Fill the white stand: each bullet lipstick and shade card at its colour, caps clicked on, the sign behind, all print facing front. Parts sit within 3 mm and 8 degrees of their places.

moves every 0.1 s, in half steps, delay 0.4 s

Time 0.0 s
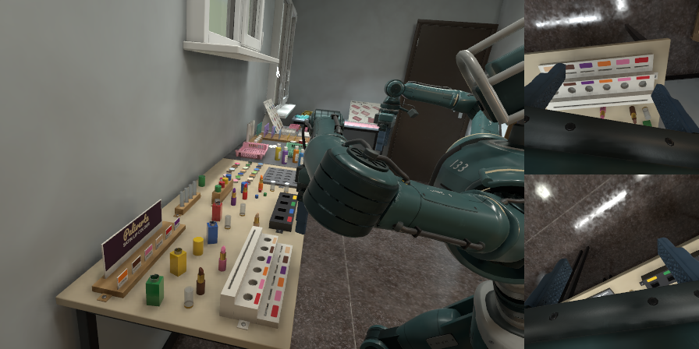C518 R617559541500600500450500413110e688513519 L533576411500600501450501413110e525528336

hold
B501499500
B504496500
B509492501
B513488502
B517485502
B521481502
B525478503
B528474503
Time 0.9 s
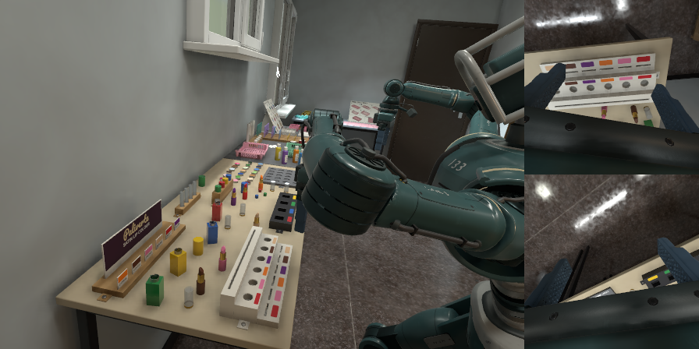C518 R616559544500600500450500413110e687513521 L532576413500600501450501413110e525528338

B531471503
B534469503
B536467504
B538465505
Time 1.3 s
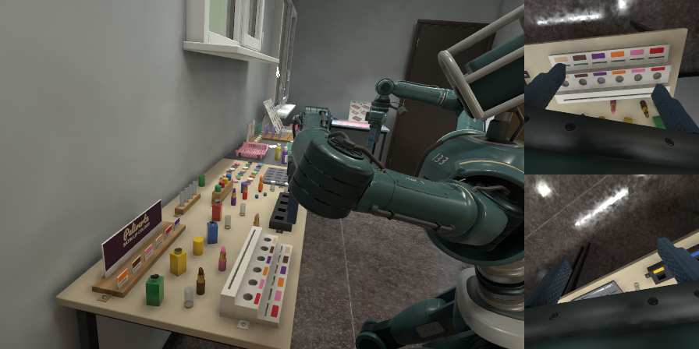C518 R611559557500600500451500413110e681513537 L528576426500600501451501413110e520528352

B540464505
B541463504
B542462504
B542462505
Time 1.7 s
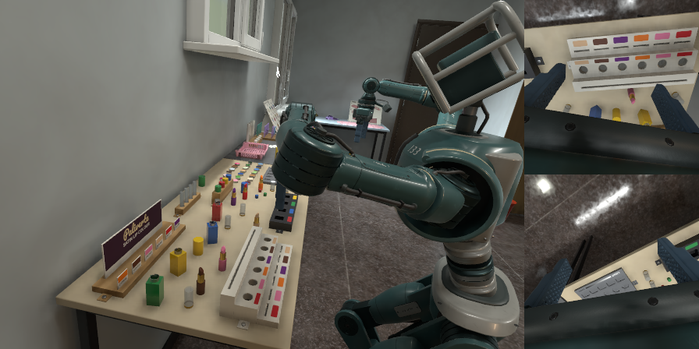C518 R603559576500600500452500412110e673513558 L521576444500600501452501412110e514528371

B542462505
B542462504
B541463504
B539464504
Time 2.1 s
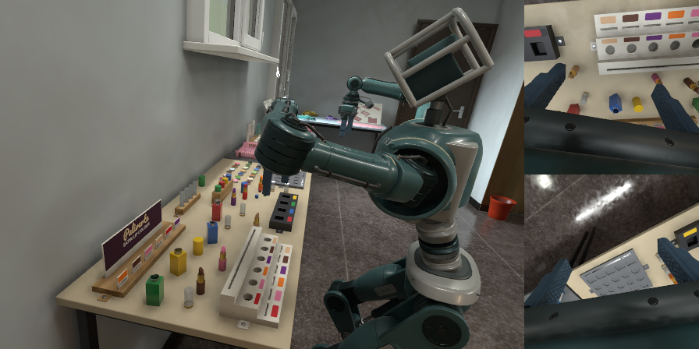C518 R594559596500600500453500412110e666513575 L514576463500600501453501412110e509528387

B537466504
B535468504
B532471504
B530473503
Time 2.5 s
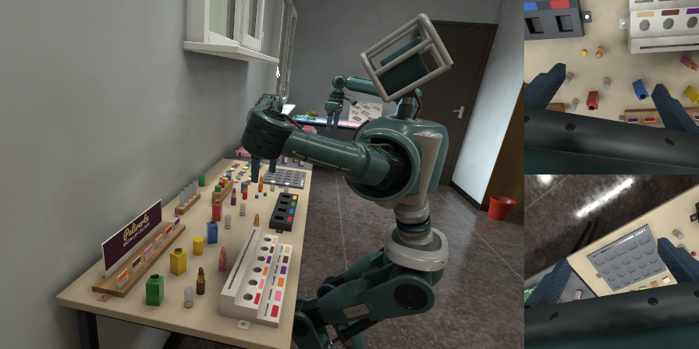C518 R583559621500600499454499411110e654513605 L504576487500600501454500411110e500528414

B526476503
B523480503
B519483502
B515486501
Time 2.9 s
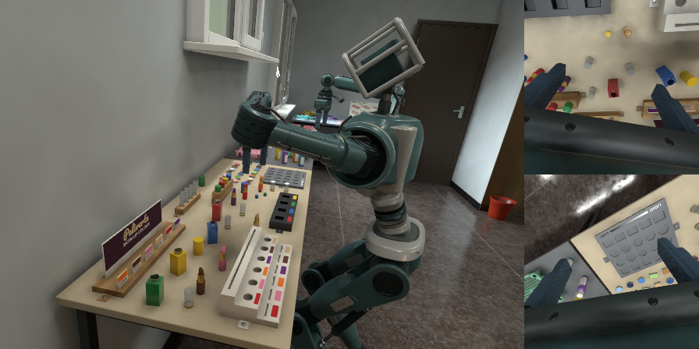C518 R575559638500600499455500411110e647513619 L498576503500600501455501411110e495528427

B510490501
B506494501
hold
hold
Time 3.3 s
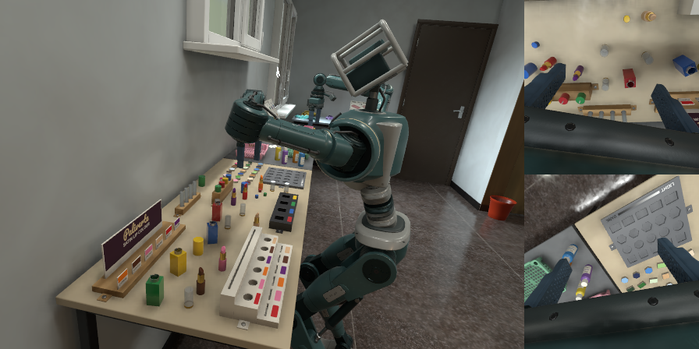C518 R569559650500600499456500410110e641513632 L493576515500600501456501410110e491528439

hold
hold
hold
L495512511500498500500
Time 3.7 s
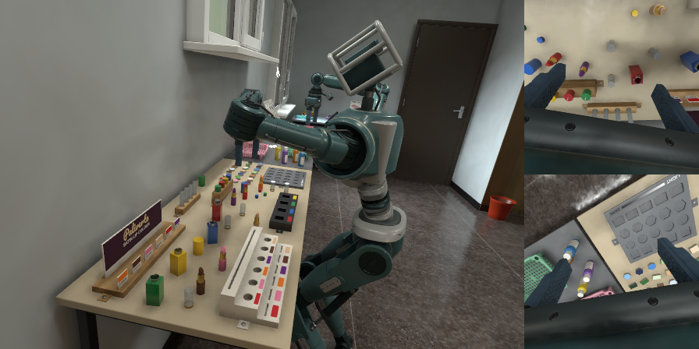C518 R567559654500600499456500410110e639513637 L492576518500600501456501410110e489528443

L488528523500494500460
L481546540500488500460
L474560553498484499460
L470572562498480499460
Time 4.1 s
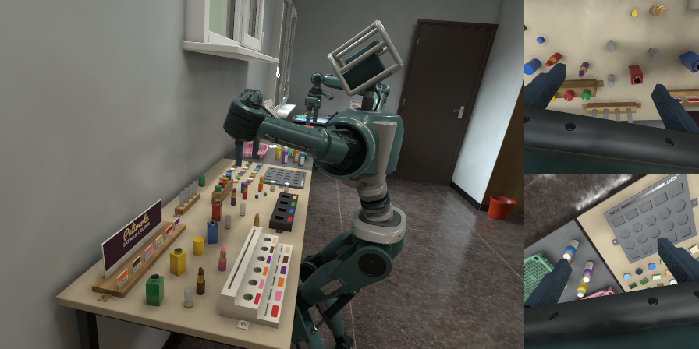C518 R567559654500600500456500410110e639513636 L491577519500600501457501410110e489528443

L468576564500478500460
L472576559502478501460e485526561
L476572550502482501466
L484560533499488502500
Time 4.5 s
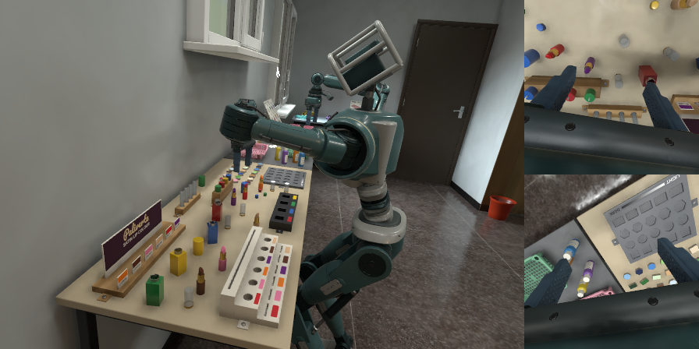C518 R567559654500600500456500410110e639513636 L487587528500600500465500406082e486531450

L491544516500492500500
L496524505
hold
hold
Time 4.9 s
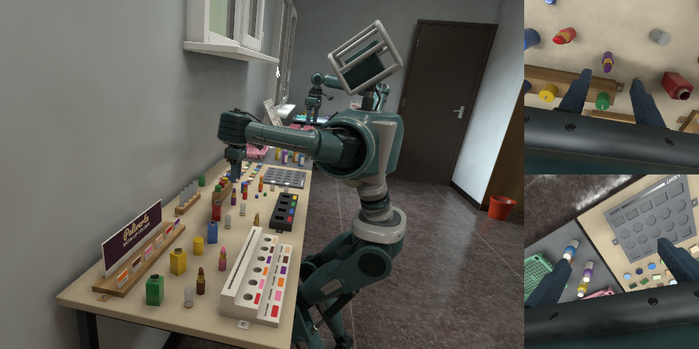C518 R567559654500600500456500410110e639513637 L481604541501600499480500402041e482539466

hold
L501516498
L500534497
L501556496
L501566498
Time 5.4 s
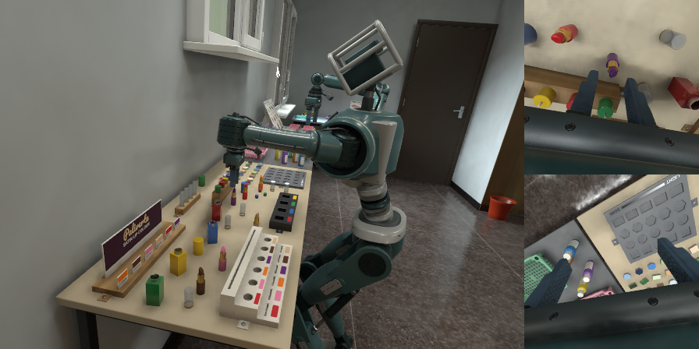C518 R567559654500600500456500410110e639513637 L480607541501600500482500402034e482540466

L503558500e500522507
L500538500
L499518502
hold
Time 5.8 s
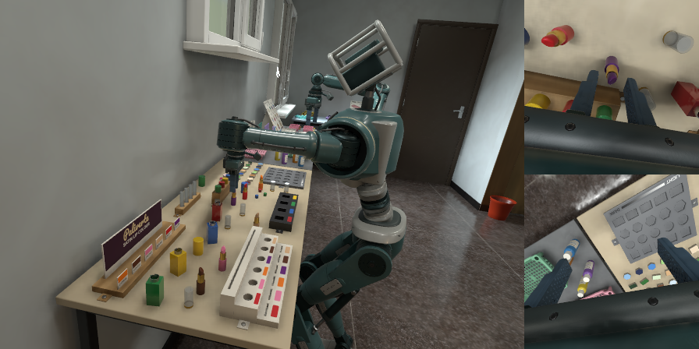C518 R567559654500600500456500410110e639513637 L480614541501600500482500402034e482544466

L500500500
L500500500500500500481
hold
hold
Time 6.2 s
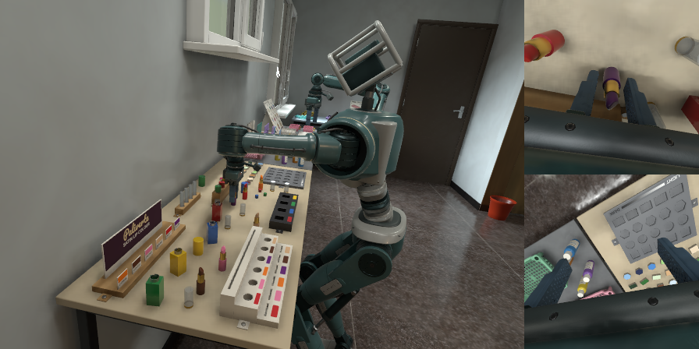C518 R567559654500600500456500410110e639513636 L481623541501600500482500402034e481548468

hold
L500496500
L500482500
L500462500500500500494
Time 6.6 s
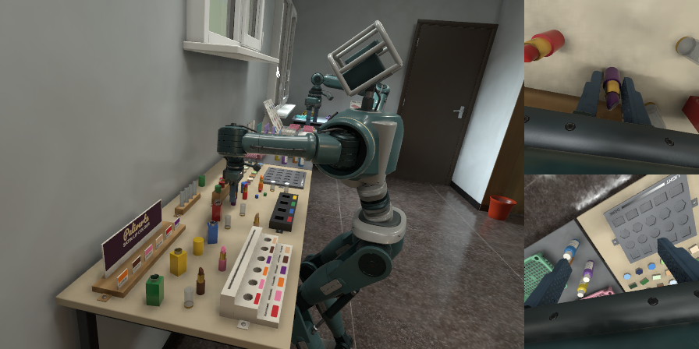C518 R567559654500600500456500410110e639513636 L481623541501600500482500402022e481548468

L500436497
L500418493
L503414472
L505424449e511458441
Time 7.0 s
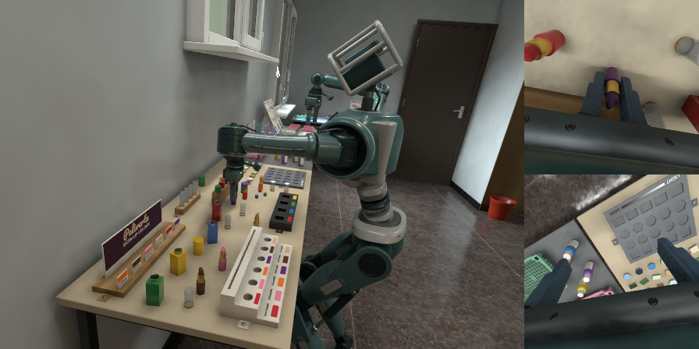C518 R567559654500600500456500410110e639513636 L481621541501600500482500402020e481546467

L508446424500500500500
L511468407
L514486396
L517496396
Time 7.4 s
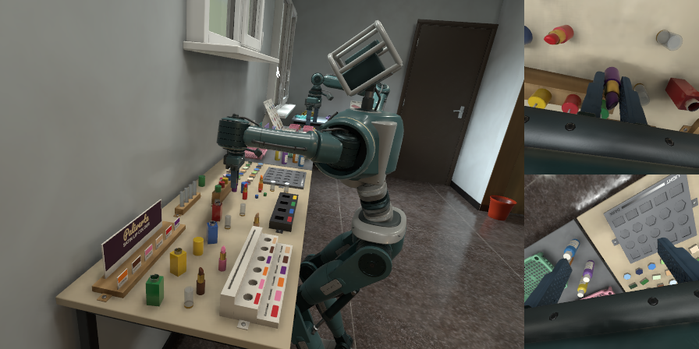C518 R567559654500600499456499410110e639513636 L481604537500600500481500402020e483538459

L519500395
L522500395
L524500396
L525500397
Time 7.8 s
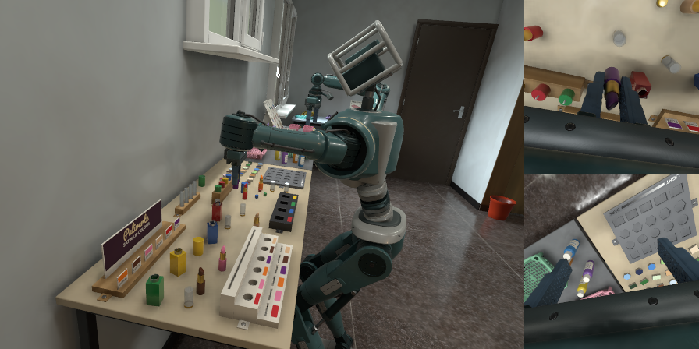C518 R567559654500600499456499410110e639513636 L483598519500600501481501402020e487537443

L528500397
L530500398
L531500399
L533500400
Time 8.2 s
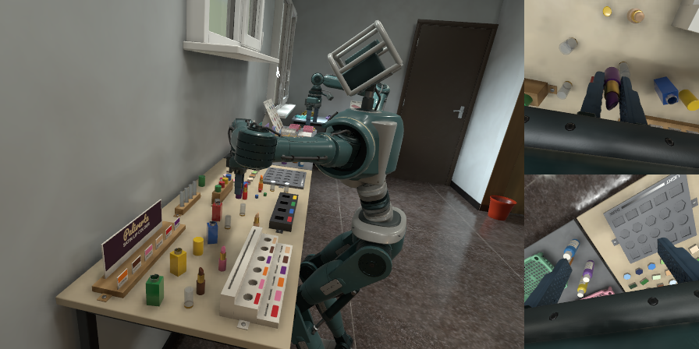C518 R567559654500600499456499410110e639513636 L488598493500600501481501402020e504542416

L536500400e619540453
L537500398e625546465
L540502401
L540506405e628520487
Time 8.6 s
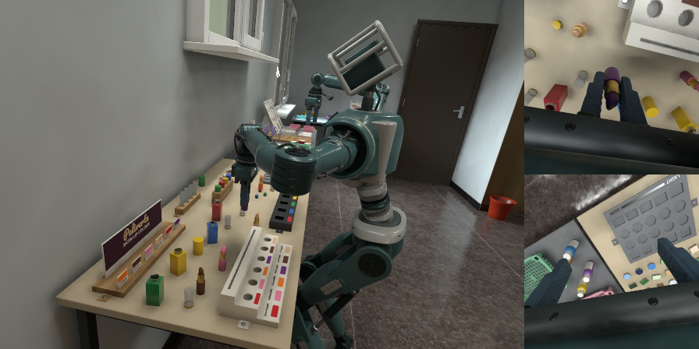C518 R567559654500600499456499410110e639513636 L494598474500600501481501402020e521547403

L538514414498500499500e616500498
L533522428e599484503
L520534455e561480505
L510544480e526488504
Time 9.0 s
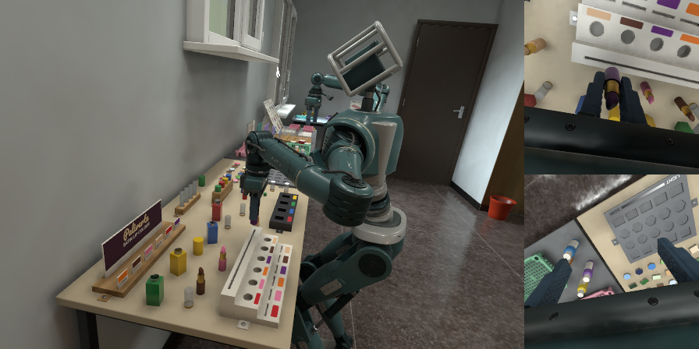C518 R567559654500600499456500410110e639513636 L501598452499600501481501402020e549556394

L502546494e509498501
L500538497e502498501
L500522500
hold
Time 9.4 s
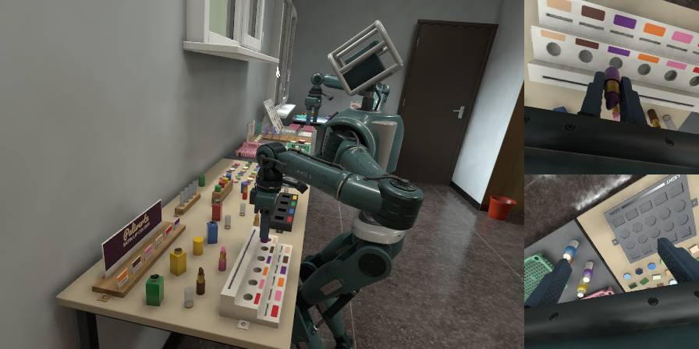C518 R567559654500600499456500410110e639513636 L508603437500600500481500402020e570554394

hold
hold
L497500500
L494502498
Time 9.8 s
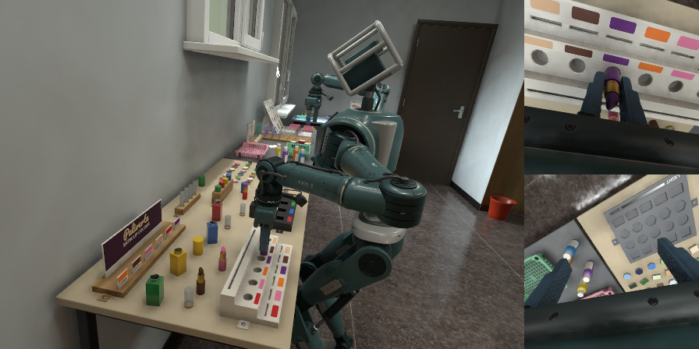C518 R567559654500600500456500410110e639513636 L508611436500600500481500402020e571554394

L491504496
L494506498
L497510500
L500512500
L500510500
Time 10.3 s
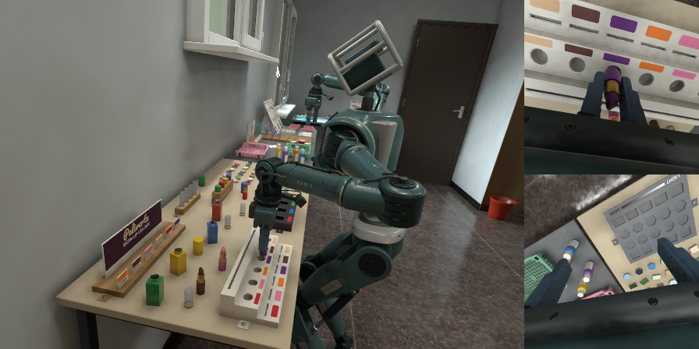C518 R567559654500600500456500410110e639513636 L507611436500600500481500402020e571554394

L500510500
L500512500
L500512500
L500512500
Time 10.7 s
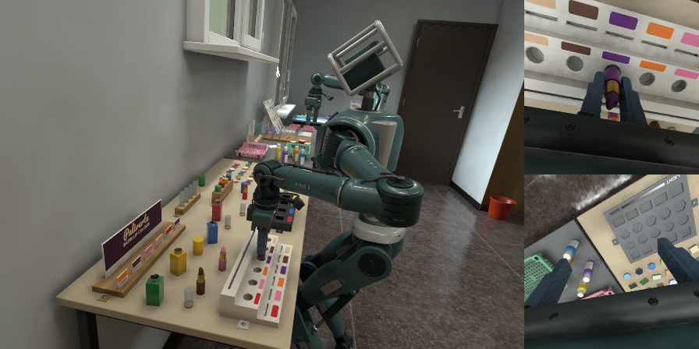C518 R567559654500600500456500410110e639513636 L507613436500600500481500402020e570553394

L500512500e500506500
L500512500
L500510500
L502506501
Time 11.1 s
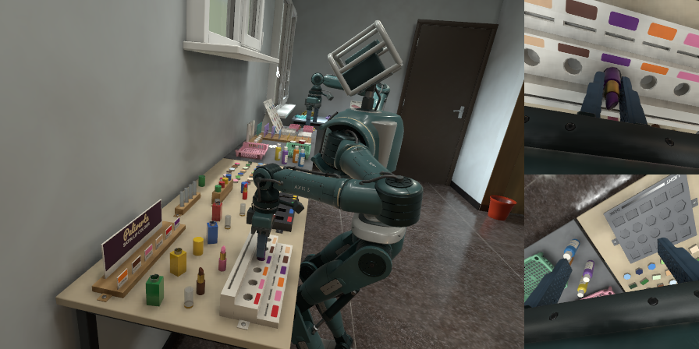C518 R567559654500600500456500410110e639513636 L507615436500600500481500402020e569553394

hold
hold
L500500500
hold
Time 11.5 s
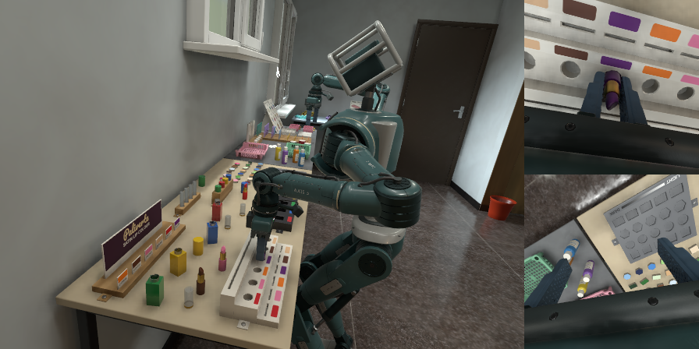C518 R567559654500600500456500410110e639513636 L507618436500600500481500402020e569554394

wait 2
L500500500500500500514
hold
L500502500
hold
L500494500
L500478500
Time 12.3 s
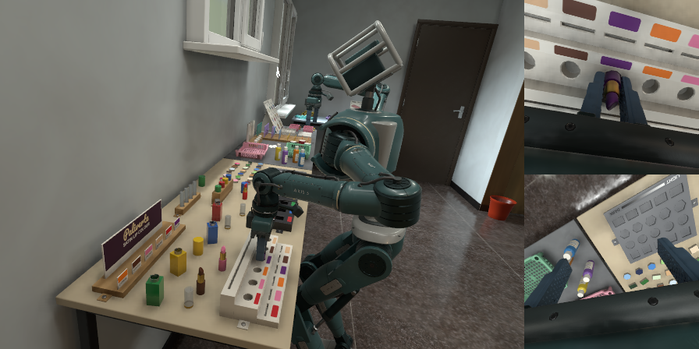C518 R567559654500600500456500410110e639513636 L507618436500600500481500402020e569553394

L500458500
L500432500e504504501
L494418501e493506500
L478428499e472506497
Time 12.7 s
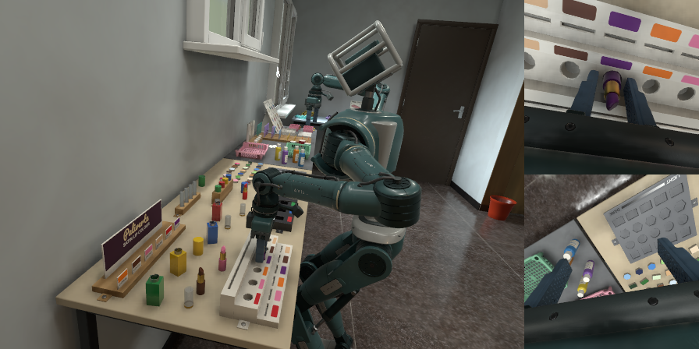C518 R567559654500600500456500410110e639513636 L507618436500600500481500402034e569553394

L458450497
L429478493
L410506491
L409530493
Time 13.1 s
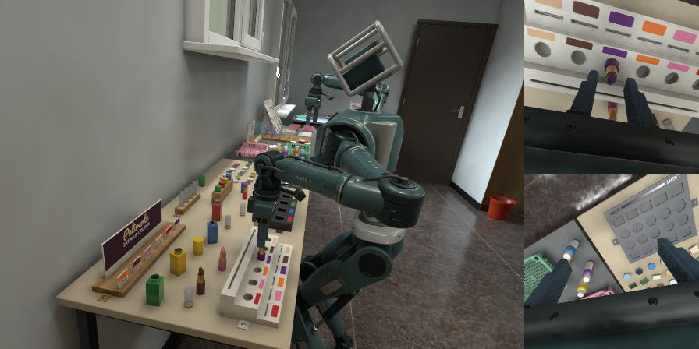C518 R567559654500600500456500410110e639513636 L506604436499600500481500402034e570554394

L422542495500500500500
L451544496
L478536496
L492520497
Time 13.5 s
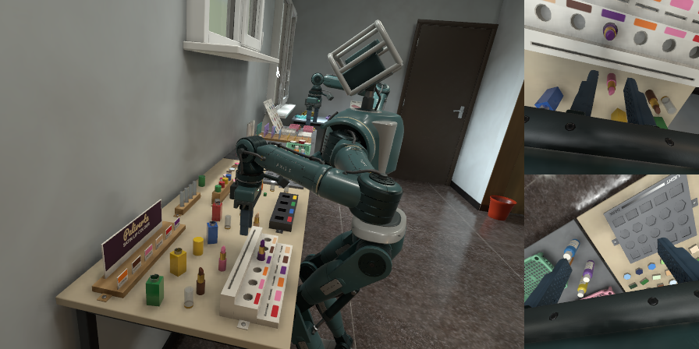C518 R567559654500600500456500410110e639513637 L493598435500600500481500402034e556552393

hold
hold
L500516503e496504502
L501536506e493506502
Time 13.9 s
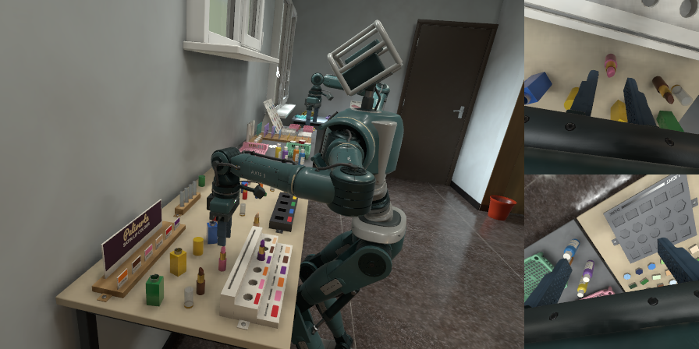C518 R567559654500600500456500410110e639513637 L481607434500600500481500402034e545550395

L500556503
L501566498
L501556498
L500538500
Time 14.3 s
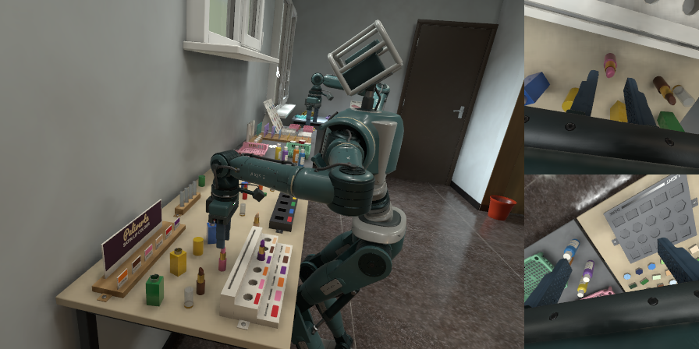C518 R567559654500600500456500410110e639513637 L481609434500600500481500402034e545550395

L500520500
hold
hold
L500498500500500500481
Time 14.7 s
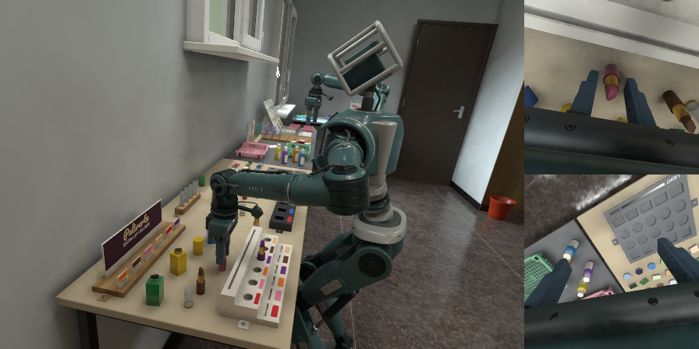C518 R567559654500600500456500410110e639513636 L481621434500600500481500402034e543550395

hold
hold
hold
hold
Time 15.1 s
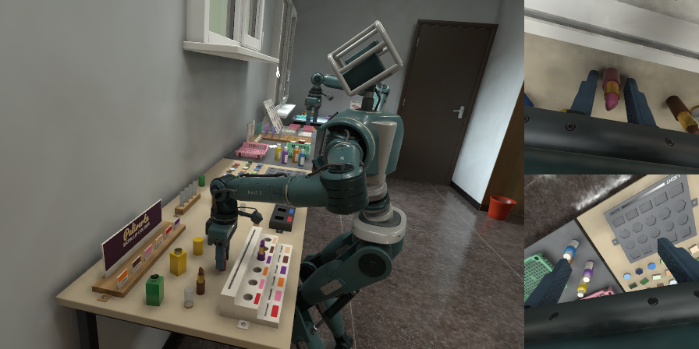C518 R567559654500600500456500410110e639513636 L481624434500600500481500402034e543549395

hold
L500498500500500500494
L500484500
L499466502
L499440502
L503422500e514506498
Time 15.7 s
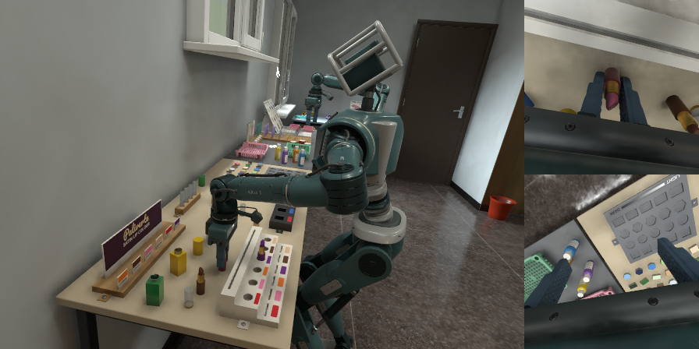C518 R567559654500600500456500410110e639513636 L481624435500600500481500402020e543549395

L508418493e517510497
L516424482e528510496
L535444462e552510493
L554464440e572512496
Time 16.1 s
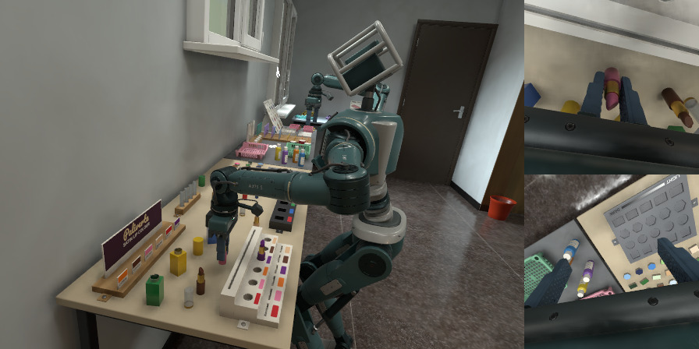C518 R567559654500600500456500410110e639513636 L481616435500600500481500402020e544549395

L565484428e587510499
L566498427e594510504
L558514434e580510509
L546526447e562506510
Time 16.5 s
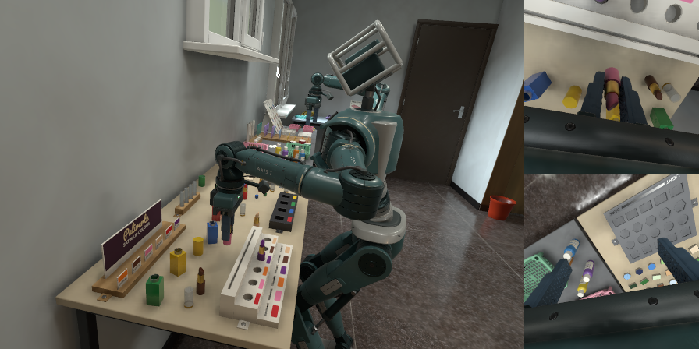C518 R567559654500600500456500410110e639513636 L485600430500600500481500402020e551552394

L528542468e539504508
L512550487e516504505
L502548497e506506502
L500538500
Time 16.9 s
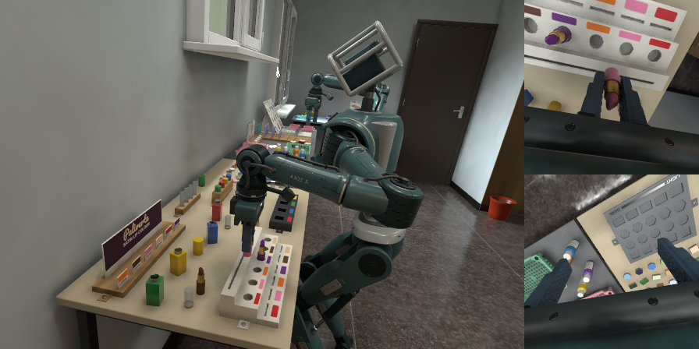C518 R567559654500600499456500410110e639513636 L498600415500600500481500402020e571554394

L500520500
L500506500
hold
hold
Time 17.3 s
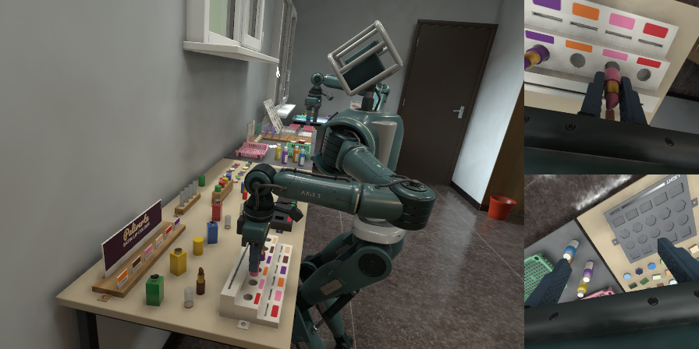C518 R567559654500600499456500410110e639513636 L502609410500600500481500402020e576555396

hold
L497500500
L497504500
L500508500498500499500
L500510500
L500510500
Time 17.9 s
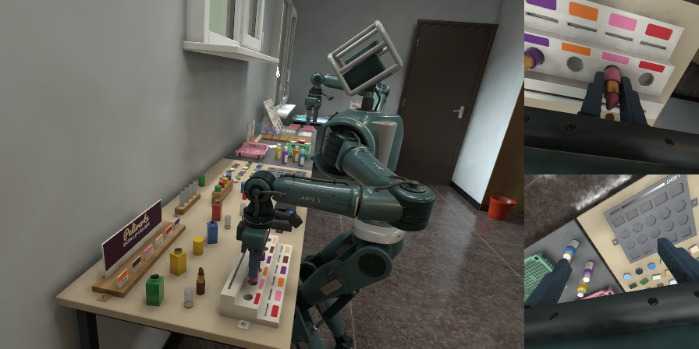C518 R567559654500600500456500410110e639513636 L502612410500600500481500402020e576555396

L500512500
L500512500
L500512500
L502510501
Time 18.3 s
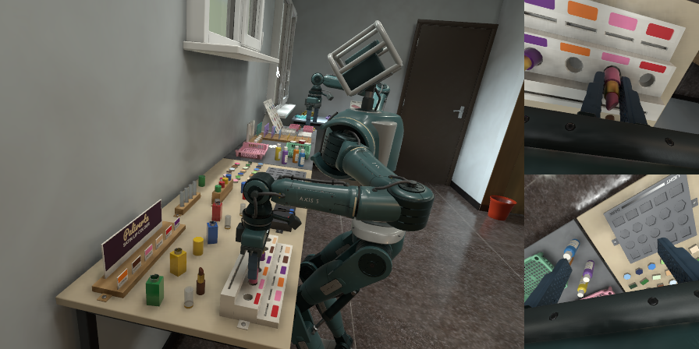C518 R567559654500600500456500410110e639513636 L501614411500600499481499402020e575555395

L502512501
L502512501
hold
L502502501
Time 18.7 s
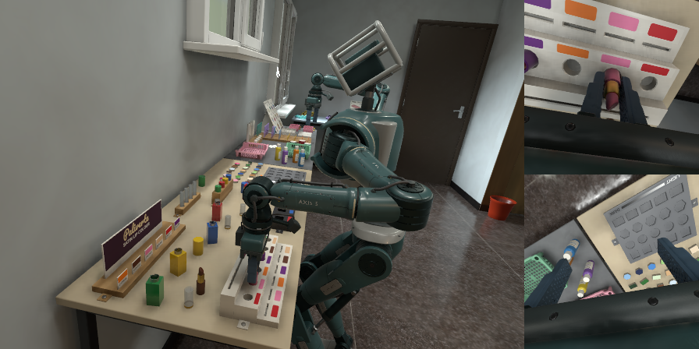C518 R567559654500600500456500410110e639513636 L501616410500600499481499402020e575555395

hold
hold
L500500500500500500500
hold
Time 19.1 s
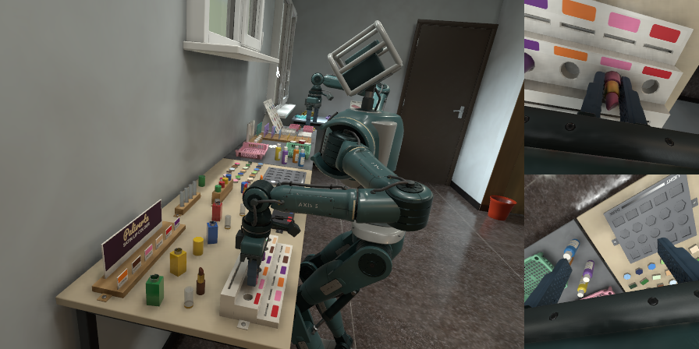C518 R567559654500600499456500410110e639513636 L501618410500600499481499402020e575555395

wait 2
L500500500500500500514
hold
L500500500501500498500
hold
L500496500
L500480500
L500458500
L500432500e503494500
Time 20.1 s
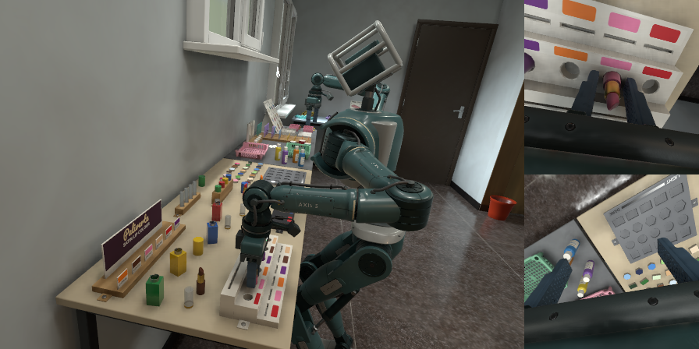C518 R567559654500600499456500410110e639513636 L501618410501600500481500402034e575555395

L494416501500494500482e494496498
L482414507500480500500e475484494
L466422512500468500500e455464490
L446444520500464500500
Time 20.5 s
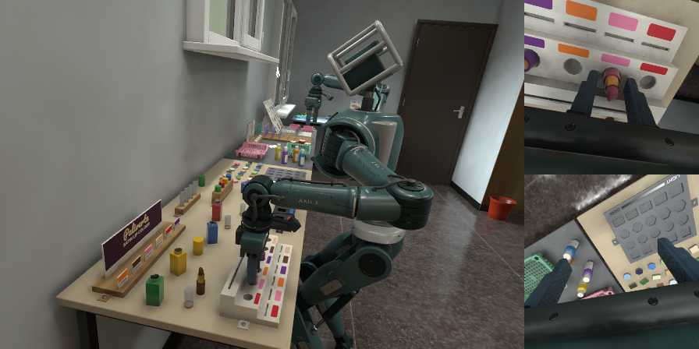C518 R567559654500600500456500410110e639513636 L501613410501600500481500402034e575554395

L431464524500464500500
L424482526499464502500
L424494526499462502500
L430500525500464500500
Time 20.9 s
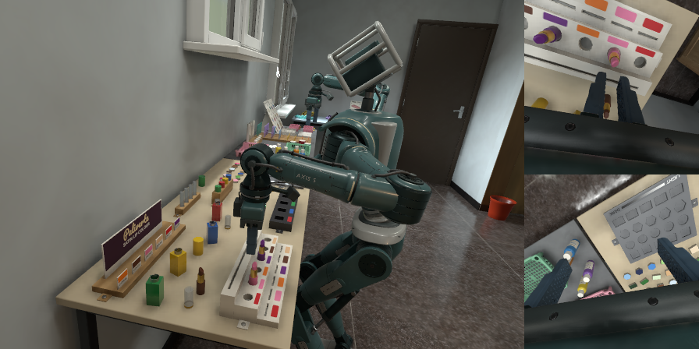C518 R567559654500600500456500410110e639513636 L498596412500600500494500400016e571550394

L430502525500464500500
L431504524499464502500
L434504523499464502500
L434502523499462502500
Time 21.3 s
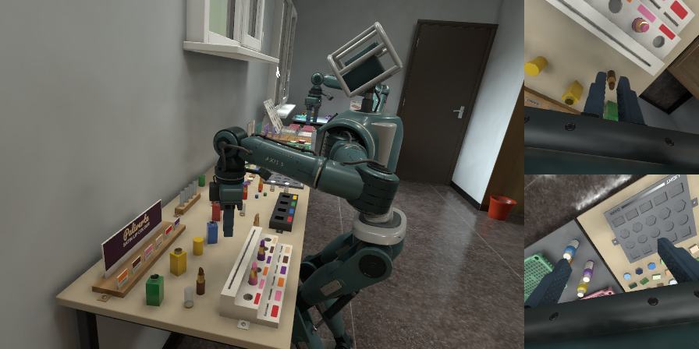C518 R567559654500600500456500410110e639513636 L483590417501600500522500402016e553547393

L434502523499462502500
L436502523499464502500
L436502523499464502500
L434504523499464502500e440496531
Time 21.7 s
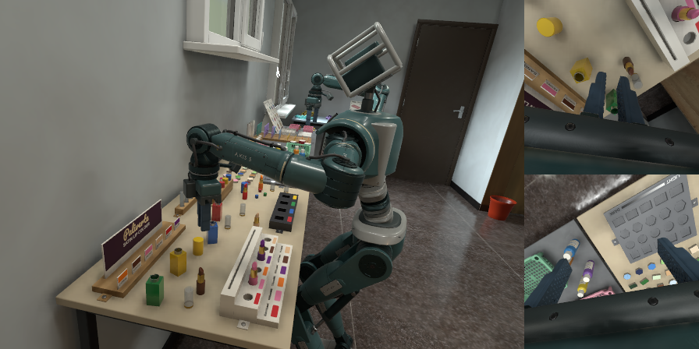C518 R567559654500600500456500410110e639513636 L468591423501600500547500412016e538547396

L431508524499464502500e440496535
L431516524499464502500e442498539
Re500498500 L434526523499464502500e443502540
L440542521499464502500e449506539
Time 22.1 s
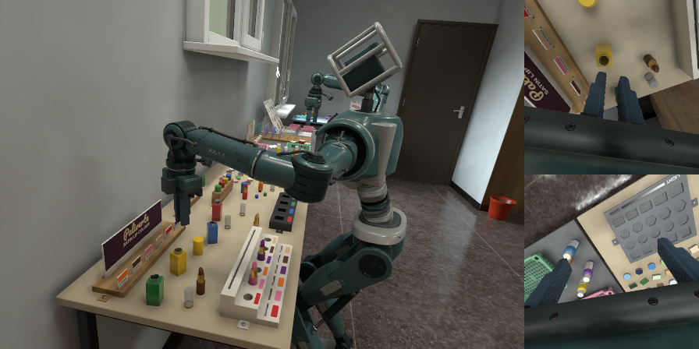C518 R567559654500600500456500410110e639513636 L454591428501600500570500428016e524547402

L450558518499464502500e458510534
L463572513499464502500
L477574508500468503500
L490562503500476500500
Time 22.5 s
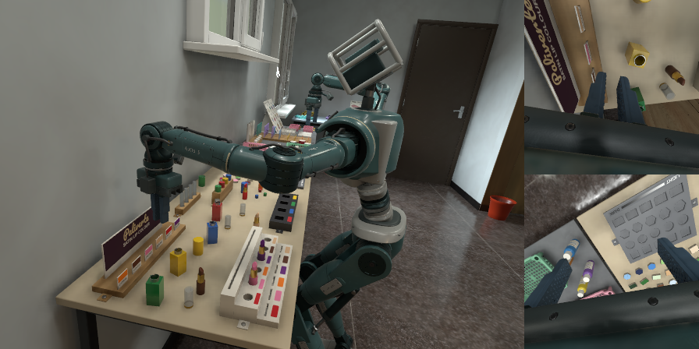C518 R567559654500600499456500410110e639512637 L439594433501600500587499450016e510547410

L497542500500486500500
L500520500
hold
hold
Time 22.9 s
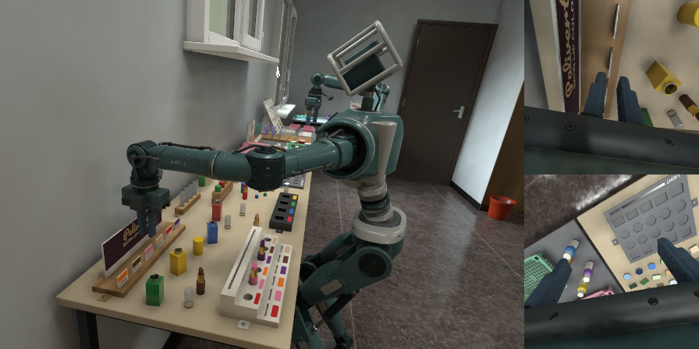C518 R567559654500600500456500410110e639513636 L430609436501600500597499475016e503550417

L500512503
L501524506500500503500
L501530506
L502528501
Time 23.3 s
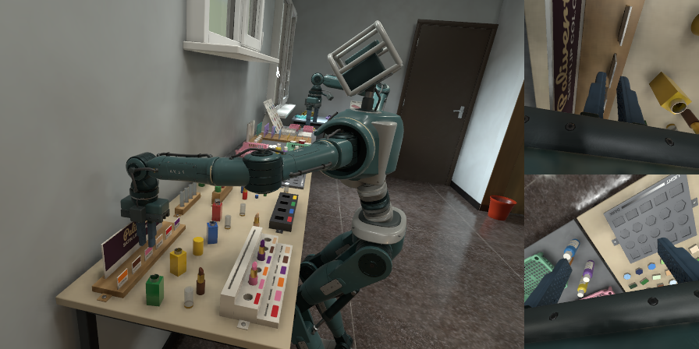C518 R567559654500600500456500410110e639513636 L430615437501600500598499481016e503552418

L500518500
L500506500
hold
L500500500500500500484
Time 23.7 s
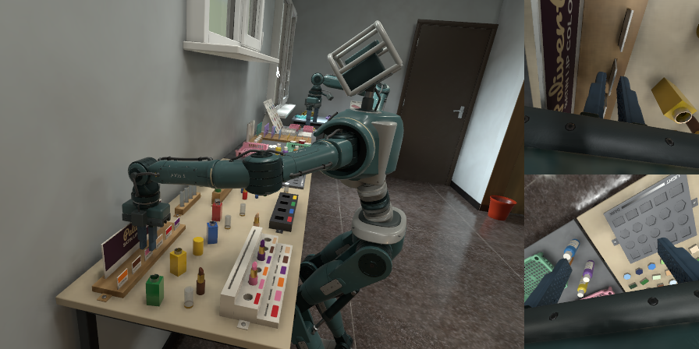C518 R567559654500600500456500410110e639513636 L430619437500600500598500481016e503553418

L500500500
hold
hold
L500496500
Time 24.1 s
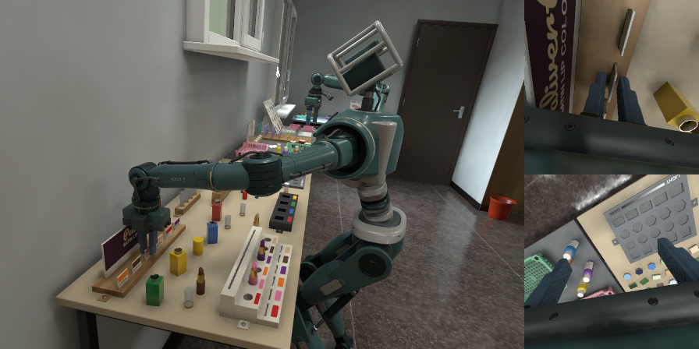C518 R567559654500600500456500410110e639513636 L430621437500600500598501481016e503553418

L500482500
L500462500
L500436500
L504414498
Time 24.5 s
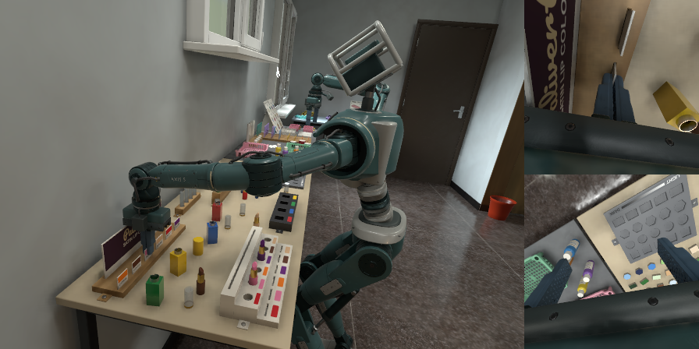C518 R567559654500600500456500410110e639513636 L430621437500600500598500481001e503553418

L511404495
L522402494
L539406487
L557418480
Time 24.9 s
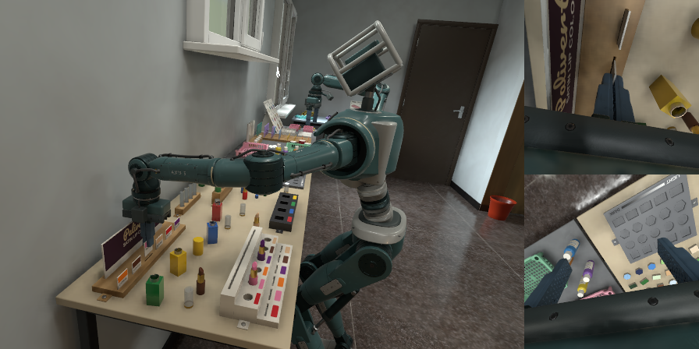C518 R567559654500600500456500410110e639513636 L430613437499600501598501481001e503551417

L576444474
L590468469
L596484466
L602494465
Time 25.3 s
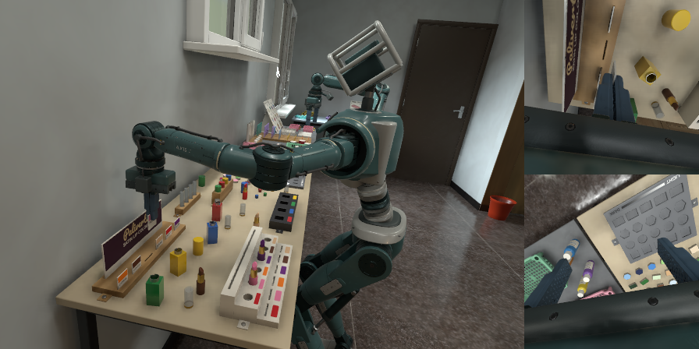C518 R567559654500600499456500410110e639513636 L437590435499600500598501481001e510547411

Re500500500 L602498465e593510461
L602500465e595516468
L601500467e599508473
Re500500500 L602500465e606486481
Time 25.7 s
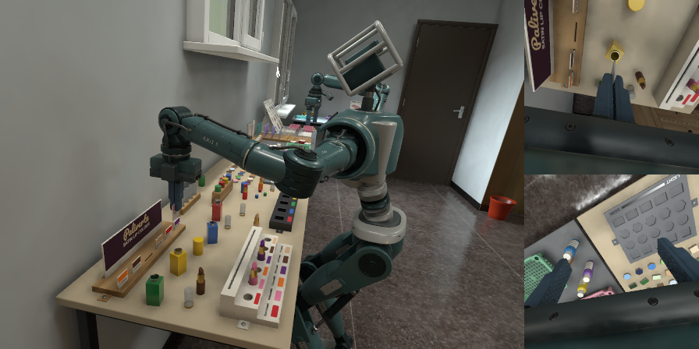C518 R567559654500600499456500410110e639513636 L454583429499600500598501481001e523546402

L602498465e613464491
L602498465e618450502
L602502465e618460512
L598512467e612480520
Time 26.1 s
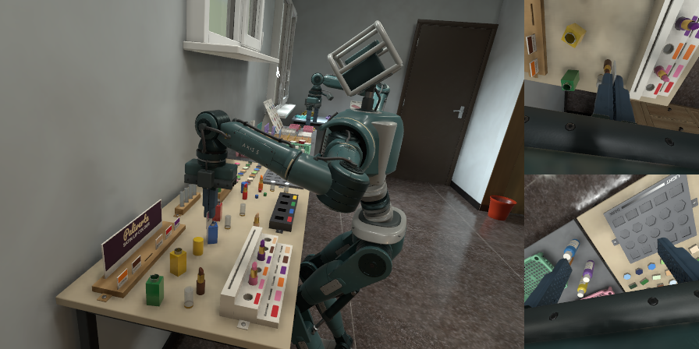C518 R567559654500600500456500410110e639513636 L478583420499600500598501481001e550547394

L583536471501500498500e595500522
L566558477e578512522
L539580487e547516514
L516594495e514518505
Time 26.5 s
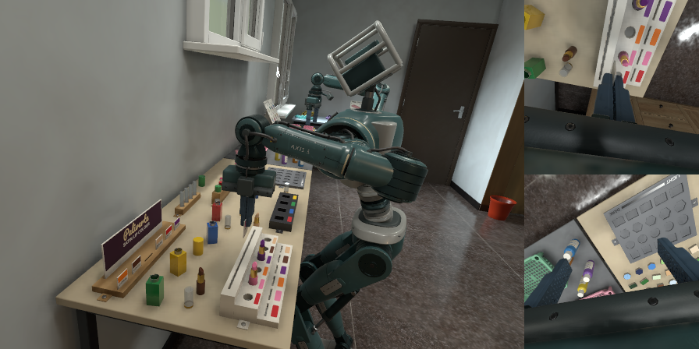C518 R567559654500600499456500410110e639512636 L500583412499600500598501481001e576539396

L504596498e498518499
L503590500e492516497
L500566500e492510497
L500544500e497508498
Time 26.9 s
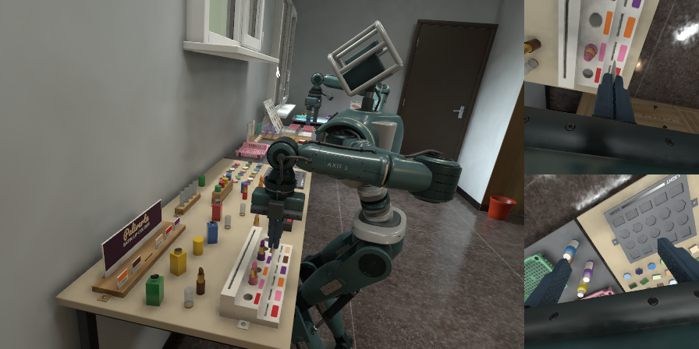C518 R567559654500600500456500410110e639513636 L512597408500600500598501481001e587543399

L500520500
L500506500
hold
hold
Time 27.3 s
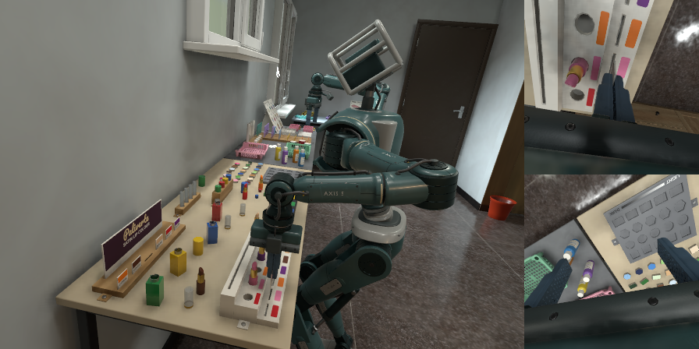C518 R567559654500600500456500410110e639512636 L512613408500600500598500481001e586545398

L500500500501500498500
L500502500508500499500
L500506500517500497500
L501510498520498497500
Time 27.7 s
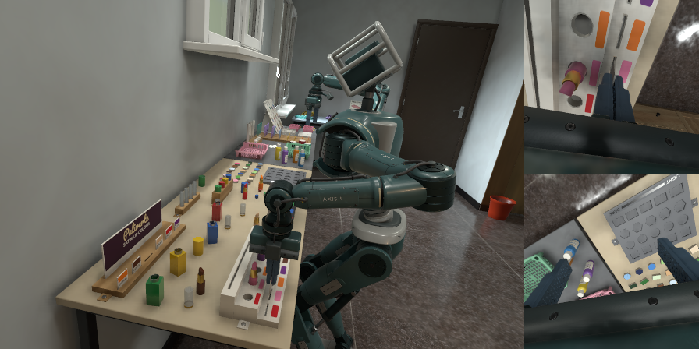C518 R567559654500600500456500410110e639513636 L512616408500600500598500481001e586546398

L500512500514500498500
L500510500506500499500
L500510497
L501508496
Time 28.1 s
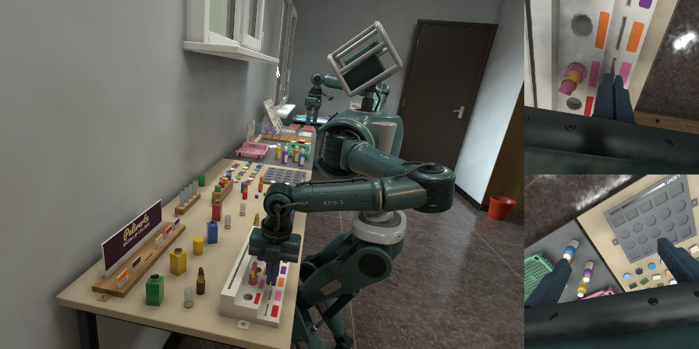C518 R567559654500600500456500410110e639513636 L512617408501600508598500481001e586546398

L499506494497500500500
L498504499489500502500
L499506502480500503500
L500508503483500503500
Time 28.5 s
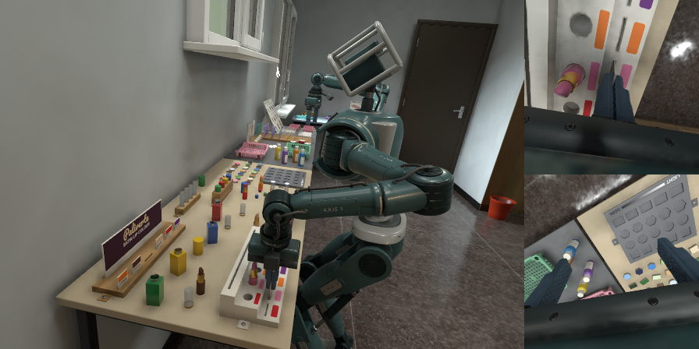C518 R567559654500600499456500410110e639513636 L512619408502599513598500481001e585547398

L502508501490500503500
L502510501494500501500
L502508501
hold
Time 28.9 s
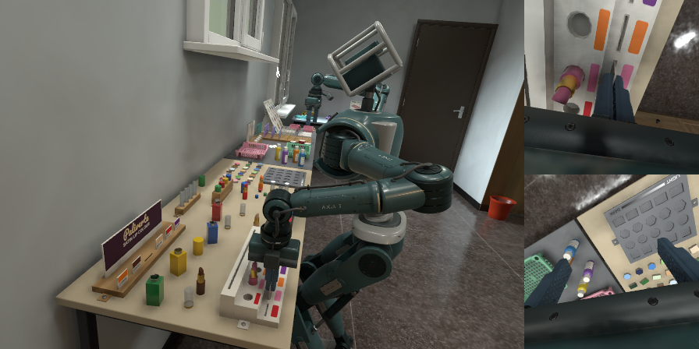C518 R567559654500600499456500410110e639513636 L512621408501600504598500481001e585546398

hold
L500500500500500500500
hold
hold
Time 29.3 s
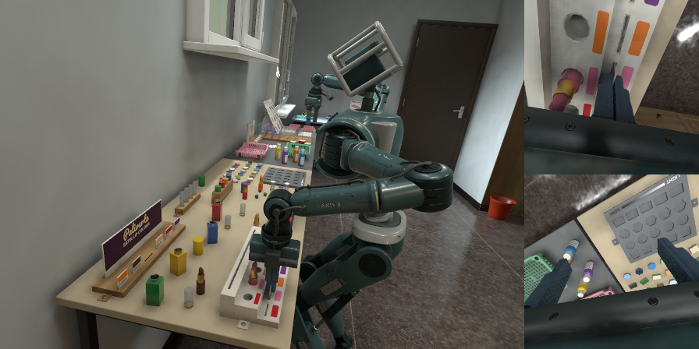C518 R567559654500600499456500410110e639513636 L513622408500600500598500481001e585546398

hold
L500502500500500500510
L500502500500500500508
L500502500
hold
L500496500
L499480502
L500458500500500500508
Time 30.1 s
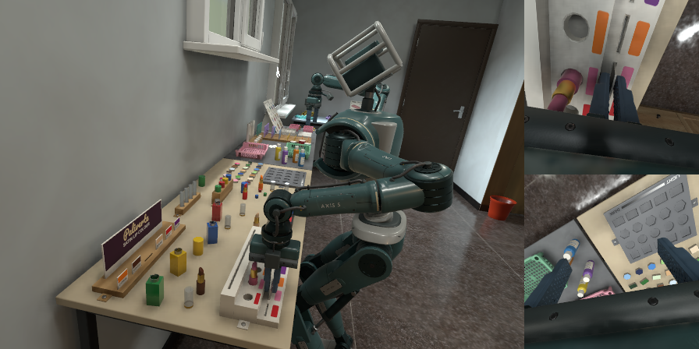C518 R567559654500600499456500410110e639513636 L513622408500600500598500481008e585546398

L500428500e515490506
L497406500
L488400499
L473408500
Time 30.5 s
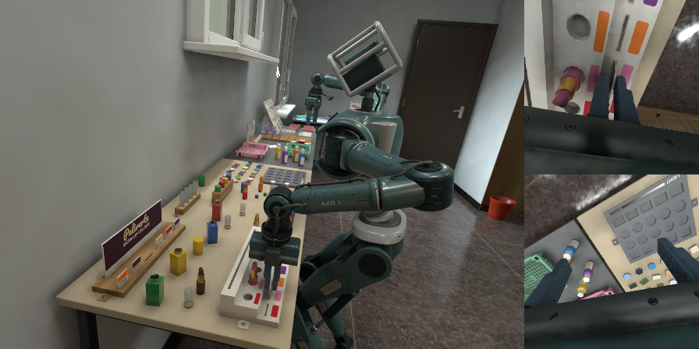C518 R567559654500600500456500410110e639513636 L512617408500600500598500481010e585544398

L441430499e440492481
L412454498e407500474
L395476498e390504477
L390492499
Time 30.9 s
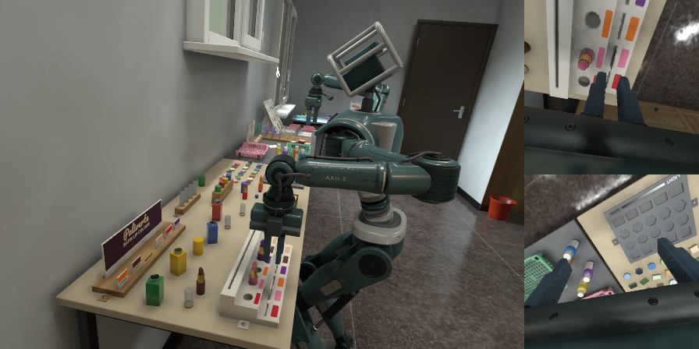C518 R567559654500600500456500410110e639513636 L511599408500600500598500481016e587541399

L387502499
L387504499
L387504499
L385504498
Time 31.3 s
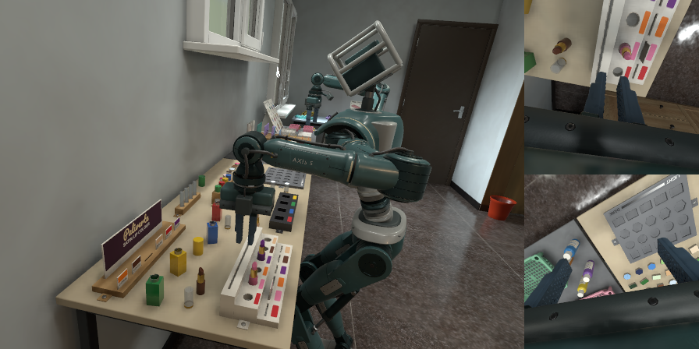C518 R567559654500600500456500410110e639513636 L492590408500600500598500481016e569540394

L386504496
L386506496
L388508498
L388514498
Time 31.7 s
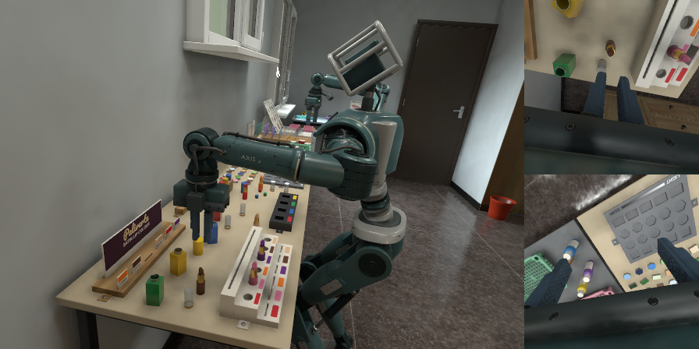C518 R567559654500600500456500410110e639513636 L468591408501600501598500481016e545542395

L395534498
L408556497499500502500
L435578497
L461586496
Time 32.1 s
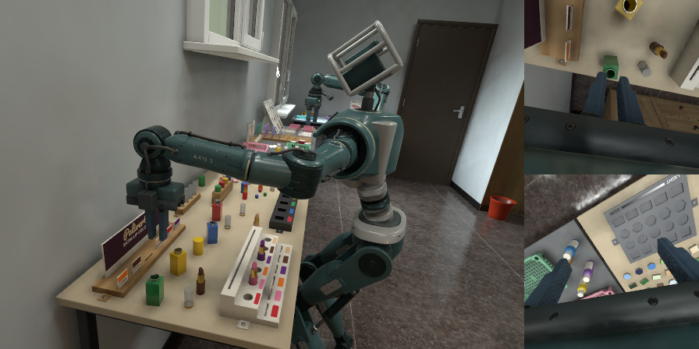C518 R567559654500600500456500410110e639513636 L443592408501600501598500481016e521547403

L482574494
L492550497
L497524498
hold
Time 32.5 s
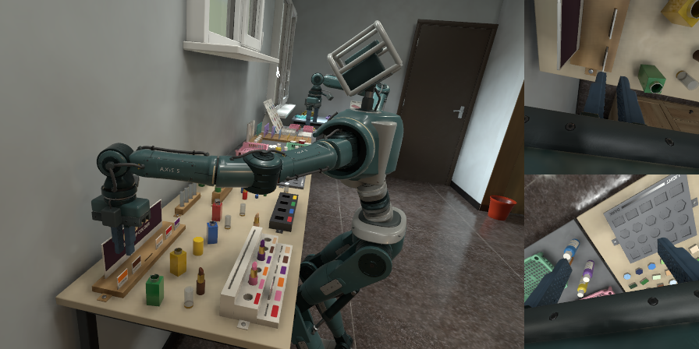C518 R567559654500600499456500410110e639513636 L426605408501600501598499481016e502552419

hold
L500502500
L500514503
L499526504500502500500
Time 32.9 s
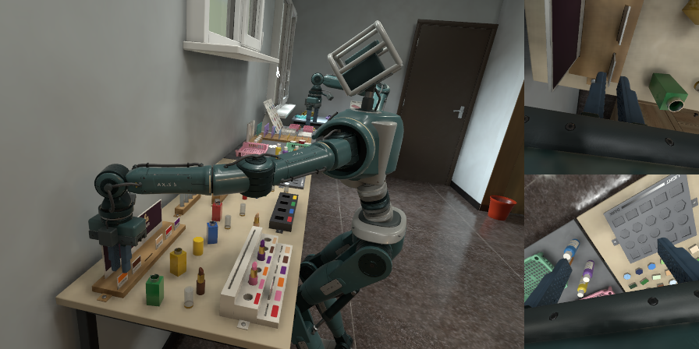C518 R567559654500600500456500410110e639513636 L425614408500600500598500482016e498556423

L499532504
L500530503
L500518500
hold
hold
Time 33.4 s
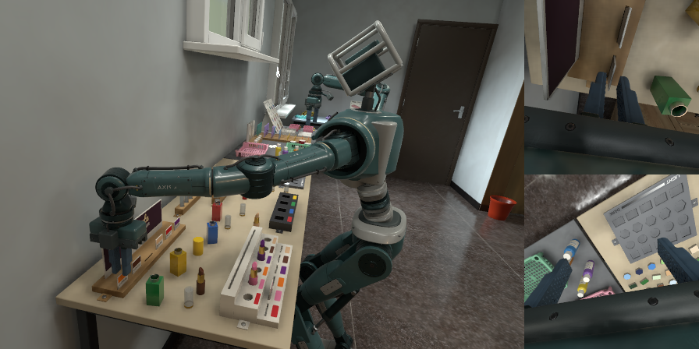C518 R567559654500600500456500410110e639513636 L425617408500600500598500481016e498557423

L500498500500500500485
hold
hold
hold
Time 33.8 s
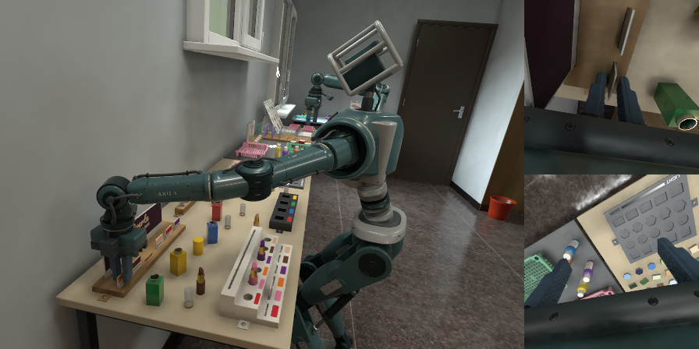C518 R567559654500600500456500410110e639513636 L425621409500600500598500481016e498559424

L500498500
L500482500
L500458500
L504430501
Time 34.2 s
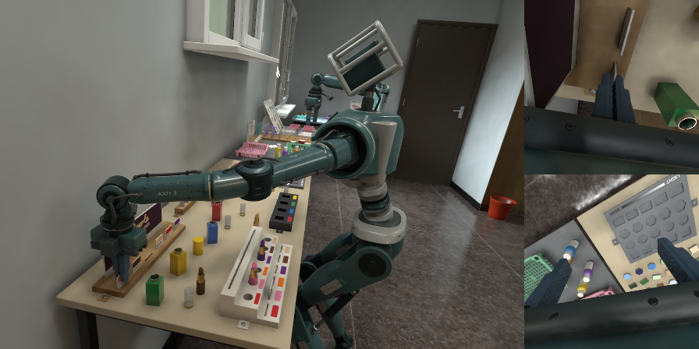C518 R567559654500600500456500410110e639513636 L425621409500600500598500481001e498559424

L510408503e520462473
L531402505e539462454
L554410507e556470440
L577434509
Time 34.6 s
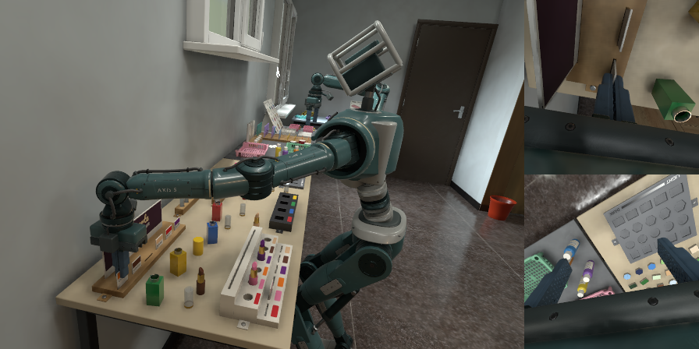C518 R567559654500600500456500410110e639513636 L425617409500600500598500481001e499557423

L599460513
L610480516500500500500
L613492515
L614498516
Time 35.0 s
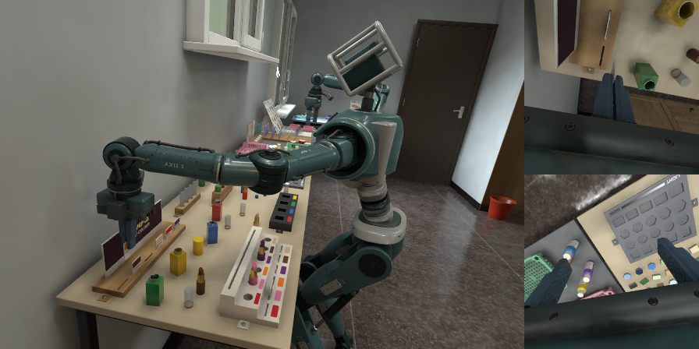C518 R567559654500600500456500410110e639513636 L431597409499600500598501480001e506550414

L614500516
L613498518e602484475
L611498517
L611498517
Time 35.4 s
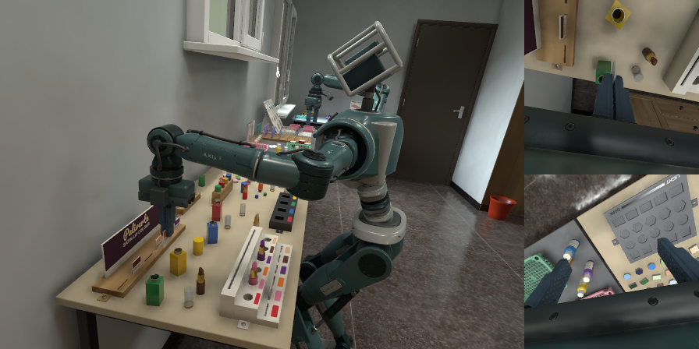C518 R567559654500600500456500410110e639513636 L454591412499600499598501480001e528545400

L614500516
L613504515
L608516515e605500515
L597542514
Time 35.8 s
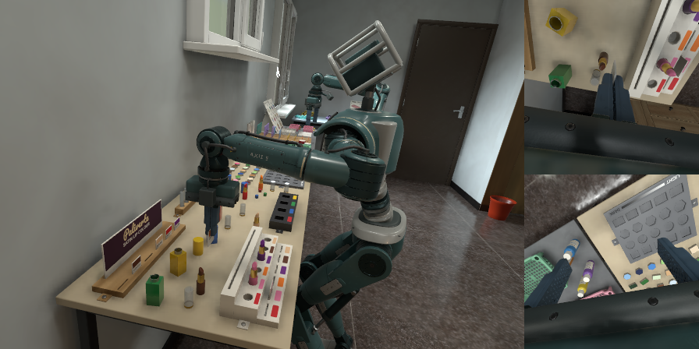C518 R567559654500600500456500410110e639512636 L478591416499600500598501480001e551541394

L581568512
L552586506
L529590504e518510506
L514574501e500514500
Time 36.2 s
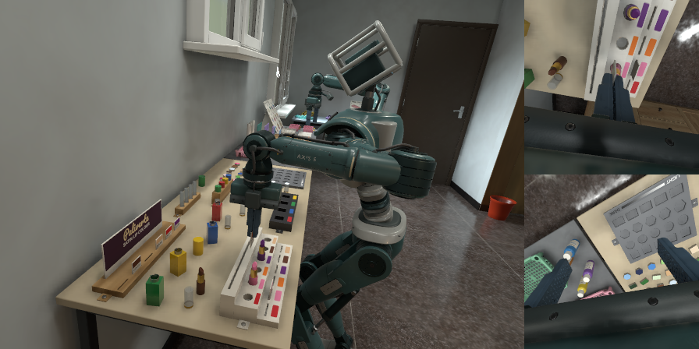C518 R567559654500600500456500410110e639513636 L502592419499600500598501481001e574539395

L504550501
L500524500
hold
hold
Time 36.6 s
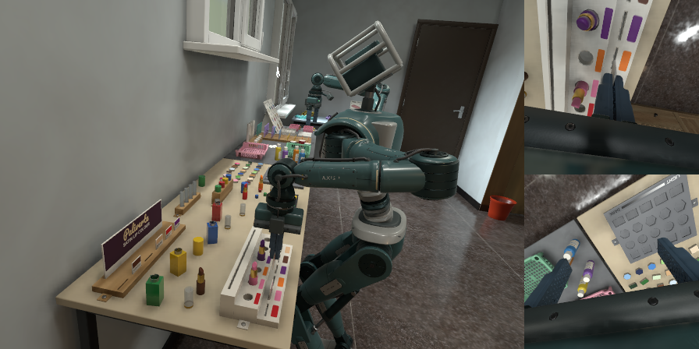C518 R567559654500600500456500410110e639513636 L515609420499600500598501481001e586540398

hold
hold
L500500500501500498500
L499504502510498497500
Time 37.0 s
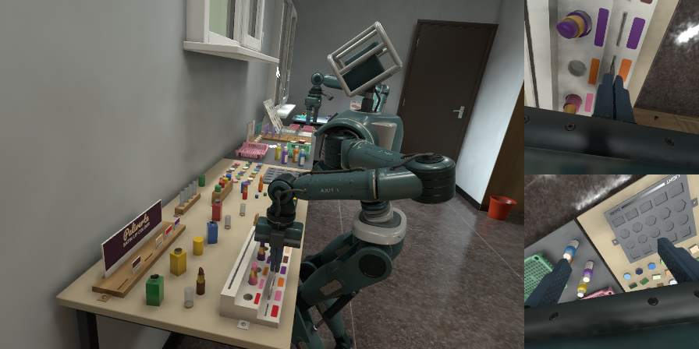C518 R567559654500600500456500410110e639513636 L515616421500600500598500481001e585541398

L499508502520498497500
L499510502521500498500
L500512500
L501512498
L500508497
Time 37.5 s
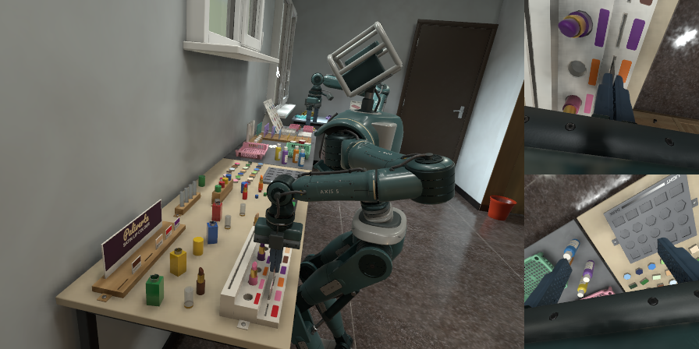C518 R567559654500600499456500410110e639513636 L515617421501600505598500481001e585542398

L499506494
L500506497494500501500
L500506500486500502500
L500506500482500501500
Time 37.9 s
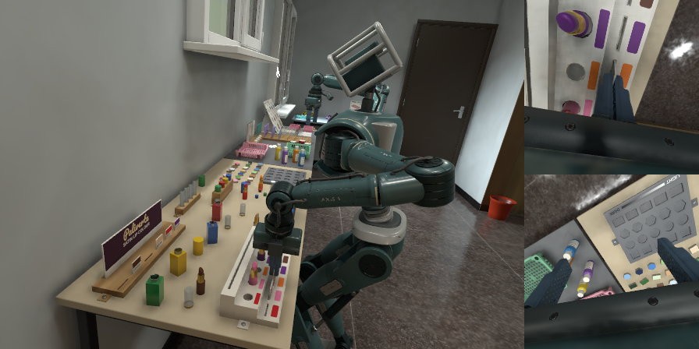C518 R567559654500600499456500410110e639513636 L515619420502599512598501481001e585543398

L500508500486500502500
L500510500492500501500
L500510500
L500506500
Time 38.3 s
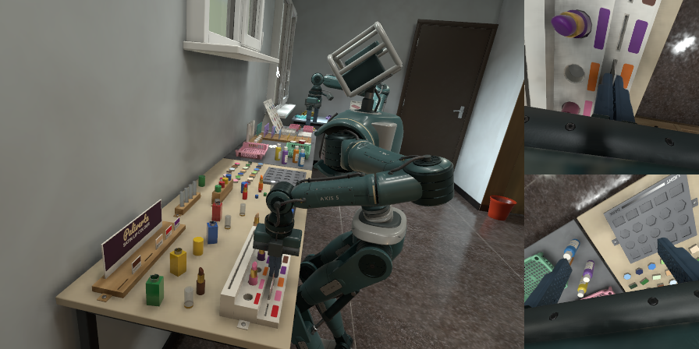C518 R567559654500600499456500410110e639513636 L515620421501600504598500481001e583542397

hold
hold
L500500500
hold
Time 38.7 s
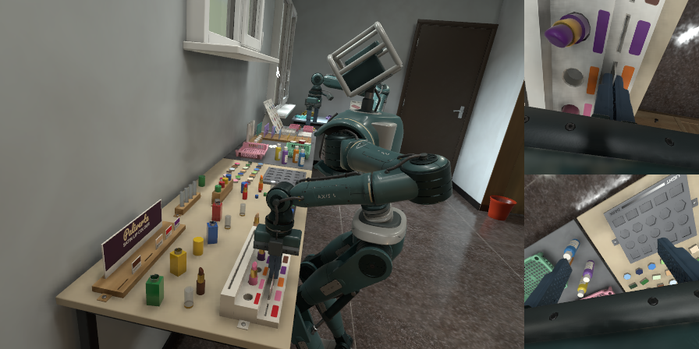C518 R567559654500600499456499410110e639513636 L515622421500600500598500481001e582541397

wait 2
L500502500500500500510
L500502500500500500508
L500504500
hold
L500496500
L500478500
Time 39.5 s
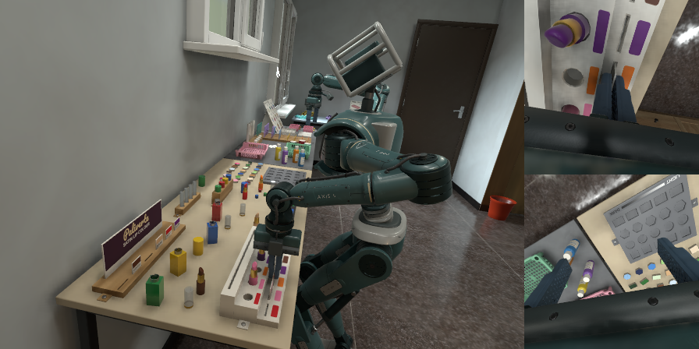C518 R567559654500600499456500410110e639513636 L515622421500600501598500481007e582541397

L500458500500500500508
L499434502e520492507
L492420504e512494504
L471428516e478496494
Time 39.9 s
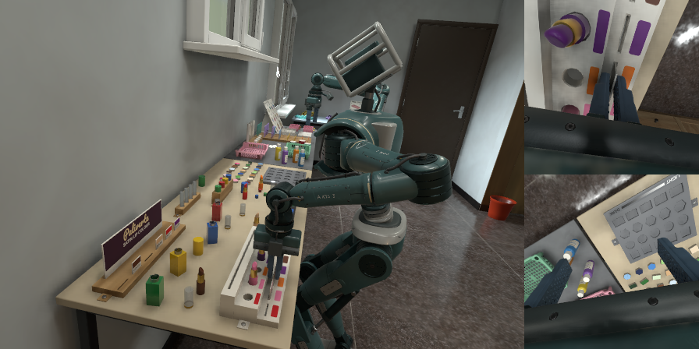C518 R567559654500600500456500410110e639513636 L515620421500600500598500481008e583541397

L446446530e437500481
L422470542e396506476
L405486549e375510478
L400498553499500502500e367516489
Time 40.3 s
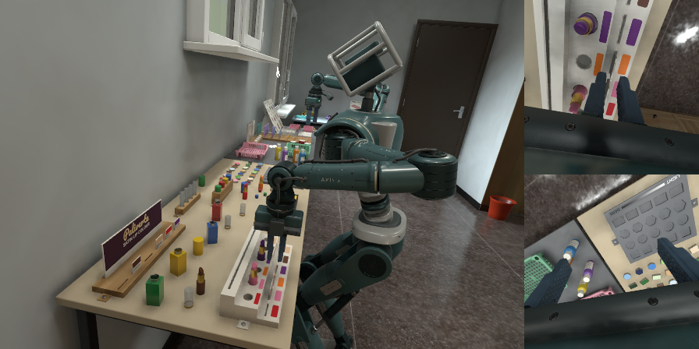C518 R567559654500600500456500410110e639513636 L514607422500600500598500481016e585540398

L398502555
L400504553
L402504553
L400504553
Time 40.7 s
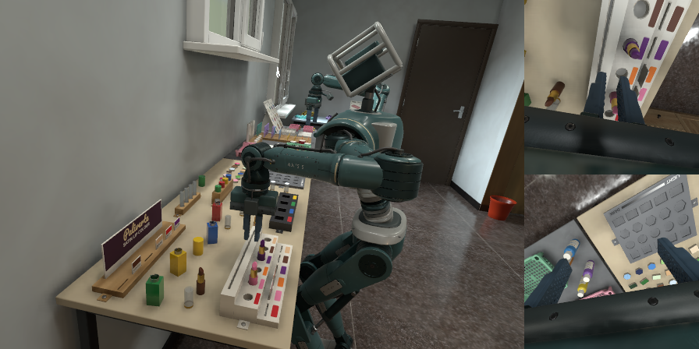C518 R567559654500600500456500410110e639513636 L497601431501600501598500481016e566540394

L400504553
L401504554
L401504554
L401508554
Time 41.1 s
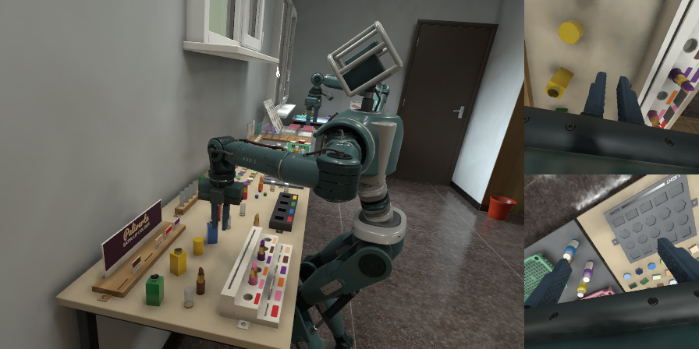C518 R567559654500600500456500410110e639513636 L472601444500600500598500481016e532545398

L403516551
L414536544
L431550534499500502500e446516557
L461552519
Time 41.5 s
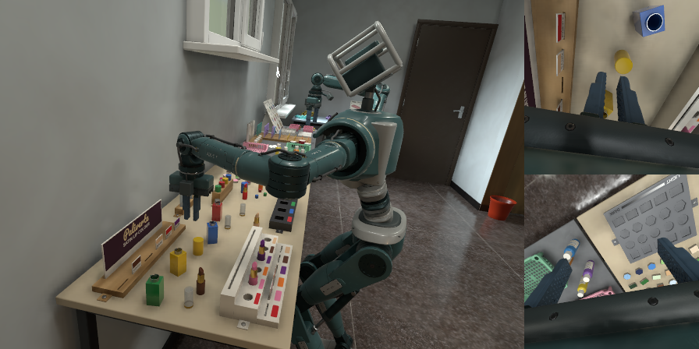C518 R567559654500600500456500410110e639513636 L453602455500600500598500481016e516549407

L482542507
L497526498
hold
hold
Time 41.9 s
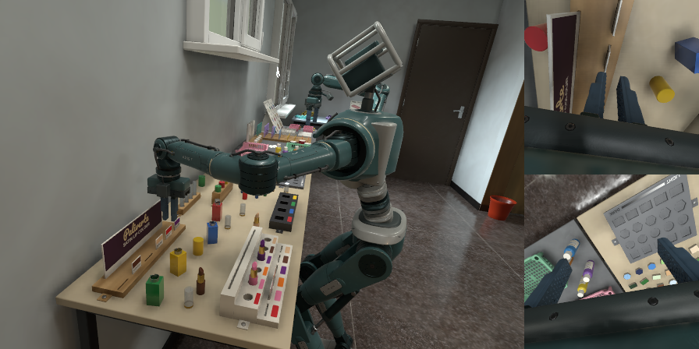C518 R567559654500600500456500410110e639513636 L436611465501600500598499481016e499554422

L500502500
L502512504
L504524508
L502530507
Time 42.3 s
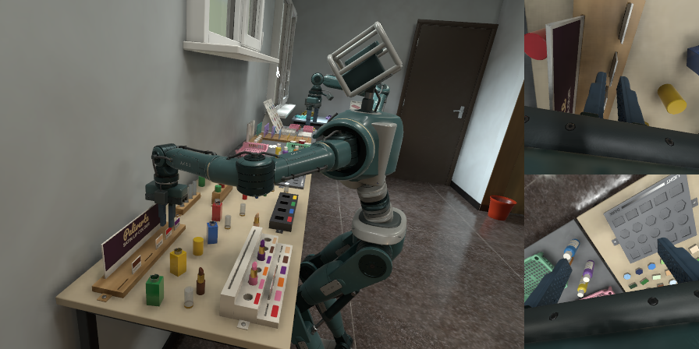C518 R567559654500600500456500410110e639513636 L436615464500600500598500481016e499555423

L500528503
L500518500
L500506500
hold
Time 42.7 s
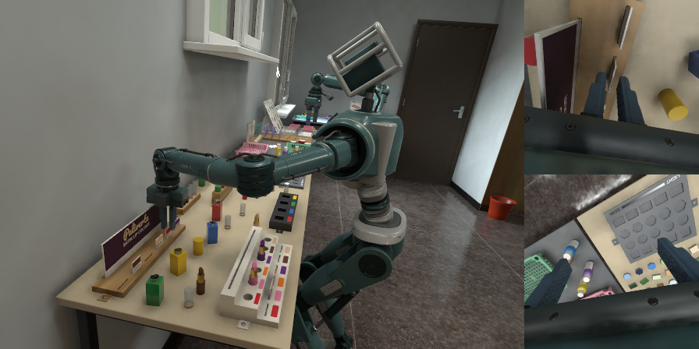C518 R567559654500600500456500410110e639513636 L436618466500600500598500481016e499556423

L500500500500500500485
L500500500
hold
hold
L500496500
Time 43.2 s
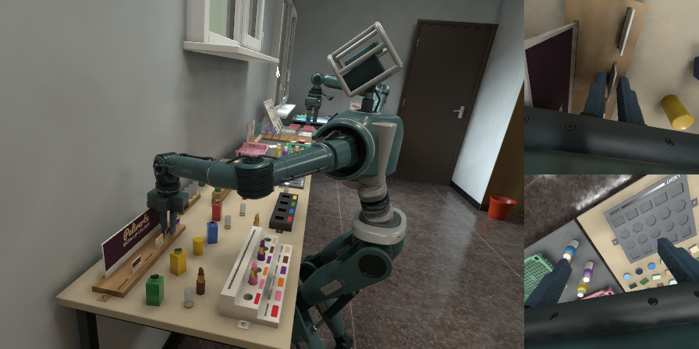C518 R567559654500600500456500410110e639513636 L436621466500600500598500481016e498557423

L500482500
L500462500
L503434500
L508414493
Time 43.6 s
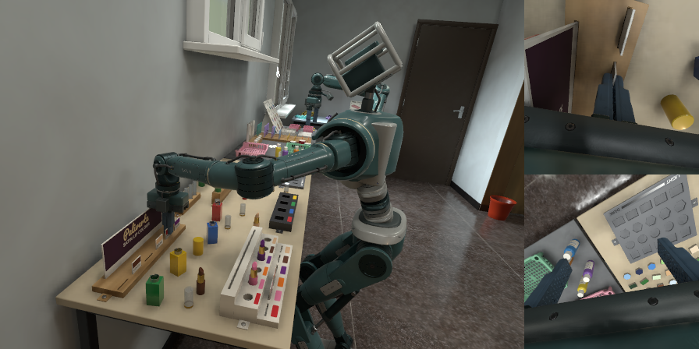C518 R567559654500600500456500410110e639513636 L436621466500600500598500481001e498557423

L519406481
L535412469
L553430452
L566454437
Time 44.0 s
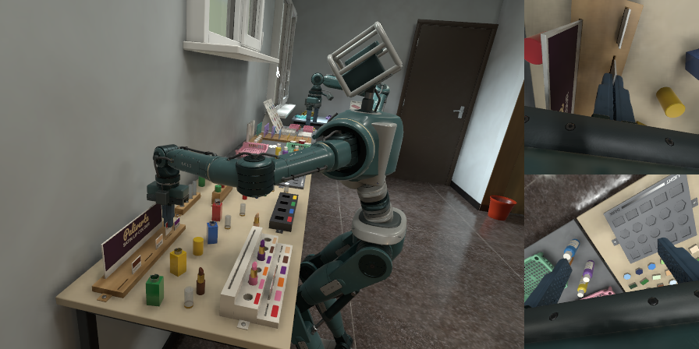C518 R567559654500600500456500410110e639513636 L437613466500600500598500481001e499555422

L575478428
L579492426
L580496427
L579498429501500498500
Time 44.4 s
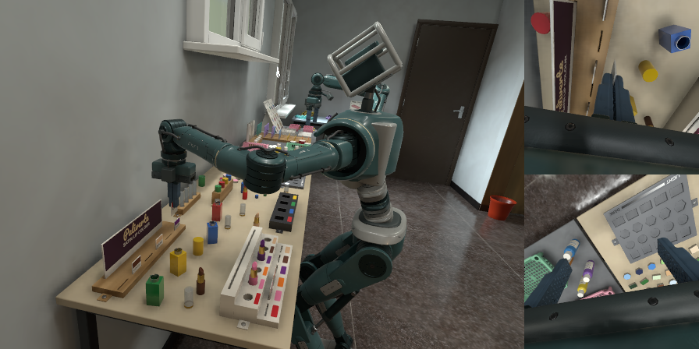C518 R567559654500600499456500410110e639513636 L444595459499600500598501481001e505550415

L579498426e598492457
L580498425
L579498426
L579498426
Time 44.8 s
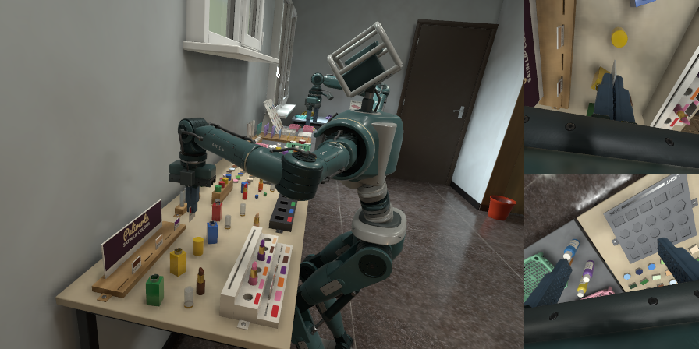C518 R567559654500600499456500410110e639513636 L462591441499600500598501481001e529546399

L579496426
L579496426e600498499
L580498427e595506505
L579502429
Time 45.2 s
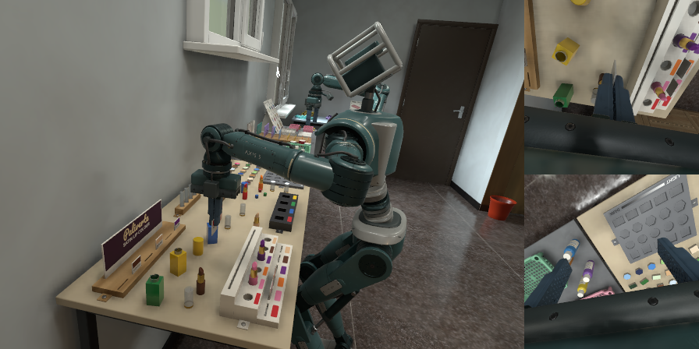C518 R567559654500600499456500410110e639513636 L477591427499600500598501481001e546545394

L576512429
L571526433
L551548451e553510516
L530568472e530520510
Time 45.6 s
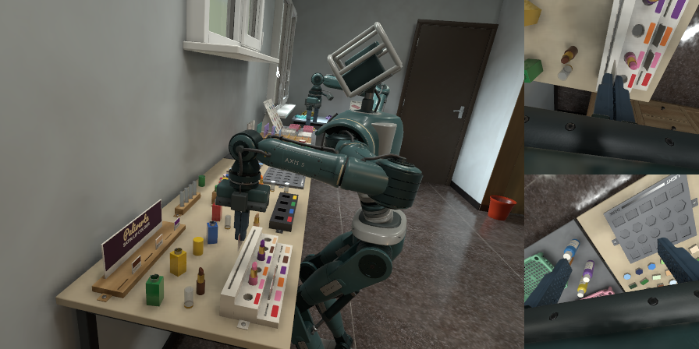C518 R567559654500600499456500410110e639513636 L494591410499600500598501481001e568544394

L514580488e510522503
L505582496e498516499
Re500502500 L500566500e494514498
L500546500500500500500
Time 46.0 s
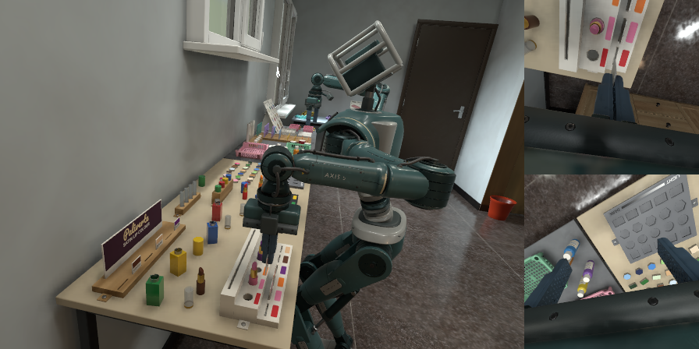C518 R567559654500600500456500410110e639513636 L509597397499600500598501481001e585545398

L500522500
hold
L500500500
hold
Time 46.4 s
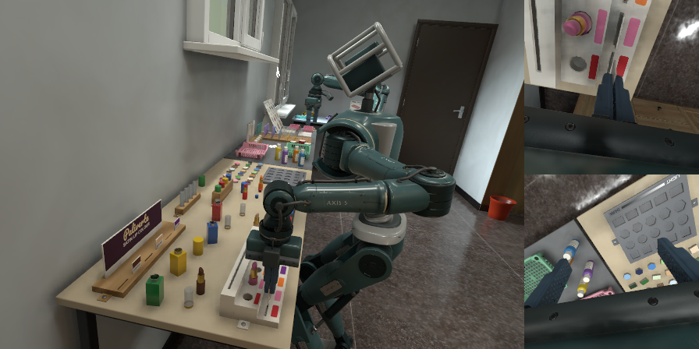C518 R567559654500600499456500410110e639513636 L510613395500600500598500481001e586549398

L500500500501500498500
L497504500508500499500
L497506500517500497500
L497508500520500497500
L497510500512500497500
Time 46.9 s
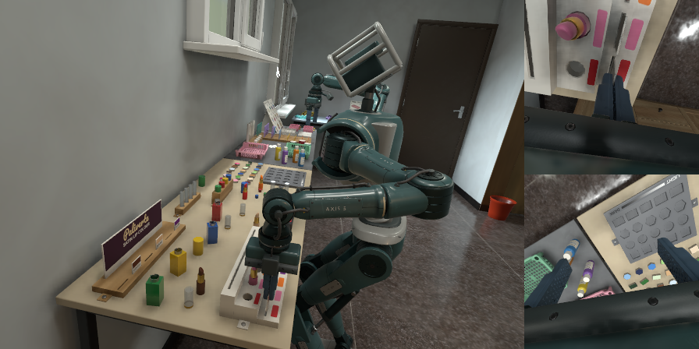C518 R567559654500600500456500410110e639513636 L510616395500600500598500481001e585550398

L498512499
L500512497
L499508494
L499504494499500502500
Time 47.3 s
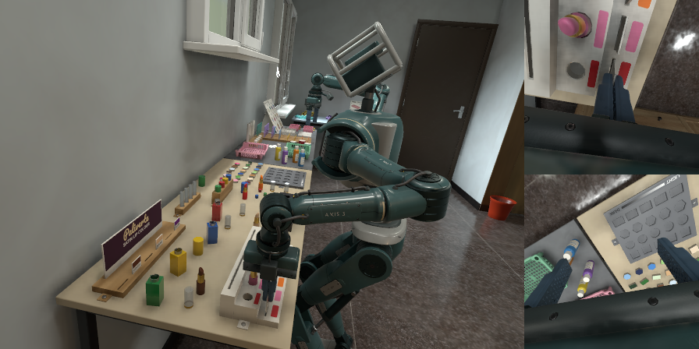C518 R567559654500600500456500410110e639513636 L510618395502599511598500481001e583551397

L500504500490500503500
L500506503482500504500
L500508503483500503500
L502510501489500502500
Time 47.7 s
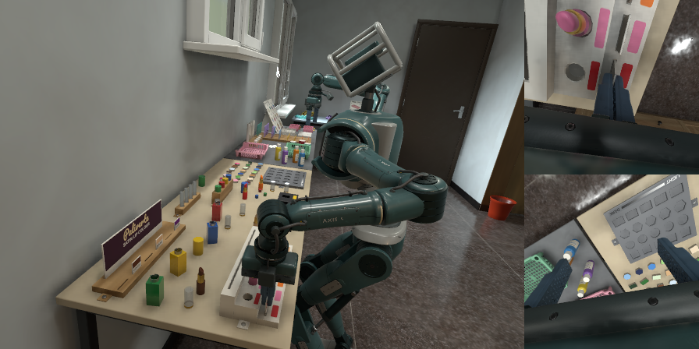C518 R567559654500600499456500410110e639513636 L510620395503599512598500481001e582551397

L500510503
L502506501
L500504500500500500500
hold
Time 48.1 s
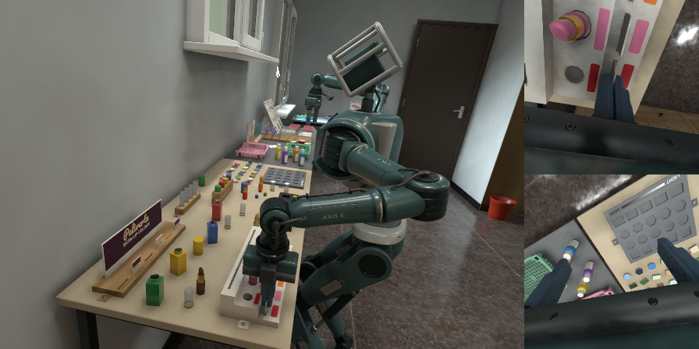C518 R567559654500600499456500410110e639513636 L510621395500600502598500481001e584550397

hold
L500500500500500500500
hold
hold
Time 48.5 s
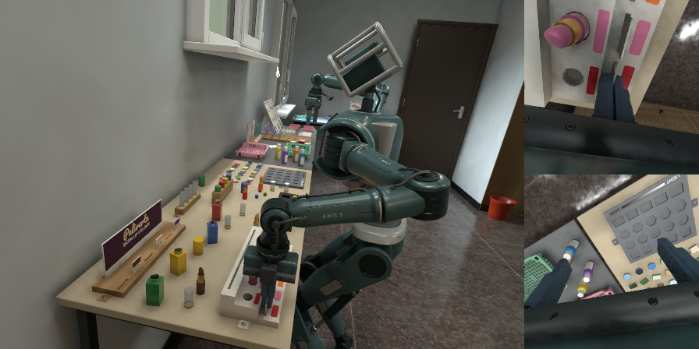C518 R567559654500600499456500410110e639513636 L510622395500600499598500481001e584550397

hold
L500500500500500500510
L500502500500500500508
hold
L500502500
L500498500
L500482500
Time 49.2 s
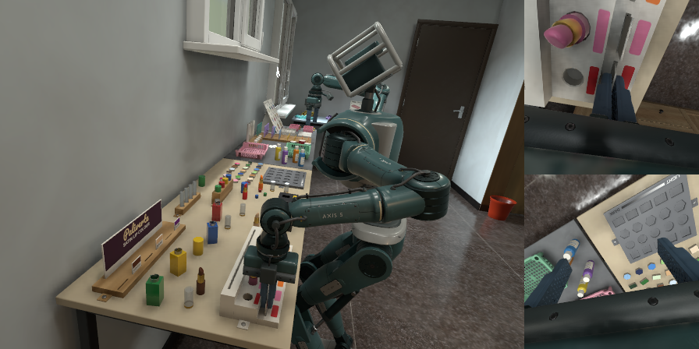C518 R567559654500600500456500410110e639513636 L510622395500600499598500481008e584550397

L499462502501500498508
L486444505
L467436511e475492494
L439446520e446498486
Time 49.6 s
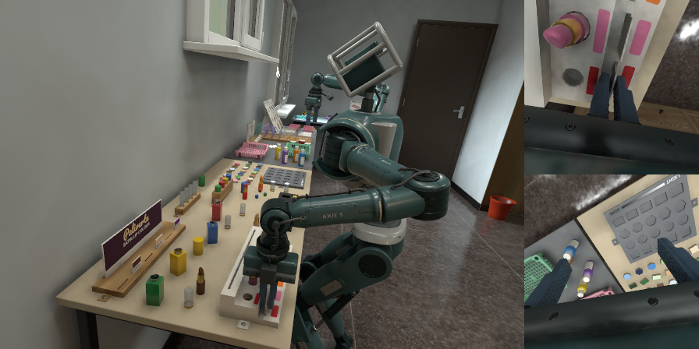C518 R567559654500600500456500410110e639513636 L510622395500600499598500481008e584550397

L412464525e415500480
L399484530e399500483
L395496532e394502489
L394500534499500502500e392504498
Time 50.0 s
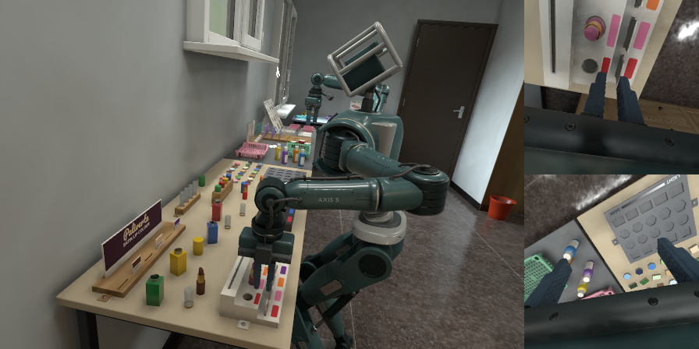C518 R567559654500600500456500410110e639513636 L505609397500600500598500481016e582547397

L392500533
L395502532
L395502532
L395500532
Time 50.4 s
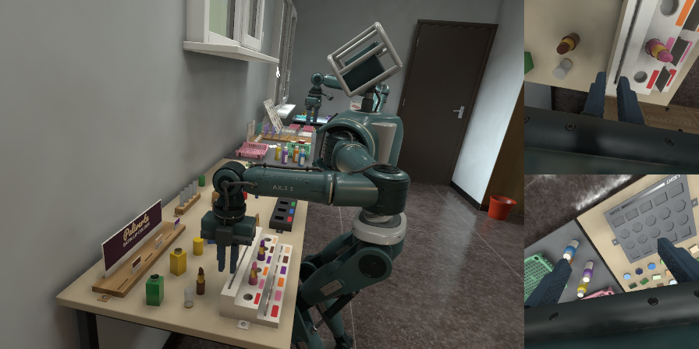C518 R567559654500600500456500410110e639513636 L483606404501600500598499481016e561548393

L394500534
L394504534
L395508532
L403516528
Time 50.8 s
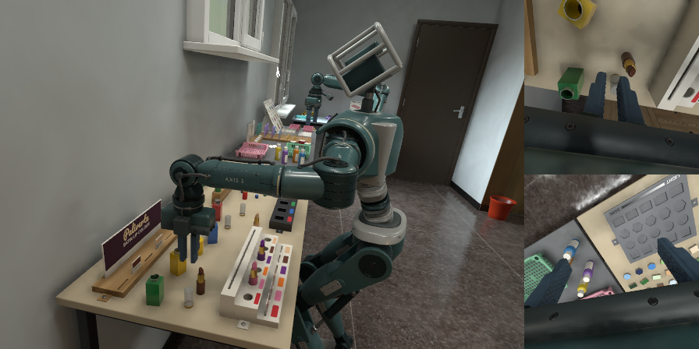C518 R567559654500600500456500410110e639513636 L460606411501600500598499481016e537548396

L415528525e418504564
L444536516
L472536504
L492524497
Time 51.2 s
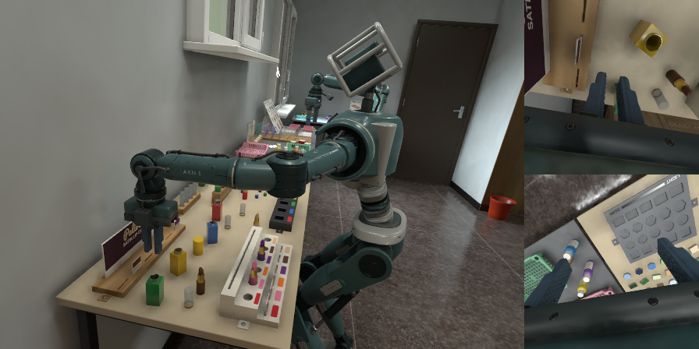C518 R567559654500600500456500410110e639513636 L438607419501600500598499481016e515549407

hold
L500500500
hold
L501502498
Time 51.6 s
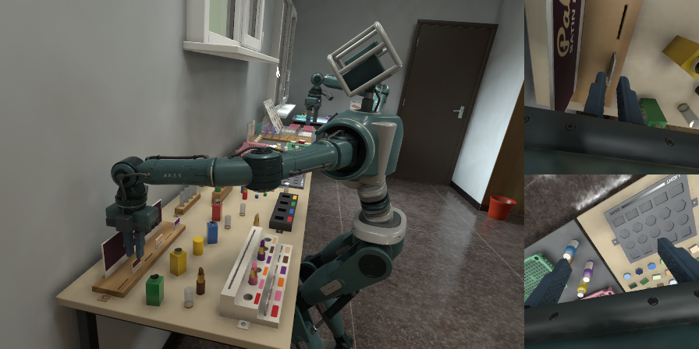C518 R567559654500600500456500410110e639513636 L427614422500600500598500481016e502551418

L502512504
L501524508
L501530506
L502528501
L500518500
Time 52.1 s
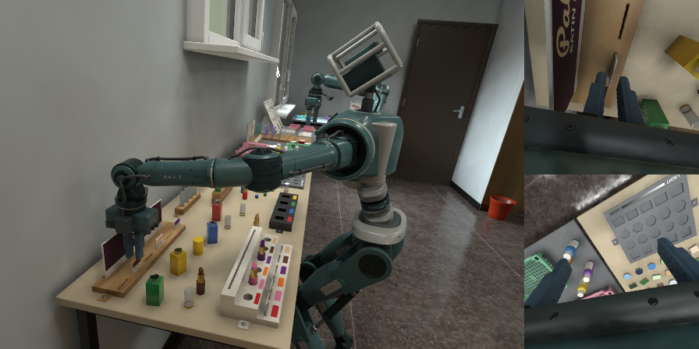C518 R567559654500600499456500410110e639513636 L427615422500600500598500481016e502551418

hold
hold
L500498500500502500485
hold
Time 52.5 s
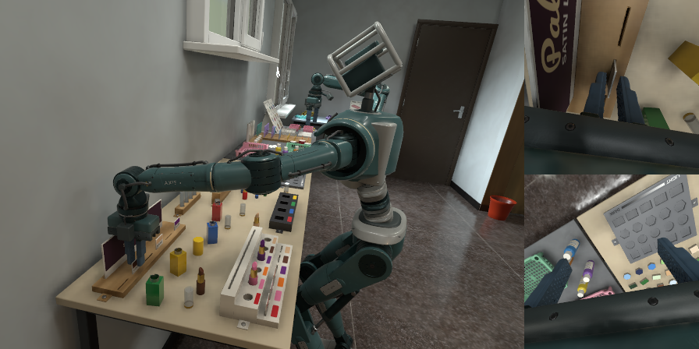C518 R567559654500600500456500410110e639513636 L428620423500600500598500481016e502553418

hold
hold
L500498500
L500482500
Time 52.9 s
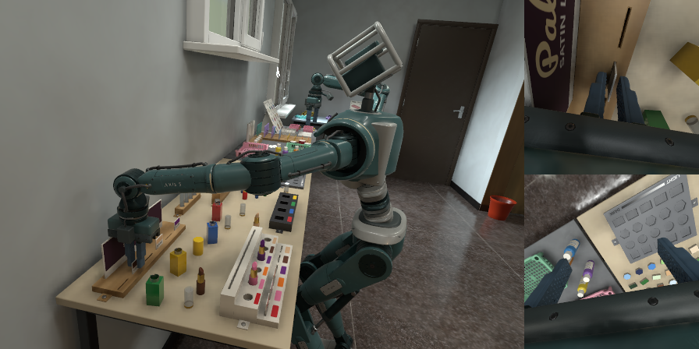C518 R567559654500600500456500410110e639513636 L428621423500600500598500481011e502553419

L502462501
L506436502500502500500
L514416501500504500500
L536412502501506498500
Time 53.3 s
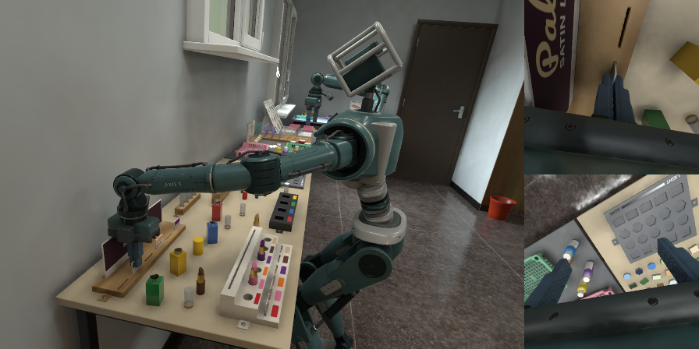C518 R567559654500600500456500410110e639513636 L427621423500600500598500480001e502553418

L561422505501508498500
L584444507500510500500
L599468507500510500500
L607484509501510498500
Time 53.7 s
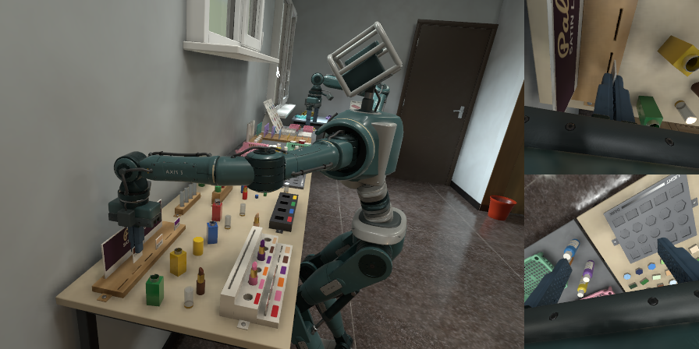C518 R567559654500600500456500410110e639513636 L429608423500600500598500479001e504550416

L609490507501512498500
Re500500500 L610494509501512498500e590512462
L610496509501510498500
L609496510501510498500
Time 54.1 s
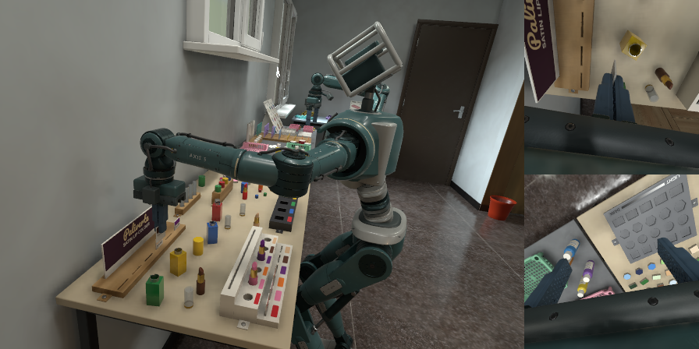C518 R567559654500600499456500410110e639513636 L446595424499600500596501472001e519548404

L610494509501510498500
L607494509502510497500e593514488
L599494507502508497500e585506495
L574496507501506498500e567490499
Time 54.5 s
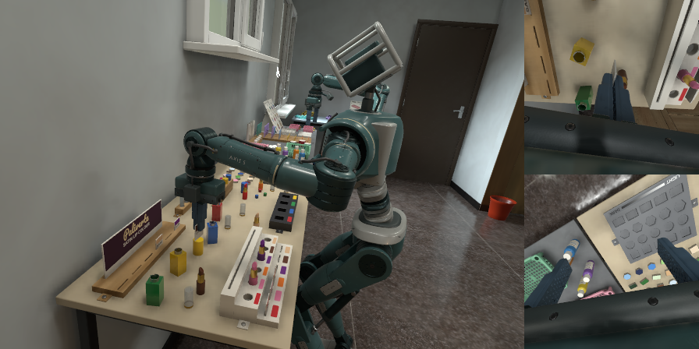C518 R567559654500600499456500410110e639513636 L472593426499600500593501464001e544550395

L551498505500504497500e547488500
L528500503
hold
hold
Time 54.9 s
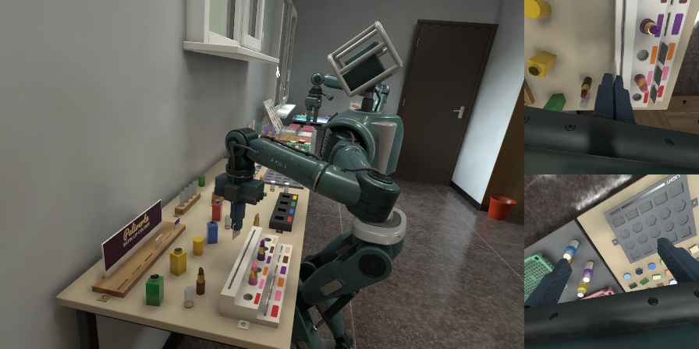C518 R567559654500600500456500410110e639513636 L492592427499600500591501458001e558551393

hold
hold
B502497503
B505491510
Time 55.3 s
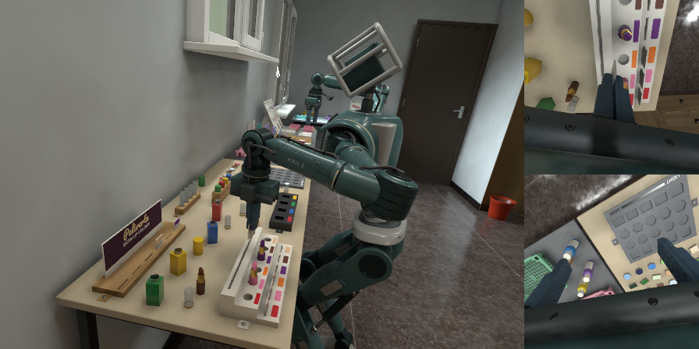C518 R567559654500600500456500410110e639513636 L499592427500600500590500457001e565550394

B508484517
B511477522
B513473527
B515470531
B517467534
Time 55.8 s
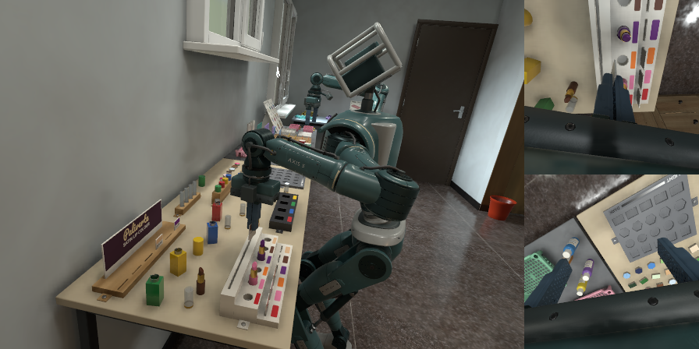C518 R565559655500600500457500410110e638513638 L500592428500600500591500458001e566550395

B518466535
B518466535
B516469533
B514472530
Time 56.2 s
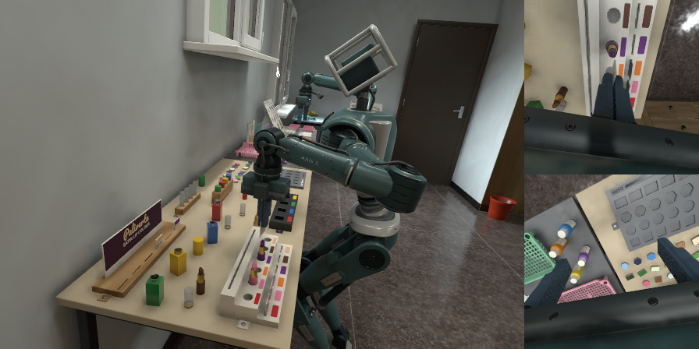C518 R552559666500600500466500406110e624513659 L508592434500600500594500466001e579550409

B512475525
B510480520
B507487514
B504494507
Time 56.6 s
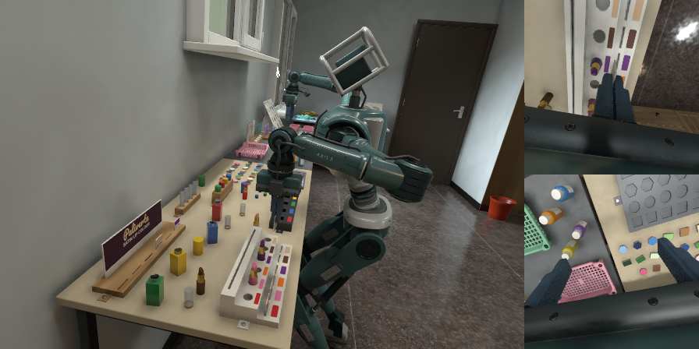C518 R536559677500600499476500403110e609513676 L516592442500600500597500476001e589550423

hold
hold
hold
hold
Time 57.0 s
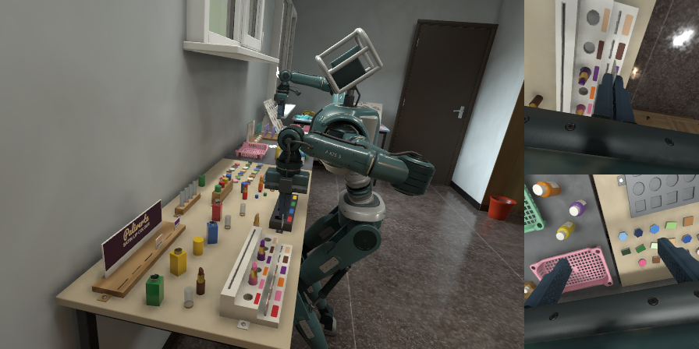C518 R528559683500600499481499402110e602513684 L520592446500600500598500481001e592550430

L500502500
L500514500
L500532500
L500556500
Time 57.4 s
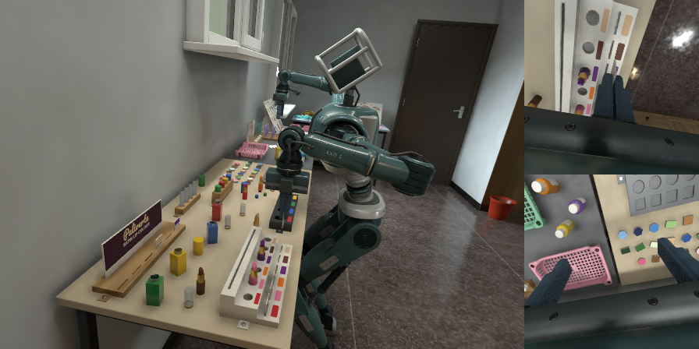C518 R527559682500600500481500402110e602513684 L520592446500600500598500481001e593550430

L502574501
Re500500500 L503576500e504502501
L501570498e499504502
L498556499e498502499
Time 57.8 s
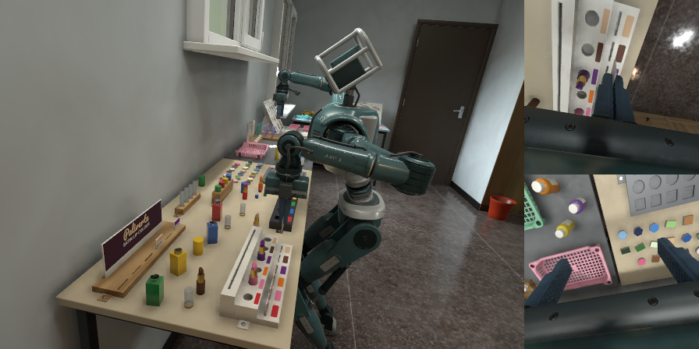C518 R527559682500600500481500402110e602513684 L520597446500600500598500481001e593550430

L500538500e494498498
L500518500e500502500
hold
hold
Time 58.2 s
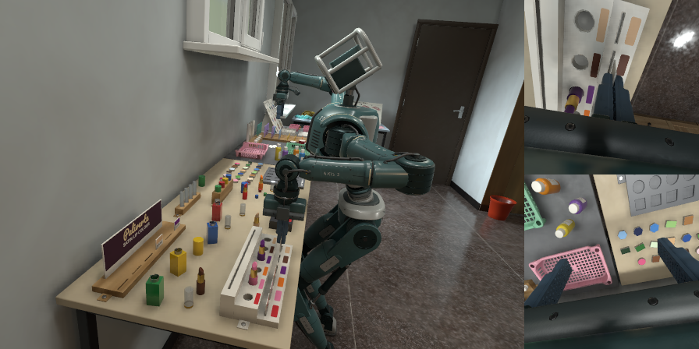C518 R527559682500600500481500402110e602513684 L520614446501600500598499482001e593550430

hold
L499500502
L500504503511502498500
L500508503521502498500
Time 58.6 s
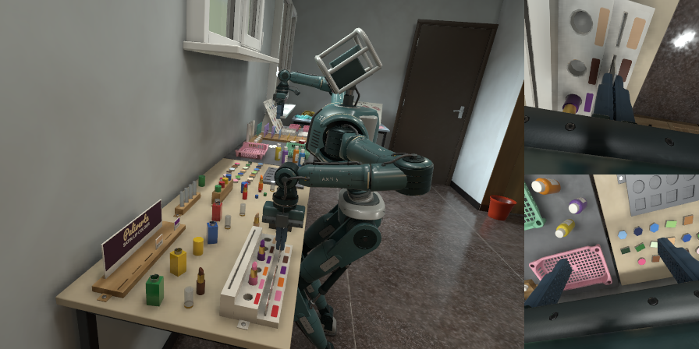C518 R527559682500600500481500402110e602513684 L520616446500600500598500482001e593550430

L499510502518500499500
L500512500508500499500
L500512500
L498508496
L499504494
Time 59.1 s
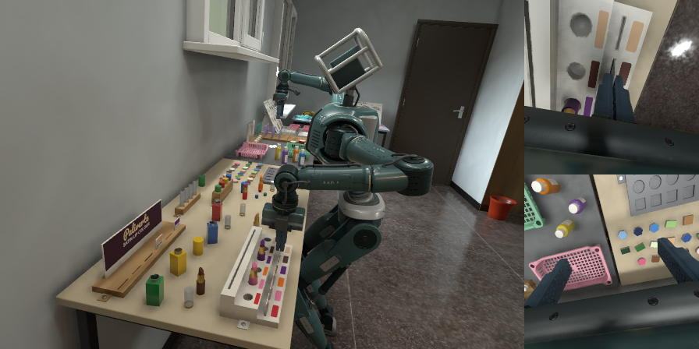C518 R527559682500600500481500402110e602513684 L520617446501600509598500481001e593550430

L500504497492500501500
L500506500483500503500
L500508503483500503500
L500508503489500502500
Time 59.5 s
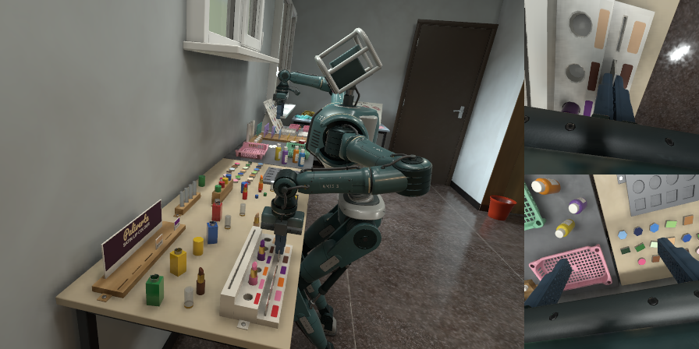C518 R527559682500600500481500402110e602513684 L520619446502599511598500481001e592550430

L500510503494500501500
L500508503497500500500
hold
hold
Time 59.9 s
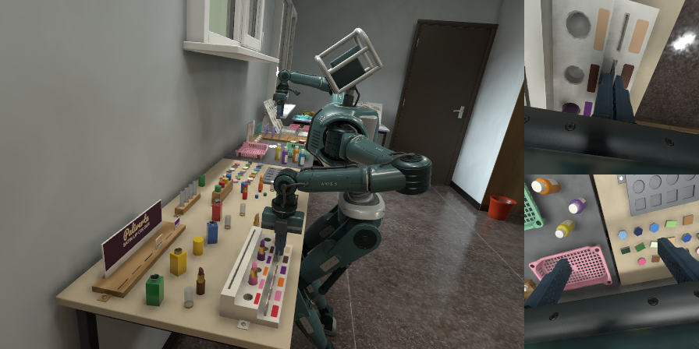C518 R527559682500600500481500402110e602513684 L520621446500600501598500481001e592549430

L500500500500500500500
hold
hold
hold
L500500500500500500510
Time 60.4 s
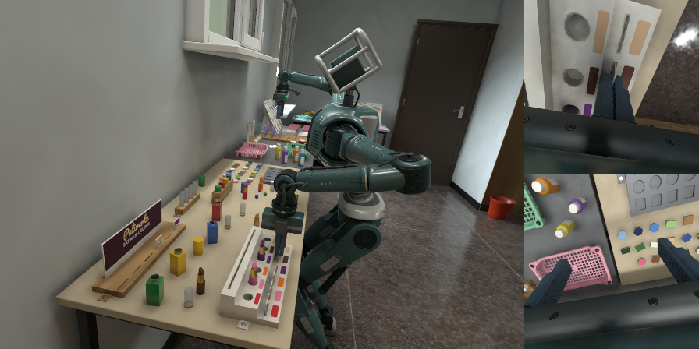C518 R527559682500600500481500402110e602513684 L520621446500600499598500481001e591549430

L500502500500500500508
L500504500
hold
L500500500
L500484500
L499464502502500501508
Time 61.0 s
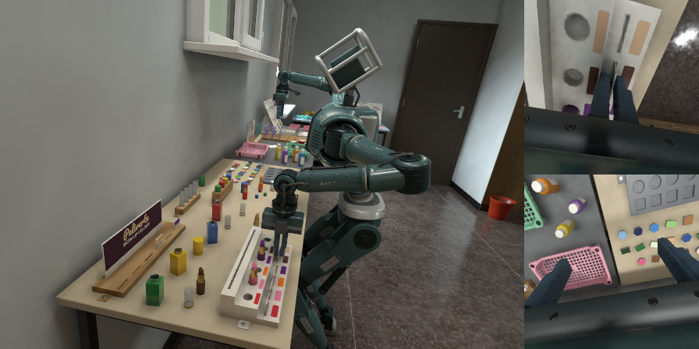C518 R527559682500600500481500402110e602513684 L520622446500600499598500481008e591549430

L489444502
L472428502500500500500e483504493
L443436503e443508483
L413454504e408504477
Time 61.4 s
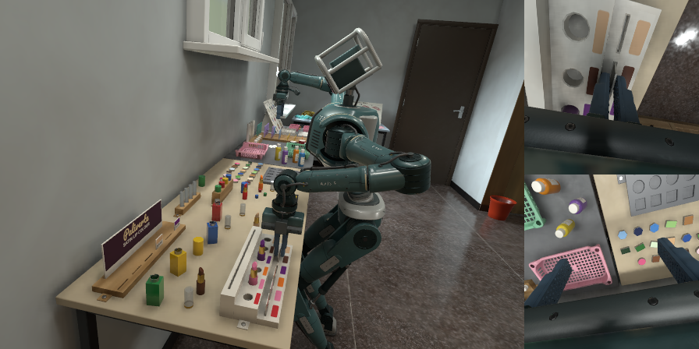C518 R527559682500600500481500402110e602513684 L520621446500600499598500481008e592549430

L393476504e391500480
L388492505
L388498505
L386502504
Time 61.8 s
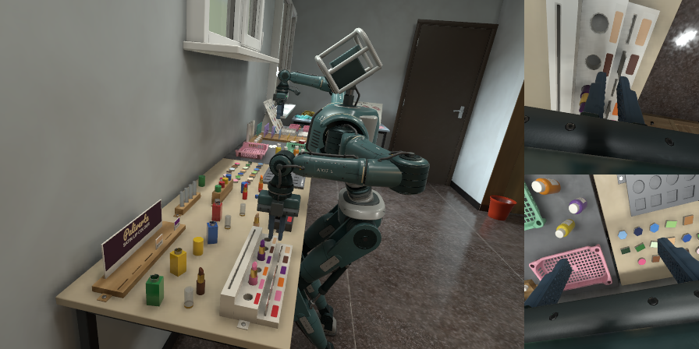C518 R527559682500600500481500402110e602513684 L511606447500600500598500481016e581549427

L386502504
L386502504
L386502504
L386502504
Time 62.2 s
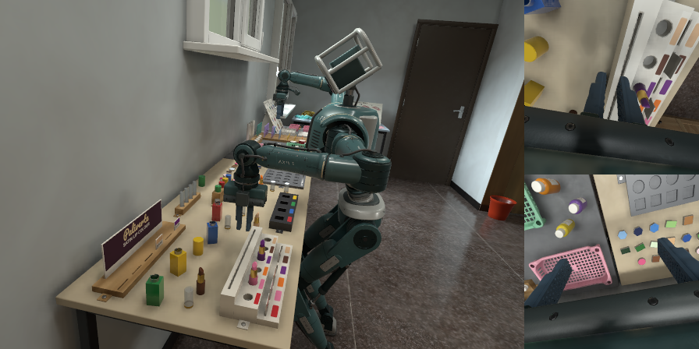C518 R527559682500600500481500402110e602513684 L487604448501600500598499481016e556549427

L387504502e399496550
L387508502e399496560
L397522502e404500566
L410538501
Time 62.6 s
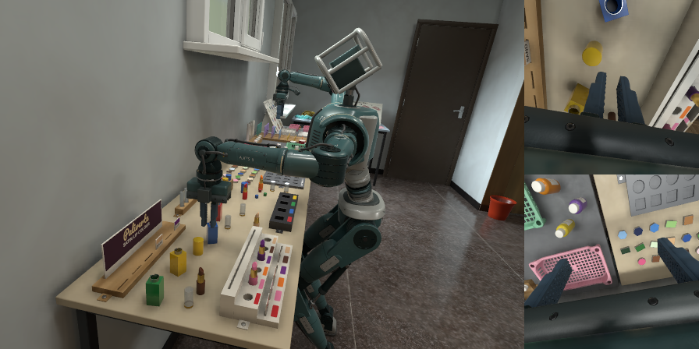C518 R527559682500600500481500402110e602513684 L462604449501600500598499481016e533549434

L438544500
L471546496
L492530494
hold
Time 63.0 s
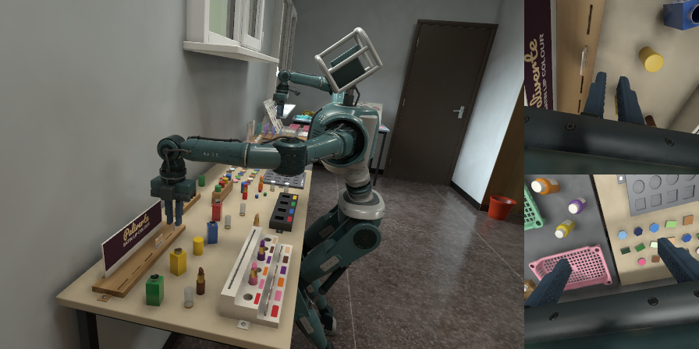C518 R527559682500600500481500402110e602513684 L442606451501600500598499481016e517549444

L498502499
hold
hold
L500512503
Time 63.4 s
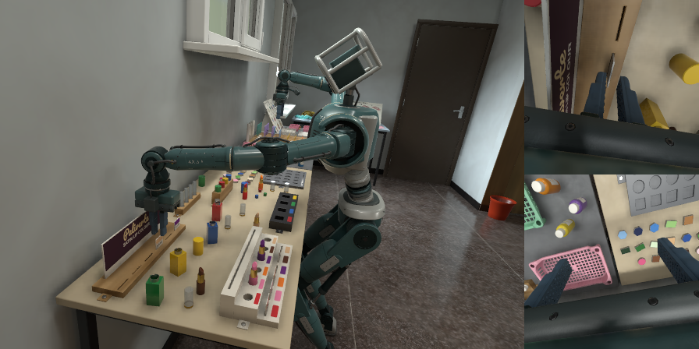C518 R527559682500600500481500402110e602513684 L433614451500600500598500481016e508552453

L499526504
L500532503
L500528500
L500514500
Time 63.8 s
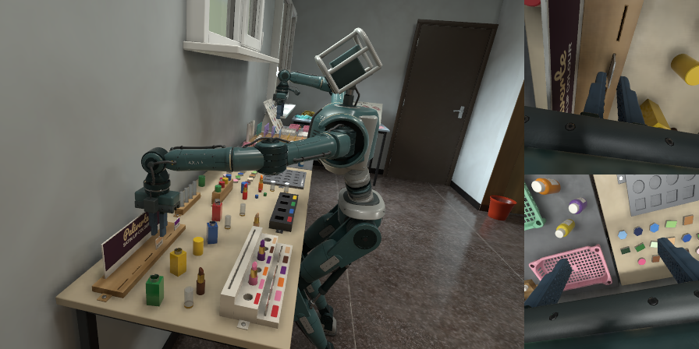C518 R527559682500600500481500402110e602513684 L433615451500600499598500481016e508553453

L500504500
L500500500
L500500500500500500485
hold
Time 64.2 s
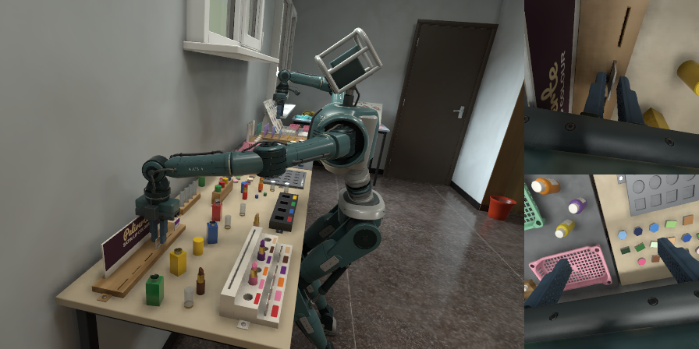C518 R527559682500600500481500402110e602513684 L433621451500600500598500481016e508555454

hold
hold
L500498500
L500482500
L500460500
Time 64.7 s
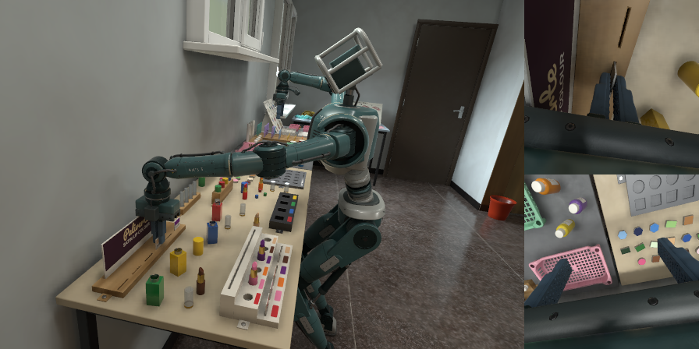C518 R527559682500600500481500402110e602513684 L433621451500600500598500481002e508555454

L504434501
L512416501
L533410502
L558420505501500498500
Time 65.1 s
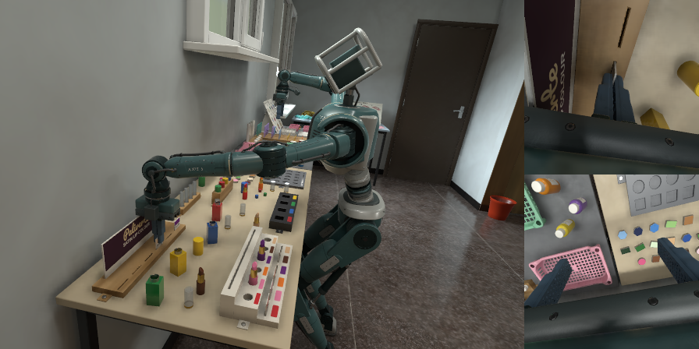C518 R527559682500600500481500402110e602513684 L433618451500600500598500481001e508554453

L582444506e575480438
L597468509e585486438
L606486511
L608498512
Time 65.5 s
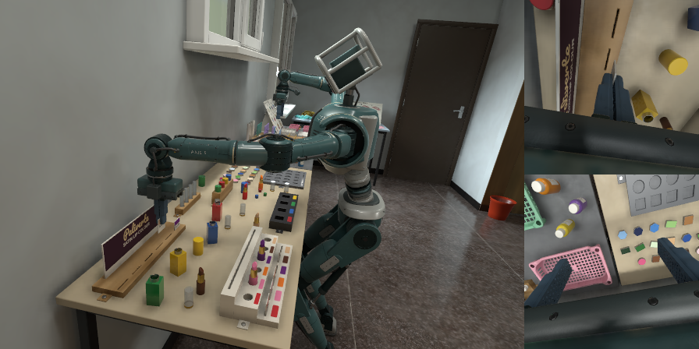C518 R527559682500600500481500402110e602513684 L436603452500600499598500481001e512549449

L609500510
L611502511
L611500511
L611500511
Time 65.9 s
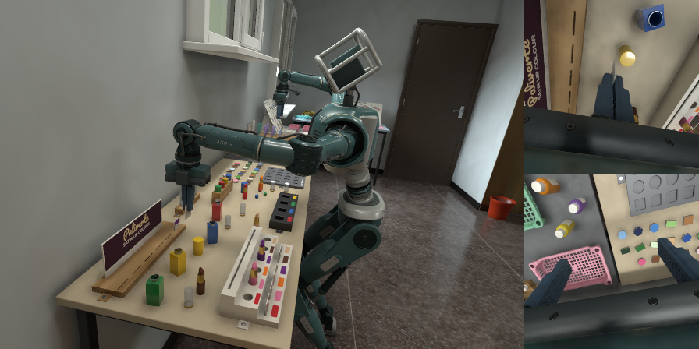C518 R527559682500600499481500402110e602513684 L456594453500600499598500481001e530546435

L611502511
L609502510
L609504510e602516500
L609512510e603520508
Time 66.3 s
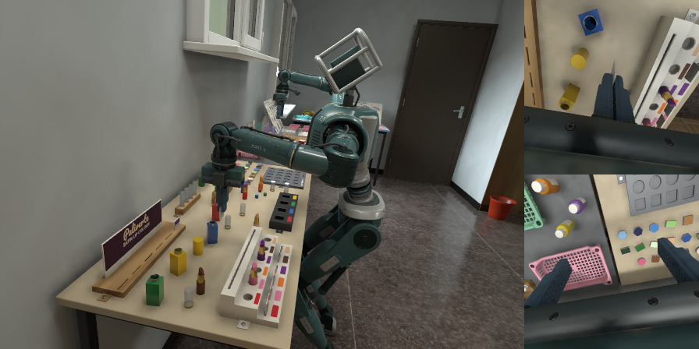C518 R527559682500600499481500402110e602513684 L482594455500600499598500481001e555549427

L602532510e603518515
L586554508
L558572505
L532580504
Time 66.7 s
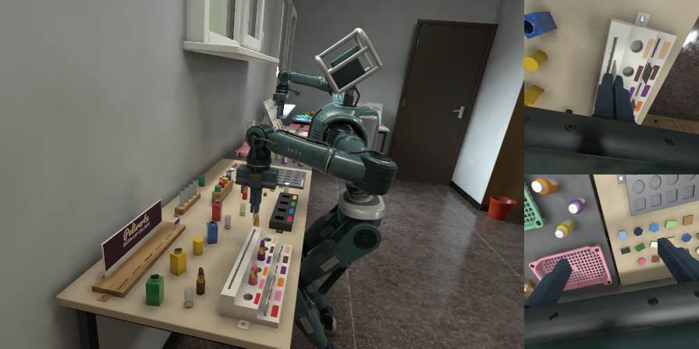C518 R527559682500600500481500402110e602513684 L506595457500600499598500481001e577552427

L513568502500500500500e515496503
L504546501e502504501
L501524498
hold
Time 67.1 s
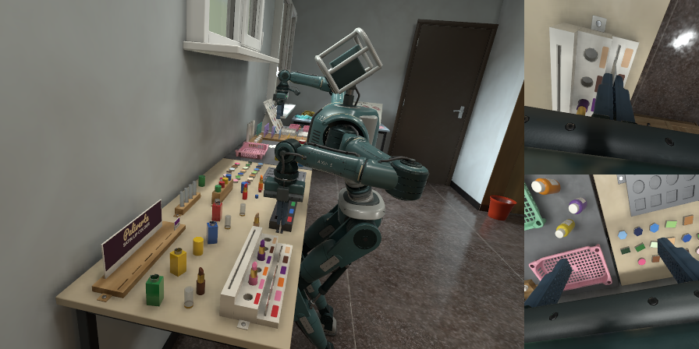C518 R527559682500600499481500402110e602513684 L521605458500600500598500481001e591553430

L500500500
hold
L499500502503500500500
L499504502511500498500
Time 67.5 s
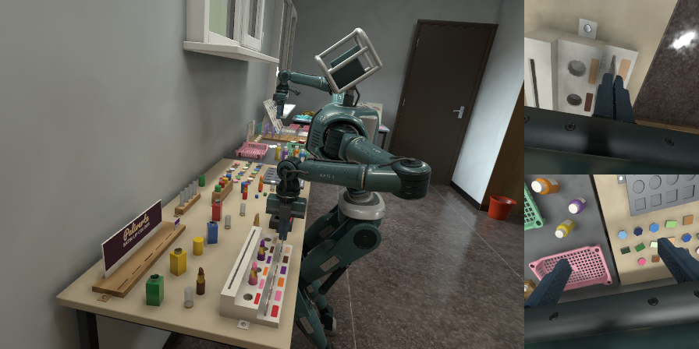C518 R527559682500600500481500402110e602513684 L523616459500600500598500481001e592552430

L499508502521500498500
L499510502520500497500
L498510499
L498512499
L500510497
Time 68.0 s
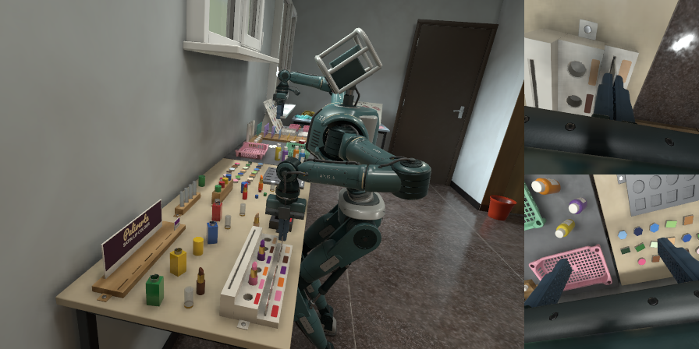C518 R527559682500600500481500402110e602513684 L522616459501600503598500481001e592552430

L499508494
L500508497493500502500
L500504503485500504500
L500506503482500504500
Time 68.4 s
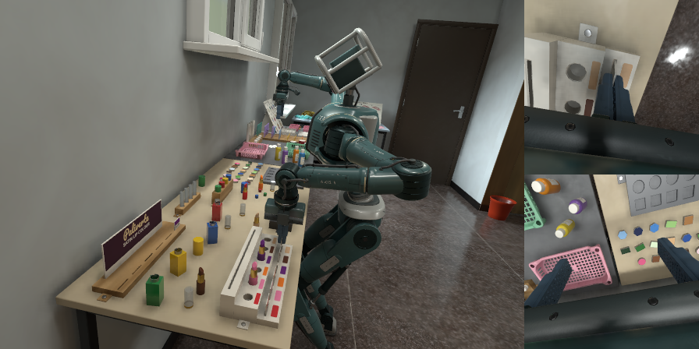C518 R527559682500600500481500402110e602513684 L522618459502599512598500481001e593553430

L500508503489500502500
L500510503494500501500
L500508503497500500500
hold
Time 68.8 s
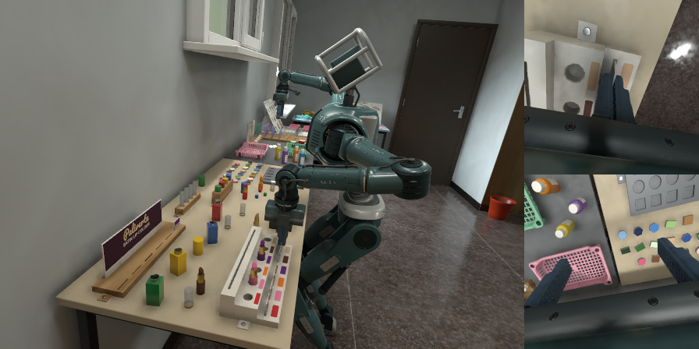C518 R527559682500600499481500402110e602513684 L522620459501600505598500481001e592552430

L500504500
hold
hold
L500500500500500500500
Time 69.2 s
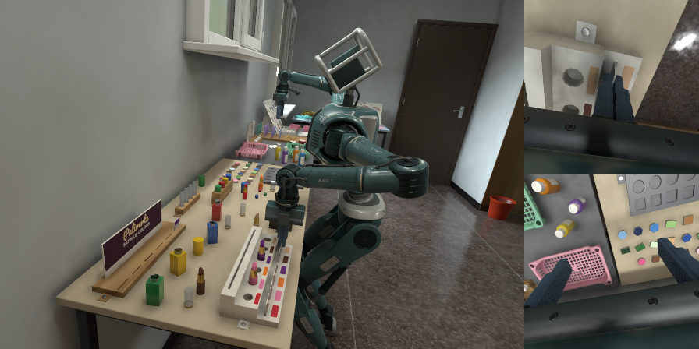C518 R527559682500600500481500402110e602513684 L522621459500600500598500481001e590551430

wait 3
L500500500500500500510
L500502500500500500508
hold
hold
L500494500
L500476500
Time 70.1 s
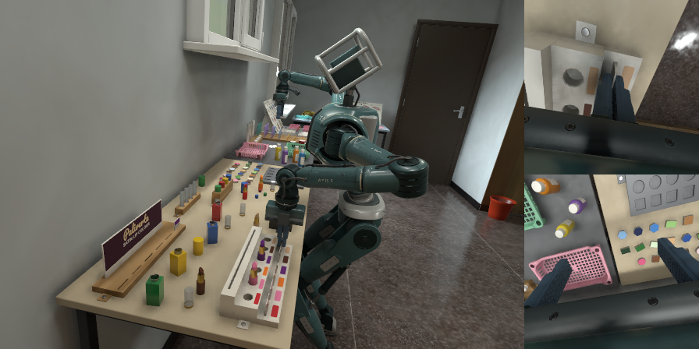C518 R527559682500600500481500402110e602513684 L522621459500600500598500481007e591551430

L494454501500500500508
L482434504
L461430509e459508488
L429446515e413506481
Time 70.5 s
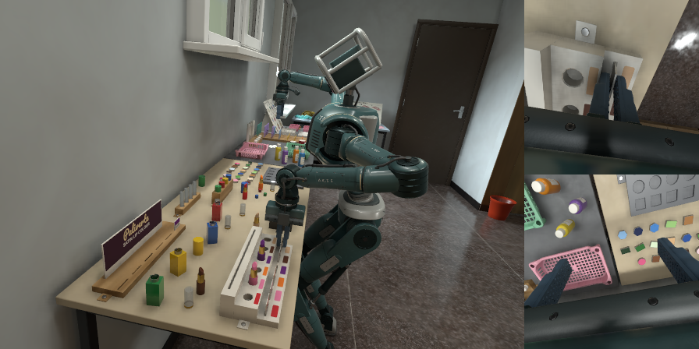C518 R527559682500600500481500402110e602513684 L522621459500600500598500481008e591551430

L405464522e384498480
L394484524e372488489
L391496524e377488499
L390500526
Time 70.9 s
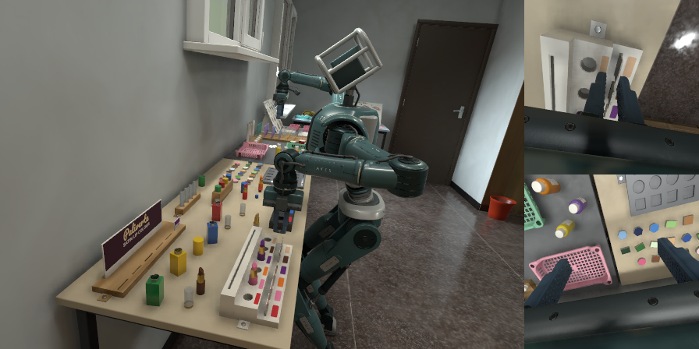C518 R527559682500600500481500402110e602513684 L517607460499600500598501481016e582552427

L390502526
L391502524
L389500523
L392502523
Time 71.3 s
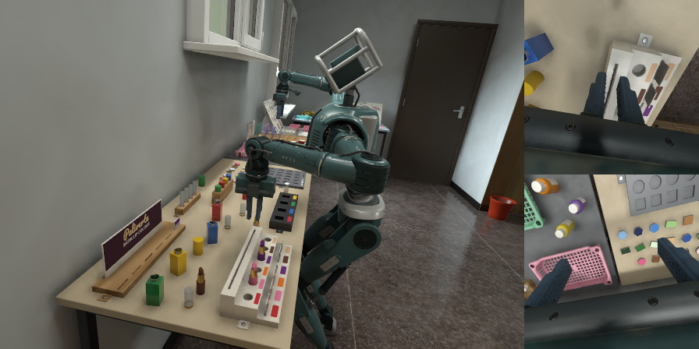C518 R527559682500600500481500402110e602513684 L497604465500600500598500481016e561550426

L391504524e406490550
L391504524
L395510522
L404530519
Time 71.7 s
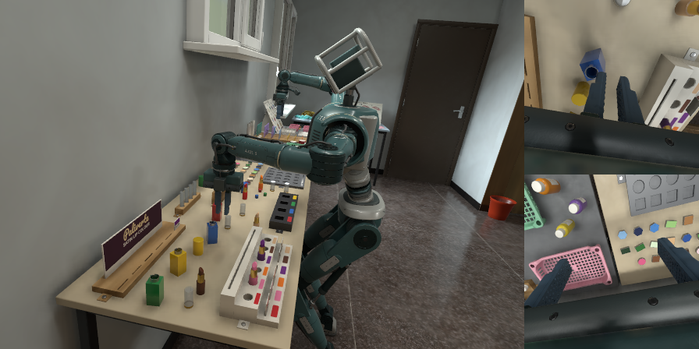C518 R527559682500600500481500402110e602513684 L470604472501600500598499481016e532548434

L425544515
L458546507
L483538500
L497520498
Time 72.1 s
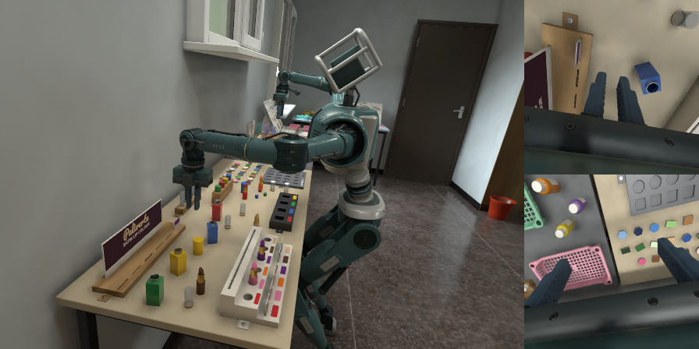C518 R527559682500600500481500402110e602513684 L449605477501600500598500481016e517547444

L501506498500500500500
L501500498
hold
L500506500
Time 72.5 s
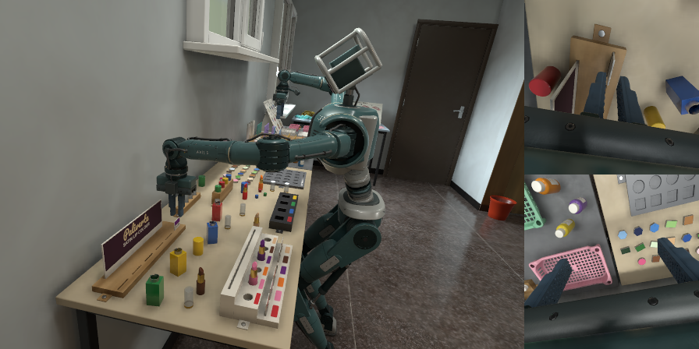C518 R527559682500600500481500402110e602513684 L439614479500600500598500481016e509551452

L499518504
L498528506
L498530503
L500524500e498500503
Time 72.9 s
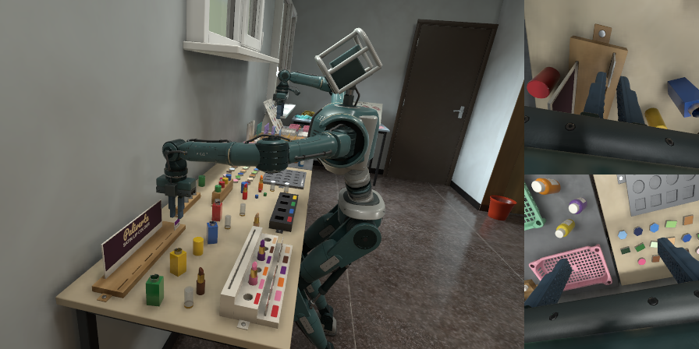C518 R527559682500600500481500402110e602513684 L439615479500600500598500481016e509551452

L501512498e500498500
hold
hold
L500500500500500500485
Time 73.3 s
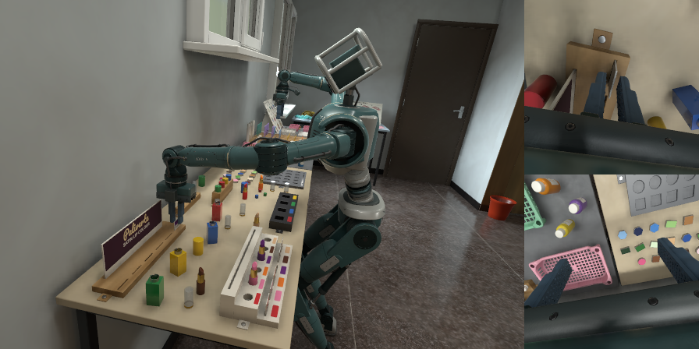C518 R527559682500600500481500402110e602513684 L438620480500600500598500481016e508553453

hold
hold
hold
L500494500
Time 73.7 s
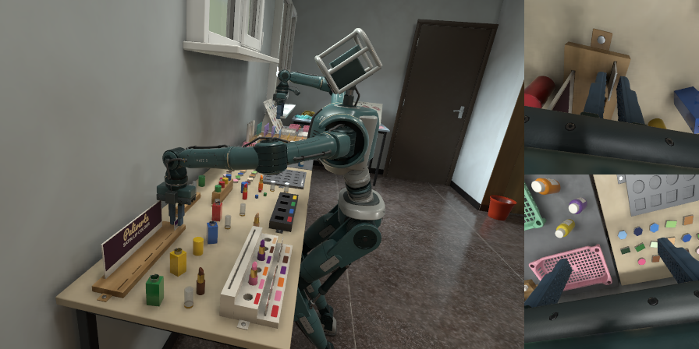C518 R527559682500600500481500402110e602513684 L439621480500600500598500481010e508552453

L500476500
L500452500
L501426498
L507406498
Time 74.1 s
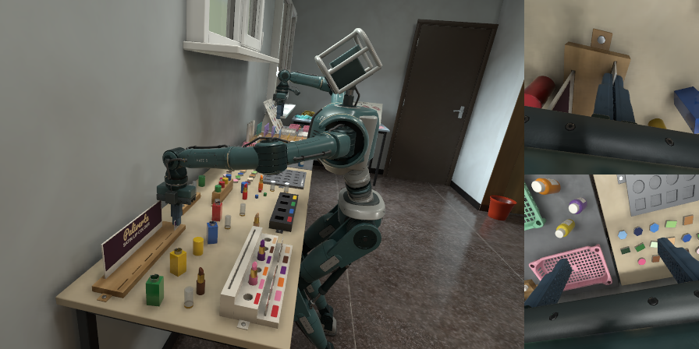C518 R527559682500600500481500402110e602513684 L439621480500600500598500481001e508552453

L515398493
L526400484e526460477
L544410473
L564428463
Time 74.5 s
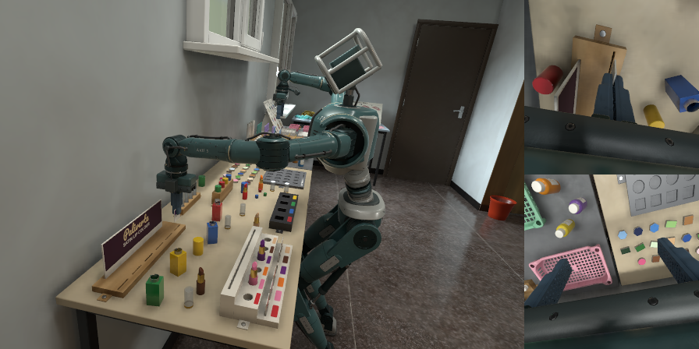C518 R527559682500600500481500402110e602513684 L439606479500600500598500481001e510547451

L580456455
L589478449
L594492445
L594498445501500498500
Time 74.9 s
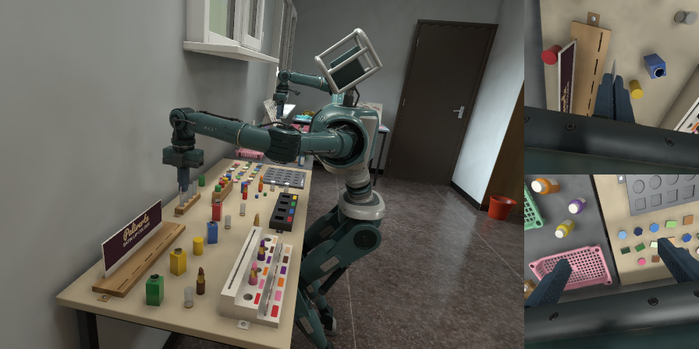C518 R527559682500600499481500402110e602513684 L447588475500600500598500481001e514542447

L596498444
L594498445
L596500446
L596500446
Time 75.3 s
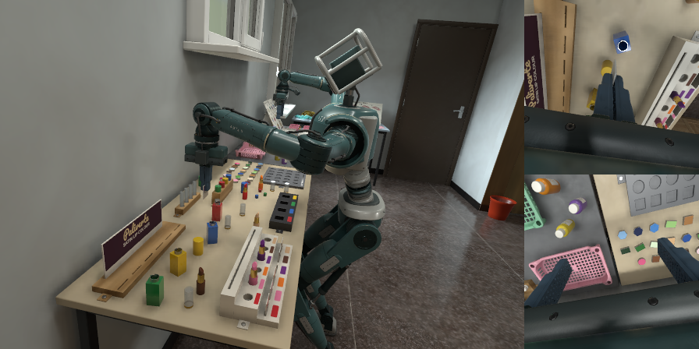C518 R527559682500600499481500402110e602513684 L466583464499600500598500481001e531543435

L594498445
L594500445
L594504445e604510504
L590516447e611490511
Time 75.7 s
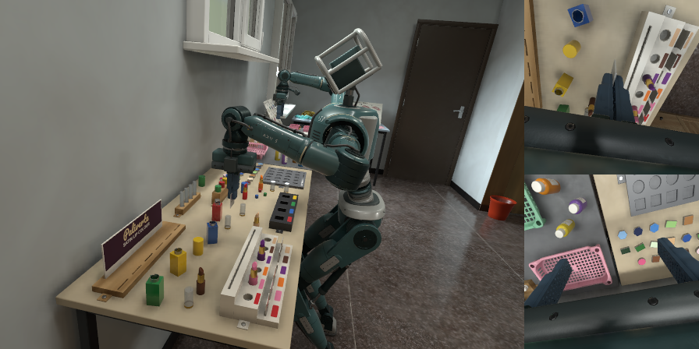C518 R527559682500600499481500402110e602513684 L486583452500600500598500481001e552549427

L580536455e606472518
L560560465e583476521
L534584480
L513598492
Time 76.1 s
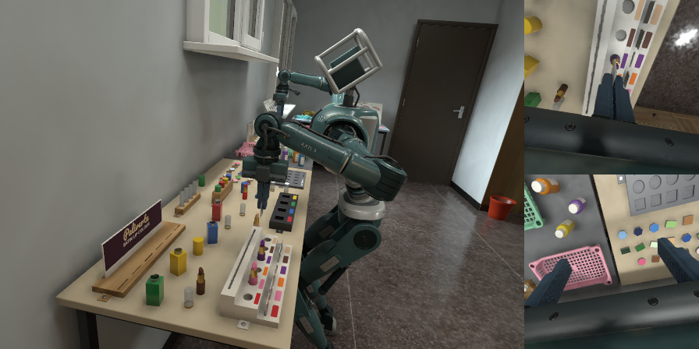C518 R527559682500600499481500402110e602513684 L509584438500600500598500481001e581552427

L504598498
Re502500501 L500584500e498506499
L500562500
L500538500
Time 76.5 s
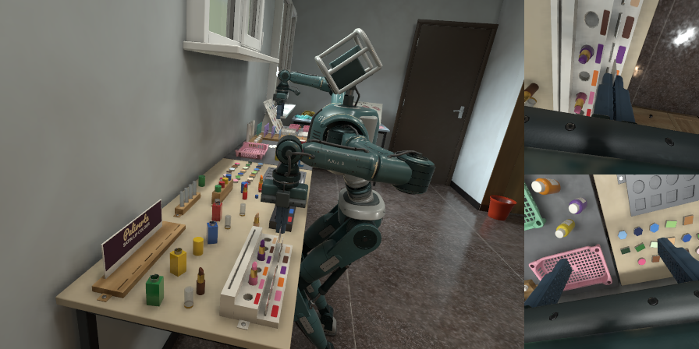C518 R527559682500600499481500402110e602513684 L517601433500600500598500481001e593549430

L500518500
hold
hold
hold
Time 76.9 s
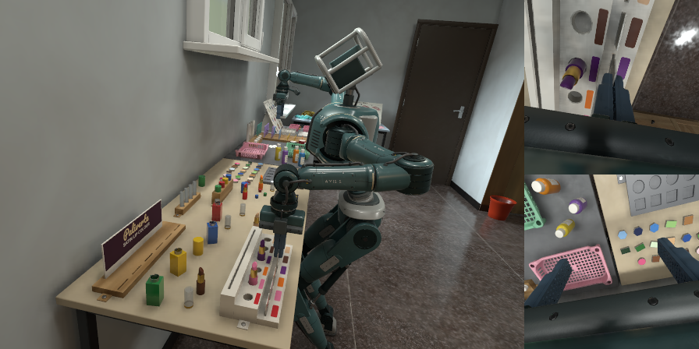C518 R527559682500600500481500402110e602513684 L518616433500600500598500481001e592549430

L500502500508500499500
L499506502520500497500
L497508500522500496500
L498510499
L500512500
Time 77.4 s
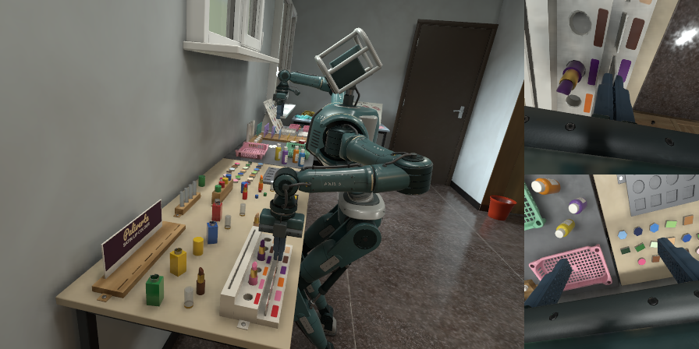C518 R527559682500600500481500402110e602513684 L517616433500600500598500481001e592549430

L500510497
L499506494
L500504497494500501500
L500506500486500502500
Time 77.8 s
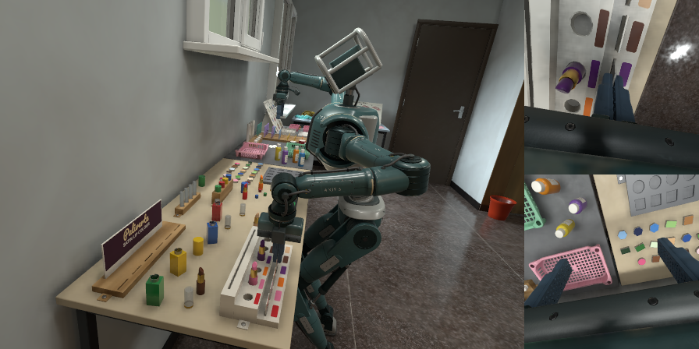C518 R527559682500600500481500402110e602513684 L517618433502599512598500481001e591550430

L500506503480500503500
L500508503486498502500
L500510503493500502500
L502508501e499506502
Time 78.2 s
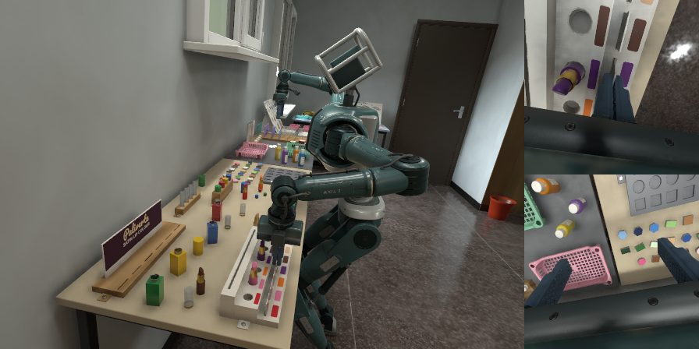C518 R527559682500600500481500402110e602513684 L517620433502599511598500481001e590550429

L500504500e502510501
Le500504500
hold
hold
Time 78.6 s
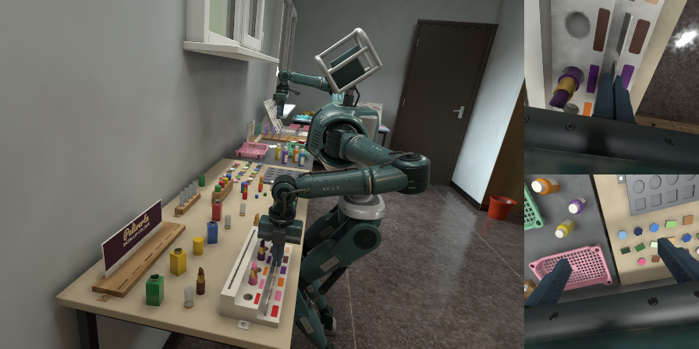C518 R527559682500600500481500402110e602513684 L517621433500600500598500481001e591549430

L500504500500500500510
L500502500500500500508
hold
hold
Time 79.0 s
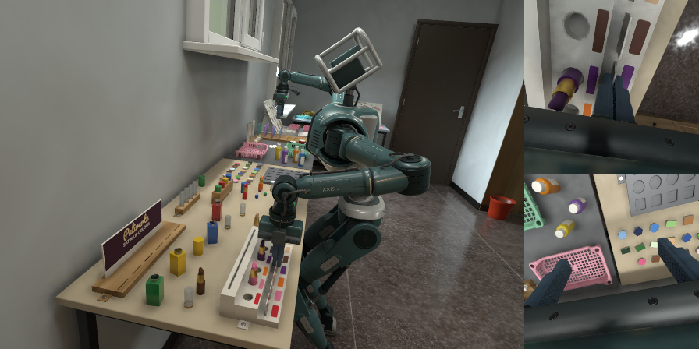C518 R527559682500600500481500402110e602513684 L517621433499600500598501481001e591550430

L500492500
L500476500
L500452500
L499424502e510500503
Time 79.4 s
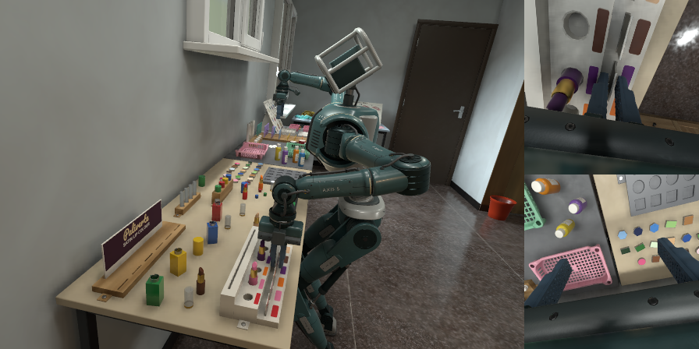C518 R527559682500600500481500402110e602513684 L517622433499600500598500481011e591550430

L499408504501502498500e504502501
L496408512501510498500e497500498
L489426532500520500527e485498494
L482460561500526500500e471500492
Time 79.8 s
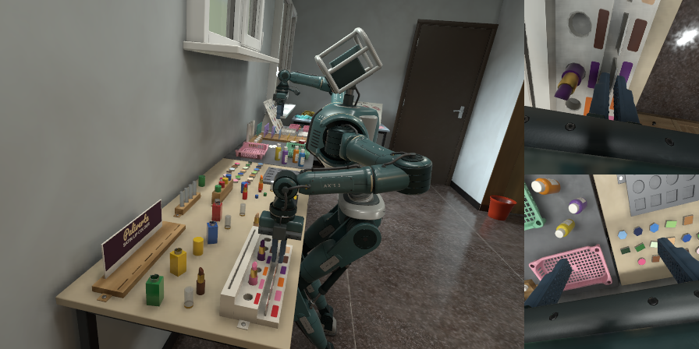C518 R527559682500600500481500402110e602513684 L517616433499600500598501481008e592549430

L477486582500530500500e459500488
L472502596500534500500e446498486
L471510600501538498500e433498486
L471512600501540498500e423496486
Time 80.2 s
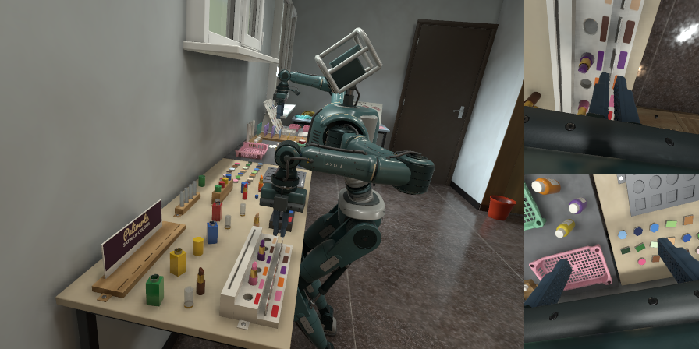C518 R527559682500600500481500402110e602513684 L516598437499600500596501473013e592549430

L473510599500538500500e415498490
L473510602502538501500
L471514600502536501500
L474522593500532500500
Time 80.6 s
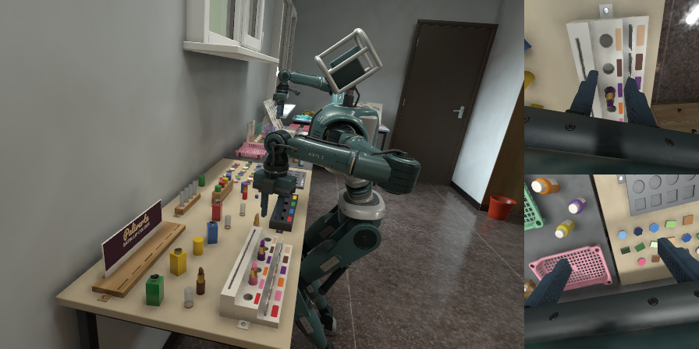C518 R527559682500600500481500402110e602514684 L511597456500600500587500450035e581549427

L479532576500528500500
L487538545503520500500
L494534518503512500500
L499518504
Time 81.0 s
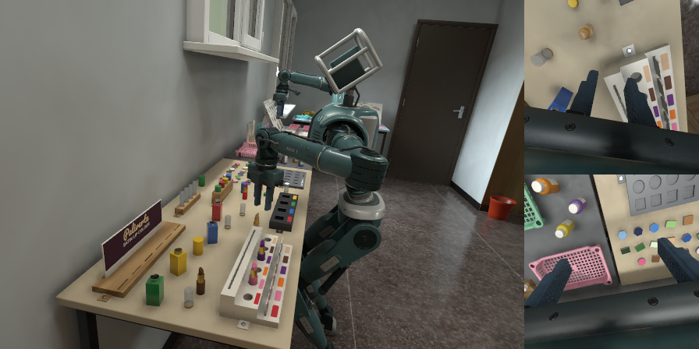C518 R527559682500600500481500402110e602514684 L505600478500600500569500428035e560548426

hold
hold
L502516501
L502534504
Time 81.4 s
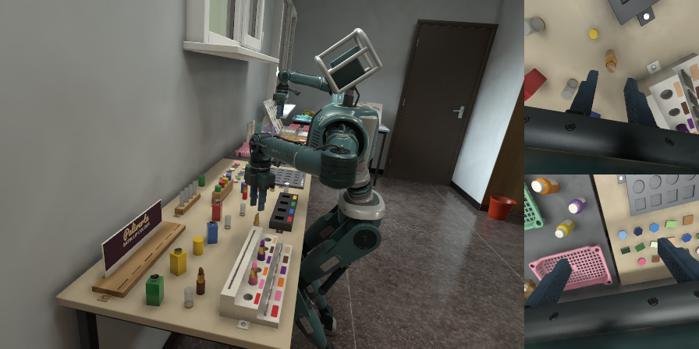C518 R527559682500600500481500402110e602513684 L502607489500600500557500418035e547549428

L503556502
L503566500
L501558498
L500540500499502502500
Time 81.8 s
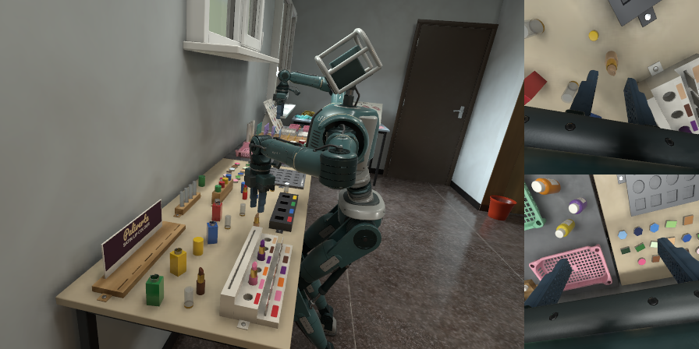C518 R527559682500600500481500402110e602513684 L503609490500600500556500417035e547549428

L500520500
L500506500500500500500
hold
L500498500500500500480
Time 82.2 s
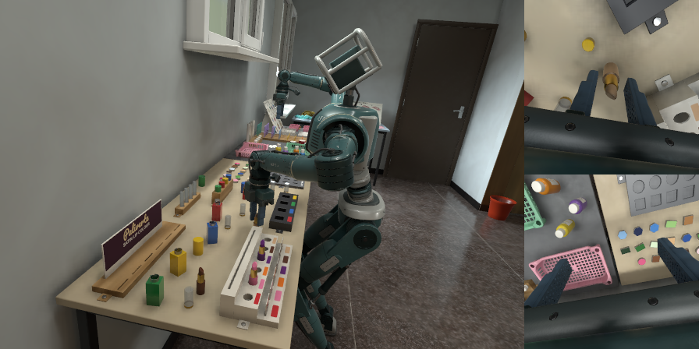C518 R527559682500600500481500402110e602514684 L503622490500600500556500417035e545551429

hold
hold
hold
L500498500
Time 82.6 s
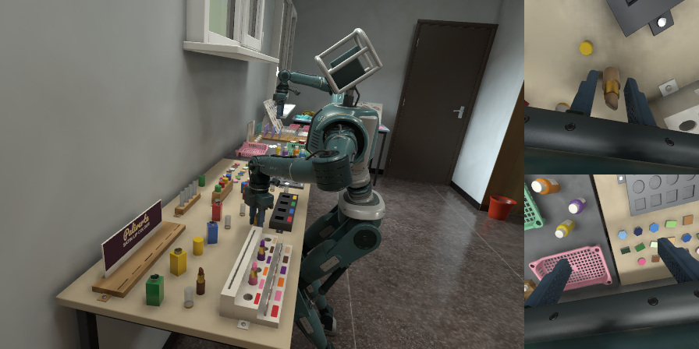C518 R527559682500600500481500402110e602514684 L503624490500600500556500417035e544551429

L500482500
L499460502
L500432500500506500500
L500410497500516500500
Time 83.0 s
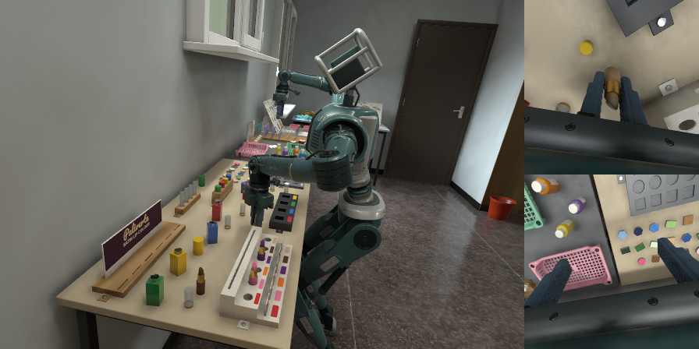C518 R527559682500600500481500402110e602514684 L503624490500600500556500417020e545551429

L504404488500526500500
L508410476501534498500
L512436457501536498500
Re500498500 L518464439500536497500e567502489
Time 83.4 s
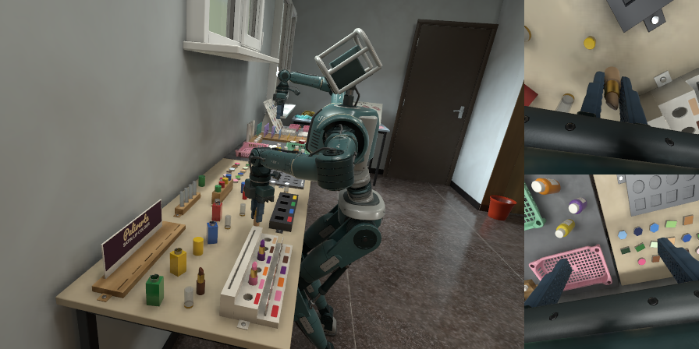C518 R527559682500600500481500402110e602514684 L503613490500600500553500415020e547549428

L520486428498538499500
L523498425500538500500
L523512425500536500500
L521526431498536499500
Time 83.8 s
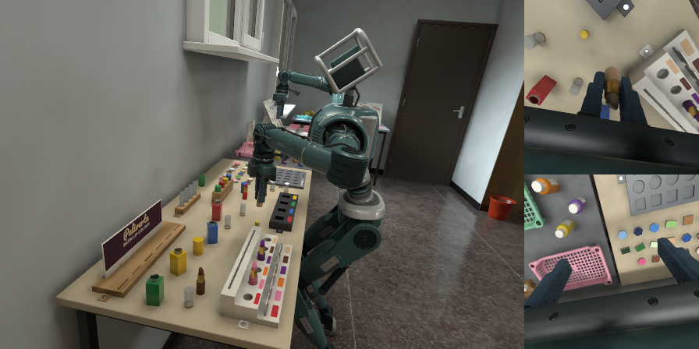C518 R527559682500600499481500402110e602513684 L505596483500600501531501405020e558548426

L515552449498536499500
L508572469500534500500e528500503
L503566485500524500500
L502546494500514500500
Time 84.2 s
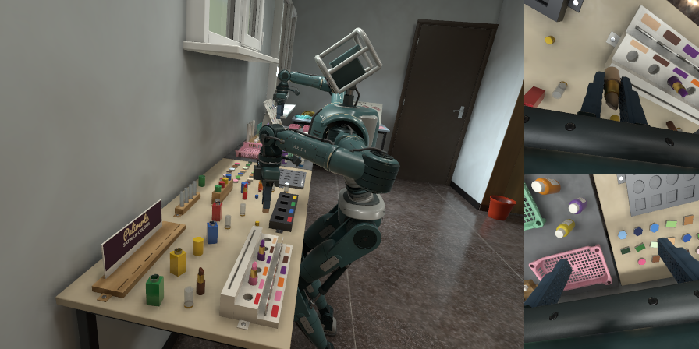C518 R527559682500600500481500402110e602513684 L510597467499600501504501400020e575549426

L500522500
L502508501500502500500
L500500500
hold
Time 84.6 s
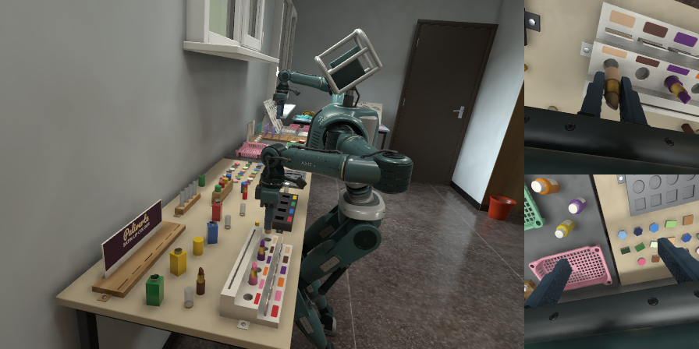C518 R527559682500600499481499402110e602514684 L511609461500600500484500401020e578548427

hold
hold
L500500503
L501502506
L501506506
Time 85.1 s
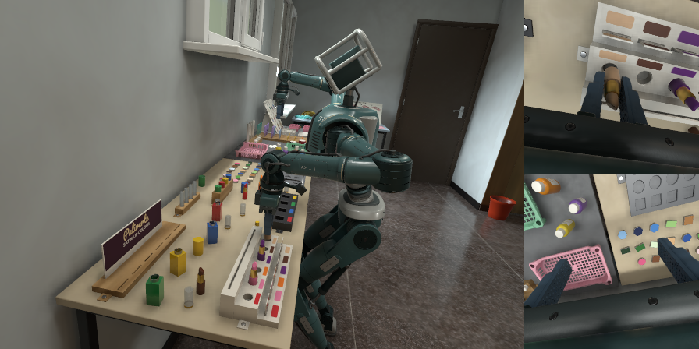C518 R527559682500600500481500402110e602514684 L511612461500600500481500402020e578548427

L500508503
L500510500
L500512500
L500512500
L500512500
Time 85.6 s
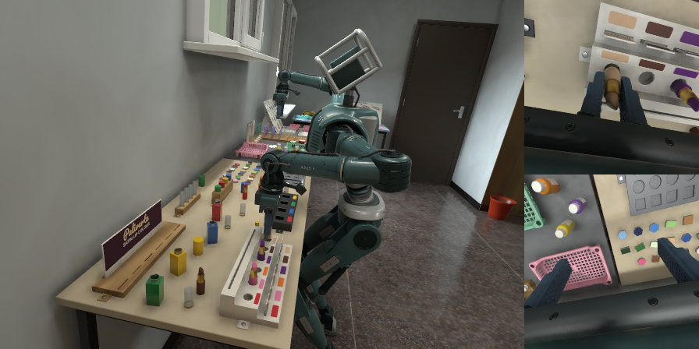C518 R527559682500600500481500402110e602514684 L511613462500600500481500402020e578548427

L500512500
L500512500
L500510500
L500510500
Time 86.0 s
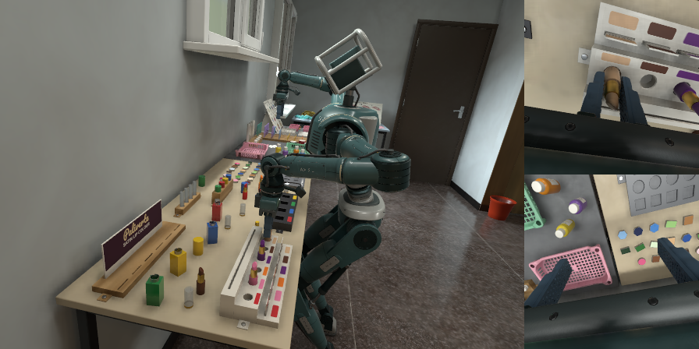C518 R527559682500600500481500402110e602514684 L511615462500600500481500402020e577548427

hold
L500504500
hold
hold
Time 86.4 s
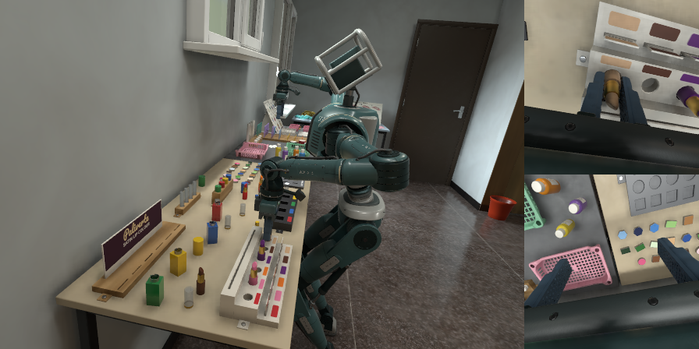C518 R527559682500600500481500402110e602514684 L511617462500600500481500402020e577547426

L500500500
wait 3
L500500500500500500514
L500502500
hold
L500502500499500502500
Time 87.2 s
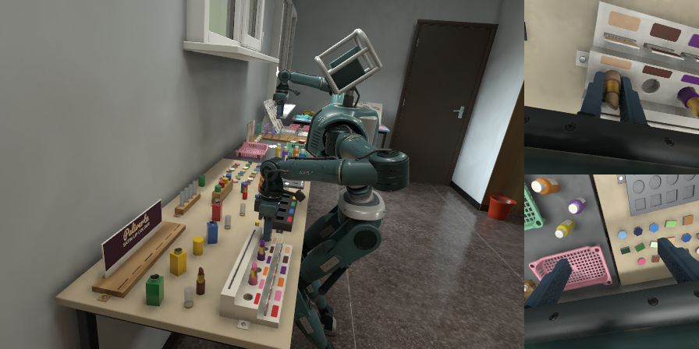C518 R527559682500600499481500402110e602514684 L511618462500600500481500402020e577547426

L500496500
L500476500
L500452500
L499426502
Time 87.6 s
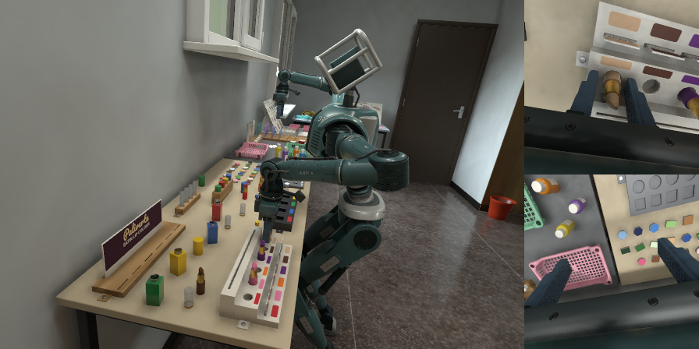C518 R527559682500600500481500402110e602514684 L511618462500600500481500402034e577547426

L497410508
L493408527e475512497
L487422552
L479446579
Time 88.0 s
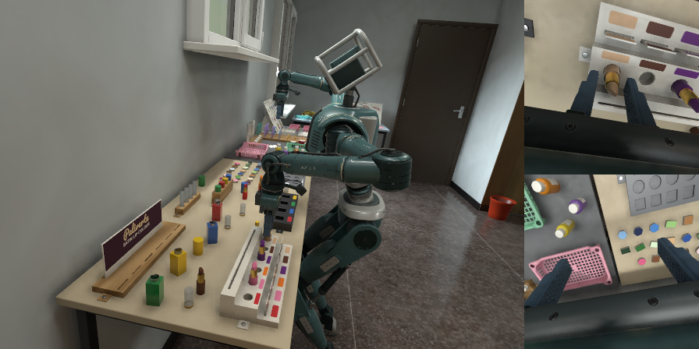C518 R527559682500600500481500402110e602514684 L511611462499600500481500402034e578547427

L476470601
L474490610
L473500609
L474504610
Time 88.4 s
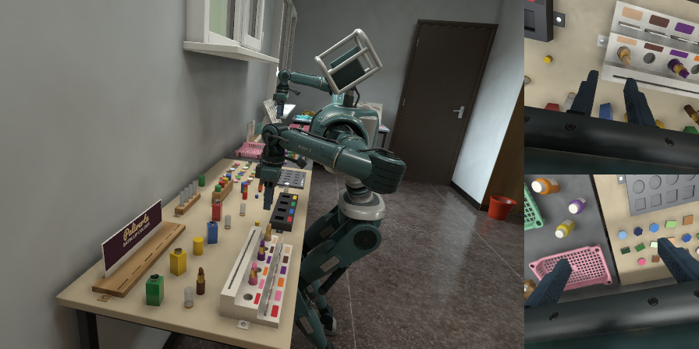C518 R527559682500600500481500402110e602514684 L509592472499600500481499402034e568549426

L473504612
Re500500500 L473502612502500501500e377494564
L474502610e386490575
L473502609
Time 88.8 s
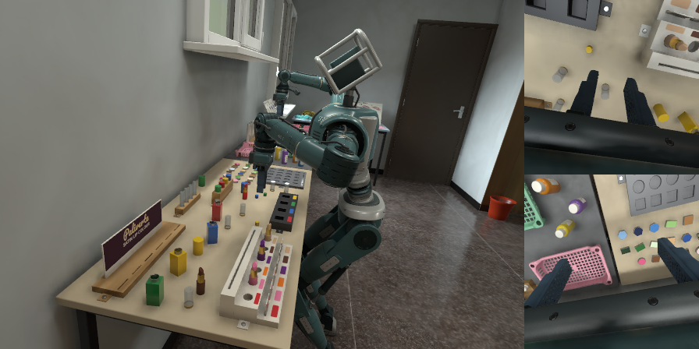C518 R527559682500600500481500402110e602514684 L504590493500600499481499402034e547548428

L473504612
L473504612
L474506610
L474514607
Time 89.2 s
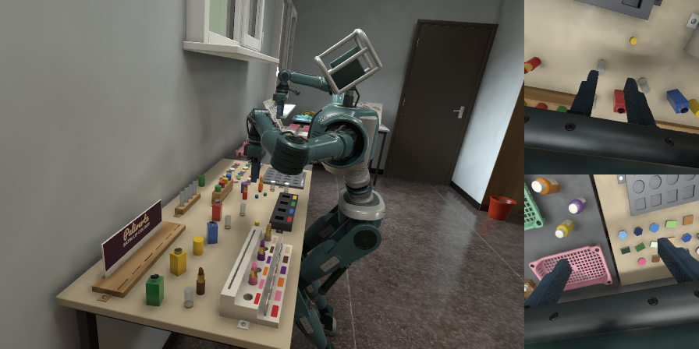C518 R527559682500600500481500402110e602513684 L498591520500600499481499402034e514547447

L477528600e453506595
L480552582e469516576
L485568558
L492564531
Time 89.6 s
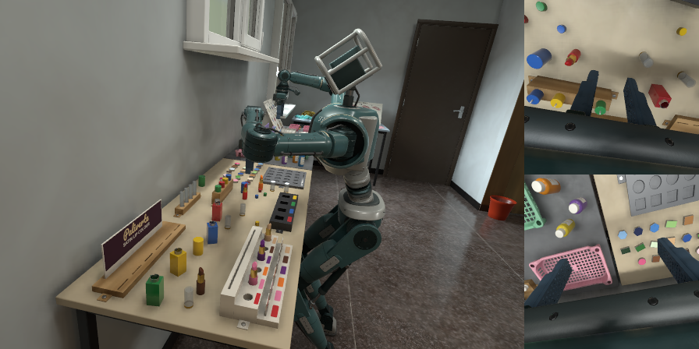C518 R527559682500600500481500402110e602513684 L493593544500600499481499402034e497548469

L497546510
L500524500
hold
hold
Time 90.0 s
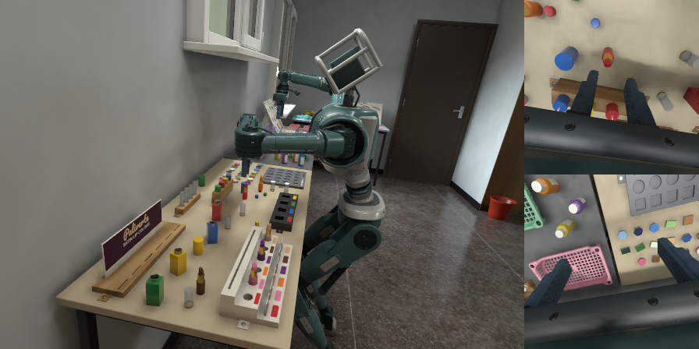C518 R527559682500600500481500402110e602514684 L490603557500600499481499402034e493551481

L504514501
L507532500
L507554500
L503566500
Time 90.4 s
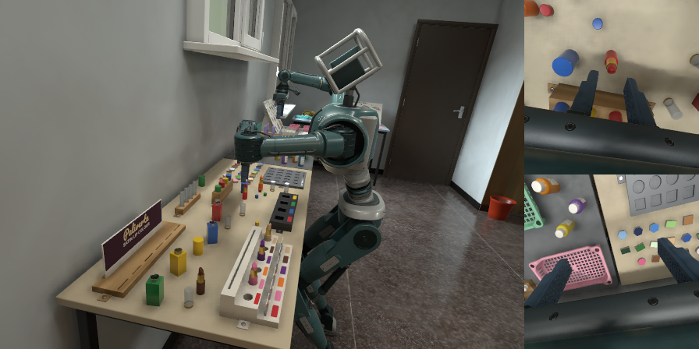C518 R527559682500600500481500402110e602513684 L490608557500600500481500402034e493554482

L501560498
L500540500
L500520500
hold
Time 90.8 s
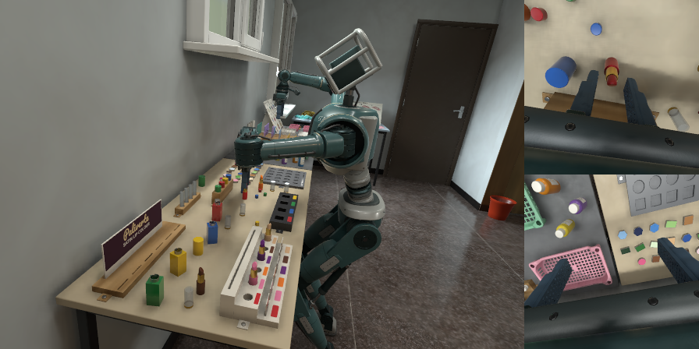C518 R527559682500600500481500402110e602513684 L491618558500600500481500402034e493560482

hold
L500498500500500500481
hold
L500500500
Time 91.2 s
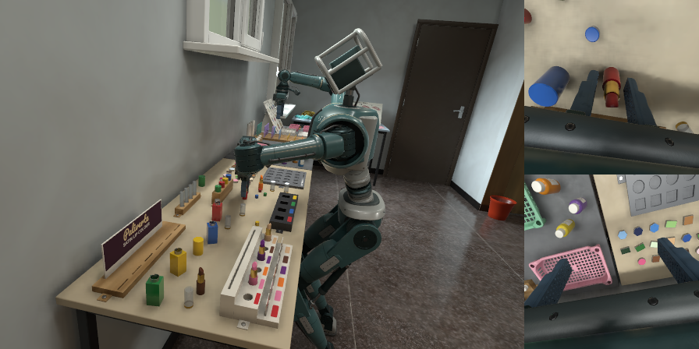C518 R527559682500600500481500402110e602513684 L491624558500600500481500402034e494563482

hold
hold
hold
L500498500500500500494
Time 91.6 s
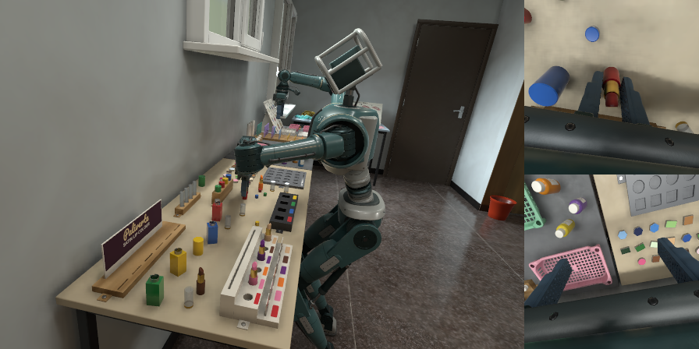C518 R527559682500600500481500402110e602513684 L491624558500600500481500402020e494563482

L500482500
L500458500e496472499
L500430497
L500412490
L502410467
L503424438
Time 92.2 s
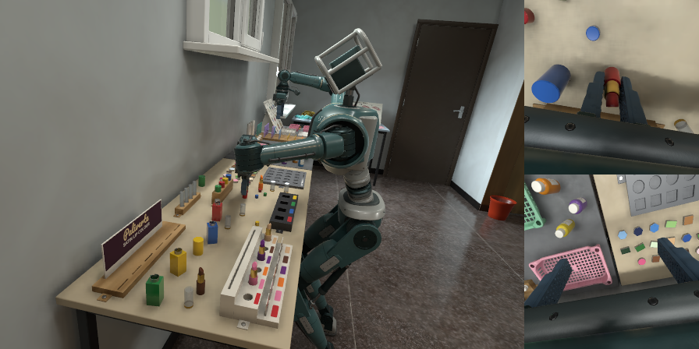C518 R527559682500600500481500402110e602513684 L491621558500600500481500402020e494562482

L505448412
L507470396
L509486390
L507492389e570494405
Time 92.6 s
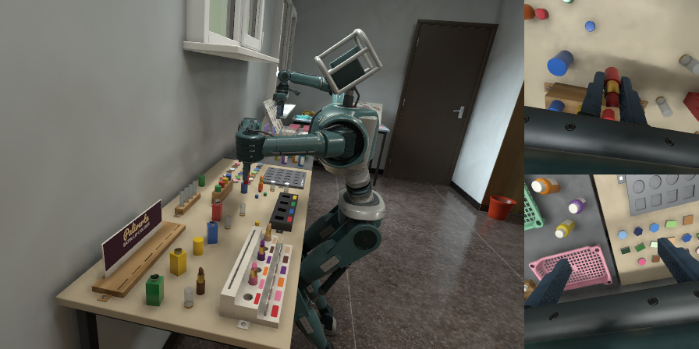C518 R527559683500600499481499402110e602514684 L491603552499600500481500402020e494553478

L507496389e579492409
L507496389
L507496389
L507496389
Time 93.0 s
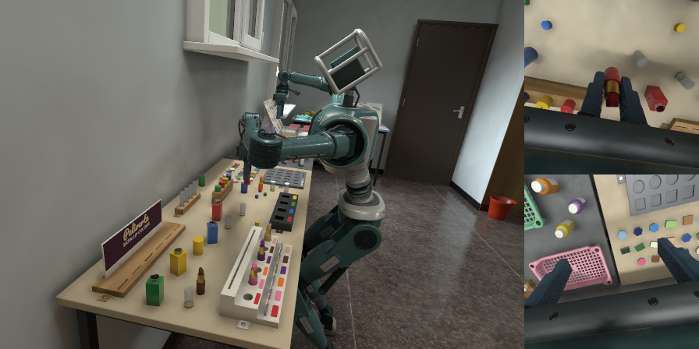C518 R527559682500600499481499402110e602514684 L492597530499600500481500402020e504550458

L509494390
L509494390498500499500
L507494389
L507494389
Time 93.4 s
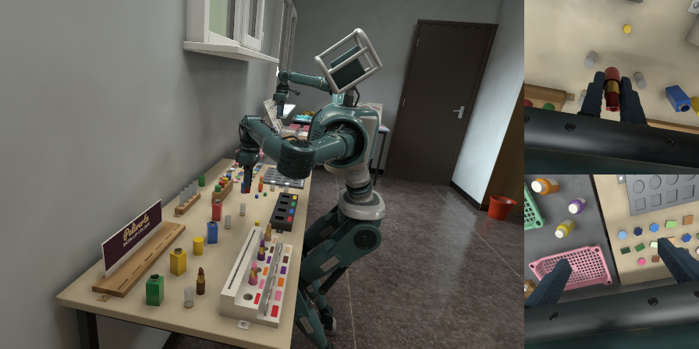C518 R527559682500600499481499402110e602513684 L493596506499600500481500402020e523549439

L507494389
L508496387e577500487
L507496389e565506493
L506494390
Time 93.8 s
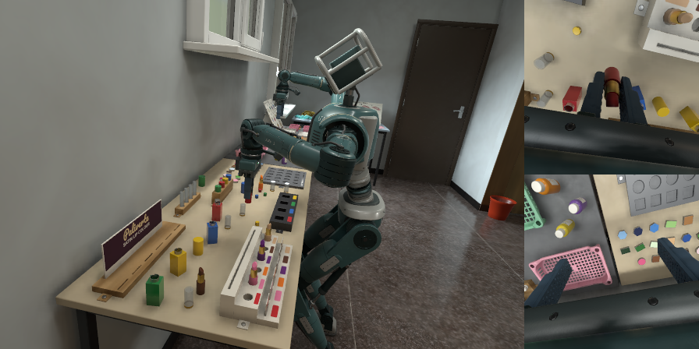C518 R527559682500600499481499402110e602513684 L495595482500600500481500402020e545548429

L507494389
L507494389
L507494389498500499500
L506496390e516504499
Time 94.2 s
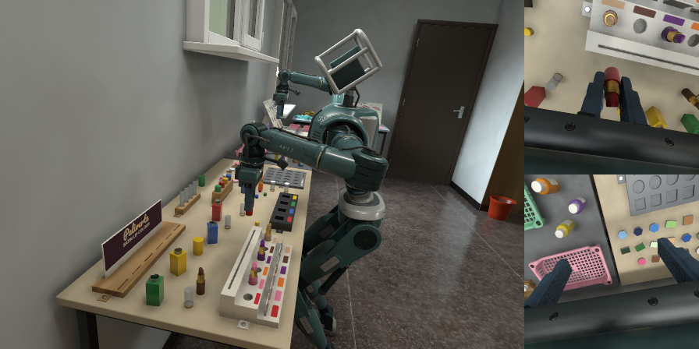C518 R527559682500600499481500402110e602514684 L496594458499600500481500402020e563548426

L506496390500500500500
L507496389
L507500391
L505508395
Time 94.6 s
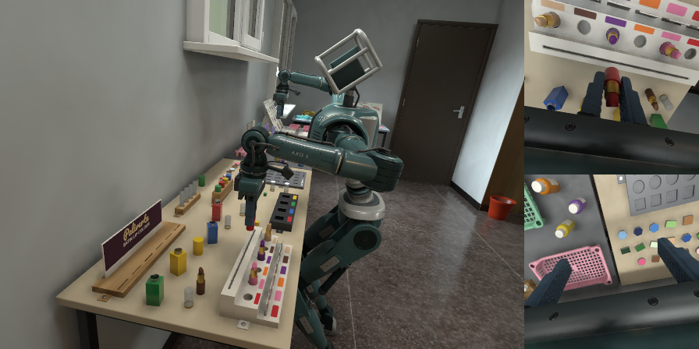C518 R527559682500600499481500402110e602514684 L497592433500600500481500402020e572548426

L504526414
L503546438498500499500
L500564466
L498574489
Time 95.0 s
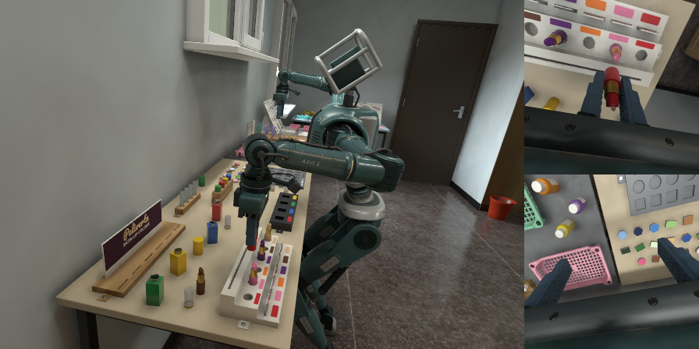C518 R527559682500600499481500402110e602514684 L499593406499600501481500402020e571548426

L498566499
L499546502e501508498
L499524502
hold
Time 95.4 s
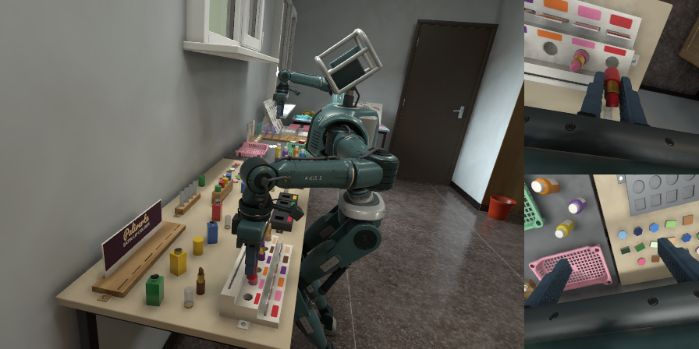C518 R527559682500600499481500402110e602514684 L499603397500600500481500402020e569548426

hold
hold
hold
L499502502
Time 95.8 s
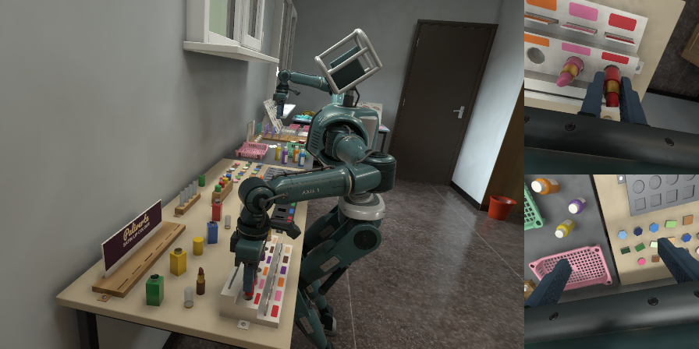C518 R527559682500600500481500402110e602514684 L499612397500600500481500402020e569549426

L497506500
L497508500
L500510500
L503512500
L500512500
L500512500
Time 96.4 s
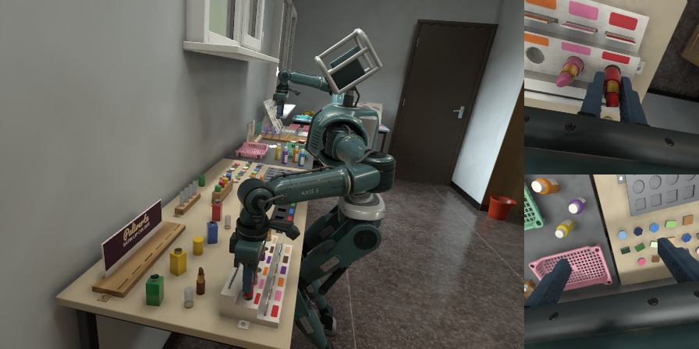C518 R527559682500600500481500402110e602514684 L498613398500600500481500402020e568549426

L502514501
L502512501
L502510501
L502512501
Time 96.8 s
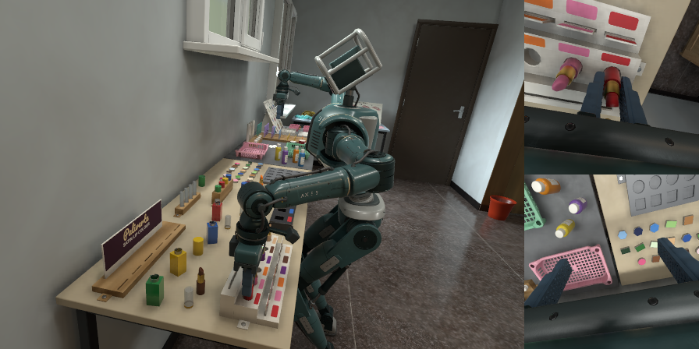C518 R527559682500600500481500402110e602514684 L498615398500600500481499402020e568549426

hold
hold
L502502501501500498514
hold
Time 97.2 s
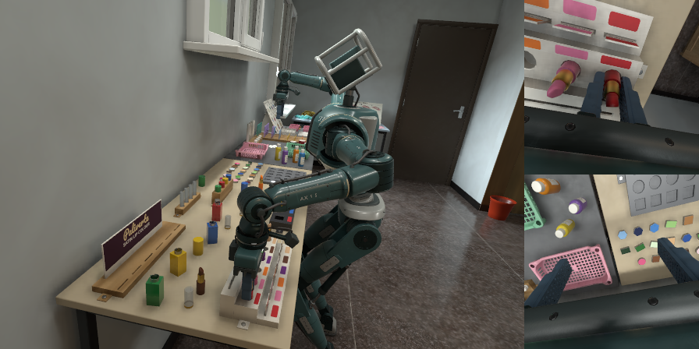C518 R527559682500600500481500402110e602514684 L498617398499600500481499402020e568549426

L500500500
hold
L498496499
L498482499
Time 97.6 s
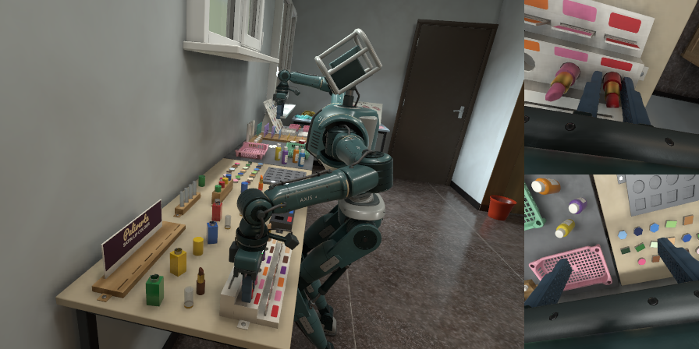C518 R527559682500600500481500402110e602514684 L499618398500600500481500402029e568549426

L500464500
L500440500
L497420500500498500500
L488422506500490500500
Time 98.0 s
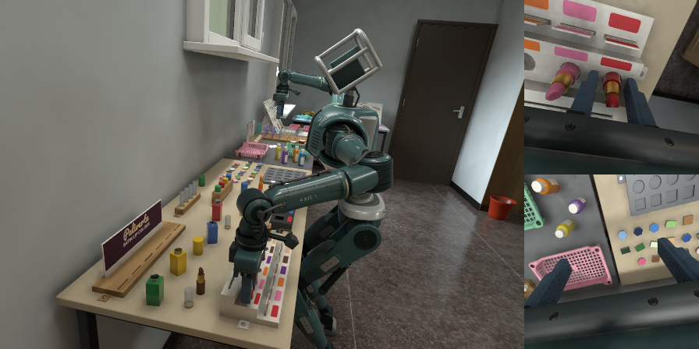C518 R527559682500600500481500402110e602514684 L499618398500600500481500402034e567549426

L475434511500480500500
L453464520500474500500
L433492528498470499500
L423510531498466499500
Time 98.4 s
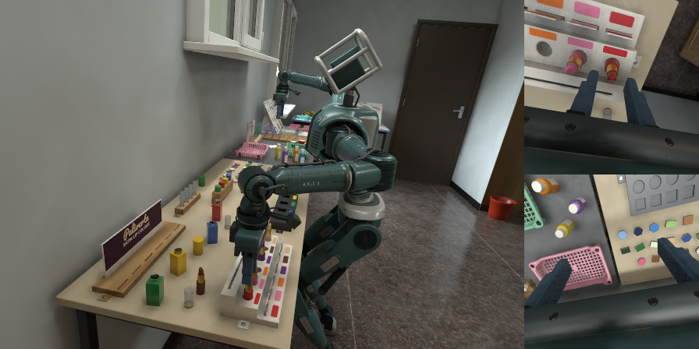C518 R527559682500600500481500402110e602514684 L498602398500600500484500401034e568548426

L419516533500464500500
L423526531500466500500
L430536528500470500500
L454540519499476502500
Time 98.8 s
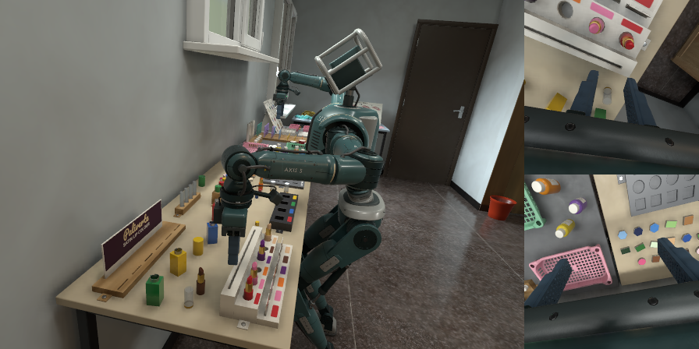C518 R527559682500600500481500402110e602514684 L487597403500600500503500400034e560548426

L480538507499484502500
L494524501499492502500
hold
L500500500500500500500
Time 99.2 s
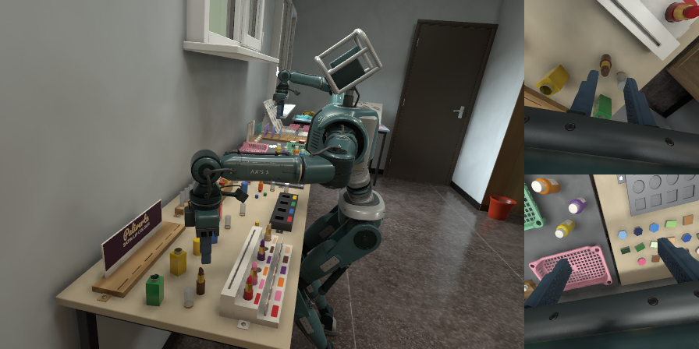C518 R527559682500600500481500402110e602514684 L471603409501600501527500404034e545549429

hold
L500502500
L500514503
L500532503
L502552501
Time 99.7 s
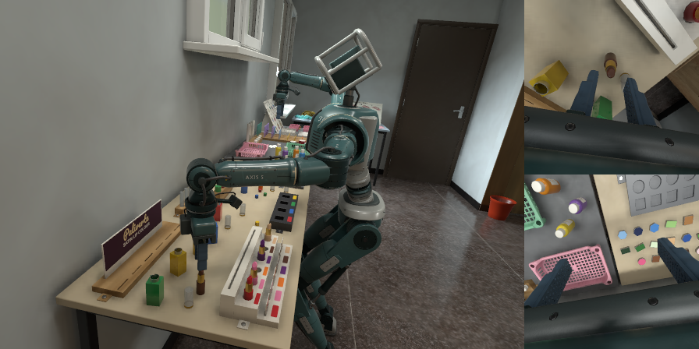C518 R527559682500600500481500402110e602514684 L470608410500600500532500405034e543550430

L500566500
L500560500
L500542500
L500520500
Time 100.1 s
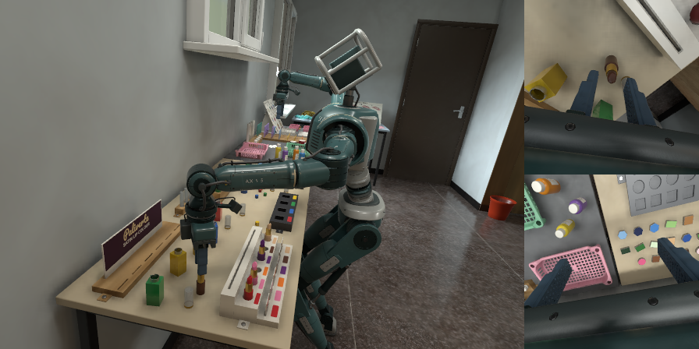C518 R527559682500600500481500402110e602514684 L470614410500600500532500405034e542551430

L500506500
hold
L500500500500500500481
hold
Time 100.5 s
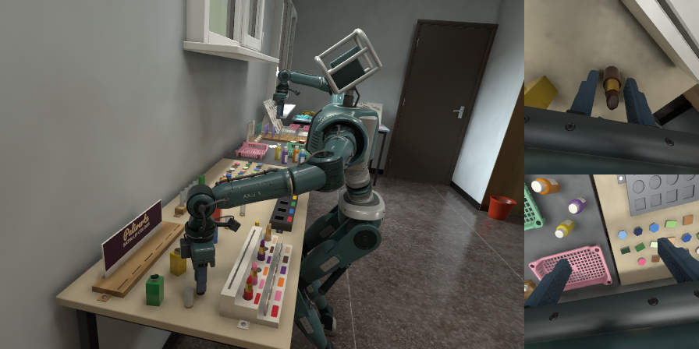C518 R527559682500600500481500402110e602514684 L470624410500600500533500405034e541552430

hold
hold
L500496500
L500482500500500500494
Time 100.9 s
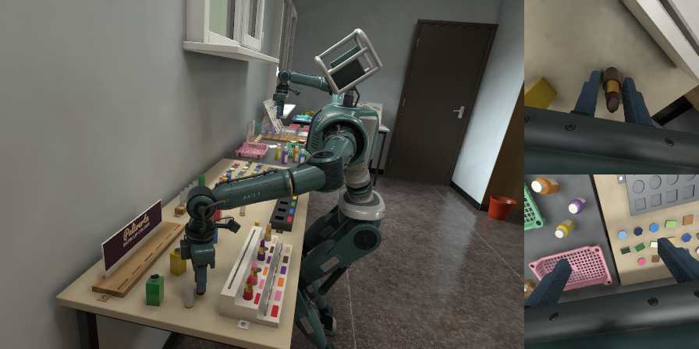C518 R527559682500600500481500402110e602514684 L470624410500600500533500405024e541553431

L500462500
L502432501500502500500
L505410506500508500500
L519402519500514500500
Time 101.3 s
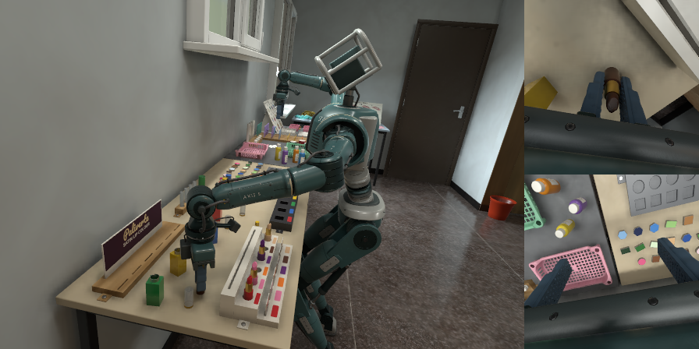C518 R527559682500600500481500402110e602514684 L470623410500600500532500405020e541553431

L533406536501518498500
L551426552501520498500
Re500500500 L565450567501522498500e571498487
L575470577501524498500e577504489
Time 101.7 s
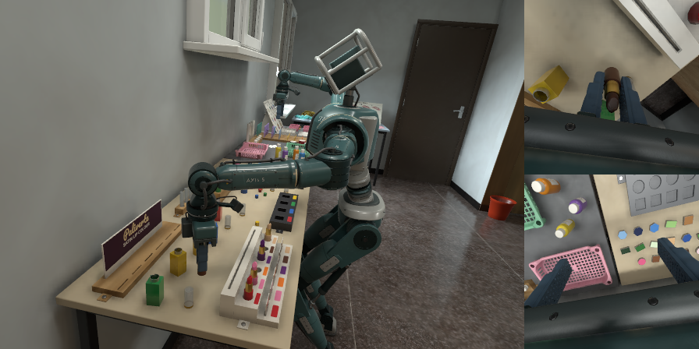C518 R527559682500600500481500402110e602514684 L471607411500600500529500404020e543550429

L579480582503524500500e576506494
L580488581501524498500
L580496581501524498500
L573520576501524498500
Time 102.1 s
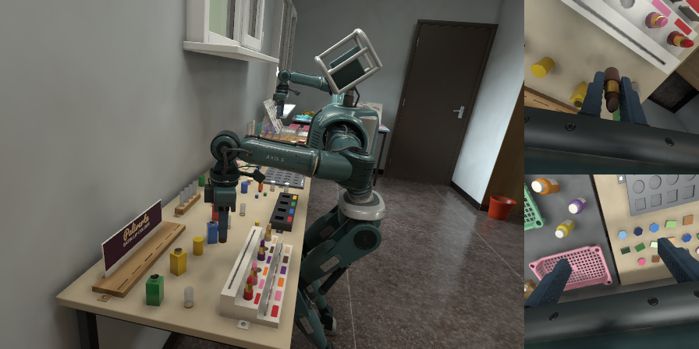C518 R527559682500600500481500402110e602513684 L483593423500600499513499401020e556548427

L563546566504522498500
L546574546504520498500e539502504
L526588526503516500500e523502502
L511576513502510501500e507500500
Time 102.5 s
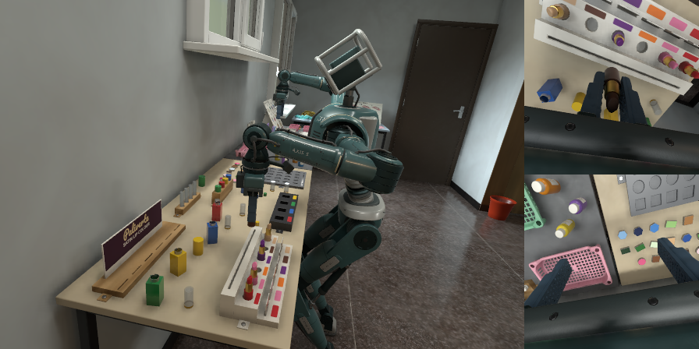C518 R527559682500600500481500402110e602514684 L500591440499600499495499400020e572549426

L505554504500504500500
L500528500
L500510500
hold
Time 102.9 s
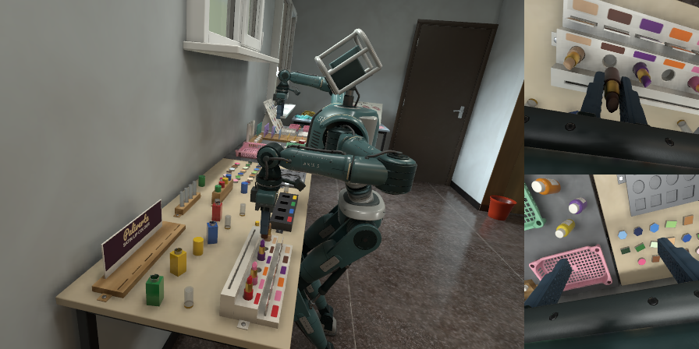C518 R527559682500600500481500402110e602513684 L508608448500600500481500402020e581549427

hold
hold
L502500501
L504502501
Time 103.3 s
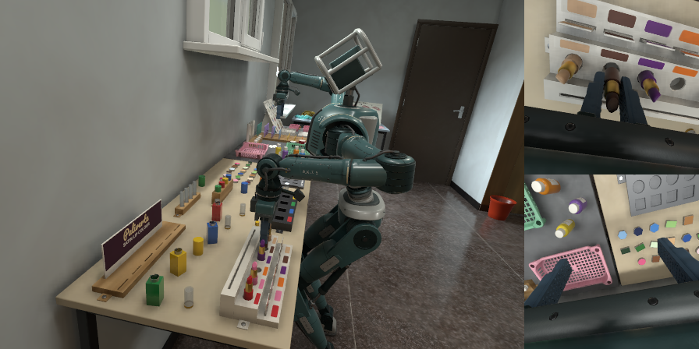C518 R527559682500600500481500402110e602513684 L508612448500600500481500402020e580548427

L503506500
L500510500
L500510500
L500510500
L500512500
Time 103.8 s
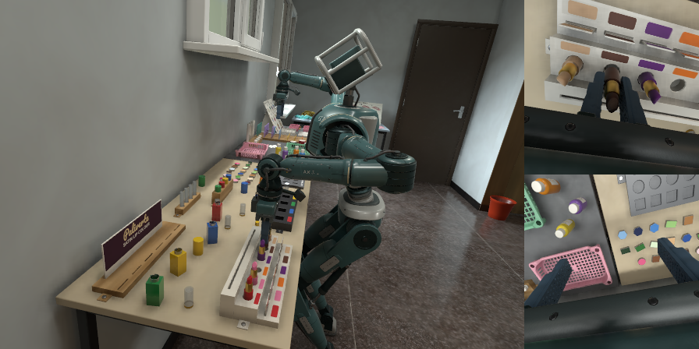C518 R527559682500600500481500402110e602513684 L509612449500600500481500402020e581548427

L500512500
L500512500
L500510500
L500510500
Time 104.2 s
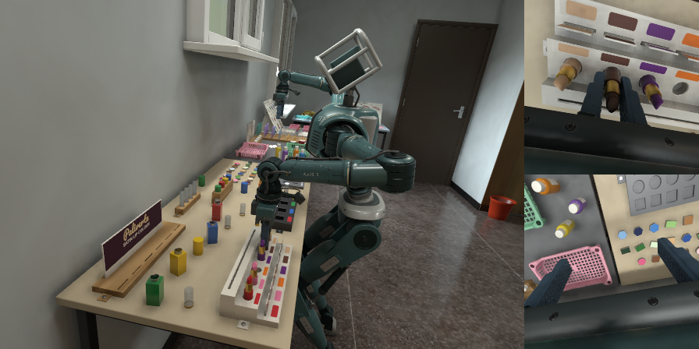C518 R527559682500600500481500402110e602513684 L509615449500600500481500402020e580548427

L500510500
hold
hold
L500502500500500500514
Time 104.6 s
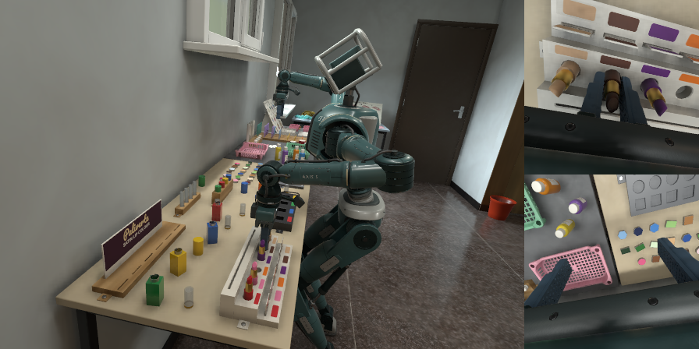C518 R527559682500600500481500402110e602513684 L509617449500600500481500402020e580548427

hold
hold
L500498500
hold
L500484500
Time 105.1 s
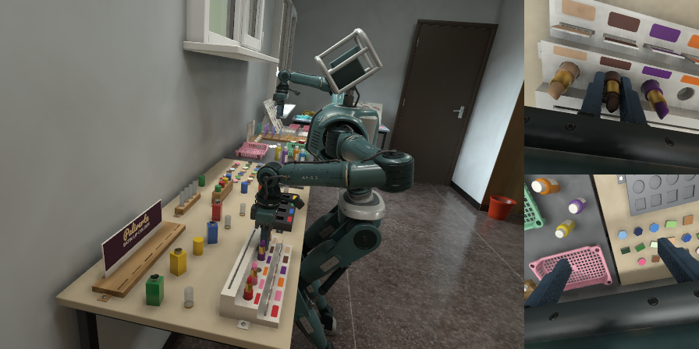C518 R527559682500600500481500402110e602513684 L509618449500600500481500402025e580548427

L500464500
L499436502500498500500e509508501
L498412503500494500500e506510499
L491408516500484500500e488506496
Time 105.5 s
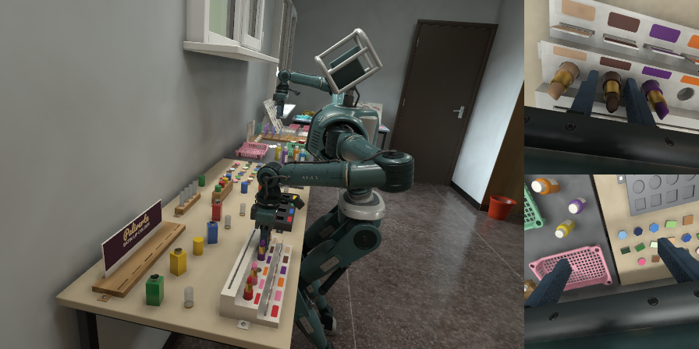C518 R527559682500600500481500402110e602513684 L509618449500600500481500402034e580548427

L484416535501470498500e463504493
L474436560501464498500
L465460576500462500500
L460482585499460502500
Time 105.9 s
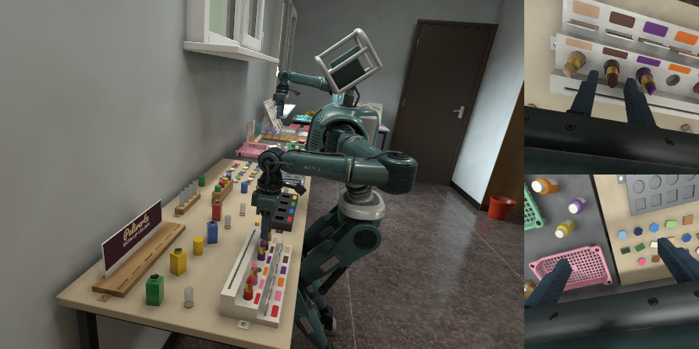C518 R527559682500600500481500402110e602513684 L509605449500600500483500401034e581549427

L462496586500460500500
L463502582500460500500
L463502577500460500500
L465502576500462500500
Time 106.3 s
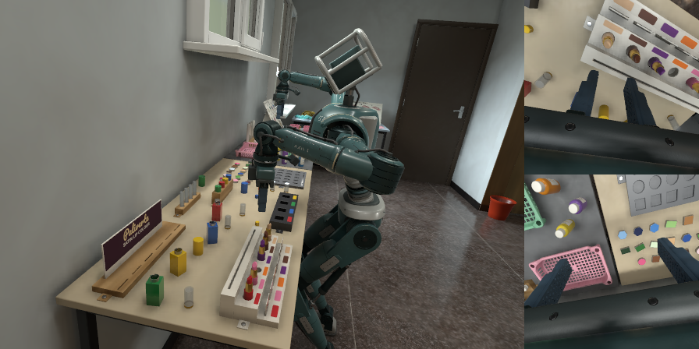C518 R527559682500600500481500402110e602513684 L503590463500600500511500401034e565549426

L467502575500462500500
L469502574500460503500
L467502572500460503500
L467500572500460500500
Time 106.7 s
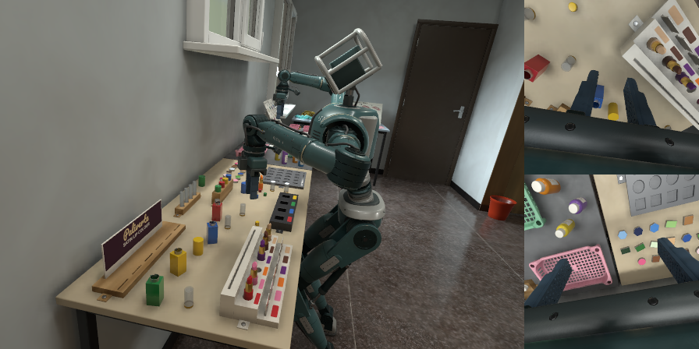C518 R527559682500600500481500402110e602513684 L496590478500600500536500407034e551548428

L468500571500460500500
L468502571502460501500e434494546
L468502571502462501500e437492548
L466502574500462503500e437496553
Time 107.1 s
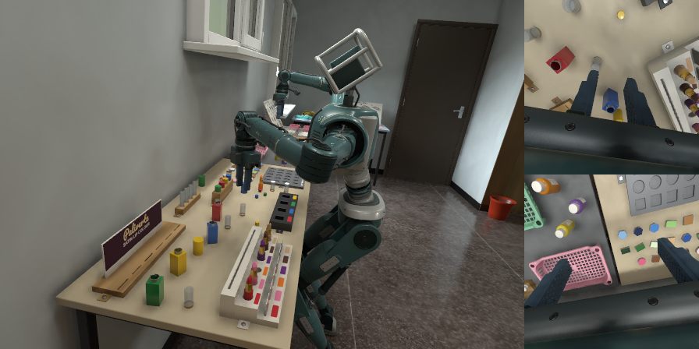C518 R527559682500600500481500402110e602513684 L488591496500600500564500423034e528548436

L466502577499462502500e438498558
L465502578500460500500e441496564
L464502580500460500500e444494570
L463502582502462501500
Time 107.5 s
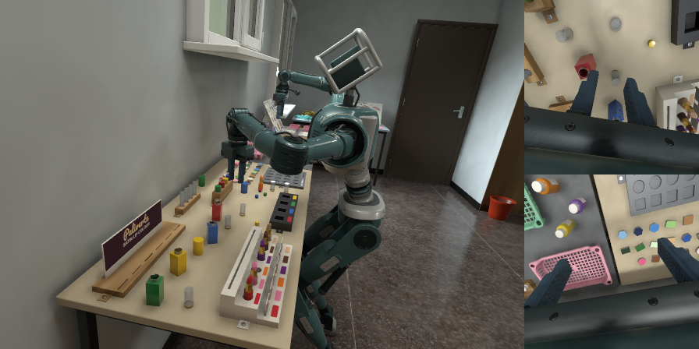C518 R527559682500600500481500402110e602513684 L481591512500600500584500445034e514547447

L462502586500462503500
L461510588499462502500
L462518586500464500500
L472526566502470501500
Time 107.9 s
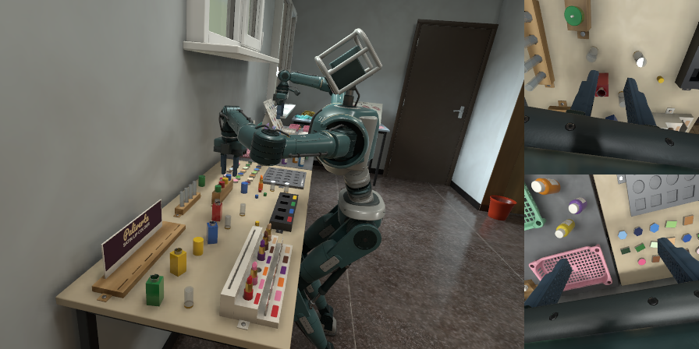C518 R527559682500600500481500402110e602514684 L474591529501600500596499472034e501546462

L483530540502478501500
L491522516502488501500
L498510503
hold
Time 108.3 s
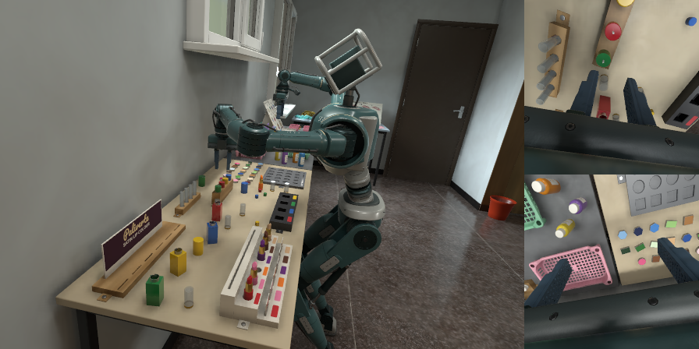C518 R527559682500600500481500402110e602513684 L467593546501600500600499496034e494547476

hold
hold
B494498494
L500500500 B482493482
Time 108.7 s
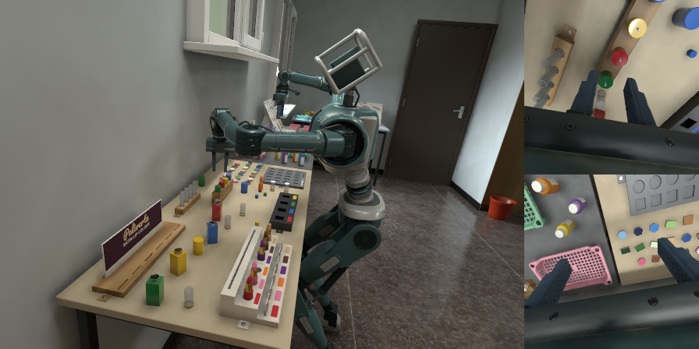C518 R527559682500600500481500402110e602514684 L464598551500600501600500507034e493549481

B467487467
L505496504499500502500 B456483456
B449481448
B447481447
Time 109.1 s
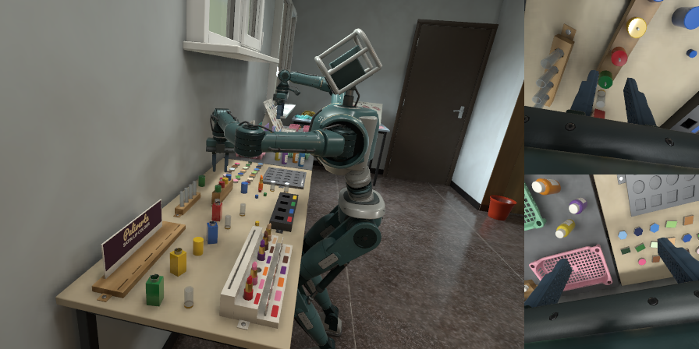C518 R530559683501600500480500402110e608513684 L465598553501600501600499506034e494549483

B451482451
B459485458
L498500499 B471489470
B486494485
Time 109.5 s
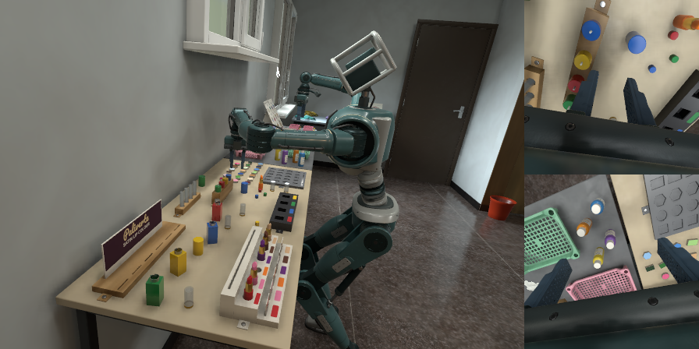C518 R569559694500600499467499406110e648514683 L487598573500600500600500492034e506549502

hold
hold
hold
hold
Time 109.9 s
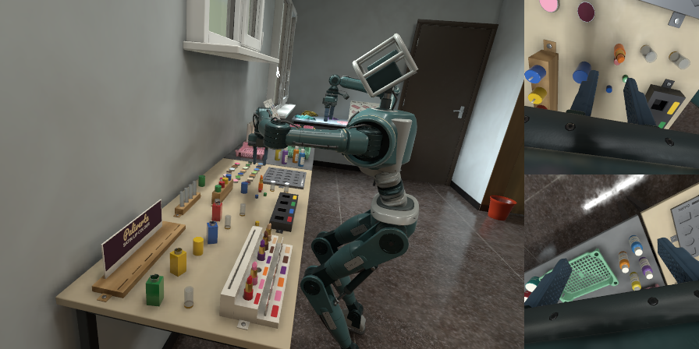C518 R600559697499600499457499410110e672514680 L506597586500600500598500481034e515549511

hold
hold
L504520501
L509538501
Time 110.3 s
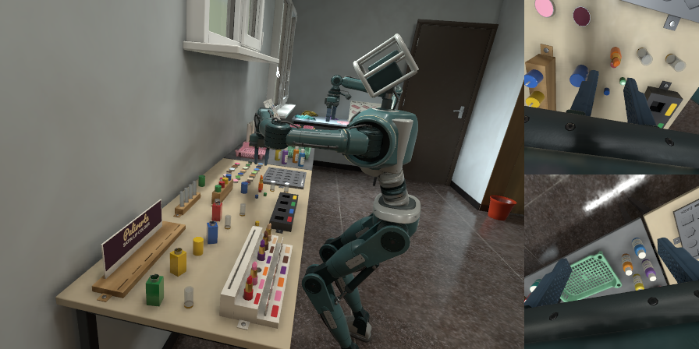C518 R601559698500600500456500410110e673514680 L506598587500600500598500481034e515549512

L510546500
L507544500
L504528501
hold
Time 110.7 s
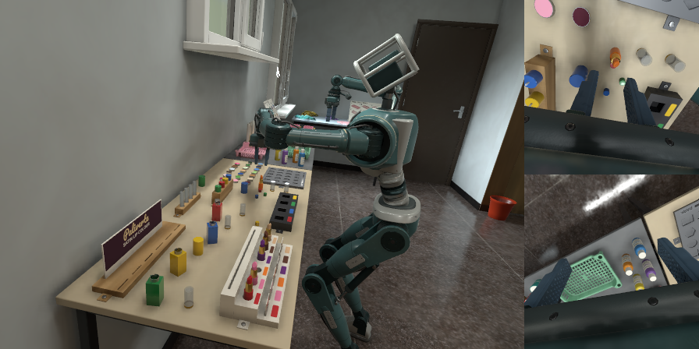C518 R601559698500600500456500410110e673514680 L506599587500600501598500481034e515550512

hold
hold
hold
hold
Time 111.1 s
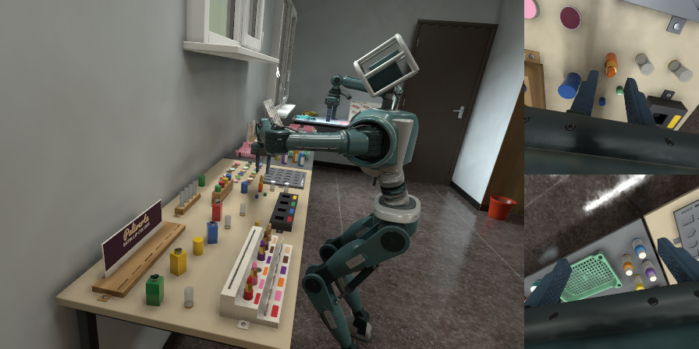C518 R601559698500600500456500410110e673514680 L508607587500600500598500481034e516554512

L498498499
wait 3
L500520500
L500540500
L500558500
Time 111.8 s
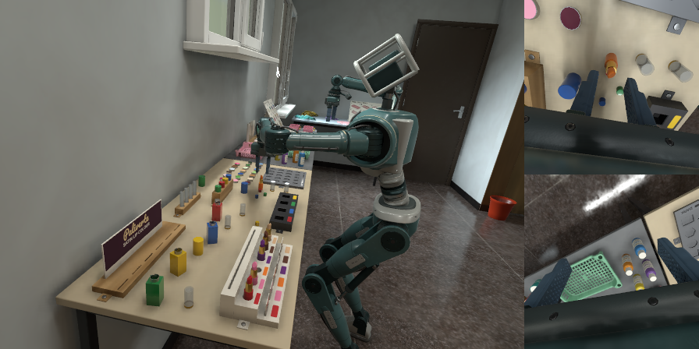C518 R601559698500600500456500410110e673514680 L508607587500600501598500481034e516554512

L500566500
L501556498
L501536498e502512501
L500518500e499498504
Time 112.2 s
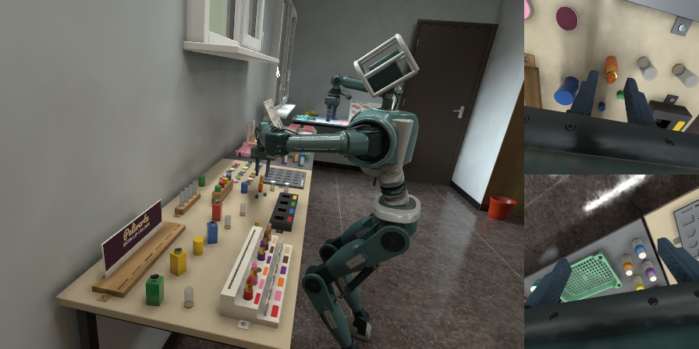C518 R601559698500600500456500410110e673514680 L508613587500600501598500481034e516556512

Le500498500
hold
L500498500500500500481
hold
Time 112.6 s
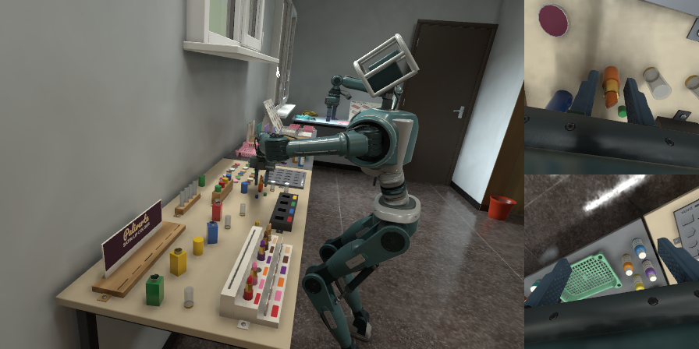C518 R601559698500600500456500410110e673514680 L508624587500600500598500481034e516561512

hold
hold
L500498500
L500482500
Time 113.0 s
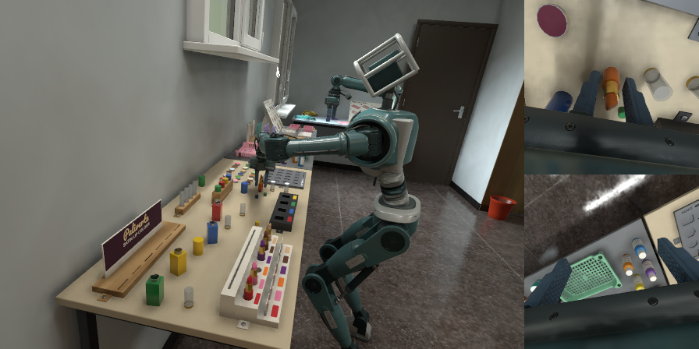C518 R601559698500600500456500410110e673513680 L508623587500600500598500481026e516561512

L500462500500500500494
L499434502
L500414500
L499402494500506500500
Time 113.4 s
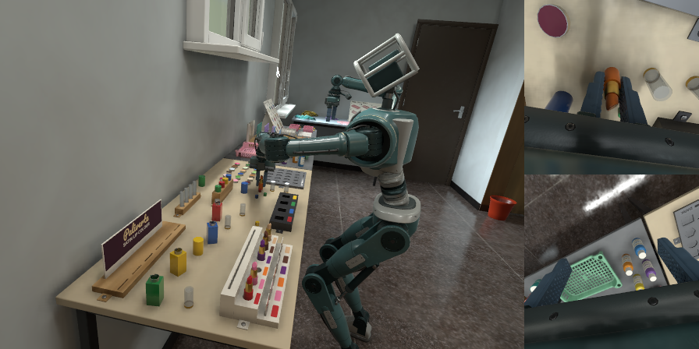C518 R601559698500600499456500410110e673513680 L508622587500600501598500481020e516560512

L499402484498510499500e498452486
L499416460498516499500e502456467
L499436433500520500500
L499462410501522498500
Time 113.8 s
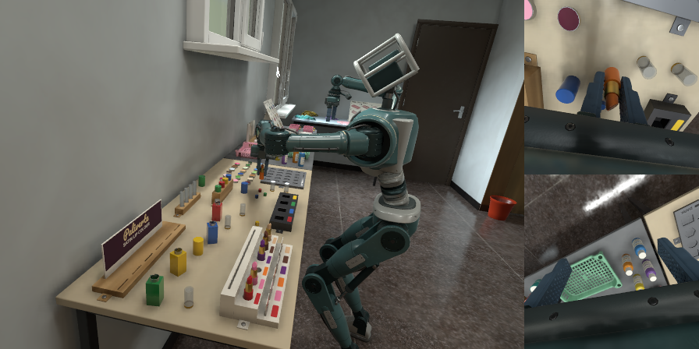C518 R601559698500600499456500410110e673513680 L508608587500600501598500480020e516555512

L498480397500524497500
L499494393498524499500
L500498391498524499500
L500498391500526500500
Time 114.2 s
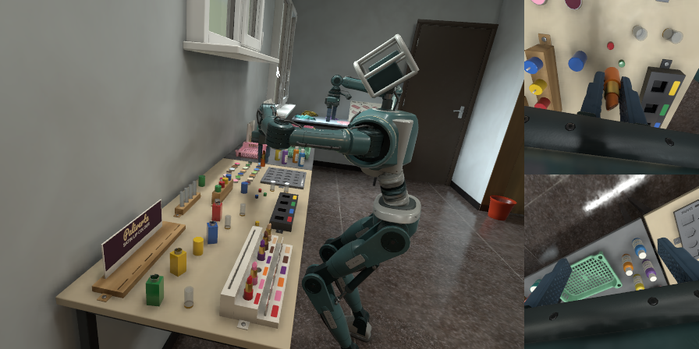C518 R601559698500600499456499410110e673514680 L508591576500600501595500468020e516547504

L499498393500528500500
L499498393498528499500e557496415
L500498391498528499500
L502498392498528499500
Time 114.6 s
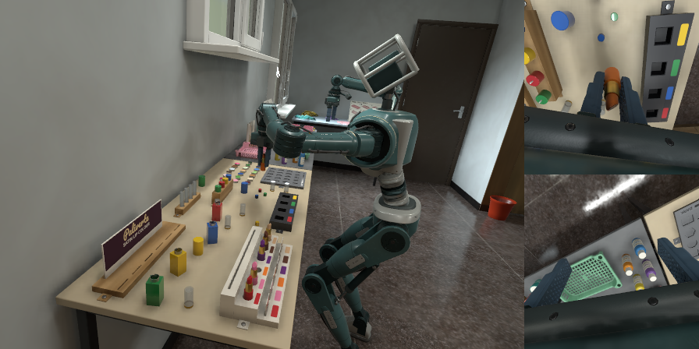C518 R601559698500600499456499410110e673514680 L507589550500600501586500449020e525548477

L501500394498530499500
L499498393500530500500
L501498394500530500500
L500500391498532499500
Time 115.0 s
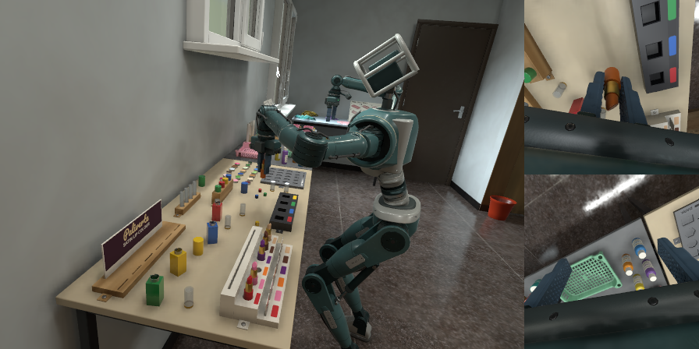C518 R601559698500600499456499410110e673514680 L507589530500600501575500434020e535547463

L499500393498532499500
L499498393500530500500
L501498394500530500500
L501498394498530499500e555502478
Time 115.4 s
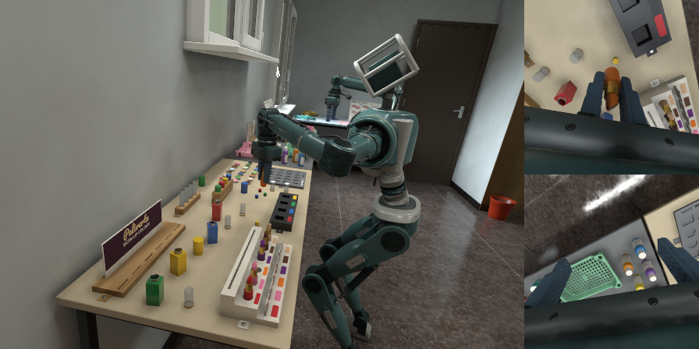C518 R601559698500600499456499410110e673514680 L507589506500600501558500419020e551548449

L500498391498530499500e547506483
L499498393501530498500e544506487
L501498394500528500500e537502490
L500498391500528500500e530502492
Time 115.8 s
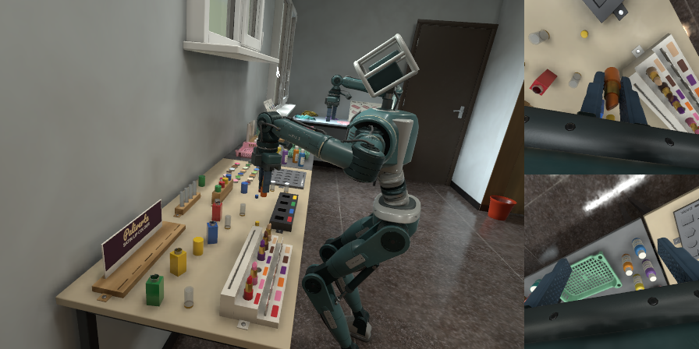C518 R601559698500600499456499410110e673514680 L506589483500600500538500408020e567548442

L501498394500528500500
L499502393500526500500
L499506396497526500500
L499522400498526499500
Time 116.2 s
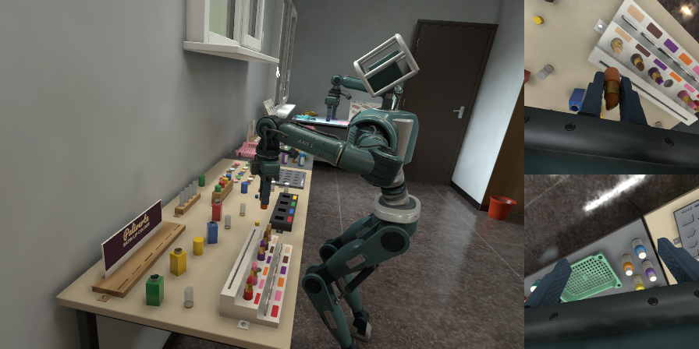C518 R601559698500600499456500410110e673514680 L506588459500600501518501402020e576549439

L499542410500524500500
L498562434499522502500
L499572460499520502500
L500564483500514500500
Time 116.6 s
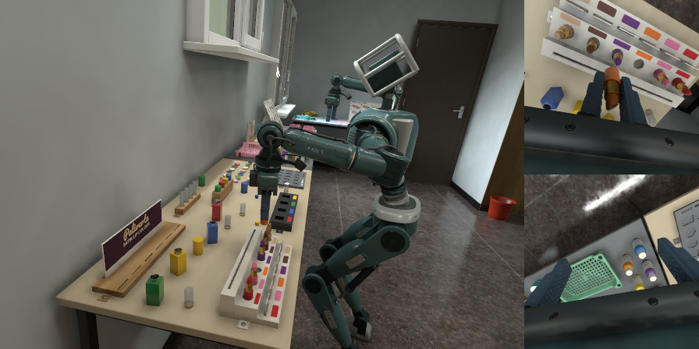C518 R601559698500600499456500410110e673514680 L506589436500600500498500400020e580548438

L499546494500508500500e498506499
L500522500e498506499
L500506500e501504498
hold
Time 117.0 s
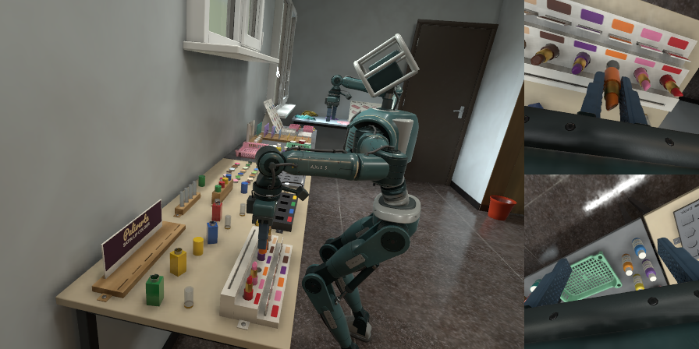C518 R601559698500600499456500410110e673514680 L506604423501600501483501402020e580548438

hold
L499500502
L494500501
L489500502
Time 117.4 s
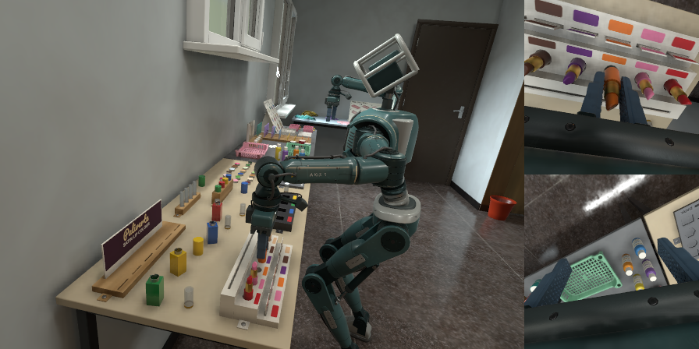C518 R601559698500600499456500410110e673514680 L506607423500600500481500402020e580549438

L489502502
L492504501
L494506501
L497510500
L501512498
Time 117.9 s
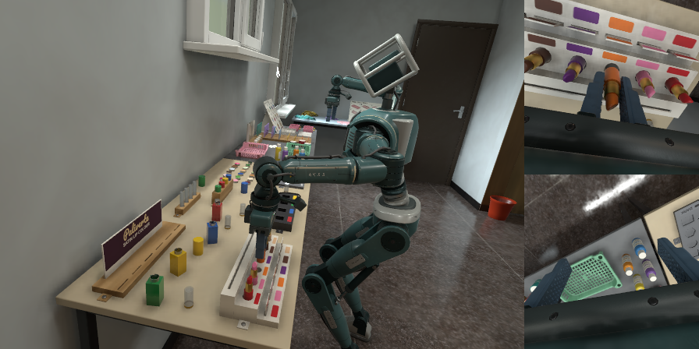C518 R601559698500600500456500410110e673514680 L505607423500600500481500402020e579549438

L501512498
L501512498
L500510500
L500510500
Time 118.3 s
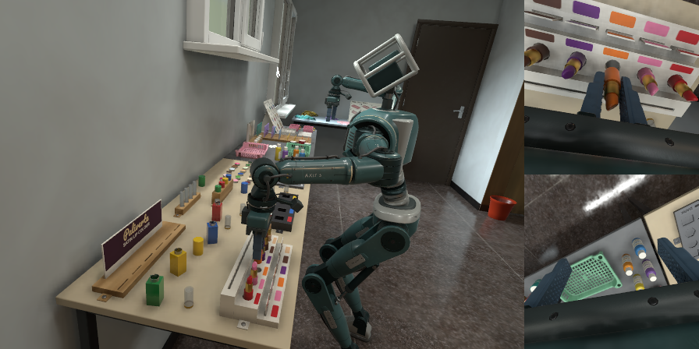C518 R601559698500600500456500410110e673514680 L503609424500600500481500402020e577549438

L500512500
L500512500
L500510500
L500510500
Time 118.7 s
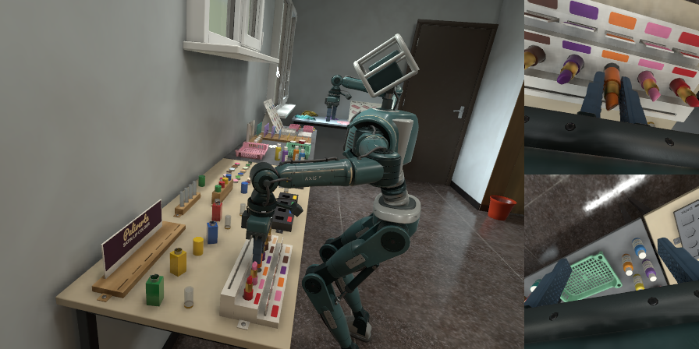C518 R601559698500600500456500410110e673514680 L503612423500600500481500402020e577549439

L500512500
L500512500
L500512500
L500510500
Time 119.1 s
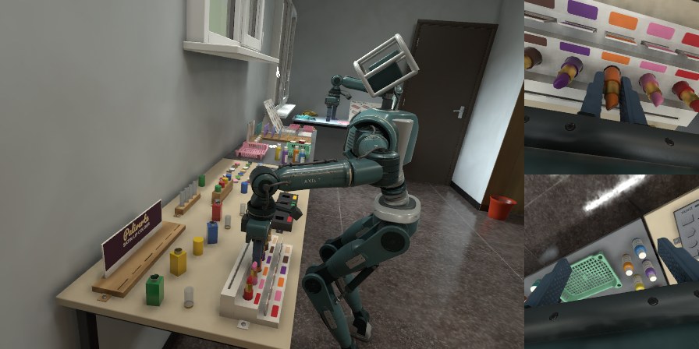C518 R601559698500600500456500410110e673514680 L503614423500600500481500402020e577549439

L500510500
L500510500
L500508500
hold
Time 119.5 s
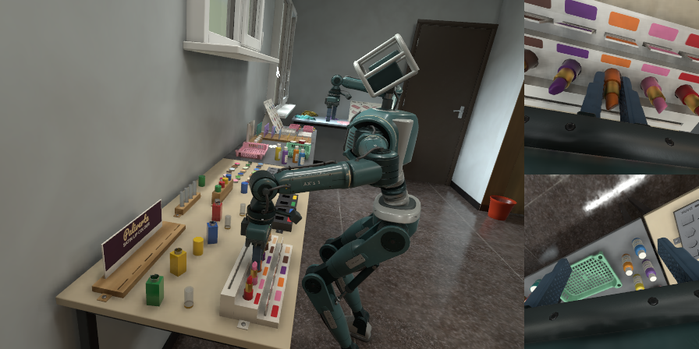C518 R601559698500600500456500410110e673514680 L503617423500600500481500402020e576549439

hold
L500502500
hold
hold
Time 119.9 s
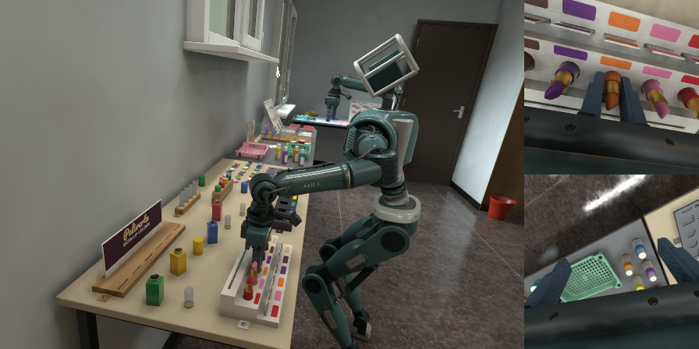C518 R601559698500600499456500410110e673514680 L503618423500600500481500402020e576549439

hold
L500500500
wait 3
L500500500500500500514
hold
L499502502
hold
hold
L500488500
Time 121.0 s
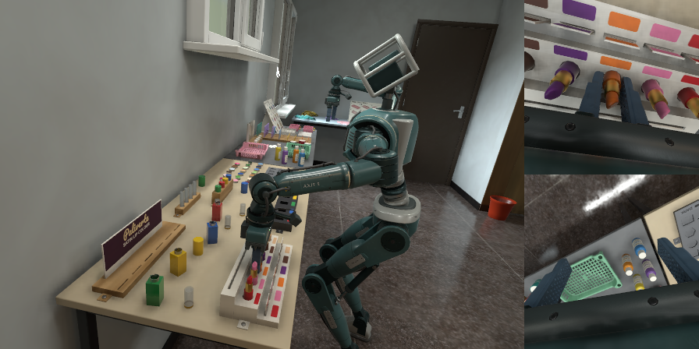C518 R601559698500600500456500410110e673514680 L503618423500600500481500402027e576549439

L500470500
L500444500
L499418502
L493408512
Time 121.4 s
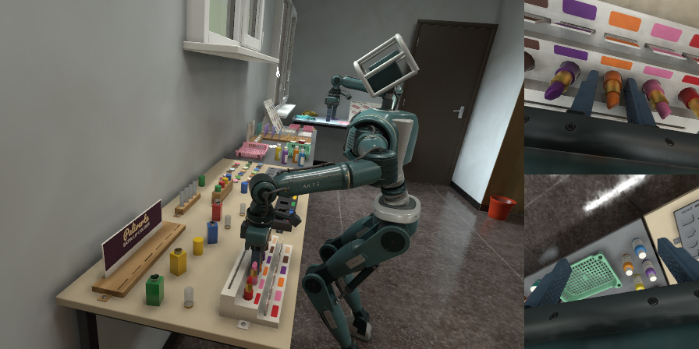C518 R601559698500600500456500410110e673514680 L503618424500600500481500402034e576549439

L488412531
L478434558500500500500
L467460582
L461484598
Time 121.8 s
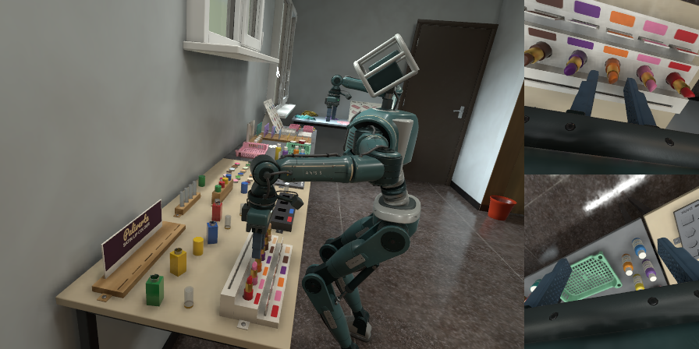C518 R601559698500600500456500410110e673514680 L503604424500600500481500402034e577548438

L459500604
L459508604500500500500
L458510605
L459510604
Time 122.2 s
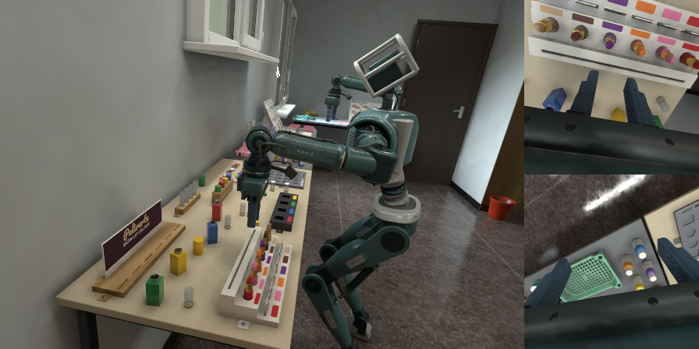C518 R601559698500600500456500410110e673514680 L498591438500600500481500402034e574548439

L459510604
L459514604
L460520599
L465536588
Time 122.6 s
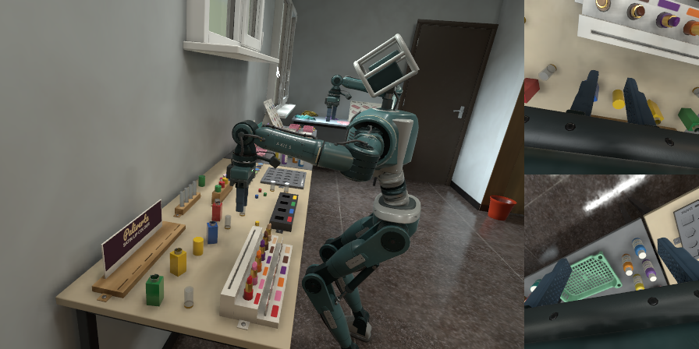C518 R601559698500600500456500410110e673514680 L489593461500600500481500402034e564548443

L470556575
L481562550e469506522
L491552523
L497532508
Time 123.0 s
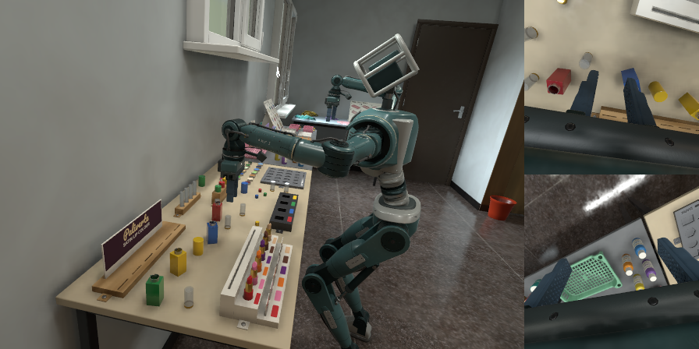C518 R601559698500600500456500410110e673514680 L481596483500600500481500402034e550549450

hold
L500502500
hold
hold
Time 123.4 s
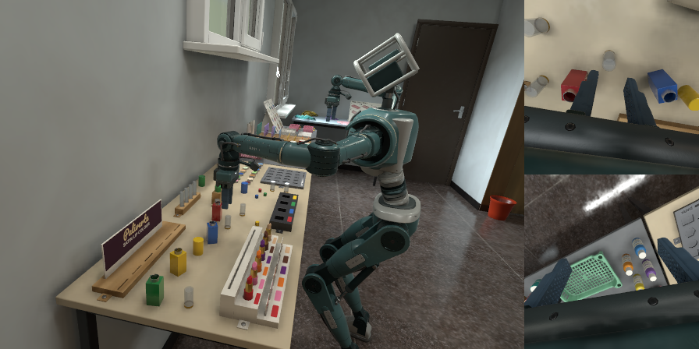C518 R601559698500600500456500410110e673513680 L477608492501600500481500402034e543551455

hold
L505514504
L508530506
L508550503
L503562500
L500554500
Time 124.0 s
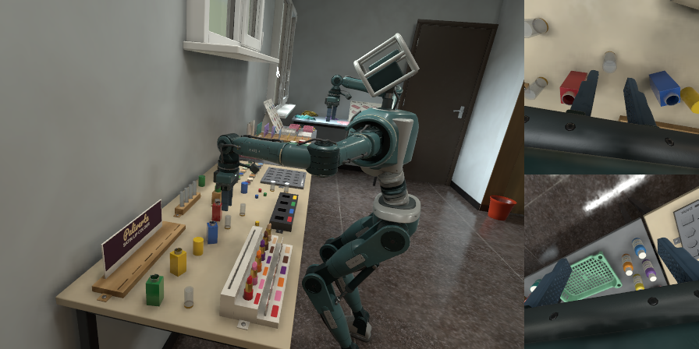C518 R601559698500600499456500410110e673513680 L477609492500600501481501402034e543551455

L500536500
L500518500499500502500
hold
hold
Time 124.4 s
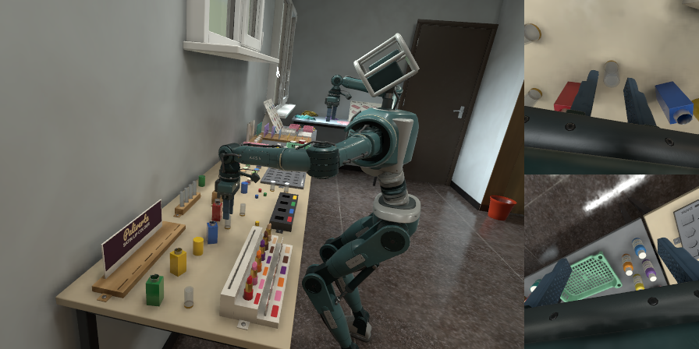C518 R601559698500600500456500410110e673513680 L478621493501600501481501402034e543554455

L498498499500500500478
hold
L500500500
hold
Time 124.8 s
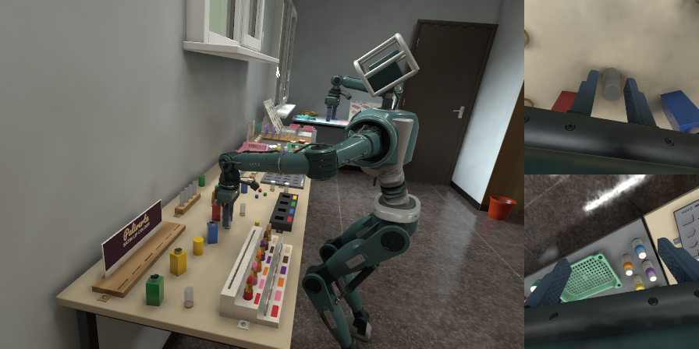C518 R601559698500600500456500410110e673513680 L478624493500600500481500402034e543554456

hold
hold
L500498500
L500480500
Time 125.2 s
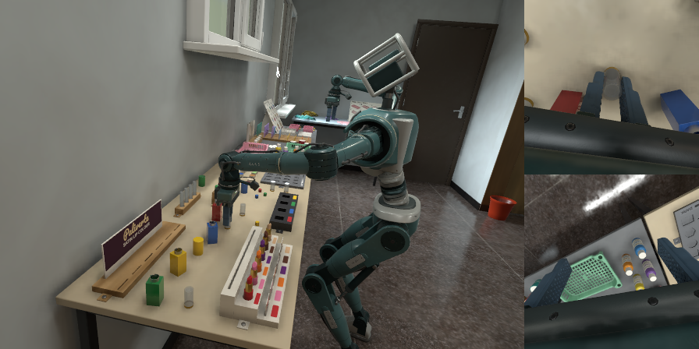C518 R601559698500600500456500410110e673513680 L478624493500600500481500402021e543554456

L501458498
L506430495
L515412486
L535412466
L555426448
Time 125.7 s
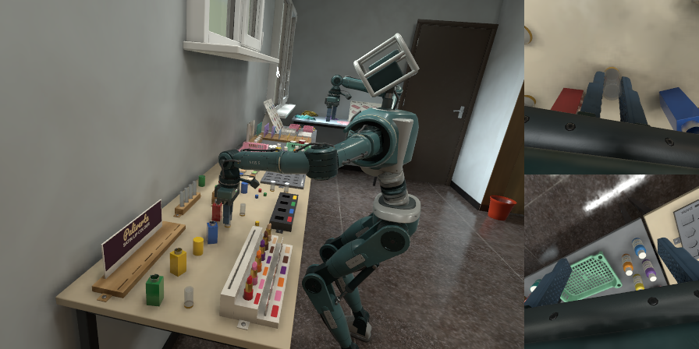C518 R601559698500600500456500410110e673513680 L478621493500600500481500402020e543554455

L570446435
L577462428e585492455
Re501504498 L579470426e591500460
L579474426e591500467
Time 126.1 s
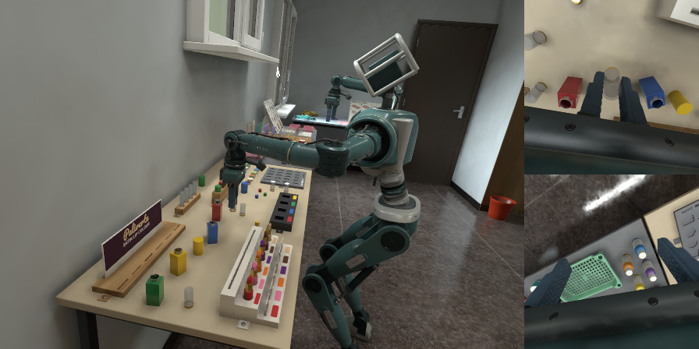C518 R601559698500600499456500410110e673513680 L484603487499600500481500402020e548550451

L567482435e581496477
L557492445e569502483
L535504466e540502492
L515512486
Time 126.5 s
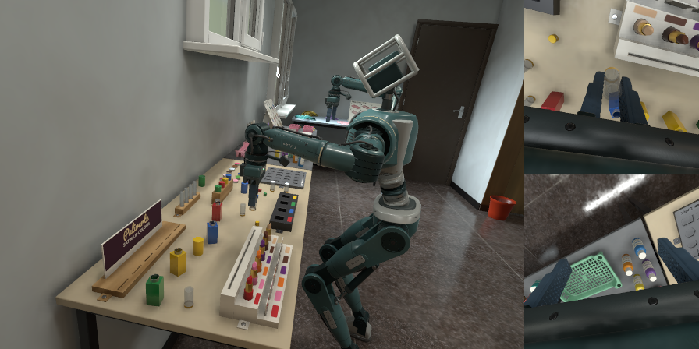C518 R601559698500600500456500410110e673514680 L502594470499600500481500402020e572548440

L504510495
L501504498
hold
hold
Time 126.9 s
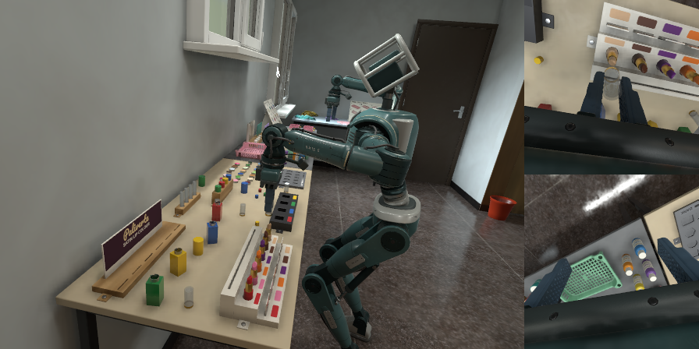C518 R601559698500600500456500410110e673514680 L510594462500600500481500402020e581548438

L500514503
L503526502501500498500
L502530501
L500526500
L500526500
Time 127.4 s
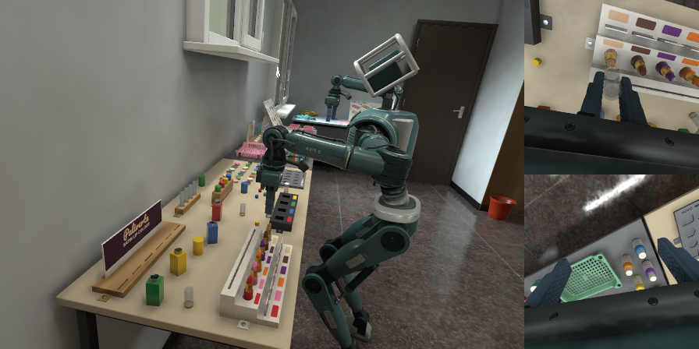C518 R601559698500600499456500410110e673514680 L511595462500600500481500402020e582548438

L500526500
L500526500
L500526500
L500526500
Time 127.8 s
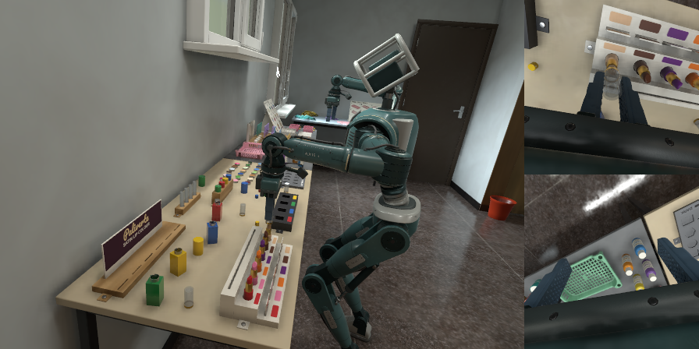C518 R601559698500600499456500410110e673514680 L511602462501600500481500402020e582547438

L500526500
L500522500
L500520500
L500526500
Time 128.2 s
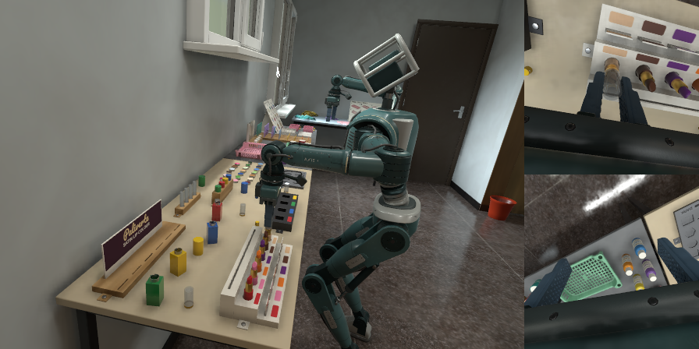C518 R601559698500600500456500410110e673513680 L511607462501600500481500402020e582547438

L500532500
L500534500
hold
hold
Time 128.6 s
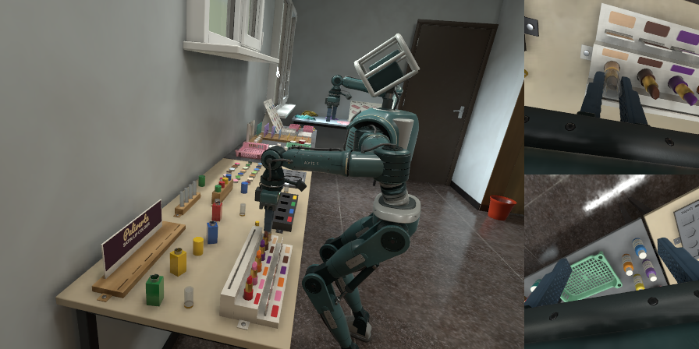C518 R601559698500600499456499410110e673513680 L511610462500600500481500402020e582547438

L500520500
L499510502501502498514
L499508502
L500504500500500500500
hold
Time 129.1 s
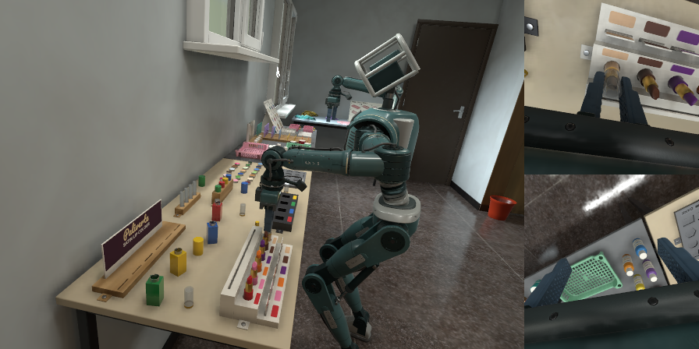C518 R601559698500600499456499410110e673514680 L511610462500600500481500402020e582547438

L500494500
L498482499e500506500
L499464502e503508500
L499448502
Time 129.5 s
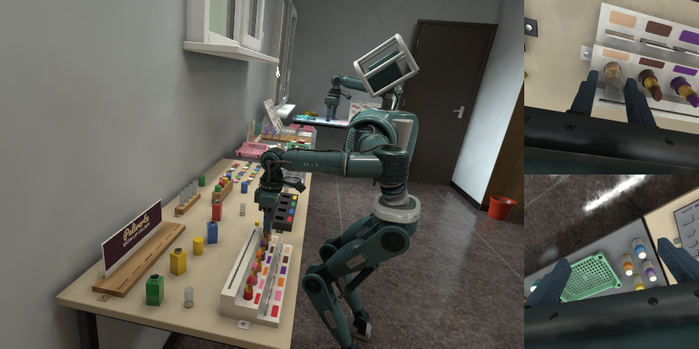C518 R601559698500600499456500410110e673514680 L511611462501600500481501402034e582547438

L497438508
L489448529
L478462553
L469480576
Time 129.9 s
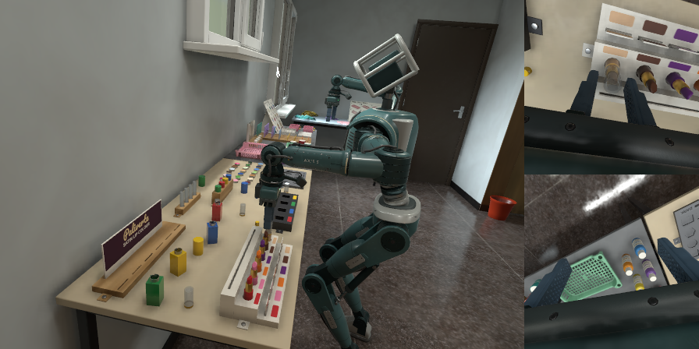C518 R601559698500600499456500410110e673514680 L511605462501600500481501402034e582548438

L464494593499500502500
L463502599
L461506598
L462508596
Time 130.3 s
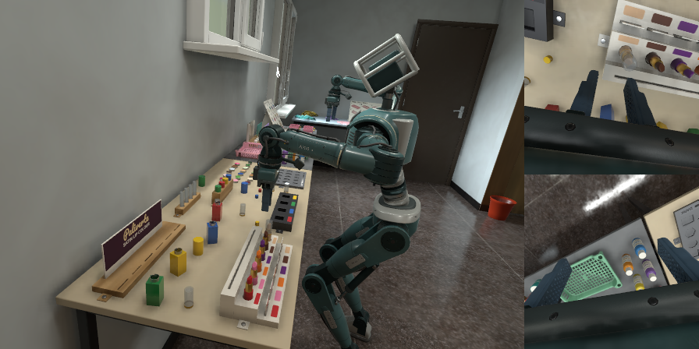C518 R601559698500600500456500410110e673514680 L507595473501600500481501402034e574548439

L464508597
L464512597
L463522595
L468540581
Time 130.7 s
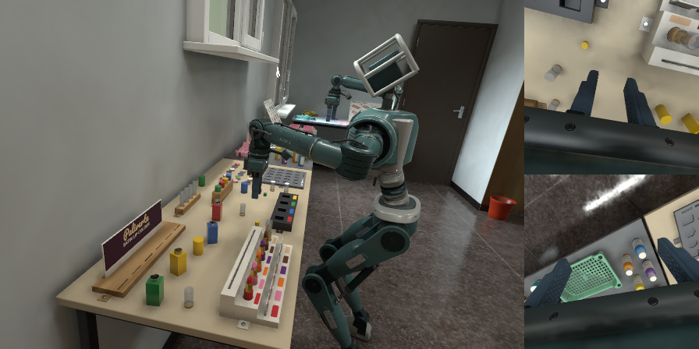C518 R601559698500600500456500410110e673514680 L499595494500600500481500402034e557548446

L474554566e452508542
L485552538
L494540515
L500524503
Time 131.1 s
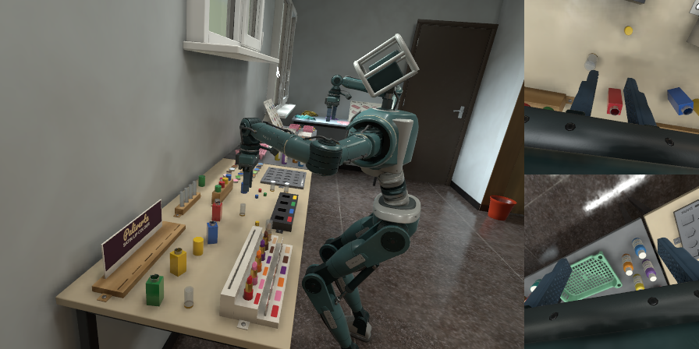C518 R601559698500600500456500410110e673514680 L492599512501600500481500402034e544550454

hold
hold
L498500499
hold
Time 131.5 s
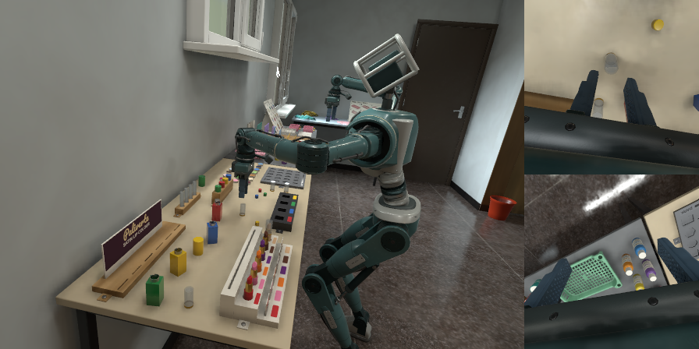C518 R601559698500600500456500410110e673514680 L490609520500600500481500402034e537552461

L500502500
L500518500
L501536498
L501552498
L503560500
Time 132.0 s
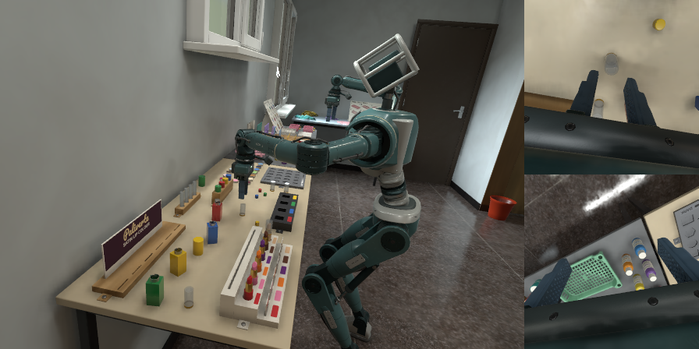C518 R601559698500600500456500410110e673514680 L489609519500600500481500402034e537552461

L500550500
L500534500
L500516500
hold
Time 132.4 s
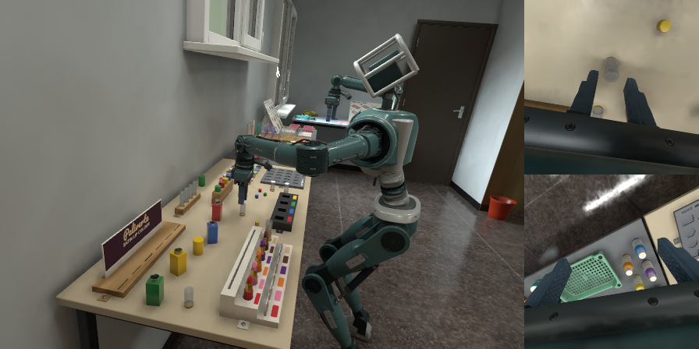C518 R601559698500600500456500410110e673514680 L490618519500600500481500402034e537555461

L500500500
L501500498500500500478
hold
L500500500
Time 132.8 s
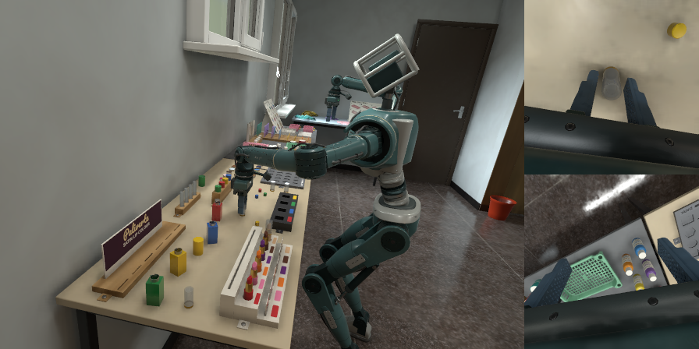C518 R601559698500600500456500410110e673514680 L490624519500600500481500402034e537556462

hold
hold
hold
L500498500
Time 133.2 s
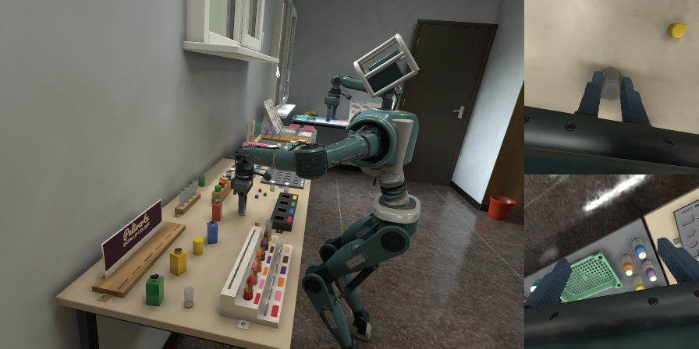C518 R601559698500600500456500410110e673514680 L490624519500600500481500402021e537556461

L500484500
L500464500
L501438496
L505420486
L512418464
L518430439
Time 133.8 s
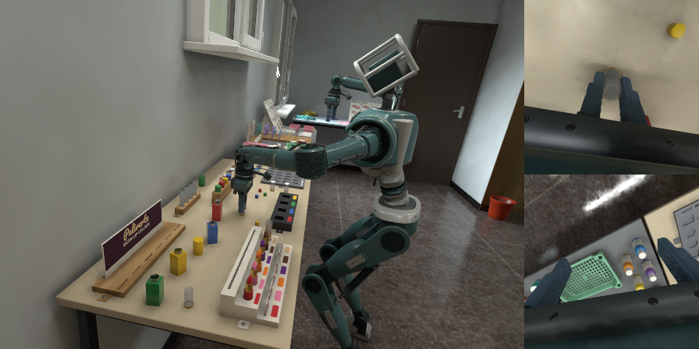C518 R601559698500600500456500410110e673514680 L490622519500600500481500402020e537555461

L522448419
L526464407
L527478401
L529484400
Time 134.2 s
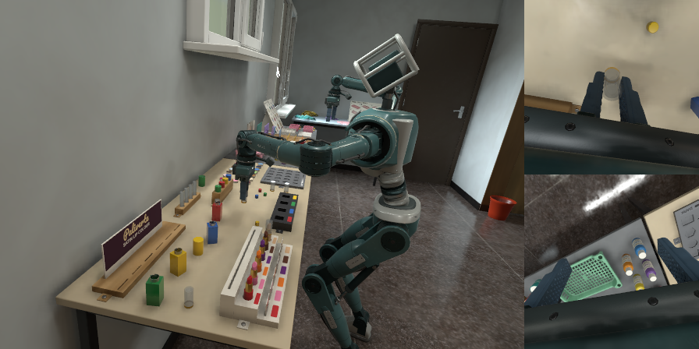C518 R601559698500600499456500410110e673514680 L491606514500600500481500402020e543551455

L529486400
L529484400e567496470
L527484401e563502474
L527486401
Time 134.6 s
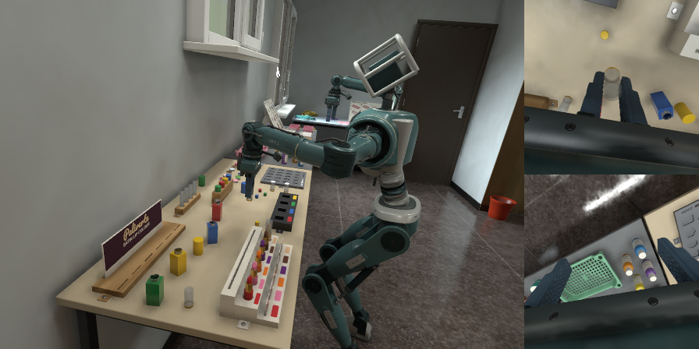C518 R601559698500600499456500410110e673514680 L496599496500600500481500402020e554549447

L526486403
L527488406
L523492418
L519498437
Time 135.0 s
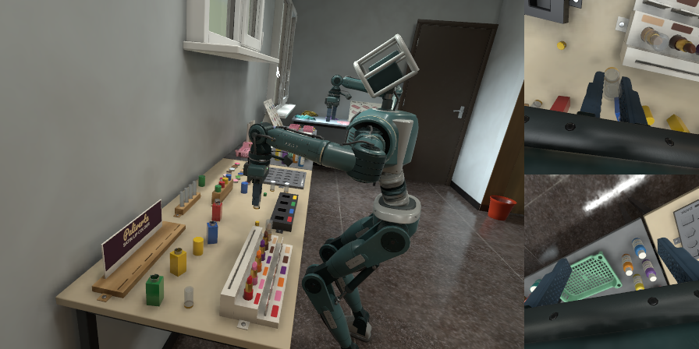C518 R601559698500600499456500410110e673514680 L502595472500600500481500402020e573548440

L510508463
L505514484
L501512496
hold
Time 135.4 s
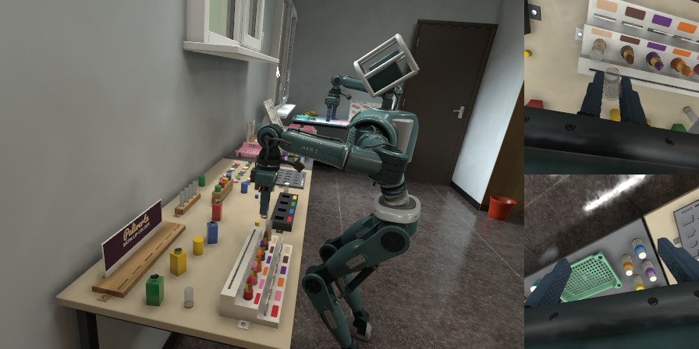C518 R601559698500600499456500410110e673514680 L508593453500600500481500402020e582547438

hold
hold
L500512500
L500524500
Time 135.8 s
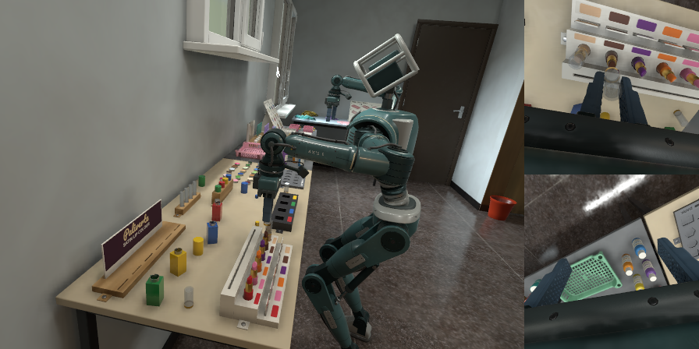C518 R601559698500600499456500410110e673514680 L509595449500600500481500402020e583547437

L500530500
L500526500
L500524500
L500524500
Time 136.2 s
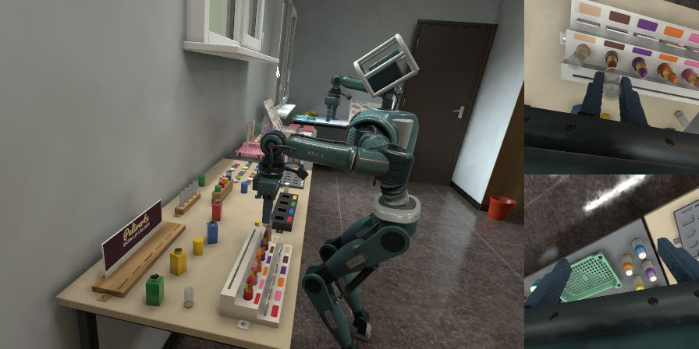C518 R601559698500600499456500410110e673514680 L508597449500600500481500402020e583547437

L500526500
L500526500
L500526500e498510499
L500524500e500508500
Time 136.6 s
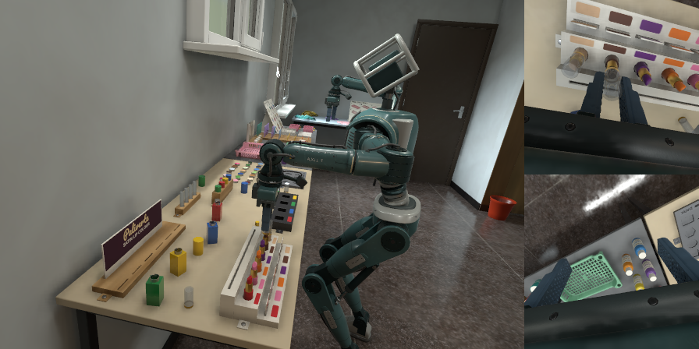C518 R601559698500600500456500410110e673514680 L508603449500600500481500402020e583547437

L499520502
L502520501
L500522500
L500528500
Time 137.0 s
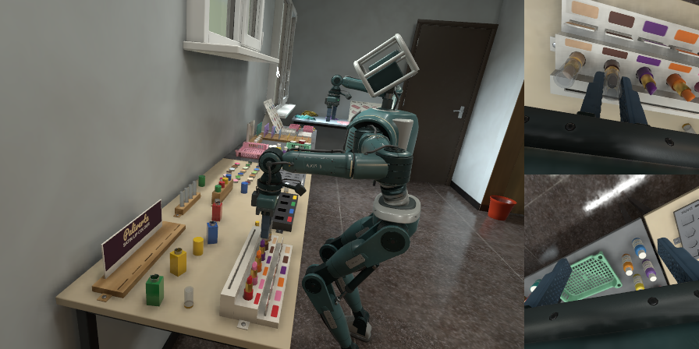C518 R601559698500600500456500410110e673514680 L508609449500600500481500402020e583548437

L502528501
L502524501
hold
hold
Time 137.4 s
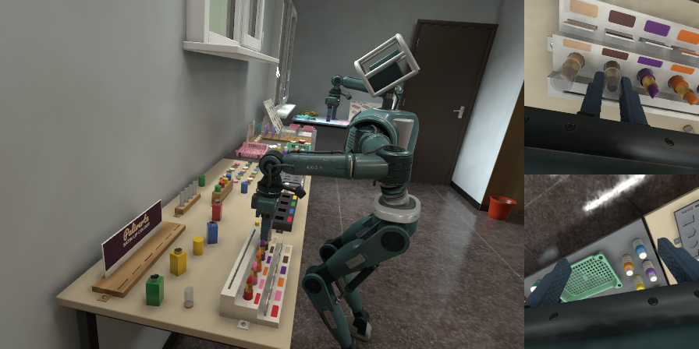C518 R601559698500600499456499410110e673514680 L508610449499600499481499402021e583547438

L502508501
L502496501502500497514
L500494500
hold
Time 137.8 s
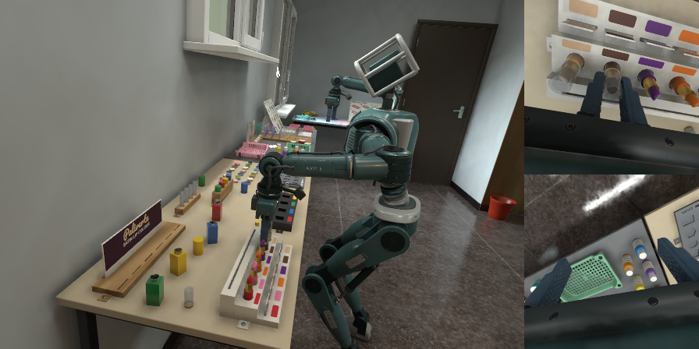C518 R601559698500600499456499410110e673514680 L508611449499600499481499402020e583548438

hold
L500496500
L500482500
L500464503
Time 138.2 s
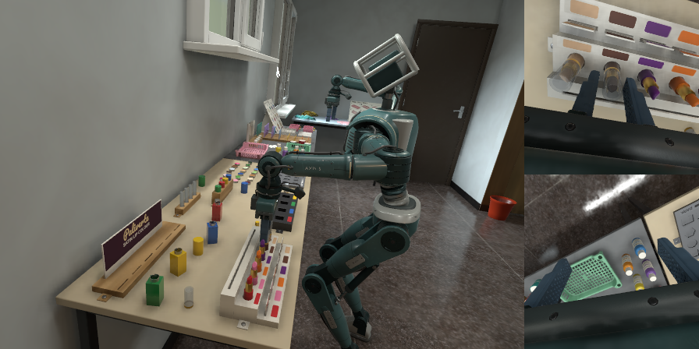C518 R601559698500600500456500410110e673514680 L508610449500600500481500402034e583548438

L501446508
L504436518
L509446546e497504500
L513462577e492504501
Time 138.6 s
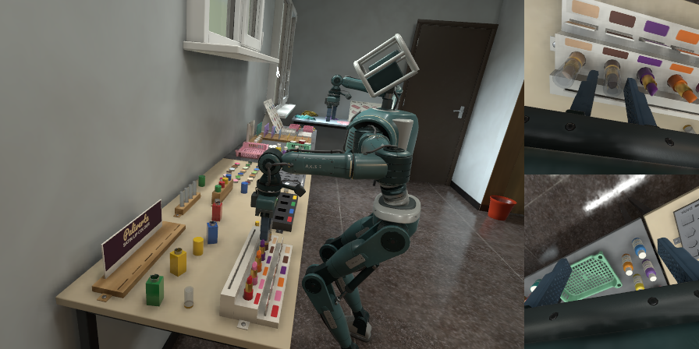C518 R601559698500600500456500410110e673514680 L508608449500600500481501402034e583547438

L516480596e487506501
L518494605500500500500
L519502606
L519504606500500500500
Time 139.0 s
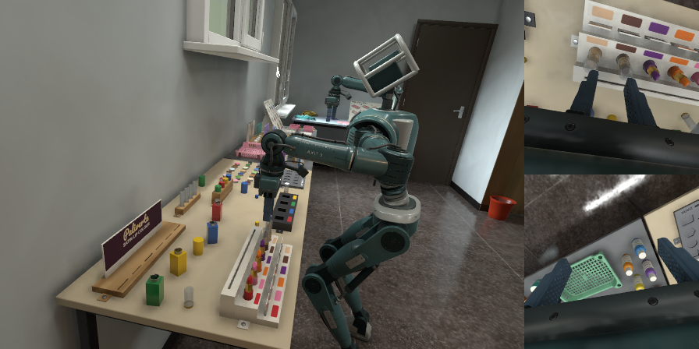C518 R601559698500600500456500410110e673514680 L510596457500600500481500402034e583547437

L519504606
L518502607
L518502607
L519504606
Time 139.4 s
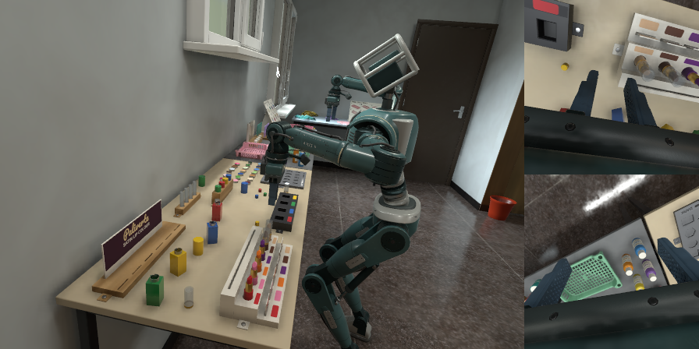C518 R601559698500600500456500410110e673514680 L515594482500600500481500402034e576548439

L521504607502500501500
L519504606
L518504607
L518504607e406504568
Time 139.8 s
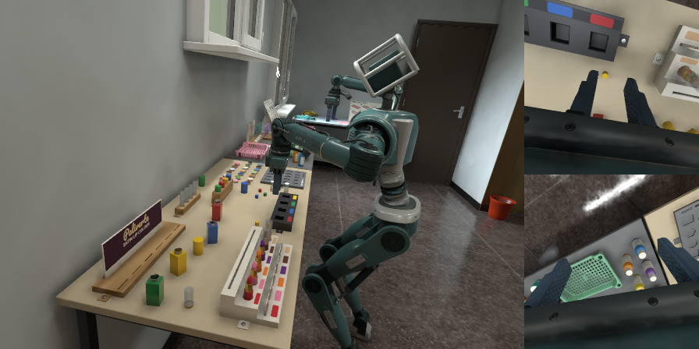C518 R601559698500600500456500410110e673514680 L519595505500600500481500402034e562548443

L520502609e408500579
L519502606e416498588
L520504609e421500598
L520504609
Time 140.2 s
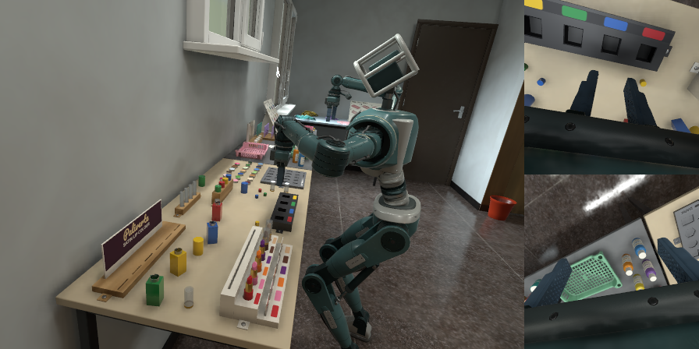C518 R601559698500600500456500410110e673513680 L524595528500600500481500402034e543549456

L519504606
L519504606
L519508606
L519516603
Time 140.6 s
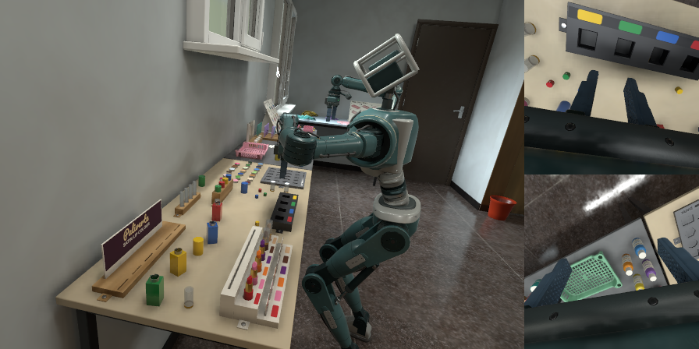C518 R601559698500600500456500410110e673514680 L528596549500600500481500402034e529549471

L518534590
L514550572e491518573
L508552543
L503542520
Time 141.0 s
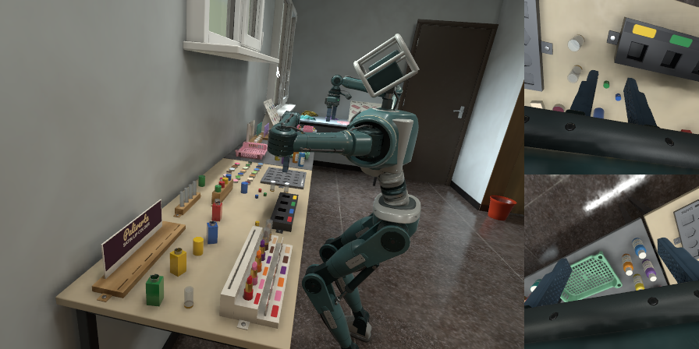C518 R601559698500600500456500410110e673514680 L533597572500600500481500402034e518550495

L501524506
hold
hold
hold
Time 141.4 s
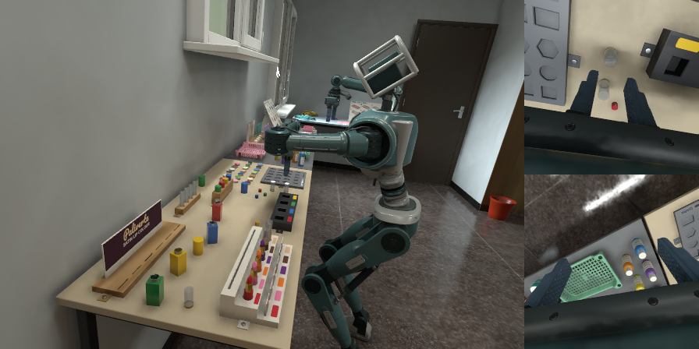C518 R601559698500600499456500410110e673514679 L535607585501600500481500402034e516554511

hold
hold
L501500498
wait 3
L507514500
L513530499
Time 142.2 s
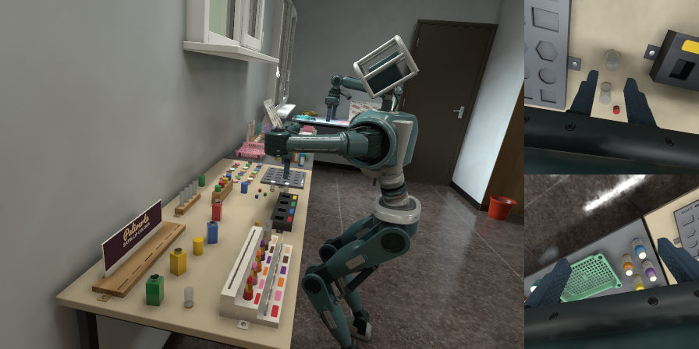C518 R601559698500600500456500410110e673514679 L535609585500600500481500402034e516556512

L510552497
L504564498
L500558500
L500540500
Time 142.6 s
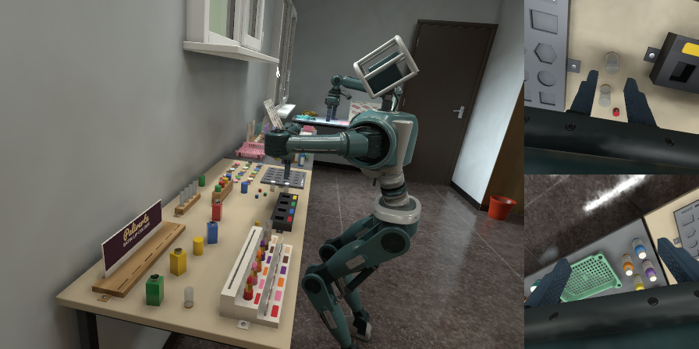C518 R601559698500600499456500410110e673514679 L537612585501600500481500402034e516558512

L500518500
L500506500
hold
L500500500499500502478
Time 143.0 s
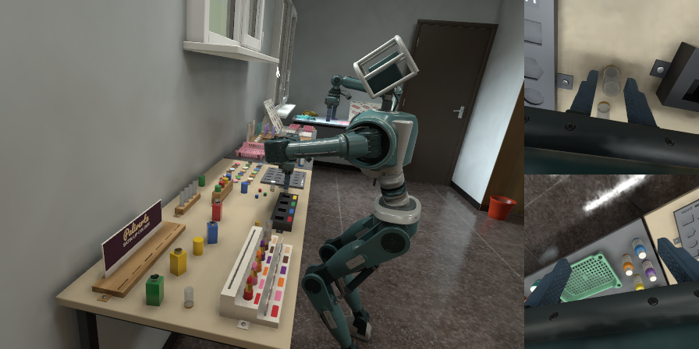C518 R601559698500600499456500410110e673514679 L537623585501600500481500402034e516563512

hold
hold
hold
hold
hold
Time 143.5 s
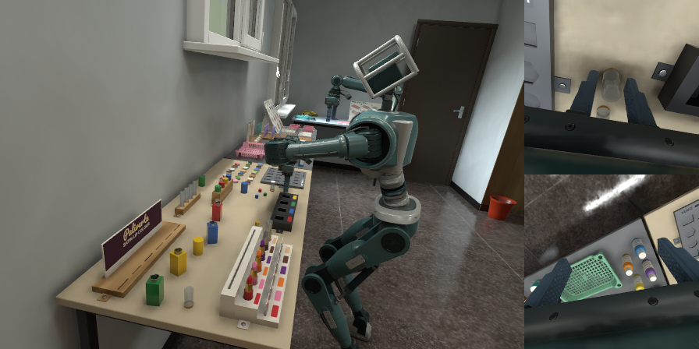C518 R601559698500600500456500410110e673514679 L537625585500600500481500402034e517564512

L500496500
L500480500500500500490
L500458500
L500430497
L499408492e494448491
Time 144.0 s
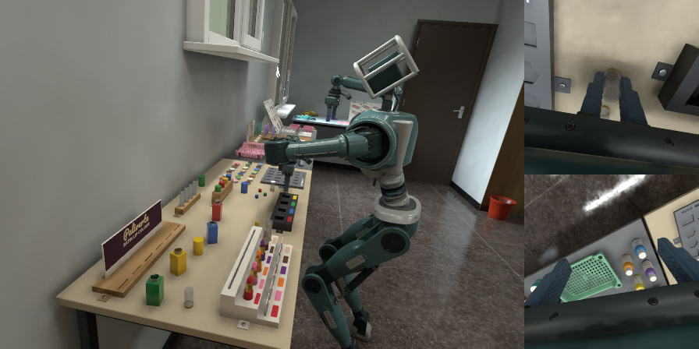C518 R601559698500600500456500410110e673514679 L537624585500600500481500402020e517564512

L494398474
L490404453
L484426427
L481452407
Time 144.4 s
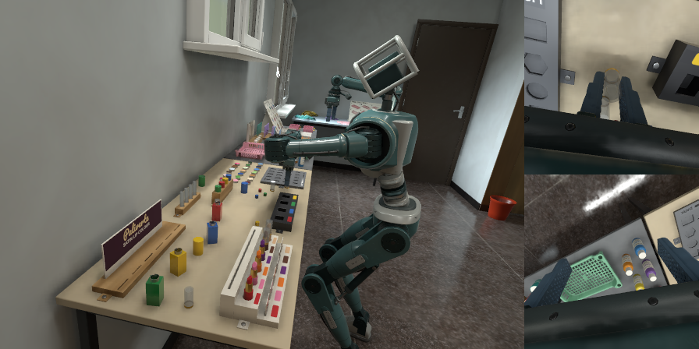C518 R601559698500600499456500410110e673514679 L537616584500600500481500402020e516560512

L479476393
L478492387
L478498387
L479498390498500499500
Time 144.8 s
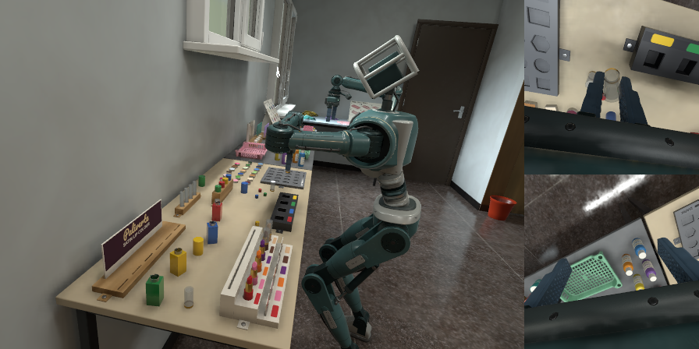C518 R601559698500600499456499410110e673514679 L535596575500600500481500402020e516550502

L479498390
L478498387
L480498389
L480498389
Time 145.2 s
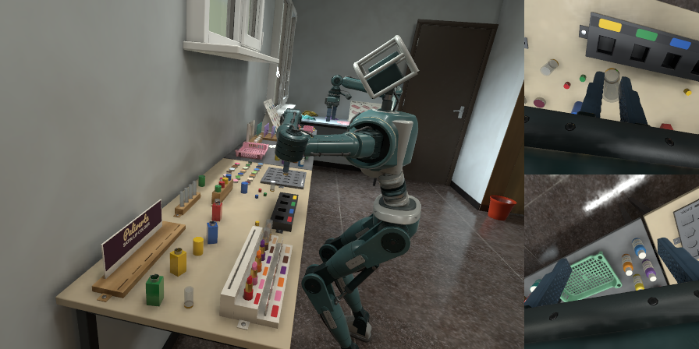C518 R601559698500600499456499410110e673514679 L530592548500600500481500402020e529550470

L478498387
L477498389
L477498389498500499500
L478496387e578502468
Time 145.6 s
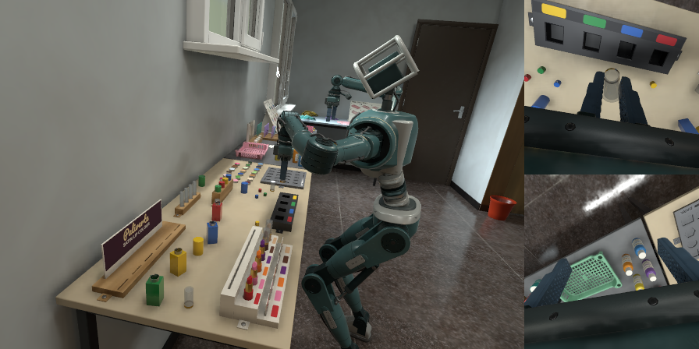C518 R601559698500600499456499410110e673514679 L525592524500600500481500402020e549550450

L478496387e569506476
L479498390e560506482
L479498390e551500488
L480498389e540500492
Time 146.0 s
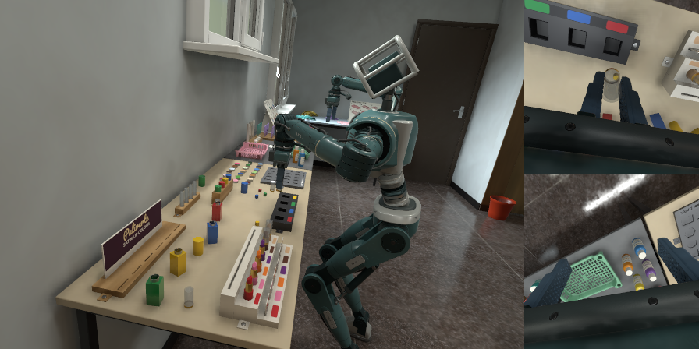C518 R601559698500600499456499410110e673514679 L520592503500600500481500402020e564549442

L480498389e531498495
L478498387500500500500e520500497
L479496390e508500499
L477496392
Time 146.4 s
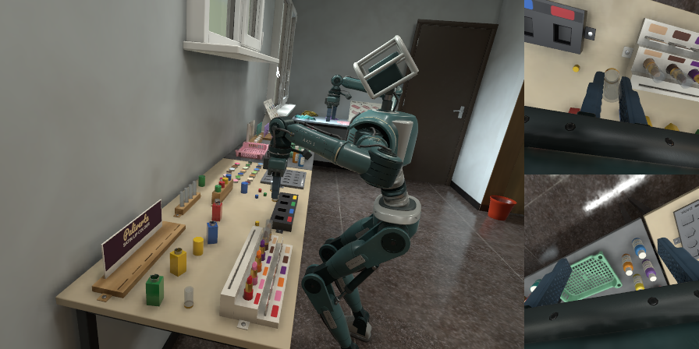C518 R601559698500600499456500410110e673514679 L515591479500600500481500402020e578549438

L476498391
L476498391
L477498389
L477500392
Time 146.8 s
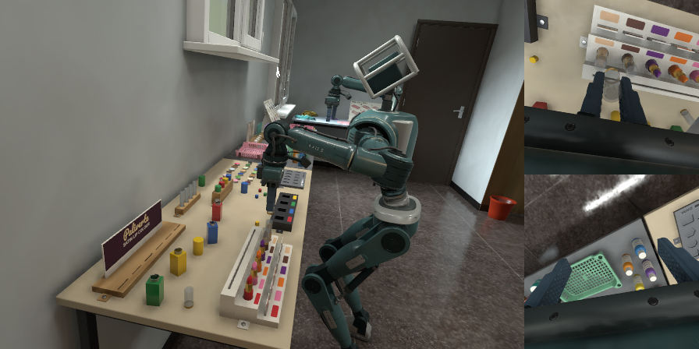C518 R601559698500600499456499410110e673514679 L510591454500600501481501402020e583549437

L476506401
L478512415
L486520445
L492526474
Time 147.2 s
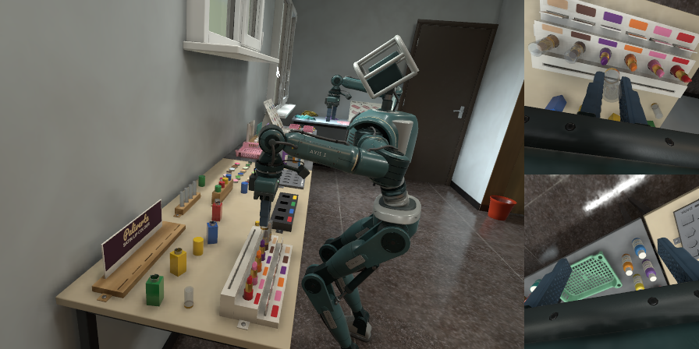C518 R601559698500600499456500410110e673514679 L505590427500600501481501402020e578548438

L494518491
hold
hold
hold
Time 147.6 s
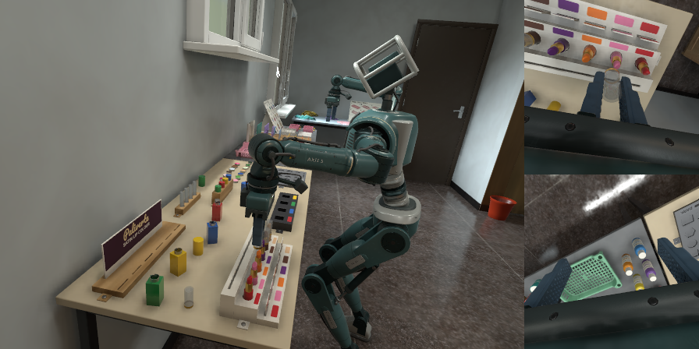C518 R601559698500600499456500410110e673514679 L502593412500600500481500402020e571548440

hold
hold
L499500502
hold
L499500502
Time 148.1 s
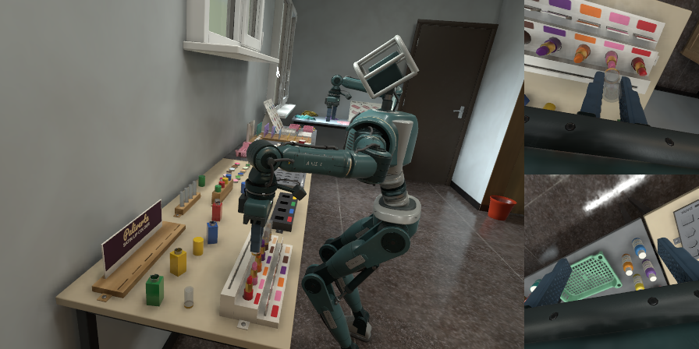C518 R601559698500600500456500410110e673514679 L501595411499600500481499402020e571548440

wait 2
L500512500501500498500
L501526498
L501530498
L501526498
L501524498
L500526500
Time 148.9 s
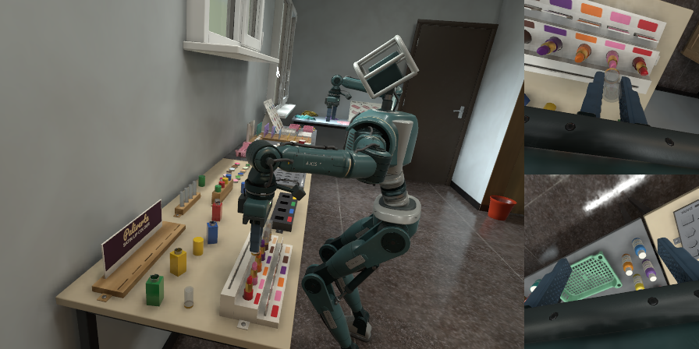C518 R601559698500600499456500410110e673514679 L501597411500600500481500402020e570548440

L500526500
L500526500
L500526500
L500526500e501508498
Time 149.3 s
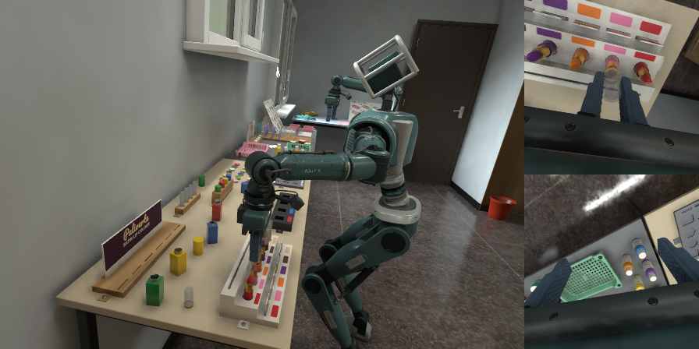C518 R601559698500600499456500410110e673514679 L501602411500600500481500402020e571548440

L500522500
L500518500
L502518501
L500524500
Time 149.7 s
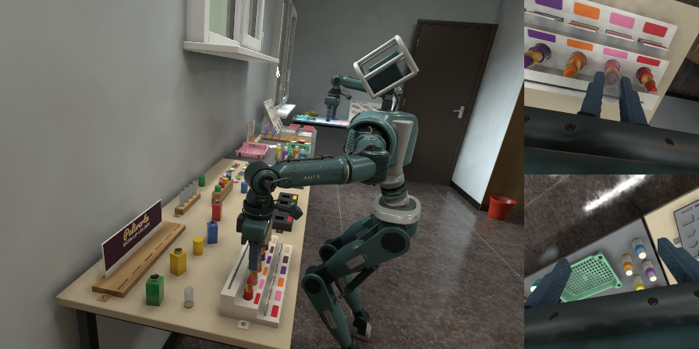C518 R601559698500600499456500410110e673514679 L501608411500600500481500402020e570549440

L500524500
L502524501
hold
hold
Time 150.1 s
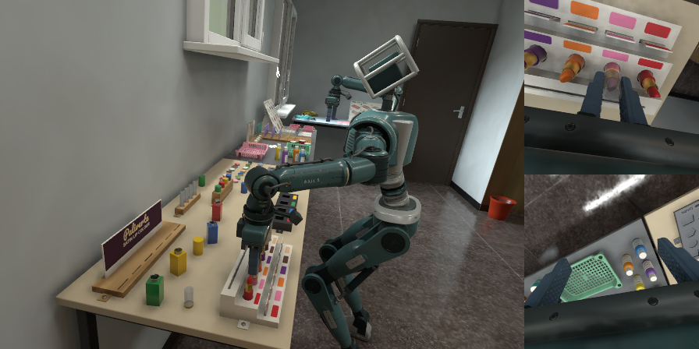C518 R601559698500600499456499410110e673514679 L501611411499600500482499402020e570549440

L502508501
L502498501501502498514
L502496501
L502496501
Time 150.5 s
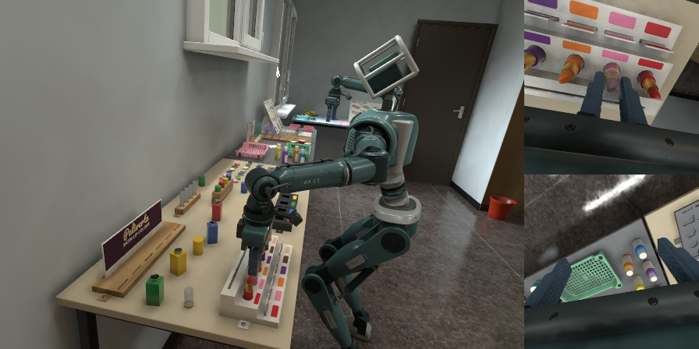C518 R601559698500600499456499410110e673514679 L501611411499600500481499402020e570550440

hold
hold
L500498500
hold
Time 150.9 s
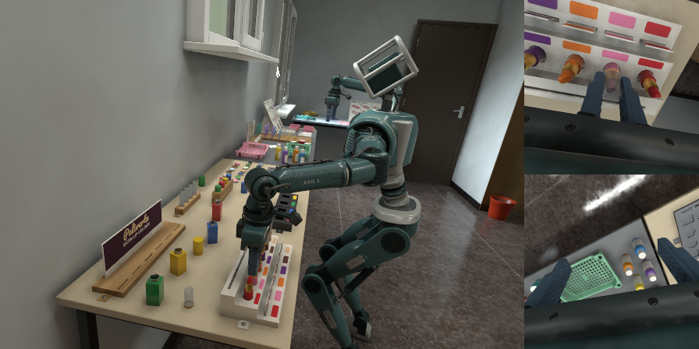C518 R601559698500600500456500410110e673514679 L501611411499600500480500402020e571550440

L500500500
L500498500
L500482500
L499462502
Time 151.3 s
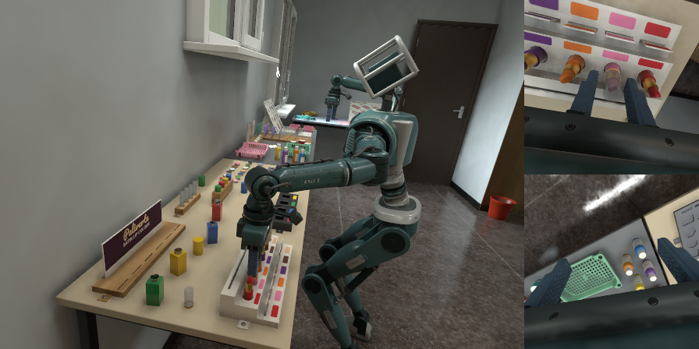C518 R601559698500600500456500410110e673514679 L501610411500600500481500402034e571549440

L501444508
L502434521
L505444551
L507462579
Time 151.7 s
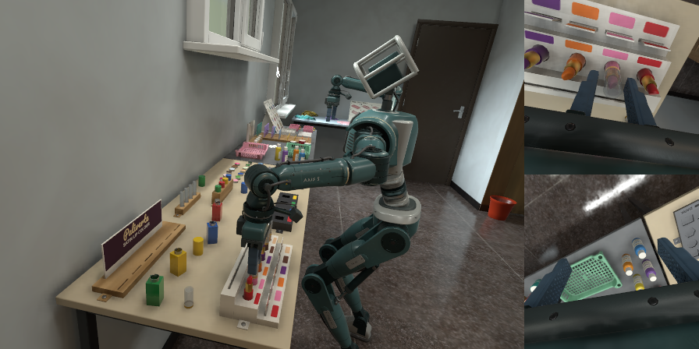C518 R601559698500600500456500410110e673514679 L501606411500600500480500402034e571549440

L508480598e530504492
L511494607e522510494
L510502611
L510504611
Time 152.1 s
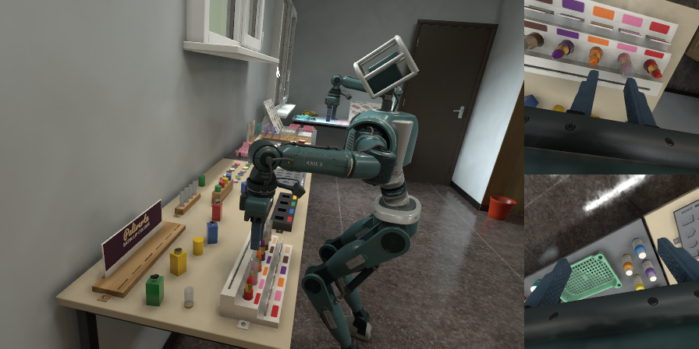C518 R601559698500600500456500410110e673514679 L502594421499600500480500402034e576548439

L512506613
L510504611
L509504613
L509504613
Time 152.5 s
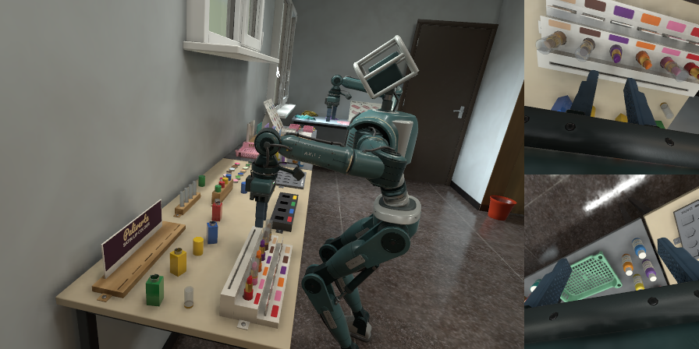C518 R601559698500600500456500410110e673514679 L505593444499600500480499402034e580549438

L509504613500500500500
L510504609
L510504611
L509502610
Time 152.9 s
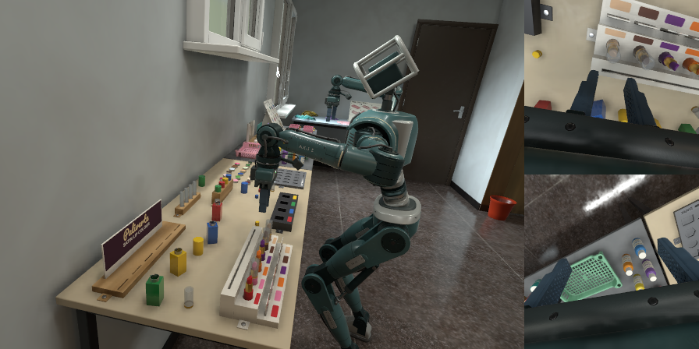C518 R601559698500600500456500410110e673514679 L507594469500600500480500402034e576549439

L510502611
L511504610
L510504609
L510502609
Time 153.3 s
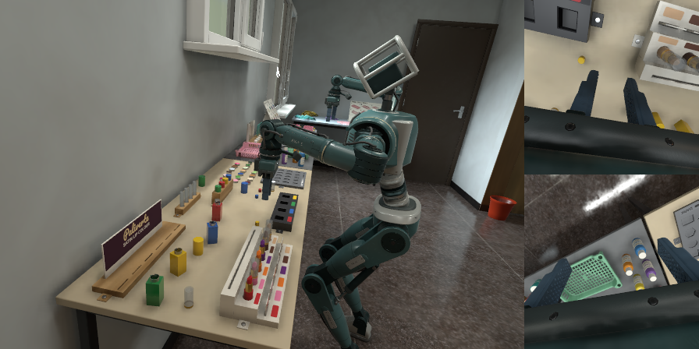C518 R601559698500600500456500410110e673514679 L509595490500600499481499402034e569549441

Re500500500 L509502610e420500558
L509502610
L509502610
L511504610502500501500
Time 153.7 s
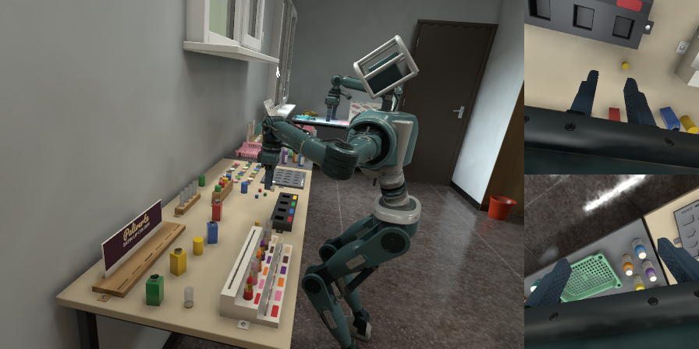C518 R601559698500600500456500410110e673514679 L512595517500600500481500402034e548550451

L510502609
L510502609
L510504611e447496600
L510504609e456496604
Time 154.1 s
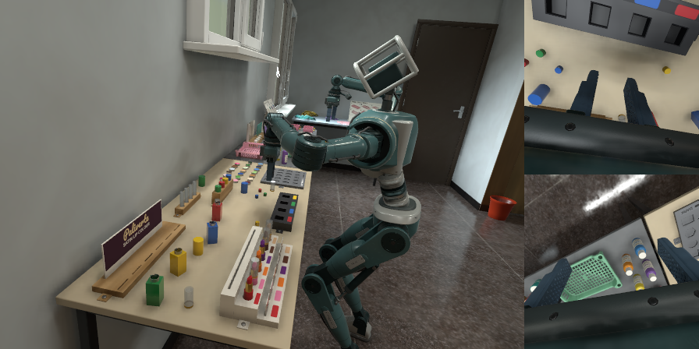C518 R601559698500600500456500410110e673514679 L514596538500600499481499402034e535550463

L510506609e465498603
L511516607e474504600
L509532596
L508550578
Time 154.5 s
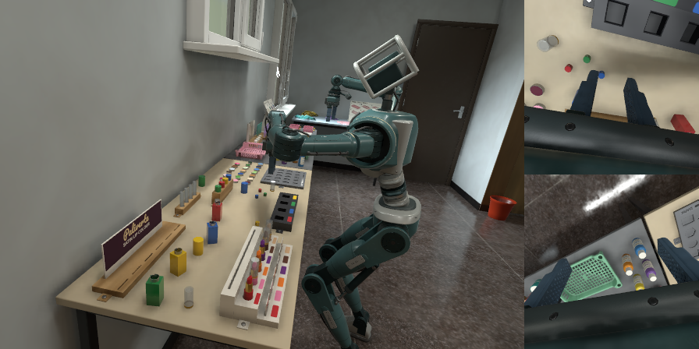C518 R601559698500600500456500410110e673514679 L517596561500600499481499402034e522551484

L504552545
L501544518
L499526504
hold
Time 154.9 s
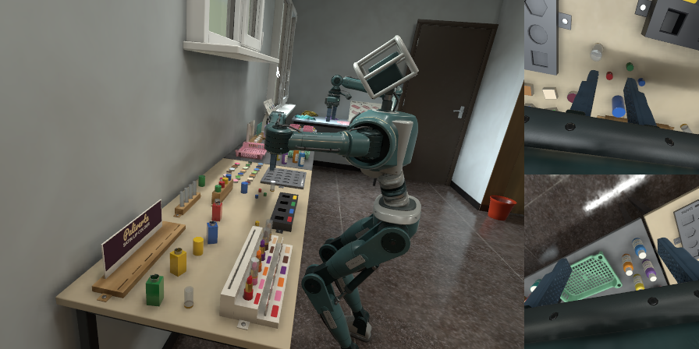C518 R601559698500600500456500410110e673514679 L519601583500600499481499402034e516551506

hold
hold
hold
hold
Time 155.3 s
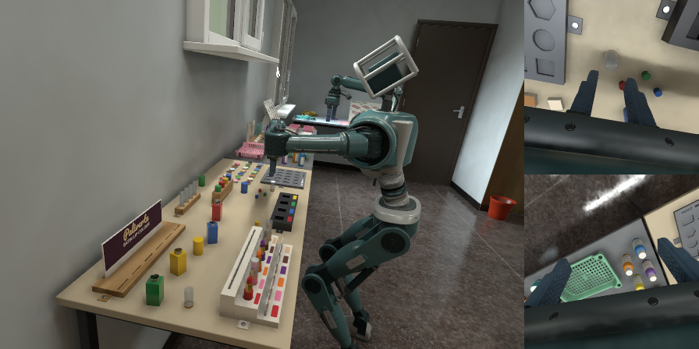C518 R601559698500600500456500410110e673514679 L520609587500600500481500402034e516556512

L501500498
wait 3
L506514502
L512530501
L510552500
L504564501
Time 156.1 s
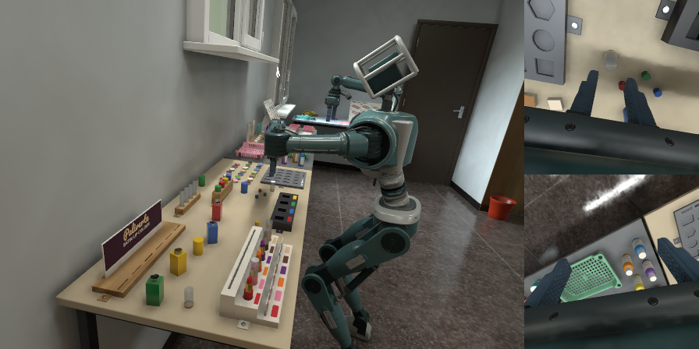C518 R601559698500600499456500410110e673514679 L520609587500600500481500402034e516556511

L500558500
L500538500
L500520500
hold
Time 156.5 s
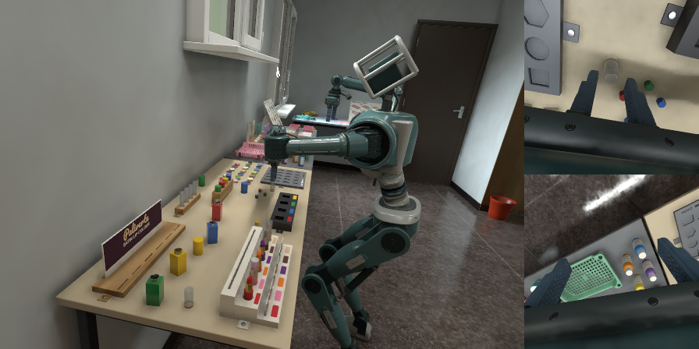C518 R601559698500600499456500410110e673514679 L522617587500600500481500402034e516559512

hold
L500498500500500500478
hold
hold
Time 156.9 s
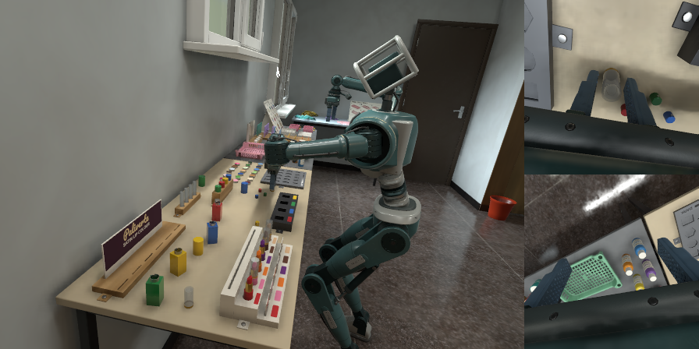C518 R601559698500600500456500410110e673514679 L521624587500600500481500402034e517564512

L500500500
hold
hold
L500498500
L500482500e497482500
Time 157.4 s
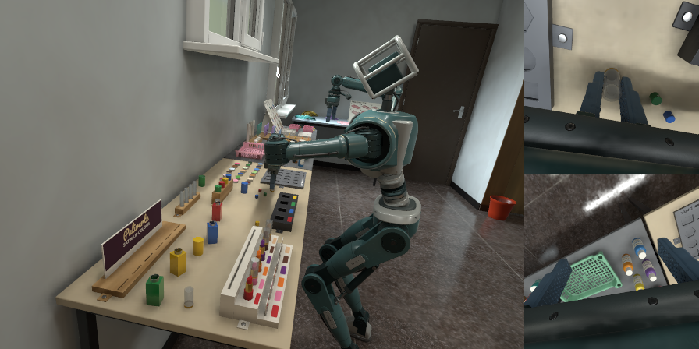C518 R601559698500600500456500410110e673514679 L521624587500600500481500402021e517564512

L500458500
L498430496
L498410486
L497408463
L494416436
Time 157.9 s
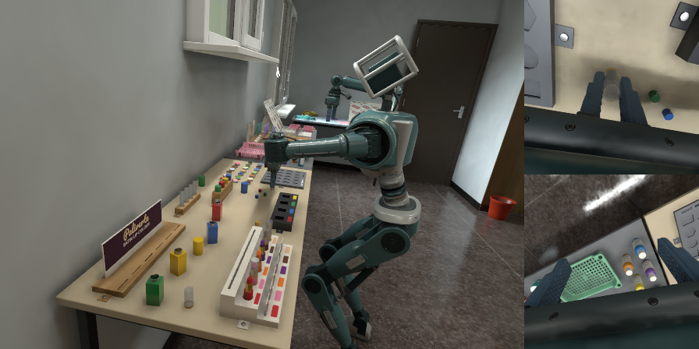C518 R601559698500600500456500410110e673514679 L521621587500600500481500402020e516562512

L490442411
L488468397
L490486391
L490494389e539492395
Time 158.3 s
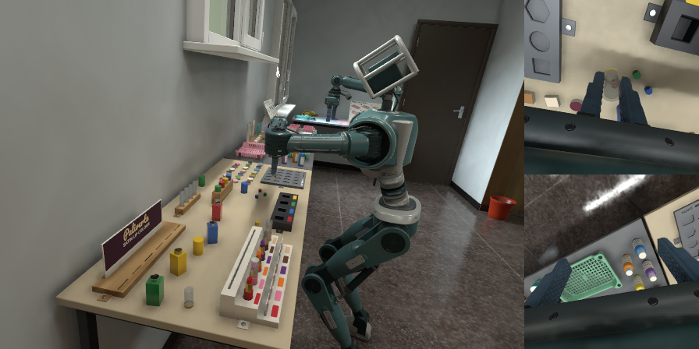C518 R601559698500600499456499410110e673514679 L521603582500600500481500402020e516554508

L490496389e552492394
L490496389e560496398
L488496387
L490496389
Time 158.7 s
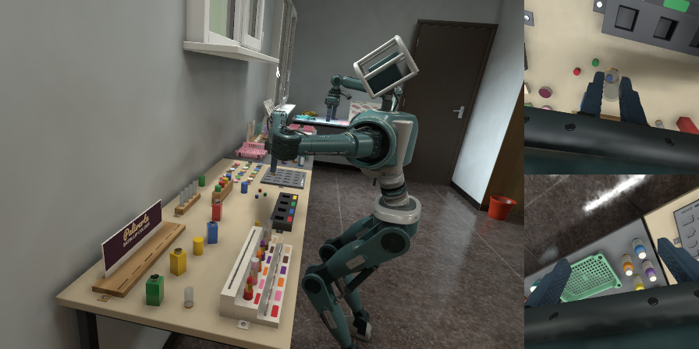C518 R601559698500600499456499410110e673514679 L518596556500600500481500402020e523551481

L490496389
L490496389
L488496387
L488496387498498499500
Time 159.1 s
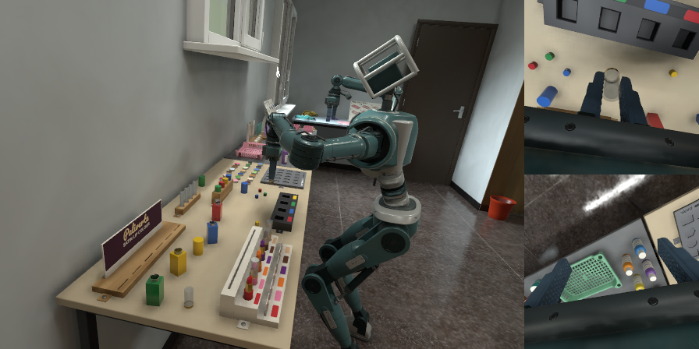C518 R601559698500600499456499410110e673514679 L516595535500600501480500402020e533550465

L490496389
L488496387
L488496387e567500472
L490496389e560502479
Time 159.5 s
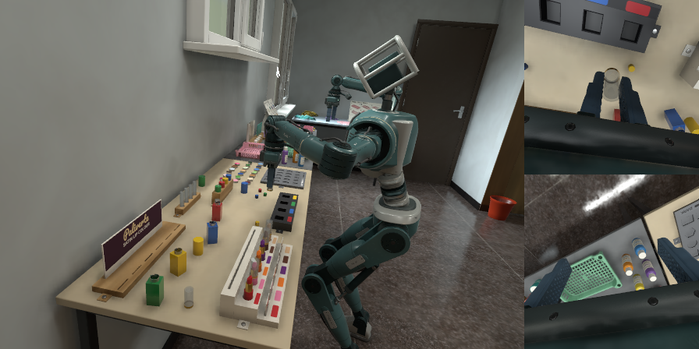C518 R601559698500600499456499410110e673514679 L513595508500600501481500402020e556549446

L490496389e553502484
L488496387e545498489
L490496389e533502492
L490496389
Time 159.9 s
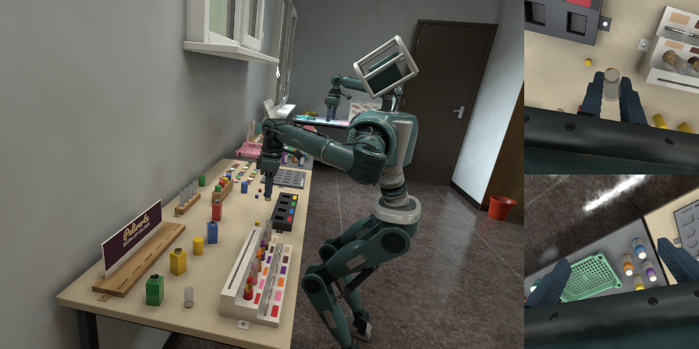C518 R601559698500600499456499410110e673514679 L510594484500600500481500402020e571549440

L489496390
L490496389
L489496390
L489498390500500500500
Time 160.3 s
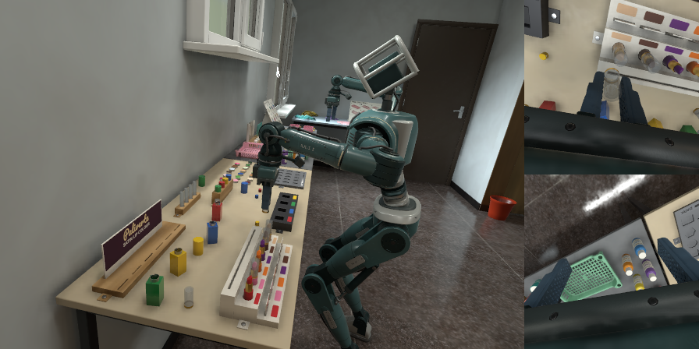C518 R601559698500600499456500410110e673514679 L507593459500600500481500402020e579549438

L490502406
L490506426
L494512454
L496516478e497508500
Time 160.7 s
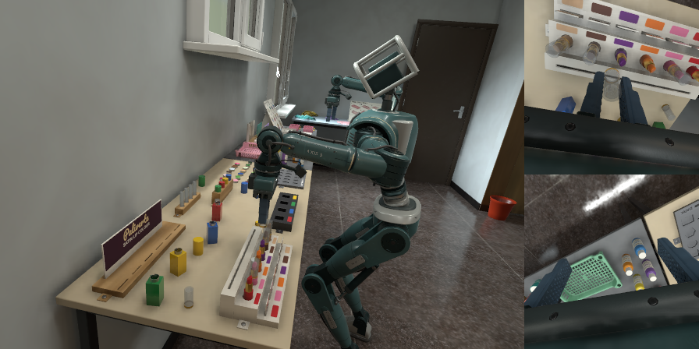C518 R601559698500600499456499410110e673514679 L505592438500600500481500402020e581548438

hold
L497504500
hold
hold
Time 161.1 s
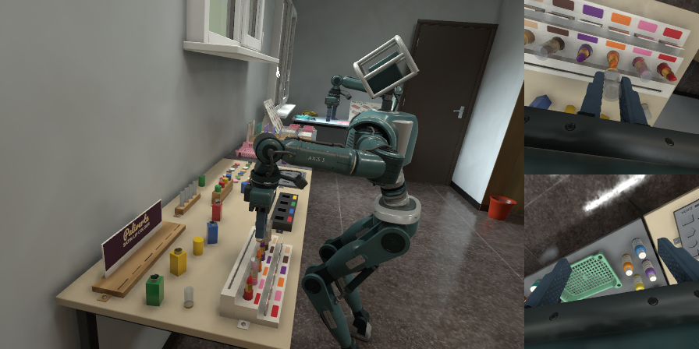C518 R601559698500600499456500410110e673514679 L504594424500600500481500402020e578548438

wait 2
L499512502
L500526503
L502530501
L500528500
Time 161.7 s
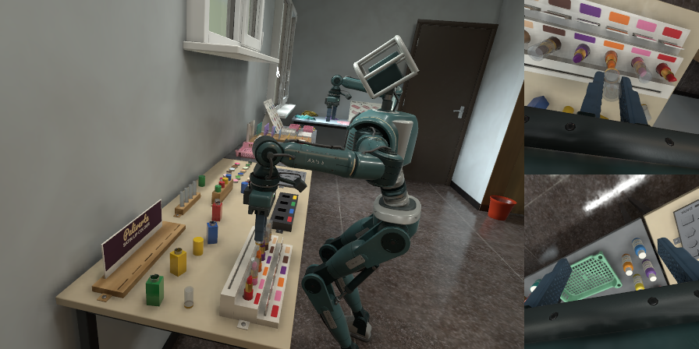C518 R601559698500600500456500410110e673514679 L503595423500600500481500402020e577549438

L500526500
L500524500
L500524500
L500526500
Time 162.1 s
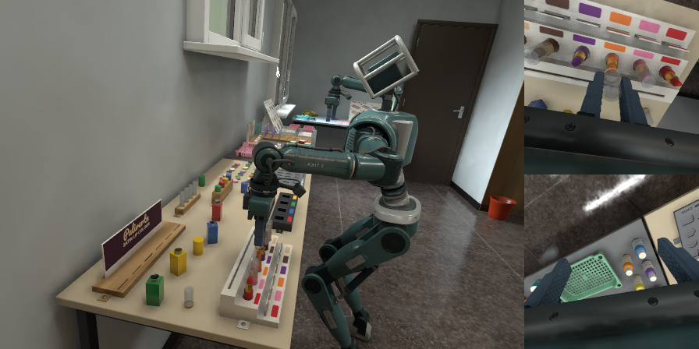C518 R601559698500600500456500410110e673514679 L503600424500600500481500402020e578549438

L500526500
L500524500
L500522500
L500518500
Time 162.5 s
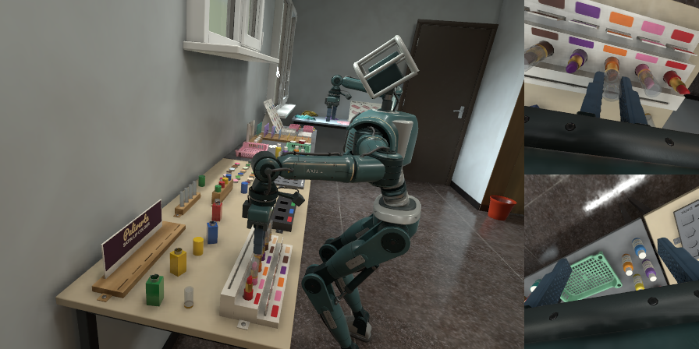C518 R601559698500600500456500410110e673514679 L503606424500600500481500402020e578549438

L500522500
L500530500
hold
hold
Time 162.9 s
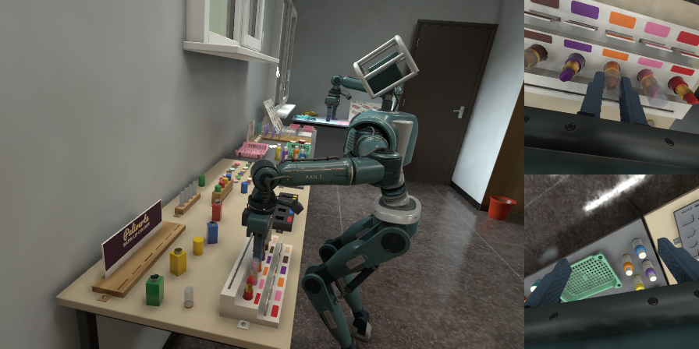C518 R601559698500600499456499410110e673514679 L503610424499600500482500402020e578549438

L500520500
hold
L500518500
L500508500
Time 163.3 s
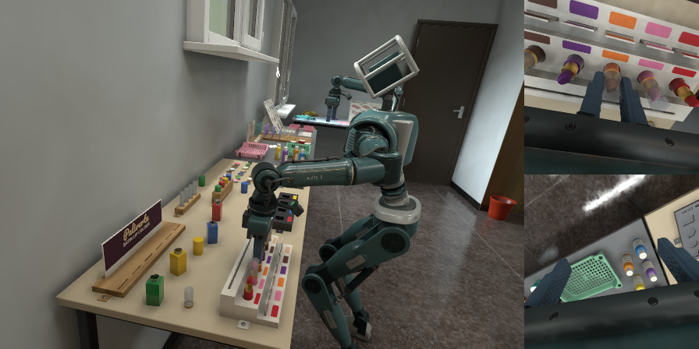C518 R601559698500600499456499410110e673514679 L503611424499600500482500402021e578549438

L500496500500502497514
L499494502
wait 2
L501496498
L500482500
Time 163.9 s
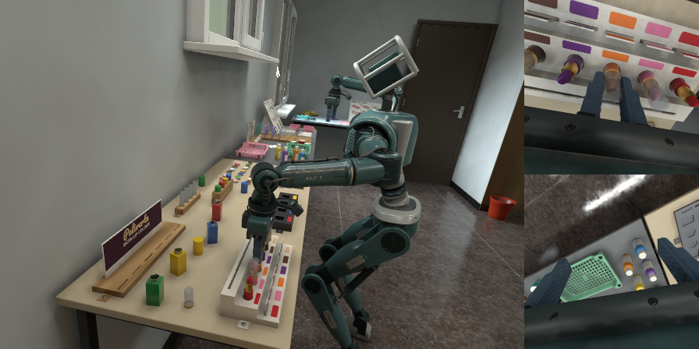C518 R601559698500600500456500410110e673514679 L503611423500600500481500402022e578549438

L500464500
L498446506500502500500
L493436517500506500500
L481442543500510500500
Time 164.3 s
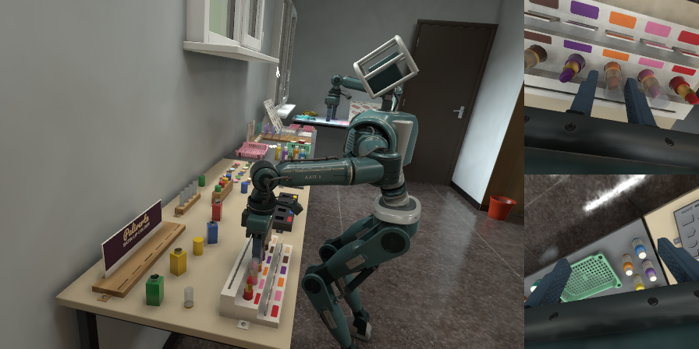C518 R601559698500600500456500410110e673514679 L503610424500600500481500402034e577549438

L471460570500514500500e472506504
L464478587500518500500
L460490595500518500500
L460498599501520498500
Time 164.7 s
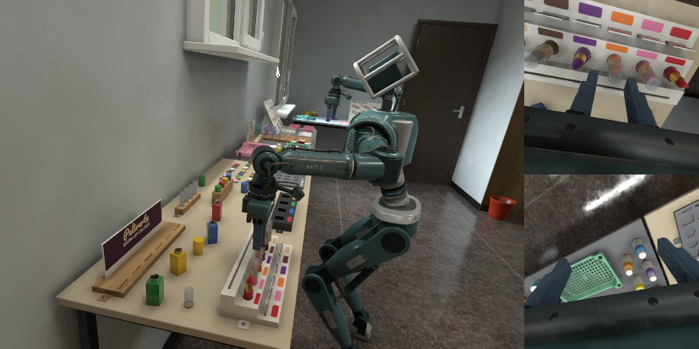C518 R601559698500600500456500410110e673514679 L502598426500600500478500402034e576548439

L460500599501520498500
L460502599500522500500
L461502601502522501500
L460502599502522501500
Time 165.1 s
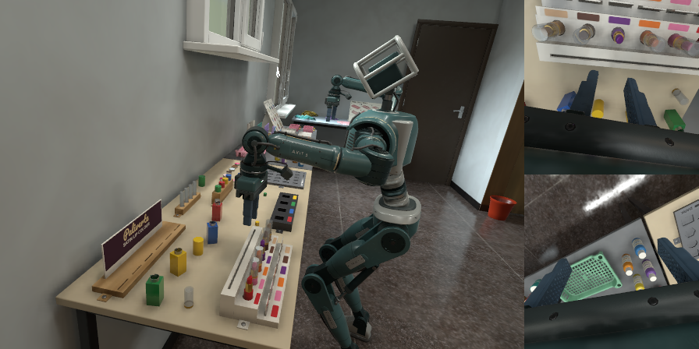C518 R601559698500600500456500410110e673514679 L495593446500600499465499406034e568549441

L461500598500522500500
L460500599500524500500
L460502599500524500500
L460502599500522500500e436500547
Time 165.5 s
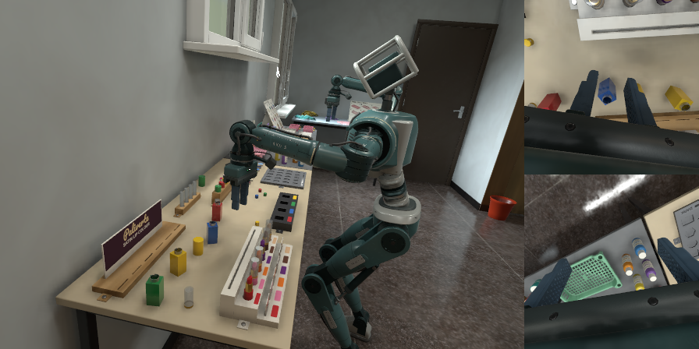C518 R601559698500600500456500410110e673514679 L487593465500600500452500412034e559549444

L461500598502522501500e437498553
L461500598502520501500e439498557
L461506598500520500500e440502565
L460514595500520500500e445502569
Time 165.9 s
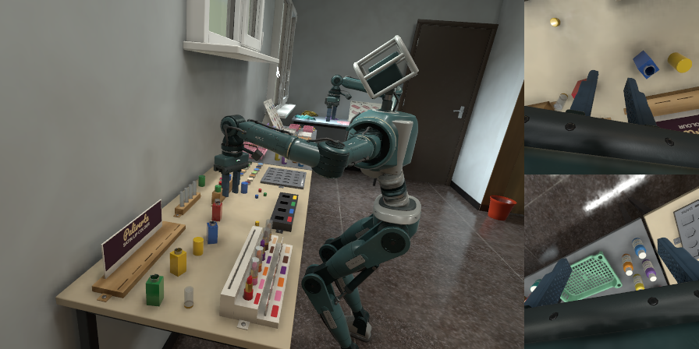C518 R601559698500600500456500410110e673514679 L479593486500600499438500422034e546550453

L464526590500518500500e453506567
L473546572502516501500e466514554
L482564549502514501500e478518536
L490560525502510501500e493522517
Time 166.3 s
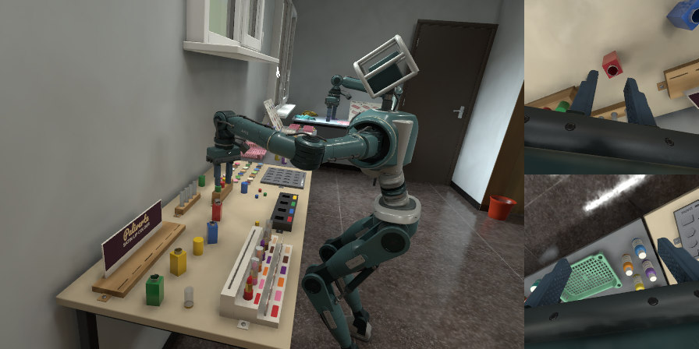C518 R601559698500600500456500410110e673514679 L470594511500600499425500434034e530550470

L497546508e494516508
L498526499
L498508499500500500500
hold
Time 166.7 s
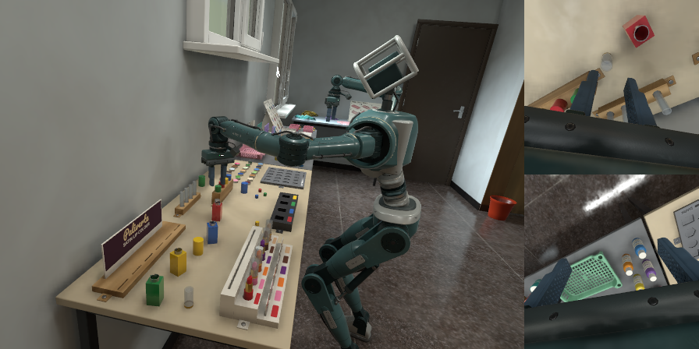C518 R601559698500600499456500410110e673514679 L465603524500600500418500442034e525553478

hold
L506512502
L510528503
L508548503
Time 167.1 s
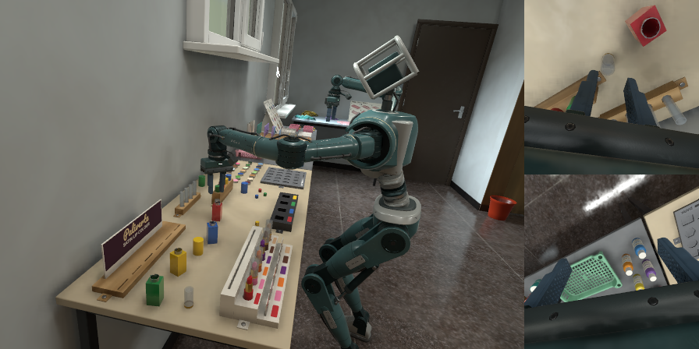C518 R601559698500600500456500410110e673514679 L464609525500600500417500444034e524555479

L502560501
L500554500
L501538498
L500518500
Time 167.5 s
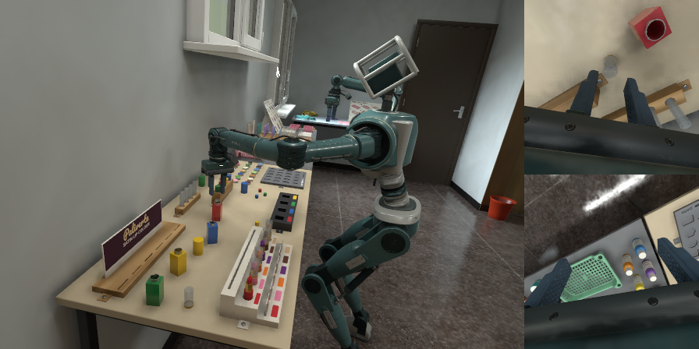C518 R601559698500600500456500410110e673514679 L465612525500600500417500444034e525556478

L500506500
hold
L500500500500500500478
hold
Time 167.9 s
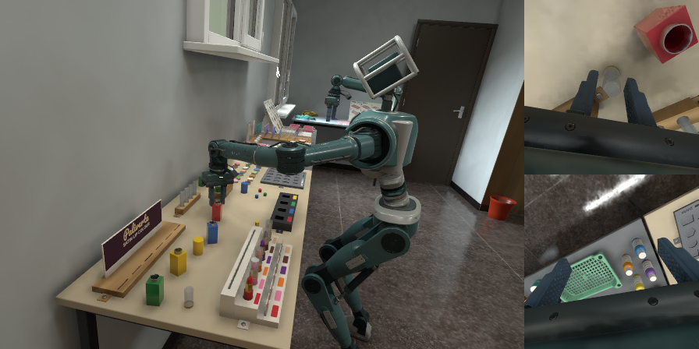C518 R601559698500600500456500410110e673514679 L465623525500600500417500444034e525560479

hold
hold
hold
hold
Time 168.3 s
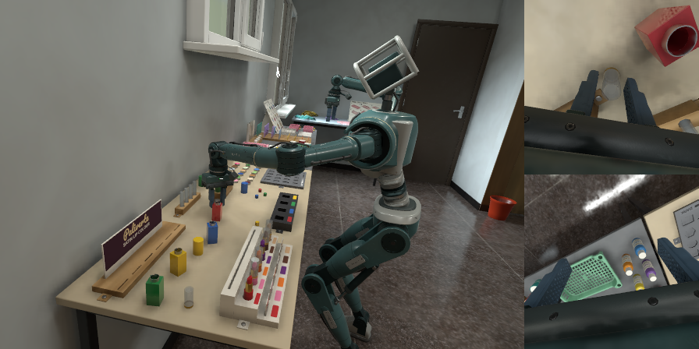C518 R601559698500600500456500410110e673514679 L465624525500600500417500444029e525560479

L500496500
L500480500500500500490
L500460500
L500430500
L500406500
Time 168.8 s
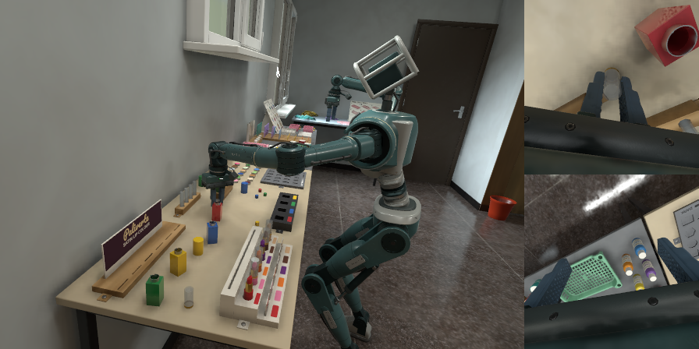C518 R601559698500600499456500410110e673514679 L465624525500600500417500444020e525560479

L504396491500496500500e503458490
L512398477500490500500
L524416450500486500500
L535440424500486500500
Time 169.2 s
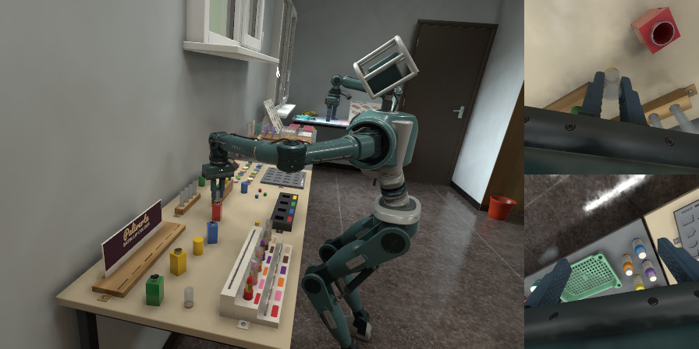C518 R601559698500600500456500410110e673514679 L465609525500600500417500444020e525556478

L544468406498486499500
L546488400498484499500
L547498398500482500500
L547498398501484498500
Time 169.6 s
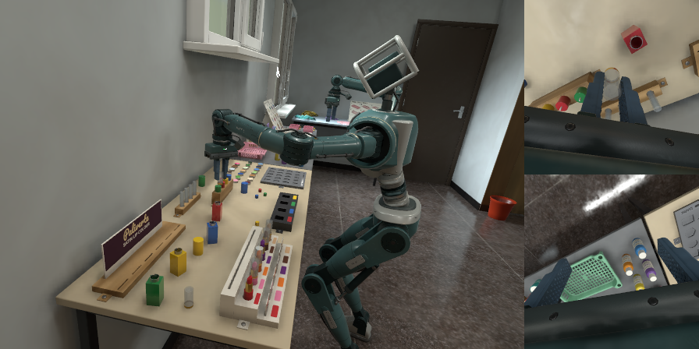C518 R601559698500600499456500410110e673514679 L469592518500600500422500438020e527550473

L547498398501484498500
L547500398498482499500
L548500397498482499500
L547500398500482500500
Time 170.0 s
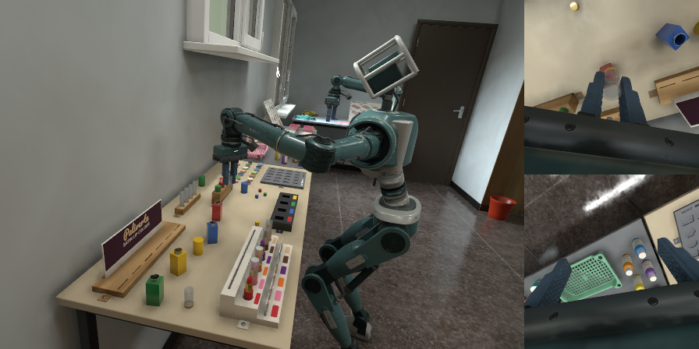C518 R601559698500600499456499410110e673514679 L480590493500600500431500428020e544550454

L548500397500482500500
L549498399500484500500e567504470
L547500398498486499500
L546502400498486499500
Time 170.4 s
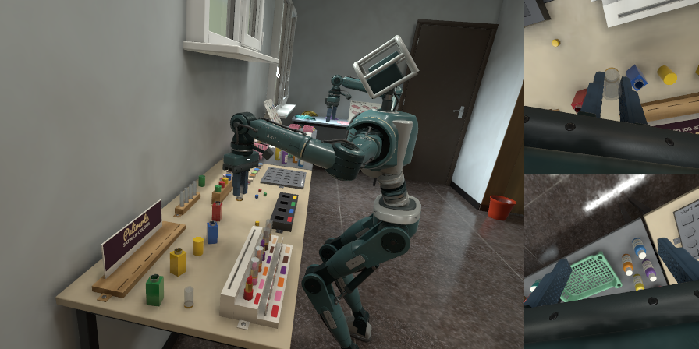C518 R601559698500600499456499410110e673514679 L490590471500600500441500419020e560549444

L543508407500486500500
L539514419500488500500
L526522447
L510526475498496499500
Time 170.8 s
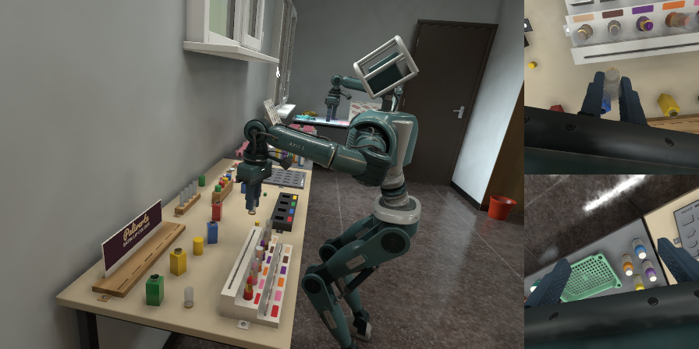C518 R601559698500600499456500410110e673514679 L499590451500600500449500414020e571550440

L503518492
hold
hold
hold
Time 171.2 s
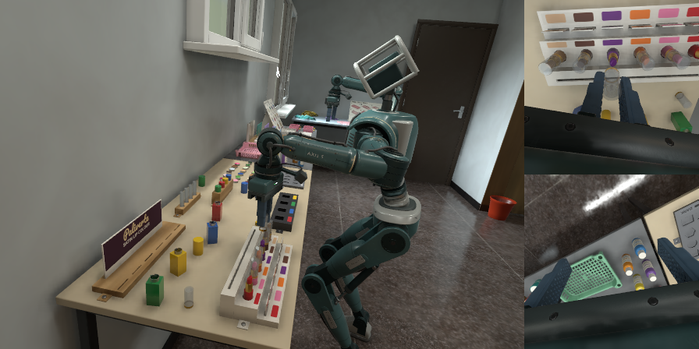C518 R601559698500600500456500410110e673514679 L506593437500600500455500410020e580549438

L499512502
L498524503
L499528502
L499528502
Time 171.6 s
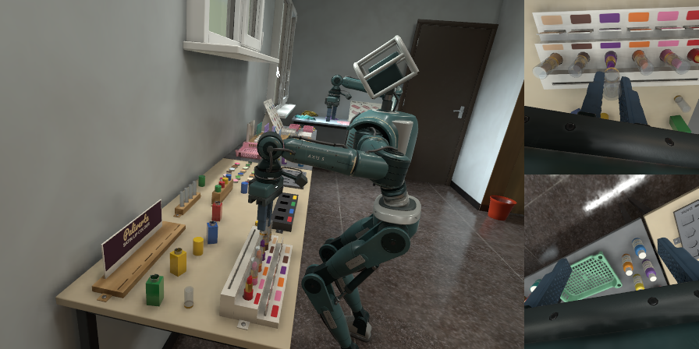C518 R601559698500600499456500410110e673514679 L506595436500600500456500410020e581549438

L502526501
L500526500
L500526500e501508498
L500526500
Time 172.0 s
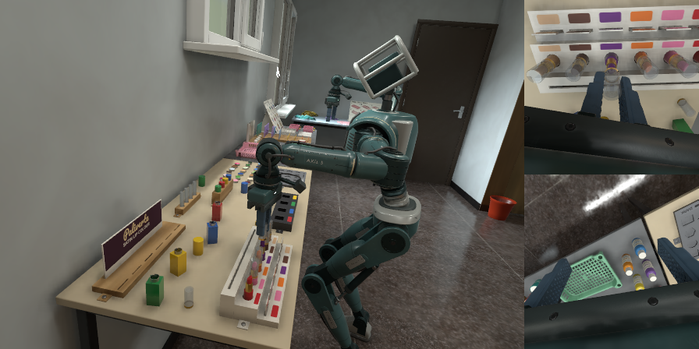C518 R601559698500600500456500410110e673514679 L506601436500600500456500410020e581549438

L500526500
L501526498
L500522500
L500518500
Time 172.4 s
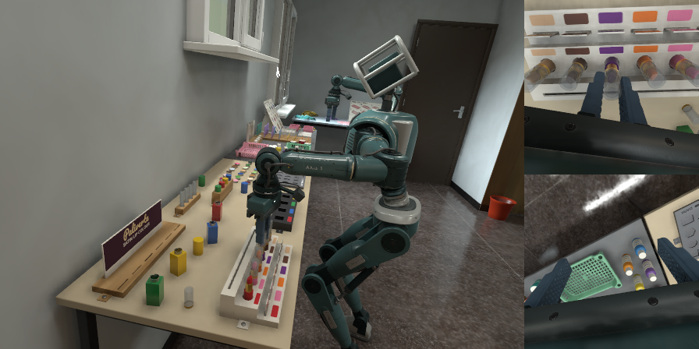C518 R601559698500600500456500410110e673514679 L506606437500600500456500410020e581550438

L497522500
L497530500
hold
hold
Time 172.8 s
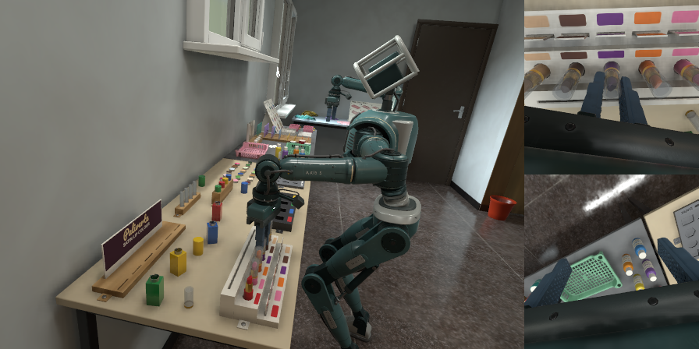C518 R601559698500600499456499410110e673514679 L506610436500600499457500410020e581550438

hold
L497518500
L497508500500502500514
L499504502
L499504502
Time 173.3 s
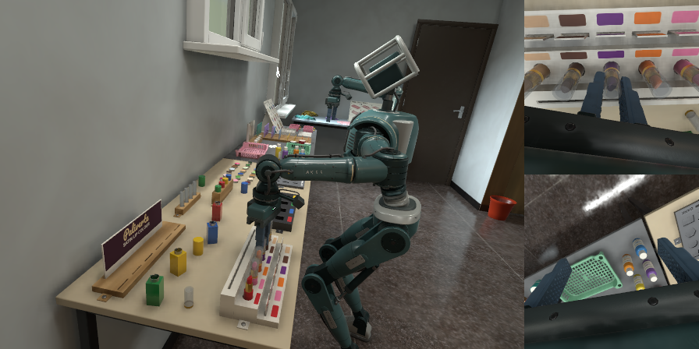C518 R602559698500600499456499410110e673514679 L506610436500600499457500410020e581550438

hold
L500496500
L500482500
L499462502
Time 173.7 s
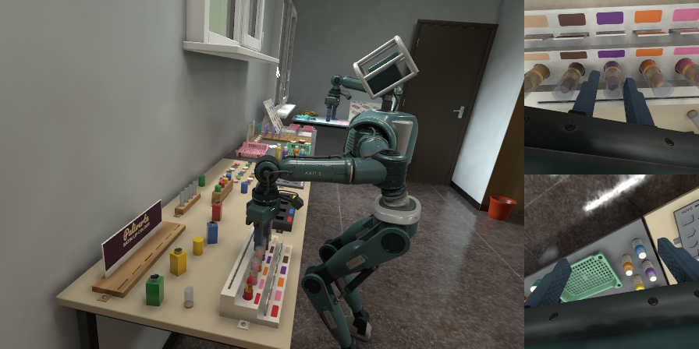C518 R601559698500600500456500410110e673514679 L506610437500600499456500410034e581550438

L495444506
L488438513
L468448536
L451466561
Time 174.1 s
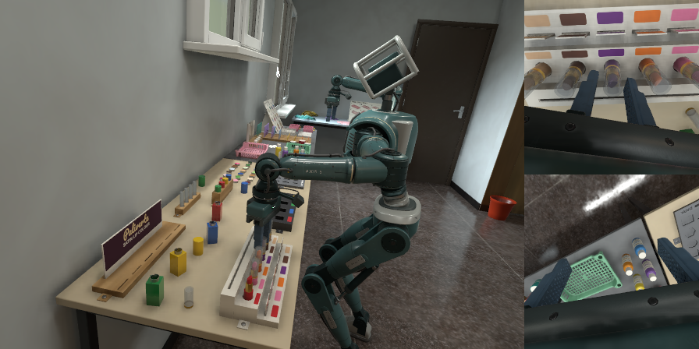C518 R601559698500600500456500410110e673514679 L506608437500600499456500410034e581550438

L437488576500498500500
L433502582
L434510580
L440512572
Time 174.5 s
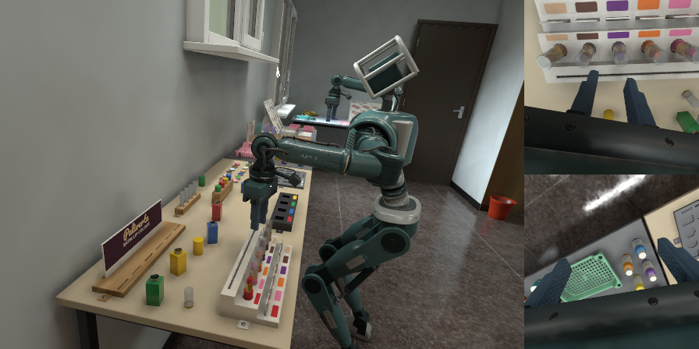C518 R601559698500600500456500410110e673514679 L500595444500600500456500410034e575549439

L453512557
L469510539
L484506518
hold
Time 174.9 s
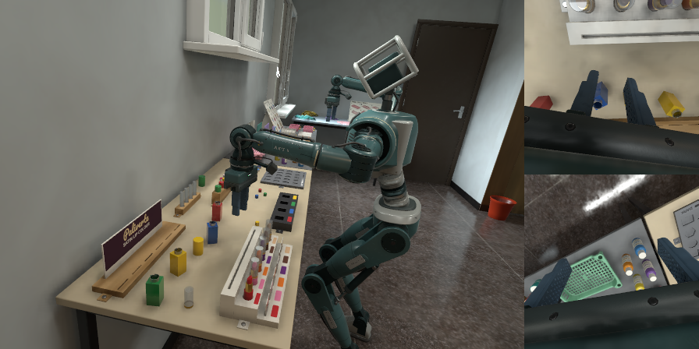C518 R601559698500600500456500410110e673514679 L487596459500600500457500410034e563549443

L500500500
hold
hold
B502503503
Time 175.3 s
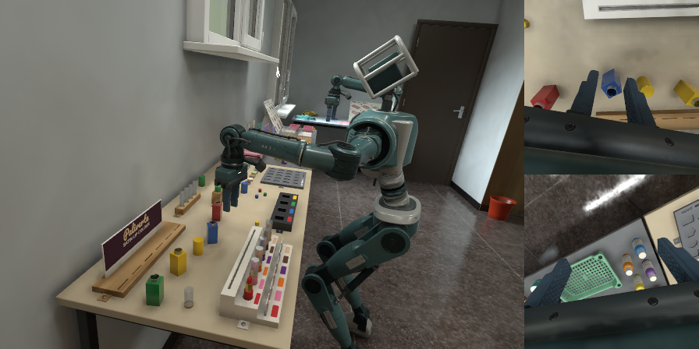C518 R601559698500600500456500410110e673514679 L482598467500600500457500410034e554550447

B506508507
B511515512
B515521516
B518525520
B520529524
B522532527
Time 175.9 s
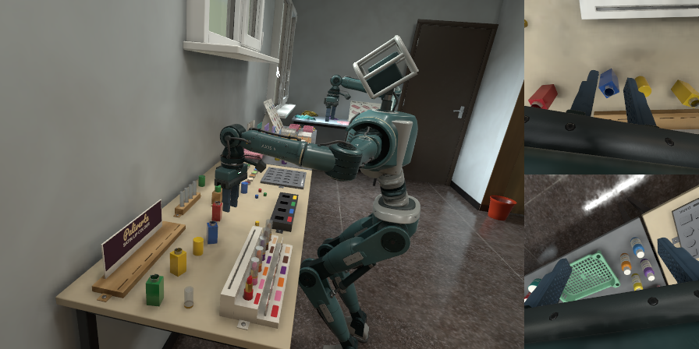C518 R598559697500600499457499410110e670514679 L481597465500600500457500409034e554550446

B524535528
B525536529
B525537530
B524536530
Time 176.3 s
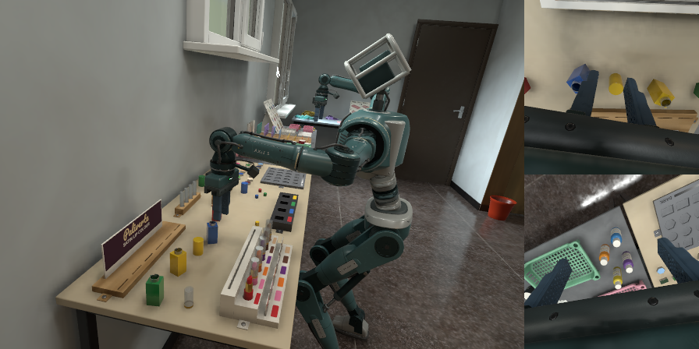C518 R579559688500600499463499407110e652514675 L476597450500600500463500407034e550550435

B523533527
B521530524
B518526522
B515522518
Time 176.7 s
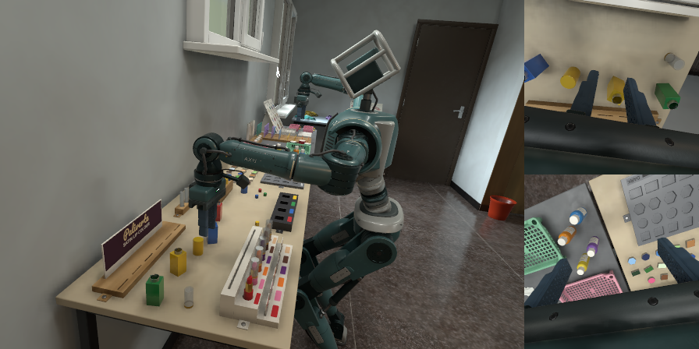C518 R552559674500600499471500404110e626514667 L470597427500600500471500404034e545550419

B512516513
B508510508
B503504504
hold
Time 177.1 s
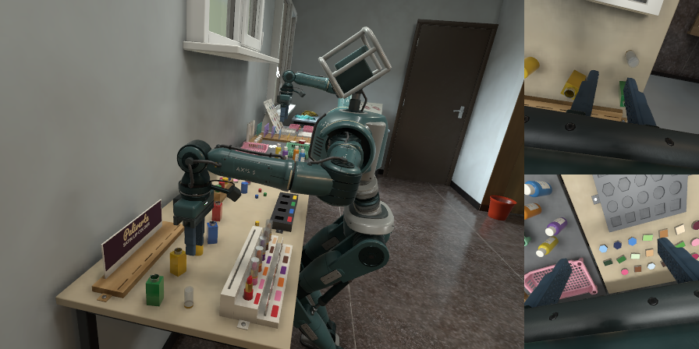C518 R527559658500600500479500402110e600514656 L466598405500600500479500402034e542550402

hold
hold
hold
hold
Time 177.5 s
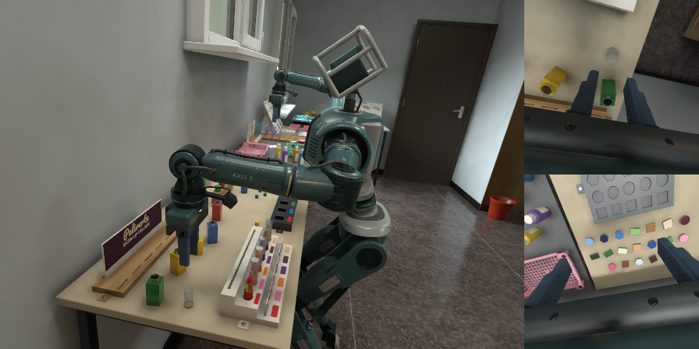C518 R521559653500600500481500402110e595514654 L465598399500600500481500402034e541550399

L501522498
L501544498
L500554497
L500548497
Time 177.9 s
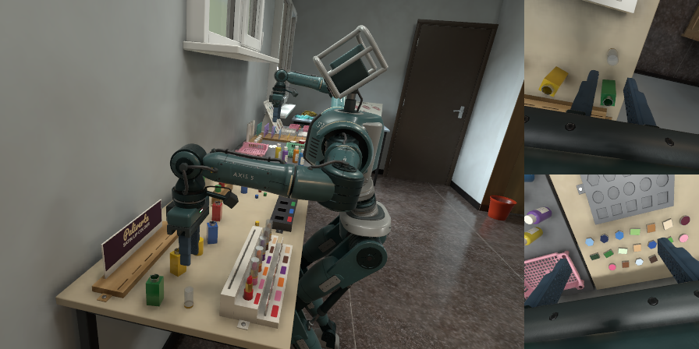C518 R521559653500600500481500402110e596514654 L466598399500600500481500402034e541550399

L501530498
hold
hold
hold
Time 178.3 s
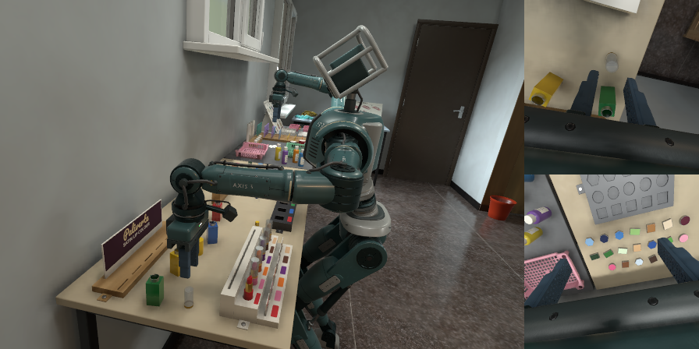C518 R521559653500600500481500402110e596514654 L466606399500600500481500402034e541550399

hold
L497514500
L497532500
L498552499
L500562500
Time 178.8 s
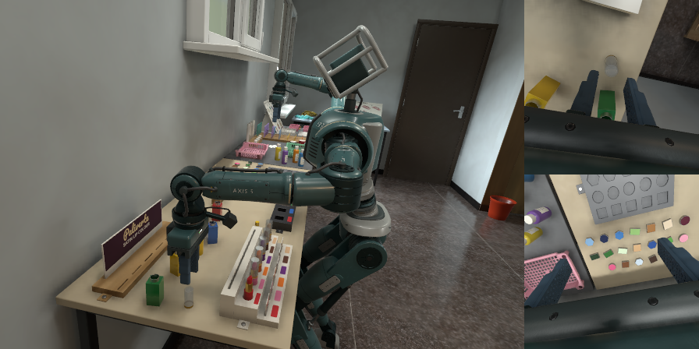C518 R521559653500600500481500402110e596514654 L466609399500600500481500402034e542551399

L500552500
L500536500
L500518500
hold
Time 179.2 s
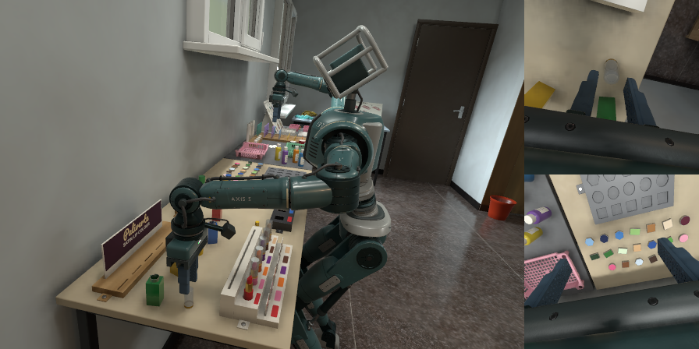C518 R521559653500600500481500402110e596514654 L465617399500600500481500402034e540551400

hold
L500500500500500500478
hold
hold
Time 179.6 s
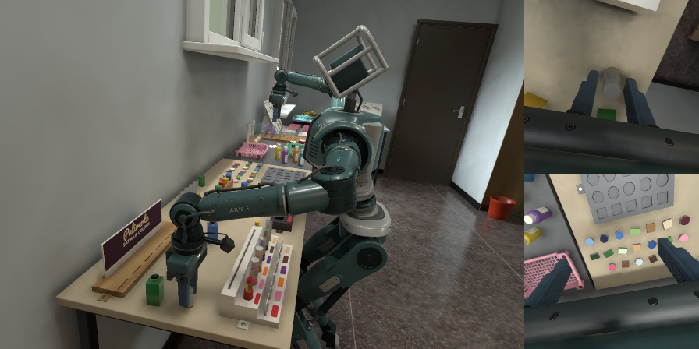C518 R521559653500600500481500402110e596514654 L465624399500600500482500402034e539552400

hold
hold
hold
L500496500
L500484500
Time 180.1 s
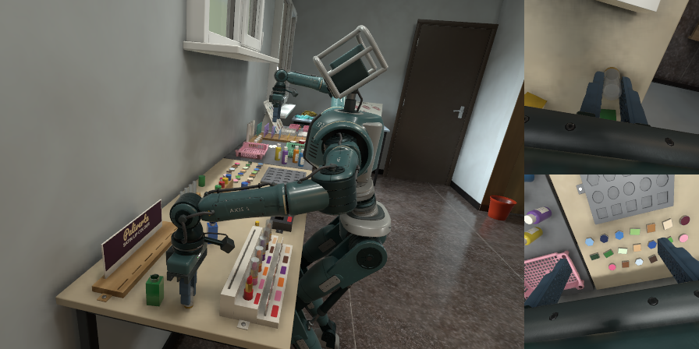C518 R521559653500600500481500402110e596514654 L465624399500600500482500402020e539552400

L500466500
L503442500
L510422500
L530418500
L550422499
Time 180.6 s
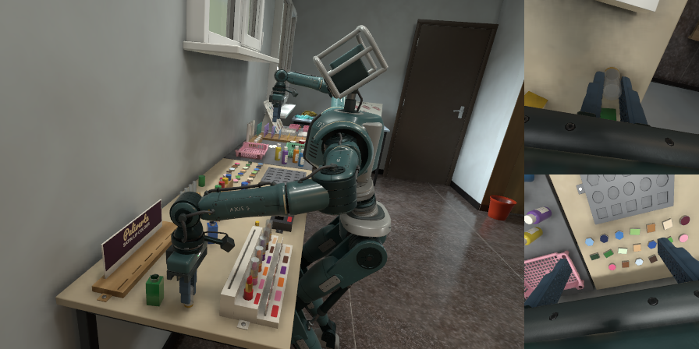C518 R521559653500600500481500402110e596514654 L465622399500600500482500402020e540552400

L571434497
L584450500e581492490
L592462500e590494496
L590472499e586496501
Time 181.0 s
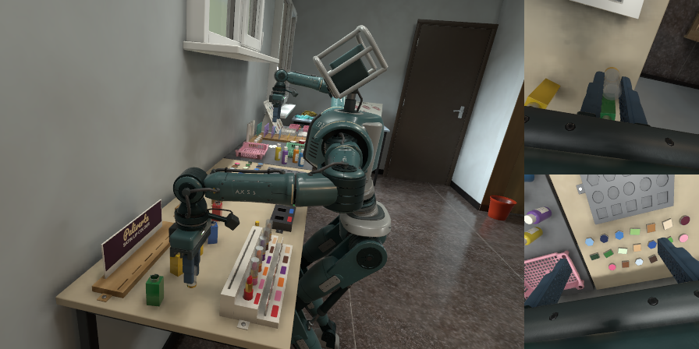C518 R521559653500600500481500402110e596514654 L468608399500600500481500402020e544550399

L576482498
L560492499
L536504499
L514512501
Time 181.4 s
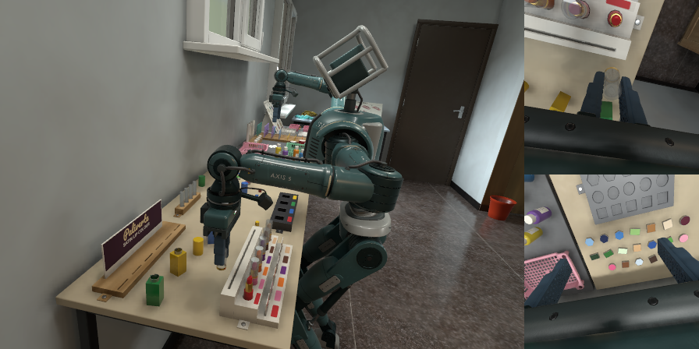C518 R521559653500600500481500402110e596514654 L488595398500600499481499402020e566547397

L503510500
L500504500
hold
hold
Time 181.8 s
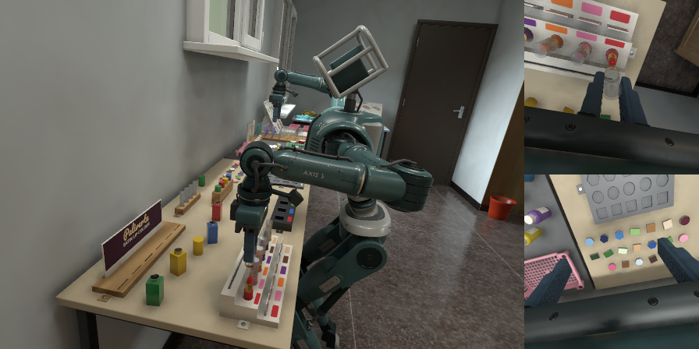C518 R521559653500600500481500402110e596514654 L499594398500600500481500402020e574547398

L497510498
L495522496
L497528498
L500528500
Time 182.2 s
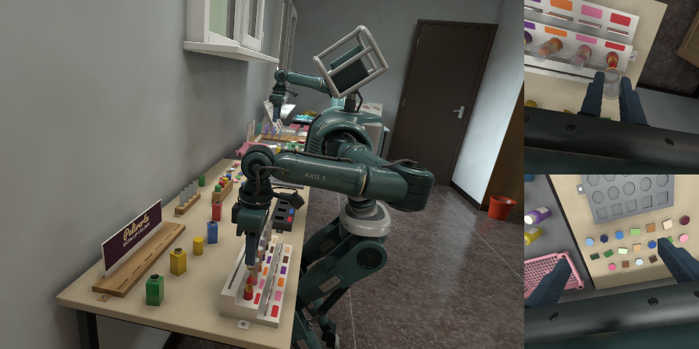C518 R521559653500600500481500402110e596514654 L499595398500600500481500402020e574547398

L500526500
L500526500
L500528500
L500526500
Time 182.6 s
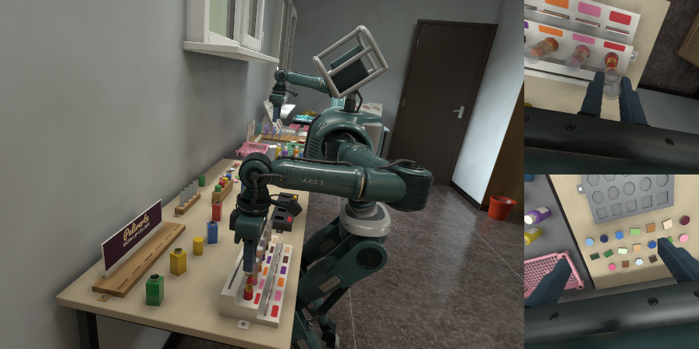C518 R521559653500600500481500402110e596514654 L498600398500600500481500402020e574547398

L500526500
L500526500
L500524500
L500520500
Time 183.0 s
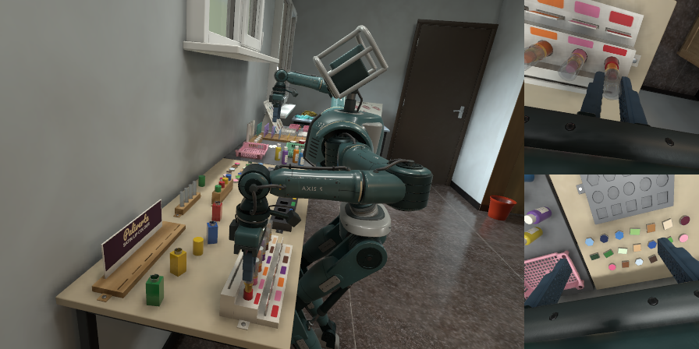C518 R521559653500600500481500402110e596514654 L498606398500600500481500402020e574546398

L500526500e496508499
L500530500501500498500
L500532500
hold
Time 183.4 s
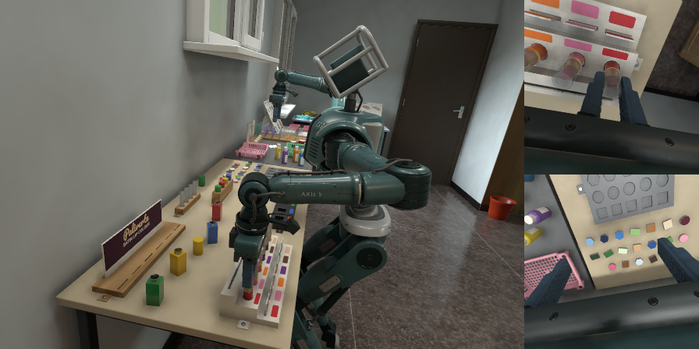C518 R522559654500600499481499402110e596514654 L499609398500600500482500402020e574546398

hold
L500518500
L499508502501500498514
L499504502
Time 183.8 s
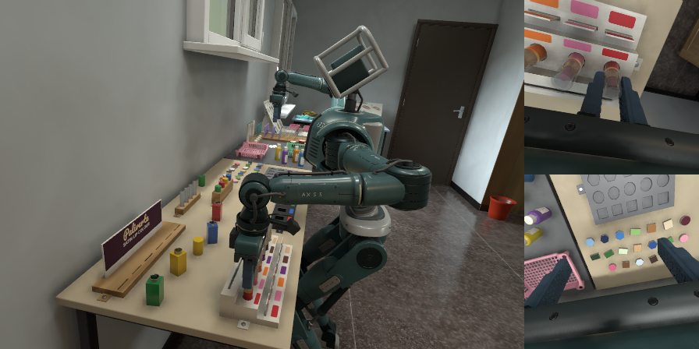C518 R522559654500600499481499402110e596514654 L499610398500600499482499402020e574547398

hold
hold
L500496500
L500480500
L498462499
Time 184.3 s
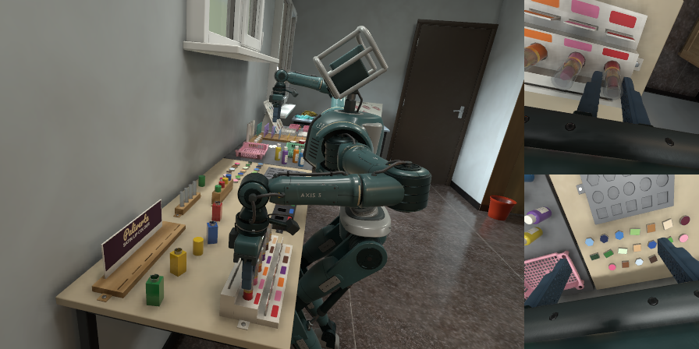C518 R521559653500600500481500402110e596515654 L498610398500600500482500402029e574547398

L492442504500492500500
L482434511500482500488
L458444524500472500500
L434462536500466500500
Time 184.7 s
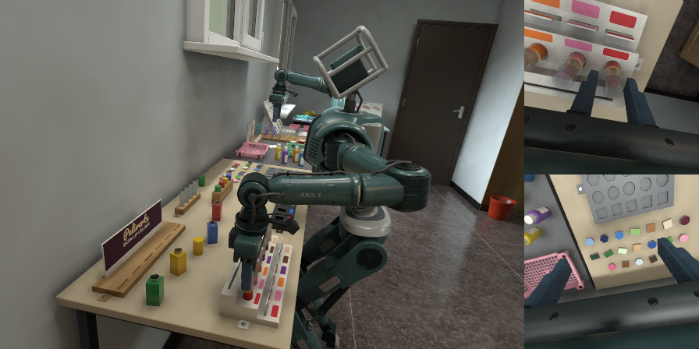C518 R521559653500600500481500402110e596514654 L498609398500600500482500402034e574547398

L424478543500462500500
L423490545500460500500
L427498543499460502500
L431500541497462500500
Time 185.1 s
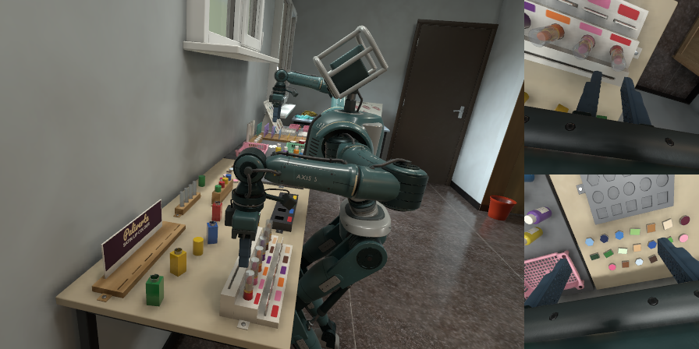C518 R521559653500600500481500402110e596514654 L492595401500600500497500400022e565547397

L431500541499462502500
L433500540499462502500
L436500537500462500500
L436498537500462500500e432504522
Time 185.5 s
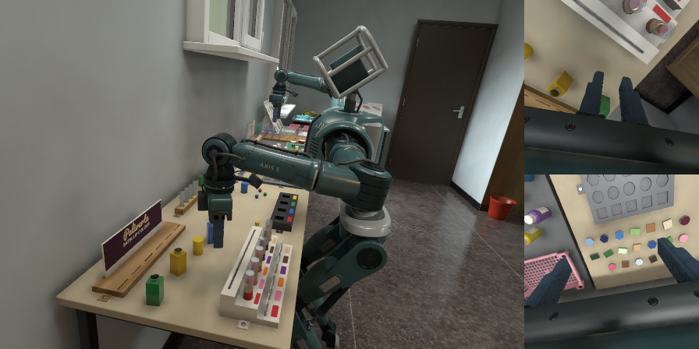C518 R521559653500600500481500402110e596514654 L478593410501600500523500403022e552548397

L436498537499460502500e435500524
L436500537499462502500e437502528
L436500537499462502500e436502533
L435500539499462502500
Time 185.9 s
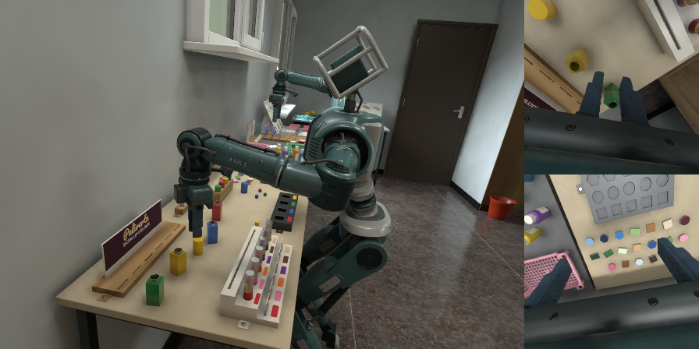C518 R521559653500600500481500402110e596514654 L463592419501600500549500413022e536551401

L432500539499462502500
L429500543499462502500
L425500545499462502500
L423502545499462502500
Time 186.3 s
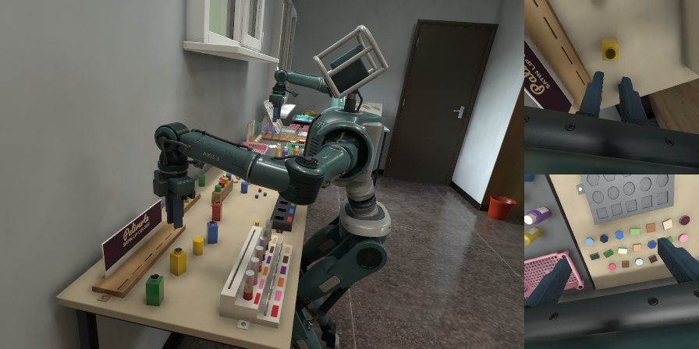C518 R521559653500600500481500402110e596514654 L449592427501600500572500431022e521551408

L423510545499462502500
L428518541500466503500
L450528528500474503500
L475532514499484502500
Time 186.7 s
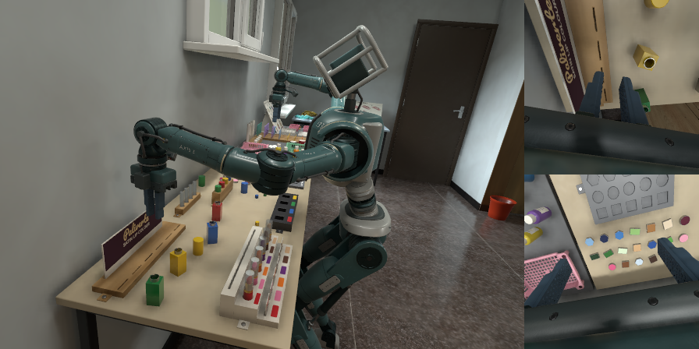C518 R521559653500600500481500402110e596514654 L432592438501600500591499458022e502551423

L489522505499492502500
hold
hold
hold
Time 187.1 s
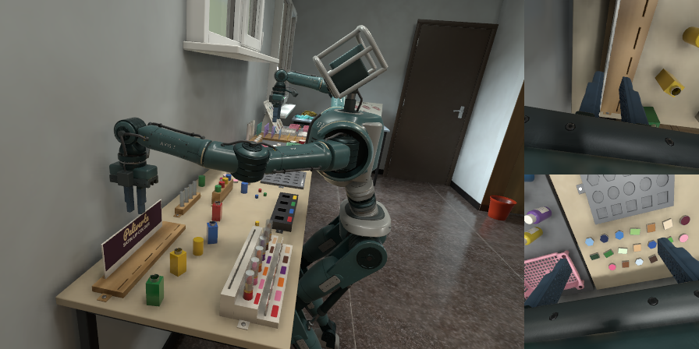C518 R521559653500600500481500402110e596514654 L419596445500600500598500480022e493552436

L505510504
L508522506e507508488
L506542505501502498500e506510492
L503556502e504522498
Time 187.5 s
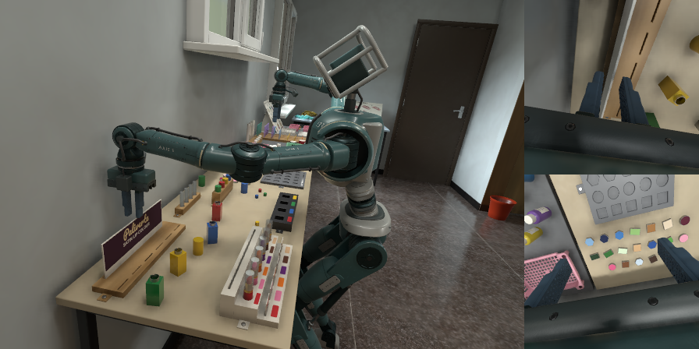C518 R521559653500600500481500402110e596514654 L418598446500600500598500482022e493553437

L500556500500502500500e503522500
L500548500e503518500
L500536500
L500530500
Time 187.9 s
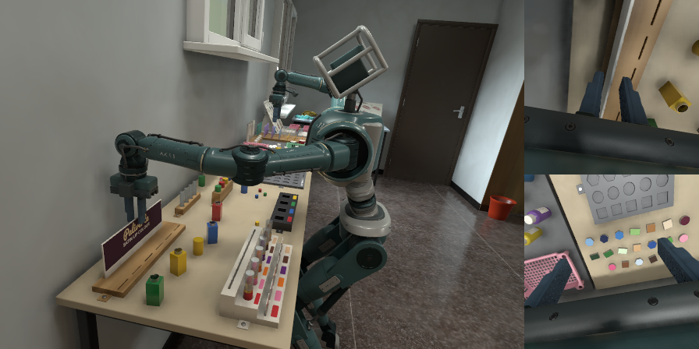C518 R521559653500600499481500402110e596514654 L420605446500600500598500481022e494554435

L500526500
L500522500
L500514500
hold
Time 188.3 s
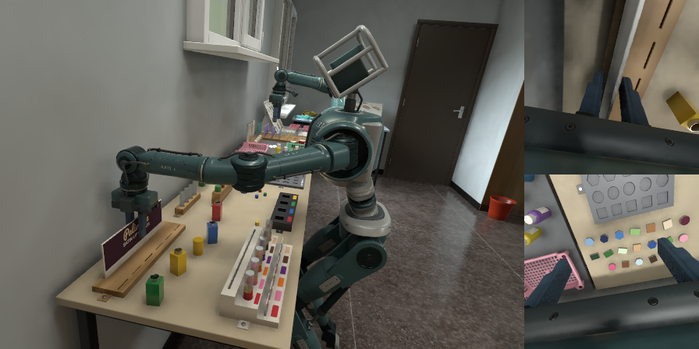C518 R521559653500600500481500402110e596514654 L420614447500600500598500480022e494558435

hold
L500500500500500500478
hold
hold
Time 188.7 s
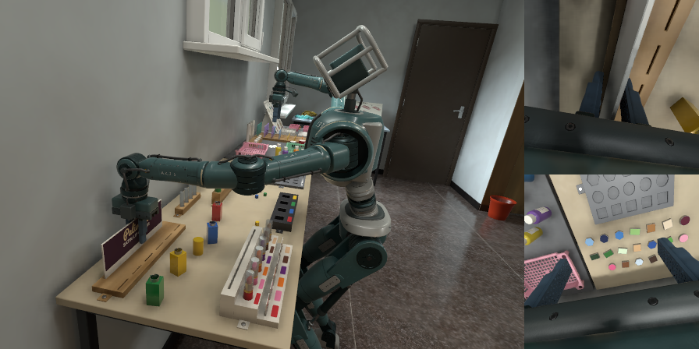C518 R521559653500600500481500402110e596514654 L420618447500600500598500480022e494560436

hold
hold
hold
L500496500
L500486500
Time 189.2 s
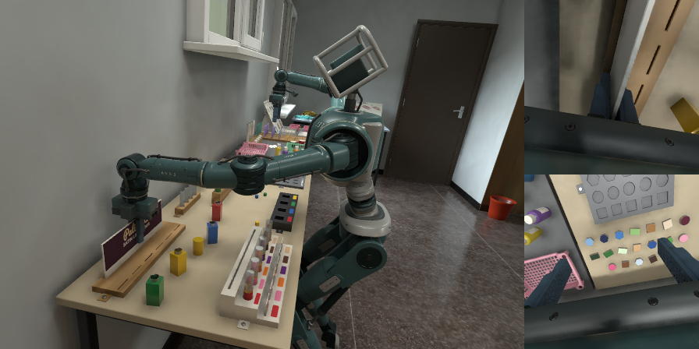C518 R521559653500600500481500402110e596514654 L419618447500600500598500480003e494560436

L500470500
L500450500
L503430500
L511412498
L525404496
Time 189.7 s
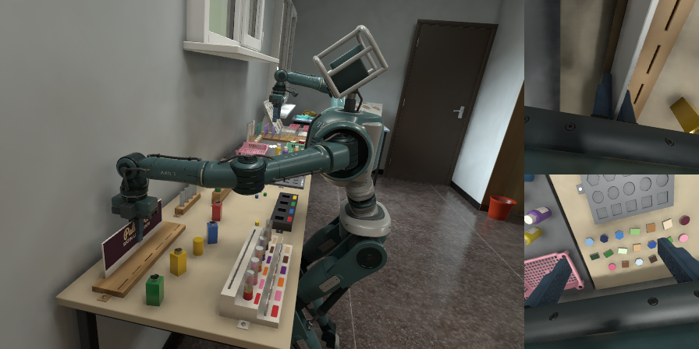C518 R521559653500600500481500402110e596514654 L419617447500600500598500480002e494559436

L550414489
L573434484e552480429
L593460481501498498500e568490421
L603480481e579498422
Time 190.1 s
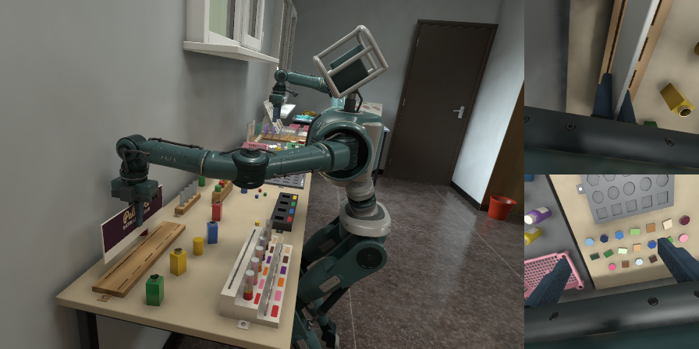C518 R521559653500600500481500402110e596514654 L421603446500600500598500480002e495555434

L607494479
L609500480
L609502480
L607502479
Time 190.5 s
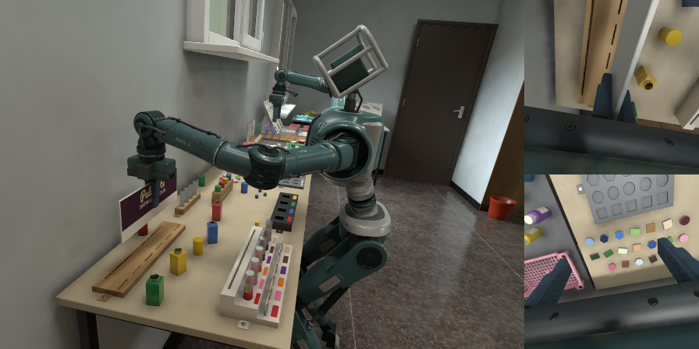C518 R521559653500600499481500402110e596514654 L438588443499600500598501481002e510550416

L607500479
L609502480
L606512481
L600524481
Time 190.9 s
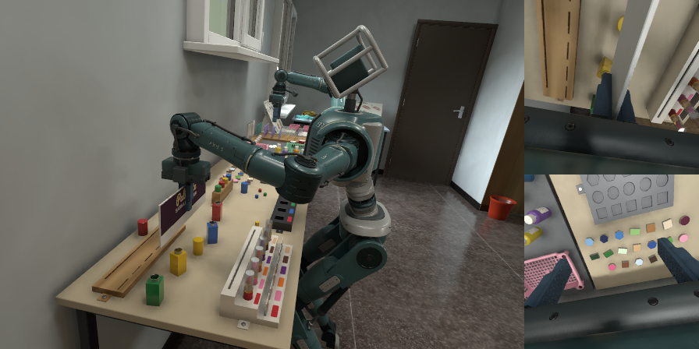C518 R521559653500600499481499402110e596514654 L461588438500600500598500481002e529550403

L582542486e590492489
L557556490e568496495
L529554494e538498498
L511542498500500500500
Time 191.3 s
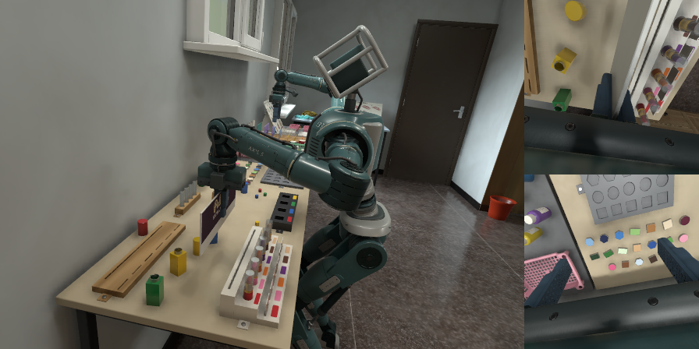C518 R521559653500600499481500402110e596514654 L481589434500600500598500481002e546549398

L502524501
L500508500
hold
hold
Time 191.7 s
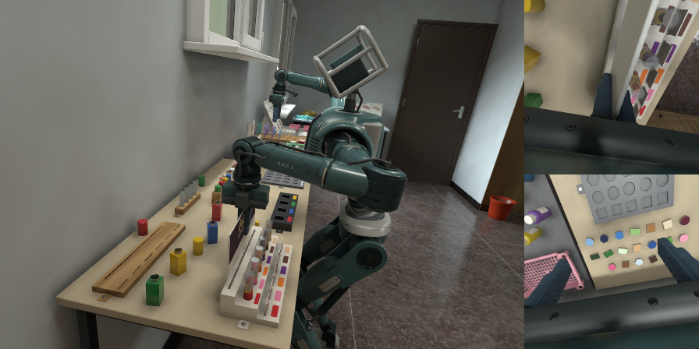C518 R521559653500600500481500402110e596514654 L494599431500600500598500481002e561547397

L500500500
L503504502503500500500
L506508505504500501500
L504510505504500501500
L503510502
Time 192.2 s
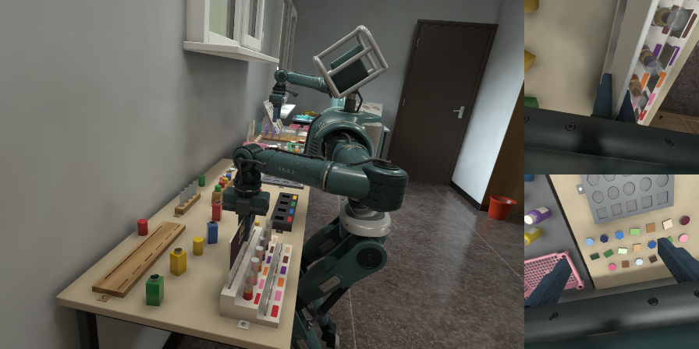C518 R521559653500600500481500402110e596514654 L494602431500600500598500481002e562547397

L500512500503502500500
L501512498503502500500
L499508494503500500500
L499504492
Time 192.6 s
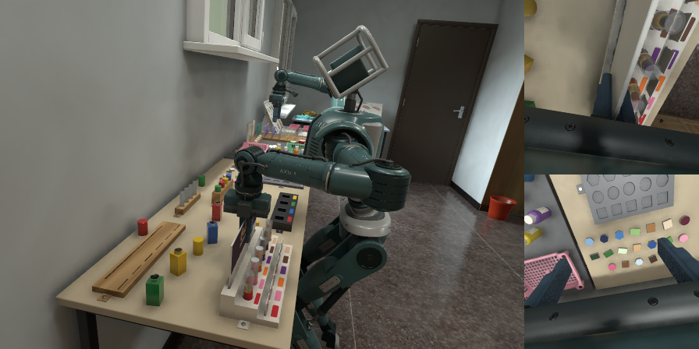C518 R521559653500600500481500402110e596514654 L495604432500600503598501481002e563547397

L499504492
L498506496496500499500
L498508496492500501500
L498510499490500500500
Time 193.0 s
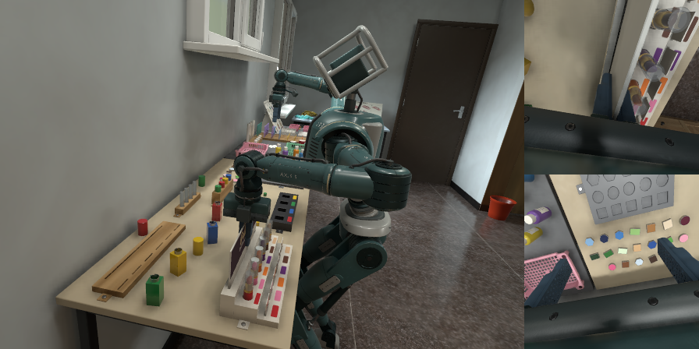C518 R521559653500600500481500402110e596514654 L495606431500600505598501481002e563547397

L497510500
L497510500495500496500
L497510500
L497512500
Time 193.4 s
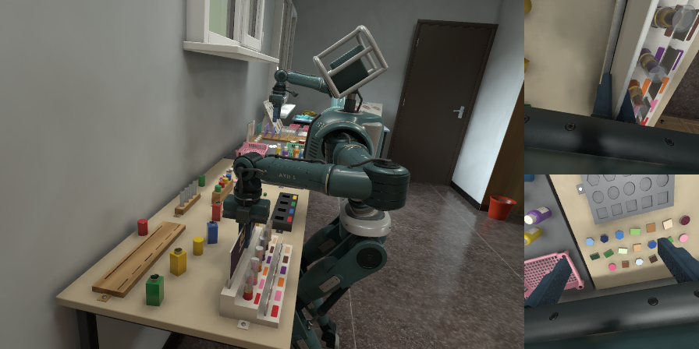C518 R521559653500600499481499402110e596514654 L495607431500600502598500481002e563547397

L497512500
hold
hold
L497510500
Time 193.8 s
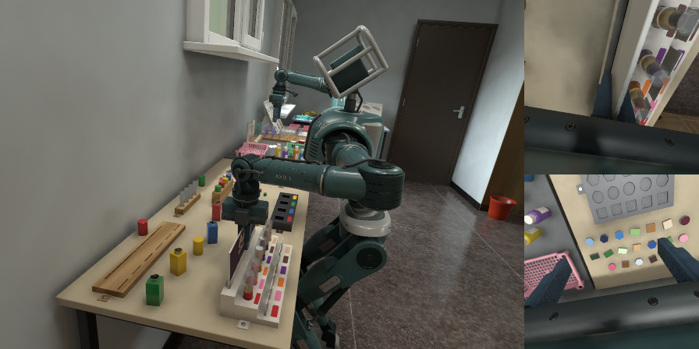C518 R521559653500600499481499402110e596514654 L495609432502600500598498481002e560547397

L498506499
hold
hold
hold
L500500500500500500500
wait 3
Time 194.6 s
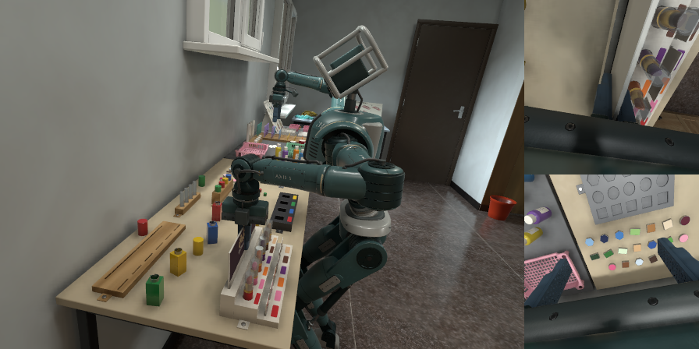C518 R521559653500600499481499402110e596514654 L495609432502600500598498481002e560547397

L500500500500500500516
hold
hold
hold
L500498500
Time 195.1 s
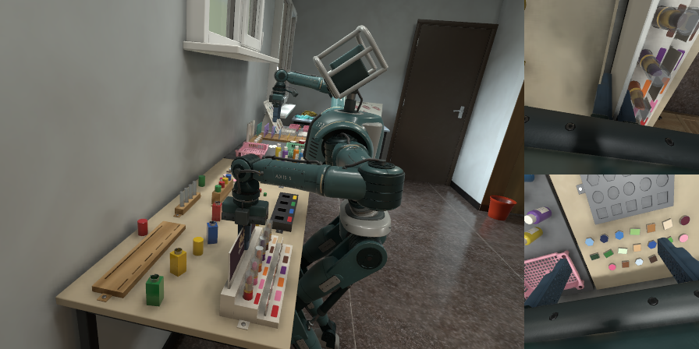C518 R521559653500600500481500402110e596514654 L495609432503600500598498481002e560547397

L498488499497500500500
L499472502
L499456502
L500440500
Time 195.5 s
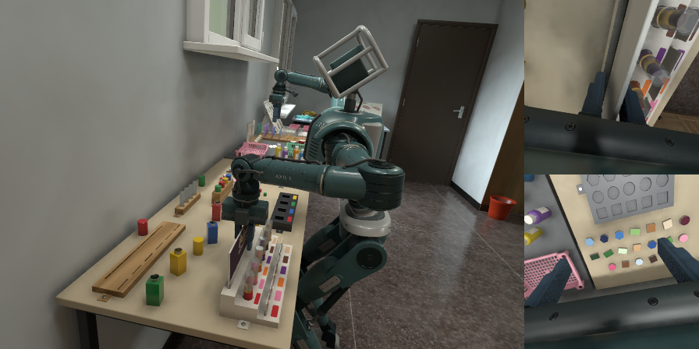C518 R521559653500600500481500402110e596514654 L495609432503600500598497481018e560547397

L500422500
L504418501500500500540
L514432498502500501540
L535448493502500501540
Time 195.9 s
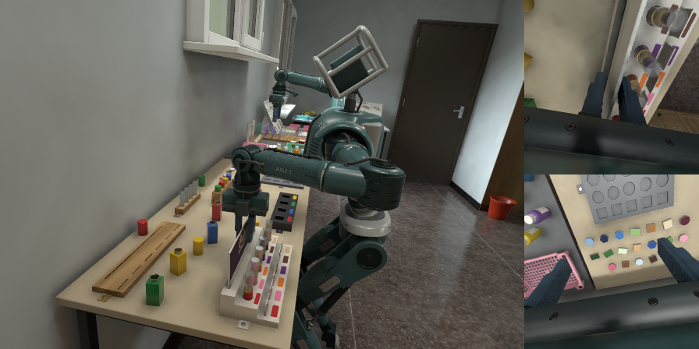C518 R521559653500600500481500402110e596514654 L495601432502600499598497481018e560547397

L567464487502500501540
L588480485502500501533e602484513
L593490484e620464526
L585494485e616456535
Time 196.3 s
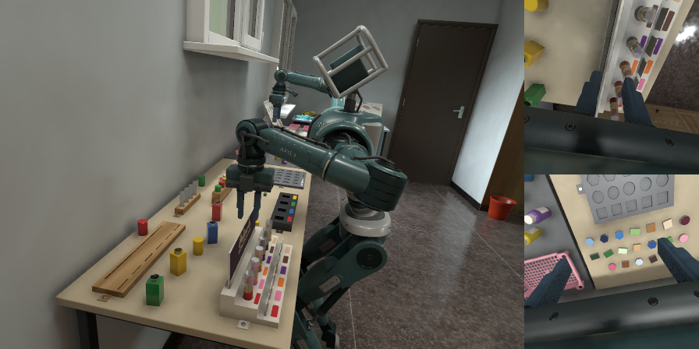C518 R521559653500600500481500402110e596514654 L498584431501600499598499481037e563547397

L565498488500500500500
L540500492
L518500496
hold
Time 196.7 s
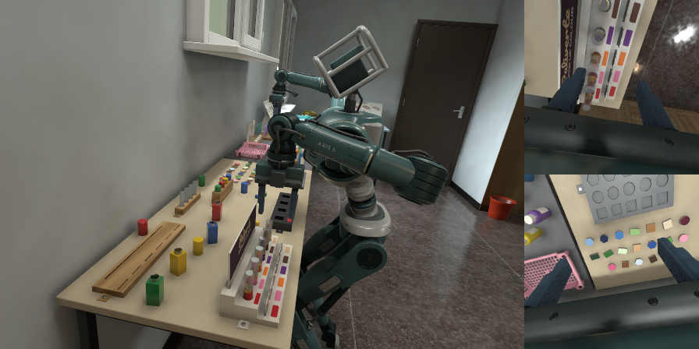C518 R521559653500600500481500402110e596514654 L515582428500600500598500481068e581543400

hold
hold
hold
hold
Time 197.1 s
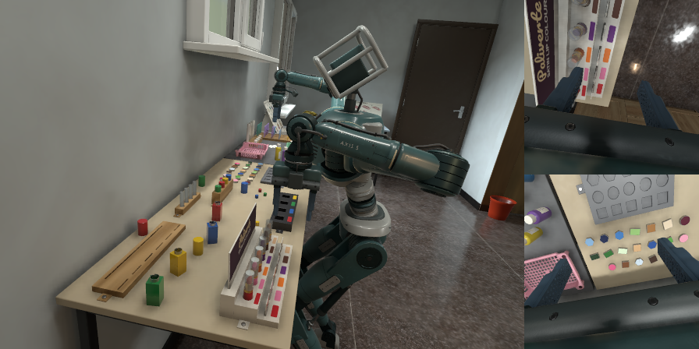C518 R521559653500600500481500402110e596514654 L523581426500600500598500481070e594540405

hold
hold
hold
hold
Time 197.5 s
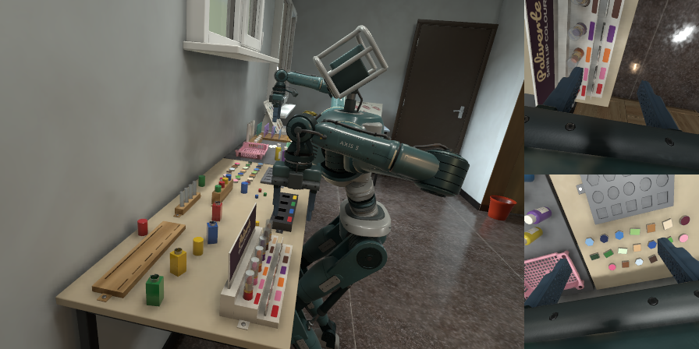C518 R521559653500600500481500402110e596514654 L523581426500600500598500481070e594540405

hold
hold
hold
hold
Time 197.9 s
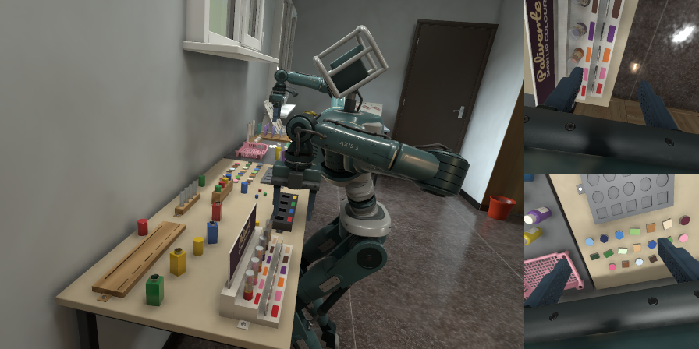C518 R521559653500600500481500402110e596514654 L523581426500600500598500481070e594540405

done
